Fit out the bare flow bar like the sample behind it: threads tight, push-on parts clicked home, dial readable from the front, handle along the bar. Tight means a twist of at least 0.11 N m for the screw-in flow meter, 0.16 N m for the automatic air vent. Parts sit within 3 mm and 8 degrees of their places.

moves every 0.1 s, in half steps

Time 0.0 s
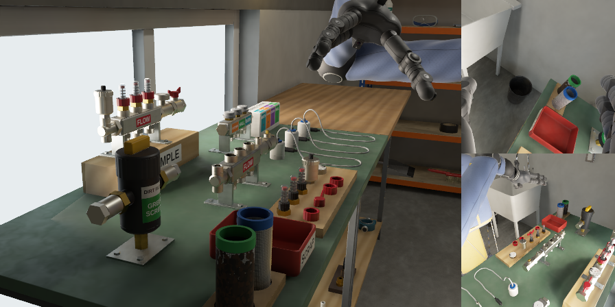C517 R554526438487553416405470496152t500408677i515590678m485590678e575537600

R501498496t500501500i500499500m500499500
R500496506505494504500t500509500i500491500m500491500
R498494523514484514500t500512500i500488500m500488500
R497494535519478518500t500511499i500489499m500489499
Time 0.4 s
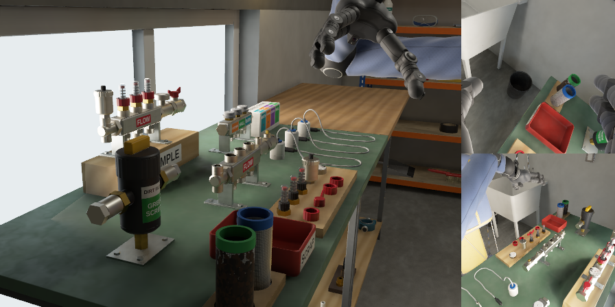C517 R553526442489557419407464487139t500418677i515580679m485580679e575534601

R497494537521476519500t500508499i500490499m500490499
R495494535521476519500t500507500i500489500m500489500
R496494533523476519500t500506500i500488500m500488500e513428518
R495492535523476519500t500506500i500488500m500488500e524404526
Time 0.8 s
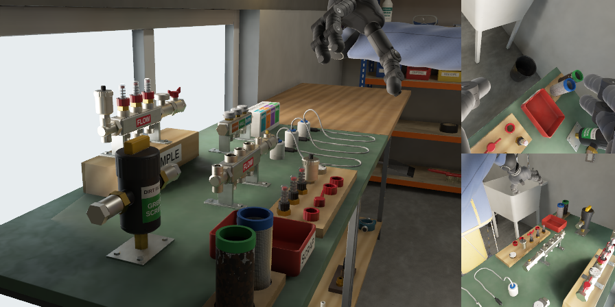C517 R552525450495568427418456465117t500427677i515566678m485566678e577521605

R497490535521476519500t500507500i500488500m500488500e529404526
R497492535521476519500t500508500i500488500m500488500e528412521
R497496535521476519500t500508500i500488500m500488500e532406517
R497494535521476519500t500509500i500488500m500488500e532410512
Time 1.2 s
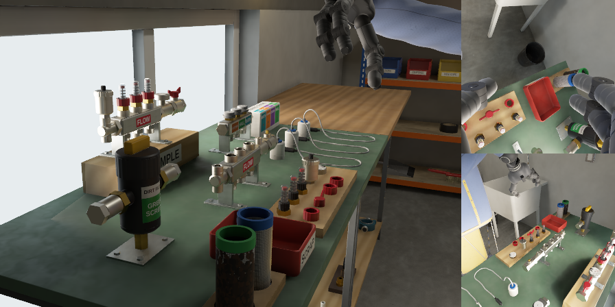C517 R552524459497577437433452444093t500436677i515552678m485552678e584500609

R497492535521476519500t500509500i500495500m500495500e533412508
R498494533523476519500t500510500i500495500m500495500e538408508
R497494535523476519500t500510500e537412503
R497494535521476519500t500510500e539416500
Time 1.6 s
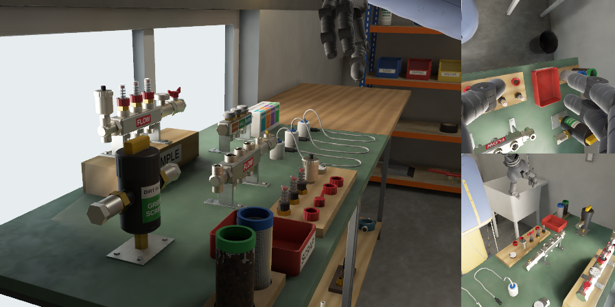C517 R551523468496586448452453426076t500448677i515546678m485546678e591480610

R498494533521476519500t500505500i500494500m500494500e543414499
R497492535522476521500t500519497i500483498m500483498e543418495
R498492533522476521500t500506499i500496499m500496499e534436494
R498494533521478519500t500499500i500505500m500505500e536438495
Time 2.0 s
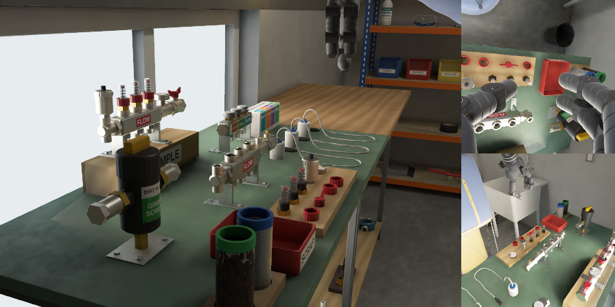C517 R550523476491591460473460413053t500461675i515537677m485537677e599464609

R497494535521478519500e548426493
R499494536521476519500e549428491
R500494534521476519500
R498494533521476519500t500499500
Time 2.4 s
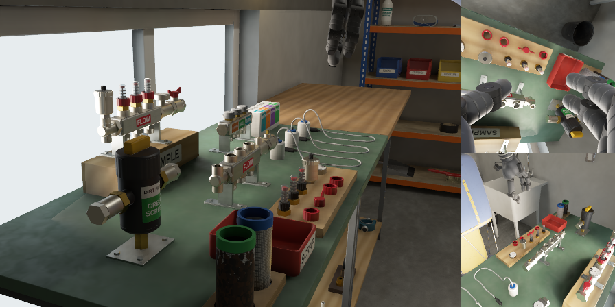C517 R549522485484595472494471405068t500454676i515545678m485545678e609450607

R497494535523476519500e537456493
R497494535522476521500e552440492
R500494534520476520500e553446495
R502494535521478519500e543462499
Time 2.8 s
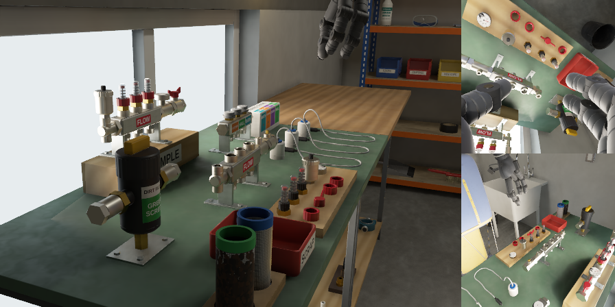C517 R548521493474595482515486402068t500454676i515545678m485545678e618439606

R499496536521478519500
R497494535520476520500
R497494535520476520500
R499496536521476519500
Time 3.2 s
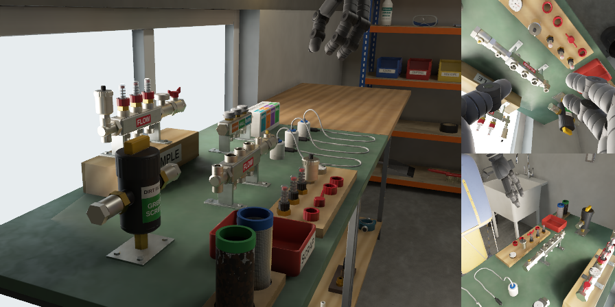C517 R547520502463592490534504406068t500454676i515545678m485545678e625434607

R499494536521476519500
R502496524516484515500
R501498509508494507500
R501498498
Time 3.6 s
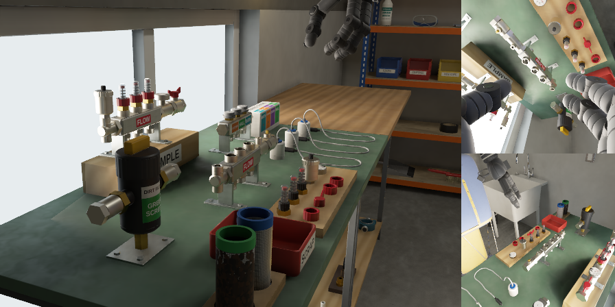C517 R547520507456590495542515411068t500454676i515545678m485545678e630433609

hold
hold
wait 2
R502496494
hold
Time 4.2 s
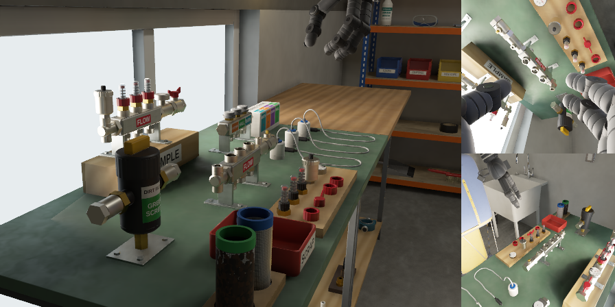C517 R547520507456590495542515410068t500454676i515545678m485545678e630433609

hold
hold
R490512475502494501500t500505500i500495500m500495500e485500490
R478526451505486504500t500512500i500488500m500488500
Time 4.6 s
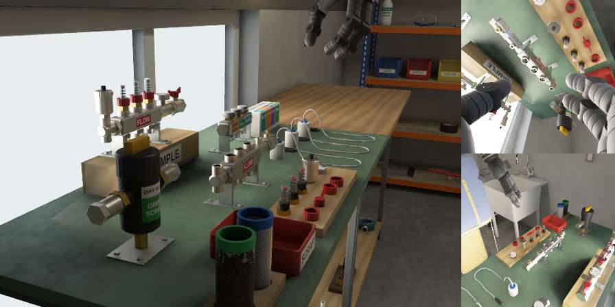C517 R546520505456590494543516411067t500455676i515544678m485544678e628432607

R467540430507480505500
R460546420507478503500t500512500i500488500m500488500
R457550415509476499500t500504500i500497500m500497500e424512437
R458550413510474497500t500518495i500487497m500487497e425512428
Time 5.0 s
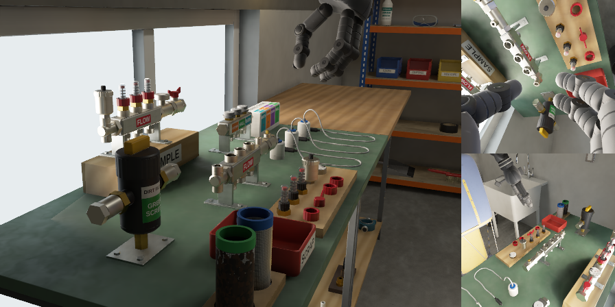C517 R538530489457590493557521420041t500468676i515531678m485531678e613433594

R459556416511474494500t500504500i500496500m500496500e423520426
R460562420511474487500t500499500i500500501m500500501e420528423
R461572427513472483500t500512497i500490498m500490498e420534423
R465578435512474481500t500498501i500501500m500501500e426538425
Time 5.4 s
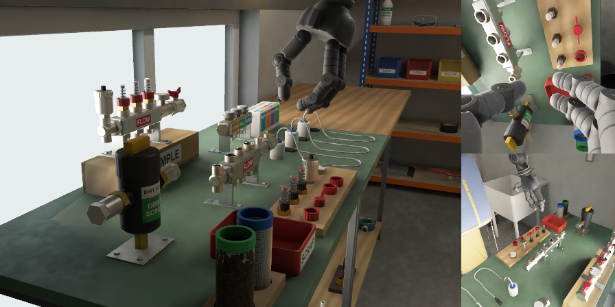C517 R529544473467594493573522435029t500475675i515526677m485526677e596438576

R473584447510474478500t500510498i500492498m500492498
R479582460511476476500t500492503i500505502m500505502
R485580473510478474500t500494502
R489578479508480473500
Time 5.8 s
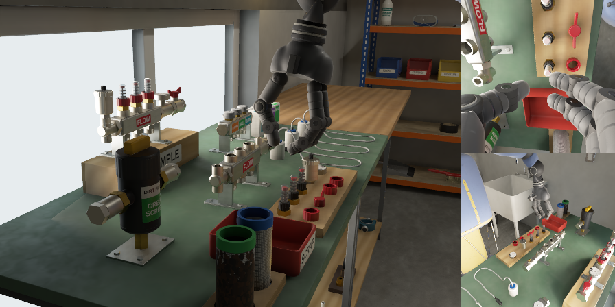C517 R524563464486599497587511451027t500475676i515525678m485525678e582448561

R494566489507482477500
R496548494506486483500e472526461
R500524496504494491500e486512475
R503506497
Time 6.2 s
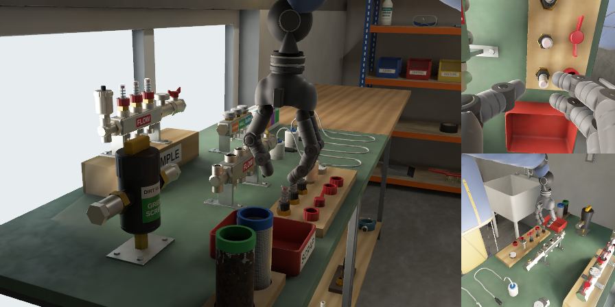C517 R523574462500600500592500460032t500472677i515527678m485527678e576453553

R503498499500500500500
R502496501
R501500498t500503500i500496500m500496500
R501518496t500504499i500497499m500497499
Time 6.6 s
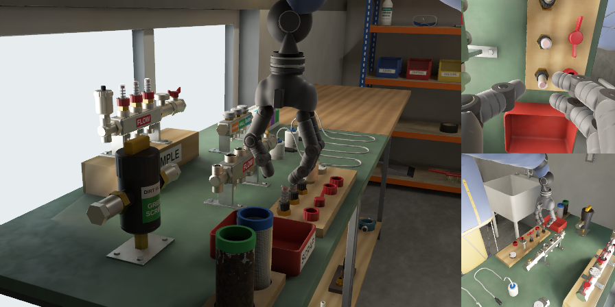C517 R523574462500600500592500460031t500473677i515526678m485526678e576454553

R504538495t500503500i500497500m500497500
R504550495t500505499i500496499m500496499
R504548495500498500500t500502500i500497500m500497500
R504542495t500504500i500496500m500496500
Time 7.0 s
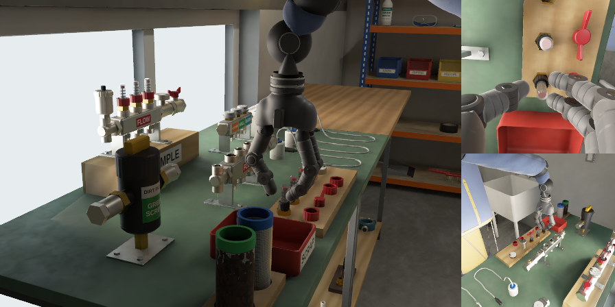C517 R524584462500600500592500461021t500478676i515522678m485522678e572460553

R504530495t500504501i500496501m500496501
R503516497i500496500m500496500
Rt500504500i500495500m500495500
Rt500506500i500495500m500495500
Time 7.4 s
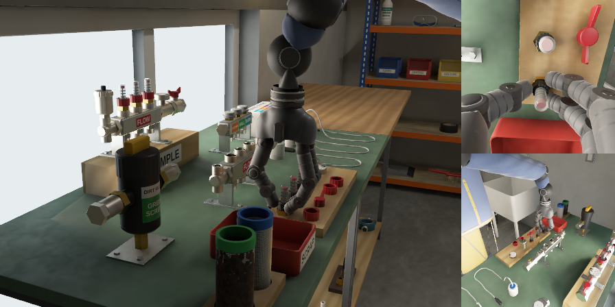C517 R524588462500600500592500461014t500482677i515517678m485518678e571462552

Rt500501500i500495500m500499500
Ri500495500
R501494498t500505498i500498499m500495498
R501478498t500511496i500495498m500491497e508484497
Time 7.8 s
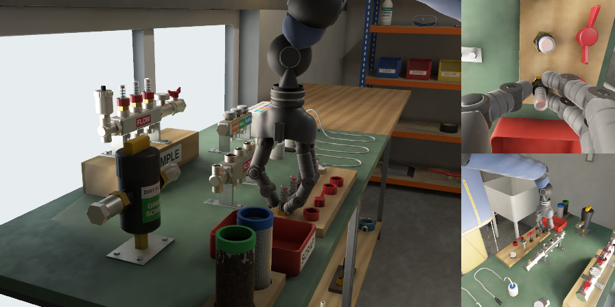C517 R524588462500600500592500461011t500482677i515514679m485517678e571462552

R501456498499498502500t500513495i500494497m500490497
R500438500500490504500i500493497
R498432506499484508500
R495444509495484519500
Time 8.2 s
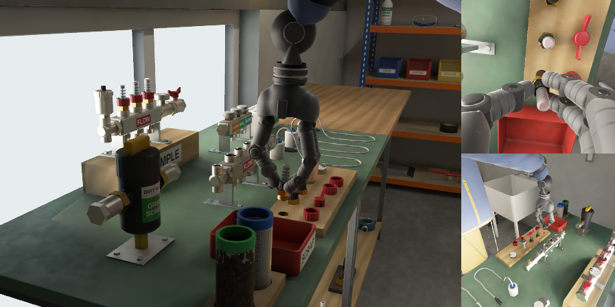C517 R524577462497600499595503467009t500484677i515514678m485517679e576454554

R493456512490486531500t500512495i500491496m500489496
R492462514491488535500t500513495i500490496m500488496
R488462519493488536500t500514494m500487495
R480460524495484535500t500510496i500493497m500490496
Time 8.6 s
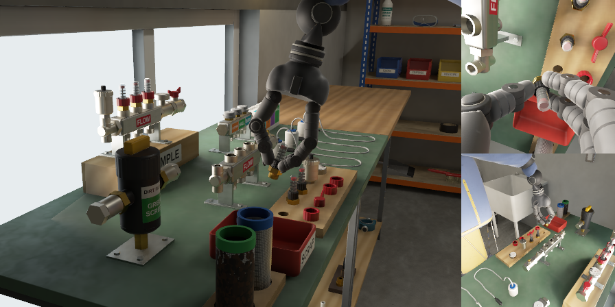C517 R521568465473596492594524476008t500485676i515514678m485516678e583448566

R469460535497480531500e538484564
R452462552504476519500e534488556
R440466563510474502500e523494536
R443474553514478486500t500511495i500492496
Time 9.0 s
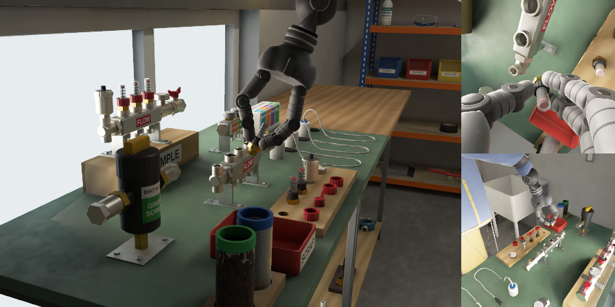C517 R511560476463592488593537493008t500485677i515514678m485517678e590445576

R453480540516482474500t500512495i500491496m500488496
R463486529517486468500t500514494i500489495m500487495
R468490527515488467500
R472498523513490466500
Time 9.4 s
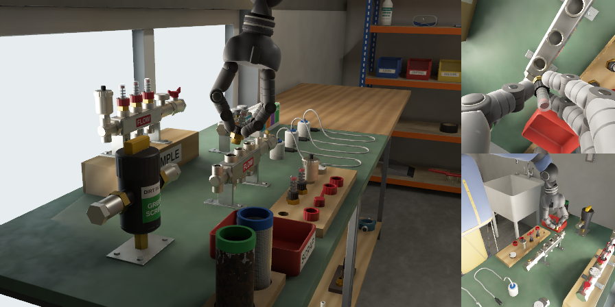C517 R502558485485599495598516507008t500485676i515514678m485517678e587444568

R476504519512490468500
R486504508509494482500
hold
hold
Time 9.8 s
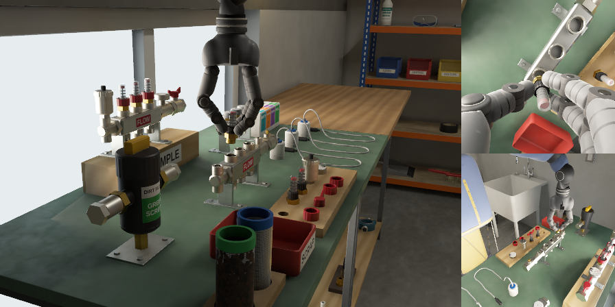C517 R499558488500600500599500512008t500485676i515514678m485516678e583444557

R504498500500500500500
hold
hold
R500498496
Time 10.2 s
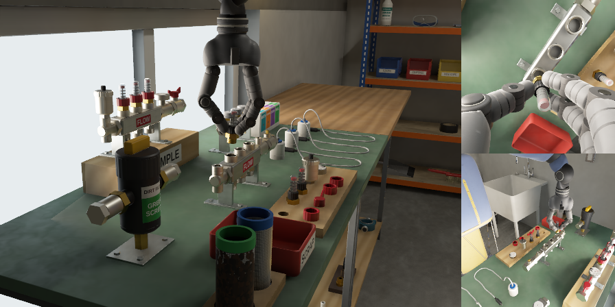C517 R499558488500600500599500512008t500485676i515514678m485516678e583444557

hold
R500504496501500496500
R495516496502500488500
R493524497502500488500
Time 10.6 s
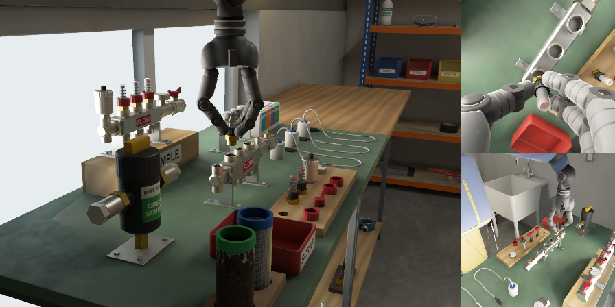C517 R499560487504600500599496513008t500485676i515514678m485516678e581446553

R496524499503500493500
R503518499
R503512497
R503510499
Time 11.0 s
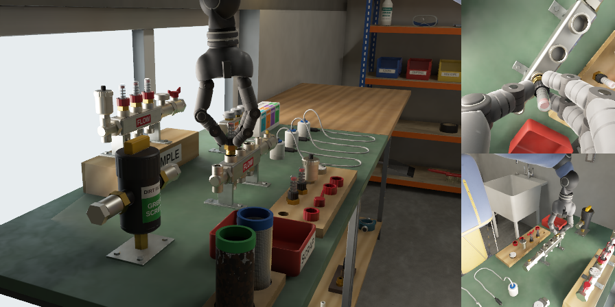C517 R498565487507600502599493512008t500485676i515514678m485516678e579448551

R501510498
R501506498501516503500e494510504
R503502497502542505500
R505500498502568505500
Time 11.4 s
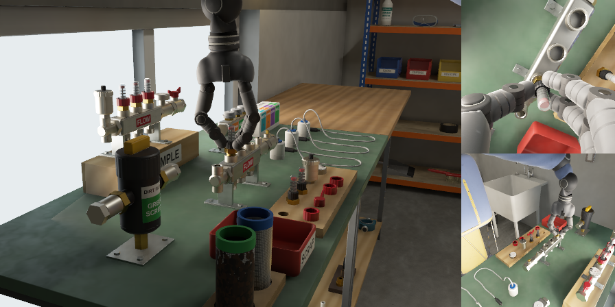C517 R498566488506600502600494498008t500485676i515514678m485516678e578450553

R505500498502586505500
R506500496502596505500e485536528
R505500493502600505500
R505498493500598504500
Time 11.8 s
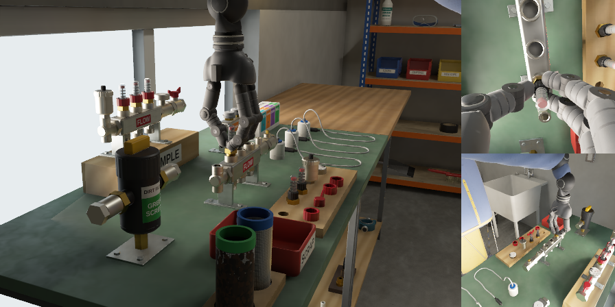C517 R499566488503600501577499436008t500484677i515514678m485515678e576457560

R505498493500598504500e488536525
R503498493500598504500e488532519
R503498493500598504500e487534517
R501498492499600502500e486536514
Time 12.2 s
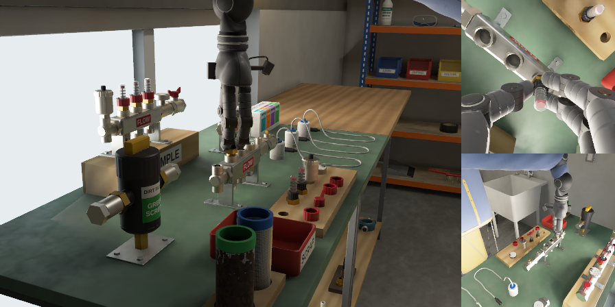C517 R500566488500600501515501401008t500483677i515513677m485515678e574463566

R498498493500598500500e486534510
R498498493500594500500
R498498493499592502500e496510500
R498498495499590502500e501494496
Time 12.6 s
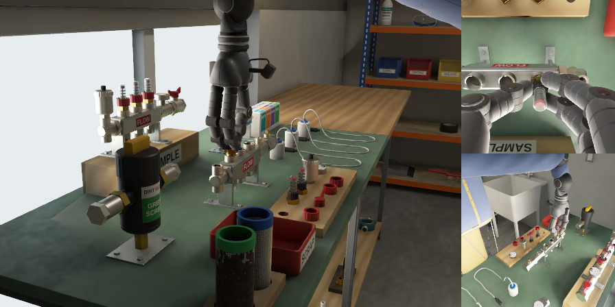C517 R500566488500600500447500415008t500483677i515513677m485514678e572468567

R498498495500590500500m500491497
R497498497500590500500e495514502
R497500497499590502500e501496496
R497498497499588502500e502492494
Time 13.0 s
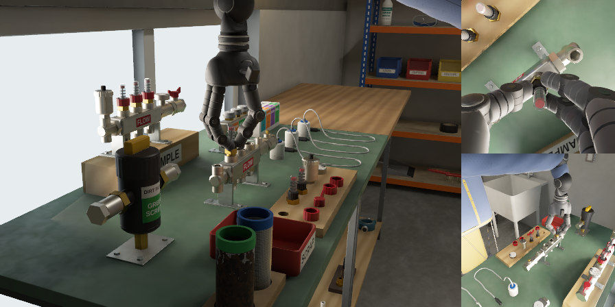C517 R500566487500600500406500465008t500483677i515513677m485514678e572467567

R497498497500576500500e508478490
R496500499500562500500e513462482
R496498499500536500500
R498498499499514502500e504490495
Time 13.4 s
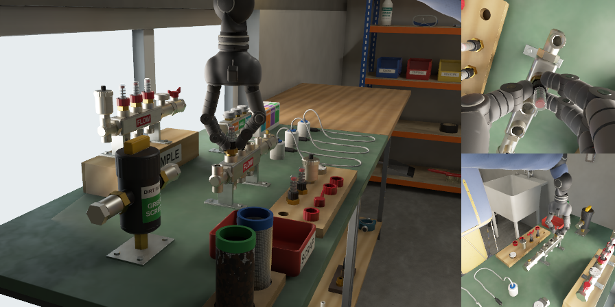C517 R500566487500600500400500509008t500483677i515513677m485514678e574462565

hold
hold
Rt500513495i500494497m500493497
R496500499500502500500t500504498i500498499m500498499e502490490
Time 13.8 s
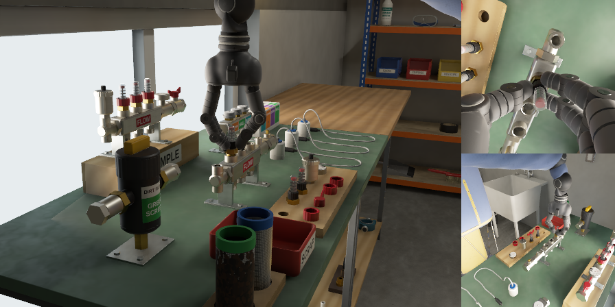C517 R500566487500600500401500510008t500483677i515513677m485514678e575461565

Rt500499500i500501500m500501500e505482487
R498500499502494501500t500498500i500503500m500502500
R498498499502470501500t500498500i500505500m500504500e507482488
R498498499500444500500t500497499i500505500m500505500
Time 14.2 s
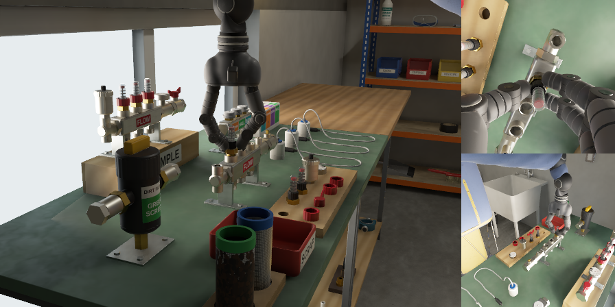C517 R500567487500600500400500502014t500479677i515515677m485515678e577456562

R501496498500422500500t500494499i500508501m500509500e511472483
R501496496500406500500t500495499i500507501
R501496496501406503500t500497500
R503498497502410501500i500503500
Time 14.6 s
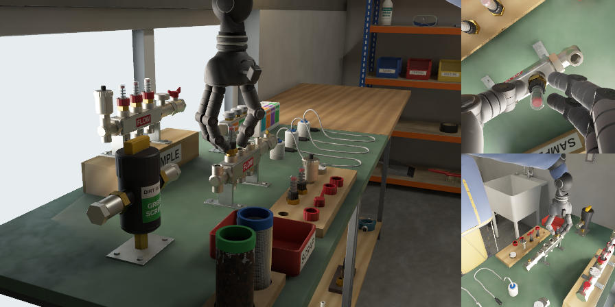C517 R499566487500600500419500442027t500473676i515522678m485524678e579450558

R503496499500410500500t500501500i500502500
R499496497500404500500
R501498498500400500500
R501498496500396500500e516470470
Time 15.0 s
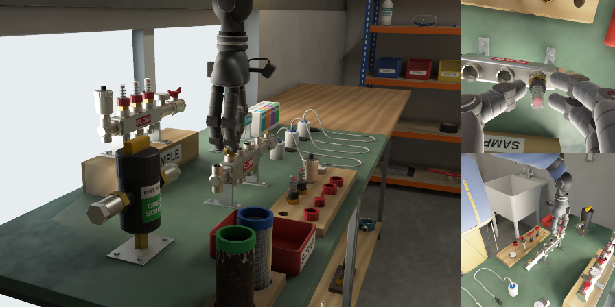C517 R499566487500600500476500403028t500474677i515524678m485524678e582444554

R501498496500394500500
R501498496502394501500e519466462
R503498499502394501500
R501496498499392502500e519468462
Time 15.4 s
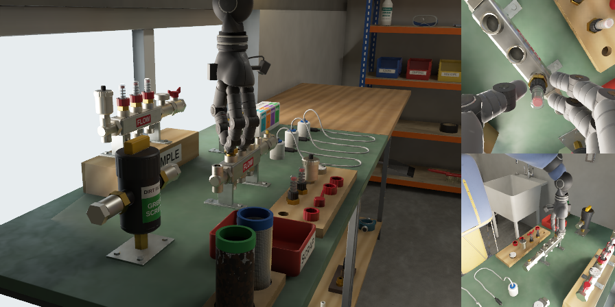C517 R499566487500600501553501415028t500474677i515524678m485524678e587436546

R501498498500392500500
R501498498500392500500
R503498499500388500500e520474454
R503498499499390502500
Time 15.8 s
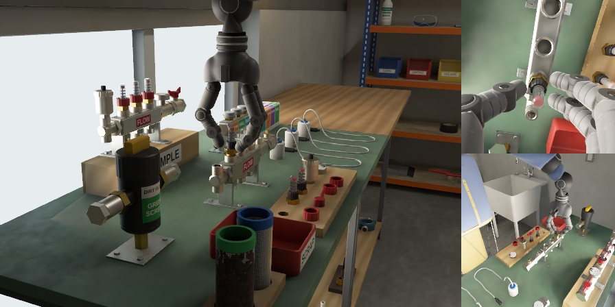C517 R499566487500600500598500481028t500474677i515524678m485524678e592429536

R503498497499390502500e517476449
R501498498500390500500
R501498498500390500500
R501498498500398500500
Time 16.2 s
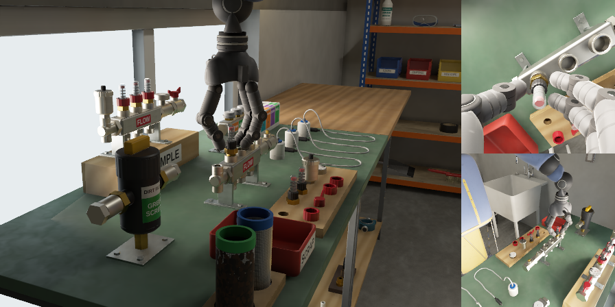C517 R499566487500600500581500559028t500474677i515524678m485524678e596424525

R501496498499410502500e502500488
R502498501499414502500e497504501
R502498501500414500500e494506504
R503498499500416500500t500502500i500499500m500499500e493506508
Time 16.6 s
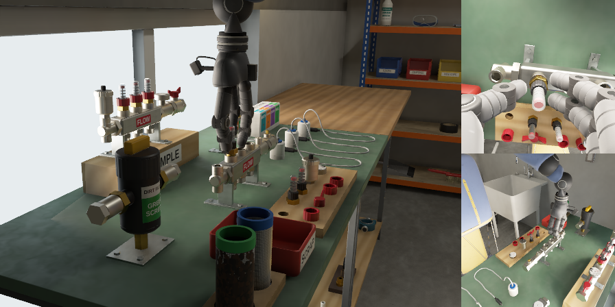C517 R499566487500600500526500596028t500474677i515524678m485524678e597423523

R501498496500416500500t500505500i500496500m500496500e495504502
R501498498500416500500e496504500
R501496498502416501500t500505500i500496500m500496500e493506506
R503498499502414501500t500505500i500496500m500496500e495506502
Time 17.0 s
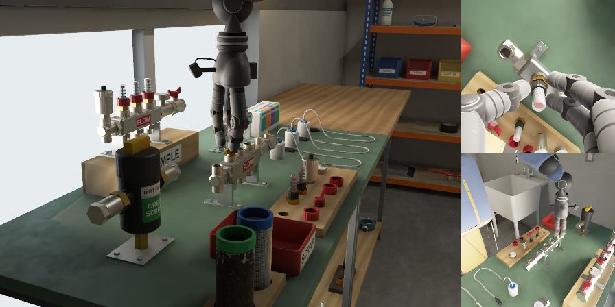C517 R499566487500600500465500594019t500479677i515520678m485521678e597423523

R503498499500414500500t500505500i500496500m500496500e496504500
R503498499500420500500t500499500i500496500m500496500e493506506
R500498500500432500500t500499499i500496500m500496500e487512523
R502498501500454500500t500499499i500496500m500496500e486514525
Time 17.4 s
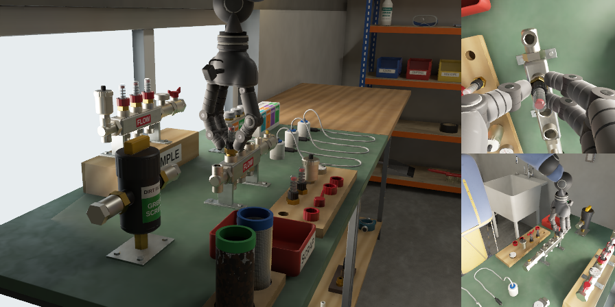C517 R499566487500600500419500558014t500479677i515516678m485516678e596424525

R502498501500478500500i500496500m500501500
Ri500496500
R501496496i500496500
Ri500499500
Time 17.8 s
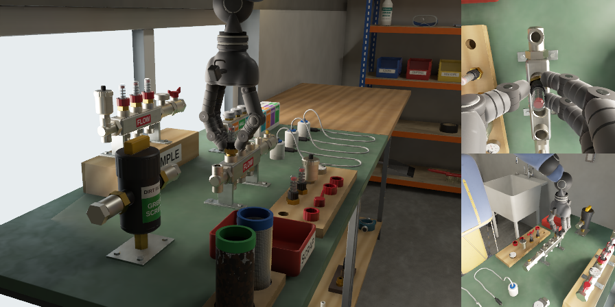C517 R499566487500600500413500550013t500479676i515512678m485517678e596424527

R501498498t500504499i500498499m500497499
Rt500507498i500496498m500494499
R500498500
R500498500t500507498m500496499
Rt500508497i500495498m500495498
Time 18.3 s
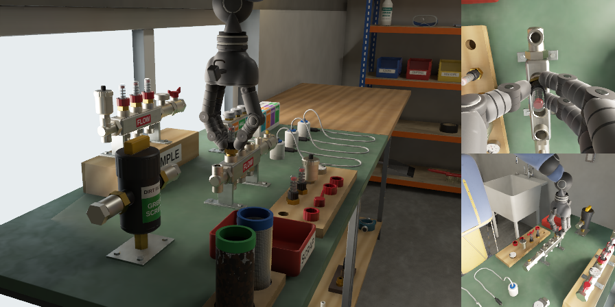C517 R499566487500600500414500550009t500480676i515510677m485514677e596424527

Rt500510497m500494498
Rt500511496i500494498
R500498500500504500500t500513495i500493497m500492497e491508512
R500498500500528500500t500513494i500492497m500491496e484516530
R500498500500556500500t500514494m500489496
R500498500500582500500
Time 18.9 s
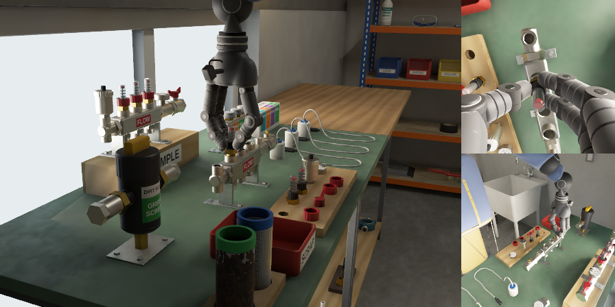C517 R499566487500600500426500567008t500481676i515509677m485514677e594426531

R500498500500602500500
R502498501500612500500
R503498499500612500500
R503498499500610500500
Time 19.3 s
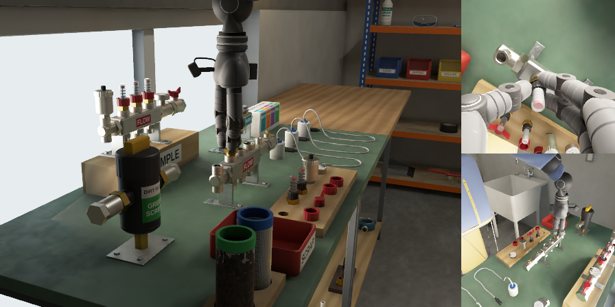C517 R499566487500600500495500600008t500481676i515509677m485514678e589433542

R503498499500610500500
R501498498500608500500
R501498496498606499500
R501498496500606500500e477540532
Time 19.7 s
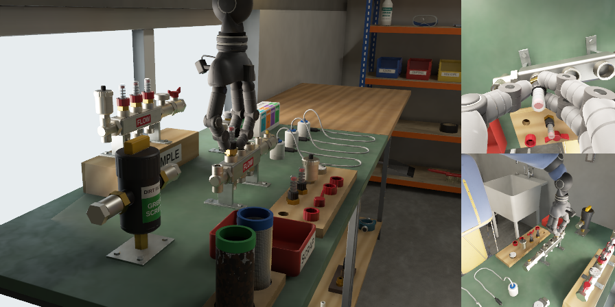C517 R499567488500600500569500572008t500481676i515509677m485514678e584441551

R501498496500606500500
R501498496500604500500
R501498496499606502500e479542528
R501498496499604502500
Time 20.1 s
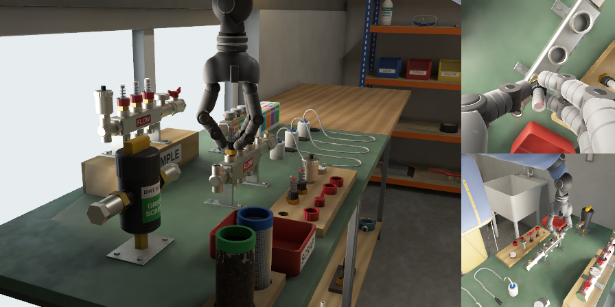C517 R499567488500600500600500501008t500481676i515509677m485514678e580449558

R500496496500602500500
R500496496500600500500e481538516
R500498496499600502500m500488495
R500498496499600502500
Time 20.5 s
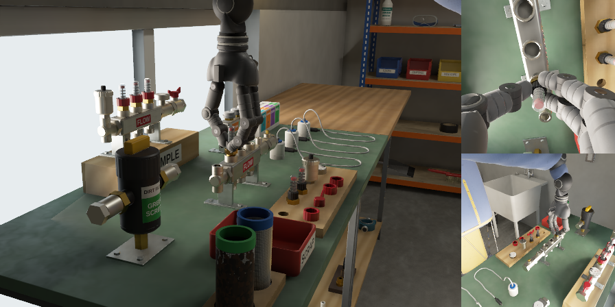C517 R500567488500600500574500432008t500481676i515509677m485515678e577457563

R498496495500600500500e485534511
R498496495500602500500
R498496495499602502500
R497496497499600502500e486530508
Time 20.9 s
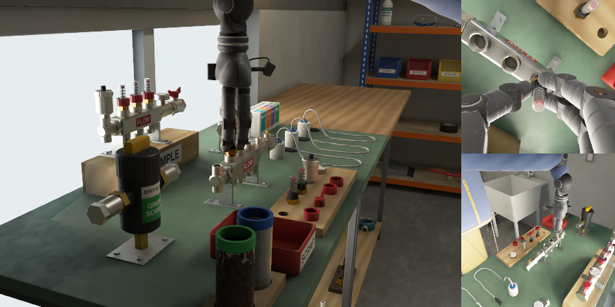C517 R500567488500600500507500400008t500481676i515509677m485515678e574464566

R495496496502600501500
R495496496502600501500
R494496498499598502500e493514502
R496496500499594502500e499500497
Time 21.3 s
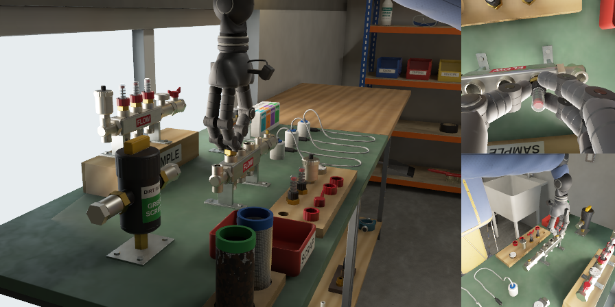C517 R500567487500600500438500422008t500481676i515509677m485514678e572469568

R496496500502590501500e504486491
R496496500500594500500e498496493
R496496500500596500500t500514495i500494498m500488495e496508500
R497496501500584500500e503488493
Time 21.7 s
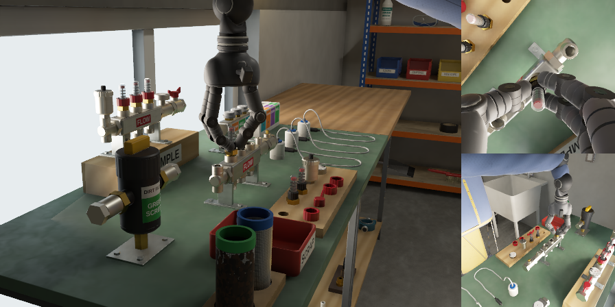C517 R500567487500600500402500480008t500481676i515509677m485514678e572469567

R497496501502564501500t500511496i500496498m500491496e514458480
R499498502502536501500t500504499i500499500m500497499e514458480
R499496502502514501500t500499500i500501500m500501500e509474486
Rt500498500i500503500m500503500
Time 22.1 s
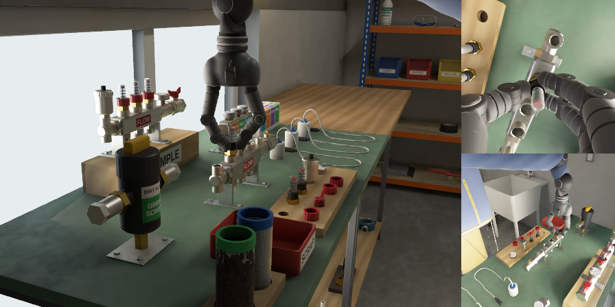C517 R500567487500600500401500511010t500479677i515509678m485514678e574461564

Rt500497499i500504500m500504500
R500498500t500497499i500505500m500505500
Rt500494499i500514500m500508500
Rt500494500i500515500
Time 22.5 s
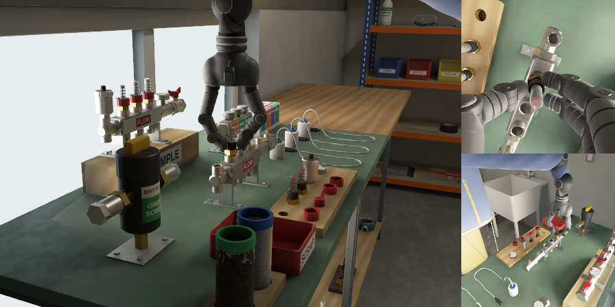C517 R499567488500600500401500511020t500475676i515515677m485519678e575461564

Rt500497500i500510500
R502498494t500502501i500503501
hold
hold
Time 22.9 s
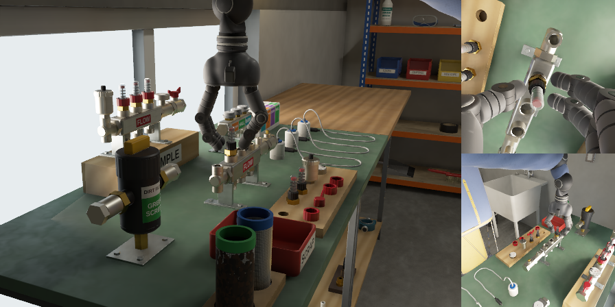C517 R499567487500600500401500511028t500474677i515525678m485524678e575461564

Rt500501500i500499500
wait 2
R501498496500472500500e509476486
R501498496500442500500
R501496496500422500500e513468482
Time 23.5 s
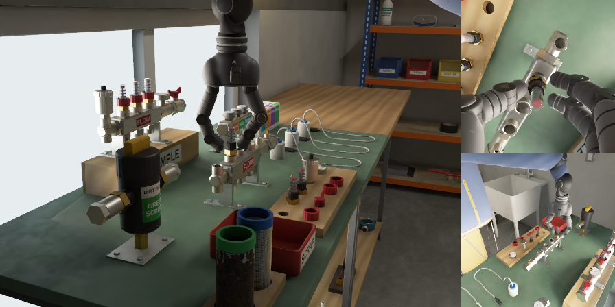C517 R499567487500600500400500490027t500474677i515524678m485524678e576456562

R501498498500408500500
R501496498500398500500
R501498496500394500500e515468478
R503498497500394500500
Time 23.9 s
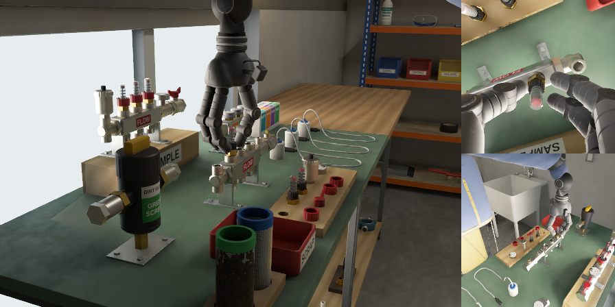C517 R499567487500600500433500426027t500474677i515524678m485524678e580449557

R503498499499396502500e517464472
R501498498499394502500
R501496498502394501500
R501498498502394501500e516468463
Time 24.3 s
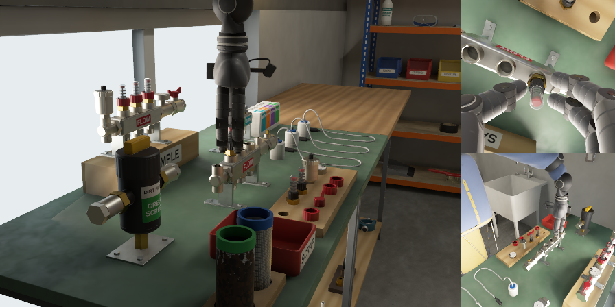C517 R499567487500600500505500400027t500474677i515524678m485524678e584441551

R501498498500396500500
R503498497500394500500e519470462
R501498496500392500500
R501496498500390500500e520470454
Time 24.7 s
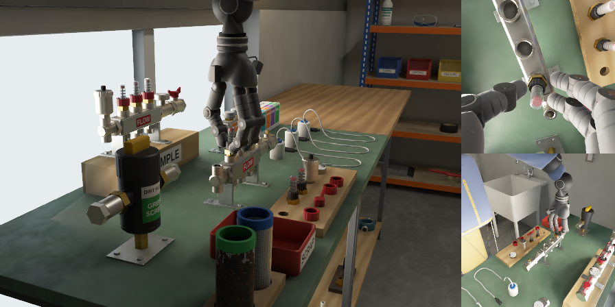C517 R499567487500600500575500434027t500474677i515524678m485524678e589434542

R501498498499390502500
R501498496499390502500
R503498499500390500500e517476449
R503498499500390500500
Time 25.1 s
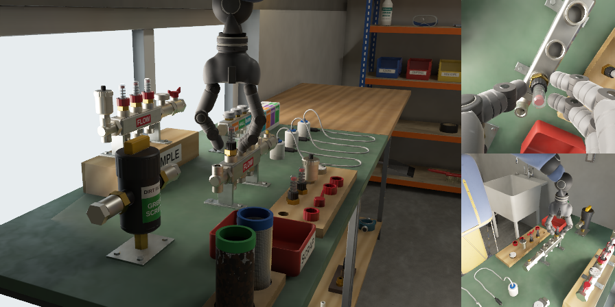C517 R499567487500600500599500511027t500474677i515524678m485524678e593427532

R501496498499390502500
R501498498499394502500
R503498499500404500500e504498478
R503498499500412500500e498504493
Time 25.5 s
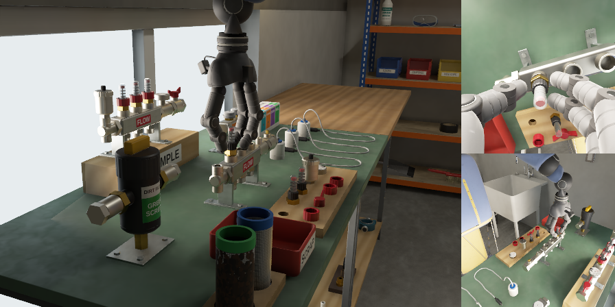C517 R499567487500600500563500578027t500474677i515524678m485524678e597423523

R501498498500416500500e494506504
R501498498500416500500e496504499
R501498498500416500500t500505500i500495500m500496501e496504500
R503498499499414502500e493506506
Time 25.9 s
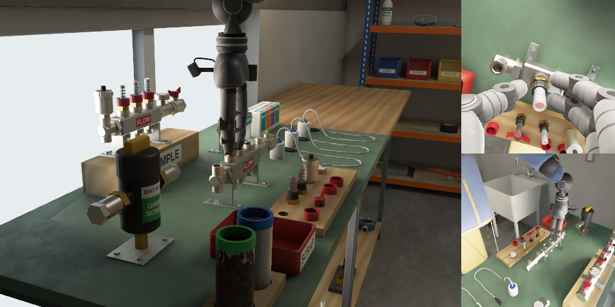C517 R499567487500600500504500600026t500475677i515523678m485523678e597424523

R503496499499416502500t500505500i500495500m500495500e495504502
R503498499502416501500t500505500i500494500m500494500e494506500
R501498498502416501500t500505500i500495500m500494500e492508505
R501498498500416500500t500501500i500494500m500494500e494506500
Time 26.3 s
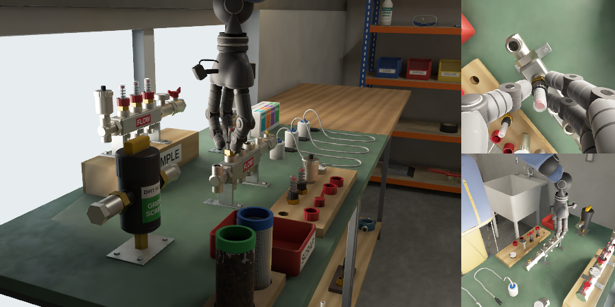C517 R499567487500600500444500583013t500481677i515517678m485517679e597424523

R502498501500426500500t500499500i500494500m500499500e493508508
R503498499500440500500i500494500m500500499e487512523
R501498498500464500500i500494499e486512520
Rt500504499i500498499m500496499
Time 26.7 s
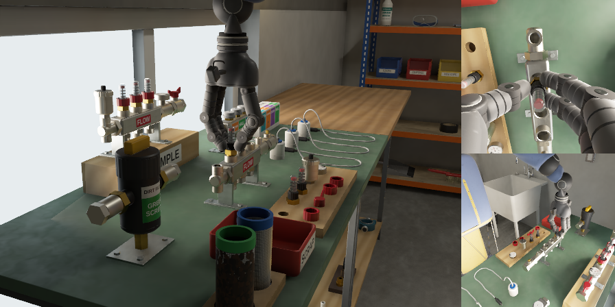C517 R499567487500600500414500551012t500479677i515511679m485516678e596424526

Rt500510496i500496498m500493498
Rt500511496i500495497m500492498
Rt500511496i500493497m500492497
Rt500511496i500492497m500491497
R500496500
Rm500492497
R502496501
Rt500513495i500492496m500491497
Rt500514494i500490495m500490496
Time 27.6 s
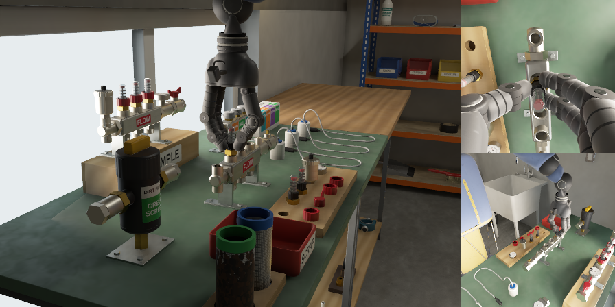C517 R499567487500600500414500551009t500481677i515510678m485514678e596424526

Rt500515494i500489495m500489496
R502496501500516500500e488512519
R502496501500542500500
R502496501500570500500t500513495i500491496m500491496
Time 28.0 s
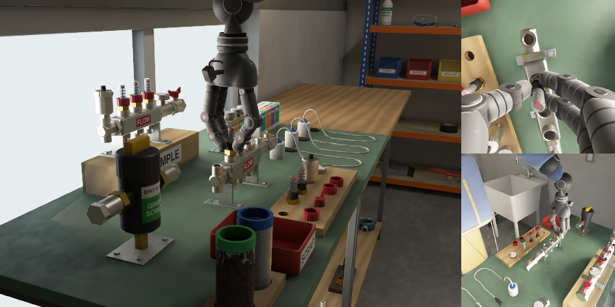C517 R499567487500600500426500568009t500481677i515510678m485514678e595426530

R502496501500594500500t500514494i500490495m500490496
R502496501500606500500t500515494i500489495m500489496
R502496501498610499500
R503496499499610497500
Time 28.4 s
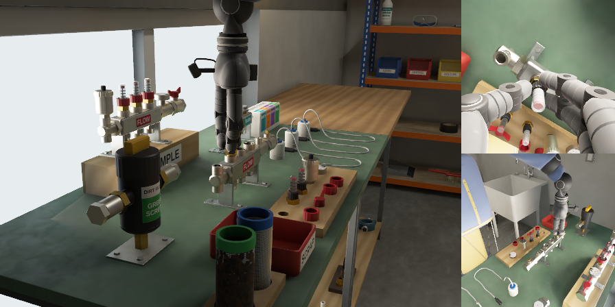C517 R499567487499600500496500600009t500481677i515510678m485514678e590431540

R503496499501610498500
R503496497500610500500
R503496497500608500500
R503496497498606499500
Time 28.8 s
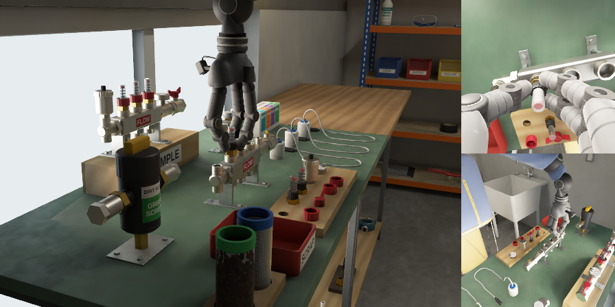C517 R499567488500600500570500572009t500481677i515510678m485514678e585439550

R501496496498606499500
R501496496500606500500e477540526
R502496494500606500500
R500496494500604500500
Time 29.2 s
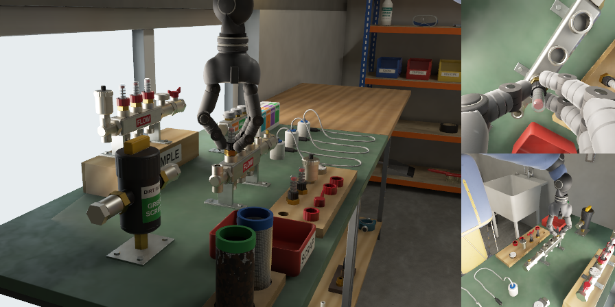C517 R500567488500600501600500500009t500481677i515510678m485514678e581448557

R500496494498602499500e481540523
R500496494497602501500
R500496494499602502500
R498496495500600500500
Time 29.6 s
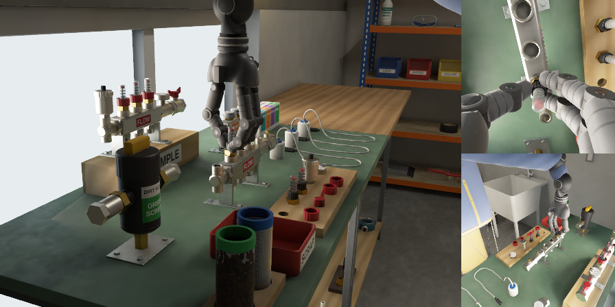C517 R500567488500600500573500431009t500481677i515511678m485514678e577456562

R498496495500600500500e482536513
R496494494499602502500
R496494494499602502500m500488495e487532512
R495496496499600502500
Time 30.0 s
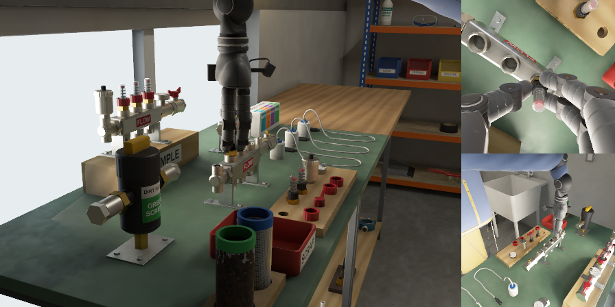C517 R500567488501600500506500400008t500482677i515511678m485514678e574463566

R495496496501600503500
R495494496502600501500e488528504
R494494498500600500500
R494496498501596503500e494510500
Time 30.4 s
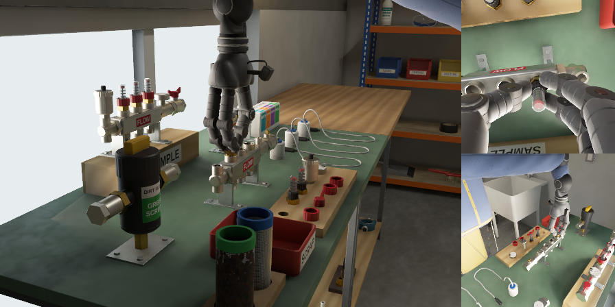C517 R500567487501600499437500422008t500481677i515511678m485513678e572470568

R496494499501590503500e500496496
R496494499502588501500e505484491
R496494500500590500500e500494494
R496494500500586500500e499500497
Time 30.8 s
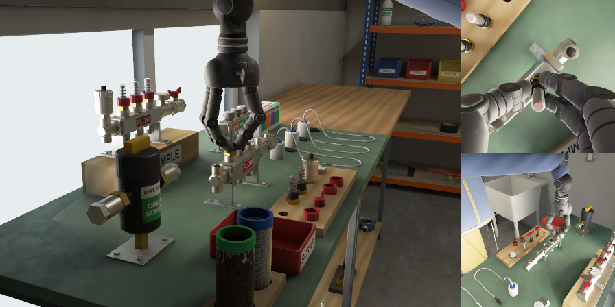C517 R500567487501600500403500478008t500481677i515510678m485513678e572468567

R497496501502574501500e507478488
R497496501502556501500t500510496i500493497m500493497e516456480
R500494500502532501500t500503499i500499499m500499499e515460482
Rt500499500i500501500m500501500e509478488
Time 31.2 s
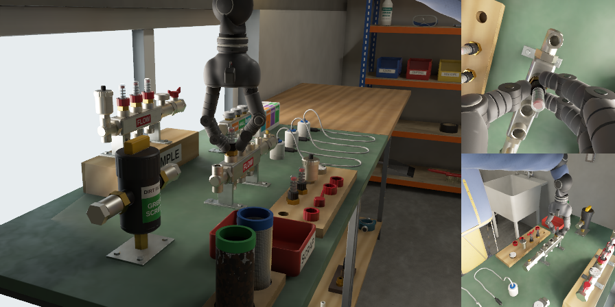C517 R500567487500600500401500512010t500480677i515510678m485514678e574462565

Rt500498500i500503500m500502500
Rt500497500i500504500m500504500
R500498500t500496499i500507500m500507500
Rt500493499i500513500m500509500
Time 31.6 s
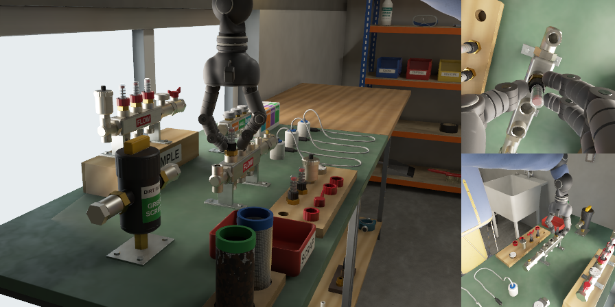C517 R499567488500600500401500512019t500476677i515516678m485518678e575461564

Rt500496499i500511500
Rt500499500i500506500
R502498494t500502500
R500500494
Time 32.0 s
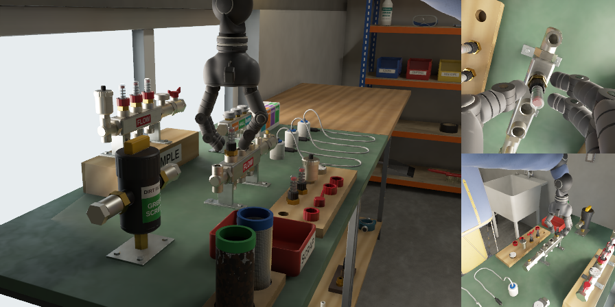C517 R499567487500600500401500512028t500473676i515524678m485524678e575461564

hold
hold
hold
R503496497499476502500e510478491
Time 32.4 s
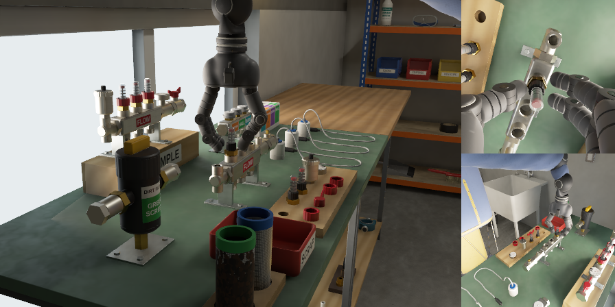C517 R499567487500600500401500510028t500474676i515524678m485524678e575461564

R503498497500446500500
R503496497500420500500e512468479
R501498498500406500500
R501496498500398500500e515466478
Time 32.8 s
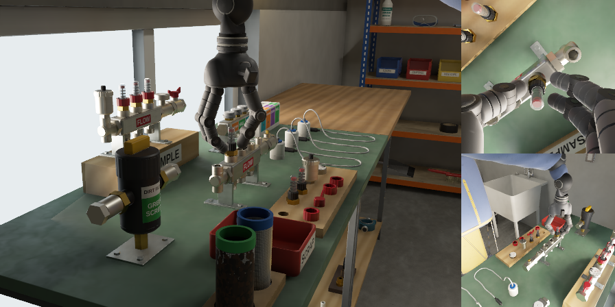C517 R499567487500600500413500451028t500474676i515524678m485524678e578453560

R501498496500398500500
R501498496500398500500e514466473
R501498498499398502500
R501496498499398502500e516466470
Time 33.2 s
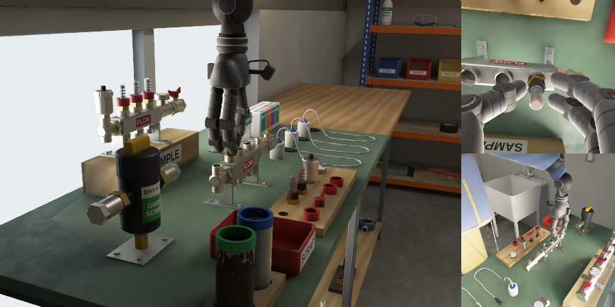C517 R499567487500600500472500404028t500474676i515524678m485524678e582445555

R501498498502398501500
R501498496502396501500
R501498498500396500500e517470466
R503498499500398500500
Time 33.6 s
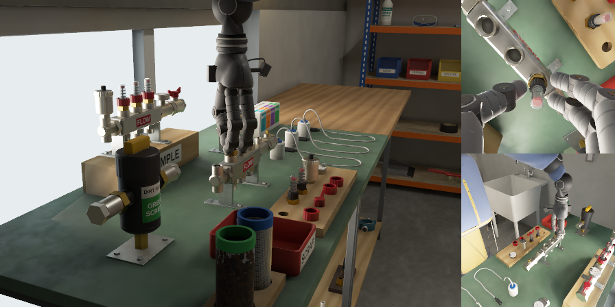C517 R499567487500600500547500412028t500474676i515524678m485524678e586437547

R501498496500398500500
R501496498500398500500e518472460
R501498498499398502500
R503498497499396502500
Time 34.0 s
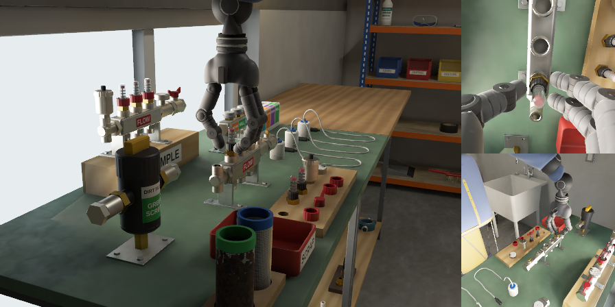C517 R499567487500600500595500469028t500474676i515524678m485524678e590431538

R503498499500396500500e516478453
R501498498500398500500
R501496498499400502500t500504500i500496500m500496500
R501498498499406502500i500495500e513486454
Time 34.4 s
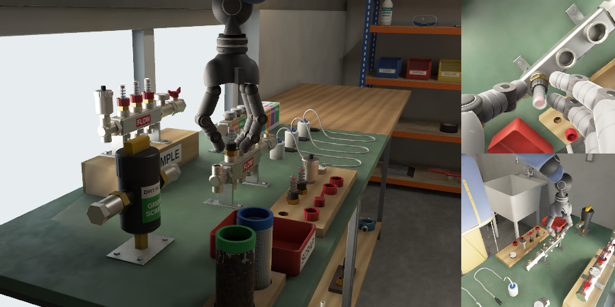C517 R499567487500600500590500543024t500476676i515523678m485522678e595426528

R501498498500414500500t500505500m500496500
R503498497500418500500t500505500i500495500m500495500e501500481
R503496499499418502500t500504500i500495500e493506512
R502498501499420502500t500504500i500495500m500495500e493506508
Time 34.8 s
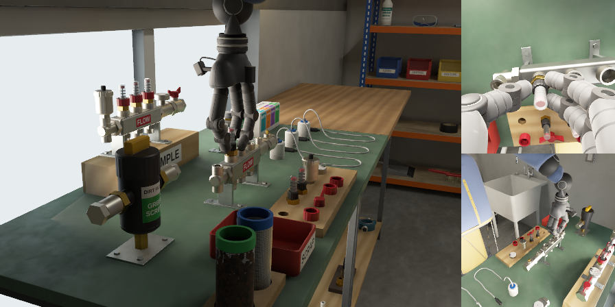C517 R499567487500600500548500588014t500481676i515517678m485517678e597424524

R503498499500430500500t500502500i500495500m500495500e492508503
R503498497502444501500t500499500i500495500m500495500e491510512
R503498499500468500500t500501500i500499500m500499500
R500498500500488500500t500510496i500493497m500494497
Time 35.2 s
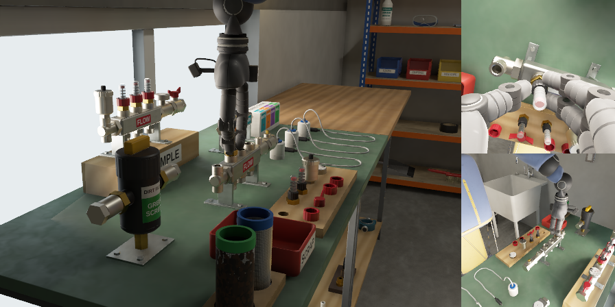C517 R499567487500600500516500599011t500481677i515514679m485514678e596424525

Rt500519492i500487494m500489495
Rt500520491i500487494m500488495
R501496498m500487495
Rt500521491i500485494m500485494
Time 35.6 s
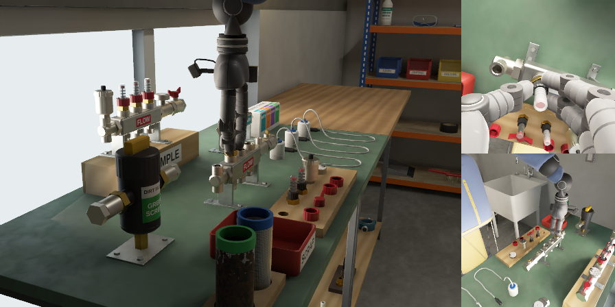C517 R499567487500600500515500599008t500483676i515513678m485514678e596424525

R501496498500506500500t500523489i500483492m500484492e491508512
R501496498500526500500e478522545
R500496500500552500500t500522489e466536577
R502496501499578502500
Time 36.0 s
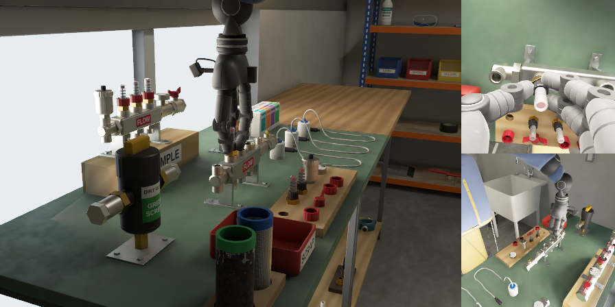C517 R499567487500600501541500591007t500484676i515513678m485514677e593428533

R502496501499594502500
R503496499498602499500
R503496499498604499500
R503496497500604500500
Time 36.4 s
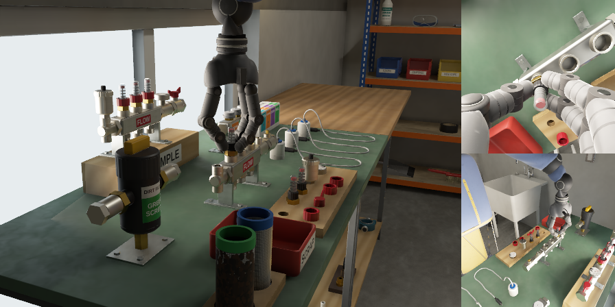C517 R499568487500600500592500538007t500484676i515513678m485514677e588435544

R503496497500604500500e476538536
R503496497498602499500
R504496495498602499500
R504496495500604500500e478540530
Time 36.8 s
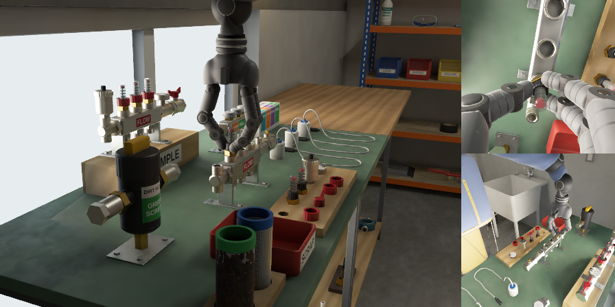C517 R499568488500600500593500463007t500484676i515513678m485514677e583443553

R505494493500602500500
R503494493499602502500
R503494493499602502500e483534521
R503494493498596499500e488522508
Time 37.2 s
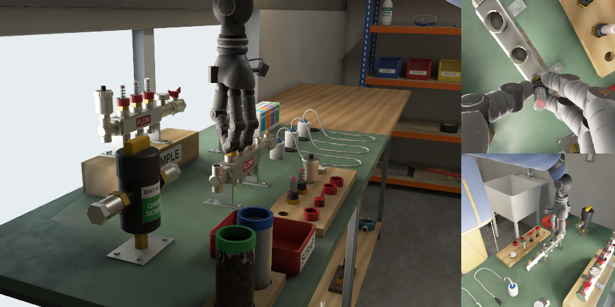C517 R499568488500600500541500409007t500483676i515513677m485513677e579450558

R501494492498588499500e488524508
R501494492499590502500e484532513
R499494491499596502500e482536514
R499494491500600500500e480540514
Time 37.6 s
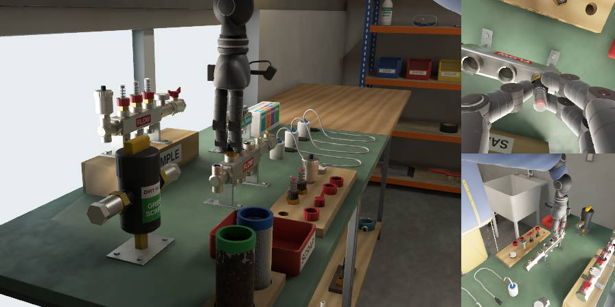C517 R500568488500600500473500404007t500483676i515513677m485513677e577456562

R499494491500602500500e481538512
R497494492499602502500e483536511
R497494492499600502500
R496494494500600500500e486534508
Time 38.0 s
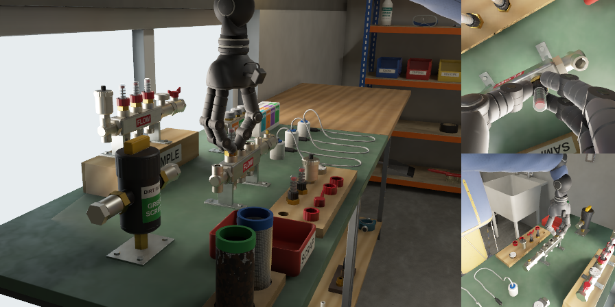C517 R500568488500600500414500448007t500483676i515512677m485513677e574464566

R496494494500598500500
R495494496499590502500i500486493m500484494e493514502
R494494498499574502500e504484491
R496494500502552501500t500524489i500492496m500482493e508472484
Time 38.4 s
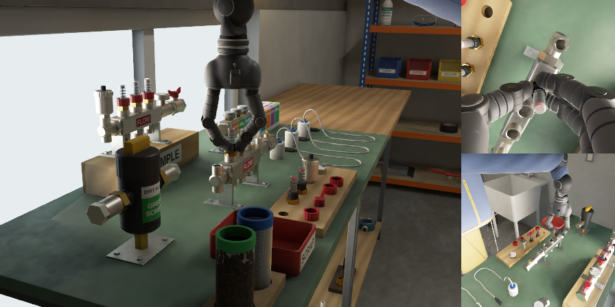C517 R500568487500600500400500506005t500483676i515506675m485515678e573466566

R496494500502526501500
Ri500496498m500480492
hold
hold
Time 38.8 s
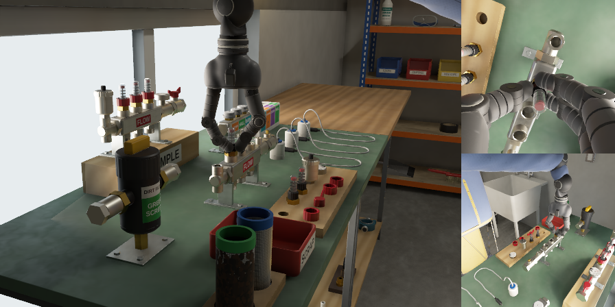C517 R500568487500600500401500512005t500483676i515505675m485515678e573464565

Rt500514494i500498499m500489496e505488493
R497494501501498503500t500501500i500499500m500499500e508480490
R497494501502496501500t500499500i500502500m500501500e507480488
R497496501500496500500t500498500i500503500m500503500e507480488
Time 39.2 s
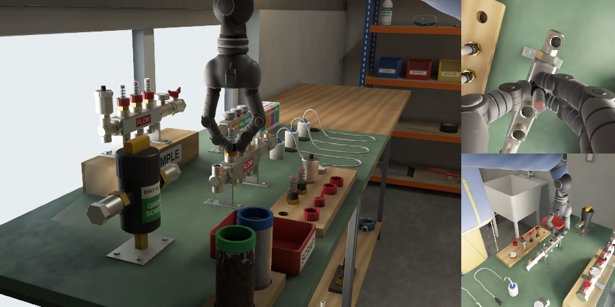C517 R500568487500600500401500511008t500480677i515505675m485516678e575461564

R497496501500496500500t500497499i500505500m500504499
R499496502499492502500t500495499i500513501m500507500
R500498500499472502500t500494499i500517502
R501498498502448501500i500518503
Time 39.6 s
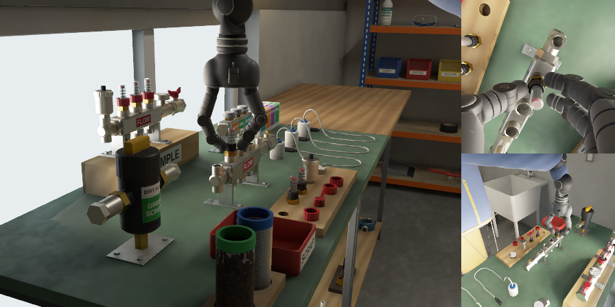C517 R499568487500600500400500496024t500474676i515519676m485522678e576458563

R502498494502426501500t500499500i500508502e508476479
R502498494500410500500t500502500i500502501
R503496497500408500500e512470479
R501498498500412500500e506482483
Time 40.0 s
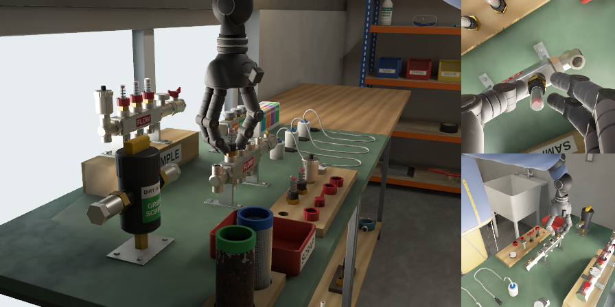C517 R499567487500600500422500437026t500475676i515524678m485523678e579452559

R501498498502412501500
R501500498500408500500
R501498496500404500500
R501496498500402500500e515468472
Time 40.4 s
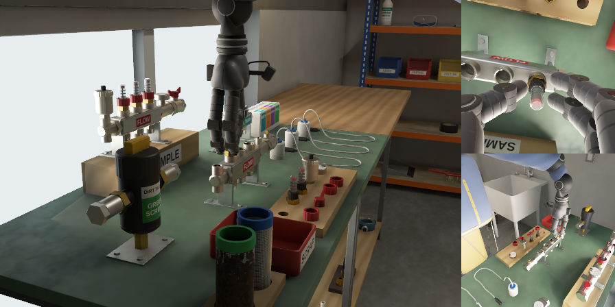C517 R499568487500600500481500402026t500475676i515524678m485523678e581447556

R501496496500410500500
R501496496501426503500
R503482499501444503500
R500454500500462500500t500498501i500501501m500502500
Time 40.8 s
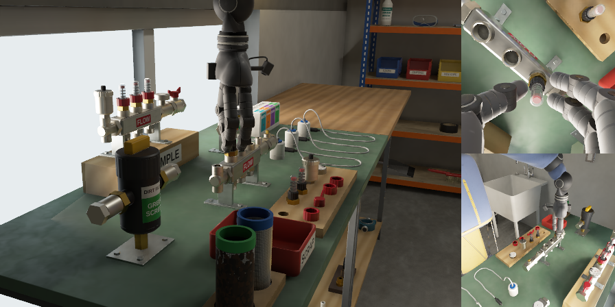C517 R499565487500600500531501405026t500475676i515524678m485523678e585440551

R503438499499470504500t500497501i500503501m500503500e530462490
R506436496498472512500t500497500i500502500
R515446495497476520500
R522460493496482528500
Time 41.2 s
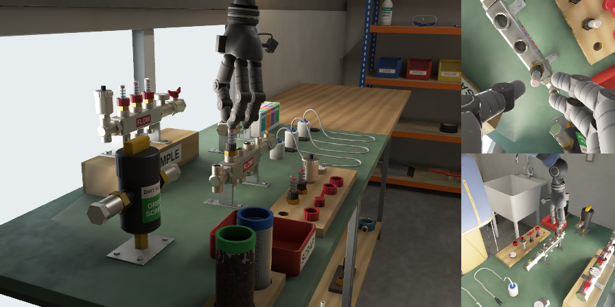C517 R501553487489599498548503413032t500472676i515526678m485526678e593431553

R529476492496484533500
R538490485496482533500
R546504481497480531500e537482544
R549516478499478530500
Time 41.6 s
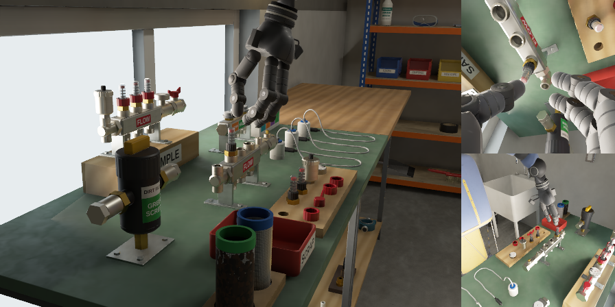C517 R509552484466594493558515420032t500472676i515526678m485526678e603425564

R556526476504474523500
R563532475510470514500
R564536473514468503500e501494485
R557536475516470491500e493494474
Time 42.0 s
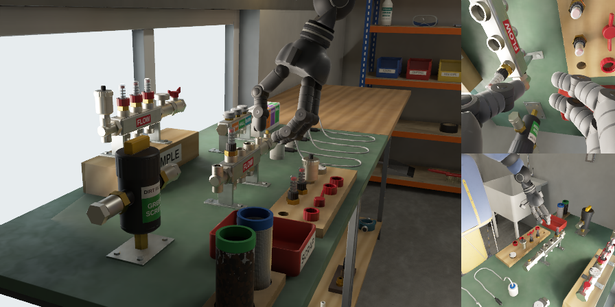C517 R521560479461592491573525436032t500472676i515526678m485526678e606423564

R547534477515474482500e484502470
R535532481514478475500e476510467
R524532488511480470500e470516465
R516532491510482468500
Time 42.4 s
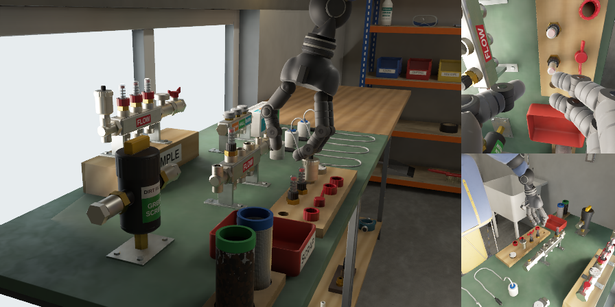C517 R528567476479598495586516452032t500472676i515526678m485526678e602424557

R509532493510482468500
R503534493510484468500
R500524494507488475500
hold
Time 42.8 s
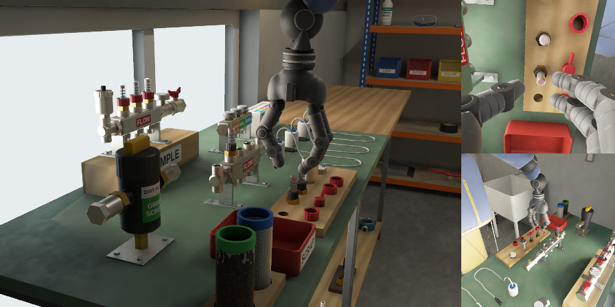C517 R529573475500600500592500461032t500472676i515526678m485526678e594429548

hold
hold
R503498499
hold
R500500500
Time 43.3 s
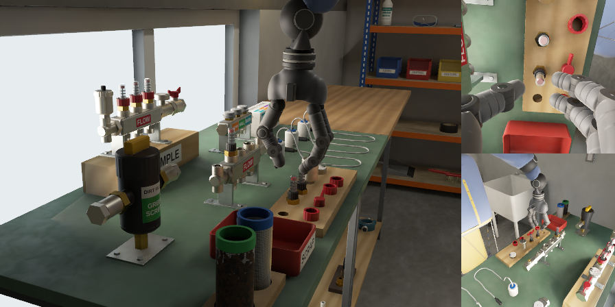C517 R530573475500600500592500461032t500472676i515526678m485526678e594429548

hold
hold
R503502497m500499500
R503518497t500501500i500499500
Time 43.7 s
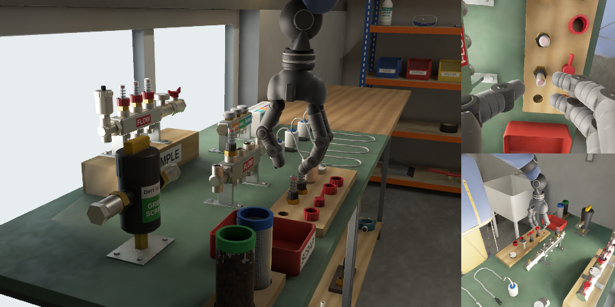C517 R530574475500600500592500461032t500472676i515526678m485526678e594429548

R501538496t500506499i500496499m500495499
R501552498t500501500i500499500m500499500e471528491
R501552498t500505499i500496499m500495499
R501542496t500502501i500498501m500497501
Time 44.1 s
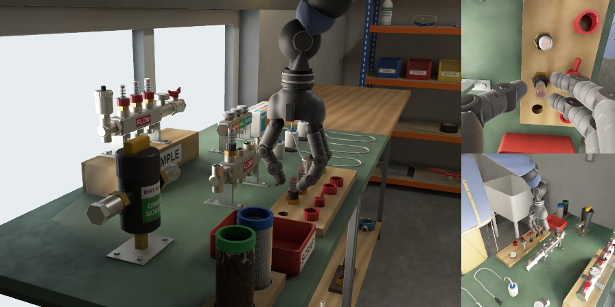C517 R530584475500600500592500461026t500475676i515524677m485523678e589434547

R503532497t500503501i500496501m500496501
R503516499t500503501i500497501m500496501
Rt500505500i500495500m500494500
Rt500506500i500494500m500493500
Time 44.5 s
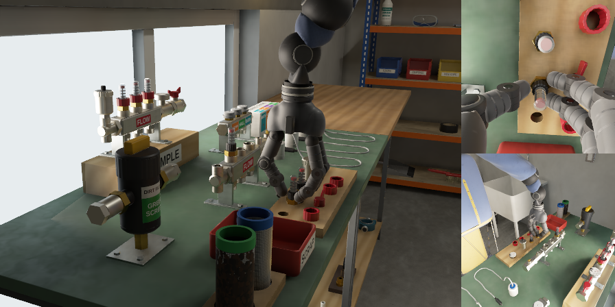C517 R530588475500600500592500461017t500479677i515520678m485518679e587437547

Rt500505500i500494500m500493500
Rt500500499i500494500m500498499
R501496498i500494500
R501482498i500494500
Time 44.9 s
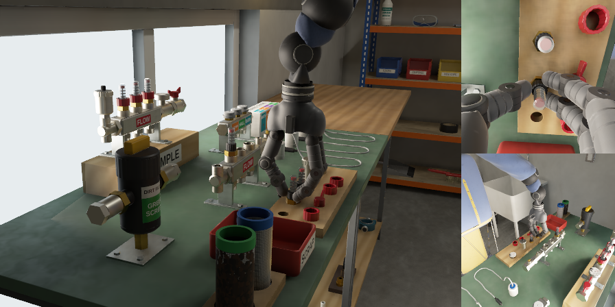C517 R530588475500600500592500461012t500480677i515513679m485516679e587437547

R501460498t500505499i500498499m500495499
R500438500500492500500t500511497i500496497m500492497e530468499
R499430504501484503500t500513496i500494496m500490497
R497438507499484515500t500511496
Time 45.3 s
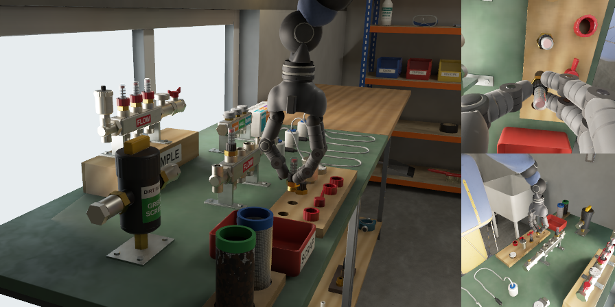C517 R530577476499600500594501467009t500483676i515513678m485515679e593430547

R496454509494488526500t500511496i500491497m500489496
R496464516494490532500t500512495i500490496m500487495
R495466519493490534500t500513494i500489495
R491464524496488533500e545474545
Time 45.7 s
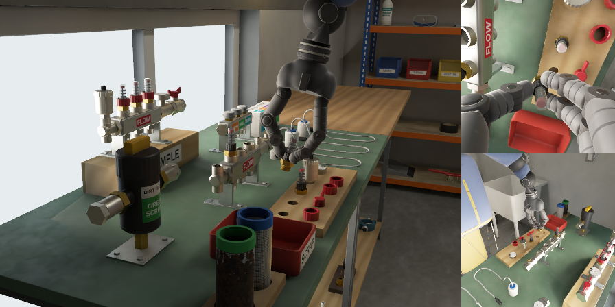C517 R528568479477597495594521474008t500483676i515512678m485515679e603423557

R483464532497486531500t500513495m500487495e543478544
R473464548501482526500e538486551
R463466563506478519500e534496558
R456470571509478505500e523502547
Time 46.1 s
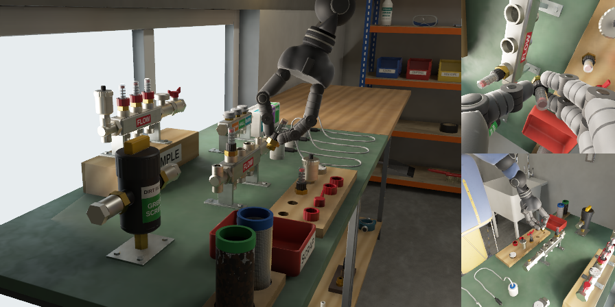C517 R522561490460591491591539487008t500483676i515512678m485515679e612419567

R454476570512480490500e509504527
R459480557512482479500e494504500
R467486541513484473500
R472488534512488468500
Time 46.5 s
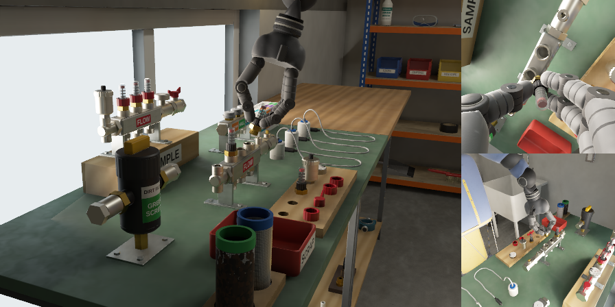C517 R513557503474596494596526503008t500483676i515512678m485515679e612419568

R475492531512490468500e458522469
R479500528510490469500e447534476
R483506523509492471500e449532466
R491504512505496482500e465518468
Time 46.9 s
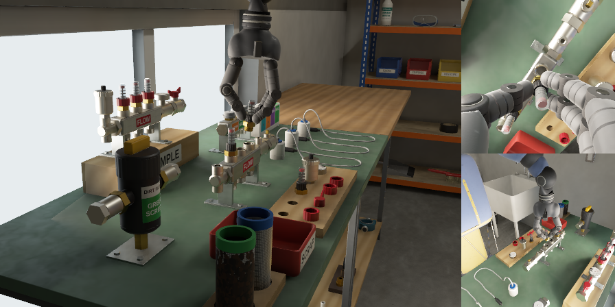C517 R509557510497600499599503512008t500483676i515512678m485515679e603424562

R498500499503498493500e485508484
Re492504493
R503498497502500501500
R501502498
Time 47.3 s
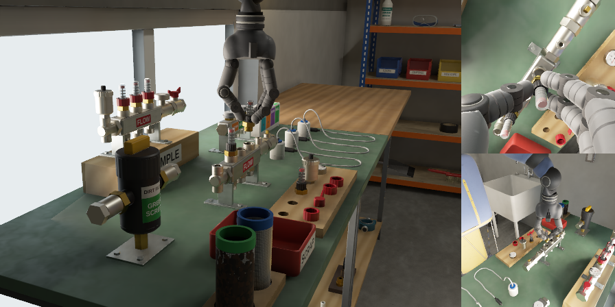C517 R509557510500600500599500513008t500483676i515512678m485515679e602425560

R499514497504500495500
R499526497504500489500
R500528496
R503522499e477524509
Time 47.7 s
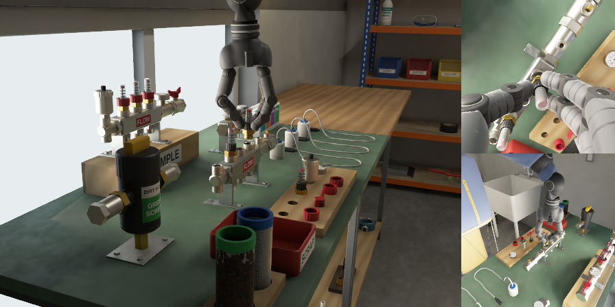C517 R508562510505600502599494513008t500483676i515512678m485515679e598428556

R504514500e481526521
R503512499e480526518
R501510496e484520509
R501508496502504501500
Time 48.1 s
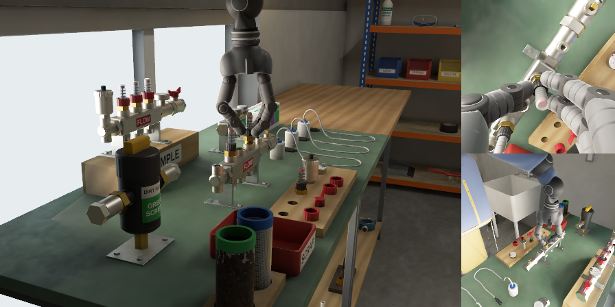C517 R509566511505600502599495512008t500483676i515512678m485515679e595432560

R501504496501528503500
R503502497500554504500
R505502498500578506500
R506502496500594506500e489534547
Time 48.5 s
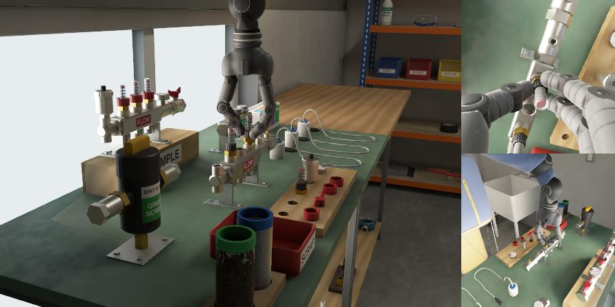C517 R509566511503600501597498477008t500483676i515512677m485514678e594435566

R506500496500602504500
R504500495500600504500
R504500495499600504500e487538540
R502500494499602502500
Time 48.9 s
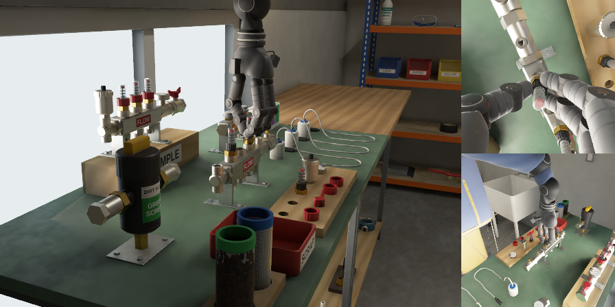C517 R510566511500600500556500417008t500482677i515512677m485513678e592442575

R502500494499600502500e484538526
R500500494499594502500
R500500496500590500500e489522513
R500500496500594500500e490518509
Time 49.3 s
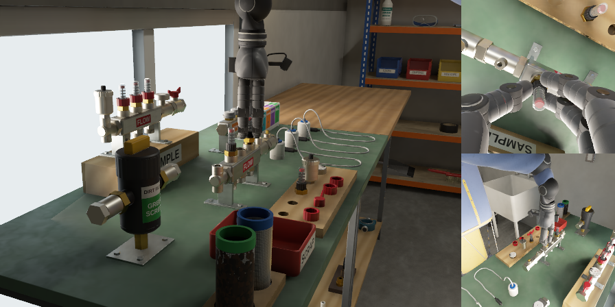C517 R510566511500600500490500401008t500482677i515512677m485513678e590448580

R500500496500600500500
R499500497499602502500e487534518
R499500497500600500500
R499500497500598500500
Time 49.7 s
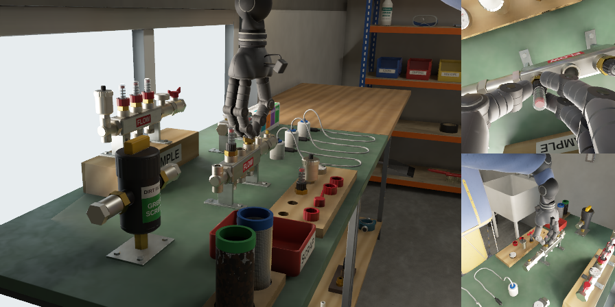C517 R510566510500600500425500433008t500482677i515512677m485513678e588454583

R499500497500598500500e486532514
R499500497502588501500e496504499
R498500499502572501500e506476483
R498500499502548501500e506480485
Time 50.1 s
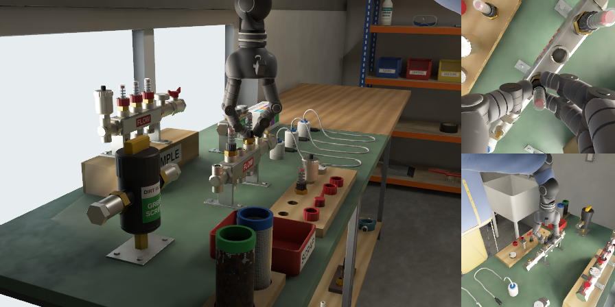C517 R510566510500600500400500491008t500482677i515512677m485513678e587454584

R500500500500522500500
hold
Ri500491497
Ri500492497m500489495
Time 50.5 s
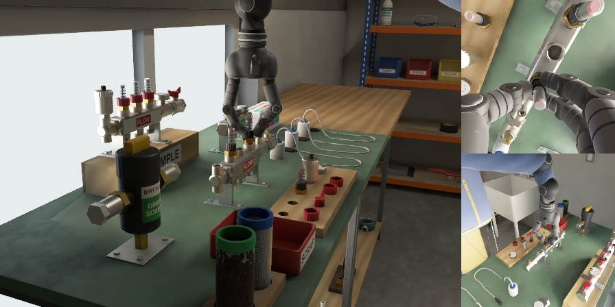C517 R510566510500600500400500500008t500482677i515512677m485513678e588454584

Rt500507498i500496499m500495498
R498500499502502501500t500499500i500500499m500501500
Rt500498500i500502500m500502500
Rt500497500i500504500m500503500
R500500500500482500500t500497499i500505500m500504500
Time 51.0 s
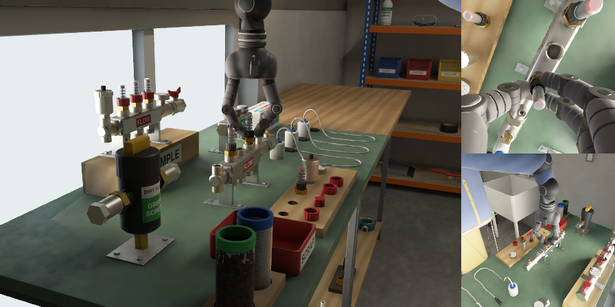C517 R510566510500600500400500501013t500479677i515513677m485515678e588454583

R501498498500456500500t500493500i500510501m500510500e504486491
R501498496502430501500t500494500i500509501m500508500
R502496494502410501500t500498500e509472478
R501498496500400500500
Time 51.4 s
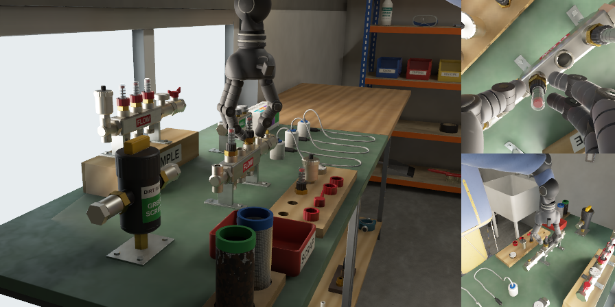C517 R510566510500600500411500454028t500473677i515523678m485523678e589449580

R501498498500398500500e510472478
R501498498500396500500
R501496496502398501500e511468472
R501496496502398501500
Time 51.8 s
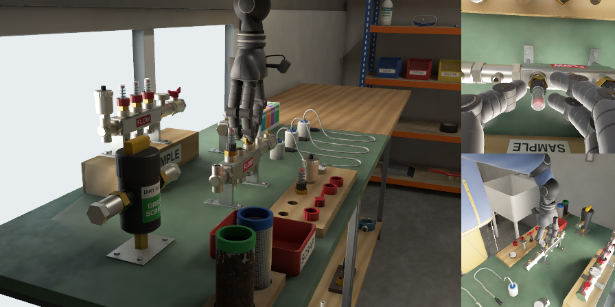C517 R509566510500600500468500405027t500474677i515524678m485524678e592442575

R501498496500398500500e511470470
R501498498500398500500
R501498498500398500500e513470466
R501498498500396500500
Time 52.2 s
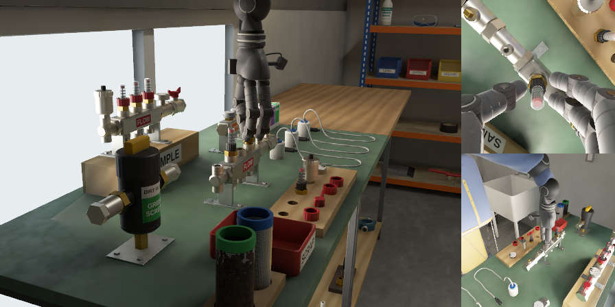C517 R509566510500600500542500409027t500474677i515524678m485524678e595435568

R503498497502396501500
R503498497501396503500e512472462
R501496498499396502500
R501496498500394500500e512474457
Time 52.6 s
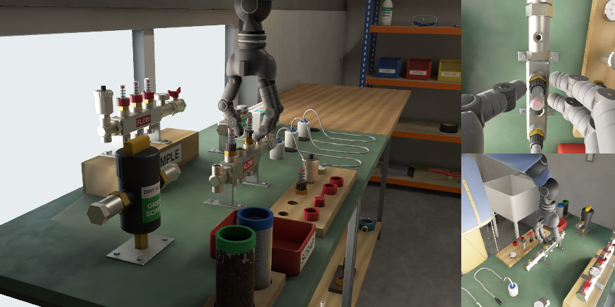C517 R510566510500600500594500466027t500474677i515524678m485524678e599428560

R501498498500394500500
R501498496500392500500e510476450
R501498496500392500500
R501496496501392503500
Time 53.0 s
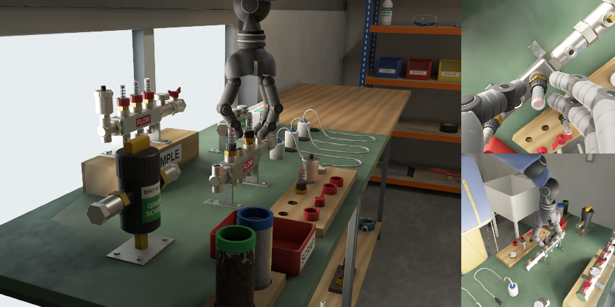C517 R510566510500600500590499544027t500474677i515524678m485524678e602422549

R501498498499392502500e509482448
R501498498500394500500
R501498498500400500500
R501498496500404500500t500502500i500498500m500498500e501494468
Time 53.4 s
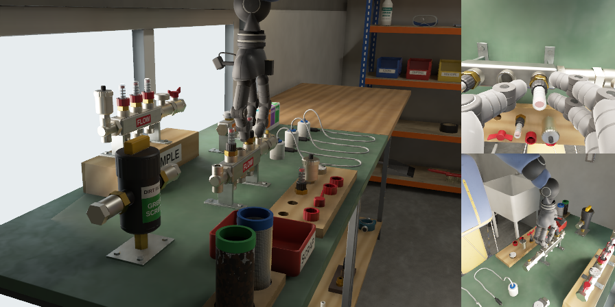C517 R509566510500600500532500595027t500474677i515524678m485524678e605417538

R503498499500406500500t500505500i500495500m500494500e499500487
R503498499500406500500t500505500i500495500e496502499
R501498498500406500500t500505500i500495500m500494500e495504502
R501498498501406503500t500505500i500495500m500494500e495504502
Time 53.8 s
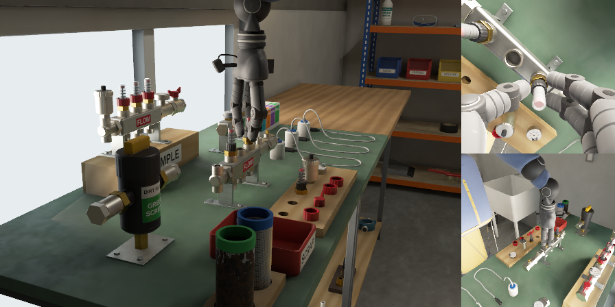C517 R510566510500600500463500593017t500479677i515519678m485518678e605417536

R501498498502410501500t500502500i500495500m500494500e495506509
R501496498500424500500t500499500i500495500m500494500e490512526
R501498498500442500500i500495500m500497500e486516537
R501498498500468500500i500495500m500500499
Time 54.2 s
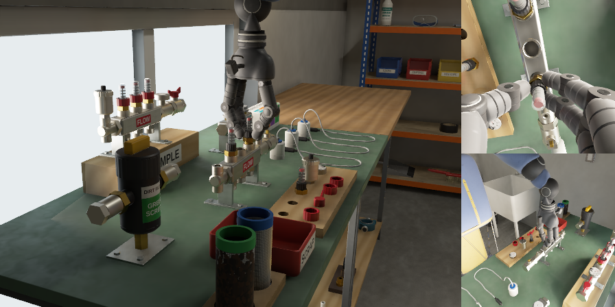C517 R510566510500600500419500558012t500479677i515513678m485513679e605418540

Rt500502499i500499499m500498499
Rt500507498i500497498m500494498
Rt500510496i500495497m500492497
Rt500511496i500493497m500491497
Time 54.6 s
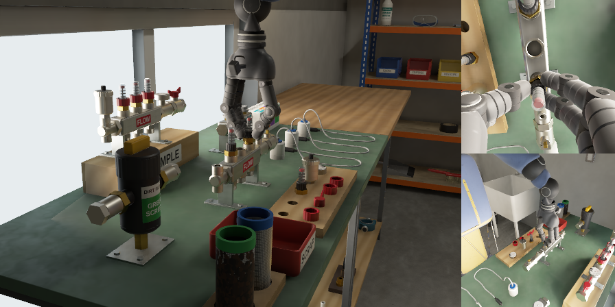C517 R510567510500600500416500555009t500480676i515512678m485512678e604418541

Ri500493497m500490496
R501496496500518500500e489514528
R501496496500544500500
R501496498500570500500t500510496i500493497
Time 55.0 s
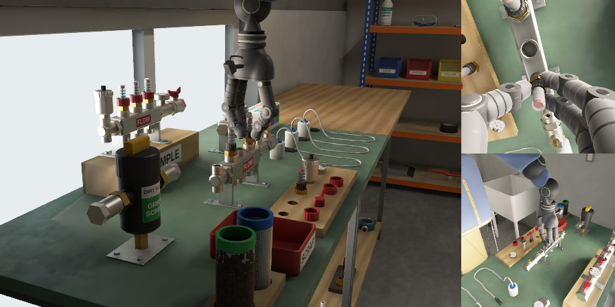C517 R510567510500600500430500571009t500481676i515512677m485512678e603420545

R501496496500592500500t500512496i500492497m500489496
R501496496500604500500t500514494i500490496m500488495
R501496498500606500500m500487495
R501496498500606500500
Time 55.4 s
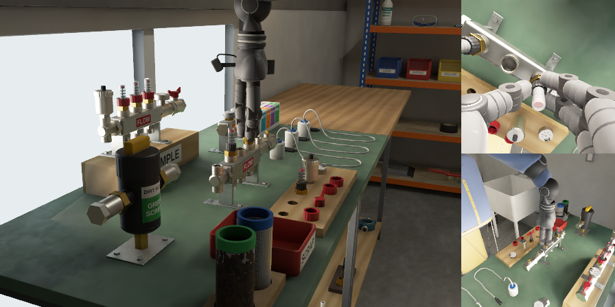C517 R509567510500600500499500600008t500481676i515511677m485511678e600425556

R501496496500606500500
R501496496500606500500e481534540
R501496496500604500500
R501496496500606500500
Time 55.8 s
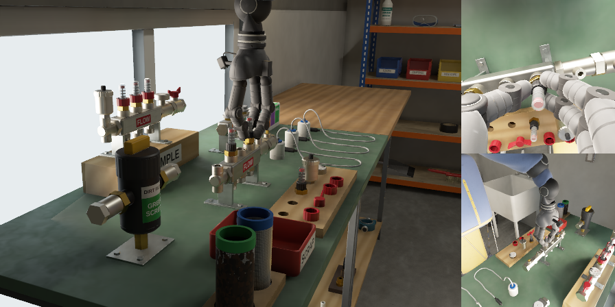C517 R509567510500600501570500571008t500481676i515511677m485511678e597432565

R501496496498606499500e481538538
R501496496498604499500
R501496496500602500500
R501496496500602500500e482536530
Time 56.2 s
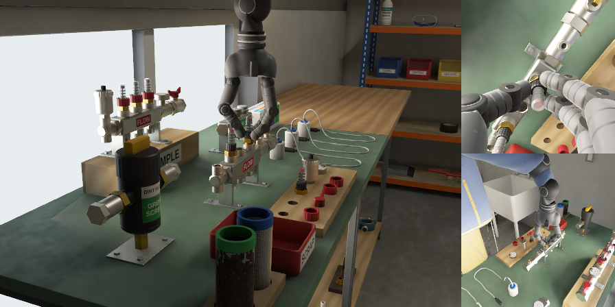C517 R509567510500600500600500502008t500481676i515511677m485511678e593440573

R501496496500602500500
R501496496500600500500
R501496496500602500500e484536524
R501496496500602500500
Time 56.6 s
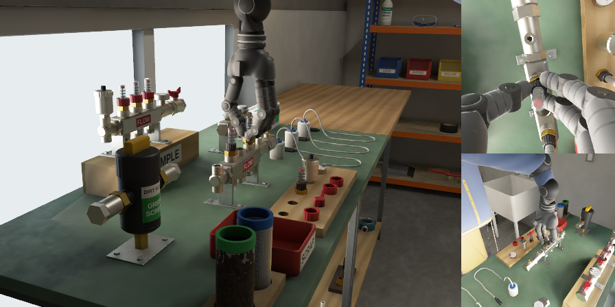C517 R510567510500600500574500433008t500481676i515511677m485511678e590447579

R501496496500600500500
R501496498500600500500e486534520
R501496498500602500500
R501496496500602500500e487532517
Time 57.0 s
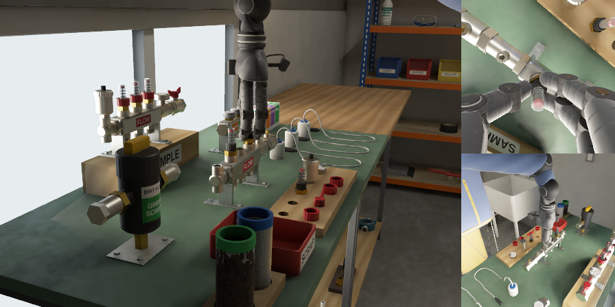C517 R510567510500600500507500400008t500481676i515511677m485511678e587454583

R501496496500600500500
R501496498500600500500
R501496498500600500500i500492497m500487494e488530510
R501496498500600500500
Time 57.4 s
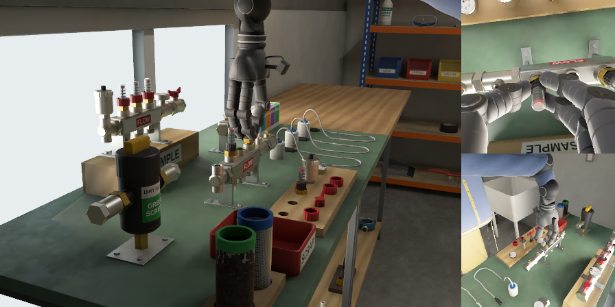C517 R510567510500600500438500422008t500481676i515511678m485511678e585460587

R501496498500598500500
R501496498500596500500e489526506
R501496498500596500500
R501496498500592500500e494508500
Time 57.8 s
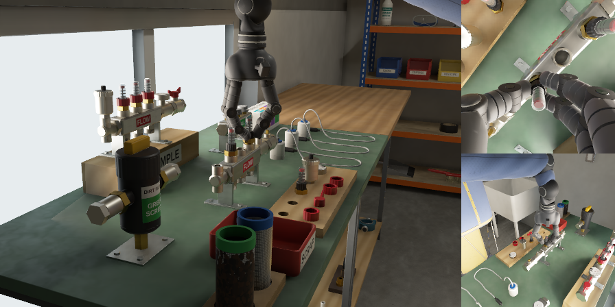C517 R510567510500600500402500482008t500481676i515511678m485511678e583466589

R501496498500576500500e506472485
R501496496500554500500t500509497i500495498m500492497e514450475
R501494498500528500500t500502500i500499500m500499500e512460479
R501494498500510500500t500499500i500501500m500501500
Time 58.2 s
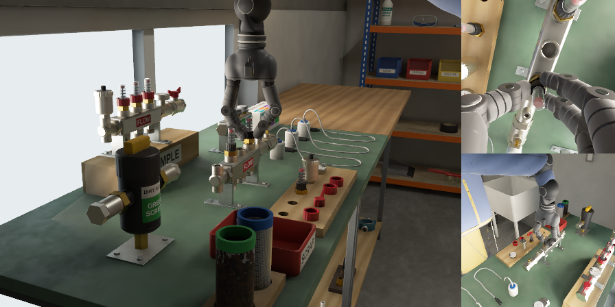C517 R510567510500600500401500516010t500480677i515512678m485512679e586459586

R501496498t500498500i500503500m500502500e503492493
Rt500497499i500504499m500503499e500496494
Rt500494500i500509500m500509500
Rt500493499i500510500m500511499
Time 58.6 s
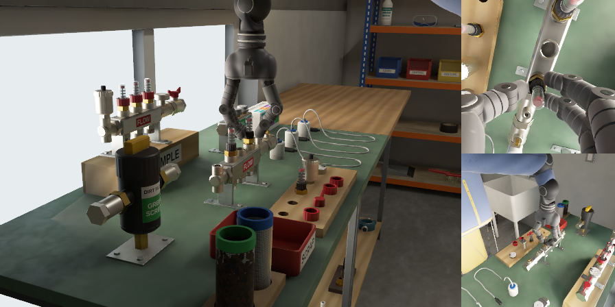C517 R509567510500600500401500516020t500475677i515518678m485517678e586457585

Rt500496500m500509500
R501498496500498500500t500501500
R501498496502476501500
R501498498502448501500
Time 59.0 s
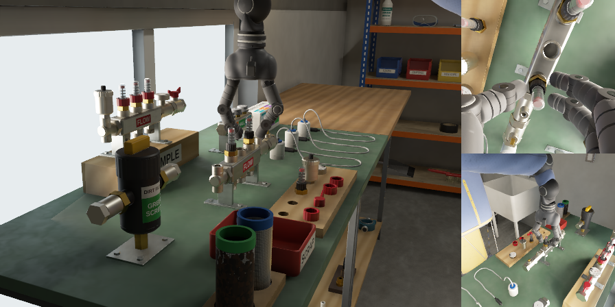C517 R509567510500600500400500504027t500474677i515524678m485524678e586457585

R501498496500422500500e505480487
R501498496500406500500
R503496499502400501500
R503498499502400501500e510472480
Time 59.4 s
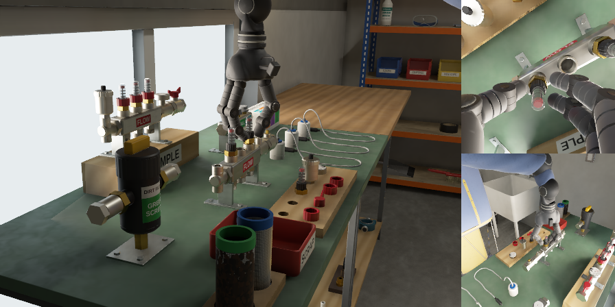C517 R510567510500600500421500439027t500474677i515524678m485524678e588451582

R501496498500400500500
R501496496500400500500e511470476
R501498496500398500500
R501498496500398500500e511470472
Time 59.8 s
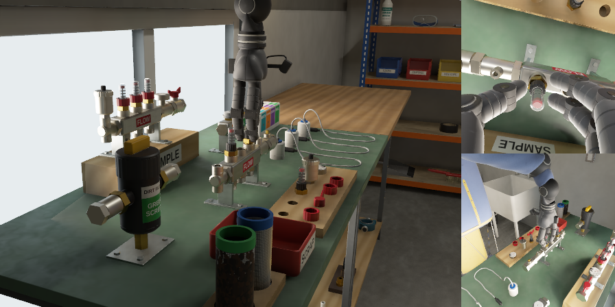C517 R510567510500600500484500401027t500474677i515524678m485524678e591444577

R501498498502400501500
R501496498502400501500
R501498498500400500500e511470470
R501498498500398500500
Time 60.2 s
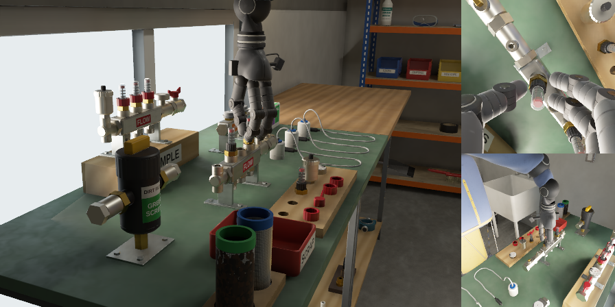C517 R509567510500600500556500417027t500474677i515524678m485524678e594437570

R501496498500396500500
R501498496500394500500e512472464
R503498497500394500500
R501496496501394503500e514470458
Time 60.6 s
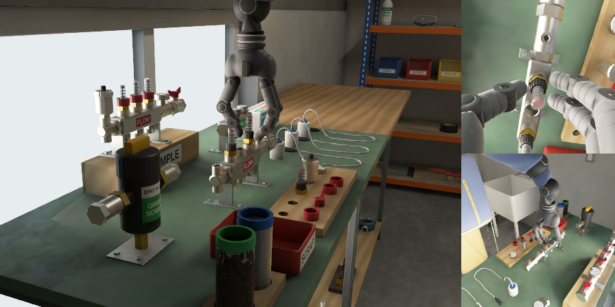C517 R510567510500600500598500481027t500474677i515524678m485524678e597430562

R501498498499396502500
R501498498500394500500e513474456
R501498498500394500500
R501496496500394500500
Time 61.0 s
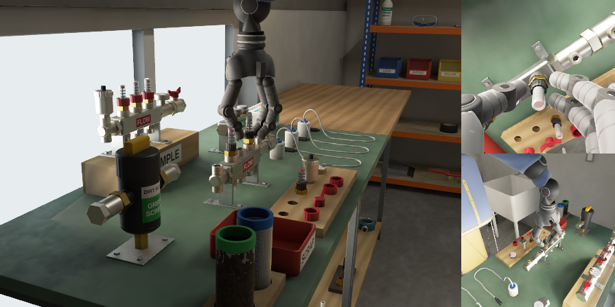C517 R509567510500600500583500556027t500474677i515524678m485524678e601423552

R501498496500396500500e510480450
R501498498499394502500
R501498498499392502500
R503498499500394500500t500505500i500496500m500495500
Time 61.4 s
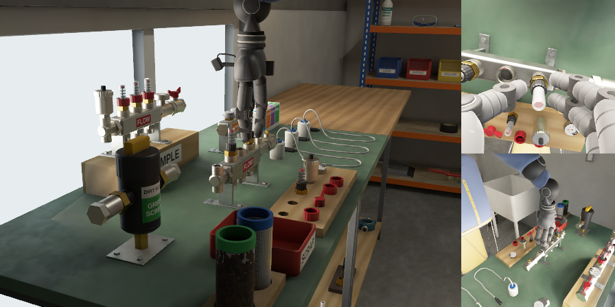C517 R509567510500600500517500598027t500475677i515524678m485524678e604419541

R503498497502398501500
R501498496502402501500t500505500i500496500e500496478
R501496498500404500500t500505500i500496500m500495500e495504502
R500498500500404500500t500505500i500496500m500495500e494506511
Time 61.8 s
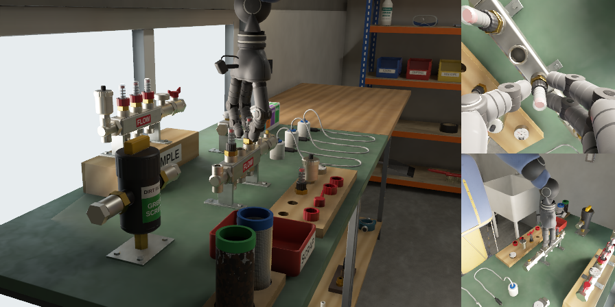C517 R510567510500600500446500584016t500480677i515519678m485518678e605417536

R500498500500416500500t500501500i500496500m500495500e492510521
R501498498500434500500t500500499i500496500m500495500e488514536
R501498498500460500500i500496500m500501500e488514532
Ri500496500m500501500
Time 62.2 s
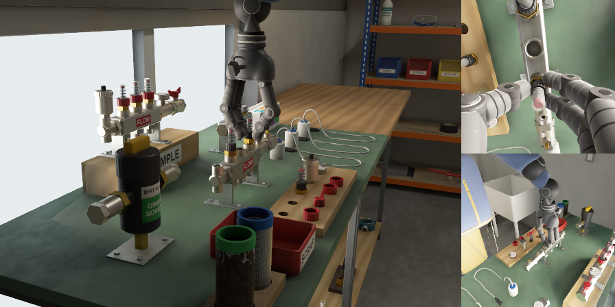C517 R509567510500600500417500556013t500479677i515514678m485515678e604418541

Rt500501500i500496500
Ri500496500
Ri500499500m500499500
Rt500505498i500497499m500496499
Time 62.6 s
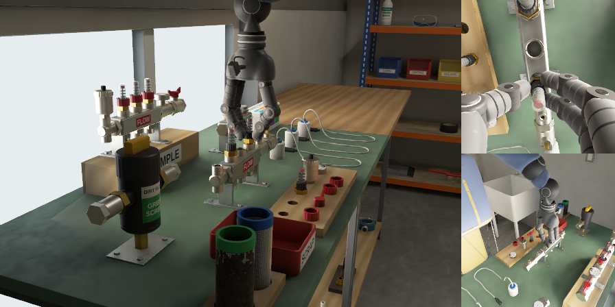C517 R509567510500600500417500556012t500479677i515512678m485515678e604419541

R501498498500510500500t500507497i500496498m500494498e490510520
R501498498500536500500t500507497e479528561
R501498498500564500500t500508497i500495498m500494498e477536572
R500498500500586500500t500509496i500494497m500493497
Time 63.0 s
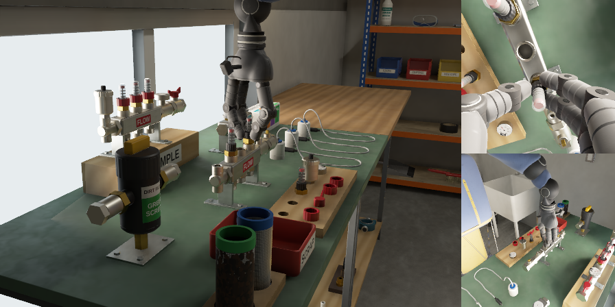C517 R509567510500600500440500580009t500481676i515511678m485514678e601423551

R501496498500600500500t500511496i500493497m500492497
R501496496500606500500t500513495i500492497m500492497
R501496498500606500500t500513495i500491496m500491496
R503496499500604500500
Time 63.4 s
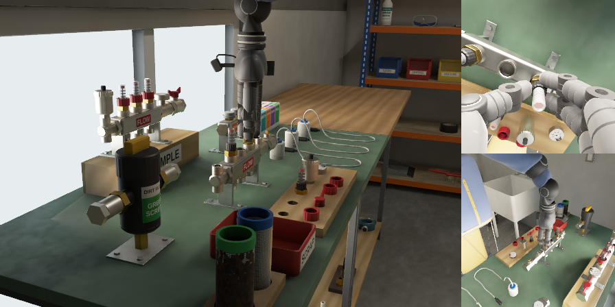C517 R509567510500600500514500599008t500481676i515511678m485513677e598429562

R503496497500606500500
R503496497501606498500e481534533
R503496497498606499500
R503496497500604500500
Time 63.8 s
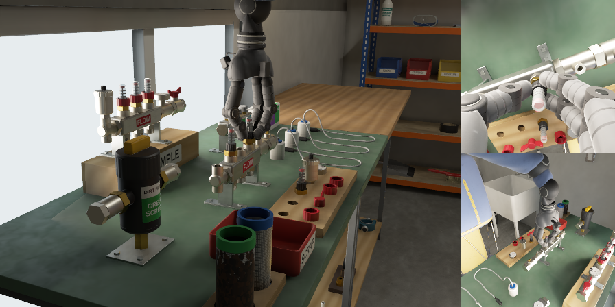C517 R509567511499600500580500560008t500481676i515511677m485513677e595436570

R503496497500602500500e481536527
R501496496500600500500
R501496496498600499500
R501496496498600499500e484536524
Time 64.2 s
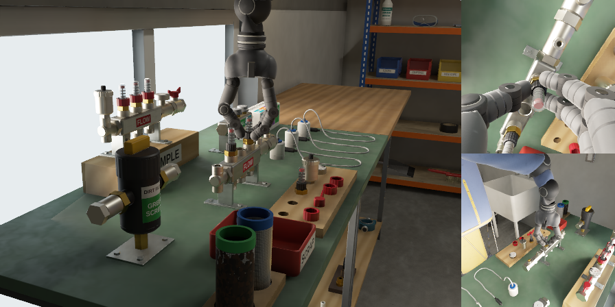C517 R509567511500600500599500489008t500481676i515511677m485513677e591444577

R501496496500600500500
R502496494500602500500
R502496494500600500500e483536521
R501496496500600500500
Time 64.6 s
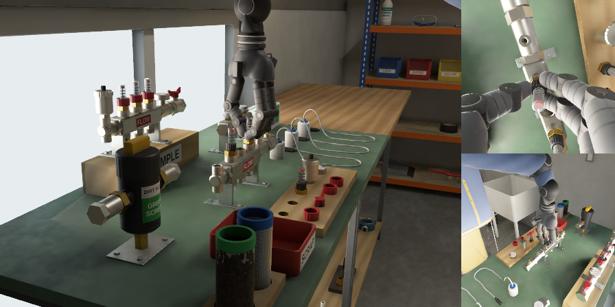C517 R510567511500600500565500424008t500481676i515511677m485513677e589451581

R501496496500600500500e487532517
R500496496499600502500
R500496496499602502500
R500496496500602500500e487532512
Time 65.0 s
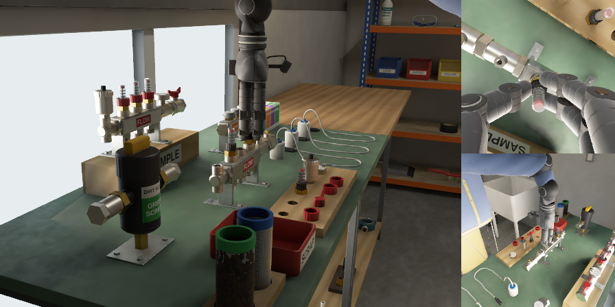C517 R510567511500600500495500400008t500481676i515511677m485513677e586458585

R500496496500602500500
R500496496500600500500e488528510
R499496497500600500500
R499496497500598500500
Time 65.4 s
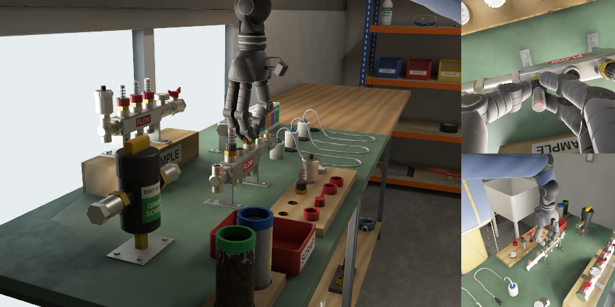C517 R510568510500600500428500430008t500481676i515511677m485513677e584464588

R499496497500596500500e493524508
R499496497500592500500e498504499
R499494497500590500500e502490494
R499496497500580500500e509472488
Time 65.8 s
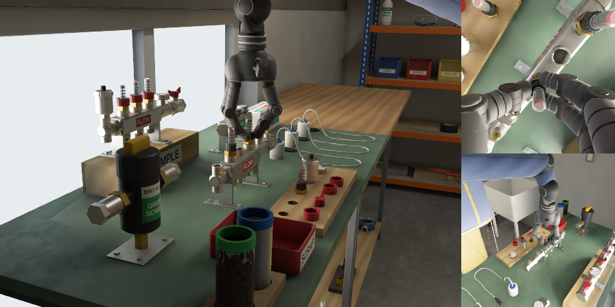C517 R510568510500600500400500491008t500481676i515510677m485513677e583466588

R499496497500566500500t500512495i500492496m500492497e517450477
R499496497502544501500t500505498i500496498m500497499e514458480
R500494500502520501500t500499500i500501500m500501500
Rt500498500i500502500m500502500
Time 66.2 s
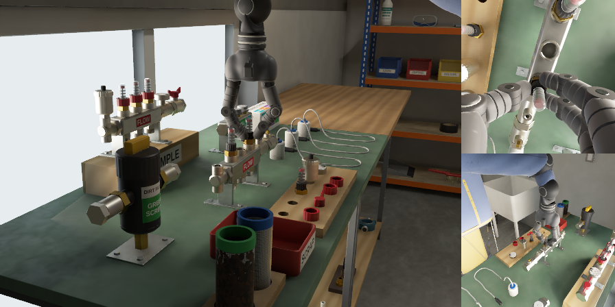C517 R510567510500600500402500518011t500480676i515511677m485514677e586458585

R500496500t500497500i500503500m500503500
Rt500497500i500504500m500504500
Rt500494500i500512500m500508500
Ri500513500
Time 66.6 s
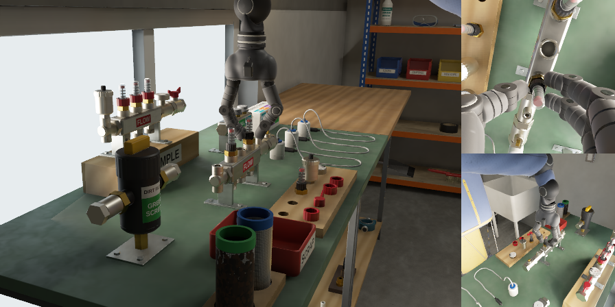C517 R510567511500600500402500517022t500475676i515519677m485520677e586458585

Rt500499500i500509500
R501498496500488500500i500503501m500503501
R501498496500464500500e502490494
R501498496500438500500
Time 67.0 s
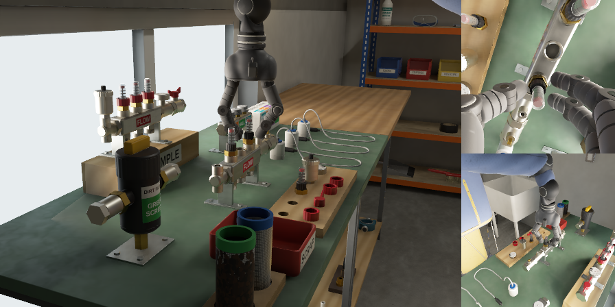C517 R510567511500600500400500499027t500475676i515525678m485524678e586457584

R501498496500416500500i500499500e508478486
R501498496500404500500
R501496498502400501500e512470481
R501498498502398501500
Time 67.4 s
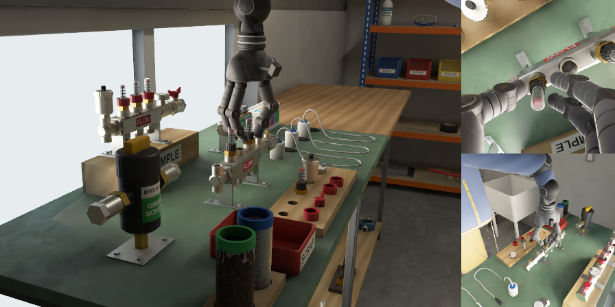C517 R509567510500600501425500434027t500475676i515524678m485524678e588451581

R501496496500398500500e512470481
R501498498500400500500
R501496498500400500500e511470476
R501498496500400500500
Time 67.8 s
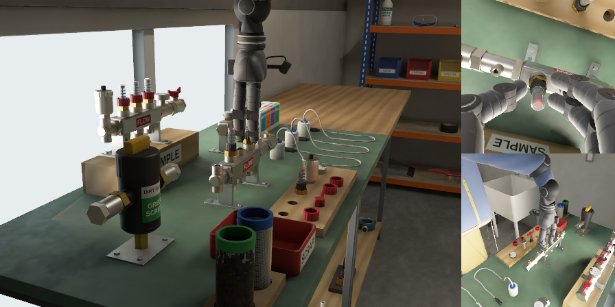C517 R509567510500600500491500400027t500475676i515524678m485524678e591443576

R501496496500400500500e513470473
R501498498500400500500
R501498498501396503500e513468466
R501498498501396503500
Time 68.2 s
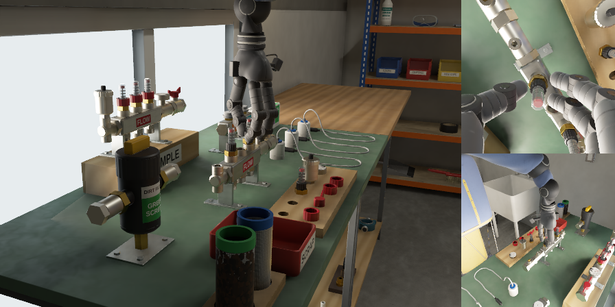C517 R509567510500600500562500421027t500475676i515524678m485524678e594436569

R503496497500396500500
R501498496500394500500e511472459
R501498498500394500500
R501496498502394501500
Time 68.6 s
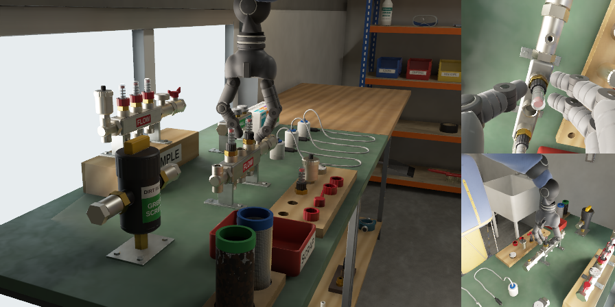C517 R509567510500600500599500488027t500475676i515524678m485524678e598429561

R501498496502394501500e511474455
R501498496500394500500t500503500i500496500m500496500
R501498498500396500500t500504500i500494500m500494500e511476455
R502498501500394500500t500504500
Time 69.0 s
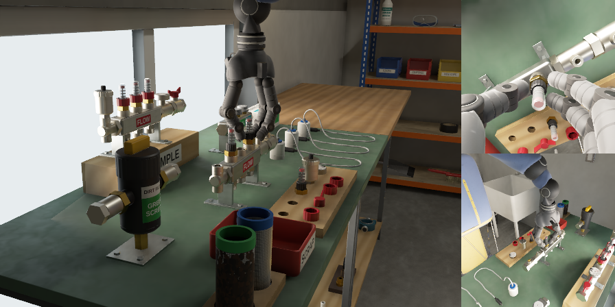C517 R509567510500600501578499562020t500478676i515520678m485520678e601423551

R501496496499394502500t500504500i500494500m500494500
R501498496499396502500t500504500i500494500m500494500
R501498498500414500500t500504500i500494500m500494500e503494475
R503498499500436500500t500499500i500494500m500494500e494506504
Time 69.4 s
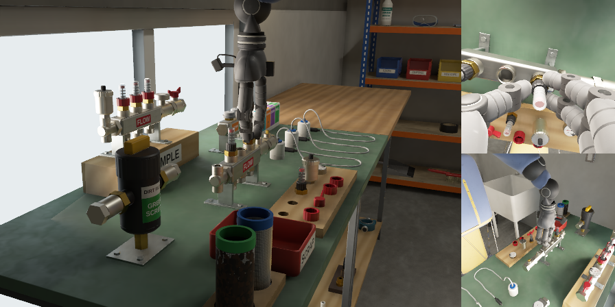C517 R509567510500600500520500598011t500481677i515515679m485514679e603419543

R503498499500464500500t500501500i500499500m500499500e492510516
Rt500509497i500493497m500494497
R501498498500498500500t500519492i500487494m500489495
Rt500526488i500482491m500484492
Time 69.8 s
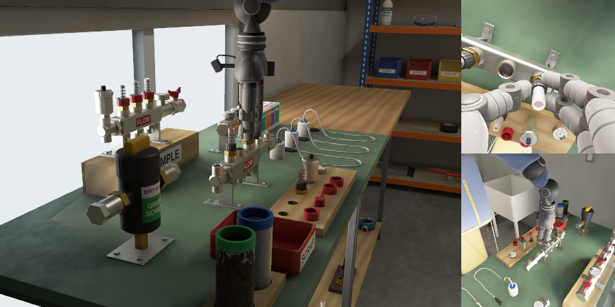C517 R510567510500600500509500600009t500481676i515514678m485511678e603420544

Rt500524488m500485493
Rt500524488i500480491m500485493
R501496498500504500500t500524489
R501496498500524500500e483524545
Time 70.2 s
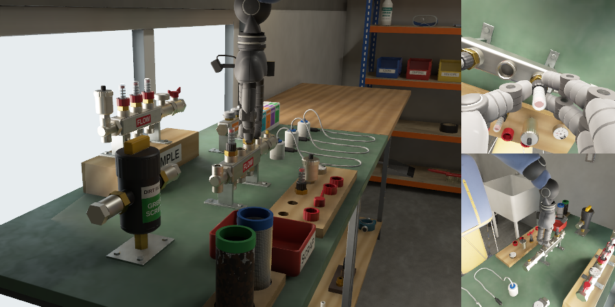C517 R510567510500600501512499599008t500482676i515514678m485511677e603420544

R501496498500550500500e475540576
R500496500497576501500t500521490i500482492m500486494
R501496498497596501500t500519492i500484493m500488495
R501496498498606499500t500522490i500482492m500487494
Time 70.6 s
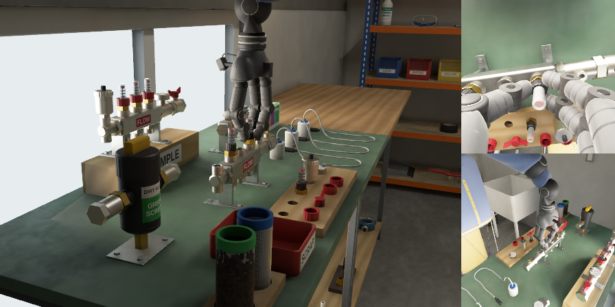C517 R509567510500600500566500575008t500482676i515514678m485511677e599427558

R501496498498606499500t500524489i500480491m500485494e480534542
R501496498500606500500
R503496499500606500500m500485493
R503496499499606502500e482540542
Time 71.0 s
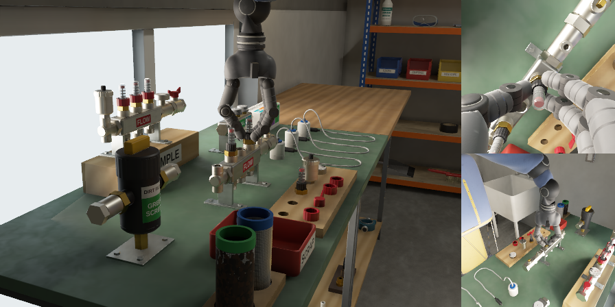C517 R509567510500600500600500506008t500482676i515514678m485511678e595434567

R503496499499606502500
R503496497500604500500e483536532
R503496497498602499500
R503496497500602500500e483536528
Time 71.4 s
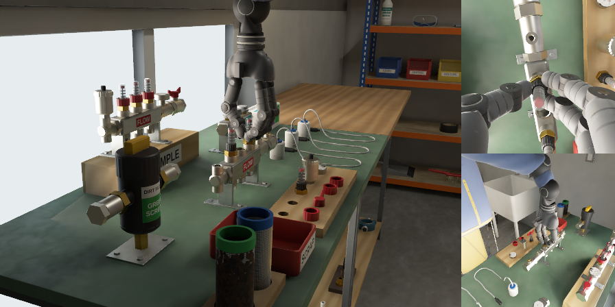C517 R509568511500600500575500434008t500482676i515514678m485511678e592442575

R503496497500600500500
R503496497500600500500e485534522
R503496497501600503500
R502496494502600501500
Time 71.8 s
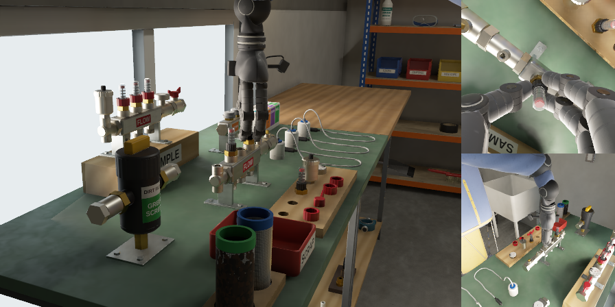C517 R509568511500600500510500401008t500482676i515514679m485511678e590449580

R502496494500600500500e483534517
R502496494500600500500
R502496494500600500500e485532511
R502496494500602500500
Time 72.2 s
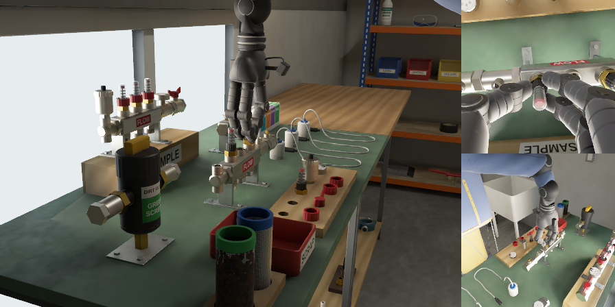C517 R510568511500600499440499420008t500482676i515514679m485511678e587456585

R500496496502602501500
R500496496500600500500e483530504
R500496496500600500500
R500496496500596500500e489518500
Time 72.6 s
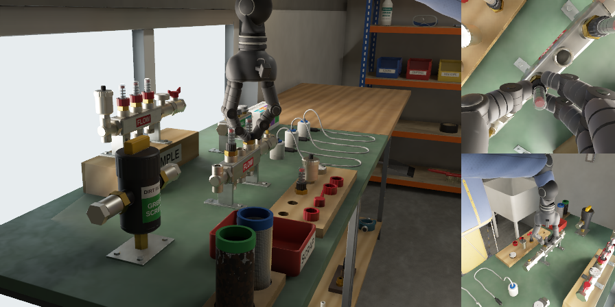C517 R510568511499600500402499482007t500482676i515512678m485511678e585462588

R500496496501580498500e499490487
R500496496501558498500e506470479
R499496497500530500500
R498496499500510500500i500485492m500481492
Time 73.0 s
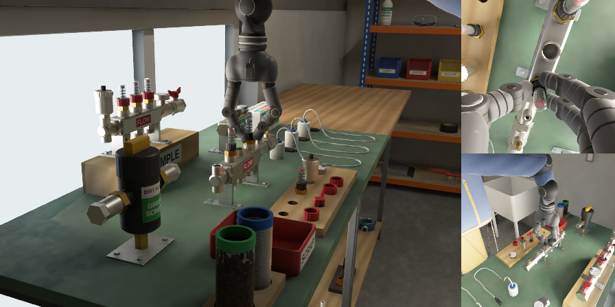C517 R510568510499600500401500517007t500482676i515510678m485514678e586459586

hold
hold
Rt500516493i500490495m500487495e502488490
R498496499502498501500t500504499i500498499m500497499
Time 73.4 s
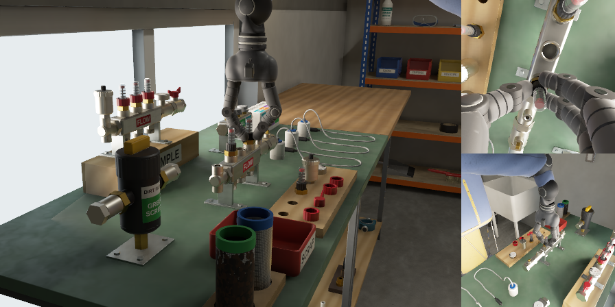C517 R510568510500600500401500517008t500482676i515510678m485514678e586458586

Rt500499500i500501500m500501500e504480484
R498496499501498498500t500498500i500503500m500503500e505478482
R500498500501496498500t500497499i500504500m500504500e502486488
R501498498500492500500t500496499i500507500m500507500
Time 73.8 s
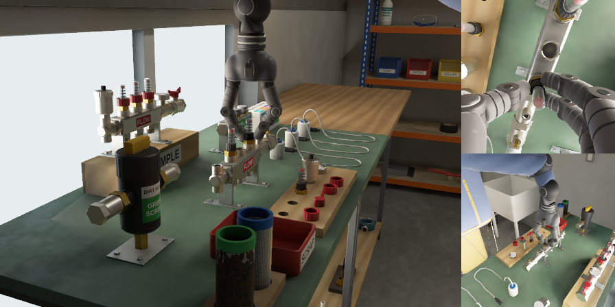C517 R510568510500600500401500514015t500478677i515513678m485517678e587454583

R501498498500472500500t500493500i500513500m500508500
R501498498500448500500t500495500i500511500m500506500e498500495
R501498496502424501500t500499500i500506500m500503500
R501498496502406501500t500502500i500501500
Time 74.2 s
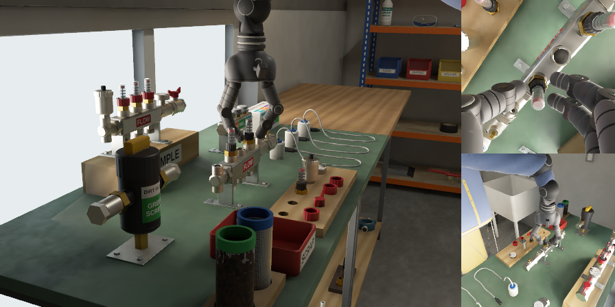C517 R509568510500600500404500470028t500473676i515524678m485523678e588452582

R501496496500400500500e509474482
R501496496500398500500
R501498498500398500500e510472478
R501498498500398500500
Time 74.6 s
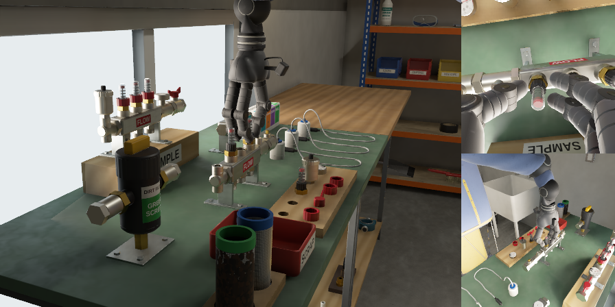C517 R510568510500600500451500413026t500475676i515524678m485523678e590446578

R501498496502398501500e510470474
R501496496501402503500
R501498496500416500500e509474476
R501494498500432500500
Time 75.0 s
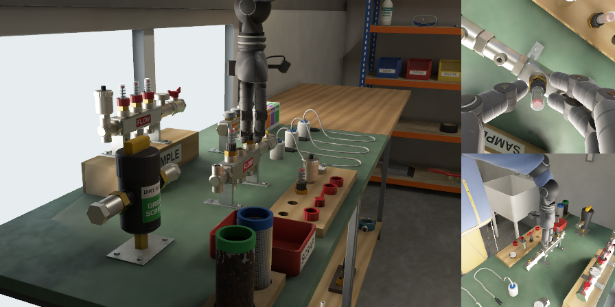C517 R510568510500600500517500401026t500475676i515524678m485523678e593439572

R501470498500452500500
R503444499501464503500t500497500i500503500m500503500
R504434495499472508500e536460495
R509438493499474515500
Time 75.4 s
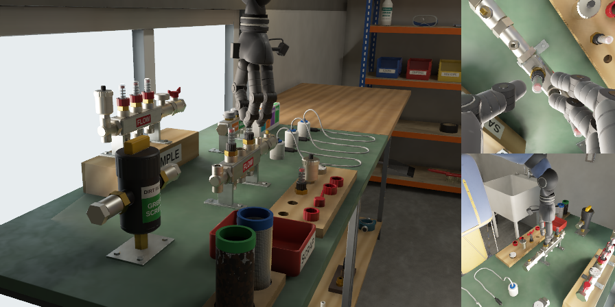C517 R510557510496600499542501409031t500473677i515526678m485526678e599431570

R516452491500478523500
R521466484499482530500
R528482478498484533500
R534496472500482534500
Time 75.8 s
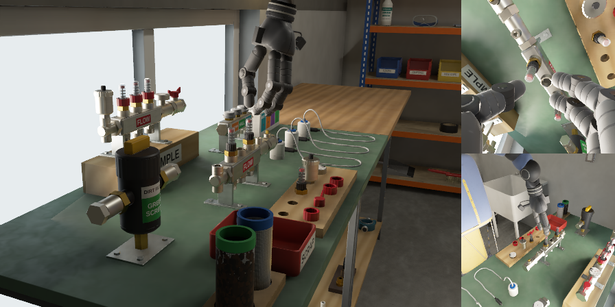C517 R514551507474597497553512416032t500472677i515527678m485526678e610425577

R540510468501478530500
R546520464505476527500e520492514
R550530459508472518500e508492495
R556532455512470509500e496494481
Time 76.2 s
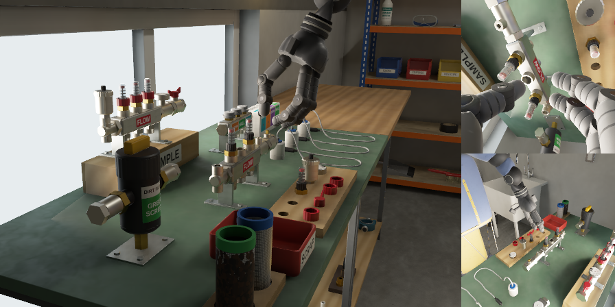C517 R524556499459591495565526429032t500472677i515527678m485526678e615422579

R554534454514468497500e487496473
R548534458514470486500e479500466
R536534467513474477500e470506467
R525532473511478472500e465512468
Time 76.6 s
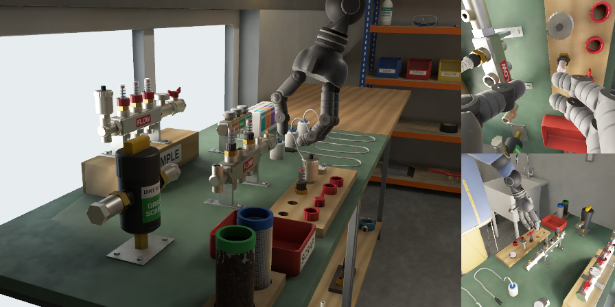C517 R533564492470595496581523447032t500472677i515527678m485526678e611422571

R516532480508482469500
R512532485508484467500
R508532490507484466500
R503530493505484470500
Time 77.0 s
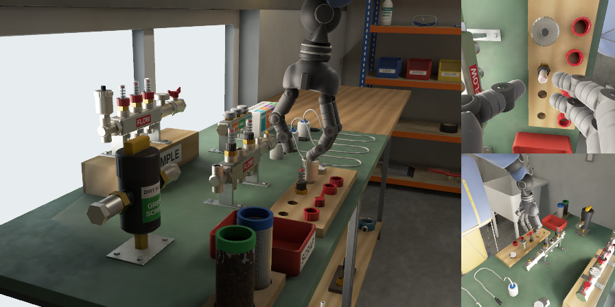C517 R536571489494600499591505459032t500472677i515527678m485526678e602426564

R500518496503490482500
hold
hold
hold
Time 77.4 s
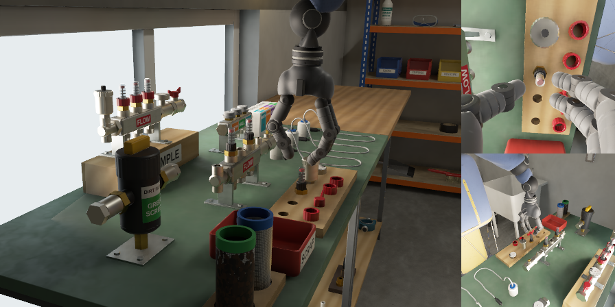C517 R536573489500600500592500461032t500472677i515527678m485526678e599428562

hold
hold
hold
R500498496
hold
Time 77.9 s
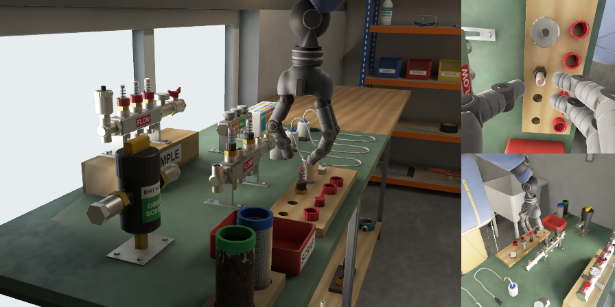C517 R536573489500600500592500461032t500472677i515527678m485526678e599428561

hold
hold
R503520499t500501500i500499500m500498500
R503542499t500506498i500496499m500495498e475522493
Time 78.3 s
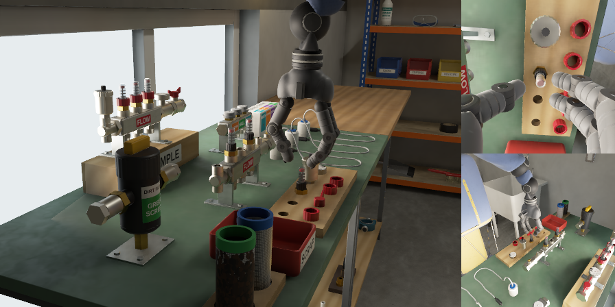C517 R536576489500600500592500461031t500473676i515526678m485526678e598429561

R503554499t500501500i500499500m500498500
R501554496t500505499i500496499m500496499
R503544499t500501501i500498501m500498501
R503532499t500503501i500496501m500496501
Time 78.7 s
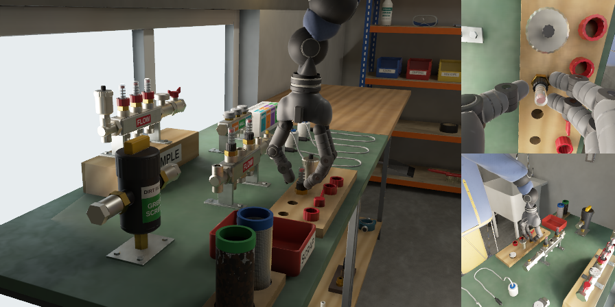C517 R536587489500600500592500461023t500477676i515523678m485522678e592435561

R503516499t500503501i500497501m500496501
Rt500504500i500495500m500495500
Rt500505500i500494500m500494500
Rt500505500i500494500m500494500
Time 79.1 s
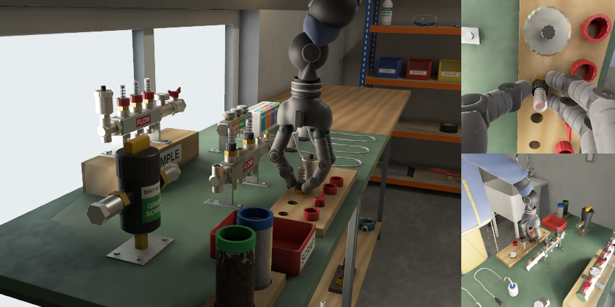C517 R536588489500600500592500461014t500481677i515517678m485517679e591436561

Rt500500501i500494500m500498500
R501494496t500499500i500494500
R501478496i500494500
R499460497502498501500i500497499e519478494
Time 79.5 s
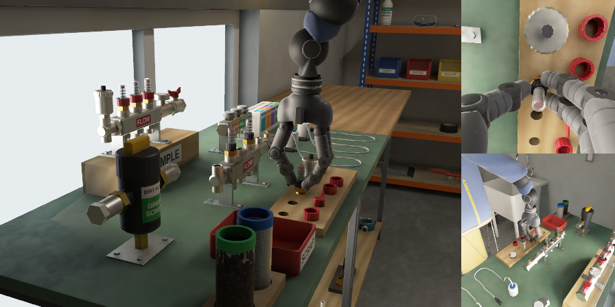C517 R536586489500600500592500461012t500480677i515512679m485516679e592435561

R496438499502486501500t500509497i500497498m500494498e531464491
R496428500501474503500t500514494i500494496m500490496e540458496
R495440502499476515500t500515494i500492496m500489495e544462515
R495460502496482526500i500490496m500488495e542470529
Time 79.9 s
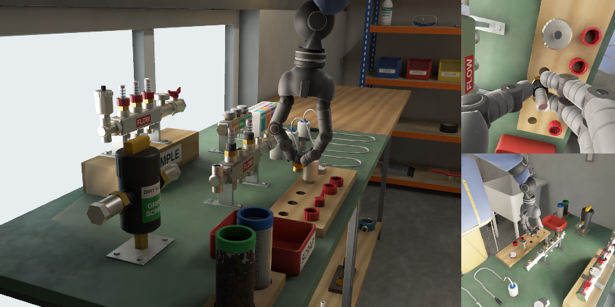C517 R535573490492600499597508476008t500483676i515512678m485515678e601427561

R490468503494486532500t500514495i500489496m500487495e541476533
R486466503495486535500
R481466504498484533500t500512496i500490496
R476466506501482532500t500510496i500491496m500489496
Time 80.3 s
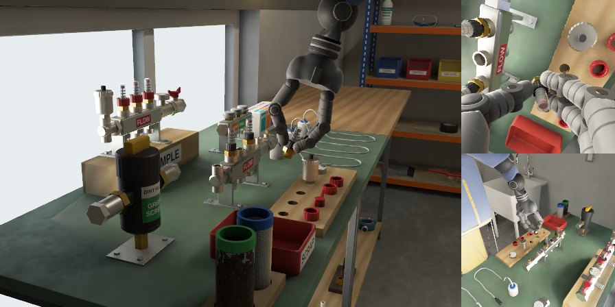C517 R530566491468595494594531487008t500483676i515512678m485515678e609421567

R462464509503476527500t500509497i500492497m500490497
R447464514508472518500e514494514
R435468518511470504500t500510496i500491496m500489496e501498498
R434474516514472492500t500512495i500490495m500488495
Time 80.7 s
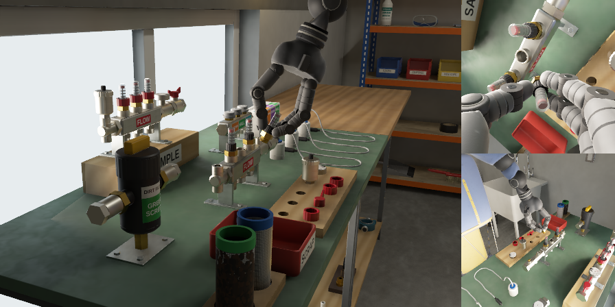C517 R518559495462592492592539508008t500483676i515512678m485515679e613419569

R441480514514476480500t500513495i500489495m500487495
R451484511514480473500
R459488508511484470500
R464492505510486469500
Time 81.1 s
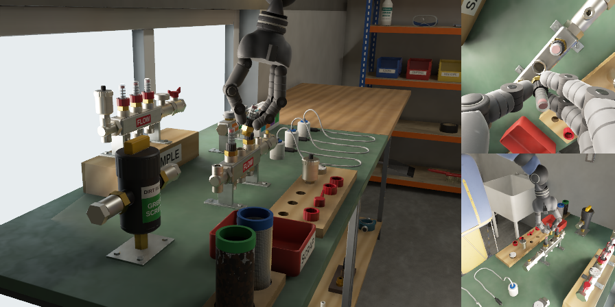C517 R508557497482598496595518525008t500483676i515512678m485515679e607421561

R466500506510486468500
R471504504509486471500
R483504500505492482500
R496500499502498494500t500511496i500490496m500488496
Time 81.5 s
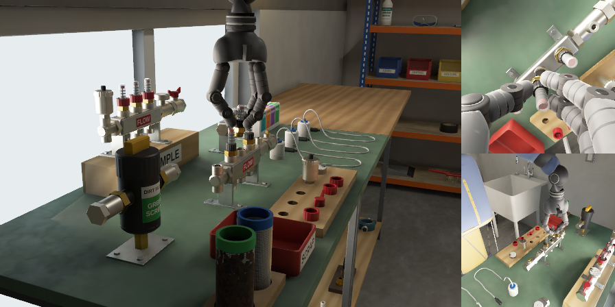C517 R503558499500600500595500533008t500483676i515512678m485515679e598425549

Rt500509497i500492497m500490496
hold
hold
hold
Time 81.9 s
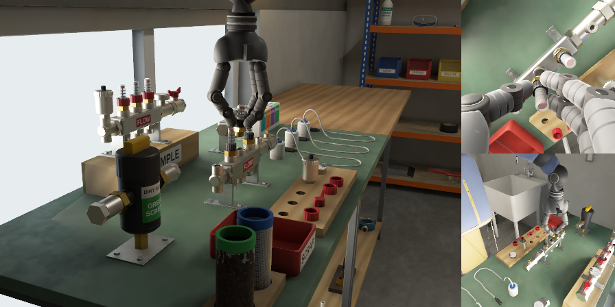C517 R504558499499600500595501533008t500483677i515512678m485515679e598425549

R501514498503500493500
R503528499503500486500
R501530498e466534493
R500522500501500496500e474530512
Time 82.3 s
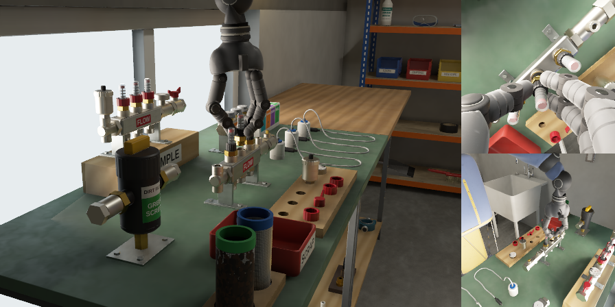C517 R504563499506600501594494532008t500483677i515512678m485515679e594429546

R503516499e481522510
R503510497e488514504
R503508497
R501508498502504501500
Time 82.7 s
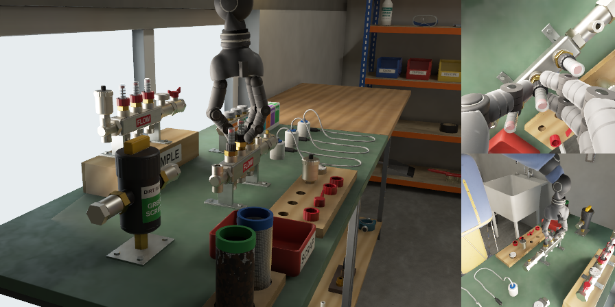C517 R504566499506600502594494532008t500483677i515512678m485515678e591432548

R501506498501524503500i500492496
R503500497500548504500t500510496
R505500498502570505500t500512496i500490496m500489496
R503500497502586505500t500513494i500489495m500488495e485530539
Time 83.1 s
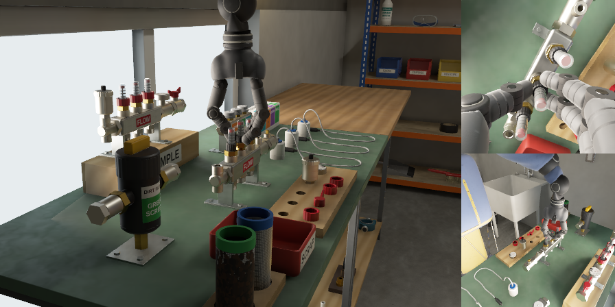C517 R504566499504600501600497493008t500483677i515512678m485514678e590435554

R504500495502596505500t500514494
R504500495500598504500
R504500495500596504500e484536541
R505500493500592504500
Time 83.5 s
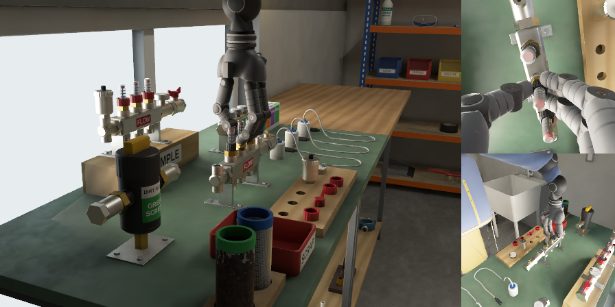C517 R505566499501600500571500430008t500482677i515511678m485514678e588441563

R503498493499578502500
R502498494499556502500
R502498494500530500500
R500498494500512500500e496504499
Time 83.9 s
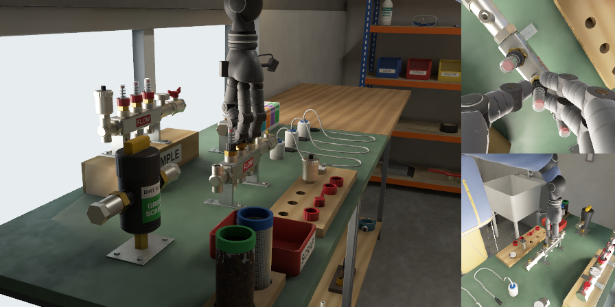C517 R505566499501600500543500410008t500482677i515511678m485513678e586446568

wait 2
Rt500511496i500492497m500492498
Rt500504499i500497499m500497499
Rt500499500i500501500m500501500
R502496494501496503500t500498500i500502500m500502500
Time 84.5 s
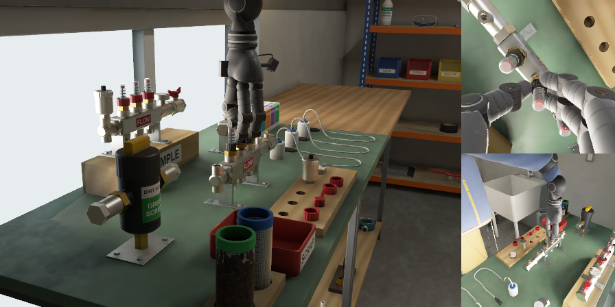C517 R505566499500600500542500409010t500480677i515511678m485514678e586445567

R502484494502484501500t500497500i500504500m500504500
R501468496500470500500t500496500i500505500m500505500
R500458496500464500500t500493499i500511500m500508500
R501460496500460500500t500498499i500506500m500504500
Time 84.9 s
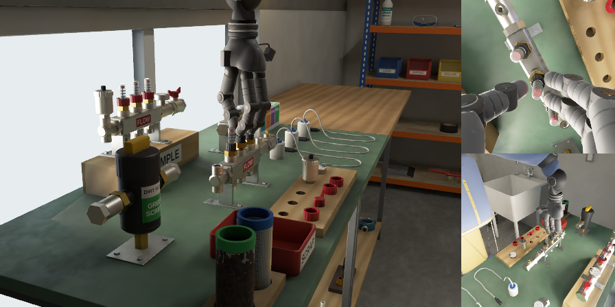C517 R505560499500600500561500421023t500474677i515519678m485521678e588441565

R501476496500452500500t500502499
R501492498500440500500e510478478
R501498498502422501500e513474471
R501496496502408501500t500501500
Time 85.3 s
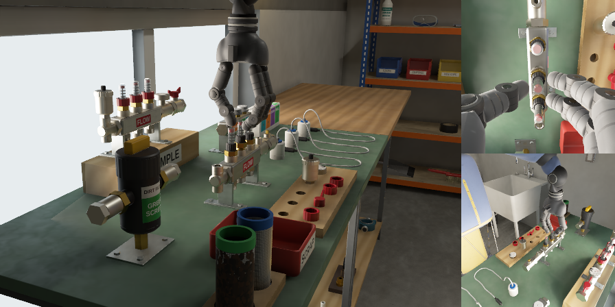C517 R505558499500600500592500460021t500477676i515521678m485521678e592435560

R503498497500400500500e515472467
R501498498500398500500
R501498498500398500500
R501498498500398500500e517472461
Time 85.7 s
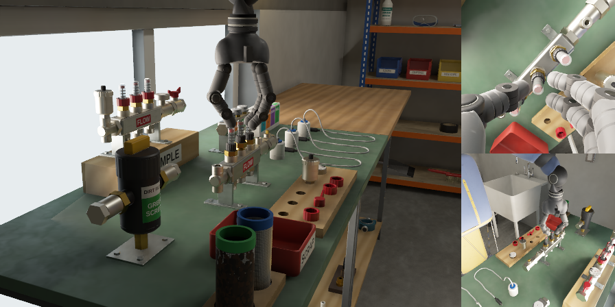C517 R505558499500600500594499535021t500478676i515521678m485521678e596428553

R501498496499398502500
R501496496499398502500
R503498499500398500500
R503498499500398500500e515478450
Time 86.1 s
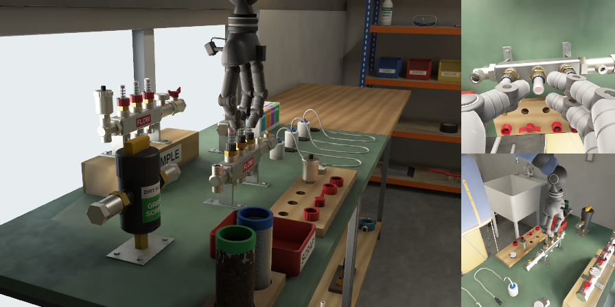C517 R505558499500600500544500590021t500478676i515521678m485521678e600422544

R501498498500398500500
R501496496499398502500t500503500i500497500m500496500
R501498498499398502500t500504500i500496500m500495500
R501498498502400501500t500504500i500496500m500495500
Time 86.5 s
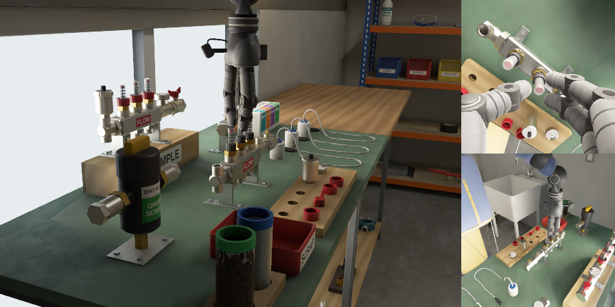C517 R505558499500600500469500595015t500480676i515518678m485518678e604417533

R501498498502400501500t500504500i500496500m500495500
R501498496500404500500t500504500i500496500m500495500
R501498498500420500500t500504500i500496500m500495500e499502487
R503498499500438500500t500501500i500496500m500495500e492508514
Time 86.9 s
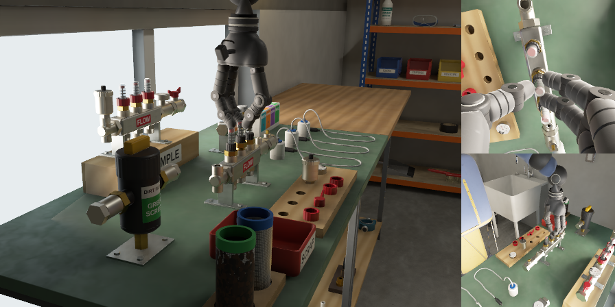C517 R505558499500600501418499557007t500484677i515514678m485512678e606415525

R502498501500464500500t500499500i500496500m500495500
Ri500496500m500495500
Ri500495500
Rt500501500i500501500m500499500
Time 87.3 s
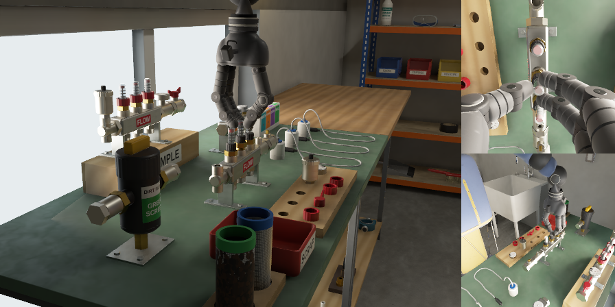C517 R505558499500600500412500548004t500483677i515509678m485508679e606416526

Rt500504498i500499499m500497498
Rt500505498i500499499
hold
Rm500497499
R503496497
hold
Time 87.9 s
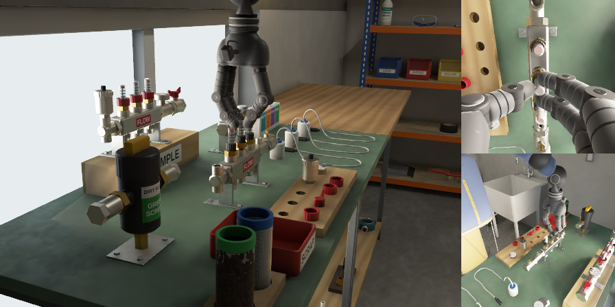C517 R505558499500600500412500548001t500485676i515509677m485508678e606416526

Rt500504499
R501498498t500505498i500498499m500496498
R501498498500512500500i500497499e485510528
R501498498500538500500t500505498m500495498e474524569
R500498500500568500500t500506498e467534586
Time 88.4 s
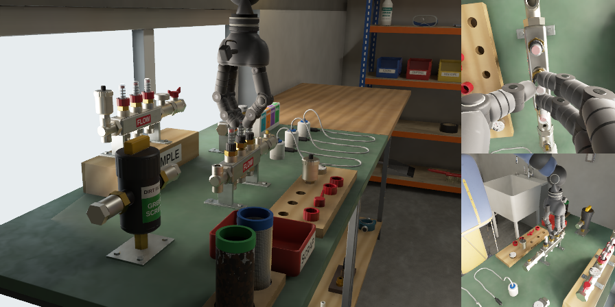C517 R505558499500600500419500559000t500485676i515508677m485507677e604417533

R500496500500592500500i500497499m500494498
R501496498500606500500t500507497i500497498
R501498498500612500500t500508497
R501496498500612500500t500508497i500496498m500496498
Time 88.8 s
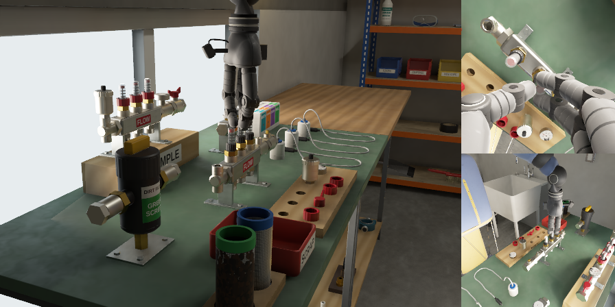C517 R505558498500600500480500598000t500486676i515507676m485504677e599424547

R502496501500608500500
R502496501500606500500
R504496500500606500500e476534534
R504496500500606500500
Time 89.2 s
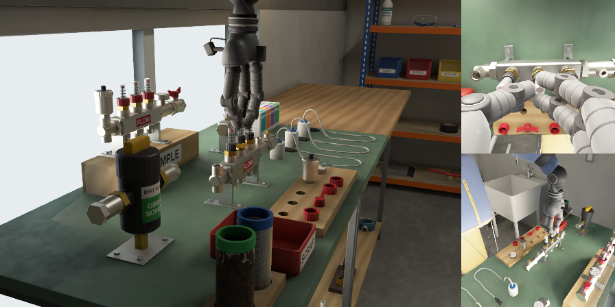C517 R505558498500600500556501583000t500486676i515506676m485503676e595431557

R504496500501608498500
R504496500501608498500
R504496500500606500500e477536526
R505498498500604500500
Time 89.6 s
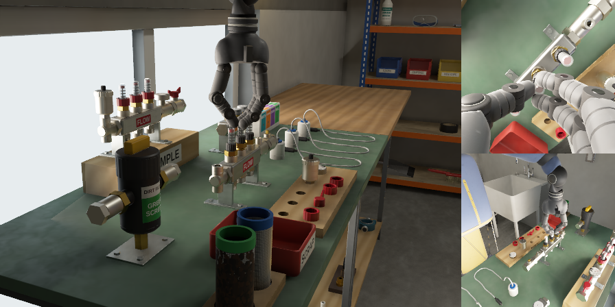C517 R504558499499600500598501518000t500485676i515506676m485503676e591438564

R505496498501598498500
R505498498501590498500e485524511
R505498498500590500500e489518506
R506496496500594500500
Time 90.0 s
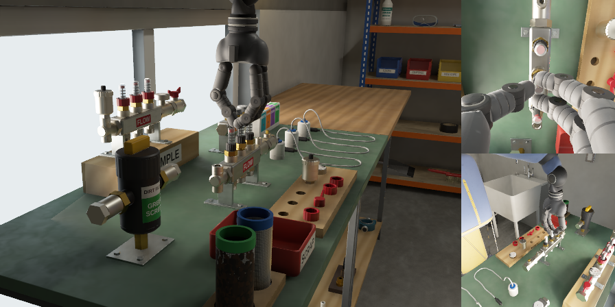C517 R504558499499600500586501450000t500485676i515506676m485502676e588443568

R506496496498598499500
R506498496498600499500e481534516
R506498496501602498500
R504496495501602498500
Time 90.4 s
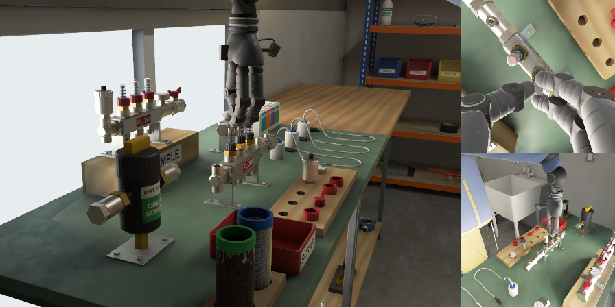C517 R505558499499600500529500404000t500485676i515506676m485503676e585450572

R504496495500600500500
R504498495500600500500e483532511
R502498494498600499500
R503496493498602499500e484532509
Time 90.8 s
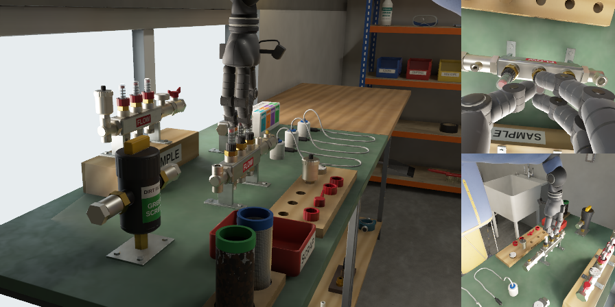C517 R505558499500600500456500410000t500486676i515506676m485503676e582457576

R502498494500602500500e485530505
R500498494500598500500e489522502
R500496494500594500500e498498495
R500496494500588500500e500494494
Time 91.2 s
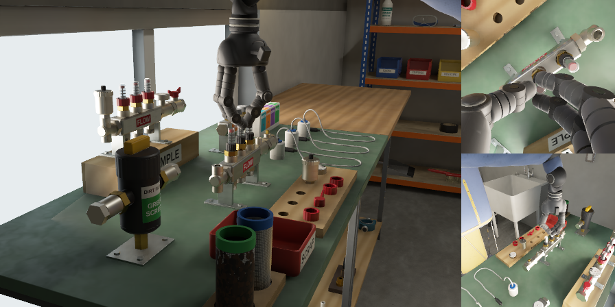C517 R505559499500600500407500462000t500486676i515506676m485503676e580460577

R498498493500578500500e507480488
R498498495500564500500t500508497i500497499m500497499e518460481
R500496496500538500500t500504498i500501500m500501500e516460480
R499496497499516502500t500497500i500509502m500510502e511476487
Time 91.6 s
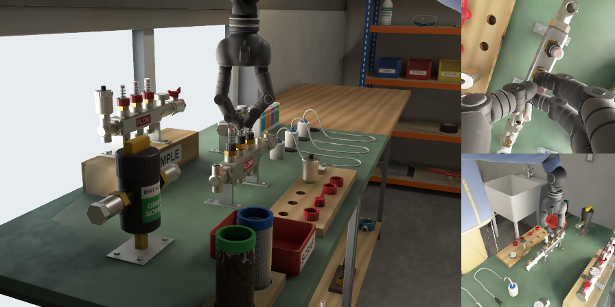C517 R505558499500600501400500507000t500486676i515506676m485503676e583453573

Rt500492501i500514502m500517502
Rt500492501i500515502m500518502
Rt500493501m500513501
Rt500497500i500504500m500505500
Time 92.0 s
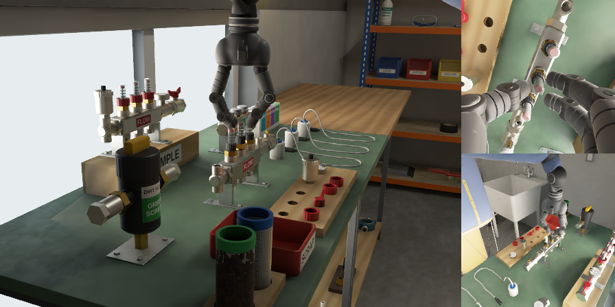C517 R505558499500600500400500509020t500478677i515520678m485520678e584451573

R501498496500496500500m500501500
R501498496500476500500t500501500
R501498496500450500500e504486489
R503498497500424500500
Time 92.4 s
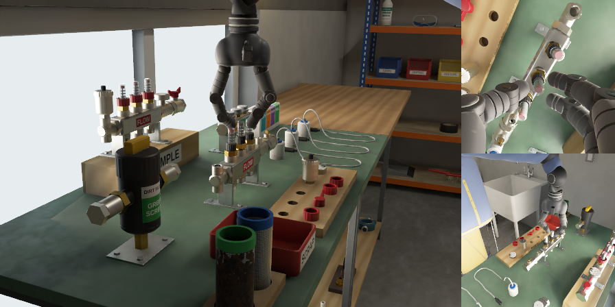C517 R505558499500600500400500491022t500477677i515521678m485521678e585450572

R501498496502406501500e510472478
R501498498502400501500
R501496496500396500500e514468473
R501498498500396500500
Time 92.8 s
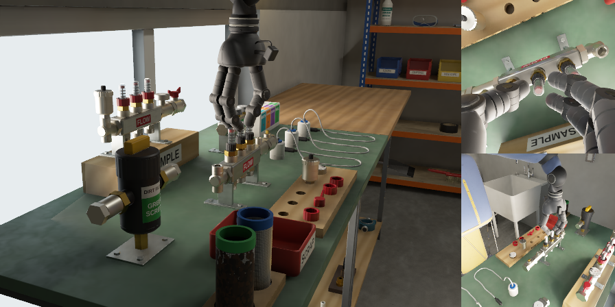C517 R505559499500600500432500426021t500478677i515521678m485521678e588443567

R501498498500398500500e514468473
R501498496500396500500
R501498496502396501500
R501498498502396501500e517470466
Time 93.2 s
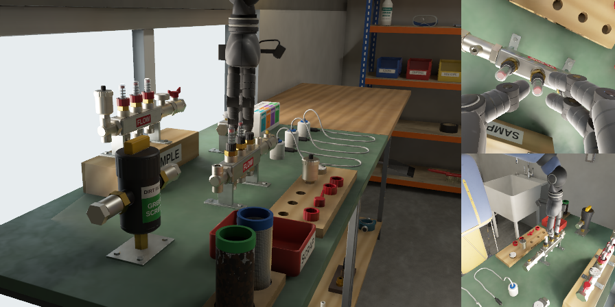C517 R505559499500600500503500400021t500478677i515521678m485521678e592435561

R501498498500396500500
R501496496500396500500e518470464
R501496496500398500500
R501498496499398502500e517472461
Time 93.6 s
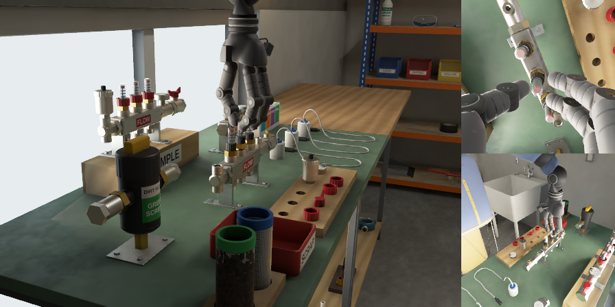C517 R505558499500600500572500430021t500478677i515521678m485521678e596428553

R501498496499396502500
R503498499502396501500
R501498498502396501500e513478454
R501498498500396500500
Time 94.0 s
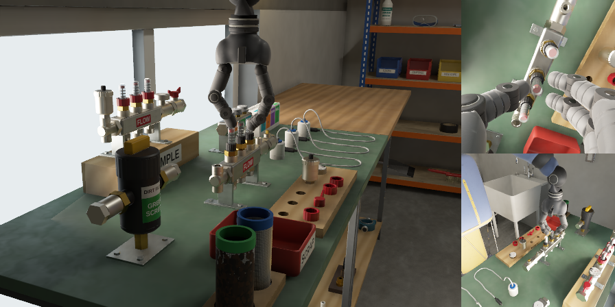C517 R505559499500600501600500501021t500478677i515521678m485521678e600422543

R501498498500398500500e513480454
R501498498500396500500
R501496496500396500500
R501498496500396500500e512488451
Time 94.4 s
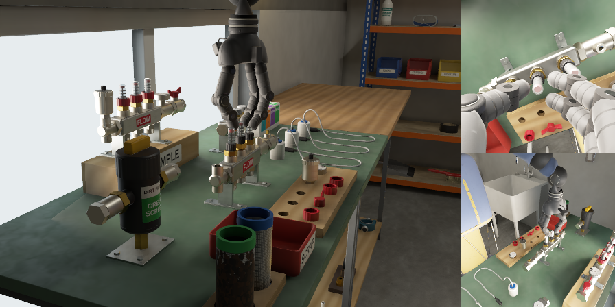C517 R505558499500600500571499571021t500478677i515521678m485521678e604417533

R501498498499398502500
R503498499499402502500
R503498499500404500500t500502500i500498500m500499500e502500479
R501498498500404500500t500506500i500495500m500496500e494504498
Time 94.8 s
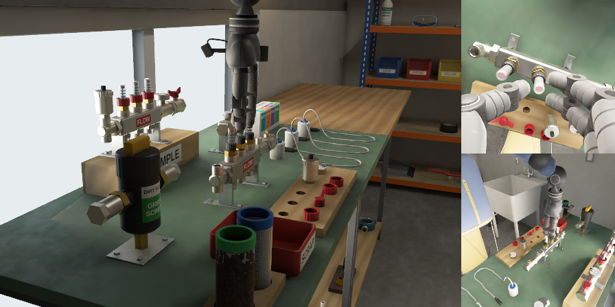C517 R505558499500600500504500600021t500478677i515521678m485521678e607415524

R501498498500406500500e492506503
R503498499500406500500t500506500i500495500m500496500e495504502
R503498497500406500500t500506500i500495500m500496500e495504502
R501498498500414500500t500501500i500495500m500496500e493506508
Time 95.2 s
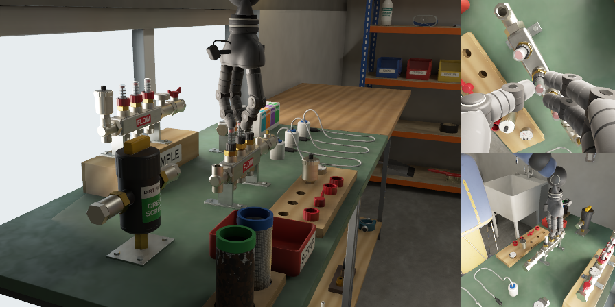C517 R505558499500600500438500578009t500485677i515515678m485517678e607415524

R501498498502428501500i500495500m500496500e489508517
R500498500502448501500t500499499i500495500m500495500e490508520
R502498501500474500500i500495500m500495500
Ri500495500m500495500
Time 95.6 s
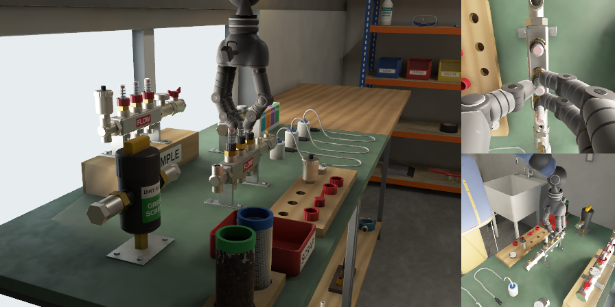C517 R505559499500600500413500548005t500483677i515510678m485512678e606416527

R501496496i500497500m500495500
Rt500503499i500498499m500499500
Rt500506498i500497498m500498499
Rt500508497i500496497m500497497
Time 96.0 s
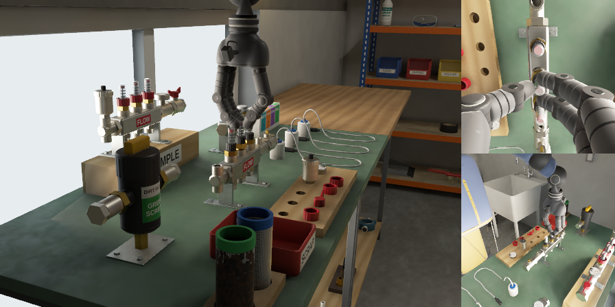C517 R505558499500600500413500549000t500485676i515507678m485509678e606416527

R501498498500522500500m500497498e484514537
R501498498500550500500i500496498m500497498e470528578
R500498500500578500500t500507498i500496499m500496499e468534584
R500496500500600500500t500508497i500495499m500495498
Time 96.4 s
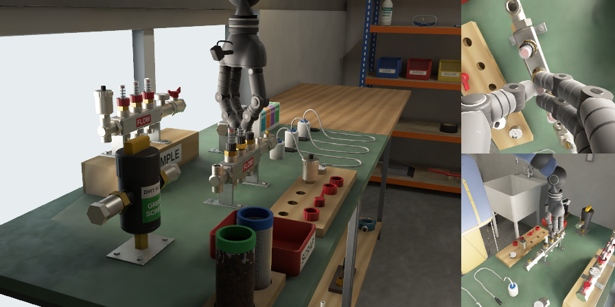C517 R505559499500600500440500580000t500486676i515504676m485507677e602420539

R501496498500610500500t500509496m500495498
R500496500500612500500i500496498
R502496501500612500500t500509496
R502496501500610500500i500496498
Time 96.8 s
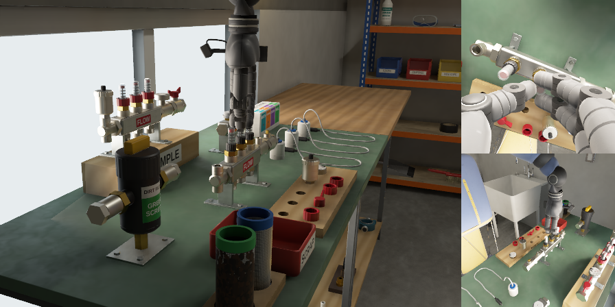C517 R505559498499600499519501598000t500486676i515504676m485506676e597426551

R504496501501608498500
R504496501501606498500e476534529
R504496500501606498500
R504496500500608500500
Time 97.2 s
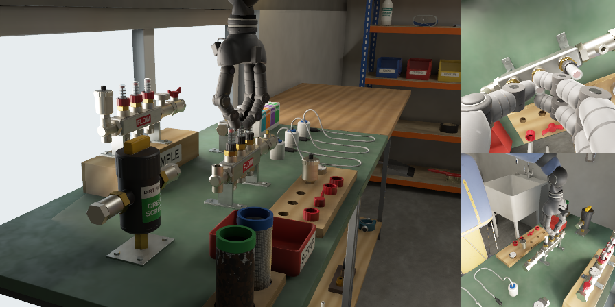C517 R504559499500600500583500556000t500486676i515503676m485506676e593433559

R506496500500608500500
R507496498501606498500e477538526
R505496498501602498500
R505496498501594498500
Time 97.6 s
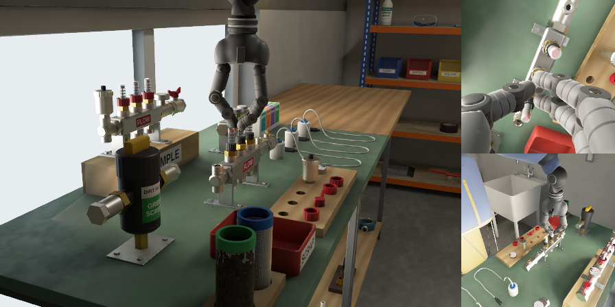C517 R504559499500600500598500483000t500485676i515503676m485505676e589441566

R505496498500590500500e485524511
R506496496500592500500e489516506
R506496496500598500500
R506496496501600498500
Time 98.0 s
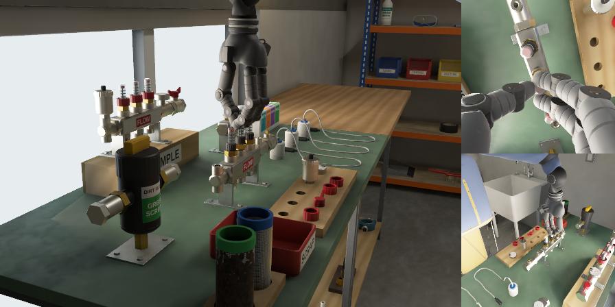C517 R504559499499600500564501424000t500485676i515503676m485505676e587446570

R506496496499602497500e482536514
R504496495498602499500
R504496495500602500500
R505496493500602500500e481534510
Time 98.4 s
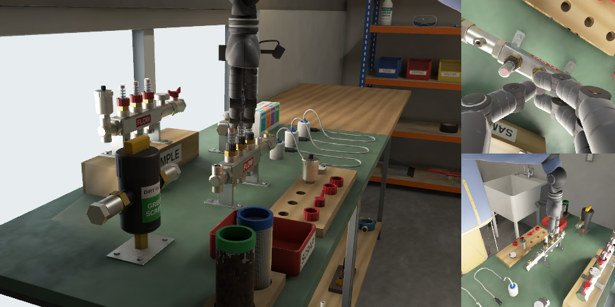C517 R505559499500600500495500400000t500486676i515503676m485506676e583453574

R503496493500600500500e484530509
R503496493498600499500e484532509
R502496494498602499500e484532509
R500496494500602500500
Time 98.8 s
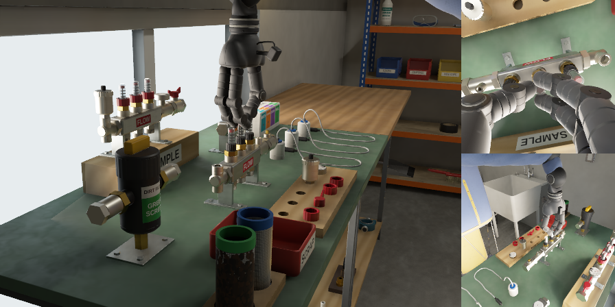C517 R505559499500600500428500431000t500486676i515503676m485506676e581459576

R500496494500598500500e492512499
R500496494500592500500e500496494
R500496496500586500500e503490493
R498496495500574500500e510472485
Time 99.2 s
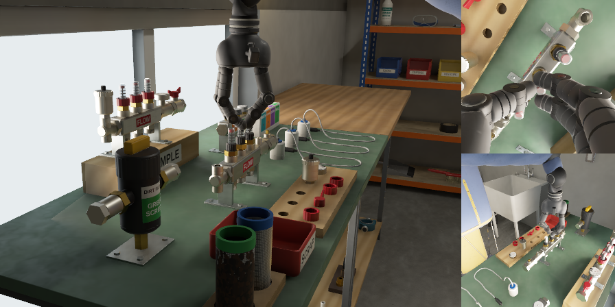C517 R505559499500600500401500490000t500486676i515503676m485506676e580459576

R498496495500556500500t500508497i500498499m500497499e517458479
R499496497499530502500t500503498i500505500m500503500e515466484
R499496497t500495500i500514502m500511502
Rt500491501i500517502m500514502e503494497
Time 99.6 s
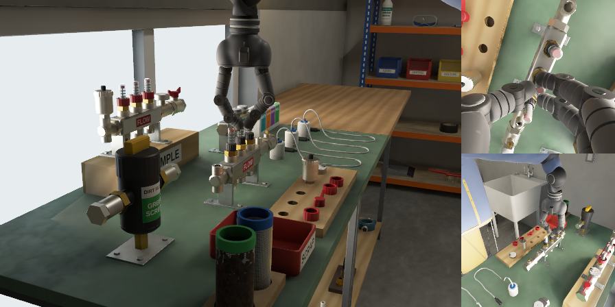C517 R505559499500600500400500509005t500484676i515510677m485512677e583452573

Rt500491501i500517502m500514502
R501498498500500500500i500509501m500508501
Rt500498500i500503500m500503500
R501498496500490500500
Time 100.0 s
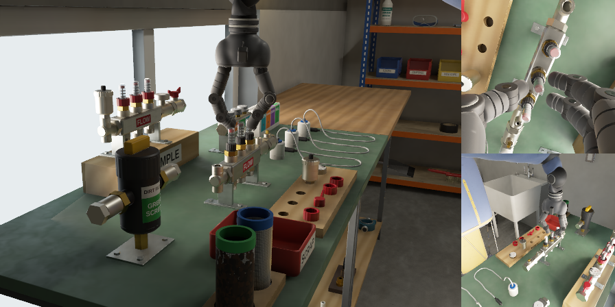C517 R505559499500600500400500508022t500477677i515522678m485522678e584451573

R501498496500466500500t500501500m500499500
R501498496500440500500e505482487
R501496496500418500500
R501496496502402501500e513470477
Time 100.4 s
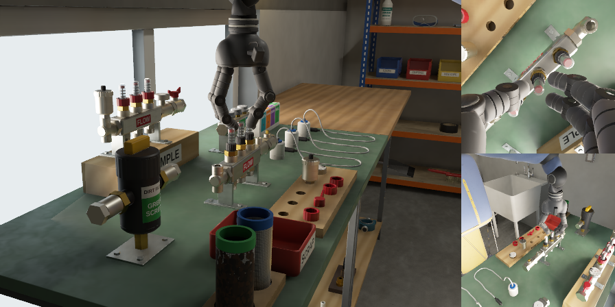C517 R505559499500600500408500460021t500478677i515521678m485521678e585448571

R501498496502396501500
R501498498500396500500e514470475
R501498498500396500500
R501498498500396500500e515468472
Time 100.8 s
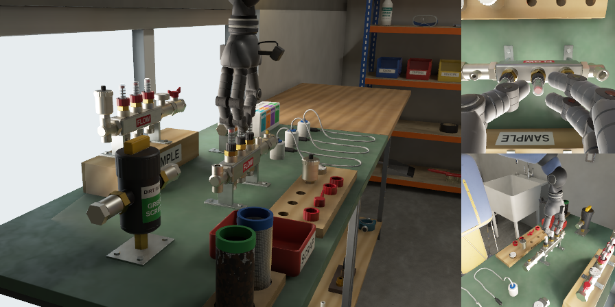C517 R505559499500600500463500407021t500478677i515521678m485521678e589440565

R501496496500396500500
R501496496502396501500
R503498499500396500500e517470468
R503498499500398500500
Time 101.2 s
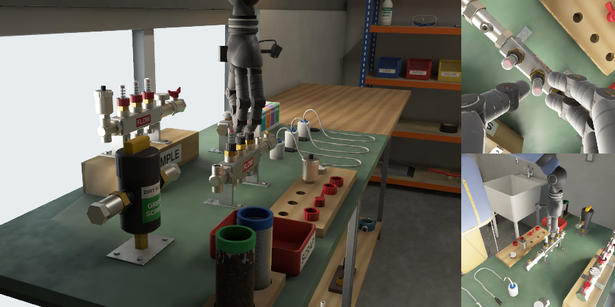C517 R505559499501600500539500408021t500478677i515521678m485521678e593433558

R501498496499398502500e516470463
R501498498499398502500
R501498498500396500500
R501498496502396501500e515476454
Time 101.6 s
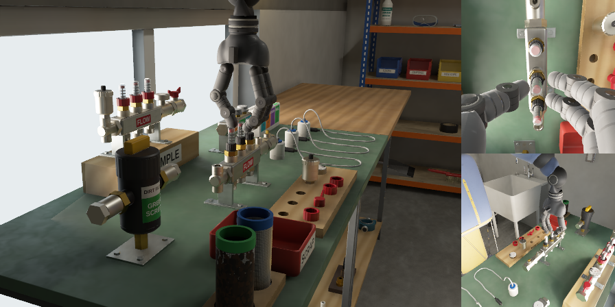C517 R505559499501600500592500461021t500478677i515521678m485521678e597426550

R501498496501396503500
R503498497500396500500e515478454
R501496498500396500500
R499496497500398500500
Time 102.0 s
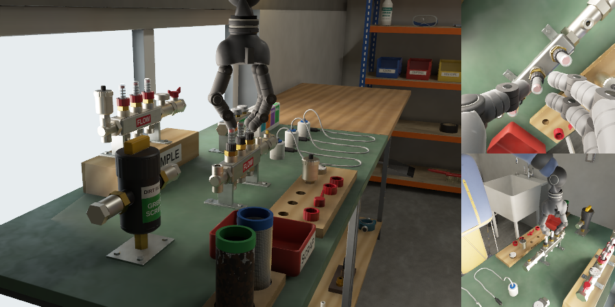C517 R505559499500600500593500537021t500478677i515521678m485521678e602420540

R501498498500398500500e512484451
R501498496500396500500
R501498496499396502500
R501498496499398502500
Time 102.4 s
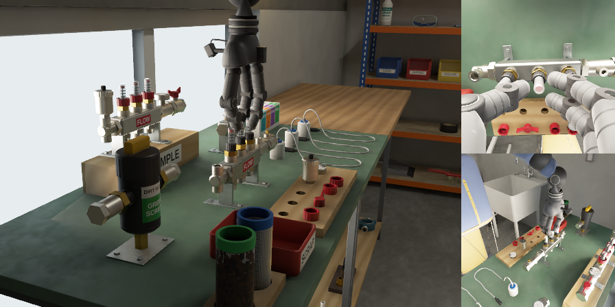C517 R505559499500600500541500591021t500478677i515521678m485521678e605416529

R503498499500402500500
R503498499500404500500t500505500i500495500m500494500e498502482
R501498498500408500500e493506506
R501498498500406500500t500505500i500495500m500494500e493506508
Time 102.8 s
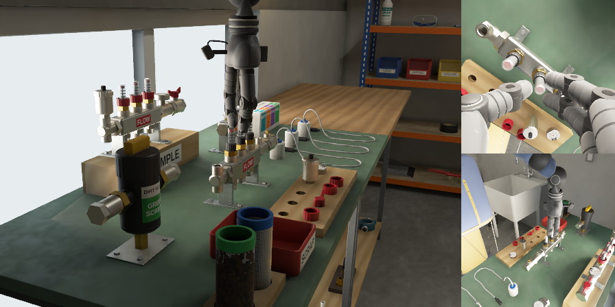C517 R505559499500600500471500596013t500482677i515518678m485516679e606415524

R503498499500406500500t500505500i500495500m500494500e495504502
R503498499500406500500t500505500i500495500m500494500e495504502
R501498498500418500500t500505500i500495500m500494500e492506510
R501498498502434501500t500500499i500495500m500494500e488508519
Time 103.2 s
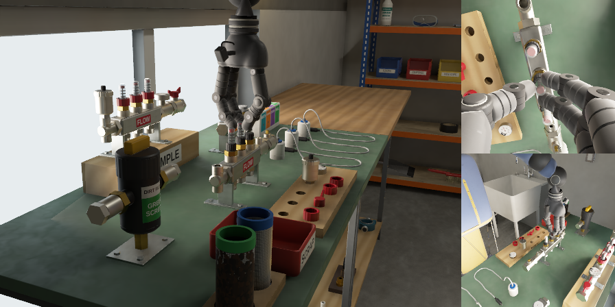C517 R505559499500600500419500559003t500485677i515512678m485510679e606415525

R500498500502460501500t500499499i500495500m500499499
R501498498500484500500t500502499i500498500m500498499
Rt500507498i500498499m500496498
Rt500509497i500498498m500495498
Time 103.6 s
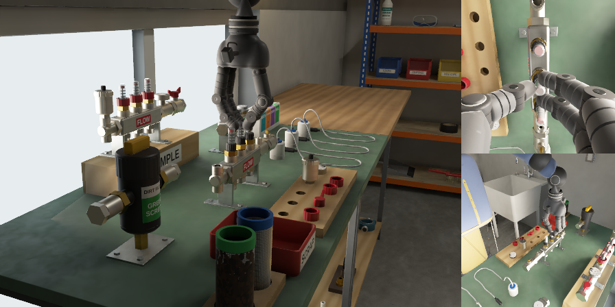C517 R505559499500600500412500548000t500486677i515509678m485508678e606416526

Rt500506498i500499499m500496499
R501496498500520500500t500506498i500499499m500496498e485514539
R499496497500548500500t500507497i500498499m500495498e471528581
R500498500500576500500t500508497m500494498e467536588
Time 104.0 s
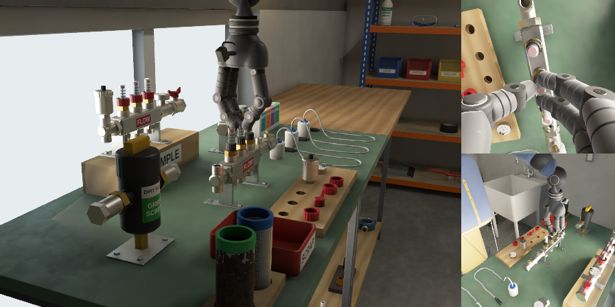C517 R505559499500600500426500567000t500486677i515508677m485508678e603418534

R500496500500598500500t500509497i500497499m500494498
R500496500500610500500t500510496i500497499m500494498
R500496500500614500500t500510496m500495498
R500496500500612500500
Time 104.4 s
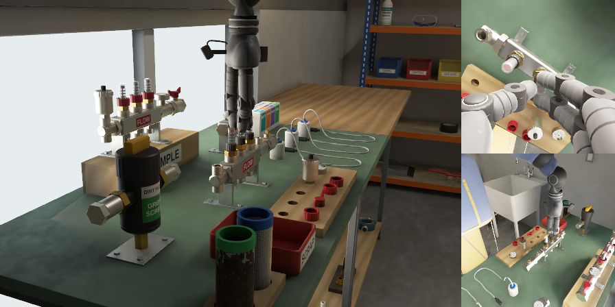C517 R505559498500600499496501600000t500487677i515508677m485504677e598425548

R502498501502610501500i500496498
R503496503503608499500e476532534
R504496501501608498500
R504496501500608500500
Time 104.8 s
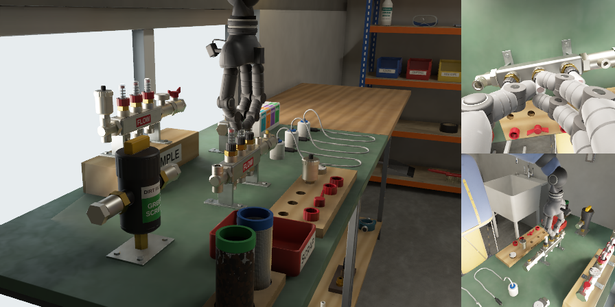C517 R504559498500600500568500573000t500486677i515507677m485503677e594431557

R506496502500608500500e478538535
R506498500500608500500
R506496500501608498500
R507496498501604498500e478538524
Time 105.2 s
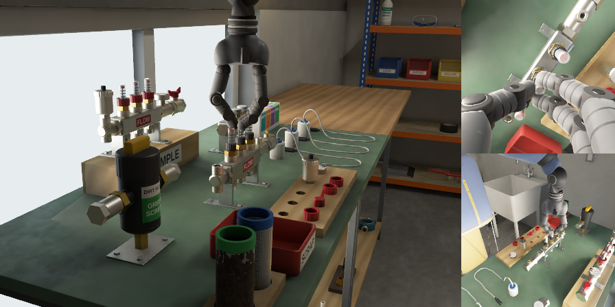C517 R504559499500600500600500503000t500486677i515506676m485503676e590439565

R507498498501596498500
R507496498500590500500e486524514
R508496497500592500500e488518508
R508496497500598500500
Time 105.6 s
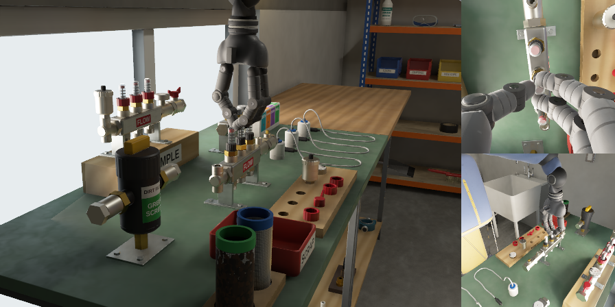C517 R504559499499600500579501438000t500486677i515506676m485502676e587444568

R506496496499600497500e481534516
R506496496499602497500
R507496494500602500500
R505498493500602500500e484536515
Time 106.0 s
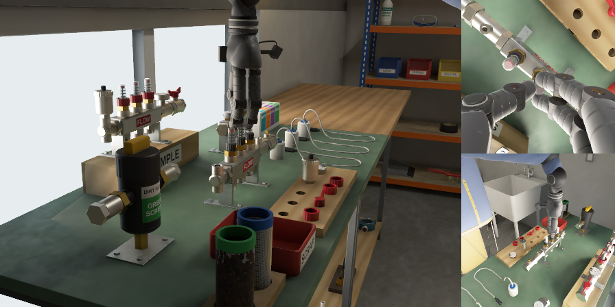C517 R505559499499600500516501401000t500486677i515506676m485503676e584451573

R505496493498602499500e483534511
R505496493498602499500e483534511
R503496493498602499500e483534511
R503496493500602500500e482534508
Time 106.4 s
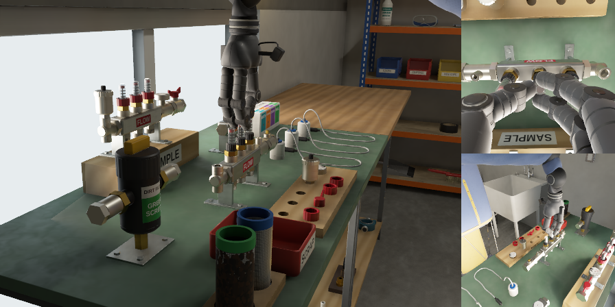C517 R505559499500600500444500417000t500486677i515507676m485503677e582457576

R501496492500604500500e483534506
R500496494498598499500e491516501
R500496494498594499500e500496496
R498496493500588500500e501492492
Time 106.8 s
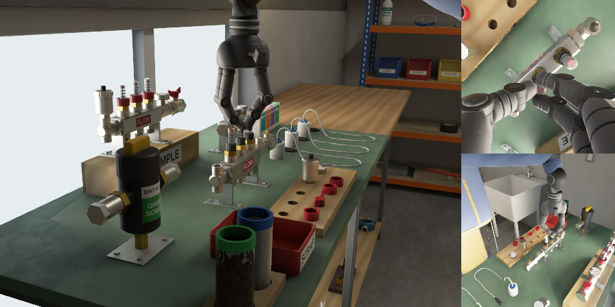C517 R505559499500600500404500474000t500487677i515507676m485503677e580460577

R498496495500576500500e508476486
R498496495500558500500i500498499e517458479
R498496495499532502500t500504497i500503500m500504500e515464482
R499496497499512502500t500496499i500510501m500513501e511478489
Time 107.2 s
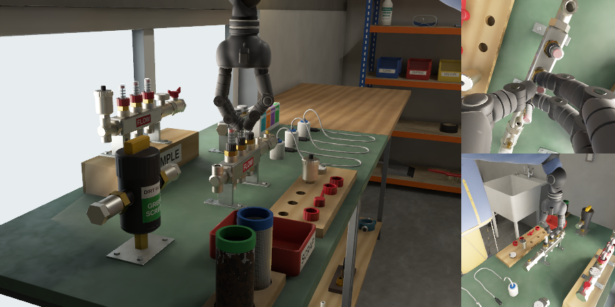C517 R505559499500600500400500508000t500486676i515507676m485504676e583453573

Rt500491500i500514502m500517502
R499496497500502500500t500491500i500514502m500517502
Ri500508501m500510501
R501498496t500498500i500503500m500503500
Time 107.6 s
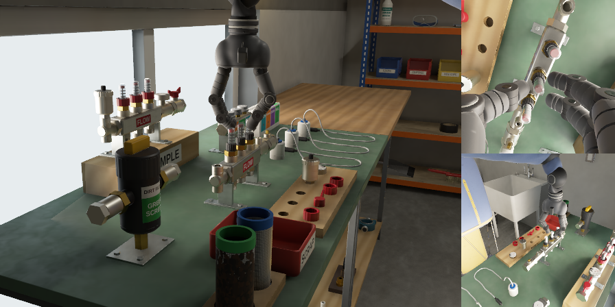C517 R505559499500600500400500509022t500477676i515522678m485522678e584451572

R501498496500492500500t500497500i500503500m500503500
R501498496500468500500
R501498498500442500500
R501498496500420500500e510476485
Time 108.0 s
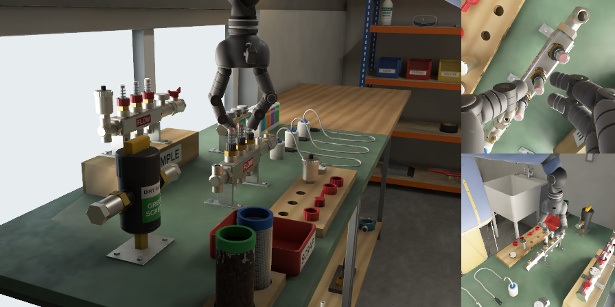C517 R505559499500600500402500479027t500475676i515524678m485524678e584450572

R501498496502406501500
R501498496502400501500e513470477
R501498498500398500500e515470478
R501498496500396500500
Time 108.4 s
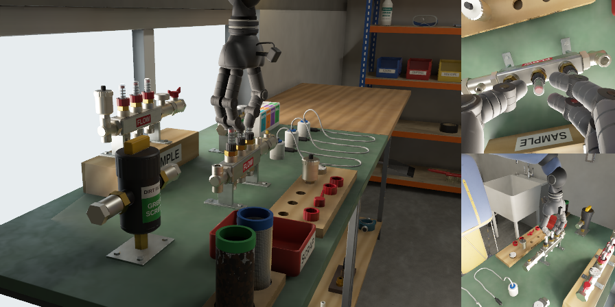C517 R505559499500600500443500418027t500474676i515523678m485524678e588443567

R501498496500396500500e515468472
R501498496500396500500
R501496496500394500500
R501498498500394500500e517468466
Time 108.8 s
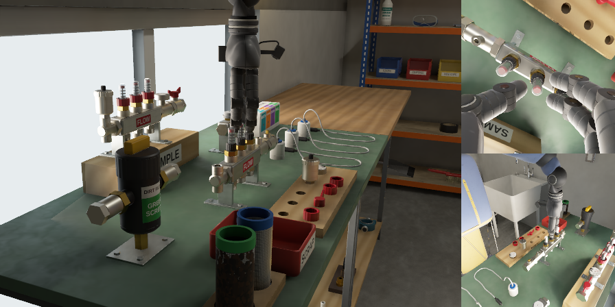C517 R505559499500600500518500402026t500474676i515524678m485523678e592435561

R501500498502396501500
R501496496501396503500
R501496498500396500500e518472464
R503498499500396500500
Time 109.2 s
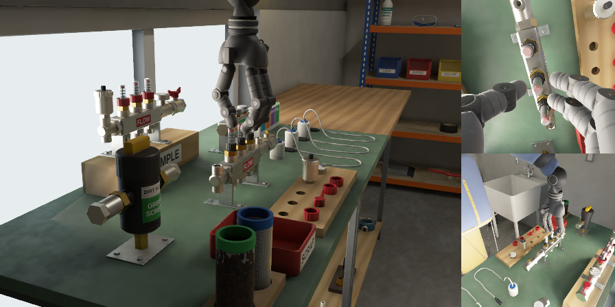C517 R505559499500600500582500442027t500474676i515524678m485524678e596428552

R501498496500396500500
R501498496500396500500e515474454
R501498498499402502500
R501496496499418502500e502494488
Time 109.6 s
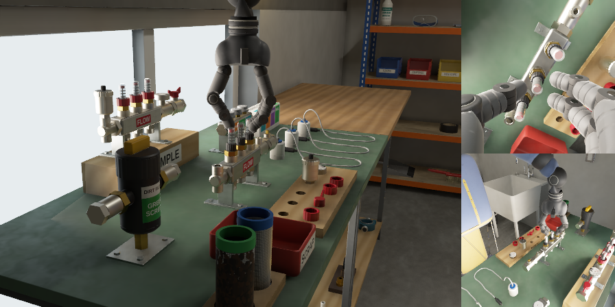C517 R505559499500600500599500513027t500474676i515524678m485524678e600422543

R501502498500440500500e487514517
R500520500500470500500e475532531
R501534498t500505500i500496500m500495500e468540535
R503536499e472532523
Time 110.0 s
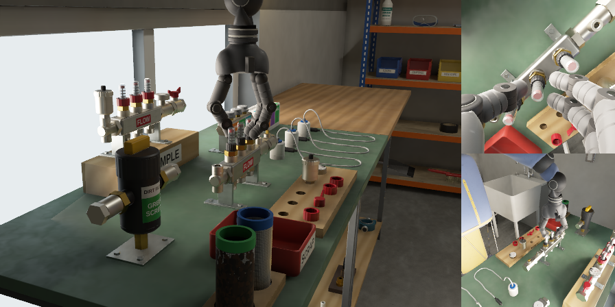C517 R505564499500600500595500533023t500477676i515522678m485522678e597427548

R501526496502500501500i500495500m500495500e480520507
R501514496t500505500i500495500m500495500e487512499
Rt500499500i500496500m500495500
Rt500499500i500495500m500495500
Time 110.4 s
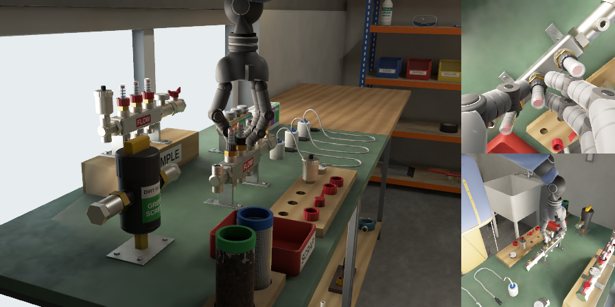C517 R505567499500600500594500533016t500478677i515517678m485516678e594429549

Ri500495500m500495500
Ri500495500m500495500
Ri500495500m500495500
Ri500495500m500495500
Rt500506498i500497498m500497498
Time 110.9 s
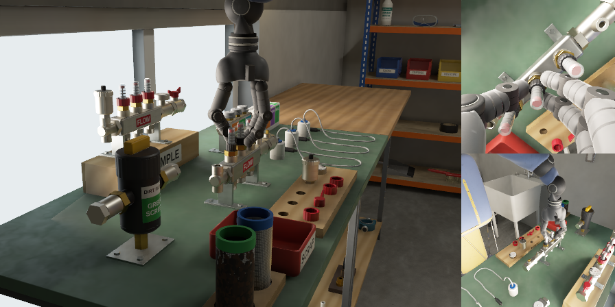C517 R505567499500600500595500533012t500477677i515512679m485511679e594429549

R501498496500506500500t500515494i500491495m500491495
R501498496500526500500t500523490i500485492m500485492
R501496498500550500500t500524489i500483492m500484492
R501496498500572500500t500523490m500485493
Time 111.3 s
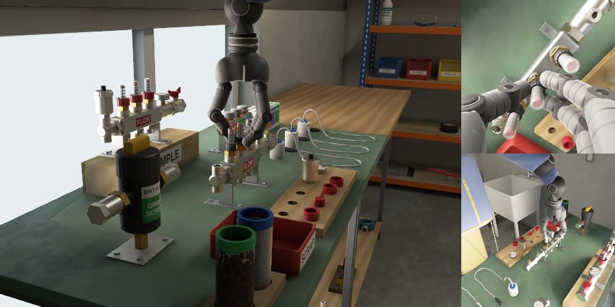C517 R505568499500600500599500514008t500480676i515511677m485509677e593431552

R501496498499588502500e483530534
R501496498499594502500
R503496497500594500500m500484492
R503496499500596500500e482534532
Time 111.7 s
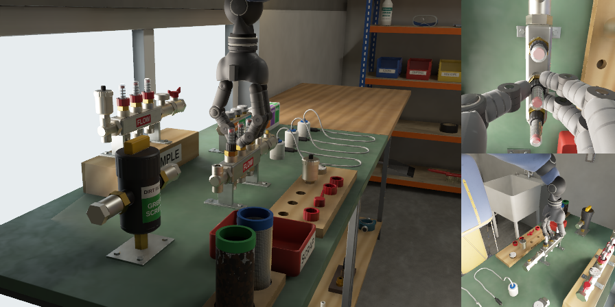C517 R505568499500600500586500449008t500480676i515511677m485510677e590437559

R503496499500592500500
R503496497500576500500
R501496496502556501500i500486493m500480491
R500496496502530501500
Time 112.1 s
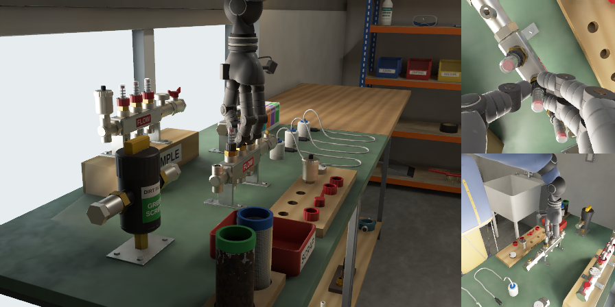C517 R505568499501600500546500411007t500481676i515508677m485513678e587443565

Ri500489494m500477489
hold
hold
R500496496501498503500t500515494i500493497m500483493
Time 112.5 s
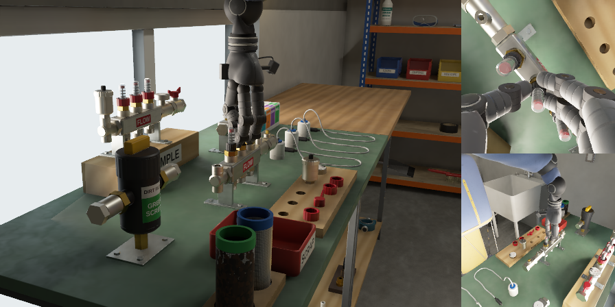C517 R505568499501600500543500410007t500481676i515507676m485514678e587443565

Rt500504498i500498499m500495498
R500496496502498501500t500499500i500501500m500501500
R500496496502496501500t500498500i500502500m500502500
Rt500497500i500504500m500504500
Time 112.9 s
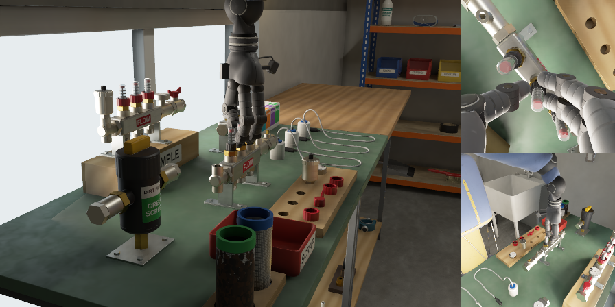C517 R505567499500600500544500410012t500478676i515509677m485515679e587443565

R500494496500494500500t500496500i500506500m500506500
R500474496500488500500t500493500i500514501m500509500e510484491
R501450496499484502500t500495500i500514501m500506500e521470489
R505436498500480506500t500489501i500517501m500511500
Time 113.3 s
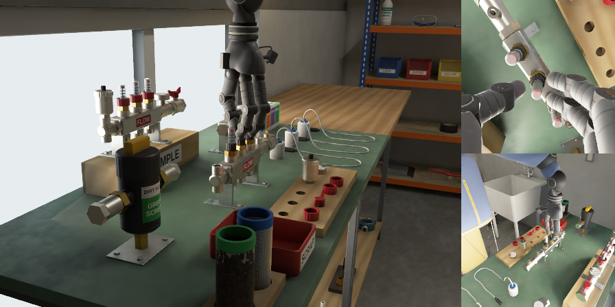C517 R505561499499600500552500415029t500472676i515522678m485523679e590439563

R509436499499480513500t500487500i500516500m500514499
R516448502498482523500t500491500i500512500
R525464503498484529500t500497500
R535476503499486532500m500503500
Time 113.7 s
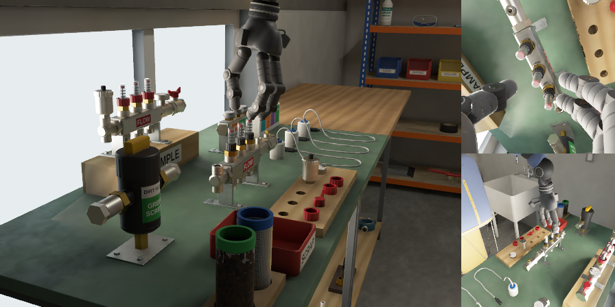C517 R508551500482598498562510422052t500462677i515536678m485536678e600431571

R544486504499486532500e554480559
R552500503499484532500e553484559
R562512505502482529500
R576520510507478522500
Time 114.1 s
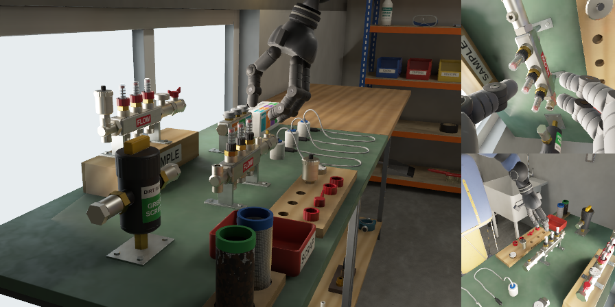C517 R520552501461592495567525431052t500462677i515536678m485536678e612427583

R586526511511474511500
R582526510510474495500e527496525
R572524508511476483500e517496513
R557526507512478475500e498502499
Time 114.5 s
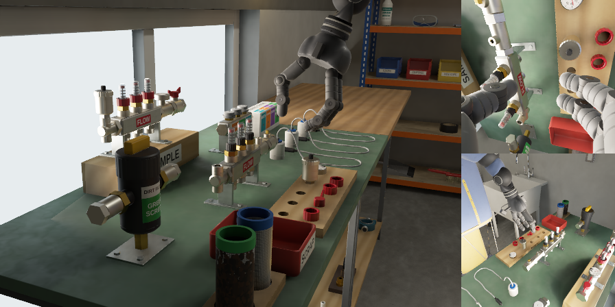C517 R537558504465594496580527447052t500462677i515536678m485536678e618425588

R541528505510482469500e482506491
R527530502508486467500e470512482
R517530500508488467500e460516476
R511534500507488466500e454520470
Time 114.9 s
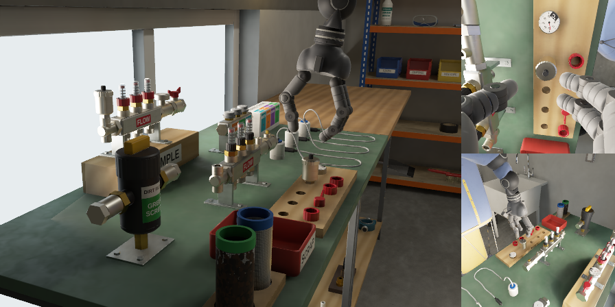C517 R543565505489599499590510457052t500462677i515536678m485536678e613427584

R505530498505488470500
R501518496503494482500
hold
hold
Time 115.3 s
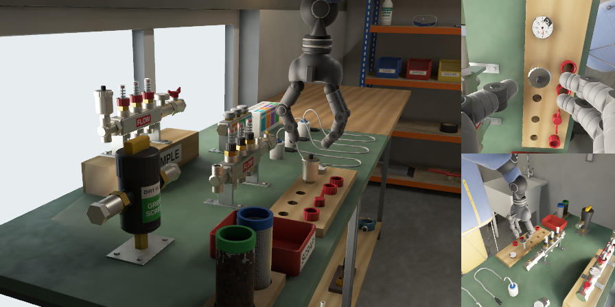C517 R543568505500600500592500461052t500462677i515536678m485536678e607429580

hold
R501528496t500502500i500498500m500498500
R501556496t500504499
R499560497t500503500i500497500m500497500
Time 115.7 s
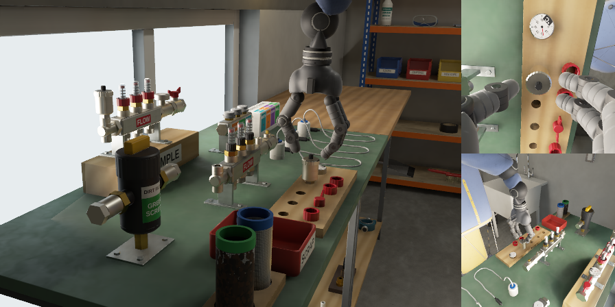C517 R543576505500600500592500461048t500465676i515535678m485535678e603433580

R499544497t500505500i500496500m500496500e474524496
R503524497i500496500m500496500e487512495
Rt500505500i500496500m500496500e494506500
Rt500505500i500496500m500496500
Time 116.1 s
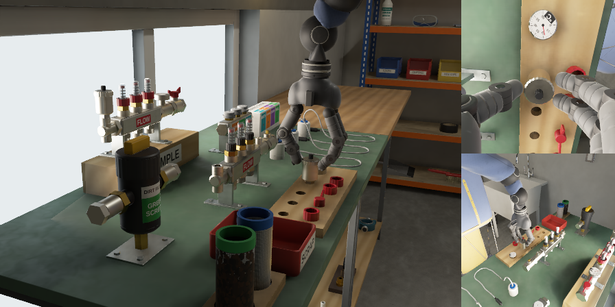C517 R543581505500600500592500461038t500470676i515531678m485530678e600436580

Rt500505500i500496500m500496500
Rt500505500i500496500m500496500
Rt500499500i500496500m500496500
Ri500496500m500501500
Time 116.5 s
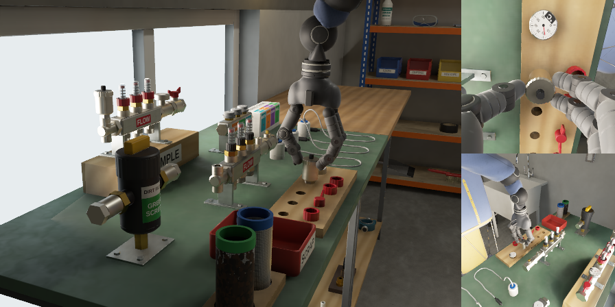C517 R543581505500600500592500461033t500472677i515526678m485527678e600436580

R501494496t500504499i500499500m500499500
R501478496t500511497i500497499m500495499
R501458498502498501500t500514496i500495498m500492498
R498438495500492504500t500510497
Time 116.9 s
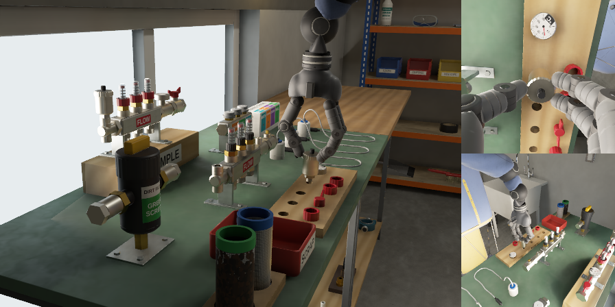C517 R543575505499600500592501462029t500475676i515526678m485528678e602433580

R494428489499488508500t500510497i500493498m500490497e542466503
R488432487497486518500t500511497i500492498m500489497e546466509
R483444483495486530500t500512496i500491498m500488497e544474519
R474454477495488535500t500514495i500490497m500487496e535482520
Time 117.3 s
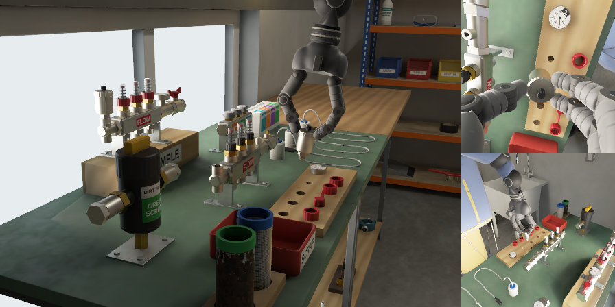C517 R540562502483598497594516471029t500475676i515526678m485527678e612426582

R465460469495488535500e524488509
R450464457498486533500
R440472449501484532500
R426478442502482522500e471502463
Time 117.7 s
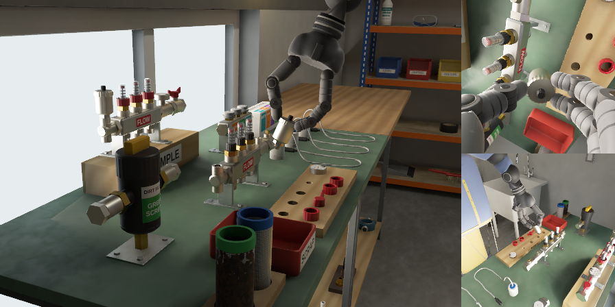C517 R527555493461592493591537481029t500475676i515525678m485527678e614423579

R419480437506480511500e459504446
R415480436509480499500e451508432
R415480436511480489500e447512420
R421480442510482478500e446514411
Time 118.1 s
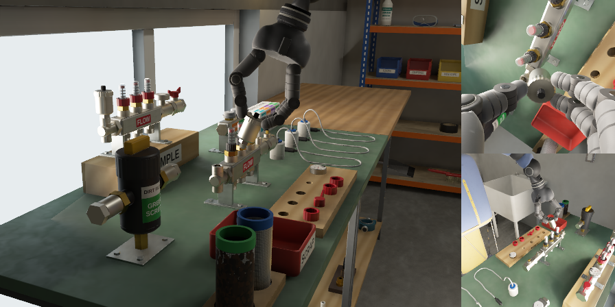C517 R509552480467594494594533498028t500475676i515525678m485527678e604424564

R433484451511484472500
R443488459510486469500
R448494461510488469500
R457502467509490471500
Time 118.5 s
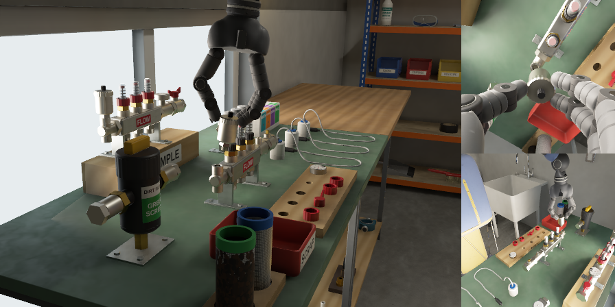C517 R497550472490600498599510509028t500475676i515525678m485527678e593429542

R465508474507492475500
R482504485503494486500
hold
hold
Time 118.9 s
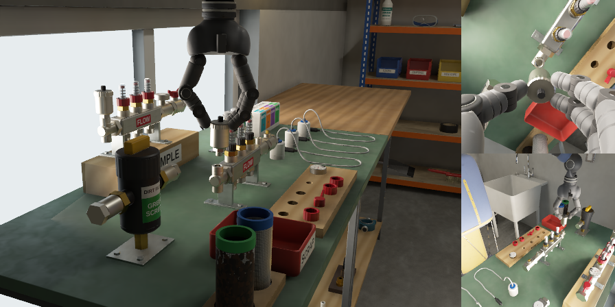C517 R494551469500600500599500513028t500475676i515525678m485527678e588433530

hold
hold
hold
R502498501
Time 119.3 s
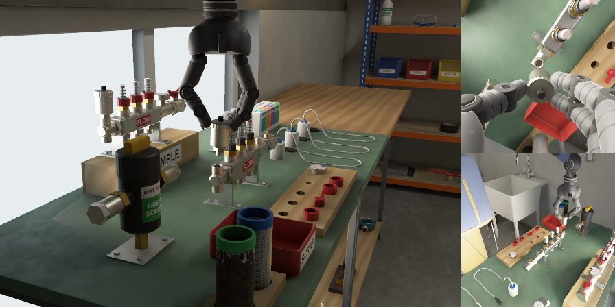C517 R494551469499600500599501513028t500475676i515525678m485527678e588433530

R502498501
hold
R503498499501500498500
hold
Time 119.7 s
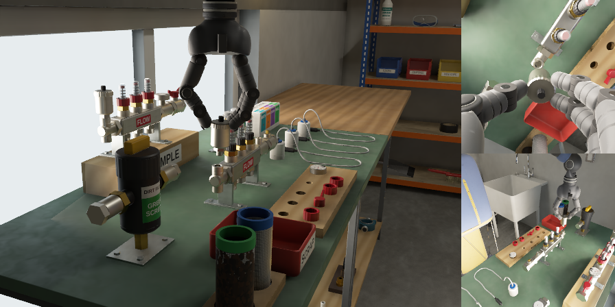C517 R494551470500600500599500513028t500475676i515525678m485527678e588433530

R498504506499500497500
R494516517497500497500
R492524521495500496500
R496522511
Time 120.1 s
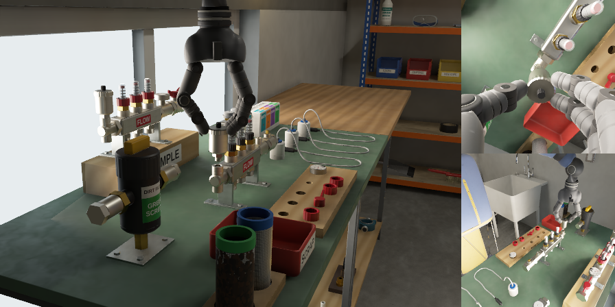C517 R492556473503600498599498513028t500475676i515525678m485527678e585436532

R502516501
R504512495
R503508497
R503508499
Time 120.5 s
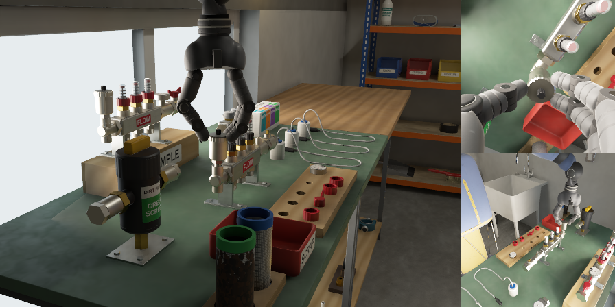C517 R492559473502600498599498513028t500475676i515525677m485527678e584437533

R503504499500516500500
R505502498502540501500
R505502498504566501500e484522513
R508502497504590500500
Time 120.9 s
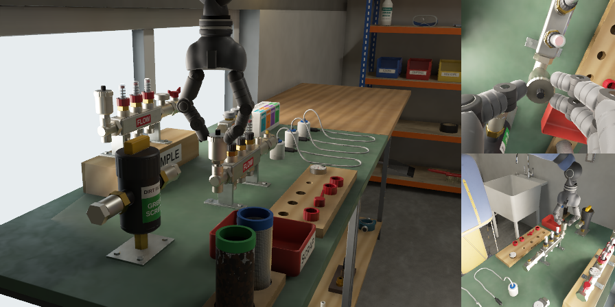C517 R493559473501600499597499477028t500475676i515525677m485526677e583440536

R508502497504604501500
R508502497502606501500e476538525
R507500494502606501500
R505500493501608498500
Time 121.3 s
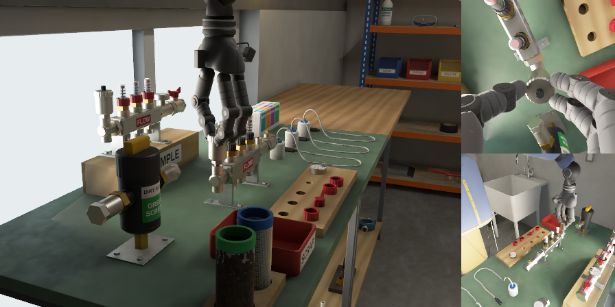C517 R493559473499600500552500415028t500474676i515524677m485526677e578446542

R504500495500608500500
R504502495500608500500e475542516
R501500496501606498500
R501500496501604498500
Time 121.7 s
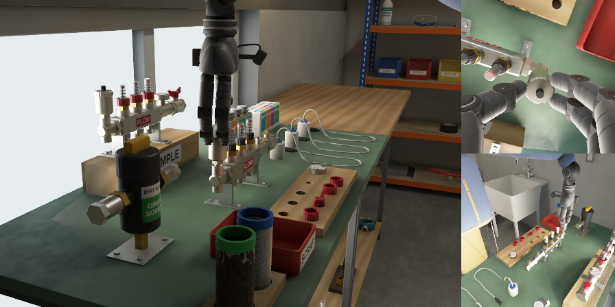C517 R494559473500600500477500403028t500474676i515524677m485526677e574455547

R500502496500602500500e481540512
R499500497500602500500
R499500497500602500500e483536511
R499500497500602500500
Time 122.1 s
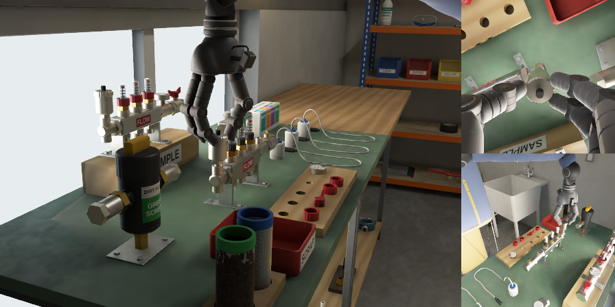C517 R494559472500600500416500445028t500474676i515524677m485526677e570462549

R498500499500596500500e490522505
R498500499500580500500e505490493
R500500500500560500500e515470489
R499500502500532500500
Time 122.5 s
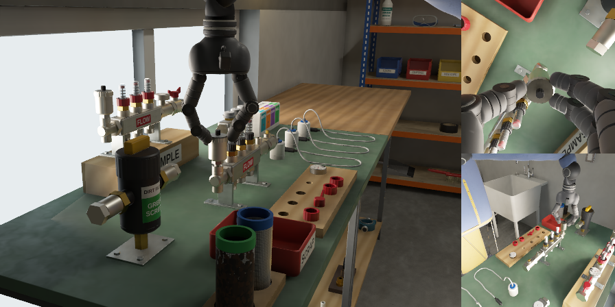C517 R494559472500600500400500494028t500474676i515524677m485526677e571461549

hold
hold
Rt500510497i500495499m500493498e503492497
R499502502499502502500t500502500i500499500m500498500e507486494
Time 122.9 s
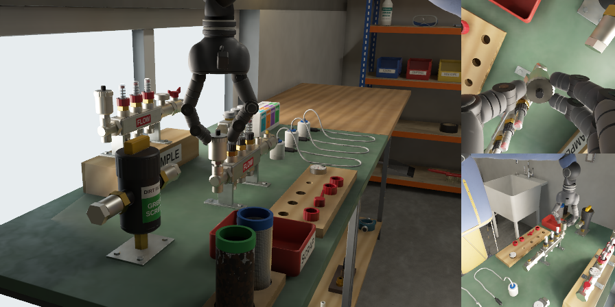C517 R494559472500600500400500496029t500474676i515524677m485526677e571459548

Rt500499500i500501500m500501500
R501500503500496500500t500498500i500503500m500503500
R499500502500472500500t500497500i500504500m500504500
R500498500502446501500t500495499i500505500m500506500
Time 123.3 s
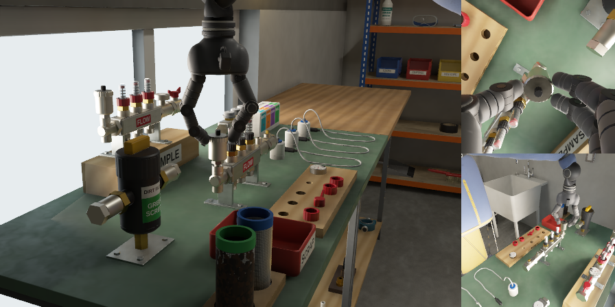C517 R493560473500600500402500482036t500469677i515527677m485529677e573457548

R503496497502422501500t500494499i500506500e511474483
R503494497500406500500m500503501
R501496498500398500500t500498501i500503501m500502501e517466479
R501500498500396500500t500500501
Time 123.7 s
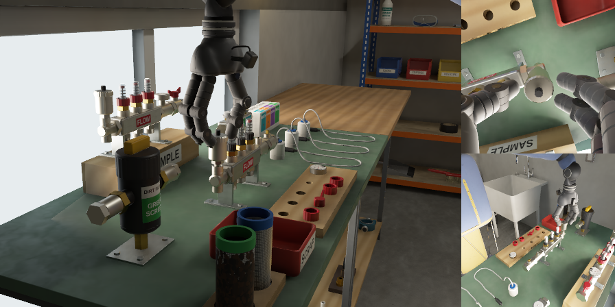C517 R493559473500600500436500423046t500464677i515533678m485533678e576450544

R503500499500396500500e518468475
R503498499500394500500
R501496498499394502500
R501498496499394502500e522466470
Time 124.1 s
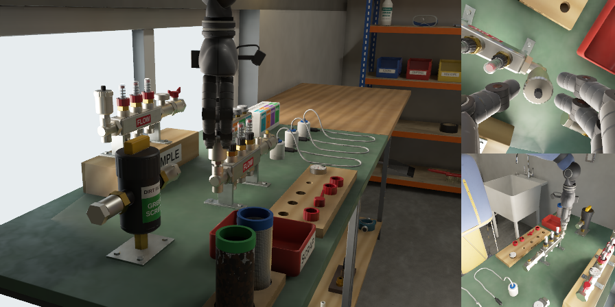C517 R493559473500600500510500401046t500465677i515533678m485533678e581443538

R503498499500394500500
R503498499502394501500
R501498498499394502500e522470464
R501498498499394502500
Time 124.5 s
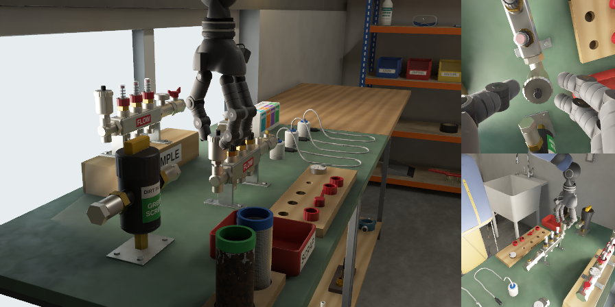C517 R493560473500600500578500438046t500465677i515533678m485533678e586435530

R503496499500394500500
R503498499500394500500
R503498499500402500500
R503496499499410502500e507492481
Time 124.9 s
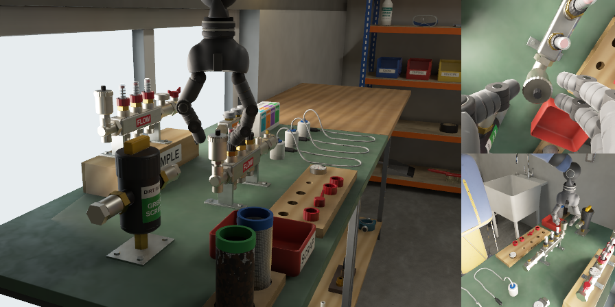C517 R493560473500600501600499509046t500465677i515533678m485533678e591429522

R501498498499414502500e499502497
R500498500500416500500e493506506
R502498501500416500500e495506502
R503496499500416500500e497504501
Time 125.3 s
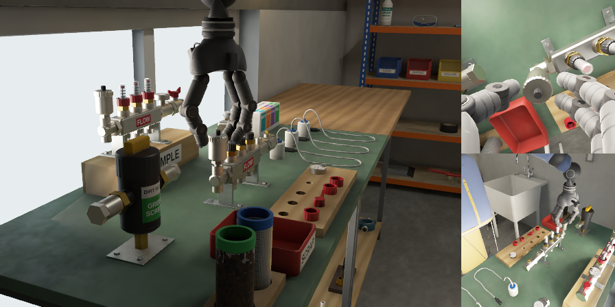C517 R493560473500600500575500566046t500465677i515533678m485533678e592429521

R503496499500416500500e496504500
R501496498500416500500e496504500
R501498498499416502500e495506502
R503500499501416503500e496506500
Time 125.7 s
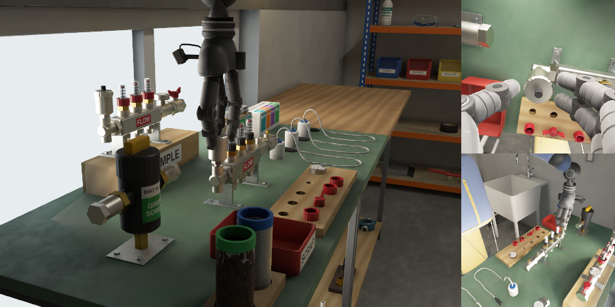C517 R493559473500600500522500598046t500465677i515533678m485533678e592429521

R502498501502416501500e496504500
R503498499500414500500e494506500
R503498499500414500500t500506500i500495500m500495500e492508503
R503500499500416500500e492508503
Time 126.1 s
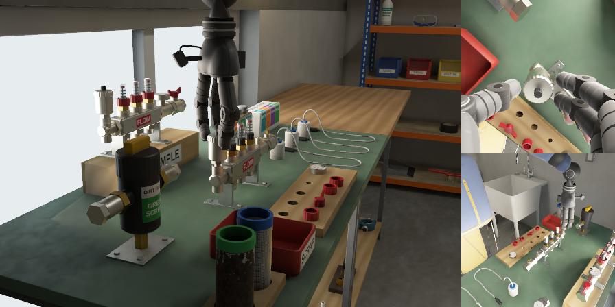C517 R493560473500600500459500591041t500468677i515531678m485531678e592429522

R501500498500418500500t500506500i500494500m500495500e494506500
R501502498500426500500t500506500i500494500m500495500e488512508
R503502499502440501500t500501500i500494500m500495500e487514512
R502500501500464500500t500500499i500494500m500495500
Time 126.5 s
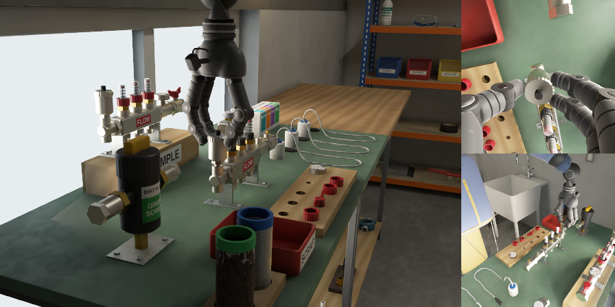C517 R493560472500600500420500560032t500471677i515525679m485526678e591430523

R502498501500486500500i500499500m500495500
R503498499t500508498i500496499m500497499
Rt500515496i500493497m500495498
Rt500519495i500488496m500491497
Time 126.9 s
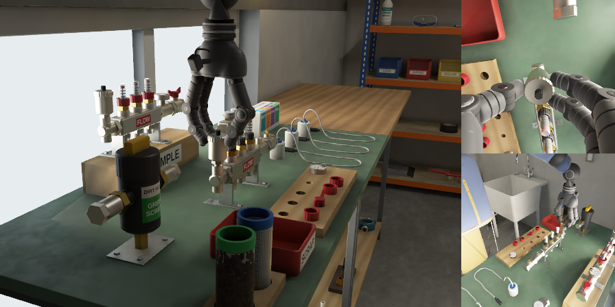C517 R493560473500600500418500558029t500472677i515524678m485524678e591430523

Rt500517495m500490497
R500498500500514500500
R500498500500540500500
R500498500500566500500e469536542
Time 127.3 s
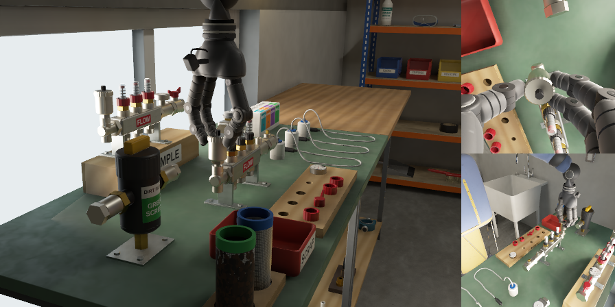C517 R494560472500600500431500573029t500473677i515524678m485524678e590431525

R500498500500586500500
R500498500500598500500
R500496500500606500500
R500498500500612500500
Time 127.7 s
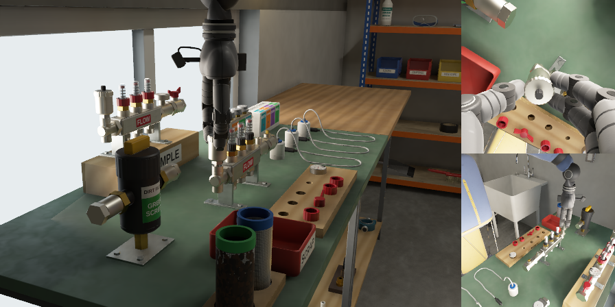C517 R493560472500600500497500600029t500473677i515524678m485524678e584438534

R502498501500614500500
R501496503500610500500
R502498501500598500500
R502496501501590498500e480530514
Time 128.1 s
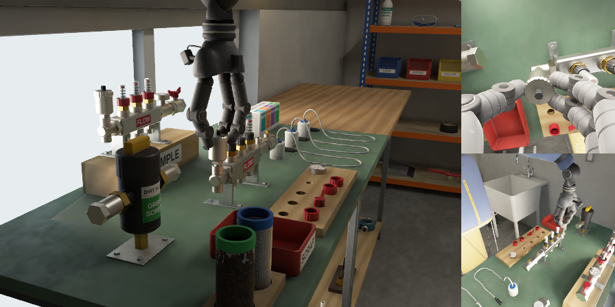C517 R493561472500600500568501573029t500473677i515524678m485523678e578447542

R502496501501592498500
R502498501500600500500e480534514
R504496501500602500500
R504496501500602500500
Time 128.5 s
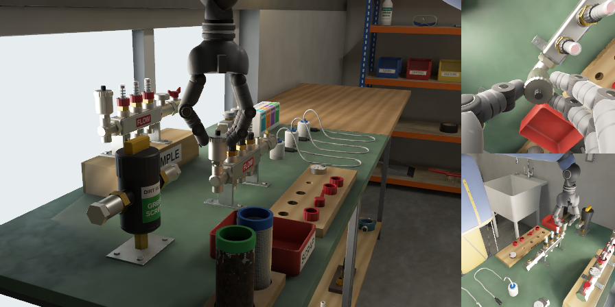C517 R493561472500600500600500509029t500473677i515524678m485523678e575453546

R504498501500602500500
R504498501500602500500
R504496501501600498500e483534506
R504496500501600498500
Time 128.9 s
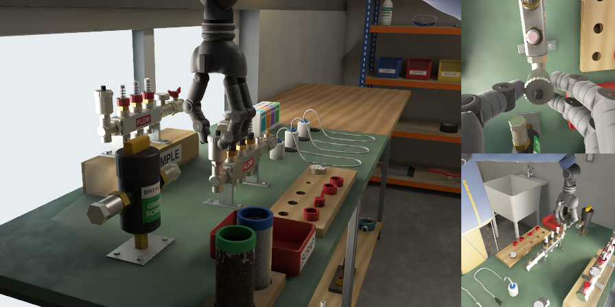C517 R493561473500600500578500438029t500473677i515524678m485524678e571461549

R504496500500602500500
R504496500500600500500e486530508
R504496500500596500500
R503496499500596500500e491518501
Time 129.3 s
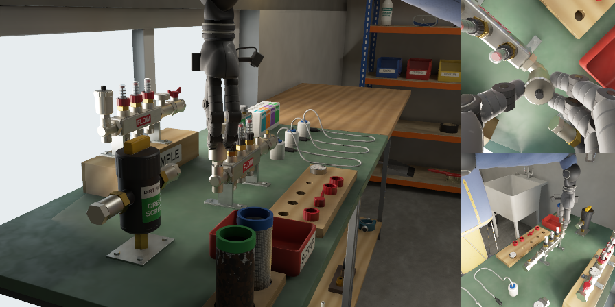C517 R493561473500600500516500401029t500473677i515524678m485524678e568467551

R503496499498596499500e496508499
R503496499498596499500e497504497
R503496499500596500500e497504497
R503496497500598500500e497504497
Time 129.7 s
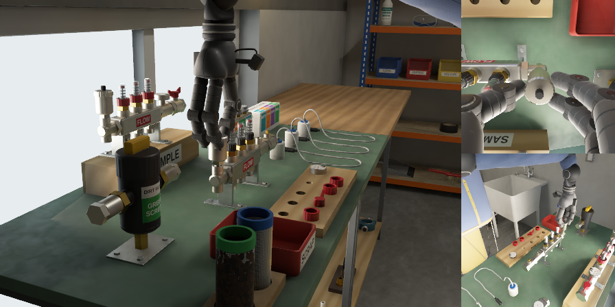C517 R493561473500600500447500415029t500473677i515524678m485524678e568467551

R501496496500596500500e499504497
R501496498500596500500e497506497
R501496498500596500500e499504497
R501496498500596500500e499502497
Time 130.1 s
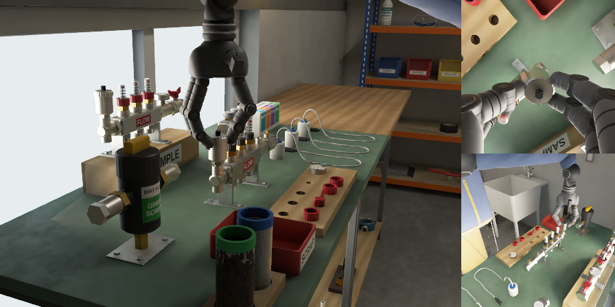C517 R494561473500600500404500471029t500473677i515524678m485524678e568468551

R501496498500590500500e503492497
R501498498499576502500e512470490
R501496498499552502500t500509497i500493498m500494498e516460485
R500496500500526500500t500501500i500499500m500499500e514470486
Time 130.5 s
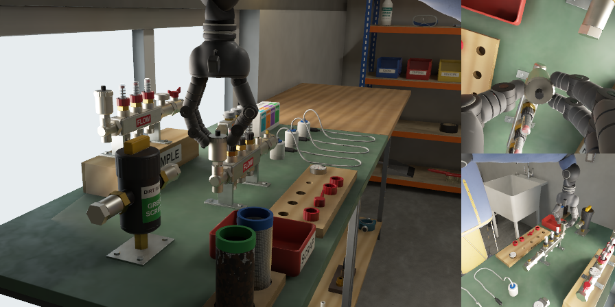C517 R494561473500600500402500519029t500473677i515524679m485524678e570462549

R500496500500508500500t500499500i500501500m500501500
Rt500498500i500503500m500503500
R501498498t500497500i500504500m500504500
Rt500494500i500508500m500508500
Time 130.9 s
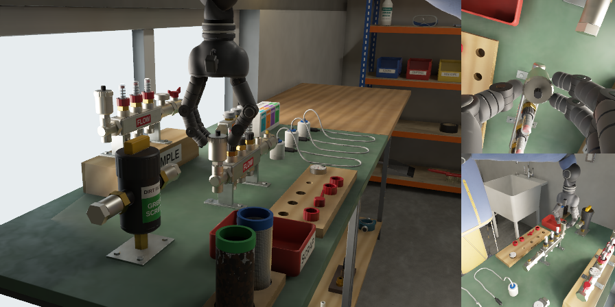C517 R493561473500600500402500520036t500469677i515528679m485527678e571460548

Rt500493499m500507500
Rt500496499
Rt500500499i500502499
hold
hold
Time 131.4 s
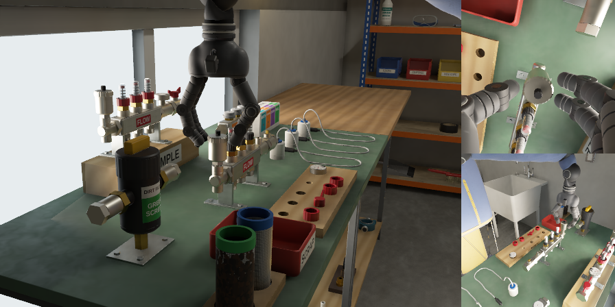C517 R493561473500600500402500520046t500465676i515534678m485533678e571460548

R501496496500474500500e516464480
R501494496500442500500e523450473
R503490497500418500500
R503494499500404500500e519468479
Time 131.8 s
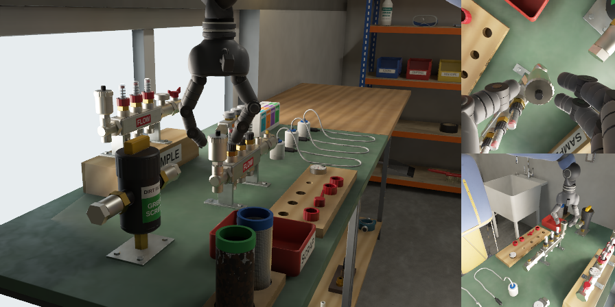C517 R493560472500600500403500474046t500465676i515534678m485533678e575452544

R499496502500404500500e515474484
R503496499500410500500
R503498497500410500500
R503498499500404500500
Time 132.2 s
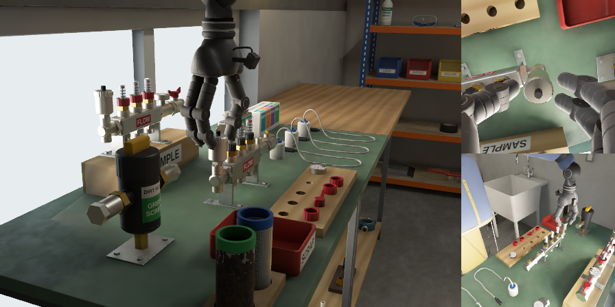C517 R493560472500600500443500418046t500465676i515534678m485533678e578446541

R501496498499398502500e520468471
R501498498499394502500
R503498499500390500500
R503498499500388500500e523468462
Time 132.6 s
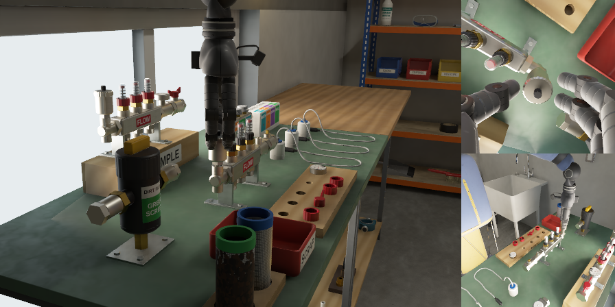C517 R493560472501600500519500402046t500465676i515534678m485533678e583438534

R501498498500390500500
R501496498499390502500
R503496499499392502500e522472459
R503498499500402500500
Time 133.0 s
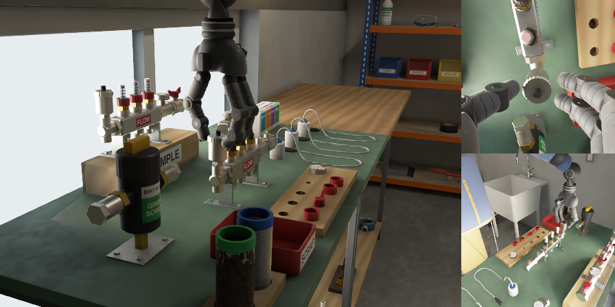C517 R493560473500600500584500447046t500465676i515534678m485533678e589431525

R503498499499412502500
R501498498499416502500e503498493
R503498499500416500500e497504497
R502498501500414500500e496506500
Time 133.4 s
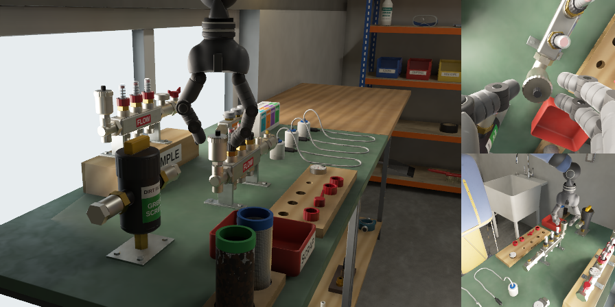C517 R493560472501600500600499507046t500465676i515534678m485533678e592429521

R501496498499414502500e494506504
R503496499499416502500e493506506
R503498499502416501500e494504498
R503498499502414501500e495504496
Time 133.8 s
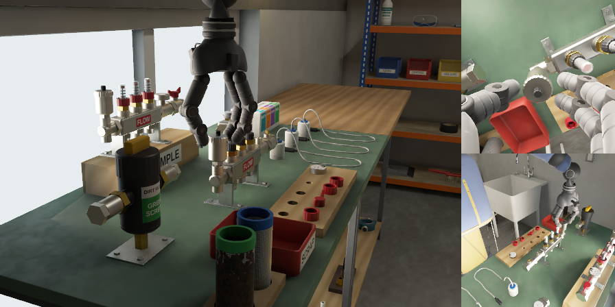C517 R493560472500600500576500565046t500465676i515534678m485533678e592429521

R501498498500414500500e496506499
R501498498500416500500e495506502
R503498499500416500500e492506503
R503496499500416500500e493508508
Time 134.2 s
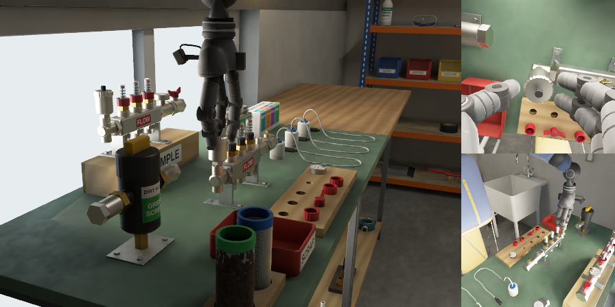C517 R493560472500600500522500598046t500465676i515534678m485533678e591429521

R503498499500414500500e496506499
R503498499500414500500m500498499e497504497
R503498499502416501500t500505500i500496500m500494499e493506502
R501500498502416501500m500495500
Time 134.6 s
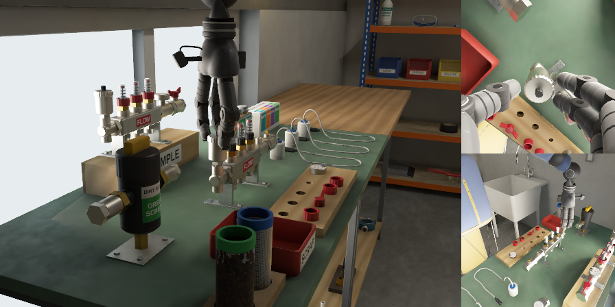C517 R493560472500600500460500592041t500467676i515532678m485530678e591429522

R501502498500416500500i500496500m500496500e494506500
R503500499500426500500t500504500i500496500m500496500e487514517
R501500503500442500500t500504500i500496500m500495500
R503500499500464500500t500504500i500496500
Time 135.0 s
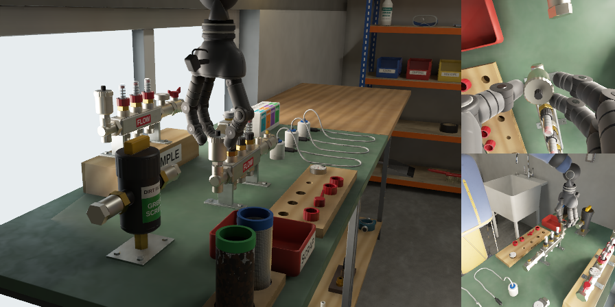C517 R493561473500600500421500561033t500471677i515527678m485525678e591429522

R503498497t500499500i500496500m500496500
Rt500499500i500496500m500501500
Rt500501500i500501500m500499500
R501498498500506500500t500508498i500497499m500495498
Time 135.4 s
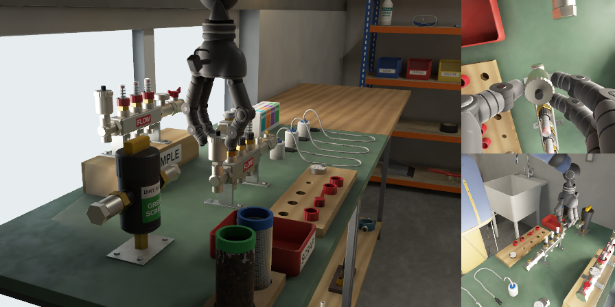C517 R493560472500600500419500559033t500471677i515526678m485526678e591429521

R501498498500528500500t500512497i500493498m500491498e479522528
R501498498500556500500e468534550
R500498500500582500500t500511497i500492498m500490498
R502498501500602500500t500512496i500492498m500490497
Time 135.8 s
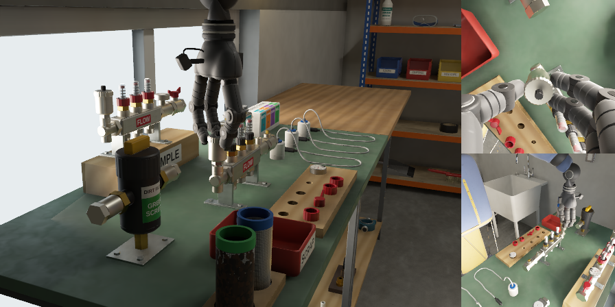C517 R493561472500600500455500589029t500472677i515524678m485524678e587434529

R503498499500610500500t500514495i500491497m500489496
R503498499500612500500t500515495
R503498499500610500500
R503498499500610500500i500491497
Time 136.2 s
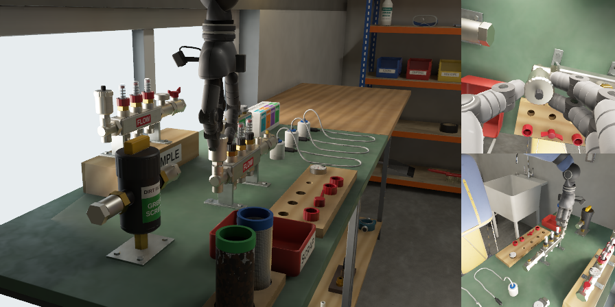C517 R493561472500600500536500593029t500473677i515524677m485524678e581442538

R503496499500610500500
R503496499500606500500
R503498499500598500500e483528511
R504498500501590498500
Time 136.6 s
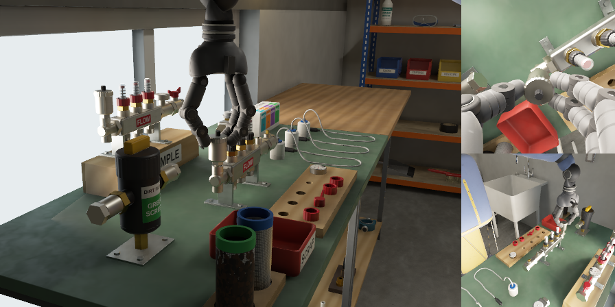C517 R493561472499600500590500543029t500472677i515524677m485524678e577449543

R504496500501588498500
R503496499500596500500
R504496500500602500500e481536516
R504496500500604500500
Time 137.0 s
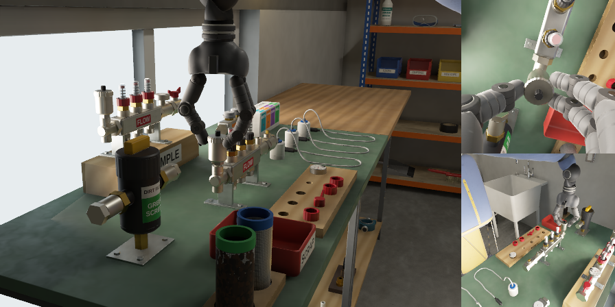C517 R493561473500600500596500472029t500472677i515524677m485524678e573456547

R503496497500602500500
R503496497500600500500
R503496497498600499500e485532507
R503496497498602499500
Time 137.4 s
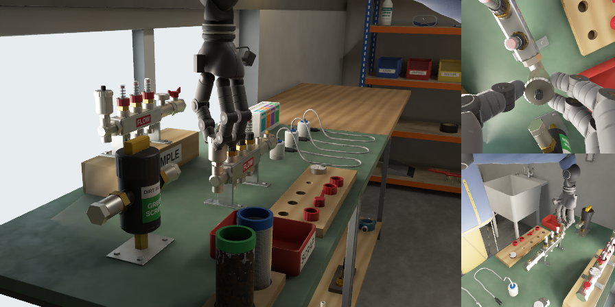C517 R493561473500600500551500414029t500472677i515524677m485524678e570463550

R503496497500602500500
R503496497500600500500e489526502
R501496496500596500500e494514498
R503496497498596499500e496506499
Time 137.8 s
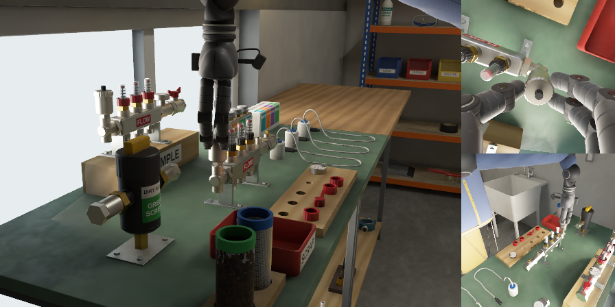C517 R493561473500600500479500402029t500472677i515524677m485524678e568468551

R501496496498596499500e497504497
R501496498500596500500e497504497
R501496496500596500500e497504497
R501496496500596500500e498504499
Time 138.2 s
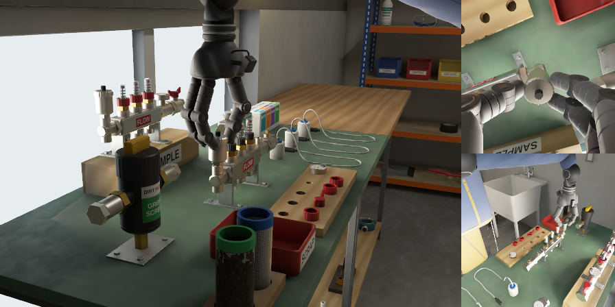C517 R493561473500600500420500440029t500472677i515524677m485524678e568468551

R501496498500596500500e500504500
R501496498499596502500e500502500
R501496498499590502500e503492497
R501496498500574500500e511470487
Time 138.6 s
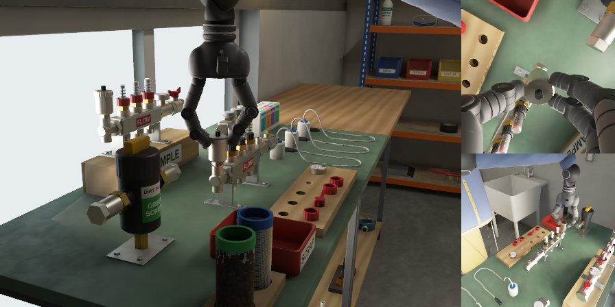C517 R494561472500600500400500504029t500473677i515524677m485524678e568467551

R501496498500554500500t500509498i500495499m500494499e517460483
R501496498499528502500t500501500i500499500m500499500e513470488
Rt500499500i500501500m500501500
Rt500497500i500503500m500502500
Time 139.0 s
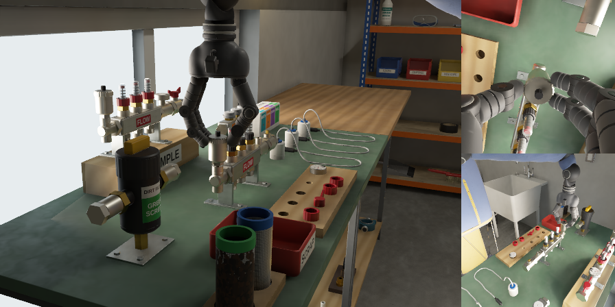C517 R493561472500600500402500522032t500470677i515525678m485525678e571460548

Rt500497499i500504499m500504499
Rt500494500i500507500m500508500
Ri500506500
Rt500497500i500505501
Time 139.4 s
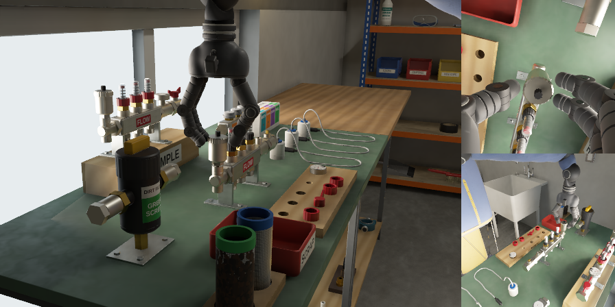C517 R493561472500600500402500522044t500465677i515531677m485532678e571460549

R503498499500490500500e506484489
R501496498500464500500e517460477
R503492497500436500500
R503492497500414500500e517464477
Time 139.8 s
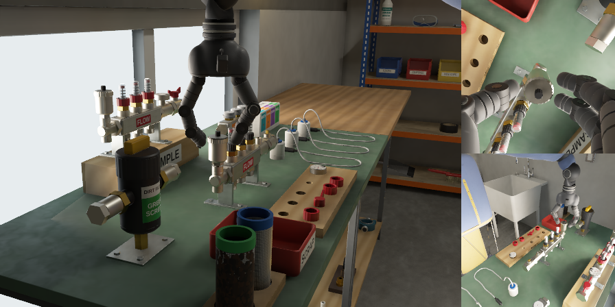C517 R494560472500600500401500488046t500465677i515533678m485533678e574454545

R500496500500402500500e518466475
R500496500500404500500e511478483
R503498499500412500500
R503498499500410500500
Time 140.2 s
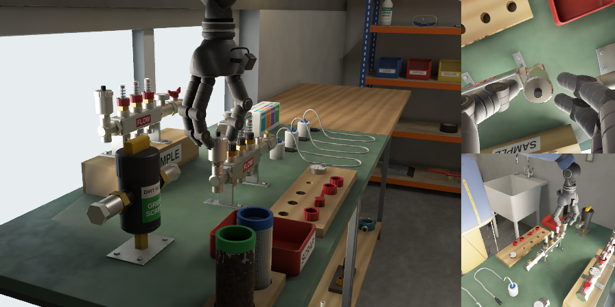C517 R493560472500600500432500427046t500465677i515533678m485533678e578447542

R503498499500402500500e518472475
R501496498501396503500
R501496496501392503500e522466465
R503498499500390500500
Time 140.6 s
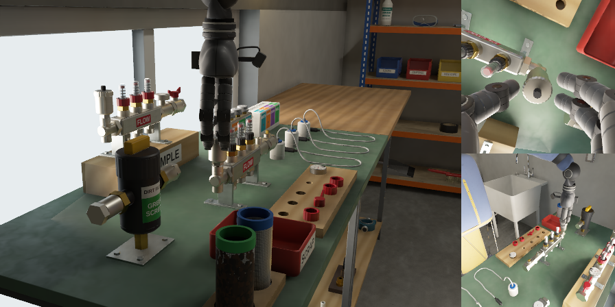C517 R493560472500600500504501400046t500465677i515533678m485533678e583440535

R503498499500390500500e523468462
R501498498500390500500
R501496498500390500500
R503498499500396500500e521476461
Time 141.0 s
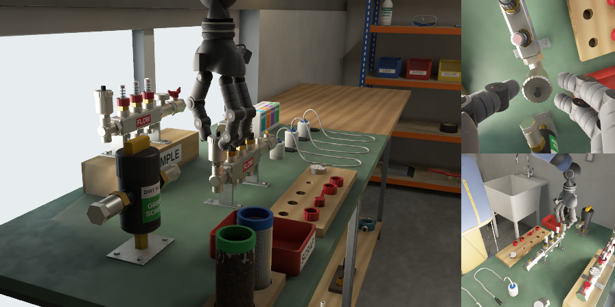C517 R493560472500600500576500435046t500465677i515533678m485533678e588433527

R503498499499404502500
R503496499499412502500e511488476
R502498501500416500500e500500494
R500498500500416500500e496504499
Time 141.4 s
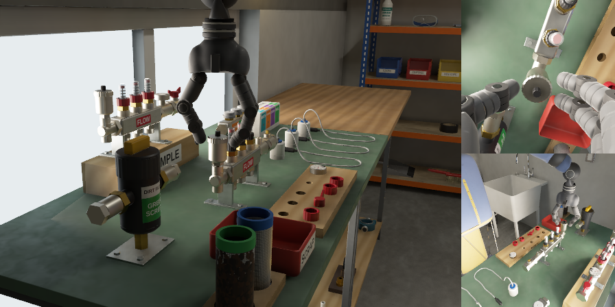C517 R493560472500600500600500496046t500465677i515533678m485533678e591429521

R500498500500416500500e496504500
R503496499500416500500e495506502
R503498499500416500500e493508508
R503498499499416502500e496504499
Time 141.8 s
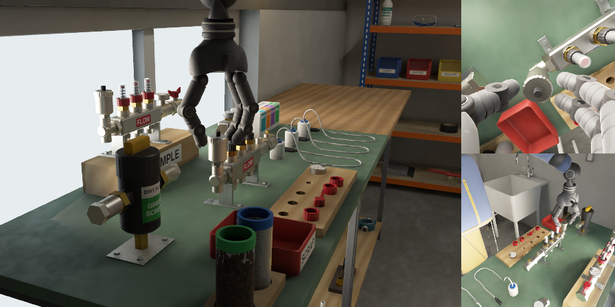C517 R493560472500600500583500556046t500465677i515533678m485533678e591429522

R501498498499414502500e497502497
R503496499502414501500e493506502
R503496499502416501500e492508503
R503498499500416500500e496506500
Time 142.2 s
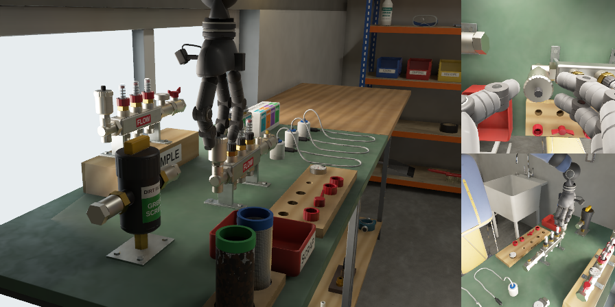C517 R493560472500600500534500594046t500465677i515533678m485533678e591429522

R503498499500414500500e497504497
R501498498500414500500e496504499
R501498498500414500500t500504500i500496500m500497500e493506502
R503500499500416500500t500505500i500495500m500495500e492508503
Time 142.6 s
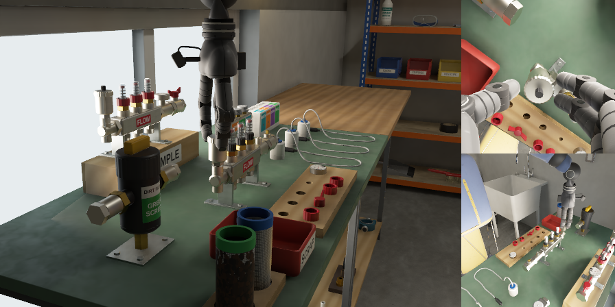C517 R493560472500600500470500596043t500466677i515531678m485532678e591429521

R503500499500416500500t500505500i500495500m500495500e496506499
R503500499500420500500t500505500i500495500m500495500e492510505
R503500499502430501500t500505500i500495500m500495500e488512510
R500502500500446500500t500505500i500495500m500495500
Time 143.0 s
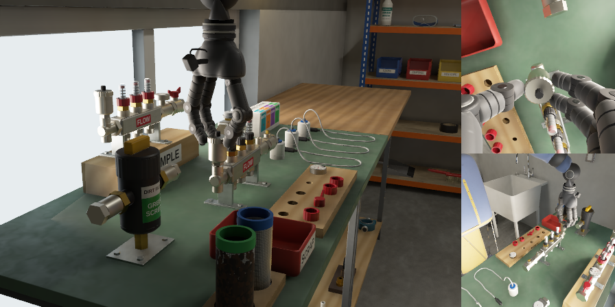C517 R493561472500600500424500565032t500472677i515526678m485526678e591430523

R501502498500472500500t500500499i500499500m500495500
Rt500505498i500497499m500498499
Rt500511497i500494498m500494498
Rt500513496i500492497m500492497
R503498499500510500500t500511497i500493498m500493498
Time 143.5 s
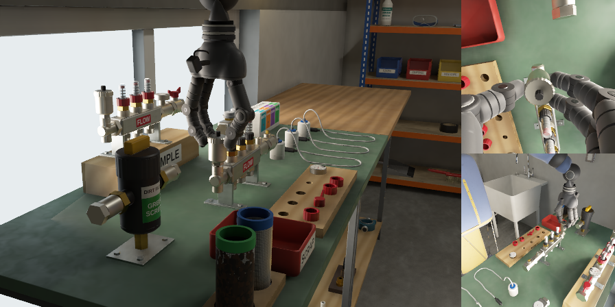C517 R493561472500600500420500560029t500473676i515524678m485525678e591429522

R501498498500536500500t500511497i500493498e479524533
R500496500500564500500m500492498
R502496501500590500500t500511496i500492497m500491497
R502496501500606500500t500513496i500491498m500490497
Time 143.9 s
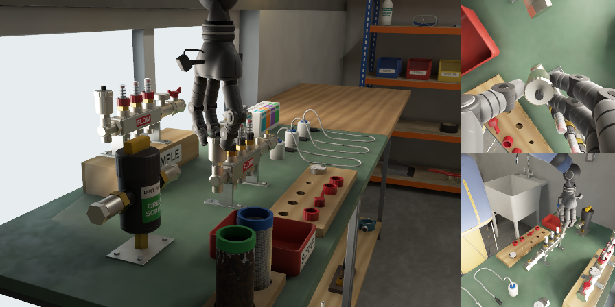C517 R493561472500600500453500588029t500473677i515524678m485525678e587434529

R503498499500610500500t500515495i500490497m500489497
R503496499500610500500
R503496499500612500500
R504496500500610500500
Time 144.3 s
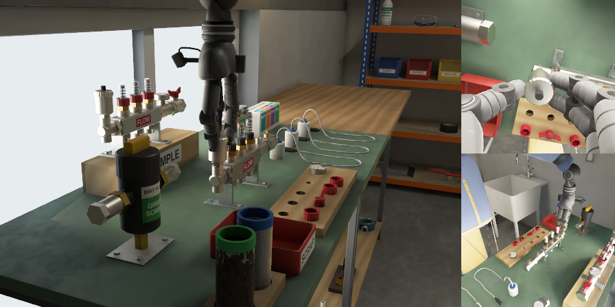C517 R493561472500600500533500594029t500473676i515524678m485524678e581442538

R504496500500608500500
R504496500500604500500e476538519
R504496500501596498500e481530510
R504498500500590500500
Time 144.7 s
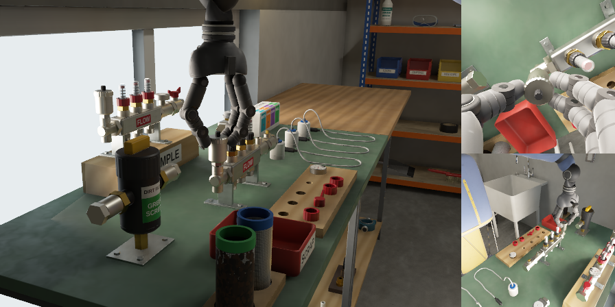C517 R493561473500600500589500545029t500472677i515523678m485524678e576450543

R503496497500590500500
R503496497500598500500
R503496497500602500500e481536510
R503496497500602500500
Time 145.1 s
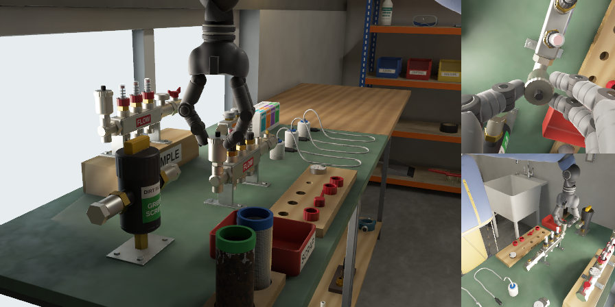C517 R493561473499600500597501475029t500473677i515523678m485524678e573457547

R503496497500602500500
R503496497498600499500e482534508
R503496497498600499500
R503496497500600500500
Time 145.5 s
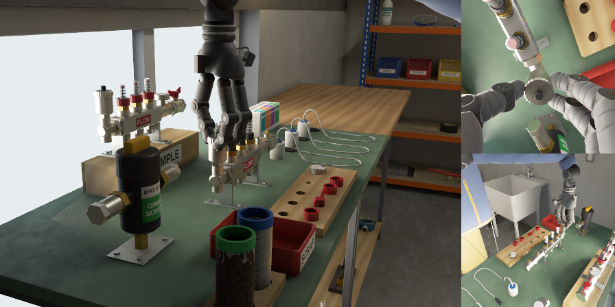C517 R493561473500600500553500415029t500473677i515523678m485524678e570464550

R501496496500600500500
R501496496500598500500e489522500
R501496496500598500500e495508496
R501496496500598500500e498502495
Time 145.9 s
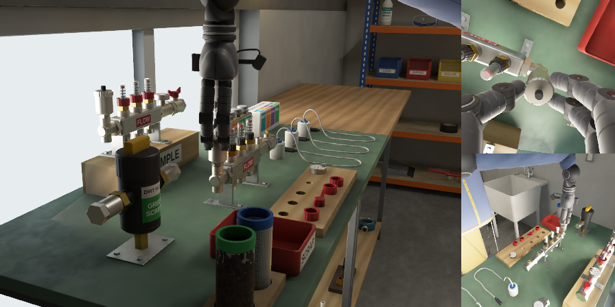C517 R493561473500600500482500402029t500473677i515523678m485524678e568468551

R501496498498596499500e499502497
R501496498498596499500e499504497
R501496498500596500500e497506497
R501496498500596500500e497504497
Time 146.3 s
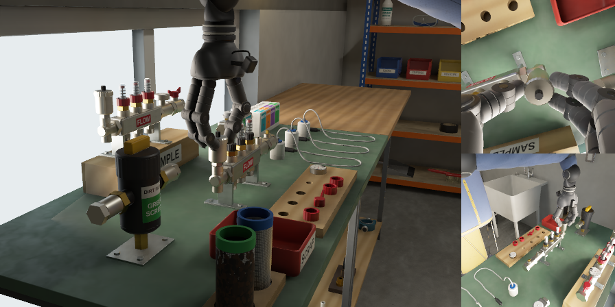C517 R494561472500600500422500438029t500473677i515523678m485524678e568468551

R501496498500598500500e498504499
R501496498500598500500e499502497
R501496498499586502500e507484494
R501496498499568502500t500514496i500492498m500491497e516462487
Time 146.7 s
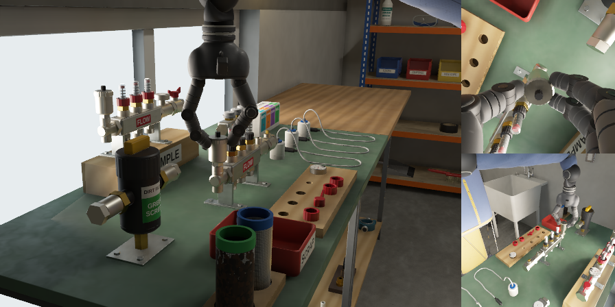C517 R494561472500600500400500502029t500473677i515523678m485524678e568466551

R500496500500544500500t500506498i500496499m500496499e516462485
R500496500500520500500t500499500i500501500m500501500e511476489
Rt500498500i500502500m500502500
Rt500497500i500503500m500503500
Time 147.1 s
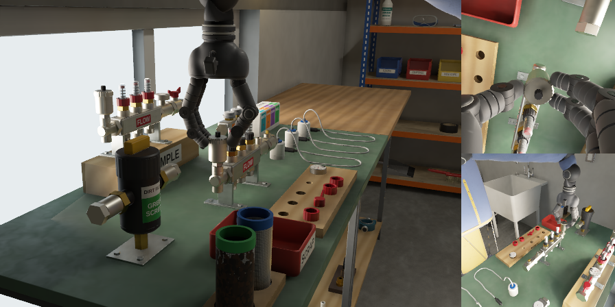C517 R493561472500600500403500523032t500470677i515525678m485525678e571460548

Rt500497500i500504500m500504500
Rt500494500i500507500m500507500
Ri500507500m500506500
Rt500498500
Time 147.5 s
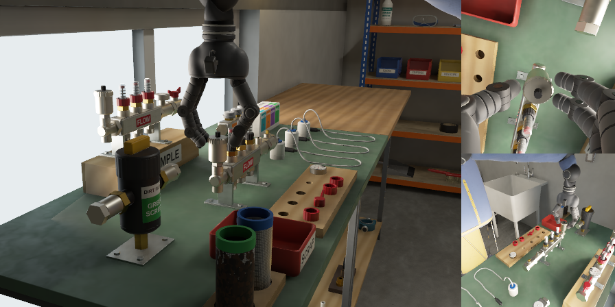C517 R493561473500600500403500522044t500465677i515531678m485532678e571460549

R501498496500484500500e510476485
R503496497500458500500e520456476
R503492497500432500500
R503492499500410500500e517466479
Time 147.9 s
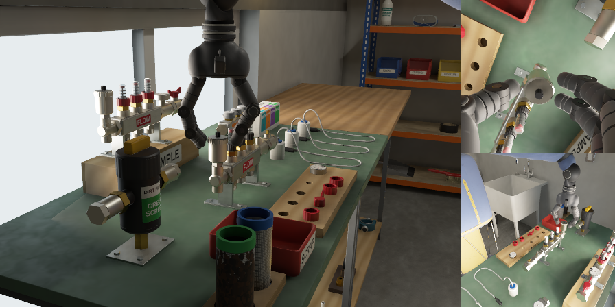C517 R494561472500600500400500494046t500465677i515534678m485533678e574453545

R500494500500404500500e513474482
R500496500499410502500
R503500499500412500500
R503496499500406500500
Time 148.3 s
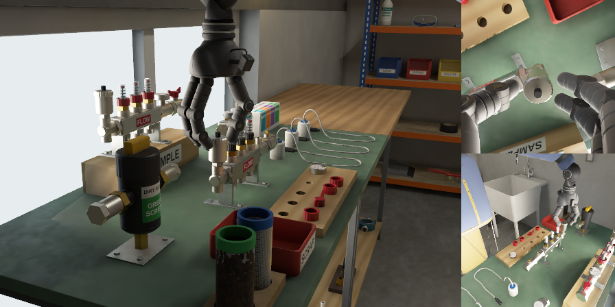C517 R493560473500600500427500432046t500465677i515534678m485533678e578447541

R501496496500400500500e519470473
R501498498501396503500
R503498499501396503500
R503498499500396500500e521468467
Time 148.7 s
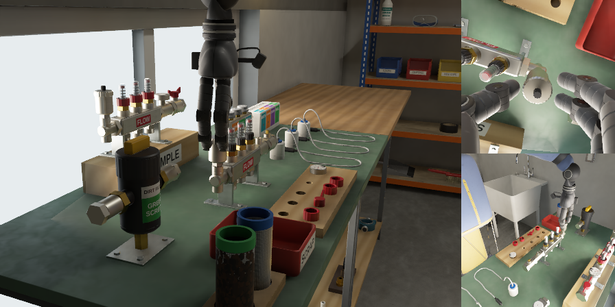C517 R493560472500600500495500400046t500465677i515534678m485533678e582440536

R501498498500396500500
R501498498500396500500
R503498499500396500500e521474461
R503496499500396500500
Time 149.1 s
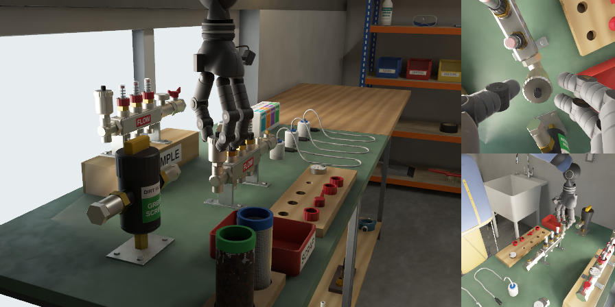C517 R493560472500600500567500426046t500465677i515534678m485533678e588433527

R503496499500398500500
R500498500499406502500
R501498498499412502500e503498493
R503498499500416500500e497504501
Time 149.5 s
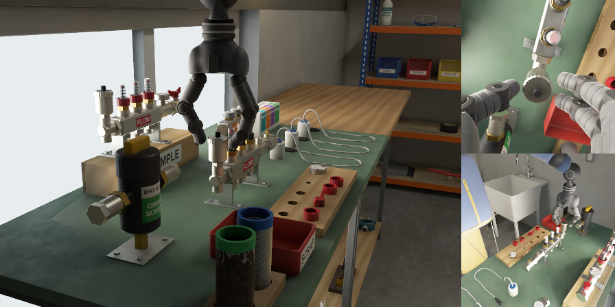C517 R493560472500600500599500488046t500465677i515534678m485533678e591429521

R502498501500418500500e495506502
R503498499500416500500e494506504
R503496499500416500500e495504502
R503496499499416502500e496504500
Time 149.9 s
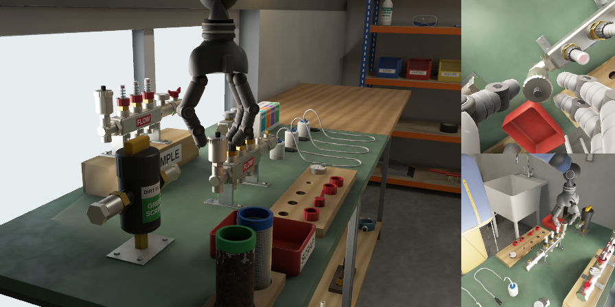C517 R493560472500600500587500549046t500465677i515534678m485533678e591429521

R501498498499418502500e495506502
R503498499502418501500e494506500
R503498499502416501500t500506500i500495500m500494500e494506500
R501500498500416500500e494506500
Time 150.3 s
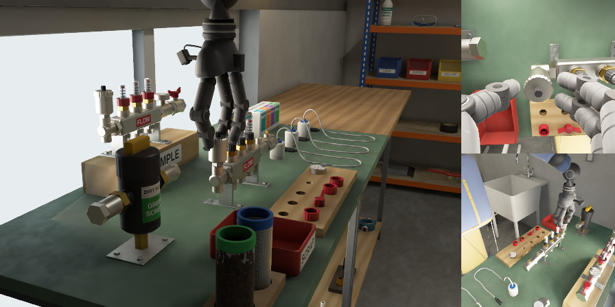C517 R493560472500600500542500591044t500466677i515533678m485532678e591429521

R501500498500416500500t500506500i500495500m500494500e497506497
R503500499500424500500t500506500i500495500m500494500e496506499
R503502499500436500500t500506500i500495500m500494500e491510507
R502500501500458500500t500501500i500495500m500494500e488510508
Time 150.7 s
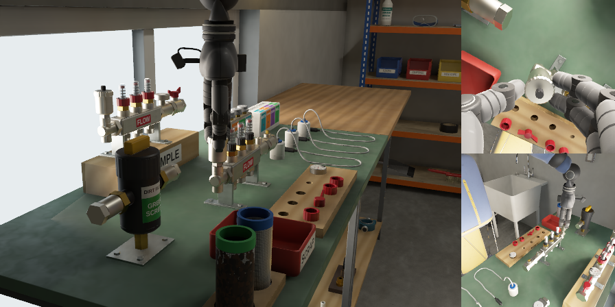C517 R493561472500600500487500599032t500472677i515527678m485526679e591429522

R502500501500482500500t500506498i500496499m500496499
Rt500516494i500490497m500490496
Rt500525490i500485494m500484493
Rt500527489i500483494m500482493
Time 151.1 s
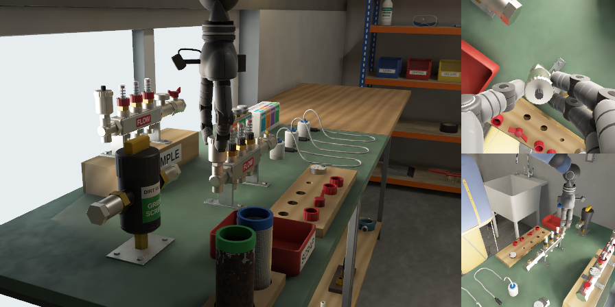C517 R493561472500600500479500598029t500473677i515525678m485524678e591430522

hold
Rt500520493i500488496m500486496
R502498501500516500500t500522492i500486496m500484495e485514516
R502498501500542500500t500524491i500484495m500483494
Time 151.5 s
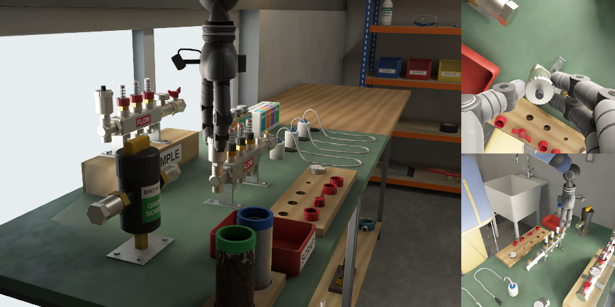C517 R493561472500600500488500599028t500474676i515525678m485524678e590430523

R502498501500568500500t500523491i500485495m500484494
R502498501500590500500t500524491i500484495m500482494
R502498501500602500500t500525490i500483494
R502498501500606500500
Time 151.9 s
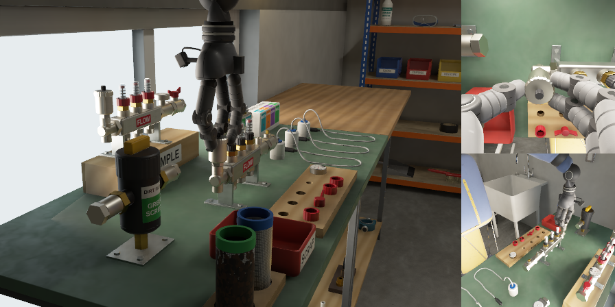C517 R493561472500600500553500585028t500474676i515524678m485524678e585436531

R502498501500606500500
R504496500500604500500
R504498500500604500500
R504498500500604500500
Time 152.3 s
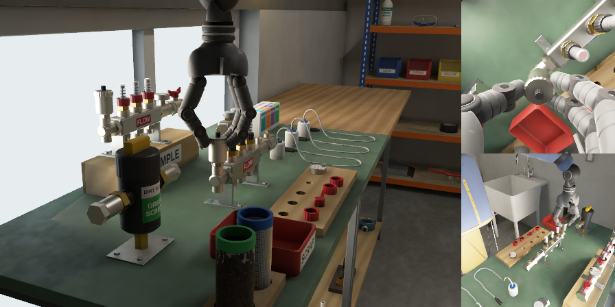C517 R493561472499600500597501523028t500474677i515524677m485524678e580444539

R504496500501606498500
R504496500501606498500e477540517
R505498498500604500500
R505496498500604500500
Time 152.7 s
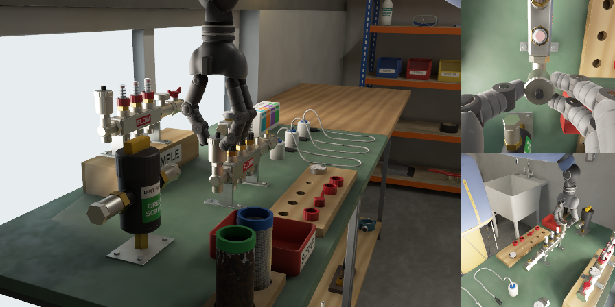C517 R493561473500600500585500447028t500474677i515524677m485524678e575452545

R505496498500604500500e479540516
R505496498500602500500
R505496498500600500500
R503496497498600499500e483536511
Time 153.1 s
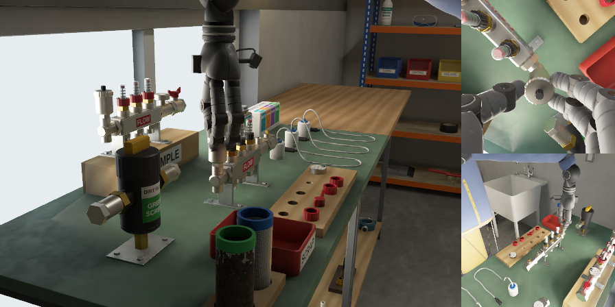C517 R493561473500600500525500403028t500474676i515524677m485524678e571460549

R503496497498598499500
R504496495500598500500
R501496496500600500500e485530501
R501496496500598500500
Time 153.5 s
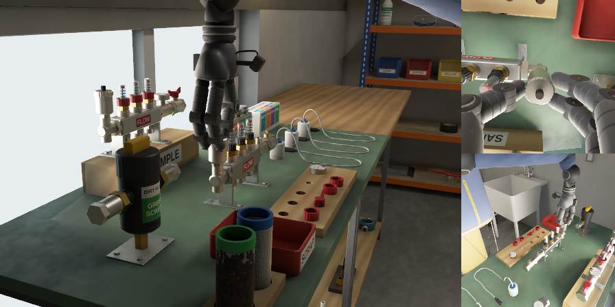C517 R493561473500600500453500412028t500474676i515524678m485524678e568466551

R501496496500596500500e492518499
R501496496498594499500e497504497
R501496496498594499500e497502497
R501496496500596500500e497504497
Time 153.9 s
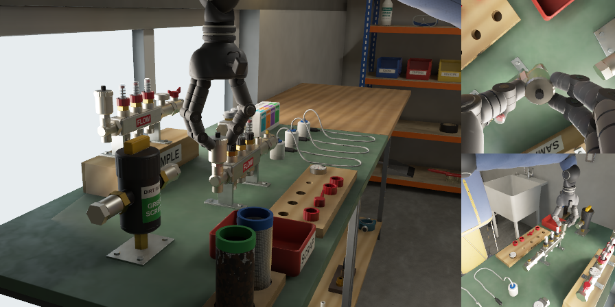C517 R494562473500600500407500463028t500474676i515524678m485524678e568468552

R500496496500596500500e498504495
R500496496500584500500e503492493
R499498497500570500500e511476489
R499498502500544500500i500487496m500479493e509478493
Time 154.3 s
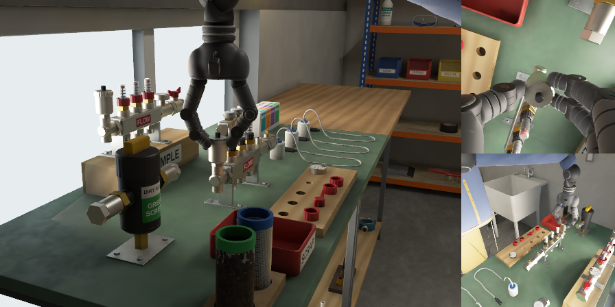C517 R493561471500600500402500518027t500474676i515520677m485527678e569465550

R500498506500520500500i500490496m500477492
hold
hold
Rt500517494i500494498m500484495e504494501
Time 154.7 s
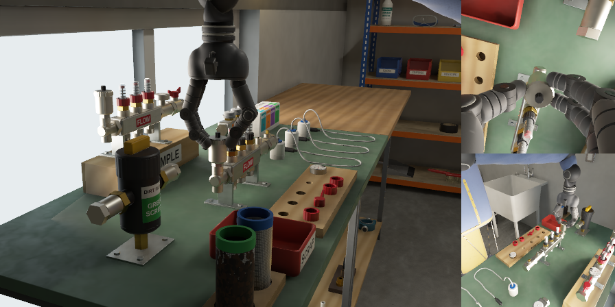C517 R493562471500600500402500522026t500474676i515519677m485527678e569464549

R502496507499500502500t500504499i500499500m500496499
R502496507501498503500t500499500i500501500m500501500
R501498509500498500500t500498500i500502500m500502500e503494497
R502498505500498500500t500497500i500502500m500504500e501496496
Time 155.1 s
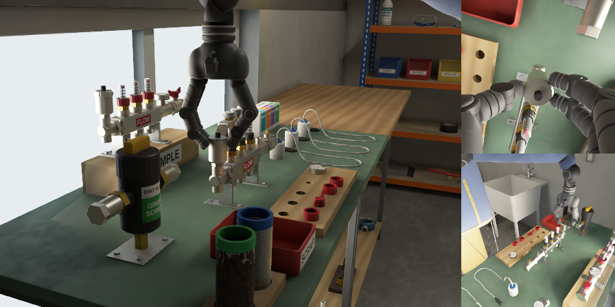C517 R493561472500600500402500521033t500470677i515523678m485528678e570462549

R503498503500492500500t500496500i500506500m500506500
R502496501500472500500t500494500i500510500
R503494499500446500500i500511500
R501494496502422501500t500498499i500506500e511476483
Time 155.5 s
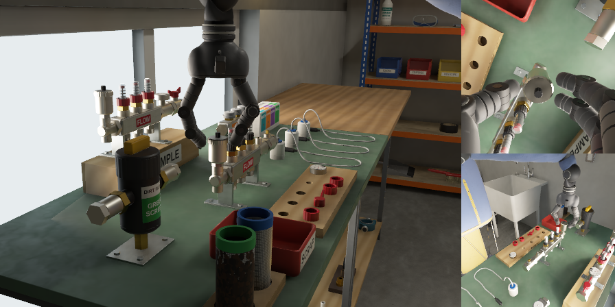C517 R493561473500600500400500492046t500465677i515533678m485533679e571460549

R501494496502408501500
R501494496500400500500e516468480
R503496499500398500500
R502498501500396500500e517466479
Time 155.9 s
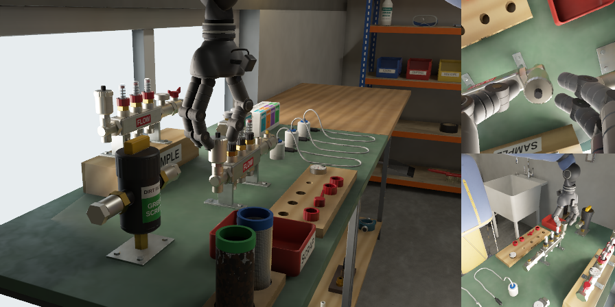C517 R493561472500600500432500426046t500465676i515534678m485534679e575452545

R501498498500396500500
R501498498500396500500
R503498499499398502500e521466474
R503498499499412502500
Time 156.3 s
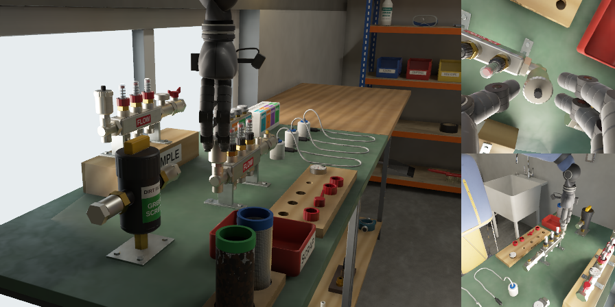C517 R493561472500600500502500400046t500465676i515534678m485534679e580444539

R503492497500430500500t500502500i500497500m500498499
R503474499501450503500t500504500m500495499
R504454500500468506500t500501501i500498501m500498500
R512446496496478516500t500506499i500495499m500494499
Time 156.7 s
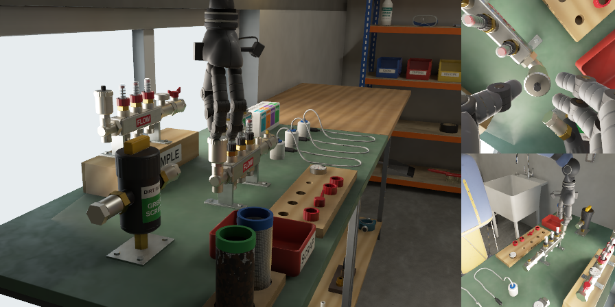C517 R494554472497600500535501406041t500467677i515532678m485530678e584437537

R524454494493482525500t500499500i500500501m500501500
R538474491490482531500i500501500
R546492485492482531500e539476573
R553510479495480530500i500501500e534480558
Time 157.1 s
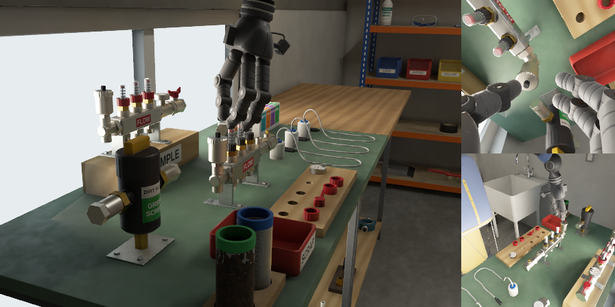C517 R501550470475597493547505412042t500467676i515532678m485531678e593430551

R556520476498478529500e526488549
R563530475499474525500e518494537
R568534474502472522500e514492520
R575540471508470514500e507492498
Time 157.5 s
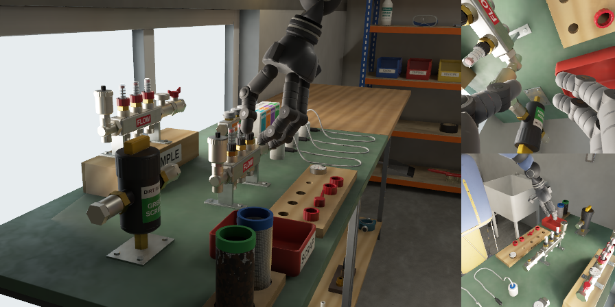C517 R514557465460591487562516423042t500467676i515532678m485531678e599427557

R579542468513468505500e501494481
R572540469517468496500e494498470
R565536471516470485500e488500463
R552534477517474479500e483506461
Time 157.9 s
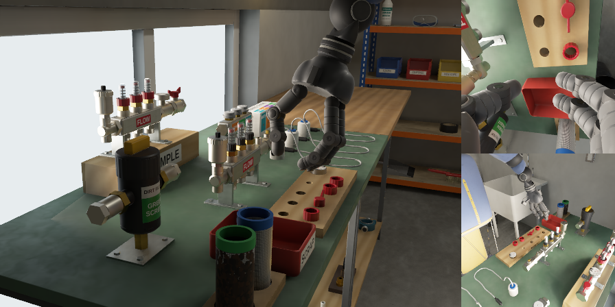C517 R529566459468594489578520441042t500467676i515532678m485531678e599425551

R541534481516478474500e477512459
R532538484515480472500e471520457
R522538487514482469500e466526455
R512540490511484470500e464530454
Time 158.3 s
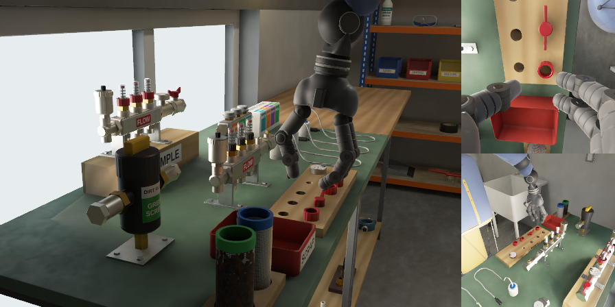C517 R536575457489599497589508455042t500467676i515532678m485531678e593428542

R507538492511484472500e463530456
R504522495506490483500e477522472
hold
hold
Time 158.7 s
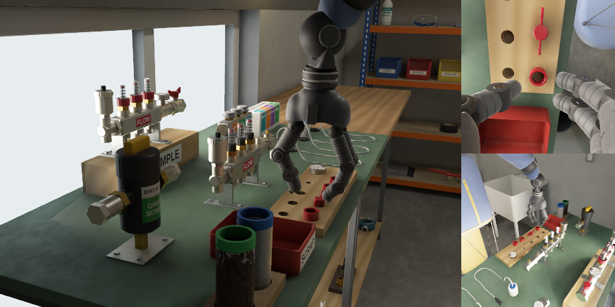C517 R537579456500600500592500461042t500467676i515532678m485531678e589432536

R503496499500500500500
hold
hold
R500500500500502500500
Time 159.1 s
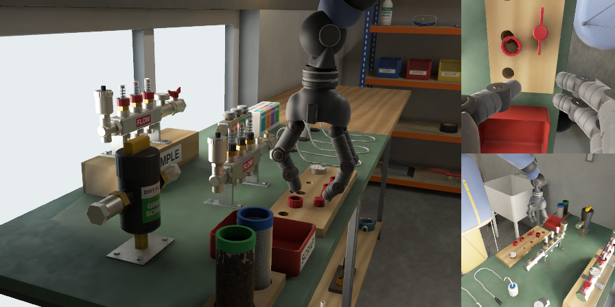C517 R537579456500600500592500461042t500467676i515532678m485531678e589432535

R500498506500514500500
R497498514500528500500
R494498517500534500500
R493498519502534501500
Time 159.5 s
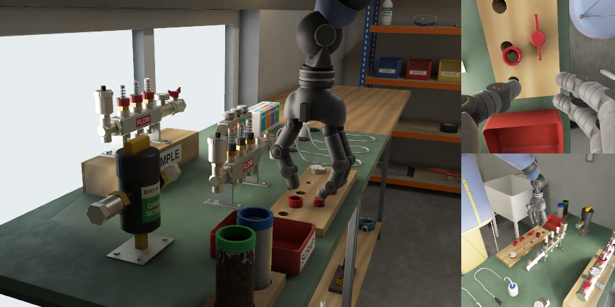C517 R535579459500600500582500443042t500467676i515532678m485531678e588434539

R495498518502534501500
R495498518500536500500e495510519
R496498516500536500500
R495498518500534500500
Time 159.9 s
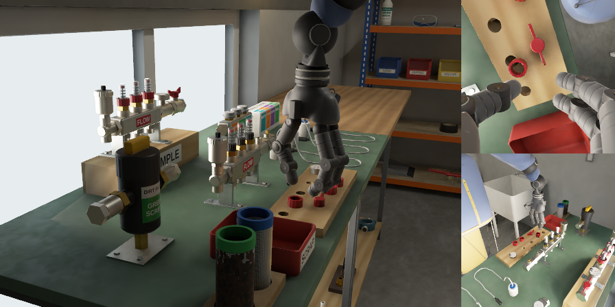C517 R534579463500600500565500424042t500467676i515532678m485531678e587436544

R495498518500534500500
R494498517500534500500
R494500515500534500500
R494498515500534500500e494512517
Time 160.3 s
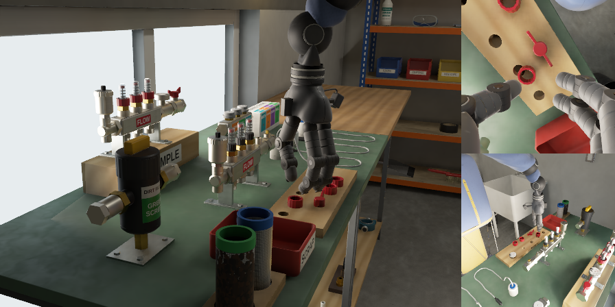C517 R533579467500600500543500410042t500467676i515532678m485531678e585439549

R494498515500534500500e496510516
R495498518502534501500
R495498518500534500500
R494498515500532500500
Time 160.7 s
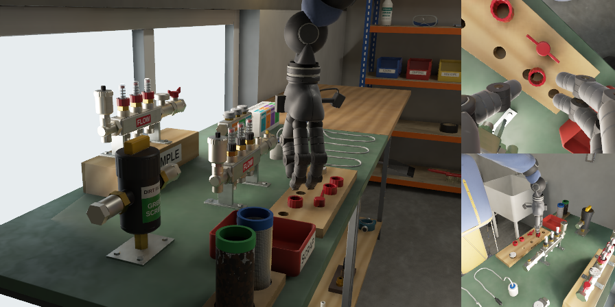C517 R531579471500600500518500402042t500467676i515532678m485531678e585441554

R497498507500520500500
hold
R503498499
hold
hold
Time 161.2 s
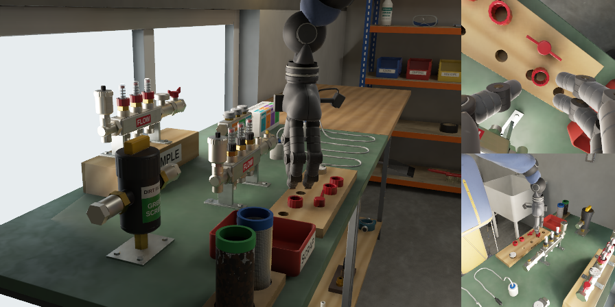C517 R531579472500600500513500401042t500467676i515532678m485531678e585442556

hold
R501526496i500499500
R501550496t500504499i500496499m500497499e476530491
R501556496t500503500i500497500m500497500
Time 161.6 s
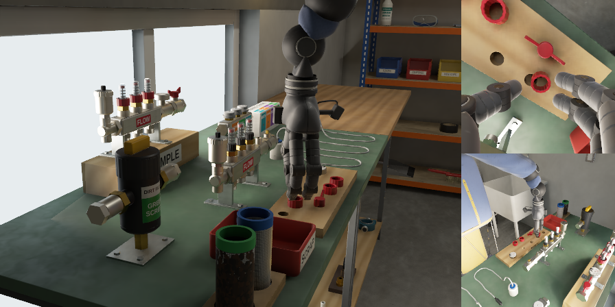C517 R531586472500600500513500401039t500469676i515530678m485530677e582445555

R501542496500502500500t500504500i500495500m500496500
R503522497t500503501m500497501
Rt500504500i500495500m500496500
Rt500504500i500495500m500496500
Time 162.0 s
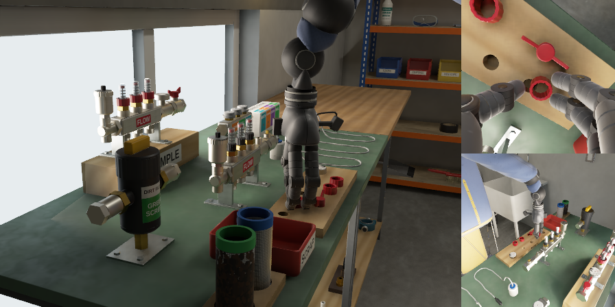C517 R531590472500600500512500401031t500472676i515525678m485526678e580448554

Rt500504500i500495500m500495500
R501502498t500504500i500495500m500496500
R501498498t500504500i500495500m500496500
R501482496t500504500i500495500m500495500
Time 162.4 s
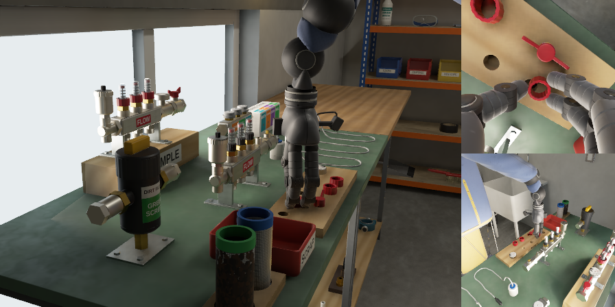C517 R531590472500600500512500401022t500476676i515520678m485521678e580448554

R501462496500496500500t500499500i500495500
R501442498500484500500t500503499i500498499m500498499e525462497
R501430498500472500500t500511496i500493497m500494497e533452493
R499426497500464500500t500519493i500489495m500490496e537452493
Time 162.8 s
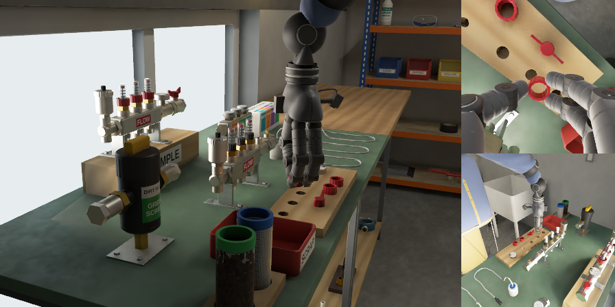C517 R531577472500600500526500403019t500477676i515518678m485519677e585440554

R496430500501464503500t500520492i500487494m500487495e536456495
R492444503498472512500t500518493i500486495e536462512
R492458503495478524500m500486495e537470533
R494466504493482529500e536478541
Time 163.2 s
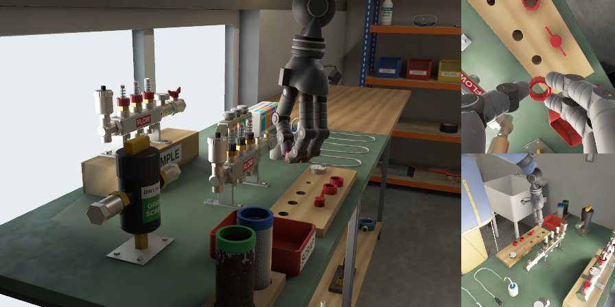C517 R529567473488599497545503411018t500479676i515518678m485519677e594432556

R492468505494482532500
R488468508494482532500
R484468509497482531500
R472468511500478528500
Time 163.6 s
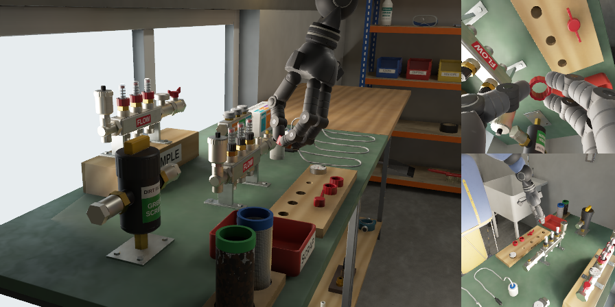C517 R525560475467594491556512418017t500479676i515518678m485518677e602427565

R463468514503474525500e523490524
R454470521509470516500e516494519
R446474524512468507500e505498508
R443478521514470497500e497500492
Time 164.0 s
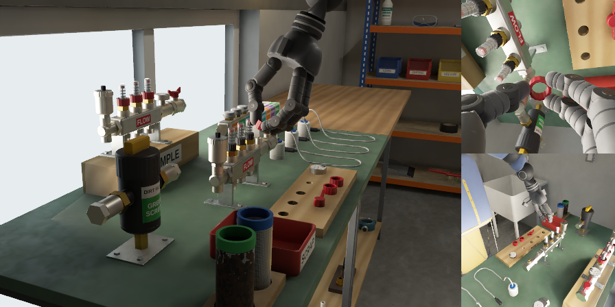C517 R514554480461591488571522434017t500479676i515518678m485518677e605425568

R448482519516474487500
R456486515516476480500
R458488514516478476500i500484494m500488496
R463490512514482473500
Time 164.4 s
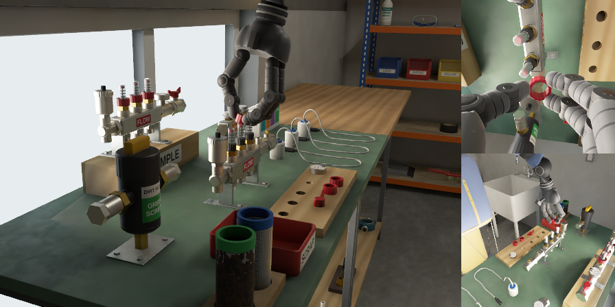C517 R505552484478597493585516450017t500479676i515519678m485518677e602425561

R466494511513484471500
R469500508513484471500
R474504507511484472500
R486504503506490483500
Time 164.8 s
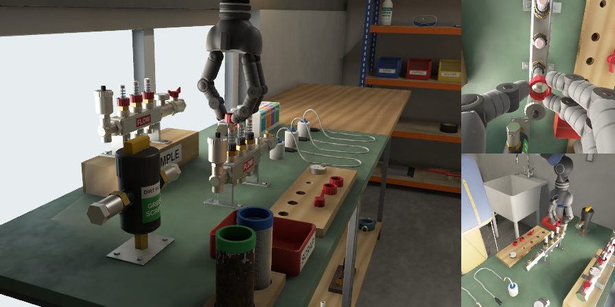C517 R499552486499600499592500461017t500479676i515519678m485518677e594428545

hold
hold
R503496499
R501498498t500521491i500481492m500486495
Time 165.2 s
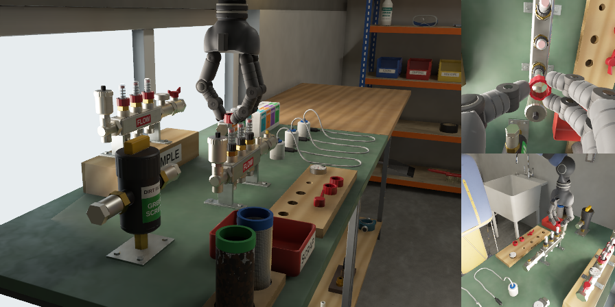C517 R499552486500600500592500461017t500479676i515519678m485517677e593428542

R499506502500500496500t500533482i500471486m500476489
R502514507500500494500t500538478i500467483m500473487
R500526504500500496500i500466483m500473487
R502534501e483518500
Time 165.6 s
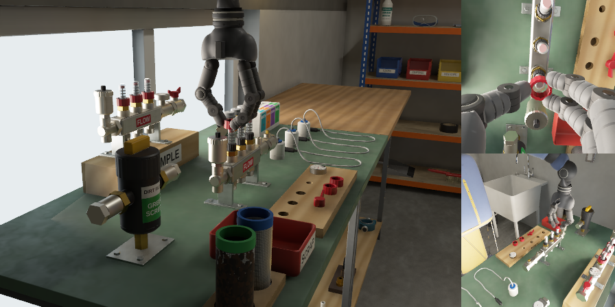C517 R499557487503600499592497461015t500480675i515519678m485517677e591431543

R503536499i500465482
R503532497t500536480
R501528496
R501524498
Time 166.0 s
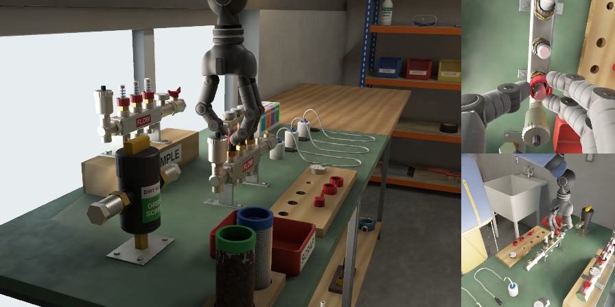C517 R499564488503600499592497461015t500481675i515519678m485517677e588434543

R501522498
R503520499
R503520497
R503518499
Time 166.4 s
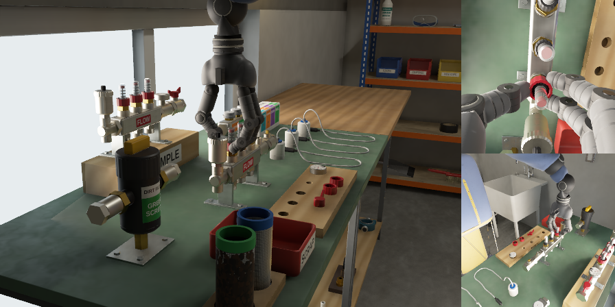C517 R499568487503600499592497461014t500480675i515519678m485515676e586436544

R503520499
R502524501t500537479i500467484m500474487
hold
R504522501
hold
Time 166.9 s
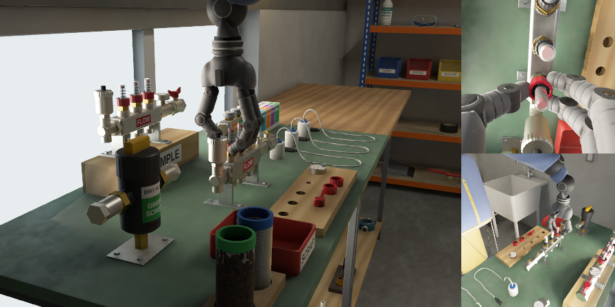C517 R499569487503600499592497461014t500481674i515520678m485515676e586437544

hold
R504510501
R504502501
R504496501
R504492501
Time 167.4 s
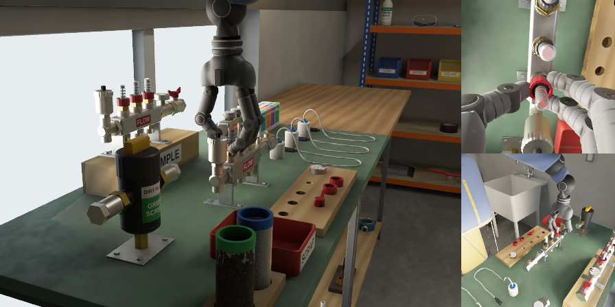C517 R499568487504600499592496461014t500481674i515520678m485515676e586437544

R504492501
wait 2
R504494501t500520491i500482493m500486494
Rt500501500i500499500m500499500
Rt500499500i500501500m500501500
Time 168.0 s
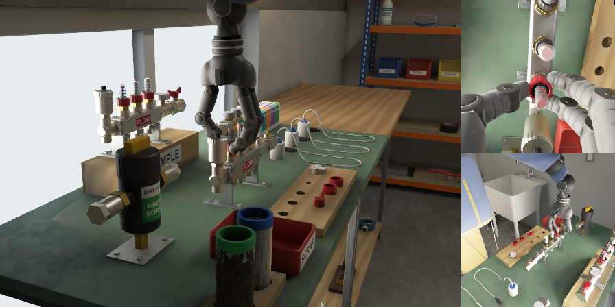C517 R499568487503600499592497461017t500479675i515521678m485516677e586437544

R504490501t500498500i500503500m500502500
R502470501t500498499i500503499m500504499
R502446501t500502499i500499499m500499499e519476490
R506430500500500506500t500492500i500509500m500510500e532464501
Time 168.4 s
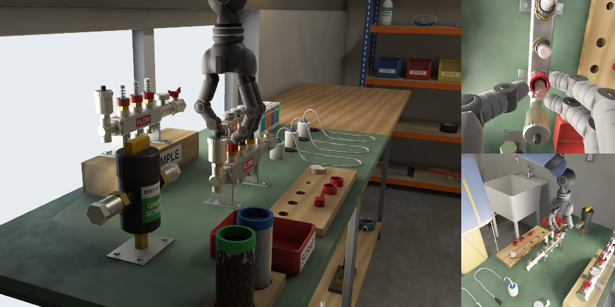C517 R499561488503600499592497461021t500477675i515523678m485519676e589433543

R511430498497500514500t500492501m500511501e540462524
R525444501495500524500t500492501
R542466503495500530500t500496501m500506501
R555490502493500534500
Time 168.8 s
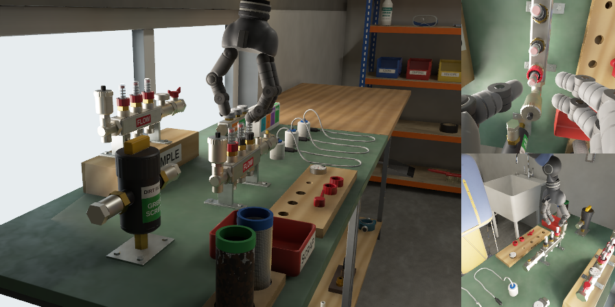C517 R505551488484599496591514461040t500468676i515531678m485530677e600424553

R565508499492500533500t500498501
R577524499492500531500e544490575
R587532501493500529500e541490561
R592536501495500519500e531494542
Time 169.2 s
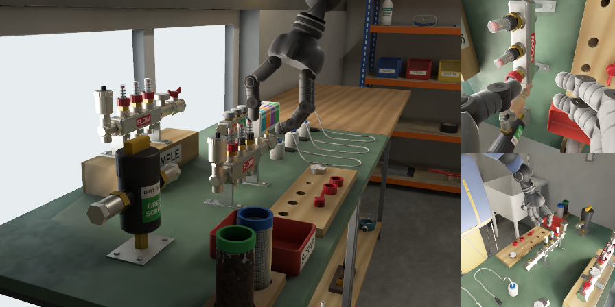C517 R521557489461592491586532460042t500467677i515532678m485531678e611421569

R592538501
R590540500502500494500
R588538499504500484500
R579538500506500474500e492502493
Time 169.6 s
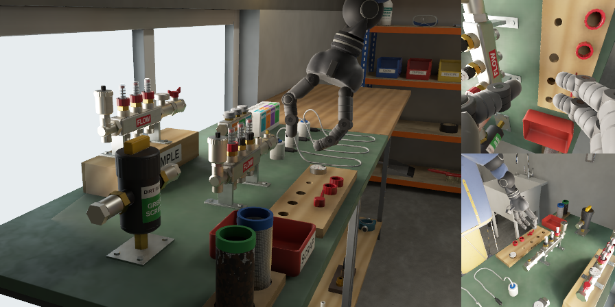C517 R541565489466594492587528460042t500467677i515532678m485531678e614420572

R568538500508500469500
R549542500509500465500
R533544498508500462500
R518544498507500466500
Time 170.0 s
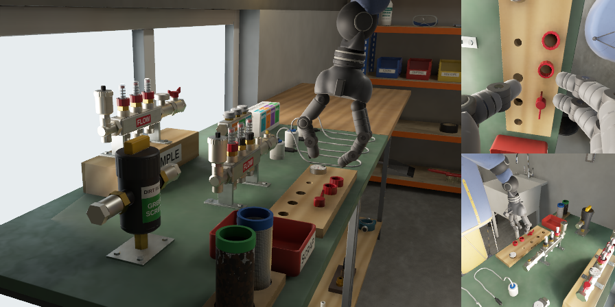C517 R551575490490599498592508461042t500467677i515532678m485531678e608423568

R507538498506500472500
R503522497504500484500
R501504496502500494500e492504488
hold
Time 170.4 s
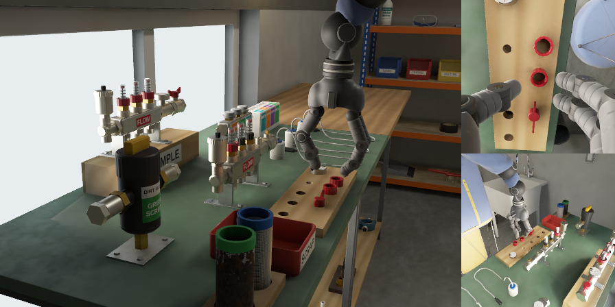C517 R552579490500600500592500461042t500467677i515532678m485531678e602427565

hold
hold
hold
R499500497
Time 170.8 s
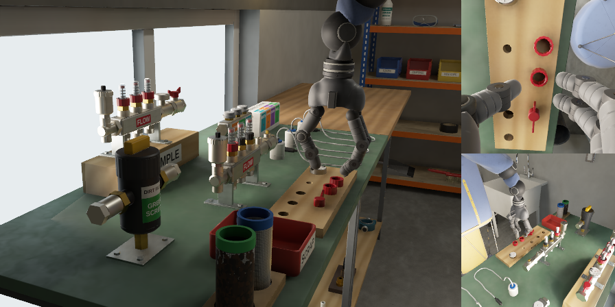C517 R552579490500600500592500461042t500467677i515532678m485531678e602426564

R499500497
hold
hold
R501526498t500504500i500496500m500497500
R501550498t500503499i500497499m500499500
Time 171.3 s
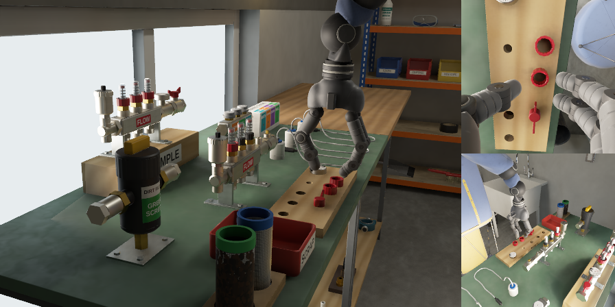C517 R551581490500600500592500461041t500468677i515531678m485531678e600428564

R499556497t500509498i500493498m500494499
R499542497t500505500i500495500m500496500e472526494
R501522496
Rt500502501i500497501m500497501
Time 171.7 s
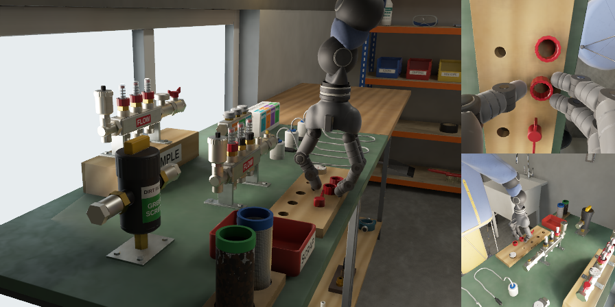C517 R551590490500600500592500461029t500474676i515525677m485526677e595433563

Rt500503501i500496501m500497501
Rt500504500i500496500m500496500
Rt500505500i500495500m500495500
R501500498t500505500i500495500m500495500
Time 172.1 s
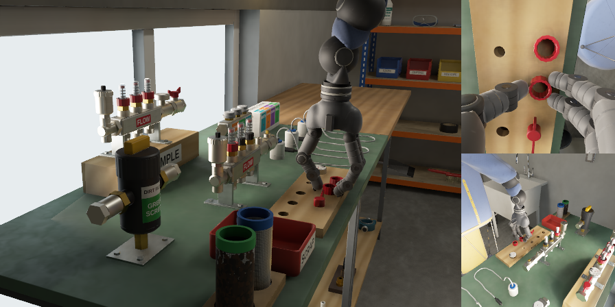C517 R551590490500600500592500461023t500477677i515522678m485523678e595433563

R503484499t500501500i500500501m500495500
R503462499t500502499i500498499m500499499
R501434498t500509496i500492497m500494497e538466508
R501418498t500517493i500487495m500489496e548456508
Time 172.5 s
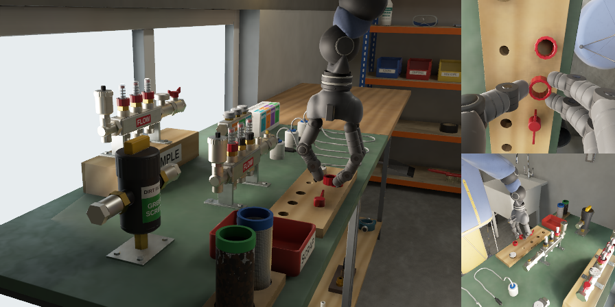C517 R551583490500600500592500461020t500478677i515521678m485520678e599429564

R496414499500500506500t500514495i500489496m500490497e553458514
R489422500497500514500t500514495i500489496m500490497e554462521
R483436500495500524500t500514495i500488496m500489497
R480450501494500532500t500516494i500487495m500488496
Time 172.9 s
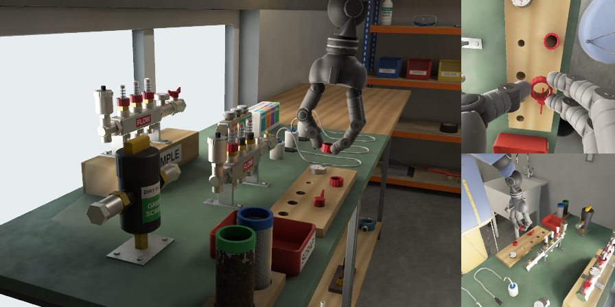C517 R549567490489599498592509461018t500480676i515520678m485520678e612420568

R473456505493500536500t500517493i500485495m500486495
R461460507493500536500
R439464509492500533500e521500529
R419468510494500526500
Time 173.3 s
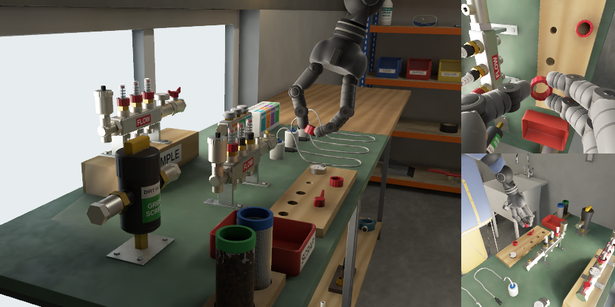C517 R539558492465593493587529460017t500480676i515520678m485520678e619417574

R405470513
R400474515501500496500e472518496
R407480514505500481500e459516472
R419482510507500471500e448516450
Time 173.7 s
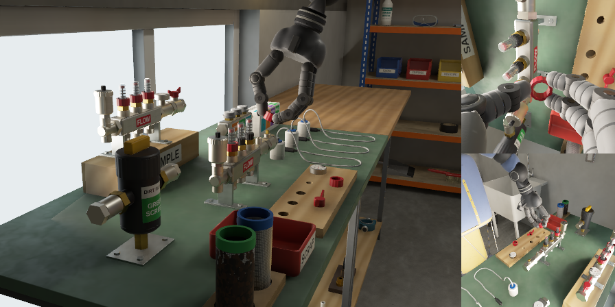C517 R518553496467594493587528460017t500480676i515520678m485520678e614420572

R434486505508500467500
R443490504509500465500
R453500506508500467500
R463506503507500471500
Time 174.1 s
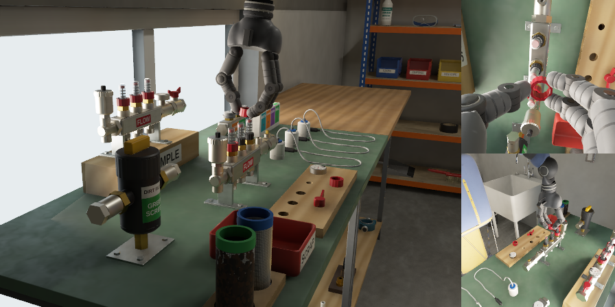C517 R506551498492600498592506461017t500480676i515520678m485519678e602424558

R478506500505500482500
hold
hold
hold
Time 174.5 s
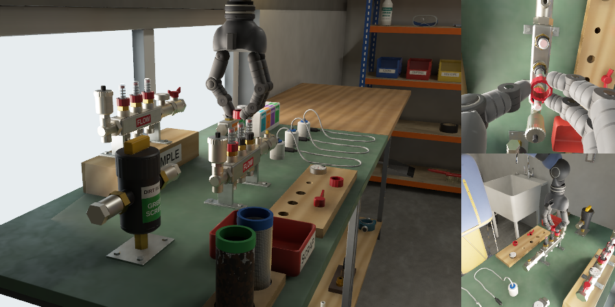C517 R503552498500600500592500461017t500480676i515520678m485519678e598426552

hold
hold
R501506503500500496500t500527487i500477490m500478491
R503514508498500493500t500537478i500468484m500470485
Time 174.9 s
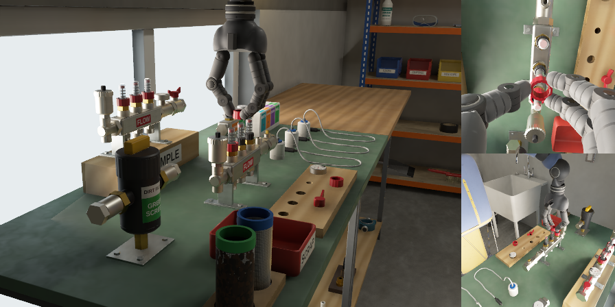C517 R503553498501600499592499461017t500480676i515519678m485519677e597427552

R502526507t500538478m500469485
R500534500i500468484
R501536496
R501532496e484518498
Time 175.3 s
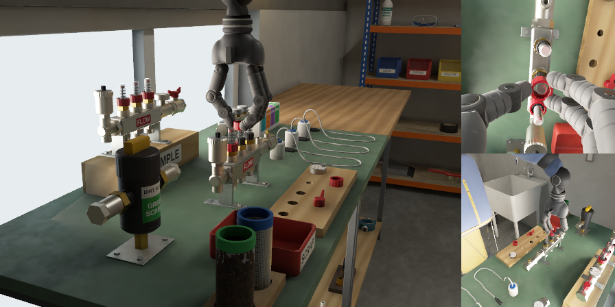C517 R503560499503600499592497461015t500481675i515519678m485518677e594431554

R503528497
R503524497
R501522498
R501522498
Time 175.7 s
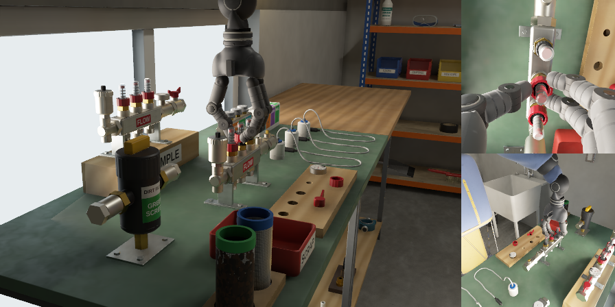C517 R504566499503600499592497461015t500481675i515520678m485518677e592433554

R501520498
R501518498
R502522501i500465482m500474487
R503522503i500463482m500477489
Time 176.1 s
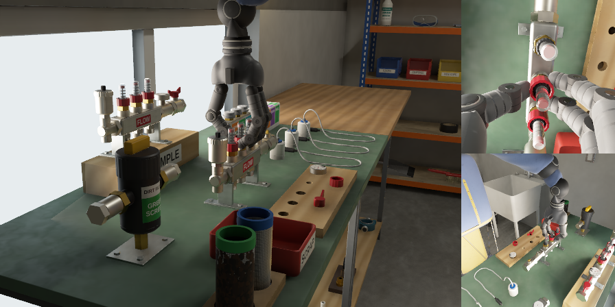C517 R503570499503600499592497462014t500482675i515522678m485513675e590435554

hold
R504508506t500536479i500468485m500477489
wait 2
R504504506
R504498506
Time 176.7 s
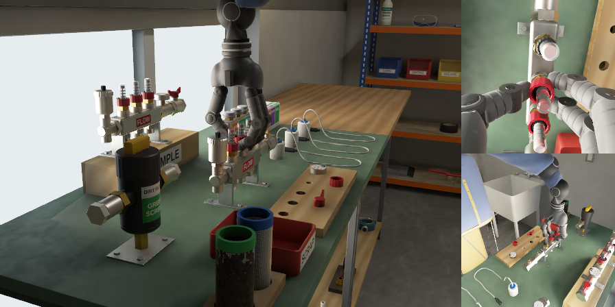C517 R503570498503600499592496461012t500483674i515521677m485513675e589436554

R504494506
R504492506
hold
hold
R504482506
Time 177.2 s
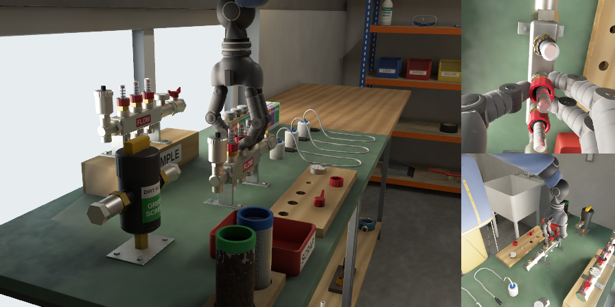C517 R503570498503600499592496461012t500483674i515521678m485513675e589436554

R504468506
R504450506e516478491
R506436507e522470487
R506430502i500468485m500480490
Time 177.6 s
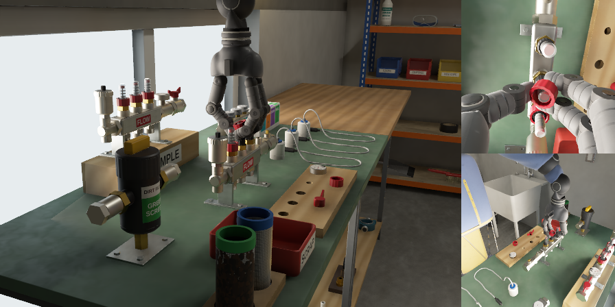C517 R503563499503600499592496461000t500488673i515515676m485506672e593432553

R506430500
R506438489500500500500t500529482i500484492m500486494
R499456487t500525485i500487495
R495482490t500526484i500486494
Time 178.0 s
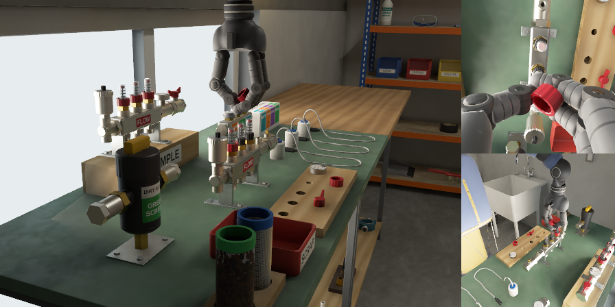C517 R504551498503600499592497461000t500496671i515501671m485502671e597427551

Rt500493506i500508507m500508507
Ri500507507
Rt500496504m500505505
Rt500501500i500503502m500501501
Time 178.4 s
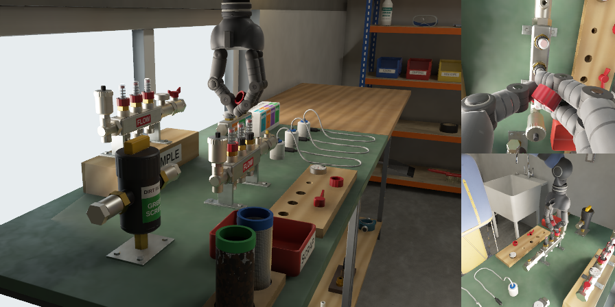C517 R503551498503600499592497461000t500490676i515506677m485508677e597427551

Rt500519490i500486493m500486493
R501496496t500533479i500474485m500474486
R503496497t500535475i500471482m500472483
R503496497t500532477i500473484m500474485
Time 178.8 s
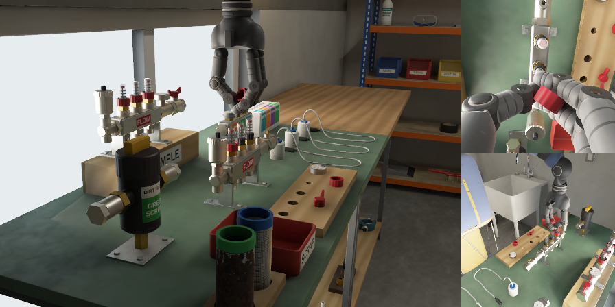C517 R503551498503600499592497461000t500497673i515503676m485504675e597427551

Rm500474485
hold
hold
R498498499500514500500t500526482i500477487m500478488
R492496503502528501500t500522487i500481490m500482491
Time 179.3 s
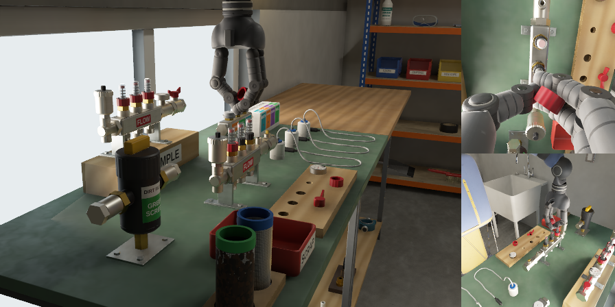C517 R503551498503600499590497457000t500497673i515503676m485503675e597427552

R488496508502532501500t500517490i500485492m500486493
R485498511502532501500t500513494i500489495m500490496
R482496514502532501500t500512494e486516503
R481496516501532498500i500489495e487516501
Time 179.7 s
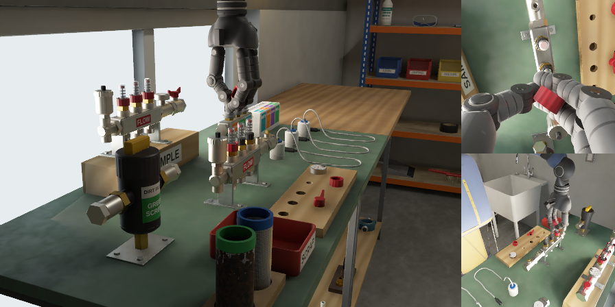C517 R500550501502600499578498437000t500496674i515504676m485504676e595430553

R478496517501532498500t500514492i500488494
R475496520500534496500t500515492i500487494m500488494
R472498522498532493500t500516492m500487494
R469502525497532492500t500517491i500486493
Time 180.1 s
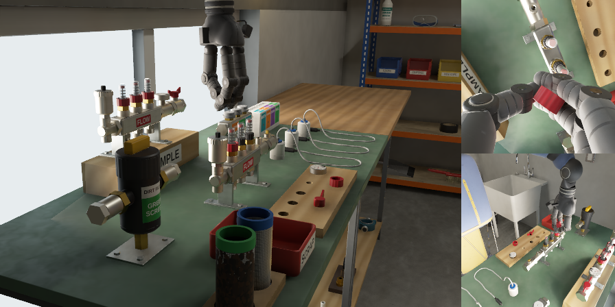C517 R494550506506600497560495420000t500496674i515504676m485504676e591434554

R467506526495532492500t500517490i500485492m500486493
R468510528494532493500t500518489i500484492m500485492
R468516527494532493500
R471522525494534493500t500518490m500485493
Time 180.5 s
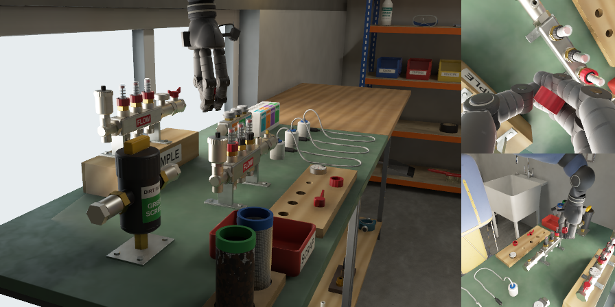C517 R487552512510599491538488408000t500497674i515504676m485504676e585442558

R472530522494532493500
R477534521493532495500
R481538516493532495500
R486544514493534495500t500515492i500486494m500487494
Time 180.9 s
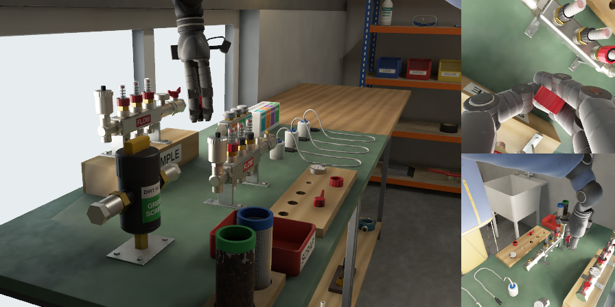C517 R482560517511598483514481403000t500497674i515504676m485504676e580453565

R491546507493532497500e485556552
R496548505490532498500e490558560
R499546502490532498500t500519489i500483491m500484492
R499546502490534498500t500523486i500480489m500481490
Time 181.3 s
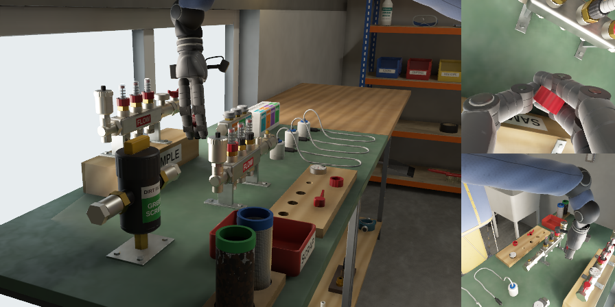C517 R480571518509596474490475404000t500496674i515504677m485504676e578464578

R500544500490534498500t500519489i500483491m500484492
R503544499489532500500t500516491i500486493m500487494
R503542499489532500500t500514493i500488494m500489495
R503538499489532502500t500516491i500486493m500487494
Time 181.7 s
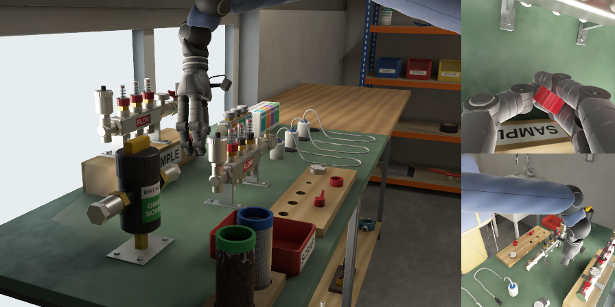C517 R480581519502594466466469411000t500496674i515504677m485504676e580478592

R503536497489532502500t500514492i500488494m500488494
R504534500489534502500t500516491i500486493m500487493e518558560
R503532499489532502500
R503528499490530503500t500518490i500484492m500485493
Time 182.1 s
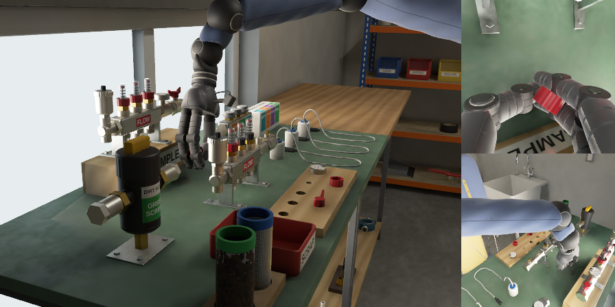C517 R480589519492591459446462425000t500496674i515503677m485504676e584489605

R503524499492518503500t500514493i500488494m500489495
R503518499495506502500
R501514496
R501512496m500488494
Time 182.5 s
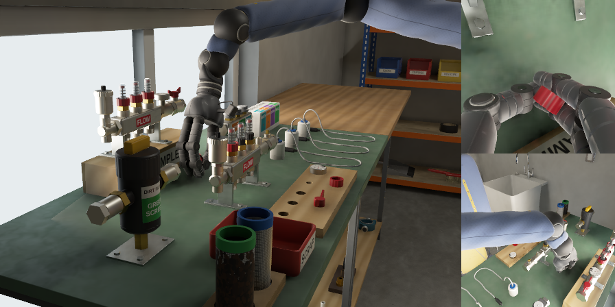C517 R480594519487589457441458431000t500496674i515504677m485504677e585496610

R501506498
hold
hold
hold
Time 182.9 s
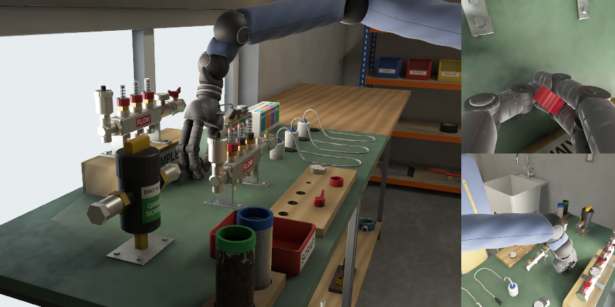C517 R480595519487589456441458431000t500496674i515504677m485504676e585496610

R501496498
R501494498t500508495i500494496m500494496
R501492498t500495500i500505500m500505500
R501492496t500487502i500512501m500512501
R501492496t500486503i500512502m500512502
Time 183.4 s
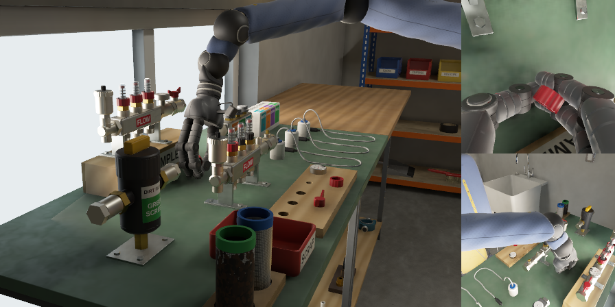C517 R480594519487589456441458431000t500492674i515508677m485508676e585496610

hold
R501494498
Rt500497500i500503500m500502500
R503496499t500497500i500502500
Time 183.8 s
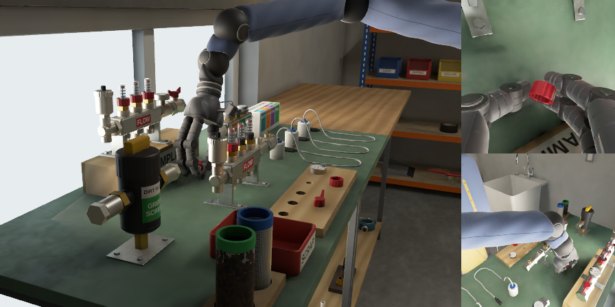C517 R480593519487589457441458431012t500482677i515517678m485517678e585495610

R503494499t500496500i500504500m500504500
R501494498t500496500
Rt500496500i500504500m500504500
R501496496t500497500i500504500m500504500
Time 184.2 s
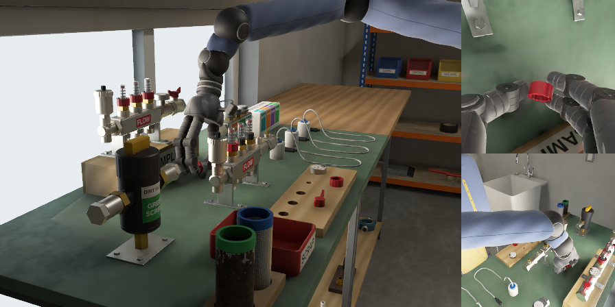C517 R480593519487589457441458431020t500478676i515520678m485520678e586495610

Rt500496500i500504500m500504500
R501494498t500496500i500504500m500505500
R501494498t500496500i500504500
R501494498t500495500i500505500m500505500
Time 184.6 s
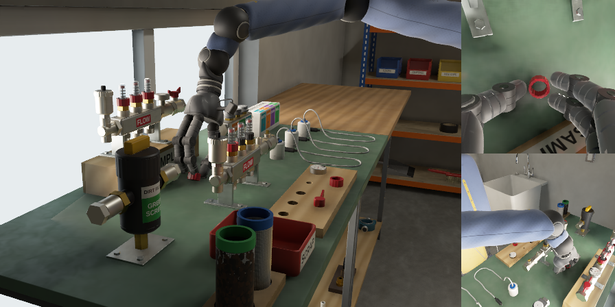C517 R480592519487589457441458431030t500473676i515525678m485525678e586495610

hold
R501494498t500495500i500505500m500505500
Rm500504500
Rt500496500i500504500m500505500
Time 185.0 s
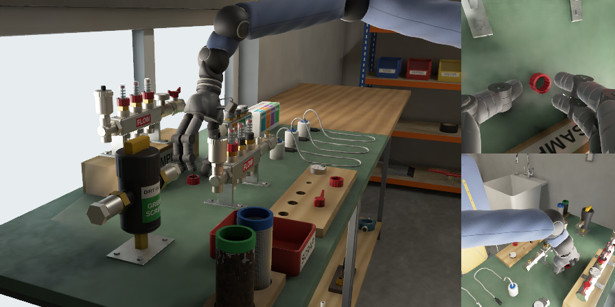C517 R480591519487589457441458431040t500468677i515530678m485530678e586495610

R501496496m500503500
hold
hold
hold
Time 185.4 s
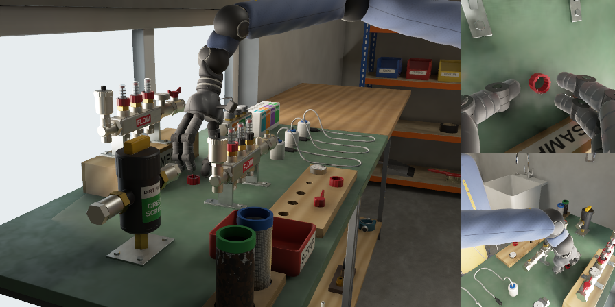C517 R480591519487589457441458431045t500465677i515533678m485533678e586494610

R500500494512500496500t500502499i500497499m500498499
R500502489524500492500t500507498i500493498m500494499
R498502484533500491500t500502500i500497500m500498500e454446408
R498504484538500491500t500507499i500495499m500495499e451446393
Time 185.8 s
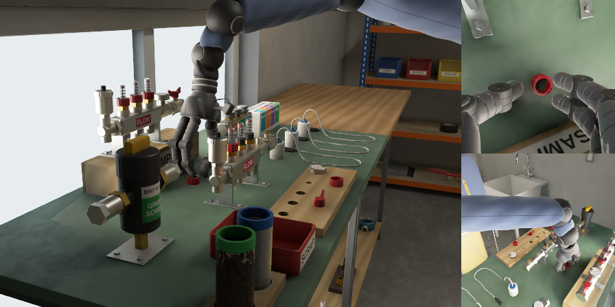C517 R479592517492596473439474425038t500469676i515529678m485530677e580487599

R498506484538500491500t500500501i500500501m500499501e450452385
R497508486536500490500t500503500i500497500m500497500
R498506489531500491500t500499501i500500501m500499501
R500506489524500492500t500504499i500497499m500497499
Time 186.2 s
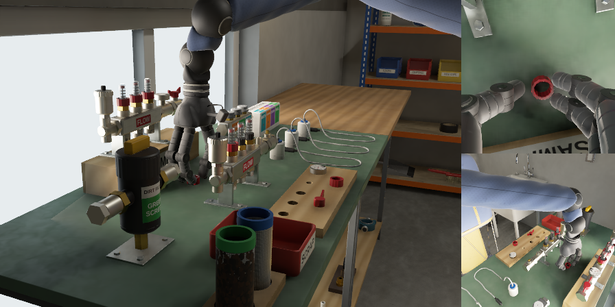C517 R479594516499600495438496422033t500471676i515527678m485527678e571479577

R500504494516500498500t500502500i500497500m500498500
R501504496t500503500i500495500m500496500
Rt500502501
Rt500503501i500496501m500496501
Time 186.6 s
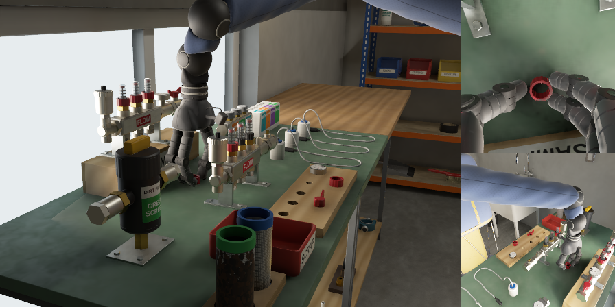C517 R479595516500600500438500421026t500475676i515523678m485524678e569478571

Rt500503500i500496500m500496500
Rt500504500i500495500m500495500
Rt500505500i500495500m500495500
R501498496t500499500i500495500m500499500
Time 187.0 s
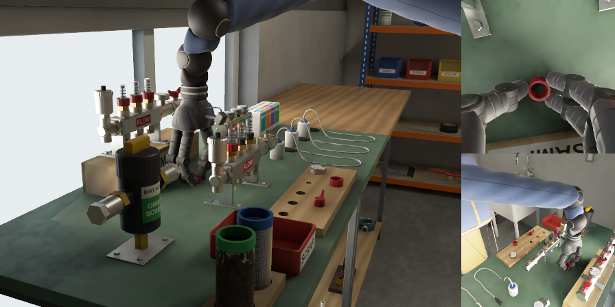C517 R479595515500600500438500421021t500477677i515519678m485520679e569478571

R501482496t500504499i500497499m500497499
R501462498500496500500t500511496i500492497m500491497
R503450499500482500500t500515494i500491496m500490496
R503450497500468500500
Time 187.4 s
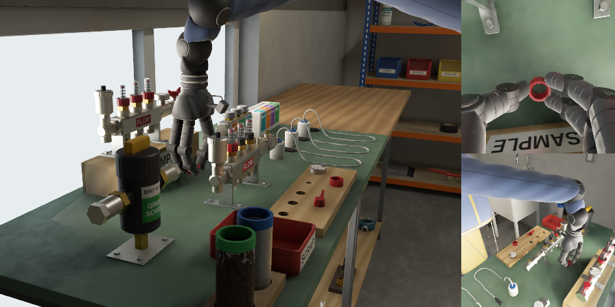C517 R479587515500600500446500416018t500479676i515518678m485520678e571474570

R501454496500462500500t500513495i500491497m500488496e510464480
R499456497500462500500t500514495i500490496m500486495
R501454498500462500500t500516494i500488496m500485495
R501454496500462500500t500518493i500487495m500484494
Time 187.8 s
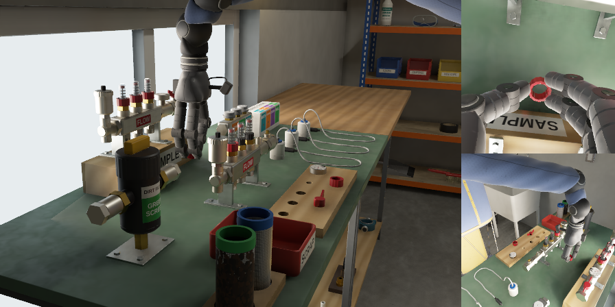C517 R479578515500600500472500404017t500479676i515517677m485520678e574465567

R503456497501460498500
R504456495502462501500
R507460494501466509500
R509462493501470515500e529464524
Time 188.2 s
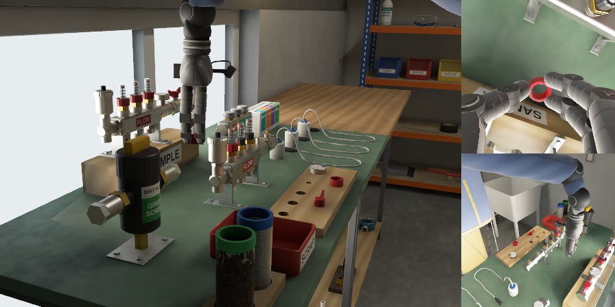C517 R479569515496600500498500400017t500479676i515517677m485520678e577457566

R513468494502472522500
R514470492502474529500
R514472490501476530500
R515472489504474529500
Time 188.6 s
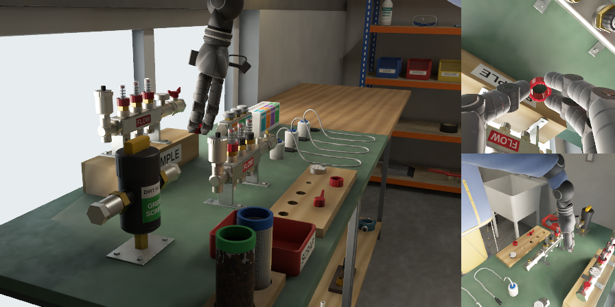C517 R482563514476597499518504402017t500479676i515517677m485520678e586450576

R518472486505472526500
R521472484508472524500
R526474482509470521500e533472519
R529474481511468517500e531470510
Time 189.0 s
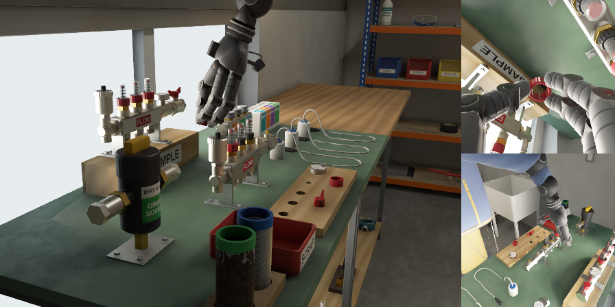C517 R486558511460592498538515409017t500479676i515517677m485520678e595443582

R530476477514466509500
R531478475516466504500
R531482475516466498500
R531482475515466493500
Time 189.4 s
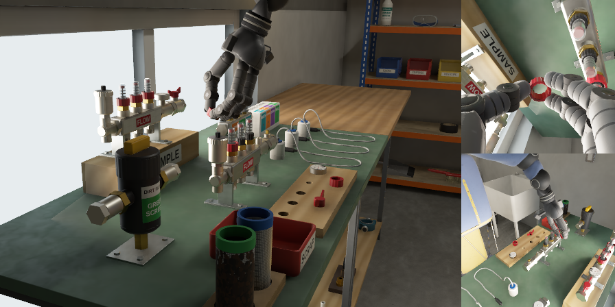C517 R492554506459591498559525423017t500479676i515517677m485520678e600437580

R531484475514468486500
R528486477512470481500e499480463
R523488479511472476500e495484457
R522490481510472474500
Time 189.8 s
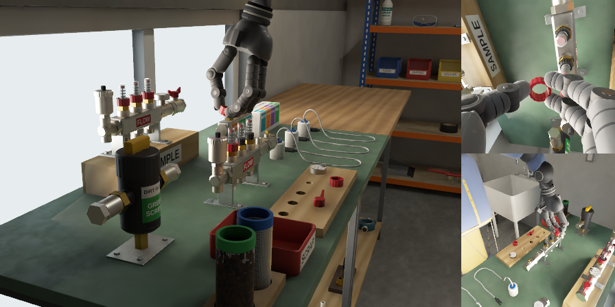C517 R498552502473596498578521441017t500479676i515517677m485520678e600432573

R522492481509474471500
R520494482507476471500
R517500483505476470500
R515506484504478472500
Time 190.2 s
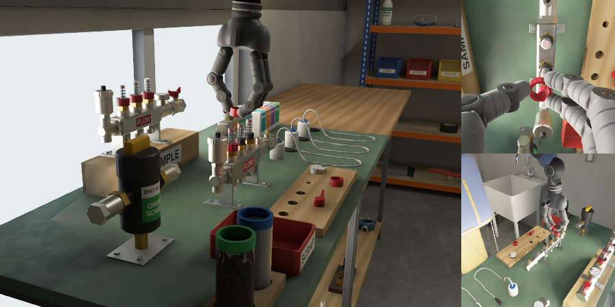C517 R503551498495600499590505457017t500479676i515517677m485520678e597431562

R509504488503486482500
hold
hold
hold
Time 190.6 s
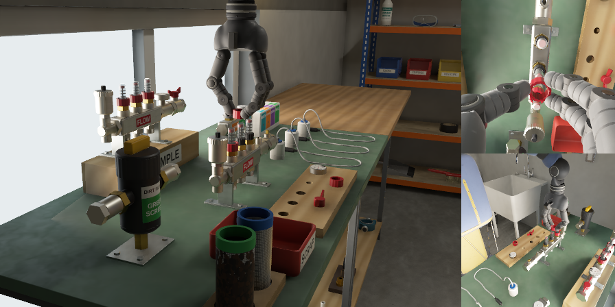C517 R504552498500600500592500461017t500479676i515517677m485520678e595431557

Rm500483493
hold
R501500498
R501500498
hold
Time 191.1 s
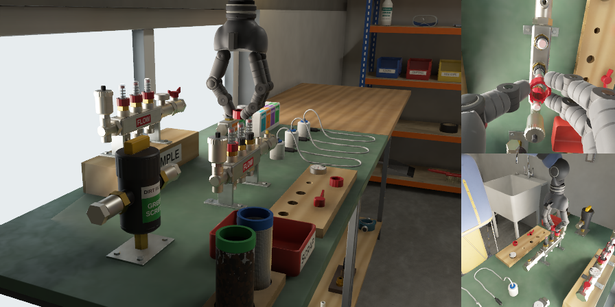C517 R504552498500600500592500461017t500479676i515517677m485519678e594431557

hold
R502504505498500495500t500528487i500479491m500475489
R503512510495500492500t500538479i500471486m500467484
R501526509t500538478i500471486m500466483
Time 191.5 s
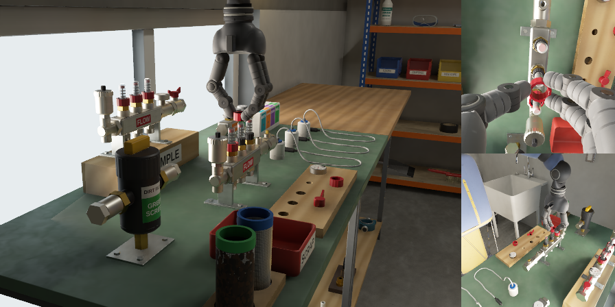C517 R504554499504600497592496461015t500480675i515516677m485519678e593433559

R501536503499500497500t500538478
R503536497m500465482
R501532496e485516499
R503528497
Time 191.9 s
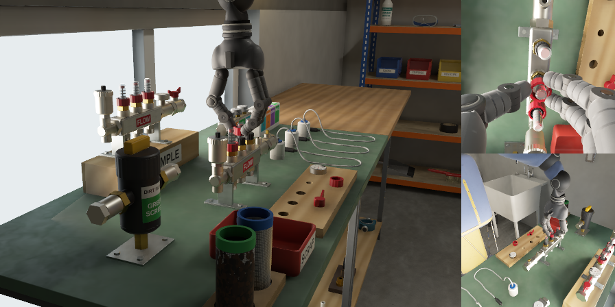C517 R504562500505600498592495461015t500481675i515516677m485520678e590436560

R503526497
R501522496
R501520498
R501520498
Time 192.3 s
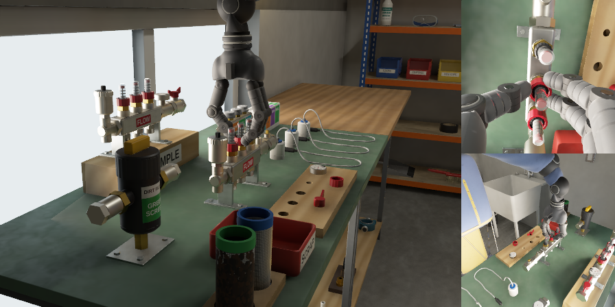C517 R504567500504600497592495461015t500481675i515516677m485520678e588439561

R501518496
R501518496
Rt500538478i500471485m500467484
R501518498
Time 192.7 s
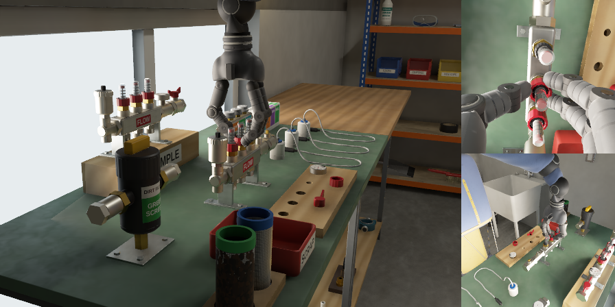C517 R504567500504600497592495461014t500481675i515516677m485520677e588440561

hold
hold
R501520496
R501522496
R501522496
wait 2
R503512497
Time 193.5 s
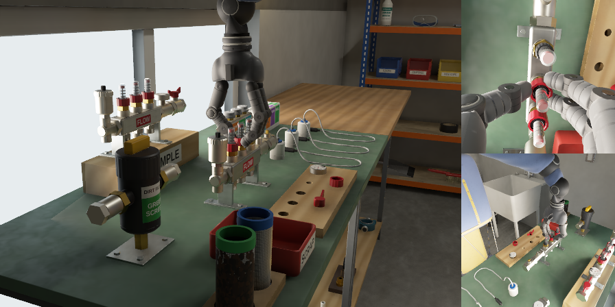C517 R504568500504600497592495461014t500481674i515516676m485520677e588440561

R503502497
R503498497
R503494497
R501492496
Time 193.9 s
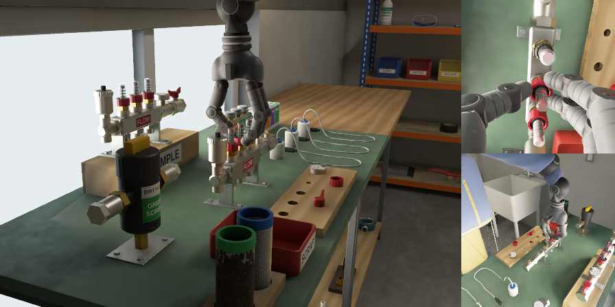C517 R504567500505600497592495461015t500481675i515516677m485520678e588440561

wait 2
R501494496t500520491i500484494m500482494
R501496496t500501500i500499500m500499500
Rt500499500i500501500m500501500
R501490496t500498500i500502500m500502500
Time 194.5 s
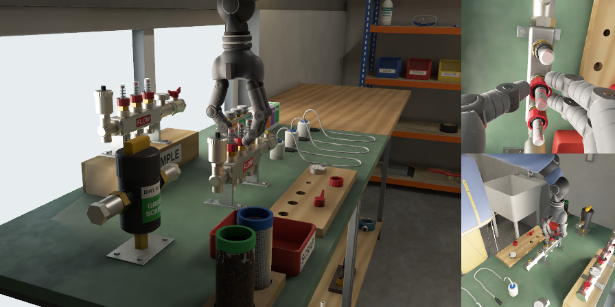C517 R504567500504600497592495461019t500478676i515518678m485522678e588439561

R501468496t500498499i500503499m500503499
R503442497501500503500t500502499i500499499m500499499
R510430497500500511500t500493500i500509500m500507500e538462512
R520434499498500521500t500491501i500511501m500508500e552460539
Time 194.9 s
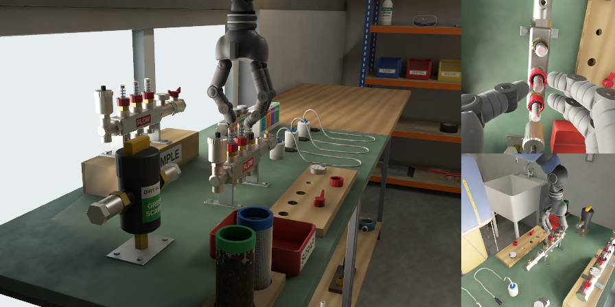C517 R505555500499600497592500461027t500475675i515523677m485526678e594434562

R538454502495500530500t500491501e561468570
R557480502495500536500t500495501i500506501m500504500e565478587
R570506501494500538500t500497501e563490588
R579524500495500536500
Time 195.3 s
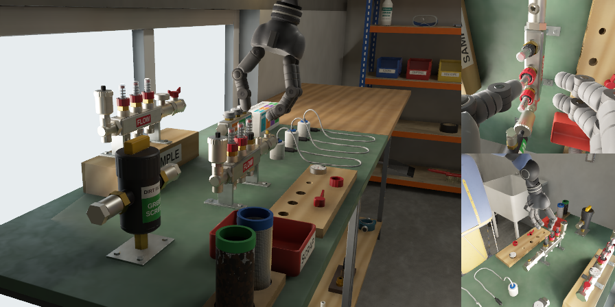C517 R517553500472596494589523461041t500468676i515531678m485531678e608427578

R592536499496500528500i500501500
R601540498497500518500e533500547
R603542499e522498526
R601542500501500496500e512500513
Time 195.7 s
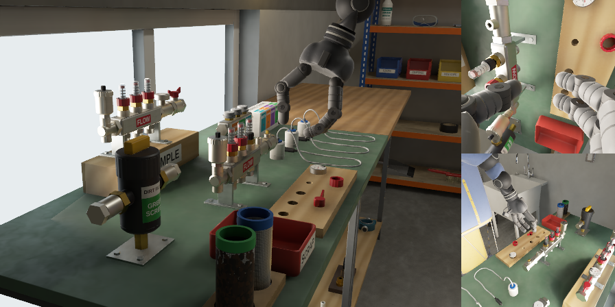C517 R538562501461592493585534460041t500467676i515531678m485531678e616426587

R592542499505500481500e499504502
R582542499506500468500e486508492
R562544500506500462500
R543548499507500460500
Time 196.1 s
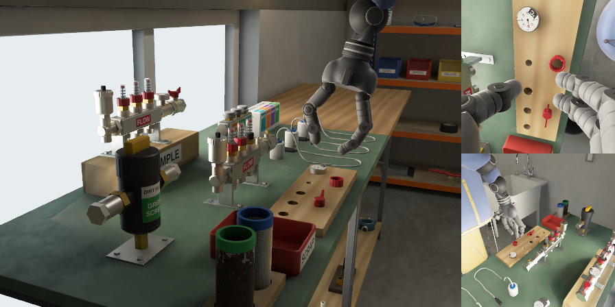C517 R554571501481598497591516461042t500467676i515532678m485531678e614427586

R525548497508500462500
R512542496506500468500
R503524497503500480500
hold
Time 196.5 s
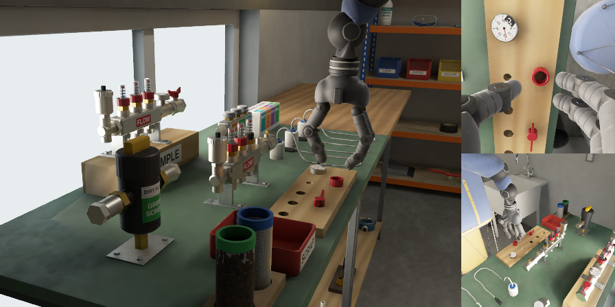C517 R557579501500600500592500461042t500467676i515532678m485531678e604433582

hold
hold
R501526498t500503500i500496500m500496500e482514495
R501552498t500504499i500497499m500497499e468528494
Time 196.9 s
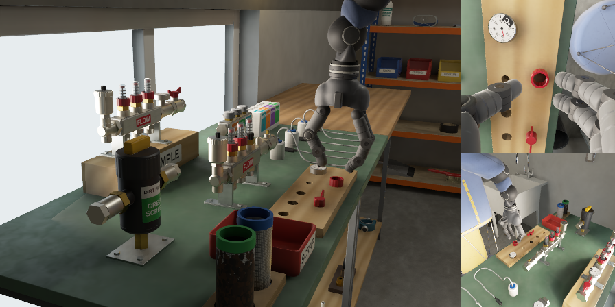C517 R557583501500600500592500461039t500469676i515530678m485530678e603434581

R501556498t500503500i500497500m500497500
R501542498t500504500i500495500m500496500
R503522497
Rt500504500i500495500m500496500
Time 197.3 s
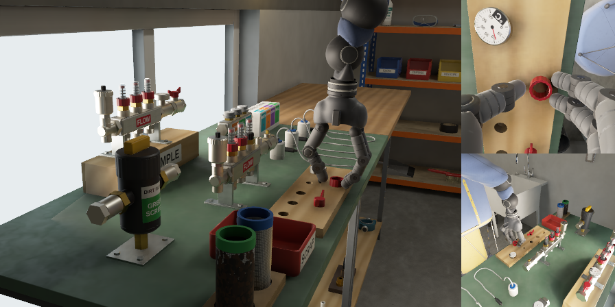C517 R557590501500600500592500461030t500473676i515526678m485526678e597439580

R503502497t500504500i500495500m500496500
Rt500504500i500495500m500496500
Rt500504500m500496500
R501498498t500504500i500495500m500496500
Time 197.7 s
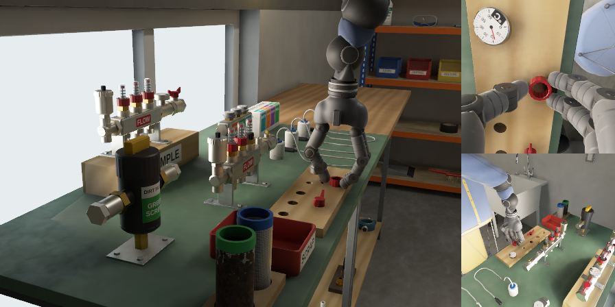C517 R557590501500600500592500461023t500477676i515522678m485522678e597439580

R501482498t500501500i500495500m500496500
R501460498t500502499i500498499m500498499
R501434498t500510496i500494497m500493497e539462504
R501418498t500518493i500489496m500489496e550454504
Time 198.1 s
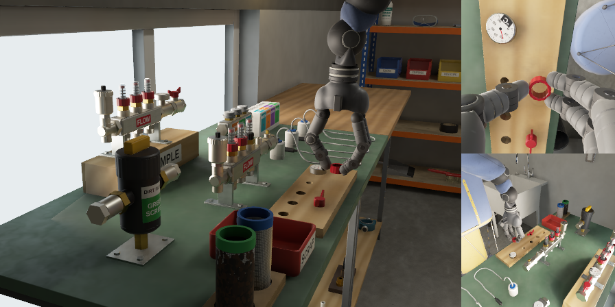C517 R557580502500600500592500461019t500478676i515520677m485520677e602435581

R496414499500500506500t500519492i500487495m500487495e554456510
R489420500499500515500i500486495e556462517
R485436501497500525500m500486496e555470525
R480450503496502533500t500516494e551480530
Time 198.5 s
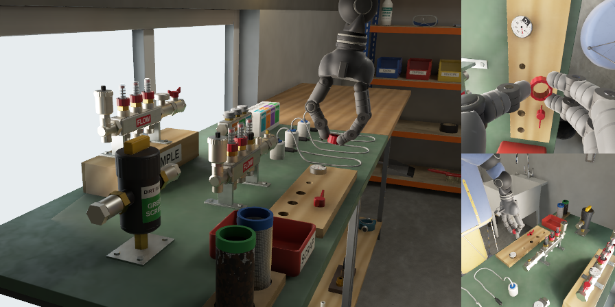C517 R554565502486599498591512461017t500480675i515520678m485520677e615426584

R469456503495500536500m500486495e544486530
R457460505495500536500
R437464508496500533500
R418468512496500526500e503510520
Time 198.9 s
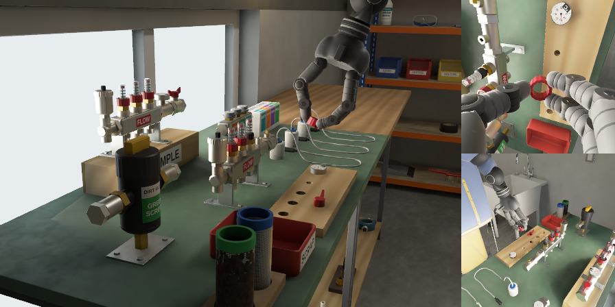C517 R542557504462592495586533460017t500480676i515520677m485519677e622423589

R403472512498500512500e486514508
R399476513501500496500e472516494
R406480511505500481500e457516473
R417482509505500470500e447512454
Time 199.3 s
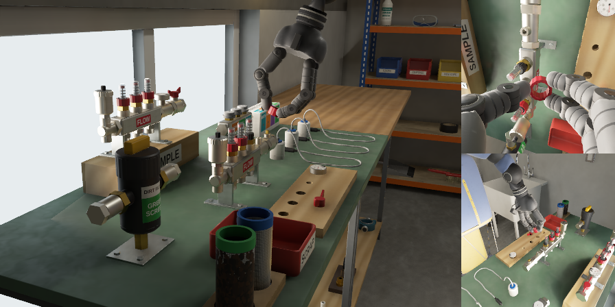C517 R522552507469595496588527461017t500480676i515520677m485519677e616426587

R431486508505500465500e444510440
R442490506507500466500
R454500504507500466500
R463506503505500470500
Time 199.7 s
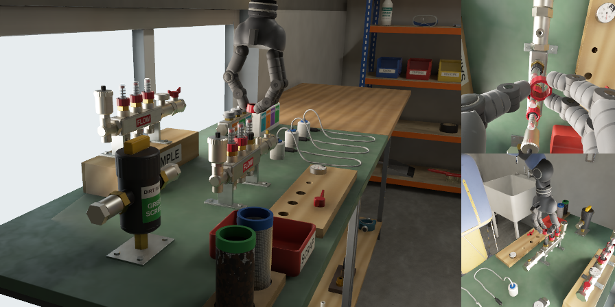C517 R510552509495600499592504461017t500480676i515520677m485519677e604428572

R478506500505502482500
hold
R503496499
hold
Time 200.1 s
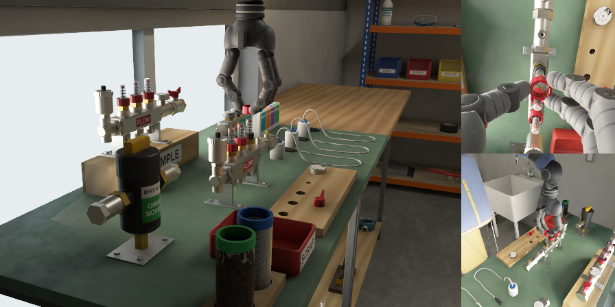C517 R509552510500600500592500461017t500480676i515520677m485519677e600430567

hold
R500500496
R500500496
hold
R501498496
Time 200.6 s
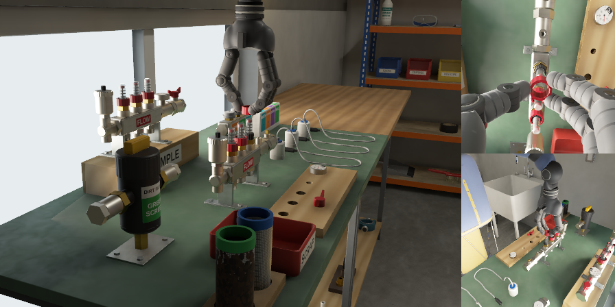C517 R508552509500600500592500461017t500479676i515520677m485519677e599430566

hold
hold
R503506503498500495500t500527487i500477490m500479491
R505514508495500492500t500537479i500469485m500471486
R502526507496500494500t500538478m500470485
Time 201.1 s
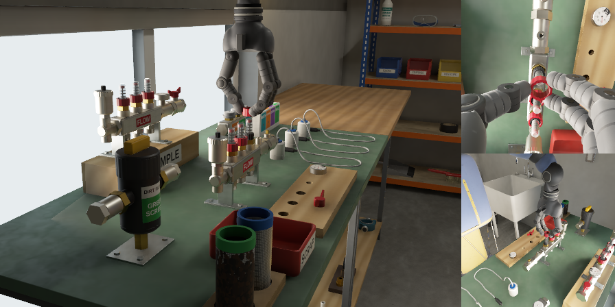C517 R509554510503600498592497461016t500480675i515520677m485518677e598431568

R502534501i500468484m500470485
R503534497i500467484
R501532496
R501528498500500500500
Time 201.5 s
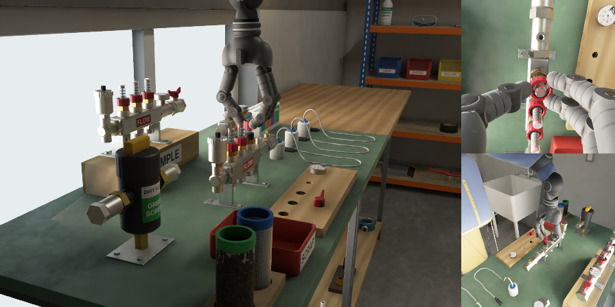C517 R509562511504600498592495461015t500481675i515520677m485518677e595436570

R501524498
R501522498e489512500
R501522496
R503520497
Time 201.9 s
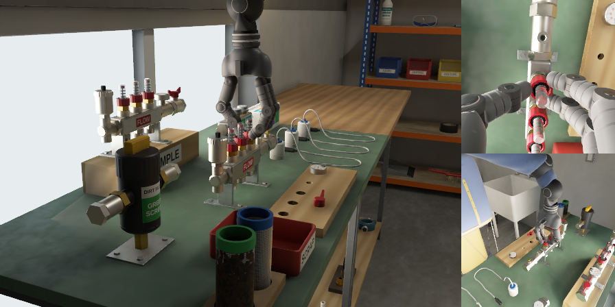C517 R509567511504600498592495461015t500481675i515520677m485518677e593438570

R503518497
R502514501m500474489
Ri500468485m500473488
hold
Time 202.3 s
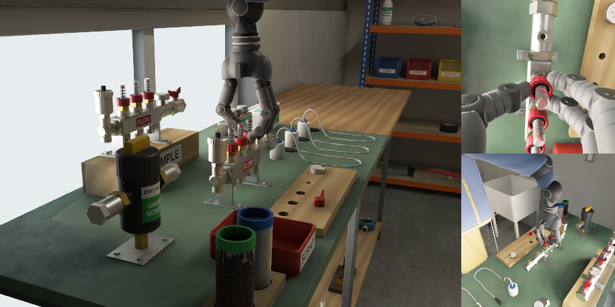C517 R509568510504600497592495461014t500481675i515520677m485516675e592439570

hold
R503506499
R503500499
R503496499
R503494499
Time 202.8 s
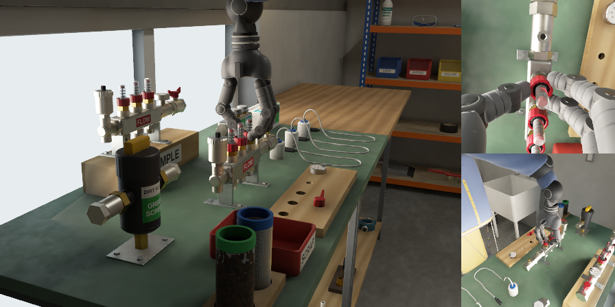C517 R509567510505600498592495461015t500481675i515520677m485516676e593439570

R503494499
hold
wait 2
Rt500520491i500483493m500485494
R503498499t500501500i500499500m500499500
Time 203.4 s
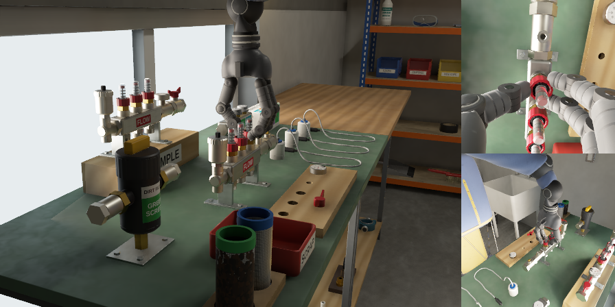C517 R509567510504600498592495461015t500481675i515521678m485516676e593438570

Rt500499500i500501500m500501500
R503492499t500498500i500502500m500502500
R502468501t500497500i500503500m500503500
R503442499499500502500t500494500i500506500m500508501
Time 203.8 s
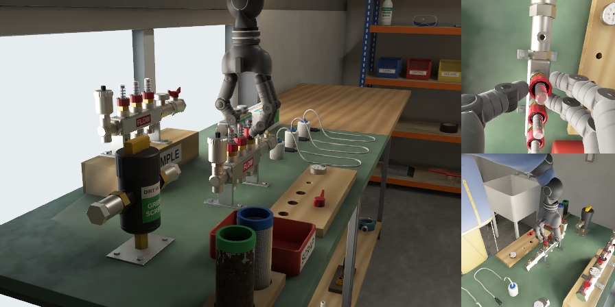C517 R509563511504600497592495461023t500476676i515524678m485520677e594437570

R507428494498500510500t500493500i500506500m500510501
R513432488498500521500t500495501i500504500m500508501e549464527
R526450476498500529500m500504501e554470544
R538474463495500535500e551482556
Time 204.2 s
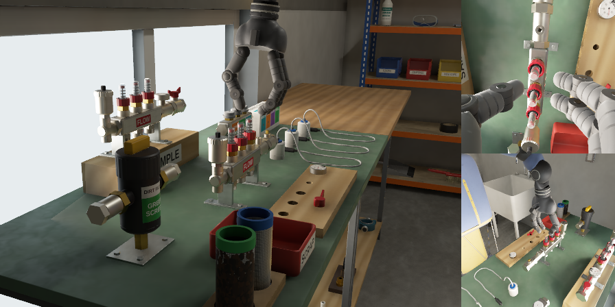C517 R512551507487599496591510461035t500471676i515529678m485528678e604429576

R546502451492500538500e540496554
R552520443492500538500
R560532433495500530500
R567538425497500520500e490500488
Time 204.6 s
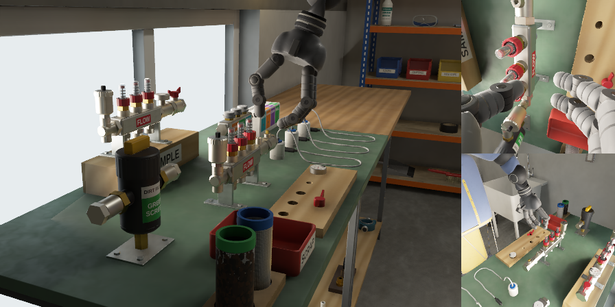C517 R523556495463593492586531460036t500471677i515529678m485528678e610428583

R569542419e476498461
R567542421501500496500e467500447
R560542427505500482500e458506437
R552540436508500469500e452514435
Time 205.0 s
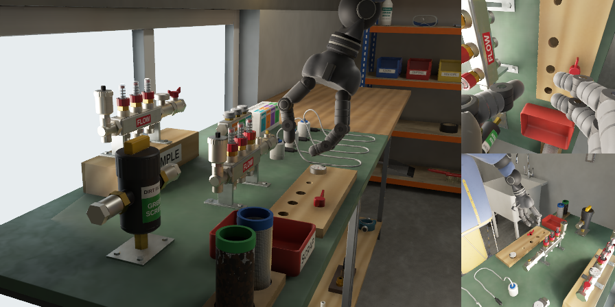C517 R537566479468595494588527460036t500471677i515529678m485528678e604427570

R539542448508500462500e447524441
R528546461506500462500e446534451
R516546476505500464500
R507540488505498470500
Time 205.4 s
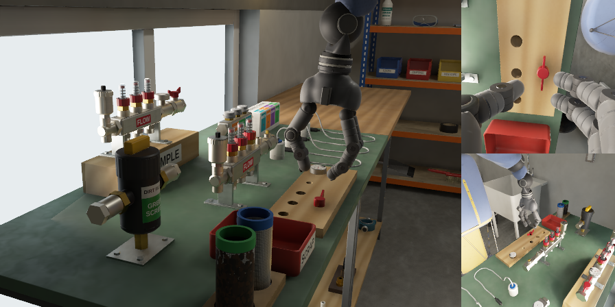C517 R543576472495600499592504461036t500471677i515529678m485528678e593433559

R502524494505500482500
R501506496502500494500
hold
hold
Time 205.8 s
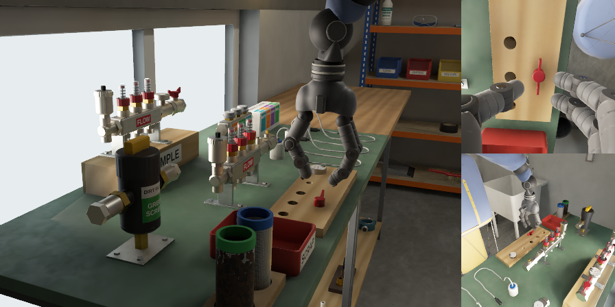C517 R543578472500600500592500461036t500471677i515529678m485528678e590436556

hold
hold
hold
R500498500
hold
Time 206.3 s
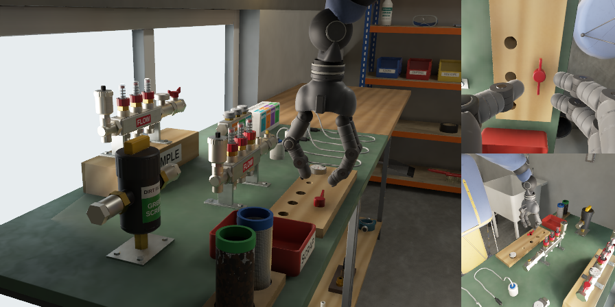C517 R543578472500600500592500461036t500471677i515529678m485528678e590436556

hold
hold
R501518498t500504499i500497499m500497499
R501538498t500517494i500487496m500487496
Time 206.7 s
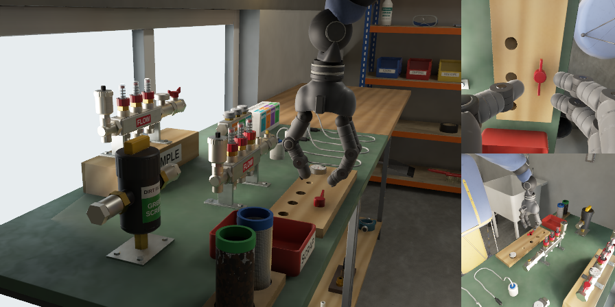C517 R543579472500600500592500461035t500471676i515528678m485528678e589437556

R501546498t500504499i500496499m500497499
R501544496t500514495i500489497m500489497e479524494
R503536497t500496503i500502502m500502502
R503526497t500498503i500500502m500500502
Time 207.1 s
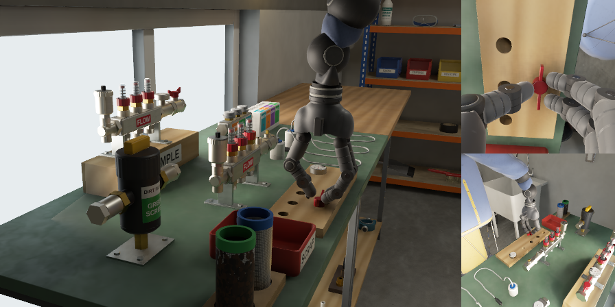C517 R543589472500600500592500461012t500484673i515519676m485518676e584442555

R501514498t500492504i500500503m500500503
Ri500497501m500497501
Ri500496501m500496501
R500504500500502500500i500495500m500495500
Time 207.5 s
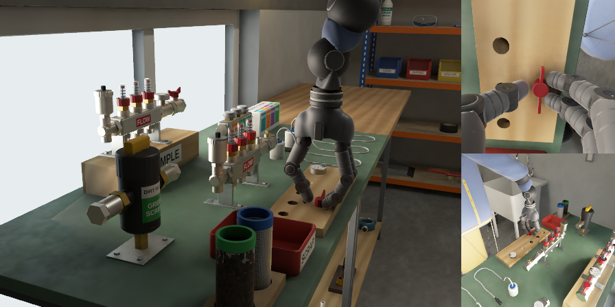C517 R543590472500600500592500461019t500477676i515519678m485519678e583443555

Ri500495500m500495500
Ri500495500m500494500
Ri500495500m500495500
R500500500i500495500m500495500
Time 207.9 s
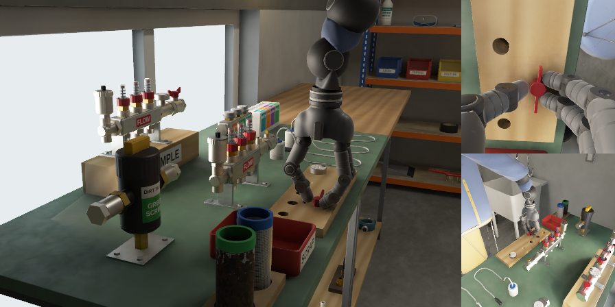C517 R543590472500600500592500461015t500477676i515514678m485514678e583443555

R500484500i500495500m500494500
R500464500i500495500m500494500
R499440504500500504500t500508498i500495498m500495498e532464512
R499428508498500510500t500525490i500484492m500484492e543454521
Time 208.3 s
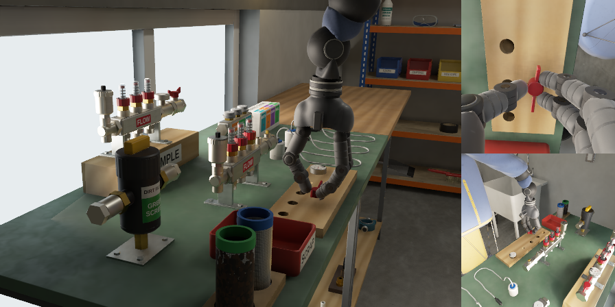C517 R542583473499600500592501460012t500476677i515510678m485509679e587439557

R500432517497498520500t500538480i500474485m500474485
R496444528495500530500t500540476i500469482m500471482
R490452543495500536500t500540477i500468482m500470483
R485458556495500536500t500538478i500467481
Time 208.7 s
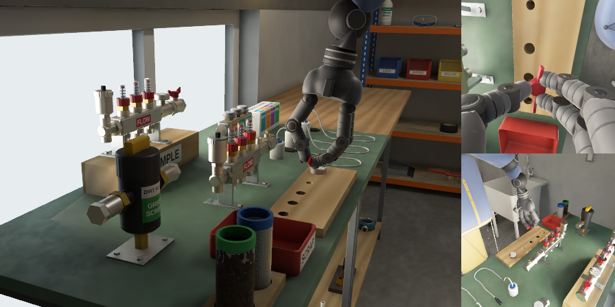C517 R541571480479598497590518460006t500480675i515510678m485507677e599430567

R479468571493500534500e557488582
R474476584495500530500e555500592
R471480594497500518500e551512592
R467480597e544516585
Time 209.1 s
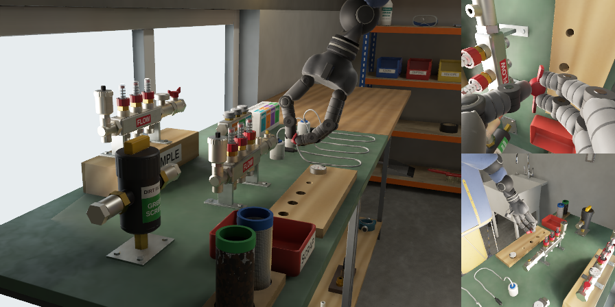C517 R535565497459591493585535460006t500480675i515510678m485507677e611429585

R464480593501500496500e539516573
R464482593505500487500e532514557
R467482588507500477500e516510530
R468484580508500469500e500504504
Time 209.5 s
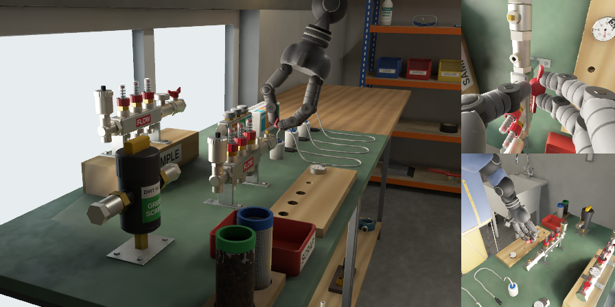C517 R527562518468594494588528461006t500480675i515510678m485507677e618432597

R469488570507500464500e481502482
R473494558507502464500
R480500546508502467500
R485506535508500473500
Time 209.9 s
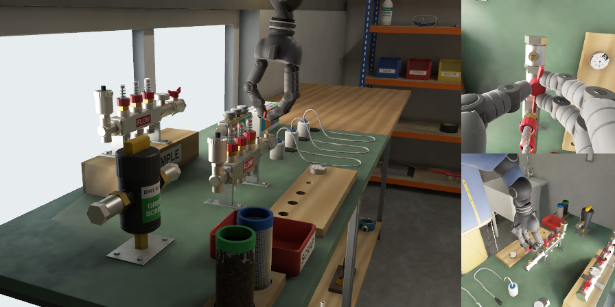C517 R522561532493600498592506461006t500480675i515510678m485507677e613432592

R494506517506500485500
R499502504
hold
hold
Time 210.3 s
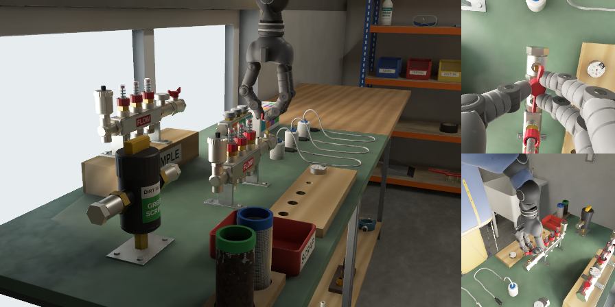C517 R521562535500600500592500461006t500480675i515510678m485507677e610432589

hold
hold
R501498496
R502496494
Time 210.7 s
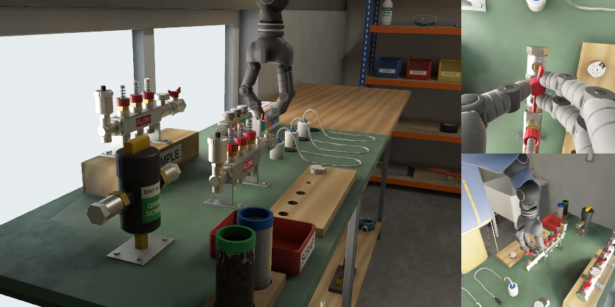C517 R521562535500600500592501461006t500480675i515510678m485507677e610432589

hold
hold
Ri500466480
hold
R503508508499504497500
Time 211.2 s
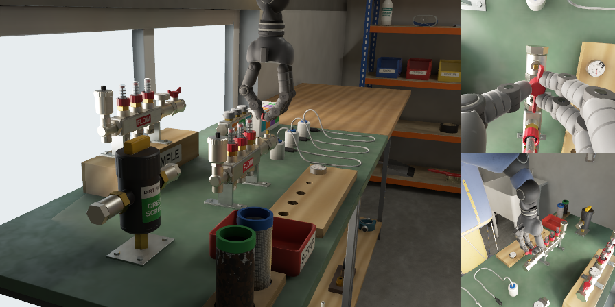C517 R521562534500600500592500461006t500480675i515510678m485507677e610432588

R506526524498510493500
R505534526498512493500
R502526511500506496500
R502516501
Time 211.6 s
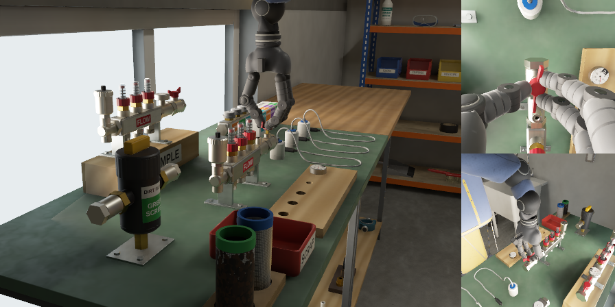C517 R522568539504600499589496455006t500480675i515510678m485507677e608437592

R502510494
R501510496e492506499
R501516498e490508498
R501522498
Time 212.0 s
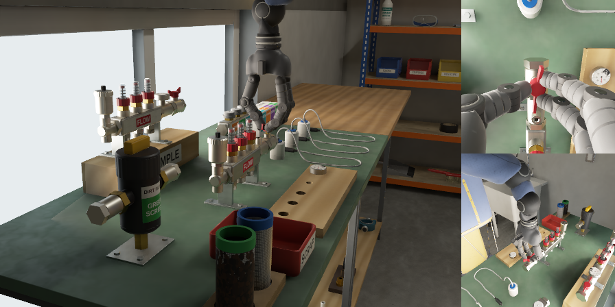C517 R522569539503600499589497455006t500481675i515510677m485507677e607437591

R501528498t500538478i500468482m500470483
R501532498
hold
hold
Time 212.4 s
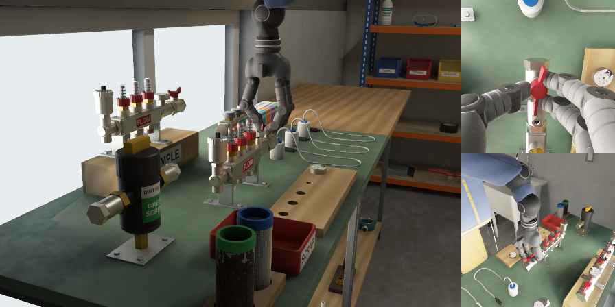C517 R522571539503600499590497456005t500482674i515511677m485507676e606438591

hold
R503526499
R503532499
R503532499
R503532499
hold
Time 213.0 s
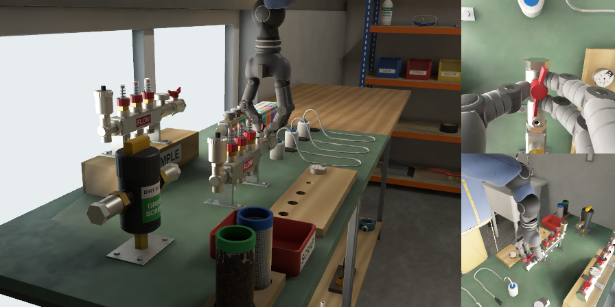C517 R522571539503600500590497456005t500482674i515511677m485507676e606438591

hold
R503518499
R503506499
R503498499
R503492497
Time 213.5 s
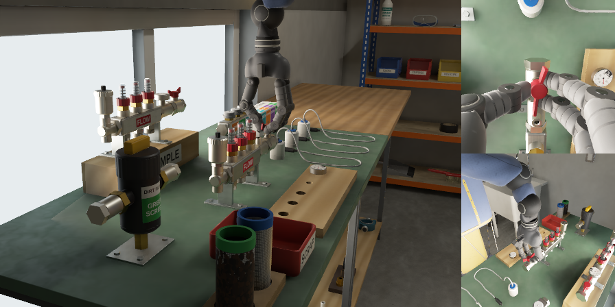C517 R522571539504600499590496456005t500482674i515512678m485507677e606438591

R503492497
hold
hold
hold
hold
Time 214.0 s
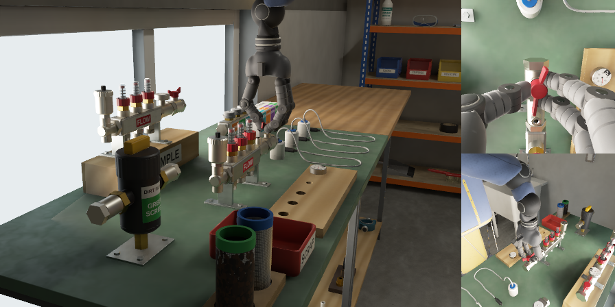C517 R522570539504600499589496455005t500482674i515512678m485506677e607438592

R501498498
hold
R502498501
hold
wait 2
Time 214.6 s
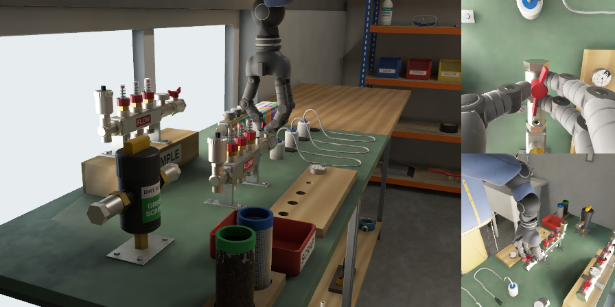C517 R522570539504600499589496455005t500482674i515512678m485506677e607438592

R500484494
R498470489
R493466480e499486480
R489472472e492490476
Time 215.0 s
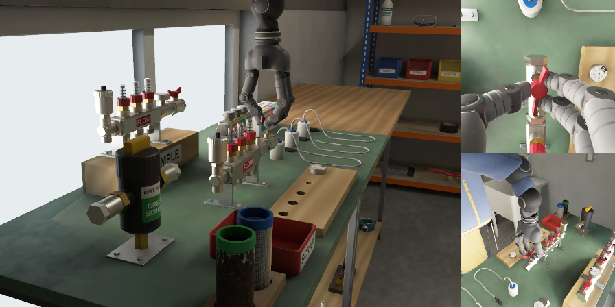C517 R521566537504600499589496455005t500482674i515512678m485506677e608435590

R493484478e490498486
R497494490e494504498
Re497504501
hold
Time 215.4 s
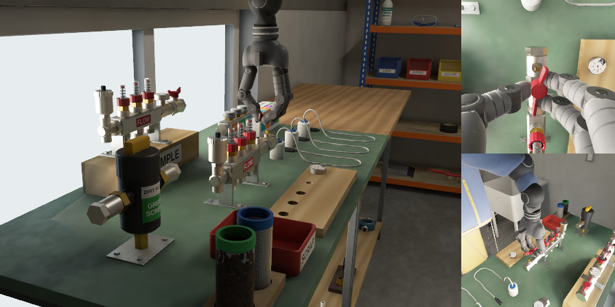C517 R520564535504600499589496455005t500482674i515512678m485506677e607434588

R503498499500498500500i500465480
R502506505500486494500
R504514512501474487500e474518490
R505518515502468484500t500538478m500470482e467526492
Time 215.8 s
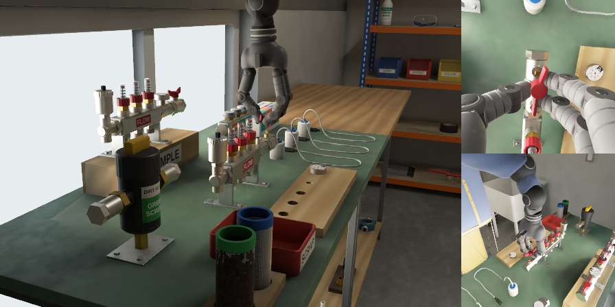C517 R521565536508600500593492465005t500482674i515512678m485506677e605435586

R507520515501470485500
R505516508501480492500
R504514500501492496500
R503512497
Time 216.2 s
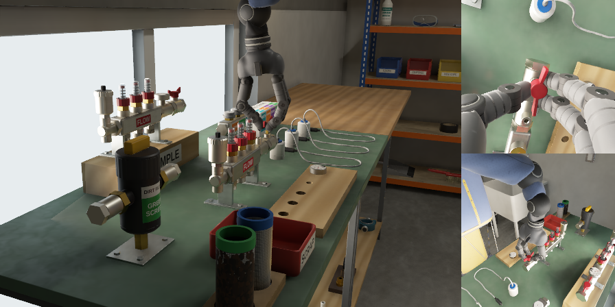C517 R522569539515599502597485479005t500482674i515512678m485506677e601438584

R501512498
R501512498
R501516498
R501524498
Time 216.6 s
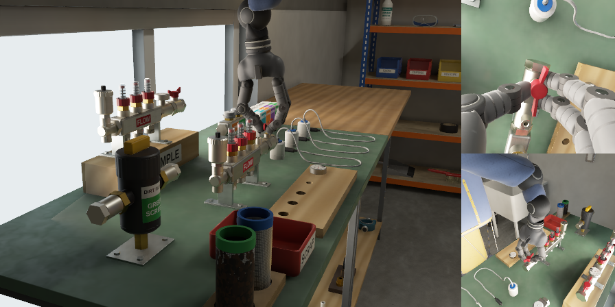C517 R522571539515599502597485479005t500482674i515512678m485506676e600439584

R501530498
R501530498
hold
Rt500534480i500461478m500483490
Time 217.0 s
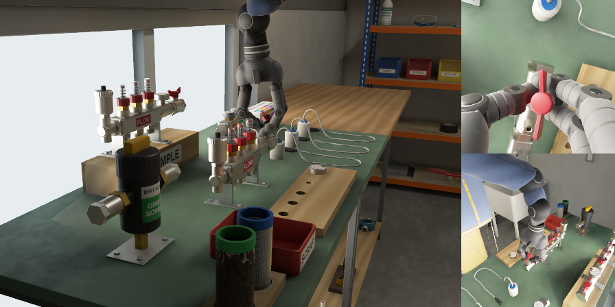C517 R521574539515599502597486479000t500491670i515498672m485496671e598441585

Rt500527485i500481490m500482490
Rt500523488i500482491m500489494
R511502494t500522488i500483491
R510498495t500524487i500482490m500488493
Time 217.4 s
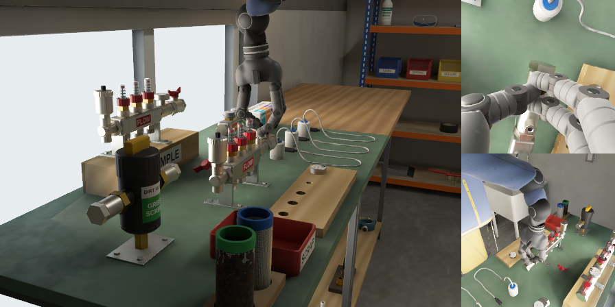C517 R521573539515599502597486479000t500492670i515498673m485492670e599440585

R510498495t500489506i500508505m500513508
R508496495t500505499i500496499m500501502
Rt500492504i500505503m500510506
Rt500509496i500492496m500498499
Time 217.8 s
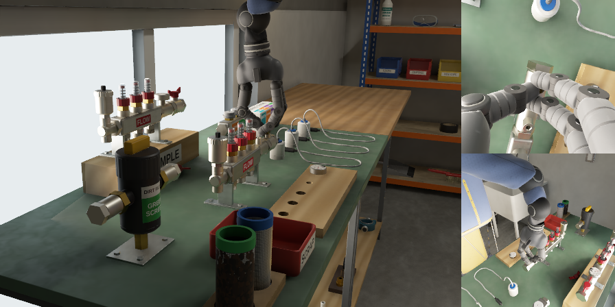C517 R521573539515599502597486479000t500490672i515500675m485492672e599440585

Rt500523487i500481489m500488492
Rt500531480i500474483m500482487
Rt500530481i500476485
Rt500526485i500480488m500485491
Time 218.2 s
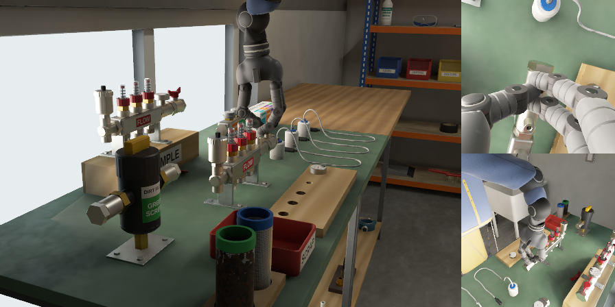C517 R521573539515599502597486479000t500492671i515497674m485491671e599440585

R501498496500500500500t500521488i500485491m500490494
Rt500516491i500489493m500494496
R503498497t500510495i500493496m500498499
Rt500505498i500497499m500502501
Rt500499500i500501500m500506503
Rt500495501i500504501m500509504
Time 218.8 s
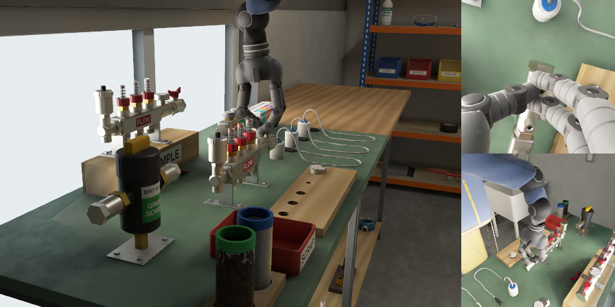C517 R521573539515599502597486479000t500491672i515500675m485492672e599440585

R503492497t500489502i500512503m500518506
R503484497t500478503i500526504m500533507
R500474496t500470504i500531503m500539507
R493468495502502501500t500470505i500526501m500546508
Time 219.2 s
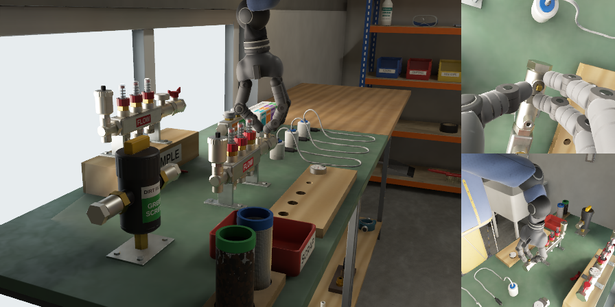C517 R521570539515599502597486479021t500474674i515521678m485514677e600439584

R486462492502514505500t500486502m500525502
R476458491503526508500t500496501i500506500m500511500
R468462490503534510500t500501501m500502500
R460470487502536511500
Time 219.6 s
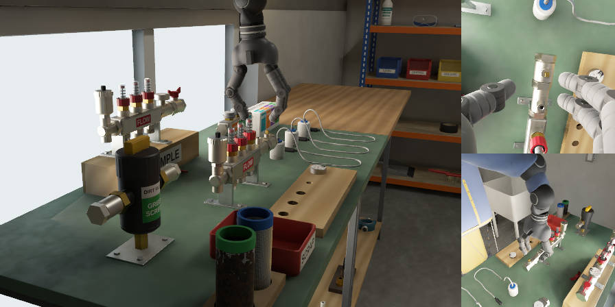C517 R516562538511599502592491463054t500460676i515535679m485537679e601437584

R454480485502536511500m500498500
R452488486502534511500t500502500i500499500e480514490
R451492483502534511500
R453492484500536511500
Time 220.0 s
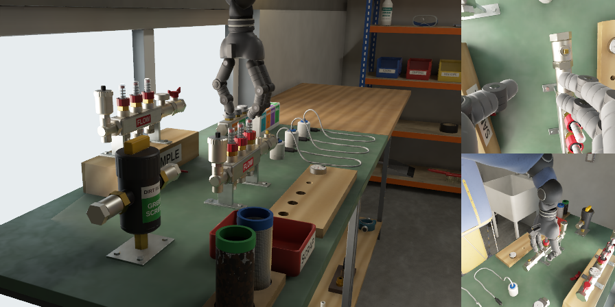C517 R505559535503600502580499440050t500463676i515535678m485536679e598440582

R452494486500536511500m500499500
R452496486499534513500
R453498484499534513500t500501501
R453500484498536512500t500502500m500499499
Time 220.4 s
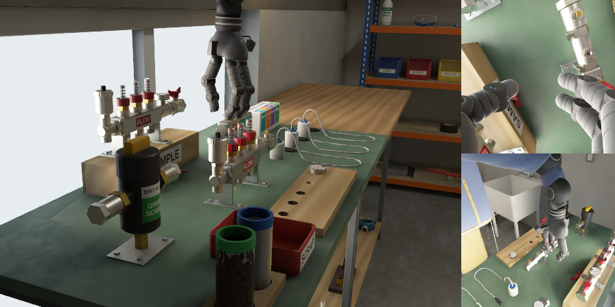C517 R494559533495600501561504421049t500463676i515535678m485535679e594444582

R451506483496536511500
R454512487496534511500t500501500
R456518487496534511500e475532499
R460524487496534511500e477534500
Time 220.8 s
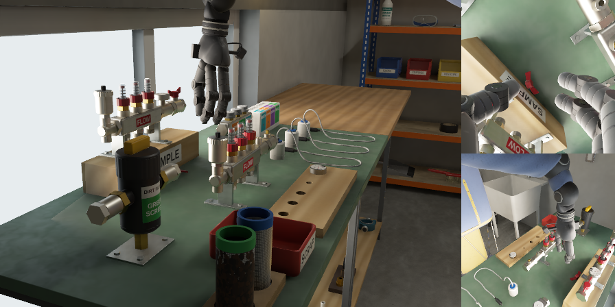C517 R483562530488599501538505408047t500465676i515535678m485534678e588451581

R464530486495534513500
R468536488493536512500
R474540490493536512500
R476544491493534512500
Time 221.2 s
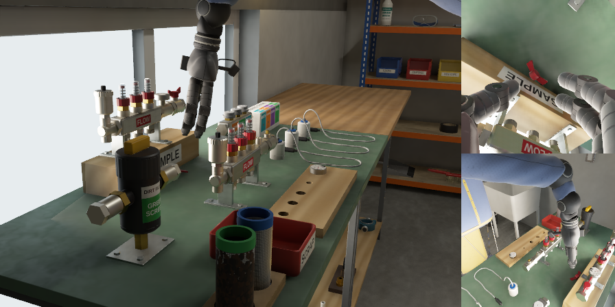C517 R476570528480598501511503401047t500465677i515535678m485534678e584459583

R479544492491534512500
R481542493491532512500e485544518
R487542495493524508500e485540511
R491538495496516505500e486534508
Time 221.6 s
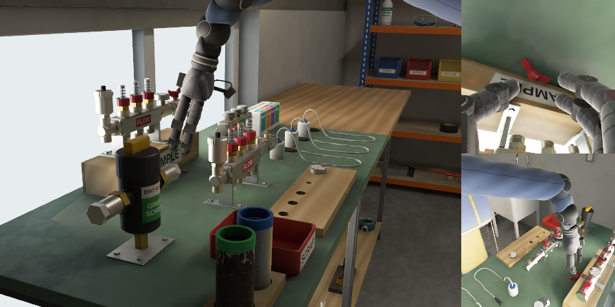C517 R471580527474596500489497401047t500465677i515535678m485534678e581468586

R496522494
R500506496499502502500
hold
hold
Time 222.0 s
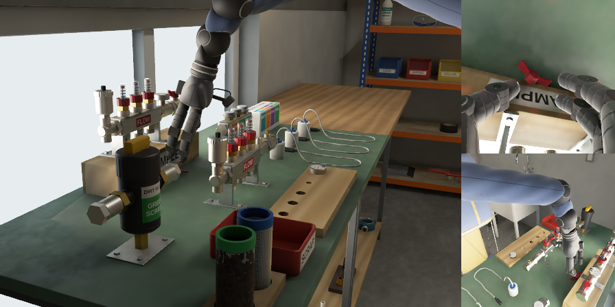C517 R470583527472596500485496401047t500465677i515535678m485534678e580470587

hold
R497514497i500499499
R493530497t500501500m500499500
R490540498i500499500
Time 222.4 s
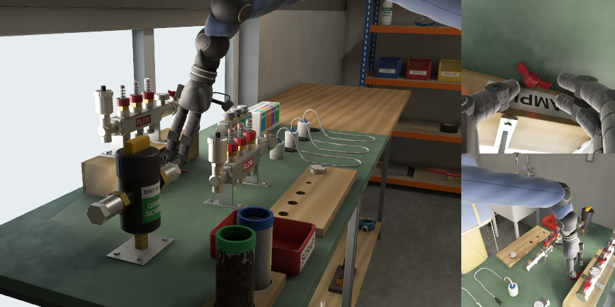C517 R470586527472596500485496401047t500465677i515534678m485534678e579472587

R489540500
R492534499
R494524498
R497510497
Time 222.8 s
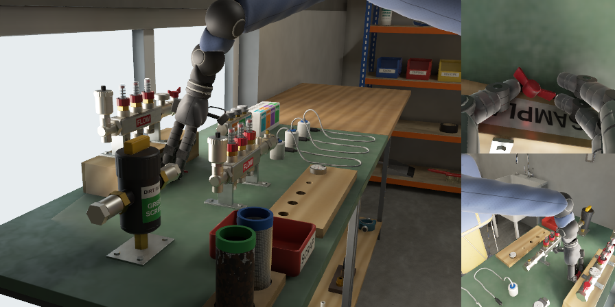C517 R467594527472596500485496401046t500466677i515534678m485533678e576477586

hold
Rt500505500i500495500m500496500
hold
Rt500505500m500496500
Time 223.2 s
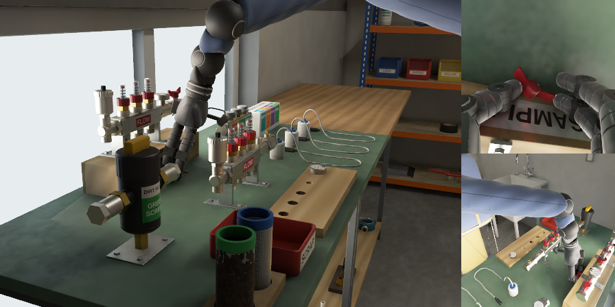C517 R467594527472596500485496401040t500469677i515531678m485531678e576478587

Rt500499500i500495500m500501500
Rt500499500i500495500
Rt500503499i500499500m500498500
Rt500507498i500498499m500496499
Ri500498499
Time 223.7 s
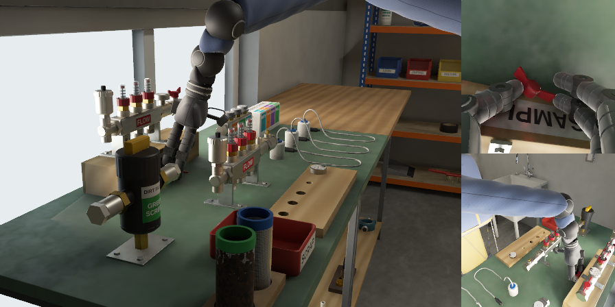C517 R467594527472596500485496401038t500470676i515529678m485531678e576478587

Ri500497499m500496499
Rt500503500
Rm500495499
Ri500499500
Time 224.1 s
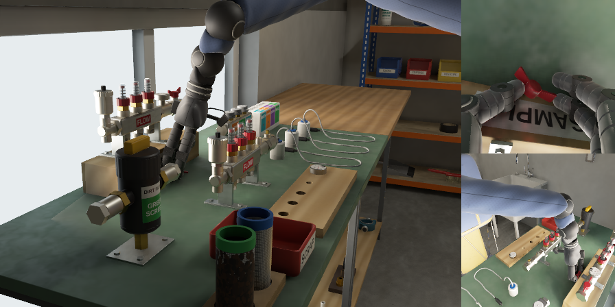C517 R467594527472596500485496401035t500471676i515527677m485532678e576478587

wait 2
R503500497
R506500496
R508500495500496500500
R513500494500490500500e505496504
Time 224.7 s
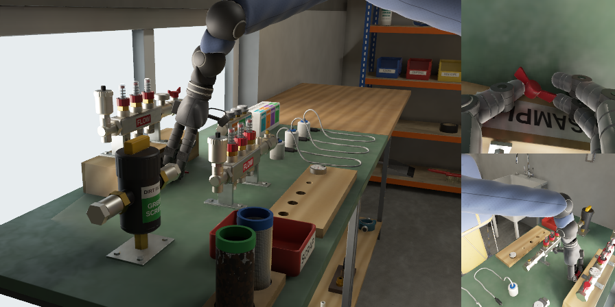C517 R468594527472596500486496401035t500471676i515526677m485532678e576478587

R517500494500480500500
R519500494500470500500
R519500494500464500500
R521500495501462498500
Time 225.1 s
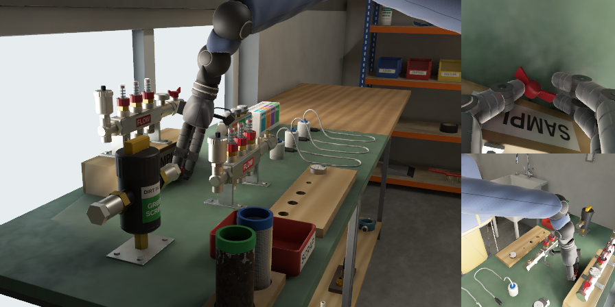C517 R471594526472596494506496400035t500471676i515526677m485531678e579476590

R521500495501462498500
R522500493500462500500
R524500492500464500500e511494515
R524500492500462500500
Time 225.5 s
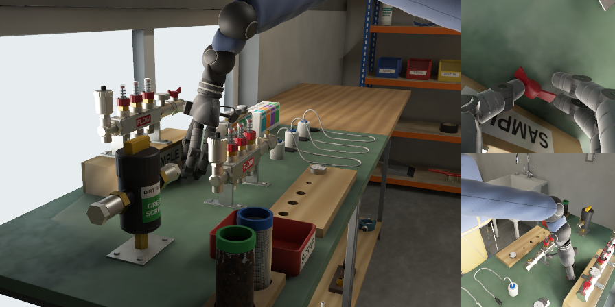C517 R476594525475596488533496406035t500471677i515526677m485531678e582474594

R522500493500462500500
R521500495501462498500
R519500494501462498500
R520500493500462500500
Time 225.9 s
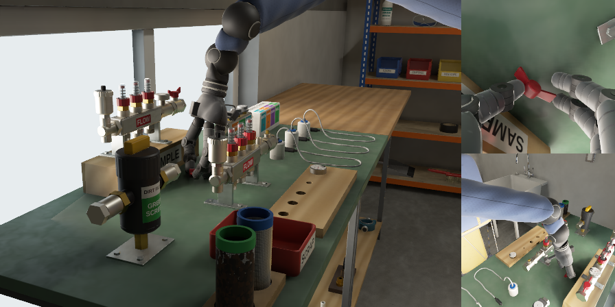C517 R480594524480596481558497418035t500471677i515526677m485531678e584472596

R519500494500464500500e504494501
R517500496500464500500e501492496
R515500495501462498500
R512500496501462498500
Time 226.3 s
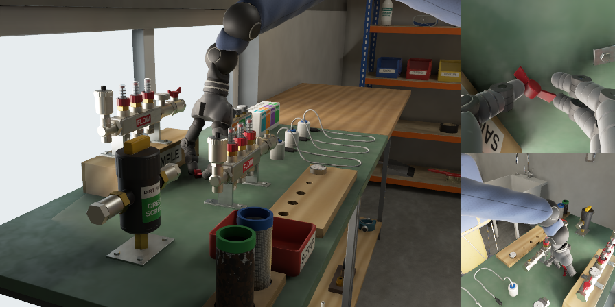C517 R483594523485596477578497437035t500471677i515526677m485531678e585469595

R510500497500462500500
R509500499500462500500
R506500500500472500500t500502499m500497499
R503500499500486500500t500500499m500499500
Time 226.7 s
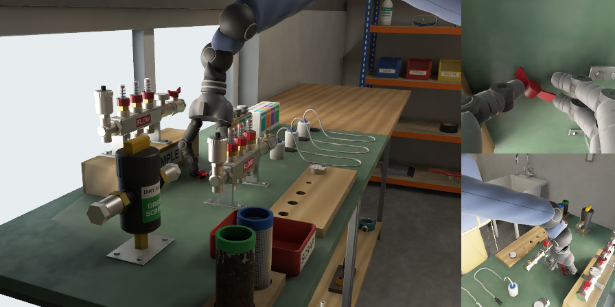C517 R485594523491596474591497458035t500471677i515526677m485531678e585468593

Rt500498500i500502500m500502500
Rt500497500i500503500m500503500
Rt500496500i500505500m500504500
Rt500494500i500507501m500505500
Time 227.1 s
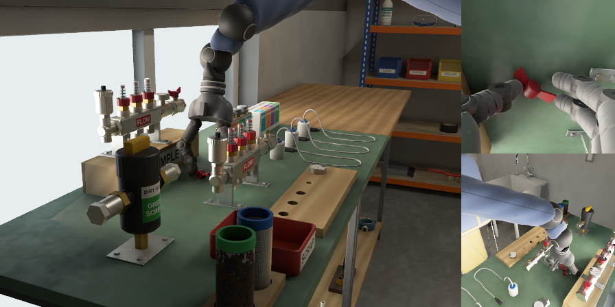C517 R485594523492596473592496460040t500468676i515527676m485534678e585468593

Ri500509501m500502500
Ri500510502m500499500
Ri500509502m500499500
Ri500508502
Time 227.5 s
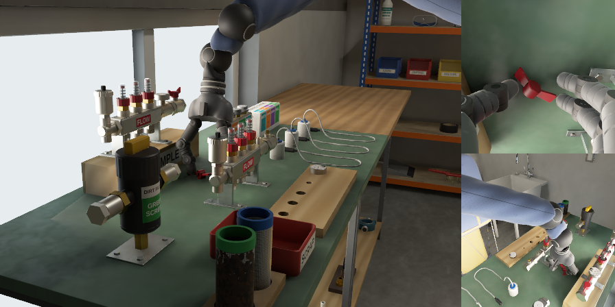C517 R485594523492596473592496460049t500463676i515534677m485535678e585468593

Ri500507502
R501500496500500500500i500506502
hold
Ri500505502
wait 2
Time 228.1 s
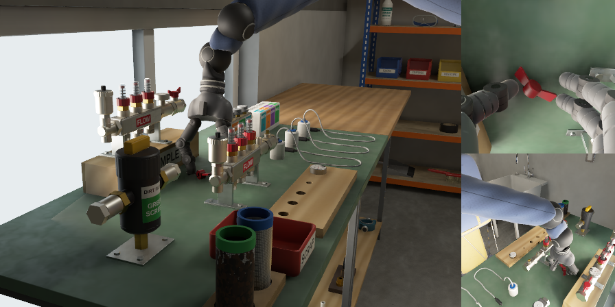C517 R484594523493596473592496460050t500463676i515536678m485535678e584468593

R501484496500502500500
R501468496500506500500i500504501
R501470496499518497500i500499499e506492502
R503482497498530495500i500496498
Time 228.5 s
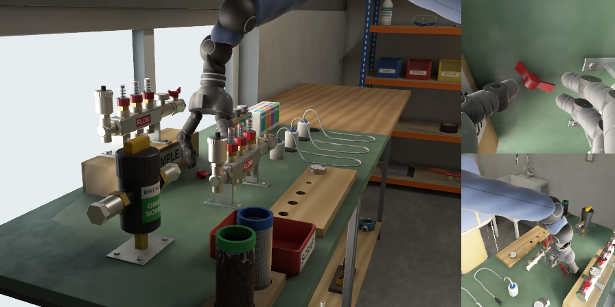C517 R485589523492596473587494452051t500463676i515539679m485535678e586466593

R501490498498534495500i500496499
R501490498498536495500
R501490496498538493500
R501490496498538493500
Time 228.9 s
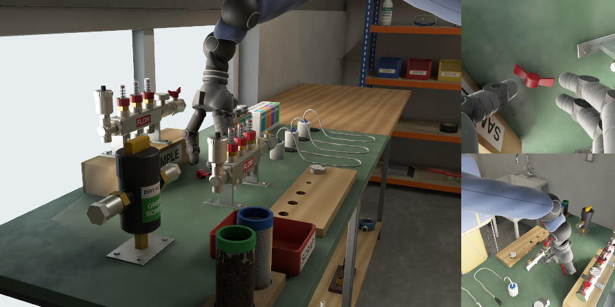C517 R485588523489596475570490430050t500463676i515536678m485535678e587468596

R500490496496536494500
R501490498496536494500
R499490497496536494500e499512508
R500492496496536494500
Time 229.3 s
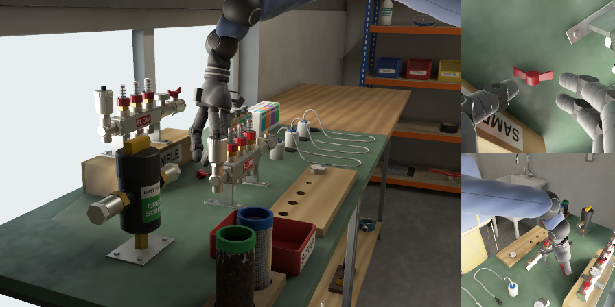C517 R484586523486596475548484414050t500463676i515536678m485535678e587470599

R500492496496536494500
R500492496496536494500
R499492497496536494500
R497490497496536494500
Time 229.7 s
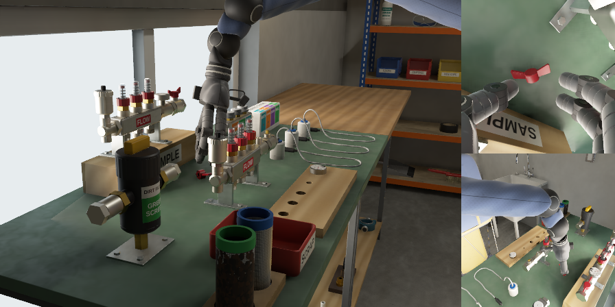C517 R484585523484596476522480405050t500463676i515536678m485535678e587473601

R497492497496538494500e499510504
R496492494495538496500
R496494494495536496500
R496496494493536495500
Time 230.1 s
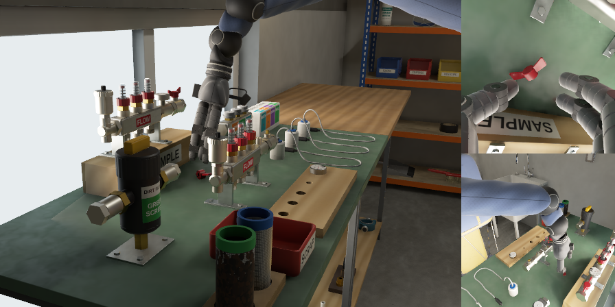C517 R483584522481595477494476403050t500463676i515536678m485535678e587475602

R495498496493536495500
R495500496493536495500
R496500494493536495500
R500504496493536495500e496518505
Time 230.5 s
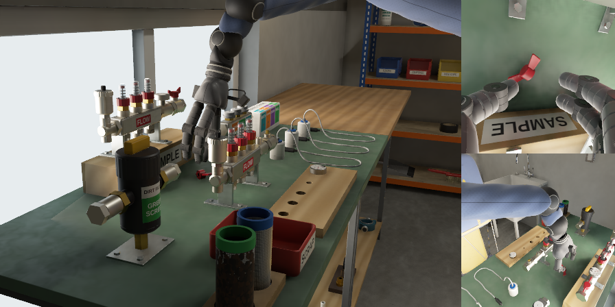C517 R481585522478595478467472410050t500463676i515536678m485535678e587480604

R500504496493536495500
R500504496493536497500
R501504496493536497500
R503506499493536495500
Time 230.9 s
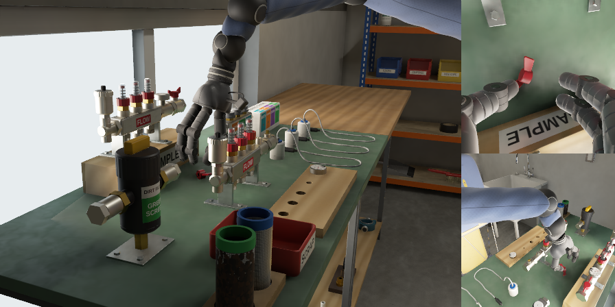C517 R481586522475595479443468424050t500463676i515536678m485535678e586483606

R501506498491534495500
R501506496491534496500e499520508
R501508496493530497500
R501508496494524498500
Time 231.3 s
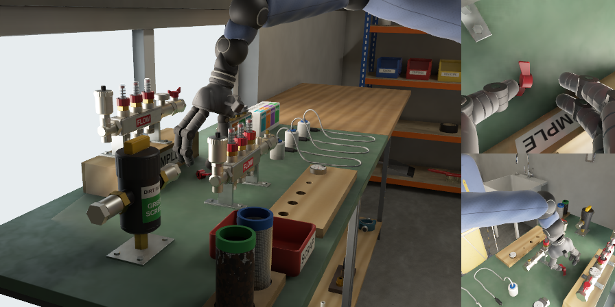C517 R481588522473594480426466442050t500463676i515536678m485535678e586487608

R501506498496514499500
R501500498
hold
hold
R501502498
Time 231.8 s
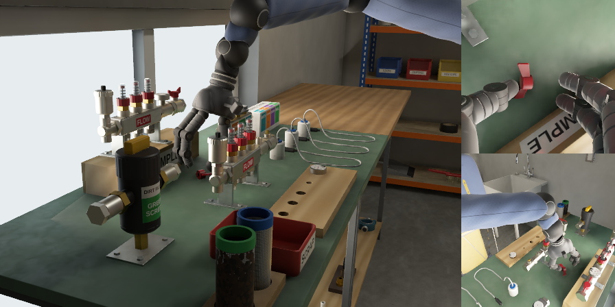C517 R481589522472594480424466445050t500463676i515536678m485535678e586489608

R501508498
R499512497
R500510496
R498504495
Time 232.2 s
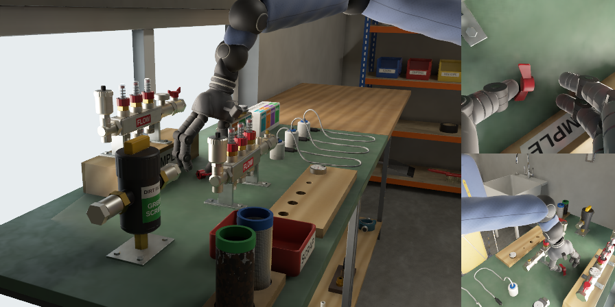C517 R481591522472594480424466445050t500463676i515536678m485535678e586490608

R496498494
R496494494
R498494493
R497494492
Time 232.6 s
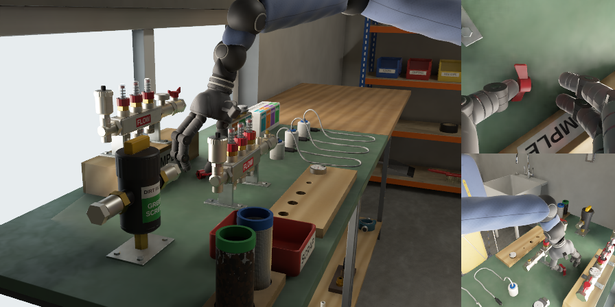C517 R480591521472594480424466445050t500463676i515536678m485535678e585490607

R494494493
R494494493
R496494494
R496494494
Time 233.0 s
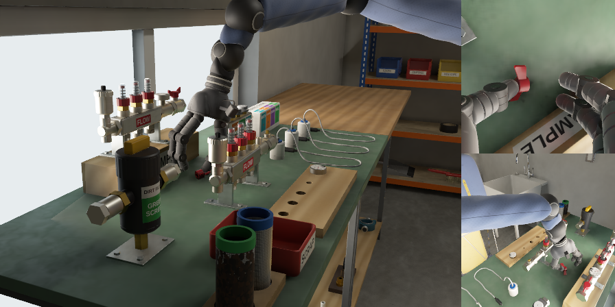C517 R478590520473594480424466445050t500463676i515536678m485535678e584490606

R494494493
R493494491
R491496490
R493496491
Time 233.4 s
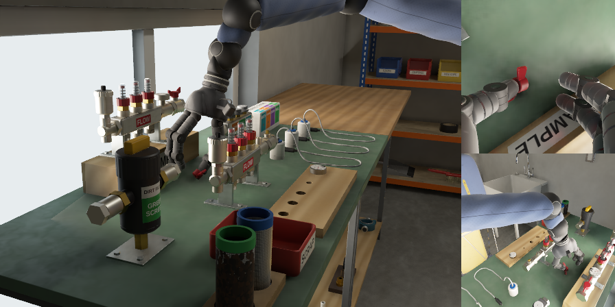C517 R477589519472594480424466445050t500463676i515536678m485535678e583490604

R493496491
R494496493
R494496493
hold
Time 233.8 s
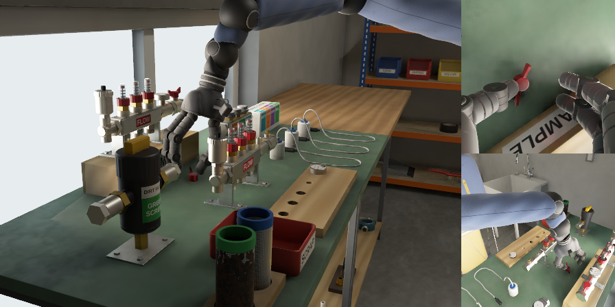C517 R475589517472594480424466445050t500463676i515536678m485535678e582490603

hold
hold
R506500500505508491500t500502500i500498500m500499500
R509502504511516483500t500508498i500493498m500494499
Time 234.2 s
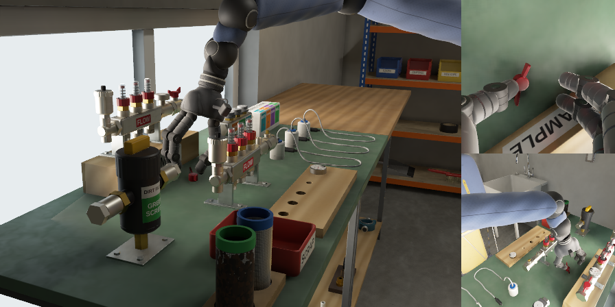C517 R475589518474595481422468446049t500464676i515535678m485535678e581489601

R510506502513520477500t500503500i500497500m500497500e466482438
R509512504514520475500t500515496i500488497m500488497e462486430
R509514504514520475500t500500501i500499501m500498501e460492425
R509516504514520475500t500505500i500496500m500496500e462488419
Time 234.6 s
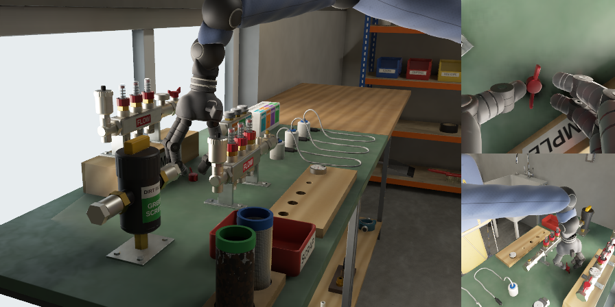C517 R478592519489599493411487457030t500474674i515527676m485527676e574486588

R506516500512518481500t500515495i500487497m500487497e467486423
R503514499509514486500t500502502i500497501m500497501e475490437
Rt500503500i500497500m500497500
R503498499503502497500t500514495i500488496m500488496
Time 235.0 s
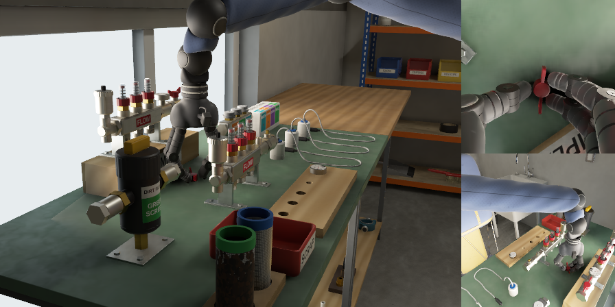C517 R478595520500600499406499466021t500479675i515522677m485522677e570483576

Rt500495502i500502501m500502501
Rt500492503
Rt500488504i500507503m500508503
Rt500494502m500504501
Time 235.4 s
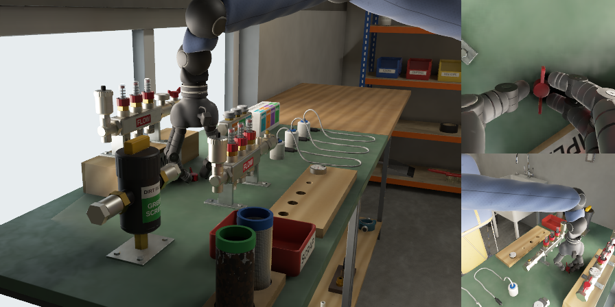C517 R479595520500600500406500466024t500476676i515523678m485523678e569483575

R501500498t500503501i500496501m500496501
R499502497i500495500m500495500e497502492
Rt500506500i500494500m500495500e497496490
Rt500506500i500494500m500494500
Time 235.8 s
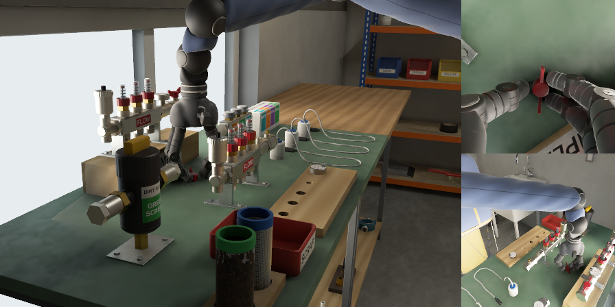C517 R479595520501600500406501466019t500478677i515519678m485520678e569481574

Rt500506500i500494500m500494500
Rt500506500i500494500m500494500
R500504496t500502499i500499499m500494499
Rt500514494i500490496m500490496
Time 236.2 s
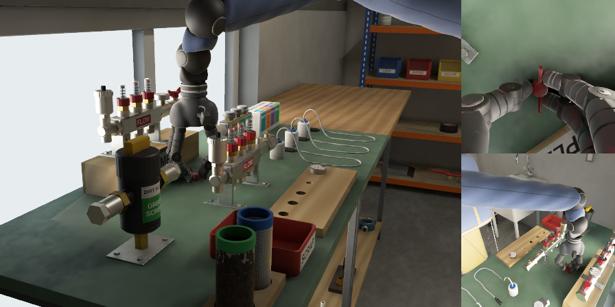C517 R479594520501600500406501466012t500481678i515515679m485515679e569481574

R500498496t500529485i500478490m500479490e500498496
R500480496t500541474i500468483m500470483e505480491
R501462496499494502500t500540475m500469483e506472489
R503452497499480502500i500468483m500468483
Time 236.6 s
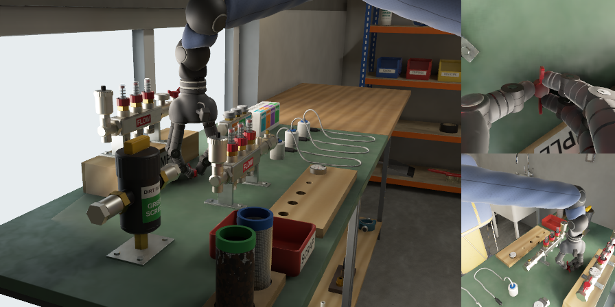C517 R478591520500600500407500464007t500485675i515513678m485514678e570477573

R503456497500466500500t500538477
R501460498500462500500
R501462498500464500500
R503460499500464500500
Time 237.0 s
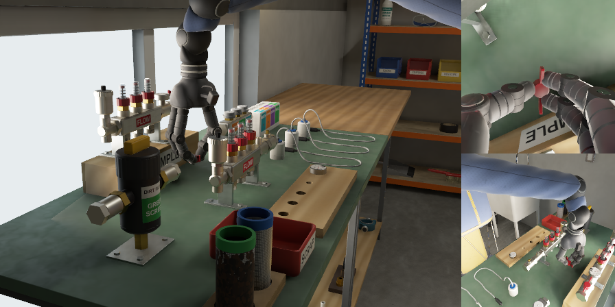C517 R478583520500600500419500441006t500485675i515513678m485514678e573470571

R507460498500464500500e510466485
R506460500502464501500
R508462501502464505500
R510466502501468513500e523484535
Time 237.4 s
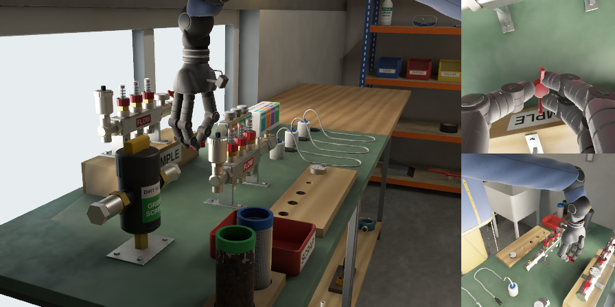C517 R479575520498600500438499422006t500485675i515513678m485514678e577461570

R515470501501472520500e532486555
R518470505502472522500
R520470503504472523500
R522474500504470523500
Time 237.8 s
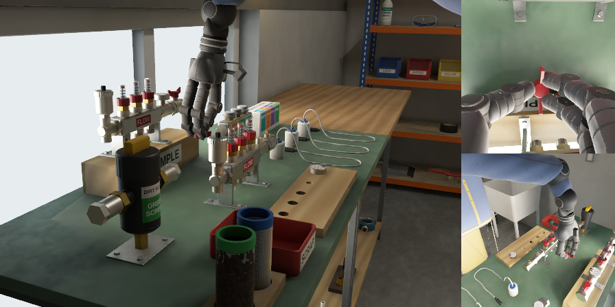C517 R482569522483598500457493410006t500485675i515513678m485514678e585456581

R523476500507470522500
R526476504507470520500
R528478506508470518500
R529480507511470517500e539476532
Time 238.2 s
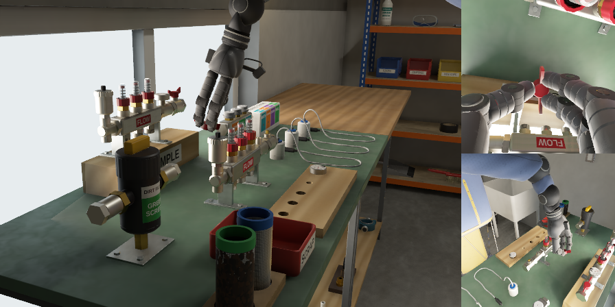C517 R487564523468595500480493402006t500485675i515513678m485514678e594450591

R531484508511470515500e538476525
R534484507513468511500
R535486509514466508500m500467482
R535486509515466506500
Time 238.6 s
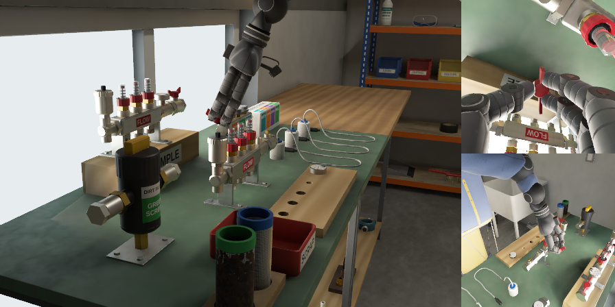C517 R494561525459591500504502400006t500485675i515513678m485514678e603445596

R535488509514468503500
R535490509515468499500
R535490509515466499500e527480508
R535490509516466498500
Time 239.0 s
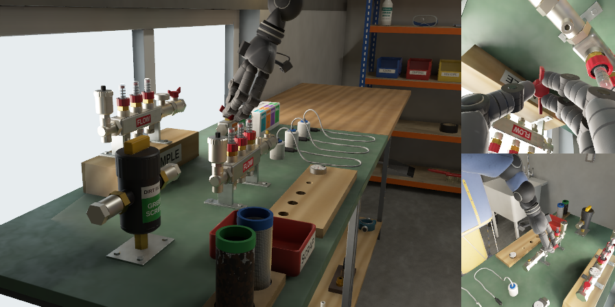C517 R501559528458591499529513405006t500485675i515513678m485514678e610440599

R535488509517468496500
R535490509515468493500
R532490510514468490500
R531490510512468485500
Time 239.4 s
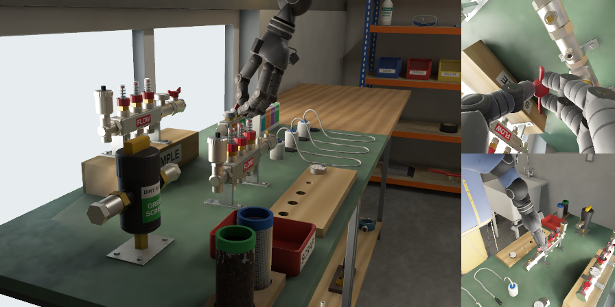C517 R509557530462592500551521417006t500485675i515513678m485514678e615436599

R531492508511468483500
R529494507512470481500e506484485
R528496506510470480500t500537478e501484481
R528498506508470479500
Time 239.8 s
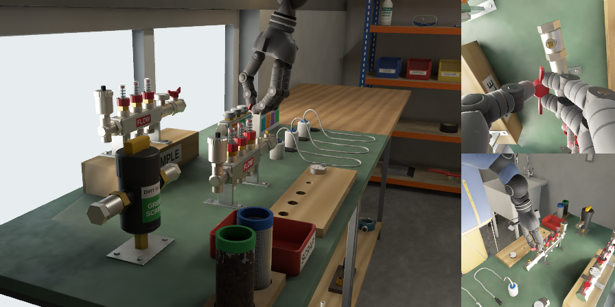C517 R515557532475597499572518433006t500485675i515513678m485514678e617432597

R527504508506472479500
R523510507507472477500
R518514505505472476500
R513520501502472477500
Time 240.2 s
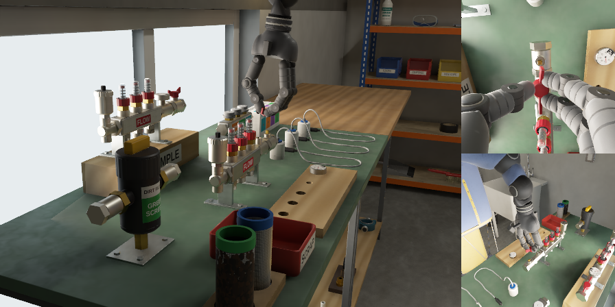C517 R521559534491600499587507451006t500485675i515513678m485514678e614432593

R507520498503476482500
R503510499502486488500
hold
hold
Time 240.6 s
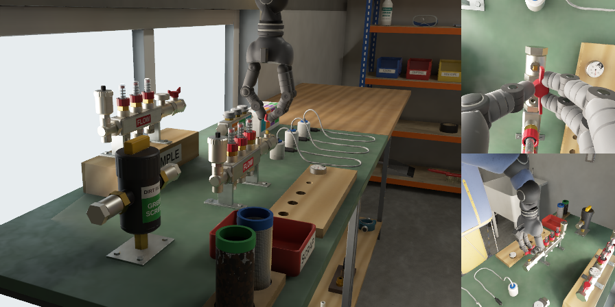C517 R522562535501600500592499462006t500485675i515513678m485514678e610432589

R500518517497504490500e484516502
R496536533496508483500e466542515
R494534526497506486500e467550526
R496520509e481538523
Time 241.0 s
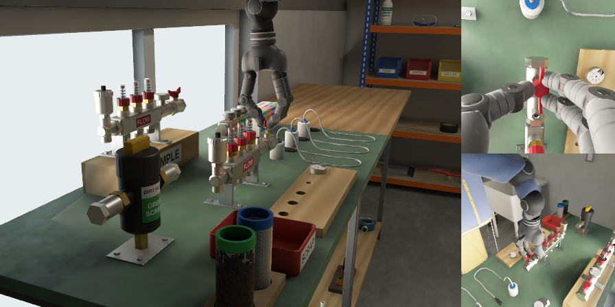C517 R521568539509600497590491458006t500485675i515513678m485514678e605438591

R503508499e489520511
R504506495m500467481
R502510494
R500512496
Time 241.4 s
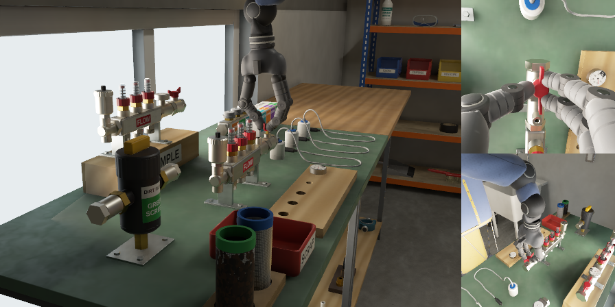C517 R521569540509600497590491458006t500484675i515513678m485513677e604441593

R501512498
hold
hold
hold
R503506497
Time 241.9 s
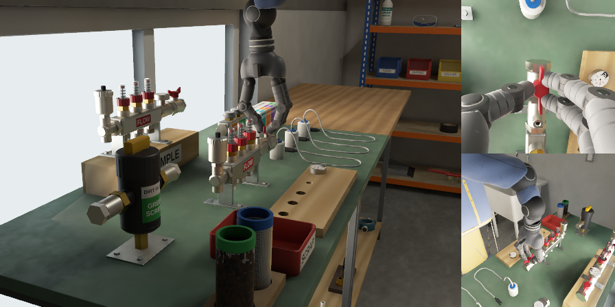C517 R521571540509600497590491458006t500485675i515513678m485514677e604442593

R501512496
R501518498
R503522499
R503520499t500538476m500469484
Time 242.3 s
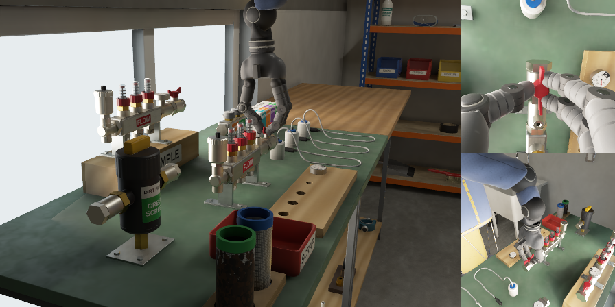C517 R521571540509600497590491458006t500485675i515513677m485514677e603442593

hold
hold
R503524497
R503526497
R503526497
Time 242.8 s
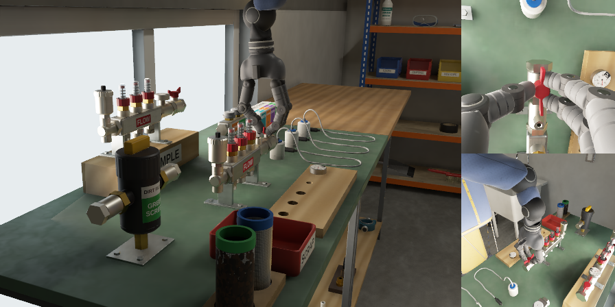C517 R521572540509600497590491458006t500486674i515514677m485515677e603443593

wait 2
R505514498
R505504498
R505496498
R506492496
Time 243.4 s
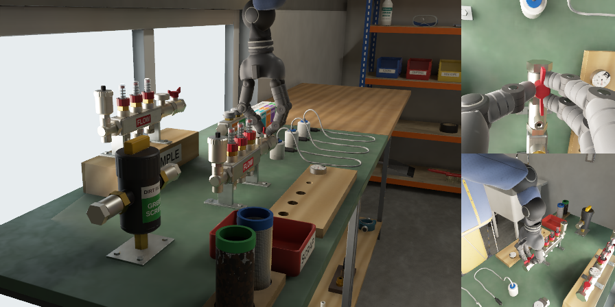C517 R521572540509600497590490458006t500486674i515514678m485515678e603443593

R506492496
hold
hold
R503494497t500520491i500483493m500483493
R503496497t500501500i500499500m500499500
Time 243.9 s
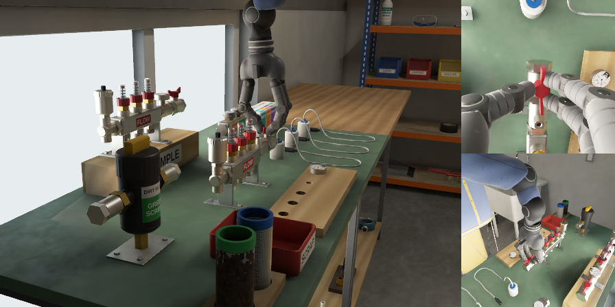C517 R521571540509600497590491458007t500485675i515514678m485515678e603442593

R505494498t500499500i500501500m500501500
R503490497t500501500i500500499m500500499
R503474497500498504500t500501499i500501500m500501500e513486501
R506458496501496509500t500500499i500502500m500502500e528476506
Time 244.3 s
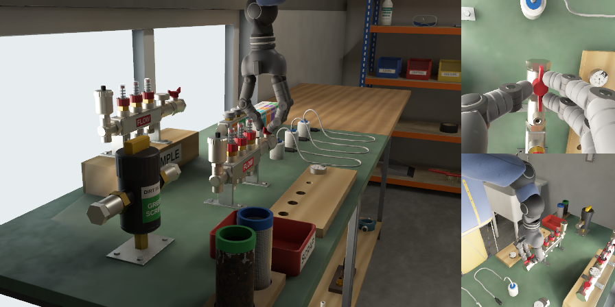C517 R521568540507600497591493459011t500483675i515515678m485517678e605441593

R511452494501494520500t500488500i500515500m500512500e545474522
R516462491502490529500t500478501i500522500m500520500
R525472486502486533500t500482501
R532482482504486534500t500489501
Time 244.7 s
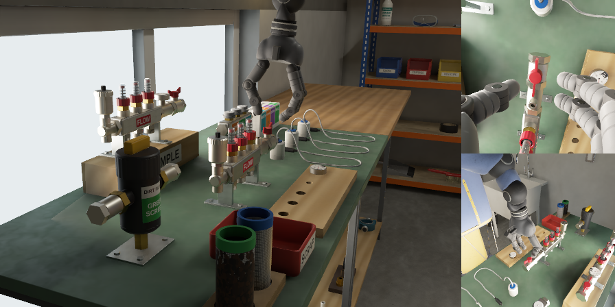C517 R525561538486599499593512467049t500464676i515535678m485535678e617435600

R538494478504486534500
R544504474505484532500e545494534
R554514469507480526500m500501500e533494521
R563522464509474521500e520494510
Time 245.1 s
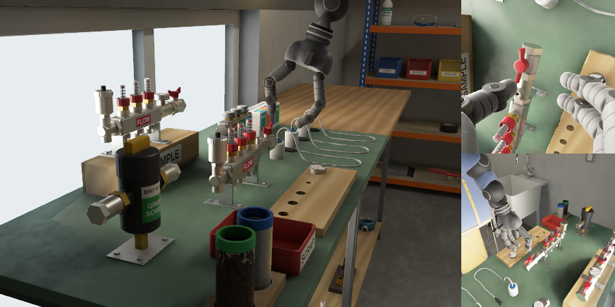C517 R535563532465594500592534481053t500461677i515537678m485537678e626432605

R569530460512472509500e504494500
R569530460511472494500e490496486
R556532466510474480500e479500481
R540530474506478472500e470506482
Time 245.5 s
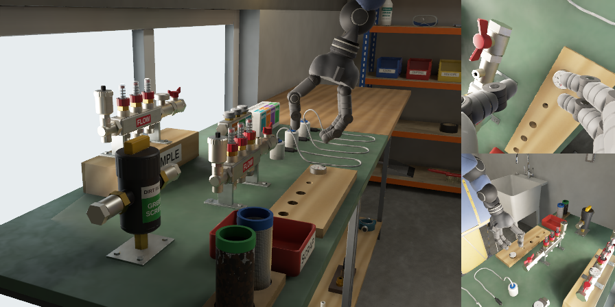C517 R548570525471596501596529502054t500461677i515537678m485537678e625430602

R526532482504482467500
R518532487502484467500
R510534491500486466500
R505530493501488470500
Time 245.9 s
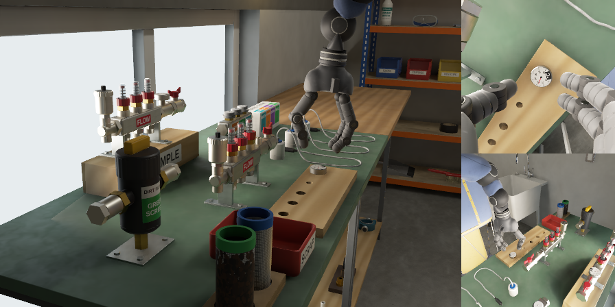C517 R551578523495600500599505514054t500461677i515537678m485538678e616434597

R501518496501492481500
hold
hold
hold
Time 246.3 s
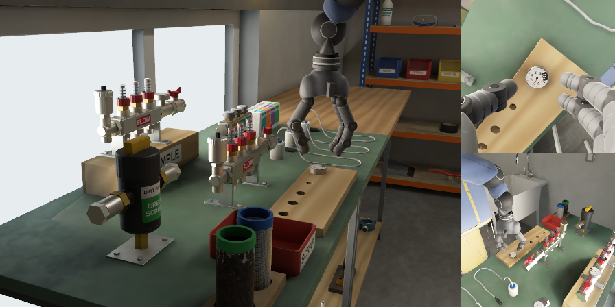C517 R552579523500600500599500516054t500461677i515537678m485537678e612435596

hold
R497526497500496500500t500502500i500498500m500498500e482514497
R498552495500494500500t500508499i500494499m500494499e467528496
R498556495500494500500t500505500i500495500m500495500
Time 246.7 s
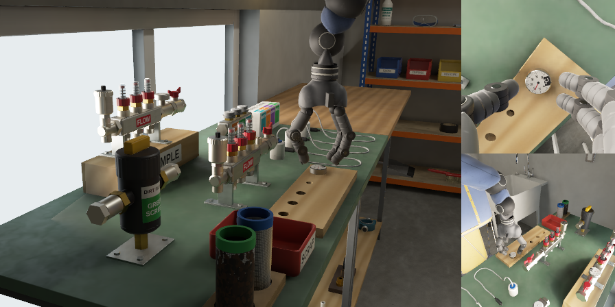C517 R551586523500600500598500519046t500466676i515534678m485534678e608438595

R499544497t500505500i500495500m500495500
R501522498500498500500t500504500i500495500m500496500
Rt500505500i500495500m500495500
R501504496t500505500i500495500m500495500
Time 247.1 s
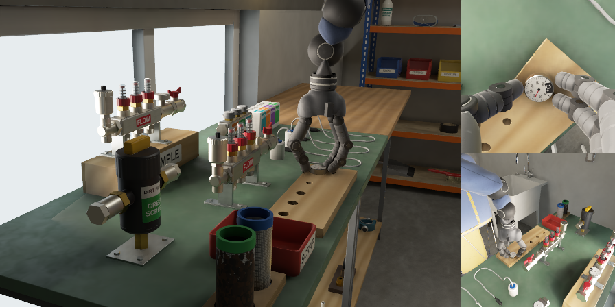C517 R551590523501600500598499520037t500470677i515530678m485529678e605441595

Rt500505500m500495500
Rt500505500i500495500m500495500
Rt500505500i500496500m500500501
Rt500501500i500499500
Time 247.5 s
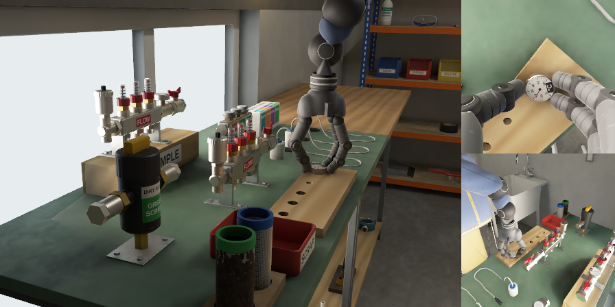C517 R551590523500600500598500520032t500472677i515527678m485528678e605441595

R501502498t500507498i500495499m500494499
R501486498t500514495i500490497m500489497
R501466498500502500500t500520492i500485495m500484495
R499440497502514501500t500518493m500486495e530470501
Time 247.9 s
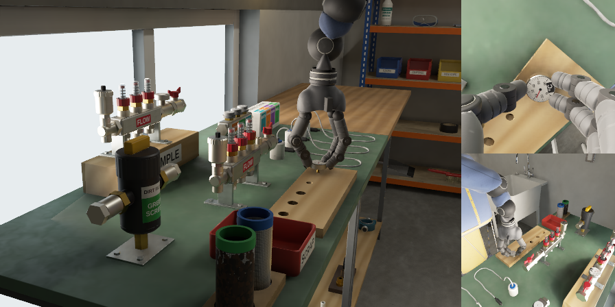C517 R551586523500600500598500519028t500475676i515526678m485525678e607440595

R497428497501526503500t500513496i500488497m500489497e536466501
R495440496499526513500t500513496e540474513
R493456497497520525500t500516495i500486496m500488496e542482525
R490464498498518529500t500518494i500485496m500487496e539488526
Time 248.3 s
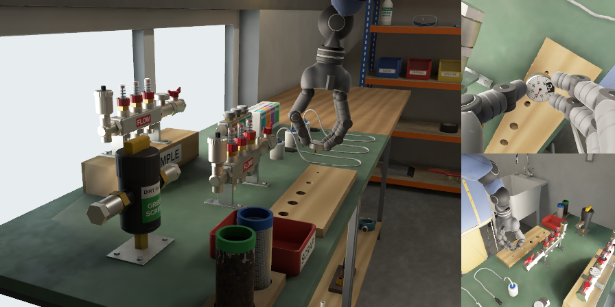C517 R549574523488599500599512501028t500475676i515526678m485525678e616433597

R488466498497518531500t500519493i500484495m500486496e536490524
R482468495497518531500e532494523
R475468497495518530500t500513495i500488496m500490497e527496519
R467470498492520527500t500513496i500489497e518500515
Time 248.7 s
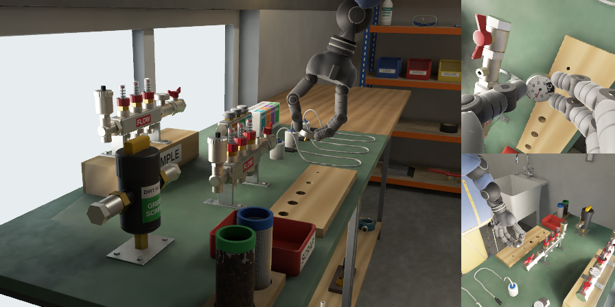C517 R544568523466594500593533487028t500475676i515526678m485525678e623431601

R456468496489524524500
R444470496488528515500
R435474497488532504500
R433478496488530491500e472510485
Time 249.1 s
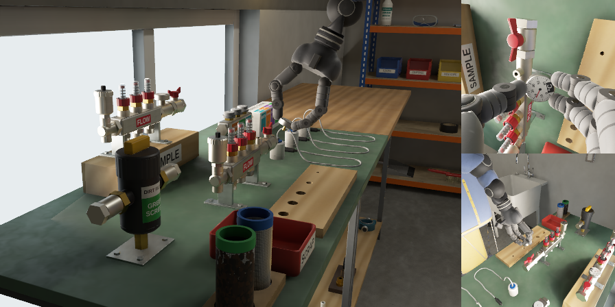C517 R531562523460591500585538464029t500474676i515526678m485525678e622432601

R439482496489526483500e467508479
R448484497492522476500
R456488498495520473500
R458492497498518471500
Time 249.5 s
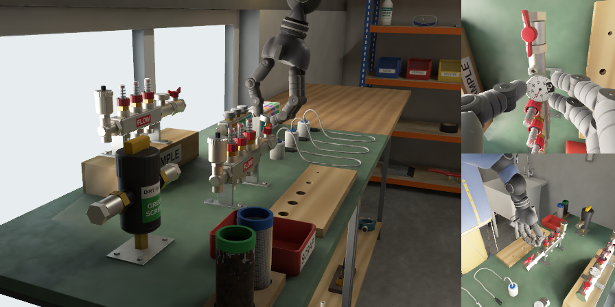C517 R520560523478597500583519448029t500474676i515526678m485525678e613433594

R460494498499518470500
R465498497499516470500
R471504498500514472500
R484504496500508483500
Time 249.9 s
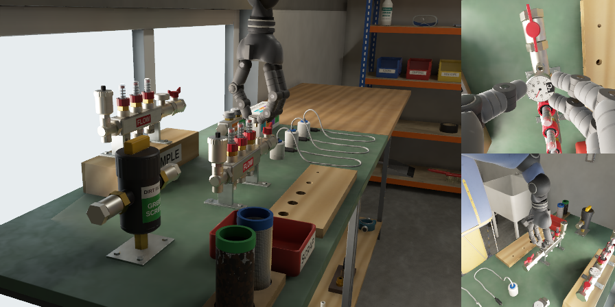C517 R513560523499600500579501439029t500474676i515526678m485525678e602436584

hold
hold
hold
R508516507501502498500t500516494i500486495m500488496e495508502
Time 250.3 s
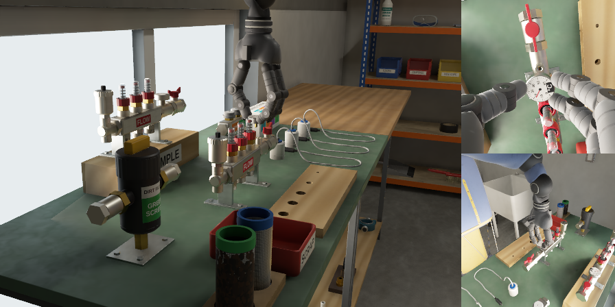C517 R514560523500600500579500439029t500474676i515526678m485525678e601437583

R513532516500504496500t500526489i500479492m500481493
R512532513499504497500t500530487i500476491m500478492
R505520504i500476491m500477492
R501514498
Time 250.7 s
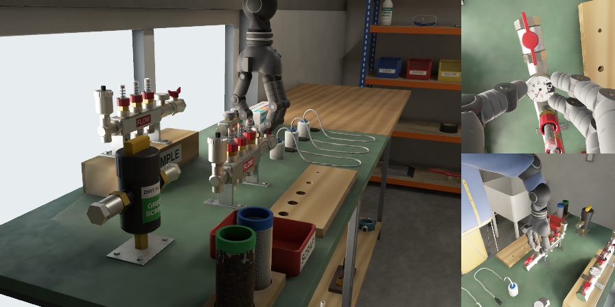C517 R515567525502600499578498437027t500475676i515525678m485525677e600440585

R501512496t500529487i500475491
R501514496
R503516497t500531485i500474490m500476491
R503522499t500535482i500471488m500473489
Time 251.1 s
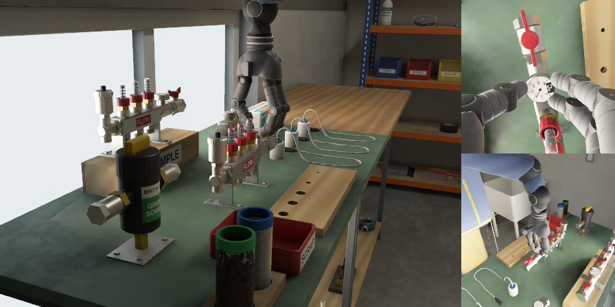C517 R515569525501600499578499437027t500475676i515525678m485524677e599441586

R501522498t500539479i500468486m500470487
R503522497t500540478i500467486m500468486
hold
hold
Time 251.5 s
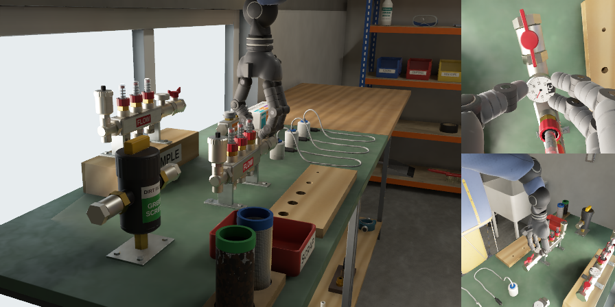C517 R515569525501600499578499437026t500476675i515525677m485524677e598442586

R503526499
R503530499
R501526496
R503524497
hold
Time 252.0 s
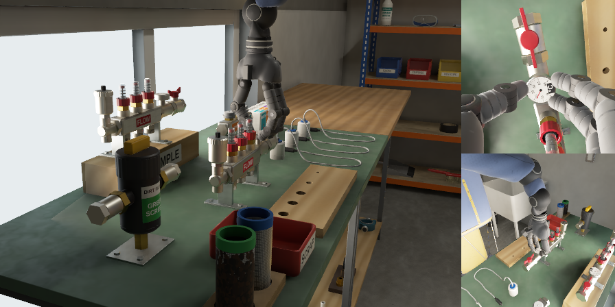C517 R515571525501600499578498437026t500476675i515525677m485524677e597443586

hold
R503512497
R503502497e500498496
R503496497
R503492497
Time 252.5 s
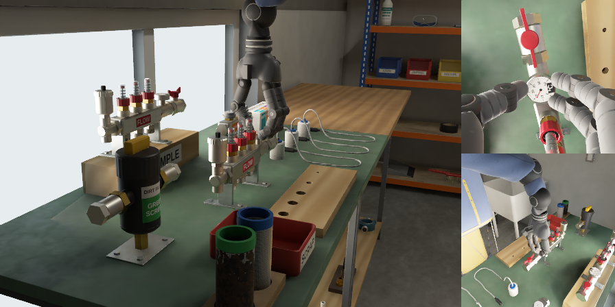C517 R515570525502600499578498437026t500476675i515525677m485524677e598442585

R503492497
Rt500536482i500470488m500471488
Rt500539479i500467486m500468486
hold
Rt500531485i500474490m500475490
Rt500511497i500491498m500491498
R503496497t500499500i500501500m500501500
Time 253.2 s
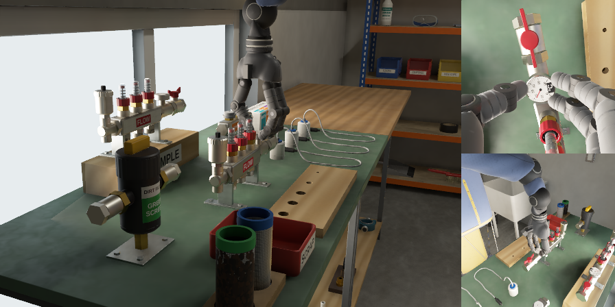C517 R515570525501600499578499437027t500475676i515526678m485525678e598442586

Rt500498500i500502500m500502500
R501490498t500501499i500500499m500500499
R503468499501500503500t500501500i500501500m500501500
R506442496500500506500t500495500i500505500m500506500
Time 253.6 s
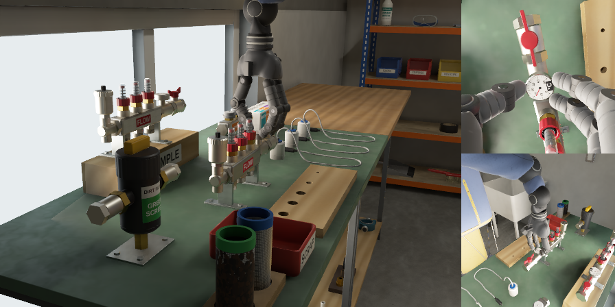C517 R515567525501600500578499437030t500474676i515527678m485526677e600440586

R518420492499500515500t500485500i500515500m500515500
R531408486499500525500t500481500i500517500m500518500e574454535
R548408480499500530500i500513500e588450540
R562414472499500532500i500507500e591458543
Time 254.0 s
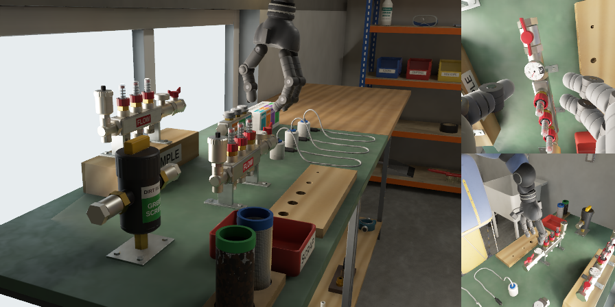C517 R521549523484599499577512437064t500456676i515542678m485543678e615430592

R570424469498500529500e589466542
R572434469498500527500t500498501e583470536
R565446471498500523500e570476529
R550458474497500518500e555484523
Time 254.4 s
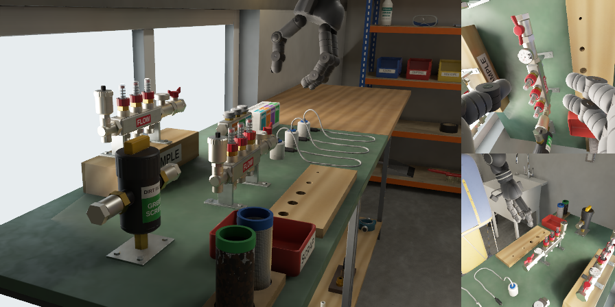C517 R535535517464593498572527437070t500453677i515545678m485545678e633422599

R527476485498500510500
hold
hold
hold
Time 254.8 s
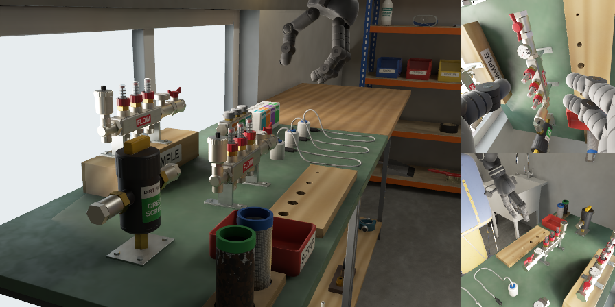C517 R538532516459591497571530436070t500453677i515545678m485545678e637421600

R479508494503494493500t500504500i500496501m500496501
R453516489506488483500t500512500i500488501m500488501
R431528484507484475500t500512500i500488500
R422532485508482473500t500512500i500487500m500488500e414516439
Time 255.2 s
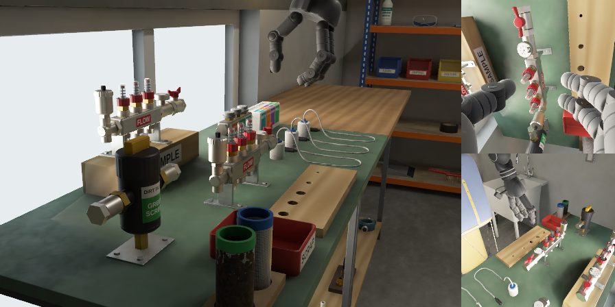C517 R530536514470595498579523443052t500462677i515536679m485536679e627423594

R420536486506482472500t500513500i500487500m500487500e410518427
R424538486506482472500t500513500i500487500m500487500
R434544488506482474500t500513500i500487500m500487500
R449550489504484478500t500505499i500496499m500496499
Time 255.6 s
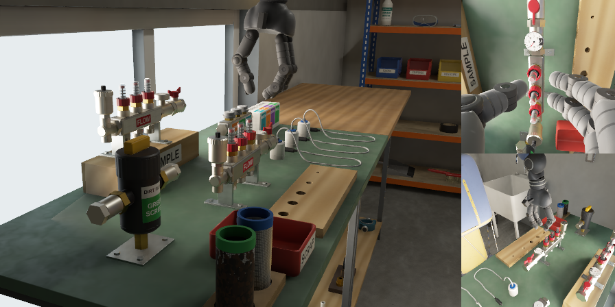C517 R514545512492600499589507455022t500477677i515522679m485522679e607428577

R469548492504488484500t500517493i500486495m500486495
R487540495503492493500t500504499i500497499m500497499
R497522497t500516493i500486495m500486495
R501504498500500500500t500496503i500502502m500502502
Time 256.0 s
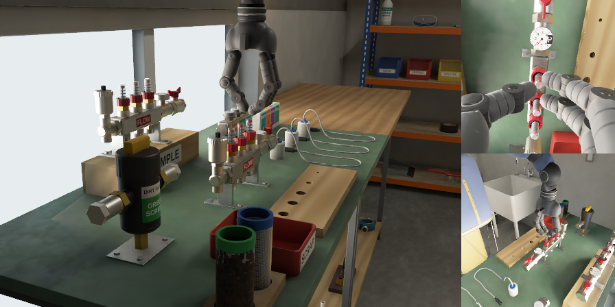C517 R509554511500600500592500461002t500488673i515513676m485513676e599432571

Rt500506499i500495499m500495499
R501498496t500516493i500487495m500487495
Rt500495503i500504502m500504502
Rm500507503
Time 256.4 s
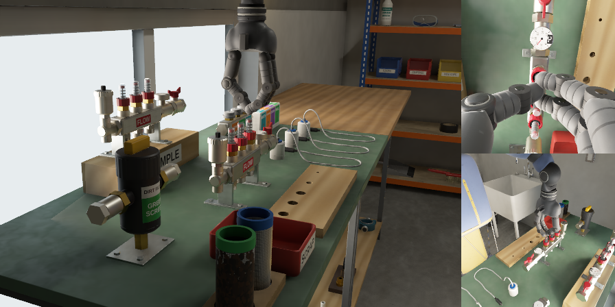C517 R509553511500600500592500461000t500495672i515507675m485507675e599433571

R501498498t500485504i500512503m500512503
R499498497
R497500497t500495500
R499502497
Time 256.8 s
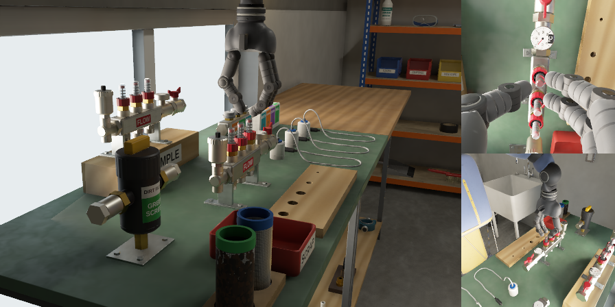C517 R509554511500600500592500461016t500480676i515518678m485518678e598433571

R501506498
R501510496
R501518496e489508496
R501526496
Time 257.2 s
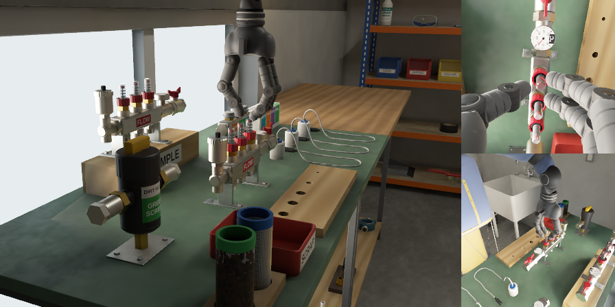C517 R509556511500600500592500461017t500480676i515519678m485519678e597434571

R501528496
R501526498
R501516498
hold
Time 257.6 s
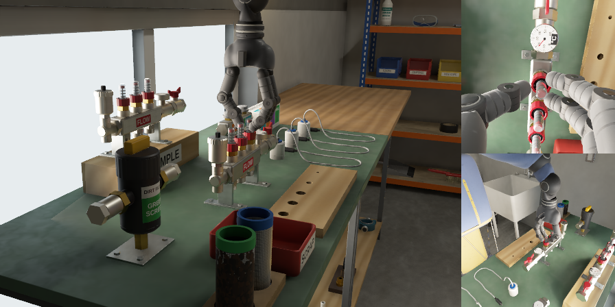C517 R509562511500600500592500461017t500480676i515519678m485519678e595436572

hold
Rt500503500i500496500m500497500
Rt500504500m500496500
R501500498t500504500i500495500m500496500
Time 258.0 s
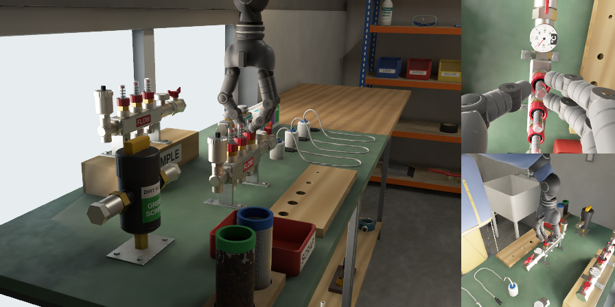C517 R509562511500600500592500461013t500482676i515516678m485517678e595436572

Rt500504500i500495500m500496500
Rt500504500i500495500m500496500
Rt500504500i500495500m500496500
Rt500504500i500495500m500495500
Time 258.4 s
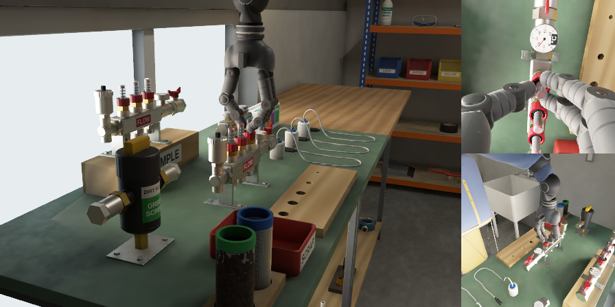C517 R509562511500600500592500461003t500486676i515511678m485513678e595437572

Rt500501500i500499500m500499500
Rt500503499i500499499m500498499
Rt500505497i500497498m500496498
Rt500507497i500496498m500495498
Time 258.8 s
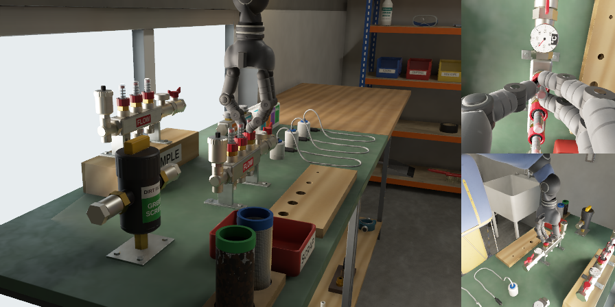C517 R509562511500600500592500461001t500487676i515509677m485512678e595437572

Rt500507497i500495498m500494498
hold
R503500497
R503502497
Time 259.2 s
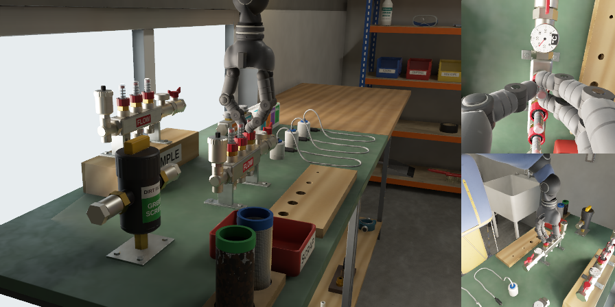C517 R509563511500600500592500461000t500488676i515506676m485511678e595437572

R503508497t500507497m500495498
R501514496t500508497
R501520496m500495498
R503526497
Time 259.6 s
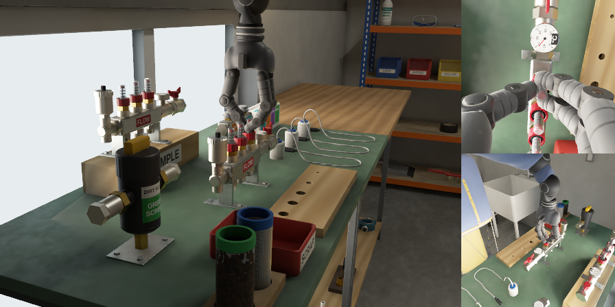C517 R509563511500600500592500461000t500488676i515505675m485509676e594437572

R503532499
R501536498
R501536498
hold
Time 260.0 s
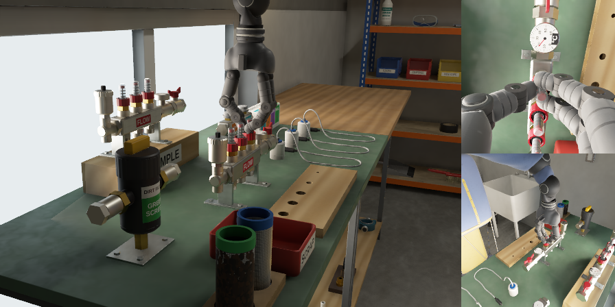C517 R509564511500600499592500461000t500489675i515504675m485509675e594438572

hold
R503524497t500504498i500502501m500498501
R503514497t500494500i500512503m500508502
R503506497t500484501i500522503m500518503
R503496497t500480502i500526504m500521504
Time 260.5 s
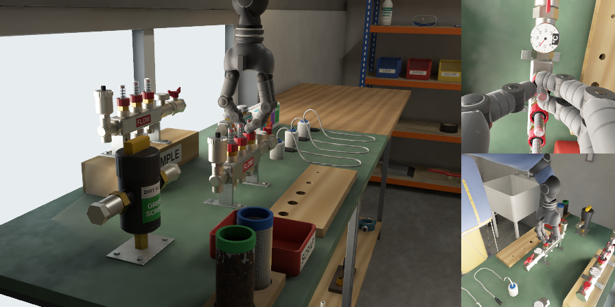C517 R508564511500600499592500461004t500483675i515508674m485511674e594438572

R506494496i500527504m500523504
R506494496i500522503m500520503
R503494497t500498500i500508501m500508501
R501488498i500499500m500499500
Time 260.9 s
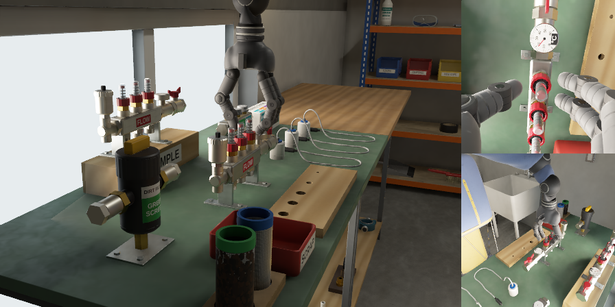C517 R509563511500600500592500461045t500468677i515535678m485535678e595437572

R501476498
R501458496t500494500i500502500m500502500e514480490
R506438496500504506500t500486500i500512500m500512500e530470501
R513424499498508512500t500486500i500513500m500513500e543466521
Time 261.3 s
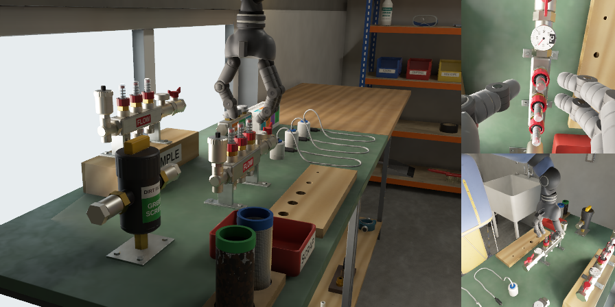C517 R509555511498600500592502460051t500463677i515536678m485536678e599433572

R533418504497514520500
R555422508494518526500
R577436510493520529500
R590452511493520529500e598480586
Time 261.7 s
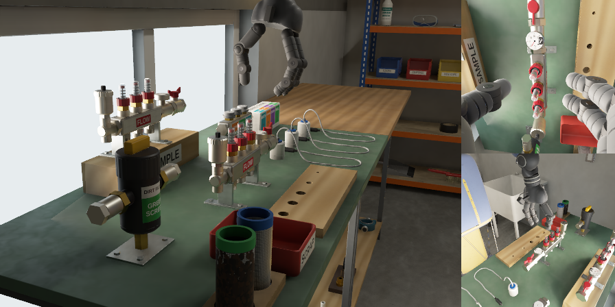C517 R519539513480598498584516449069t500454677i515545678m485545678e617425587

R586466509494518526500e591484571
R577472506494514521500e577490557
R561480504495512518500
R546484503497510514500
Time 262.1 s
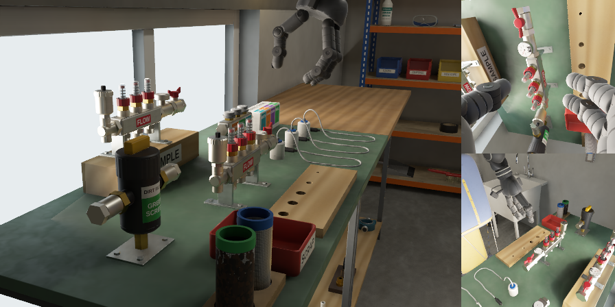C517 R535533515462592497573528438069t500453677i515545678m485545678e634422598

R525492501
R509496499
hold
hold
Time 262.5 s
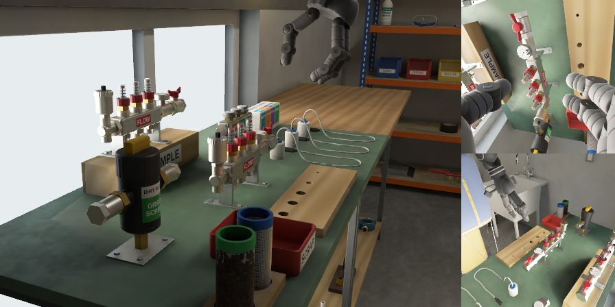C517 R539532516459591497571530437069t500453677i515545678m485545678e637421600

hold
hold
hold
hold
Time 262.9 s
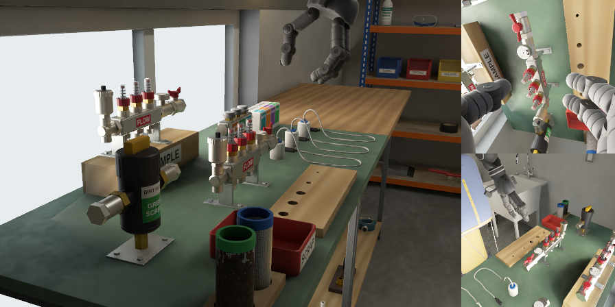C517 R539532516460591497571530437069t500453677i515545678m485545678e637421600

hold
hold
hold
hold
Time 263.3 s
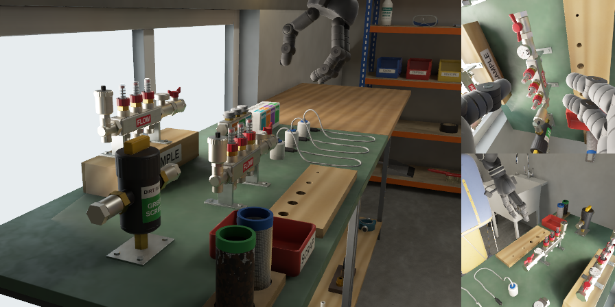C517 R539532516460591497571530437069t500453677i515545678m485545678e637421600

done
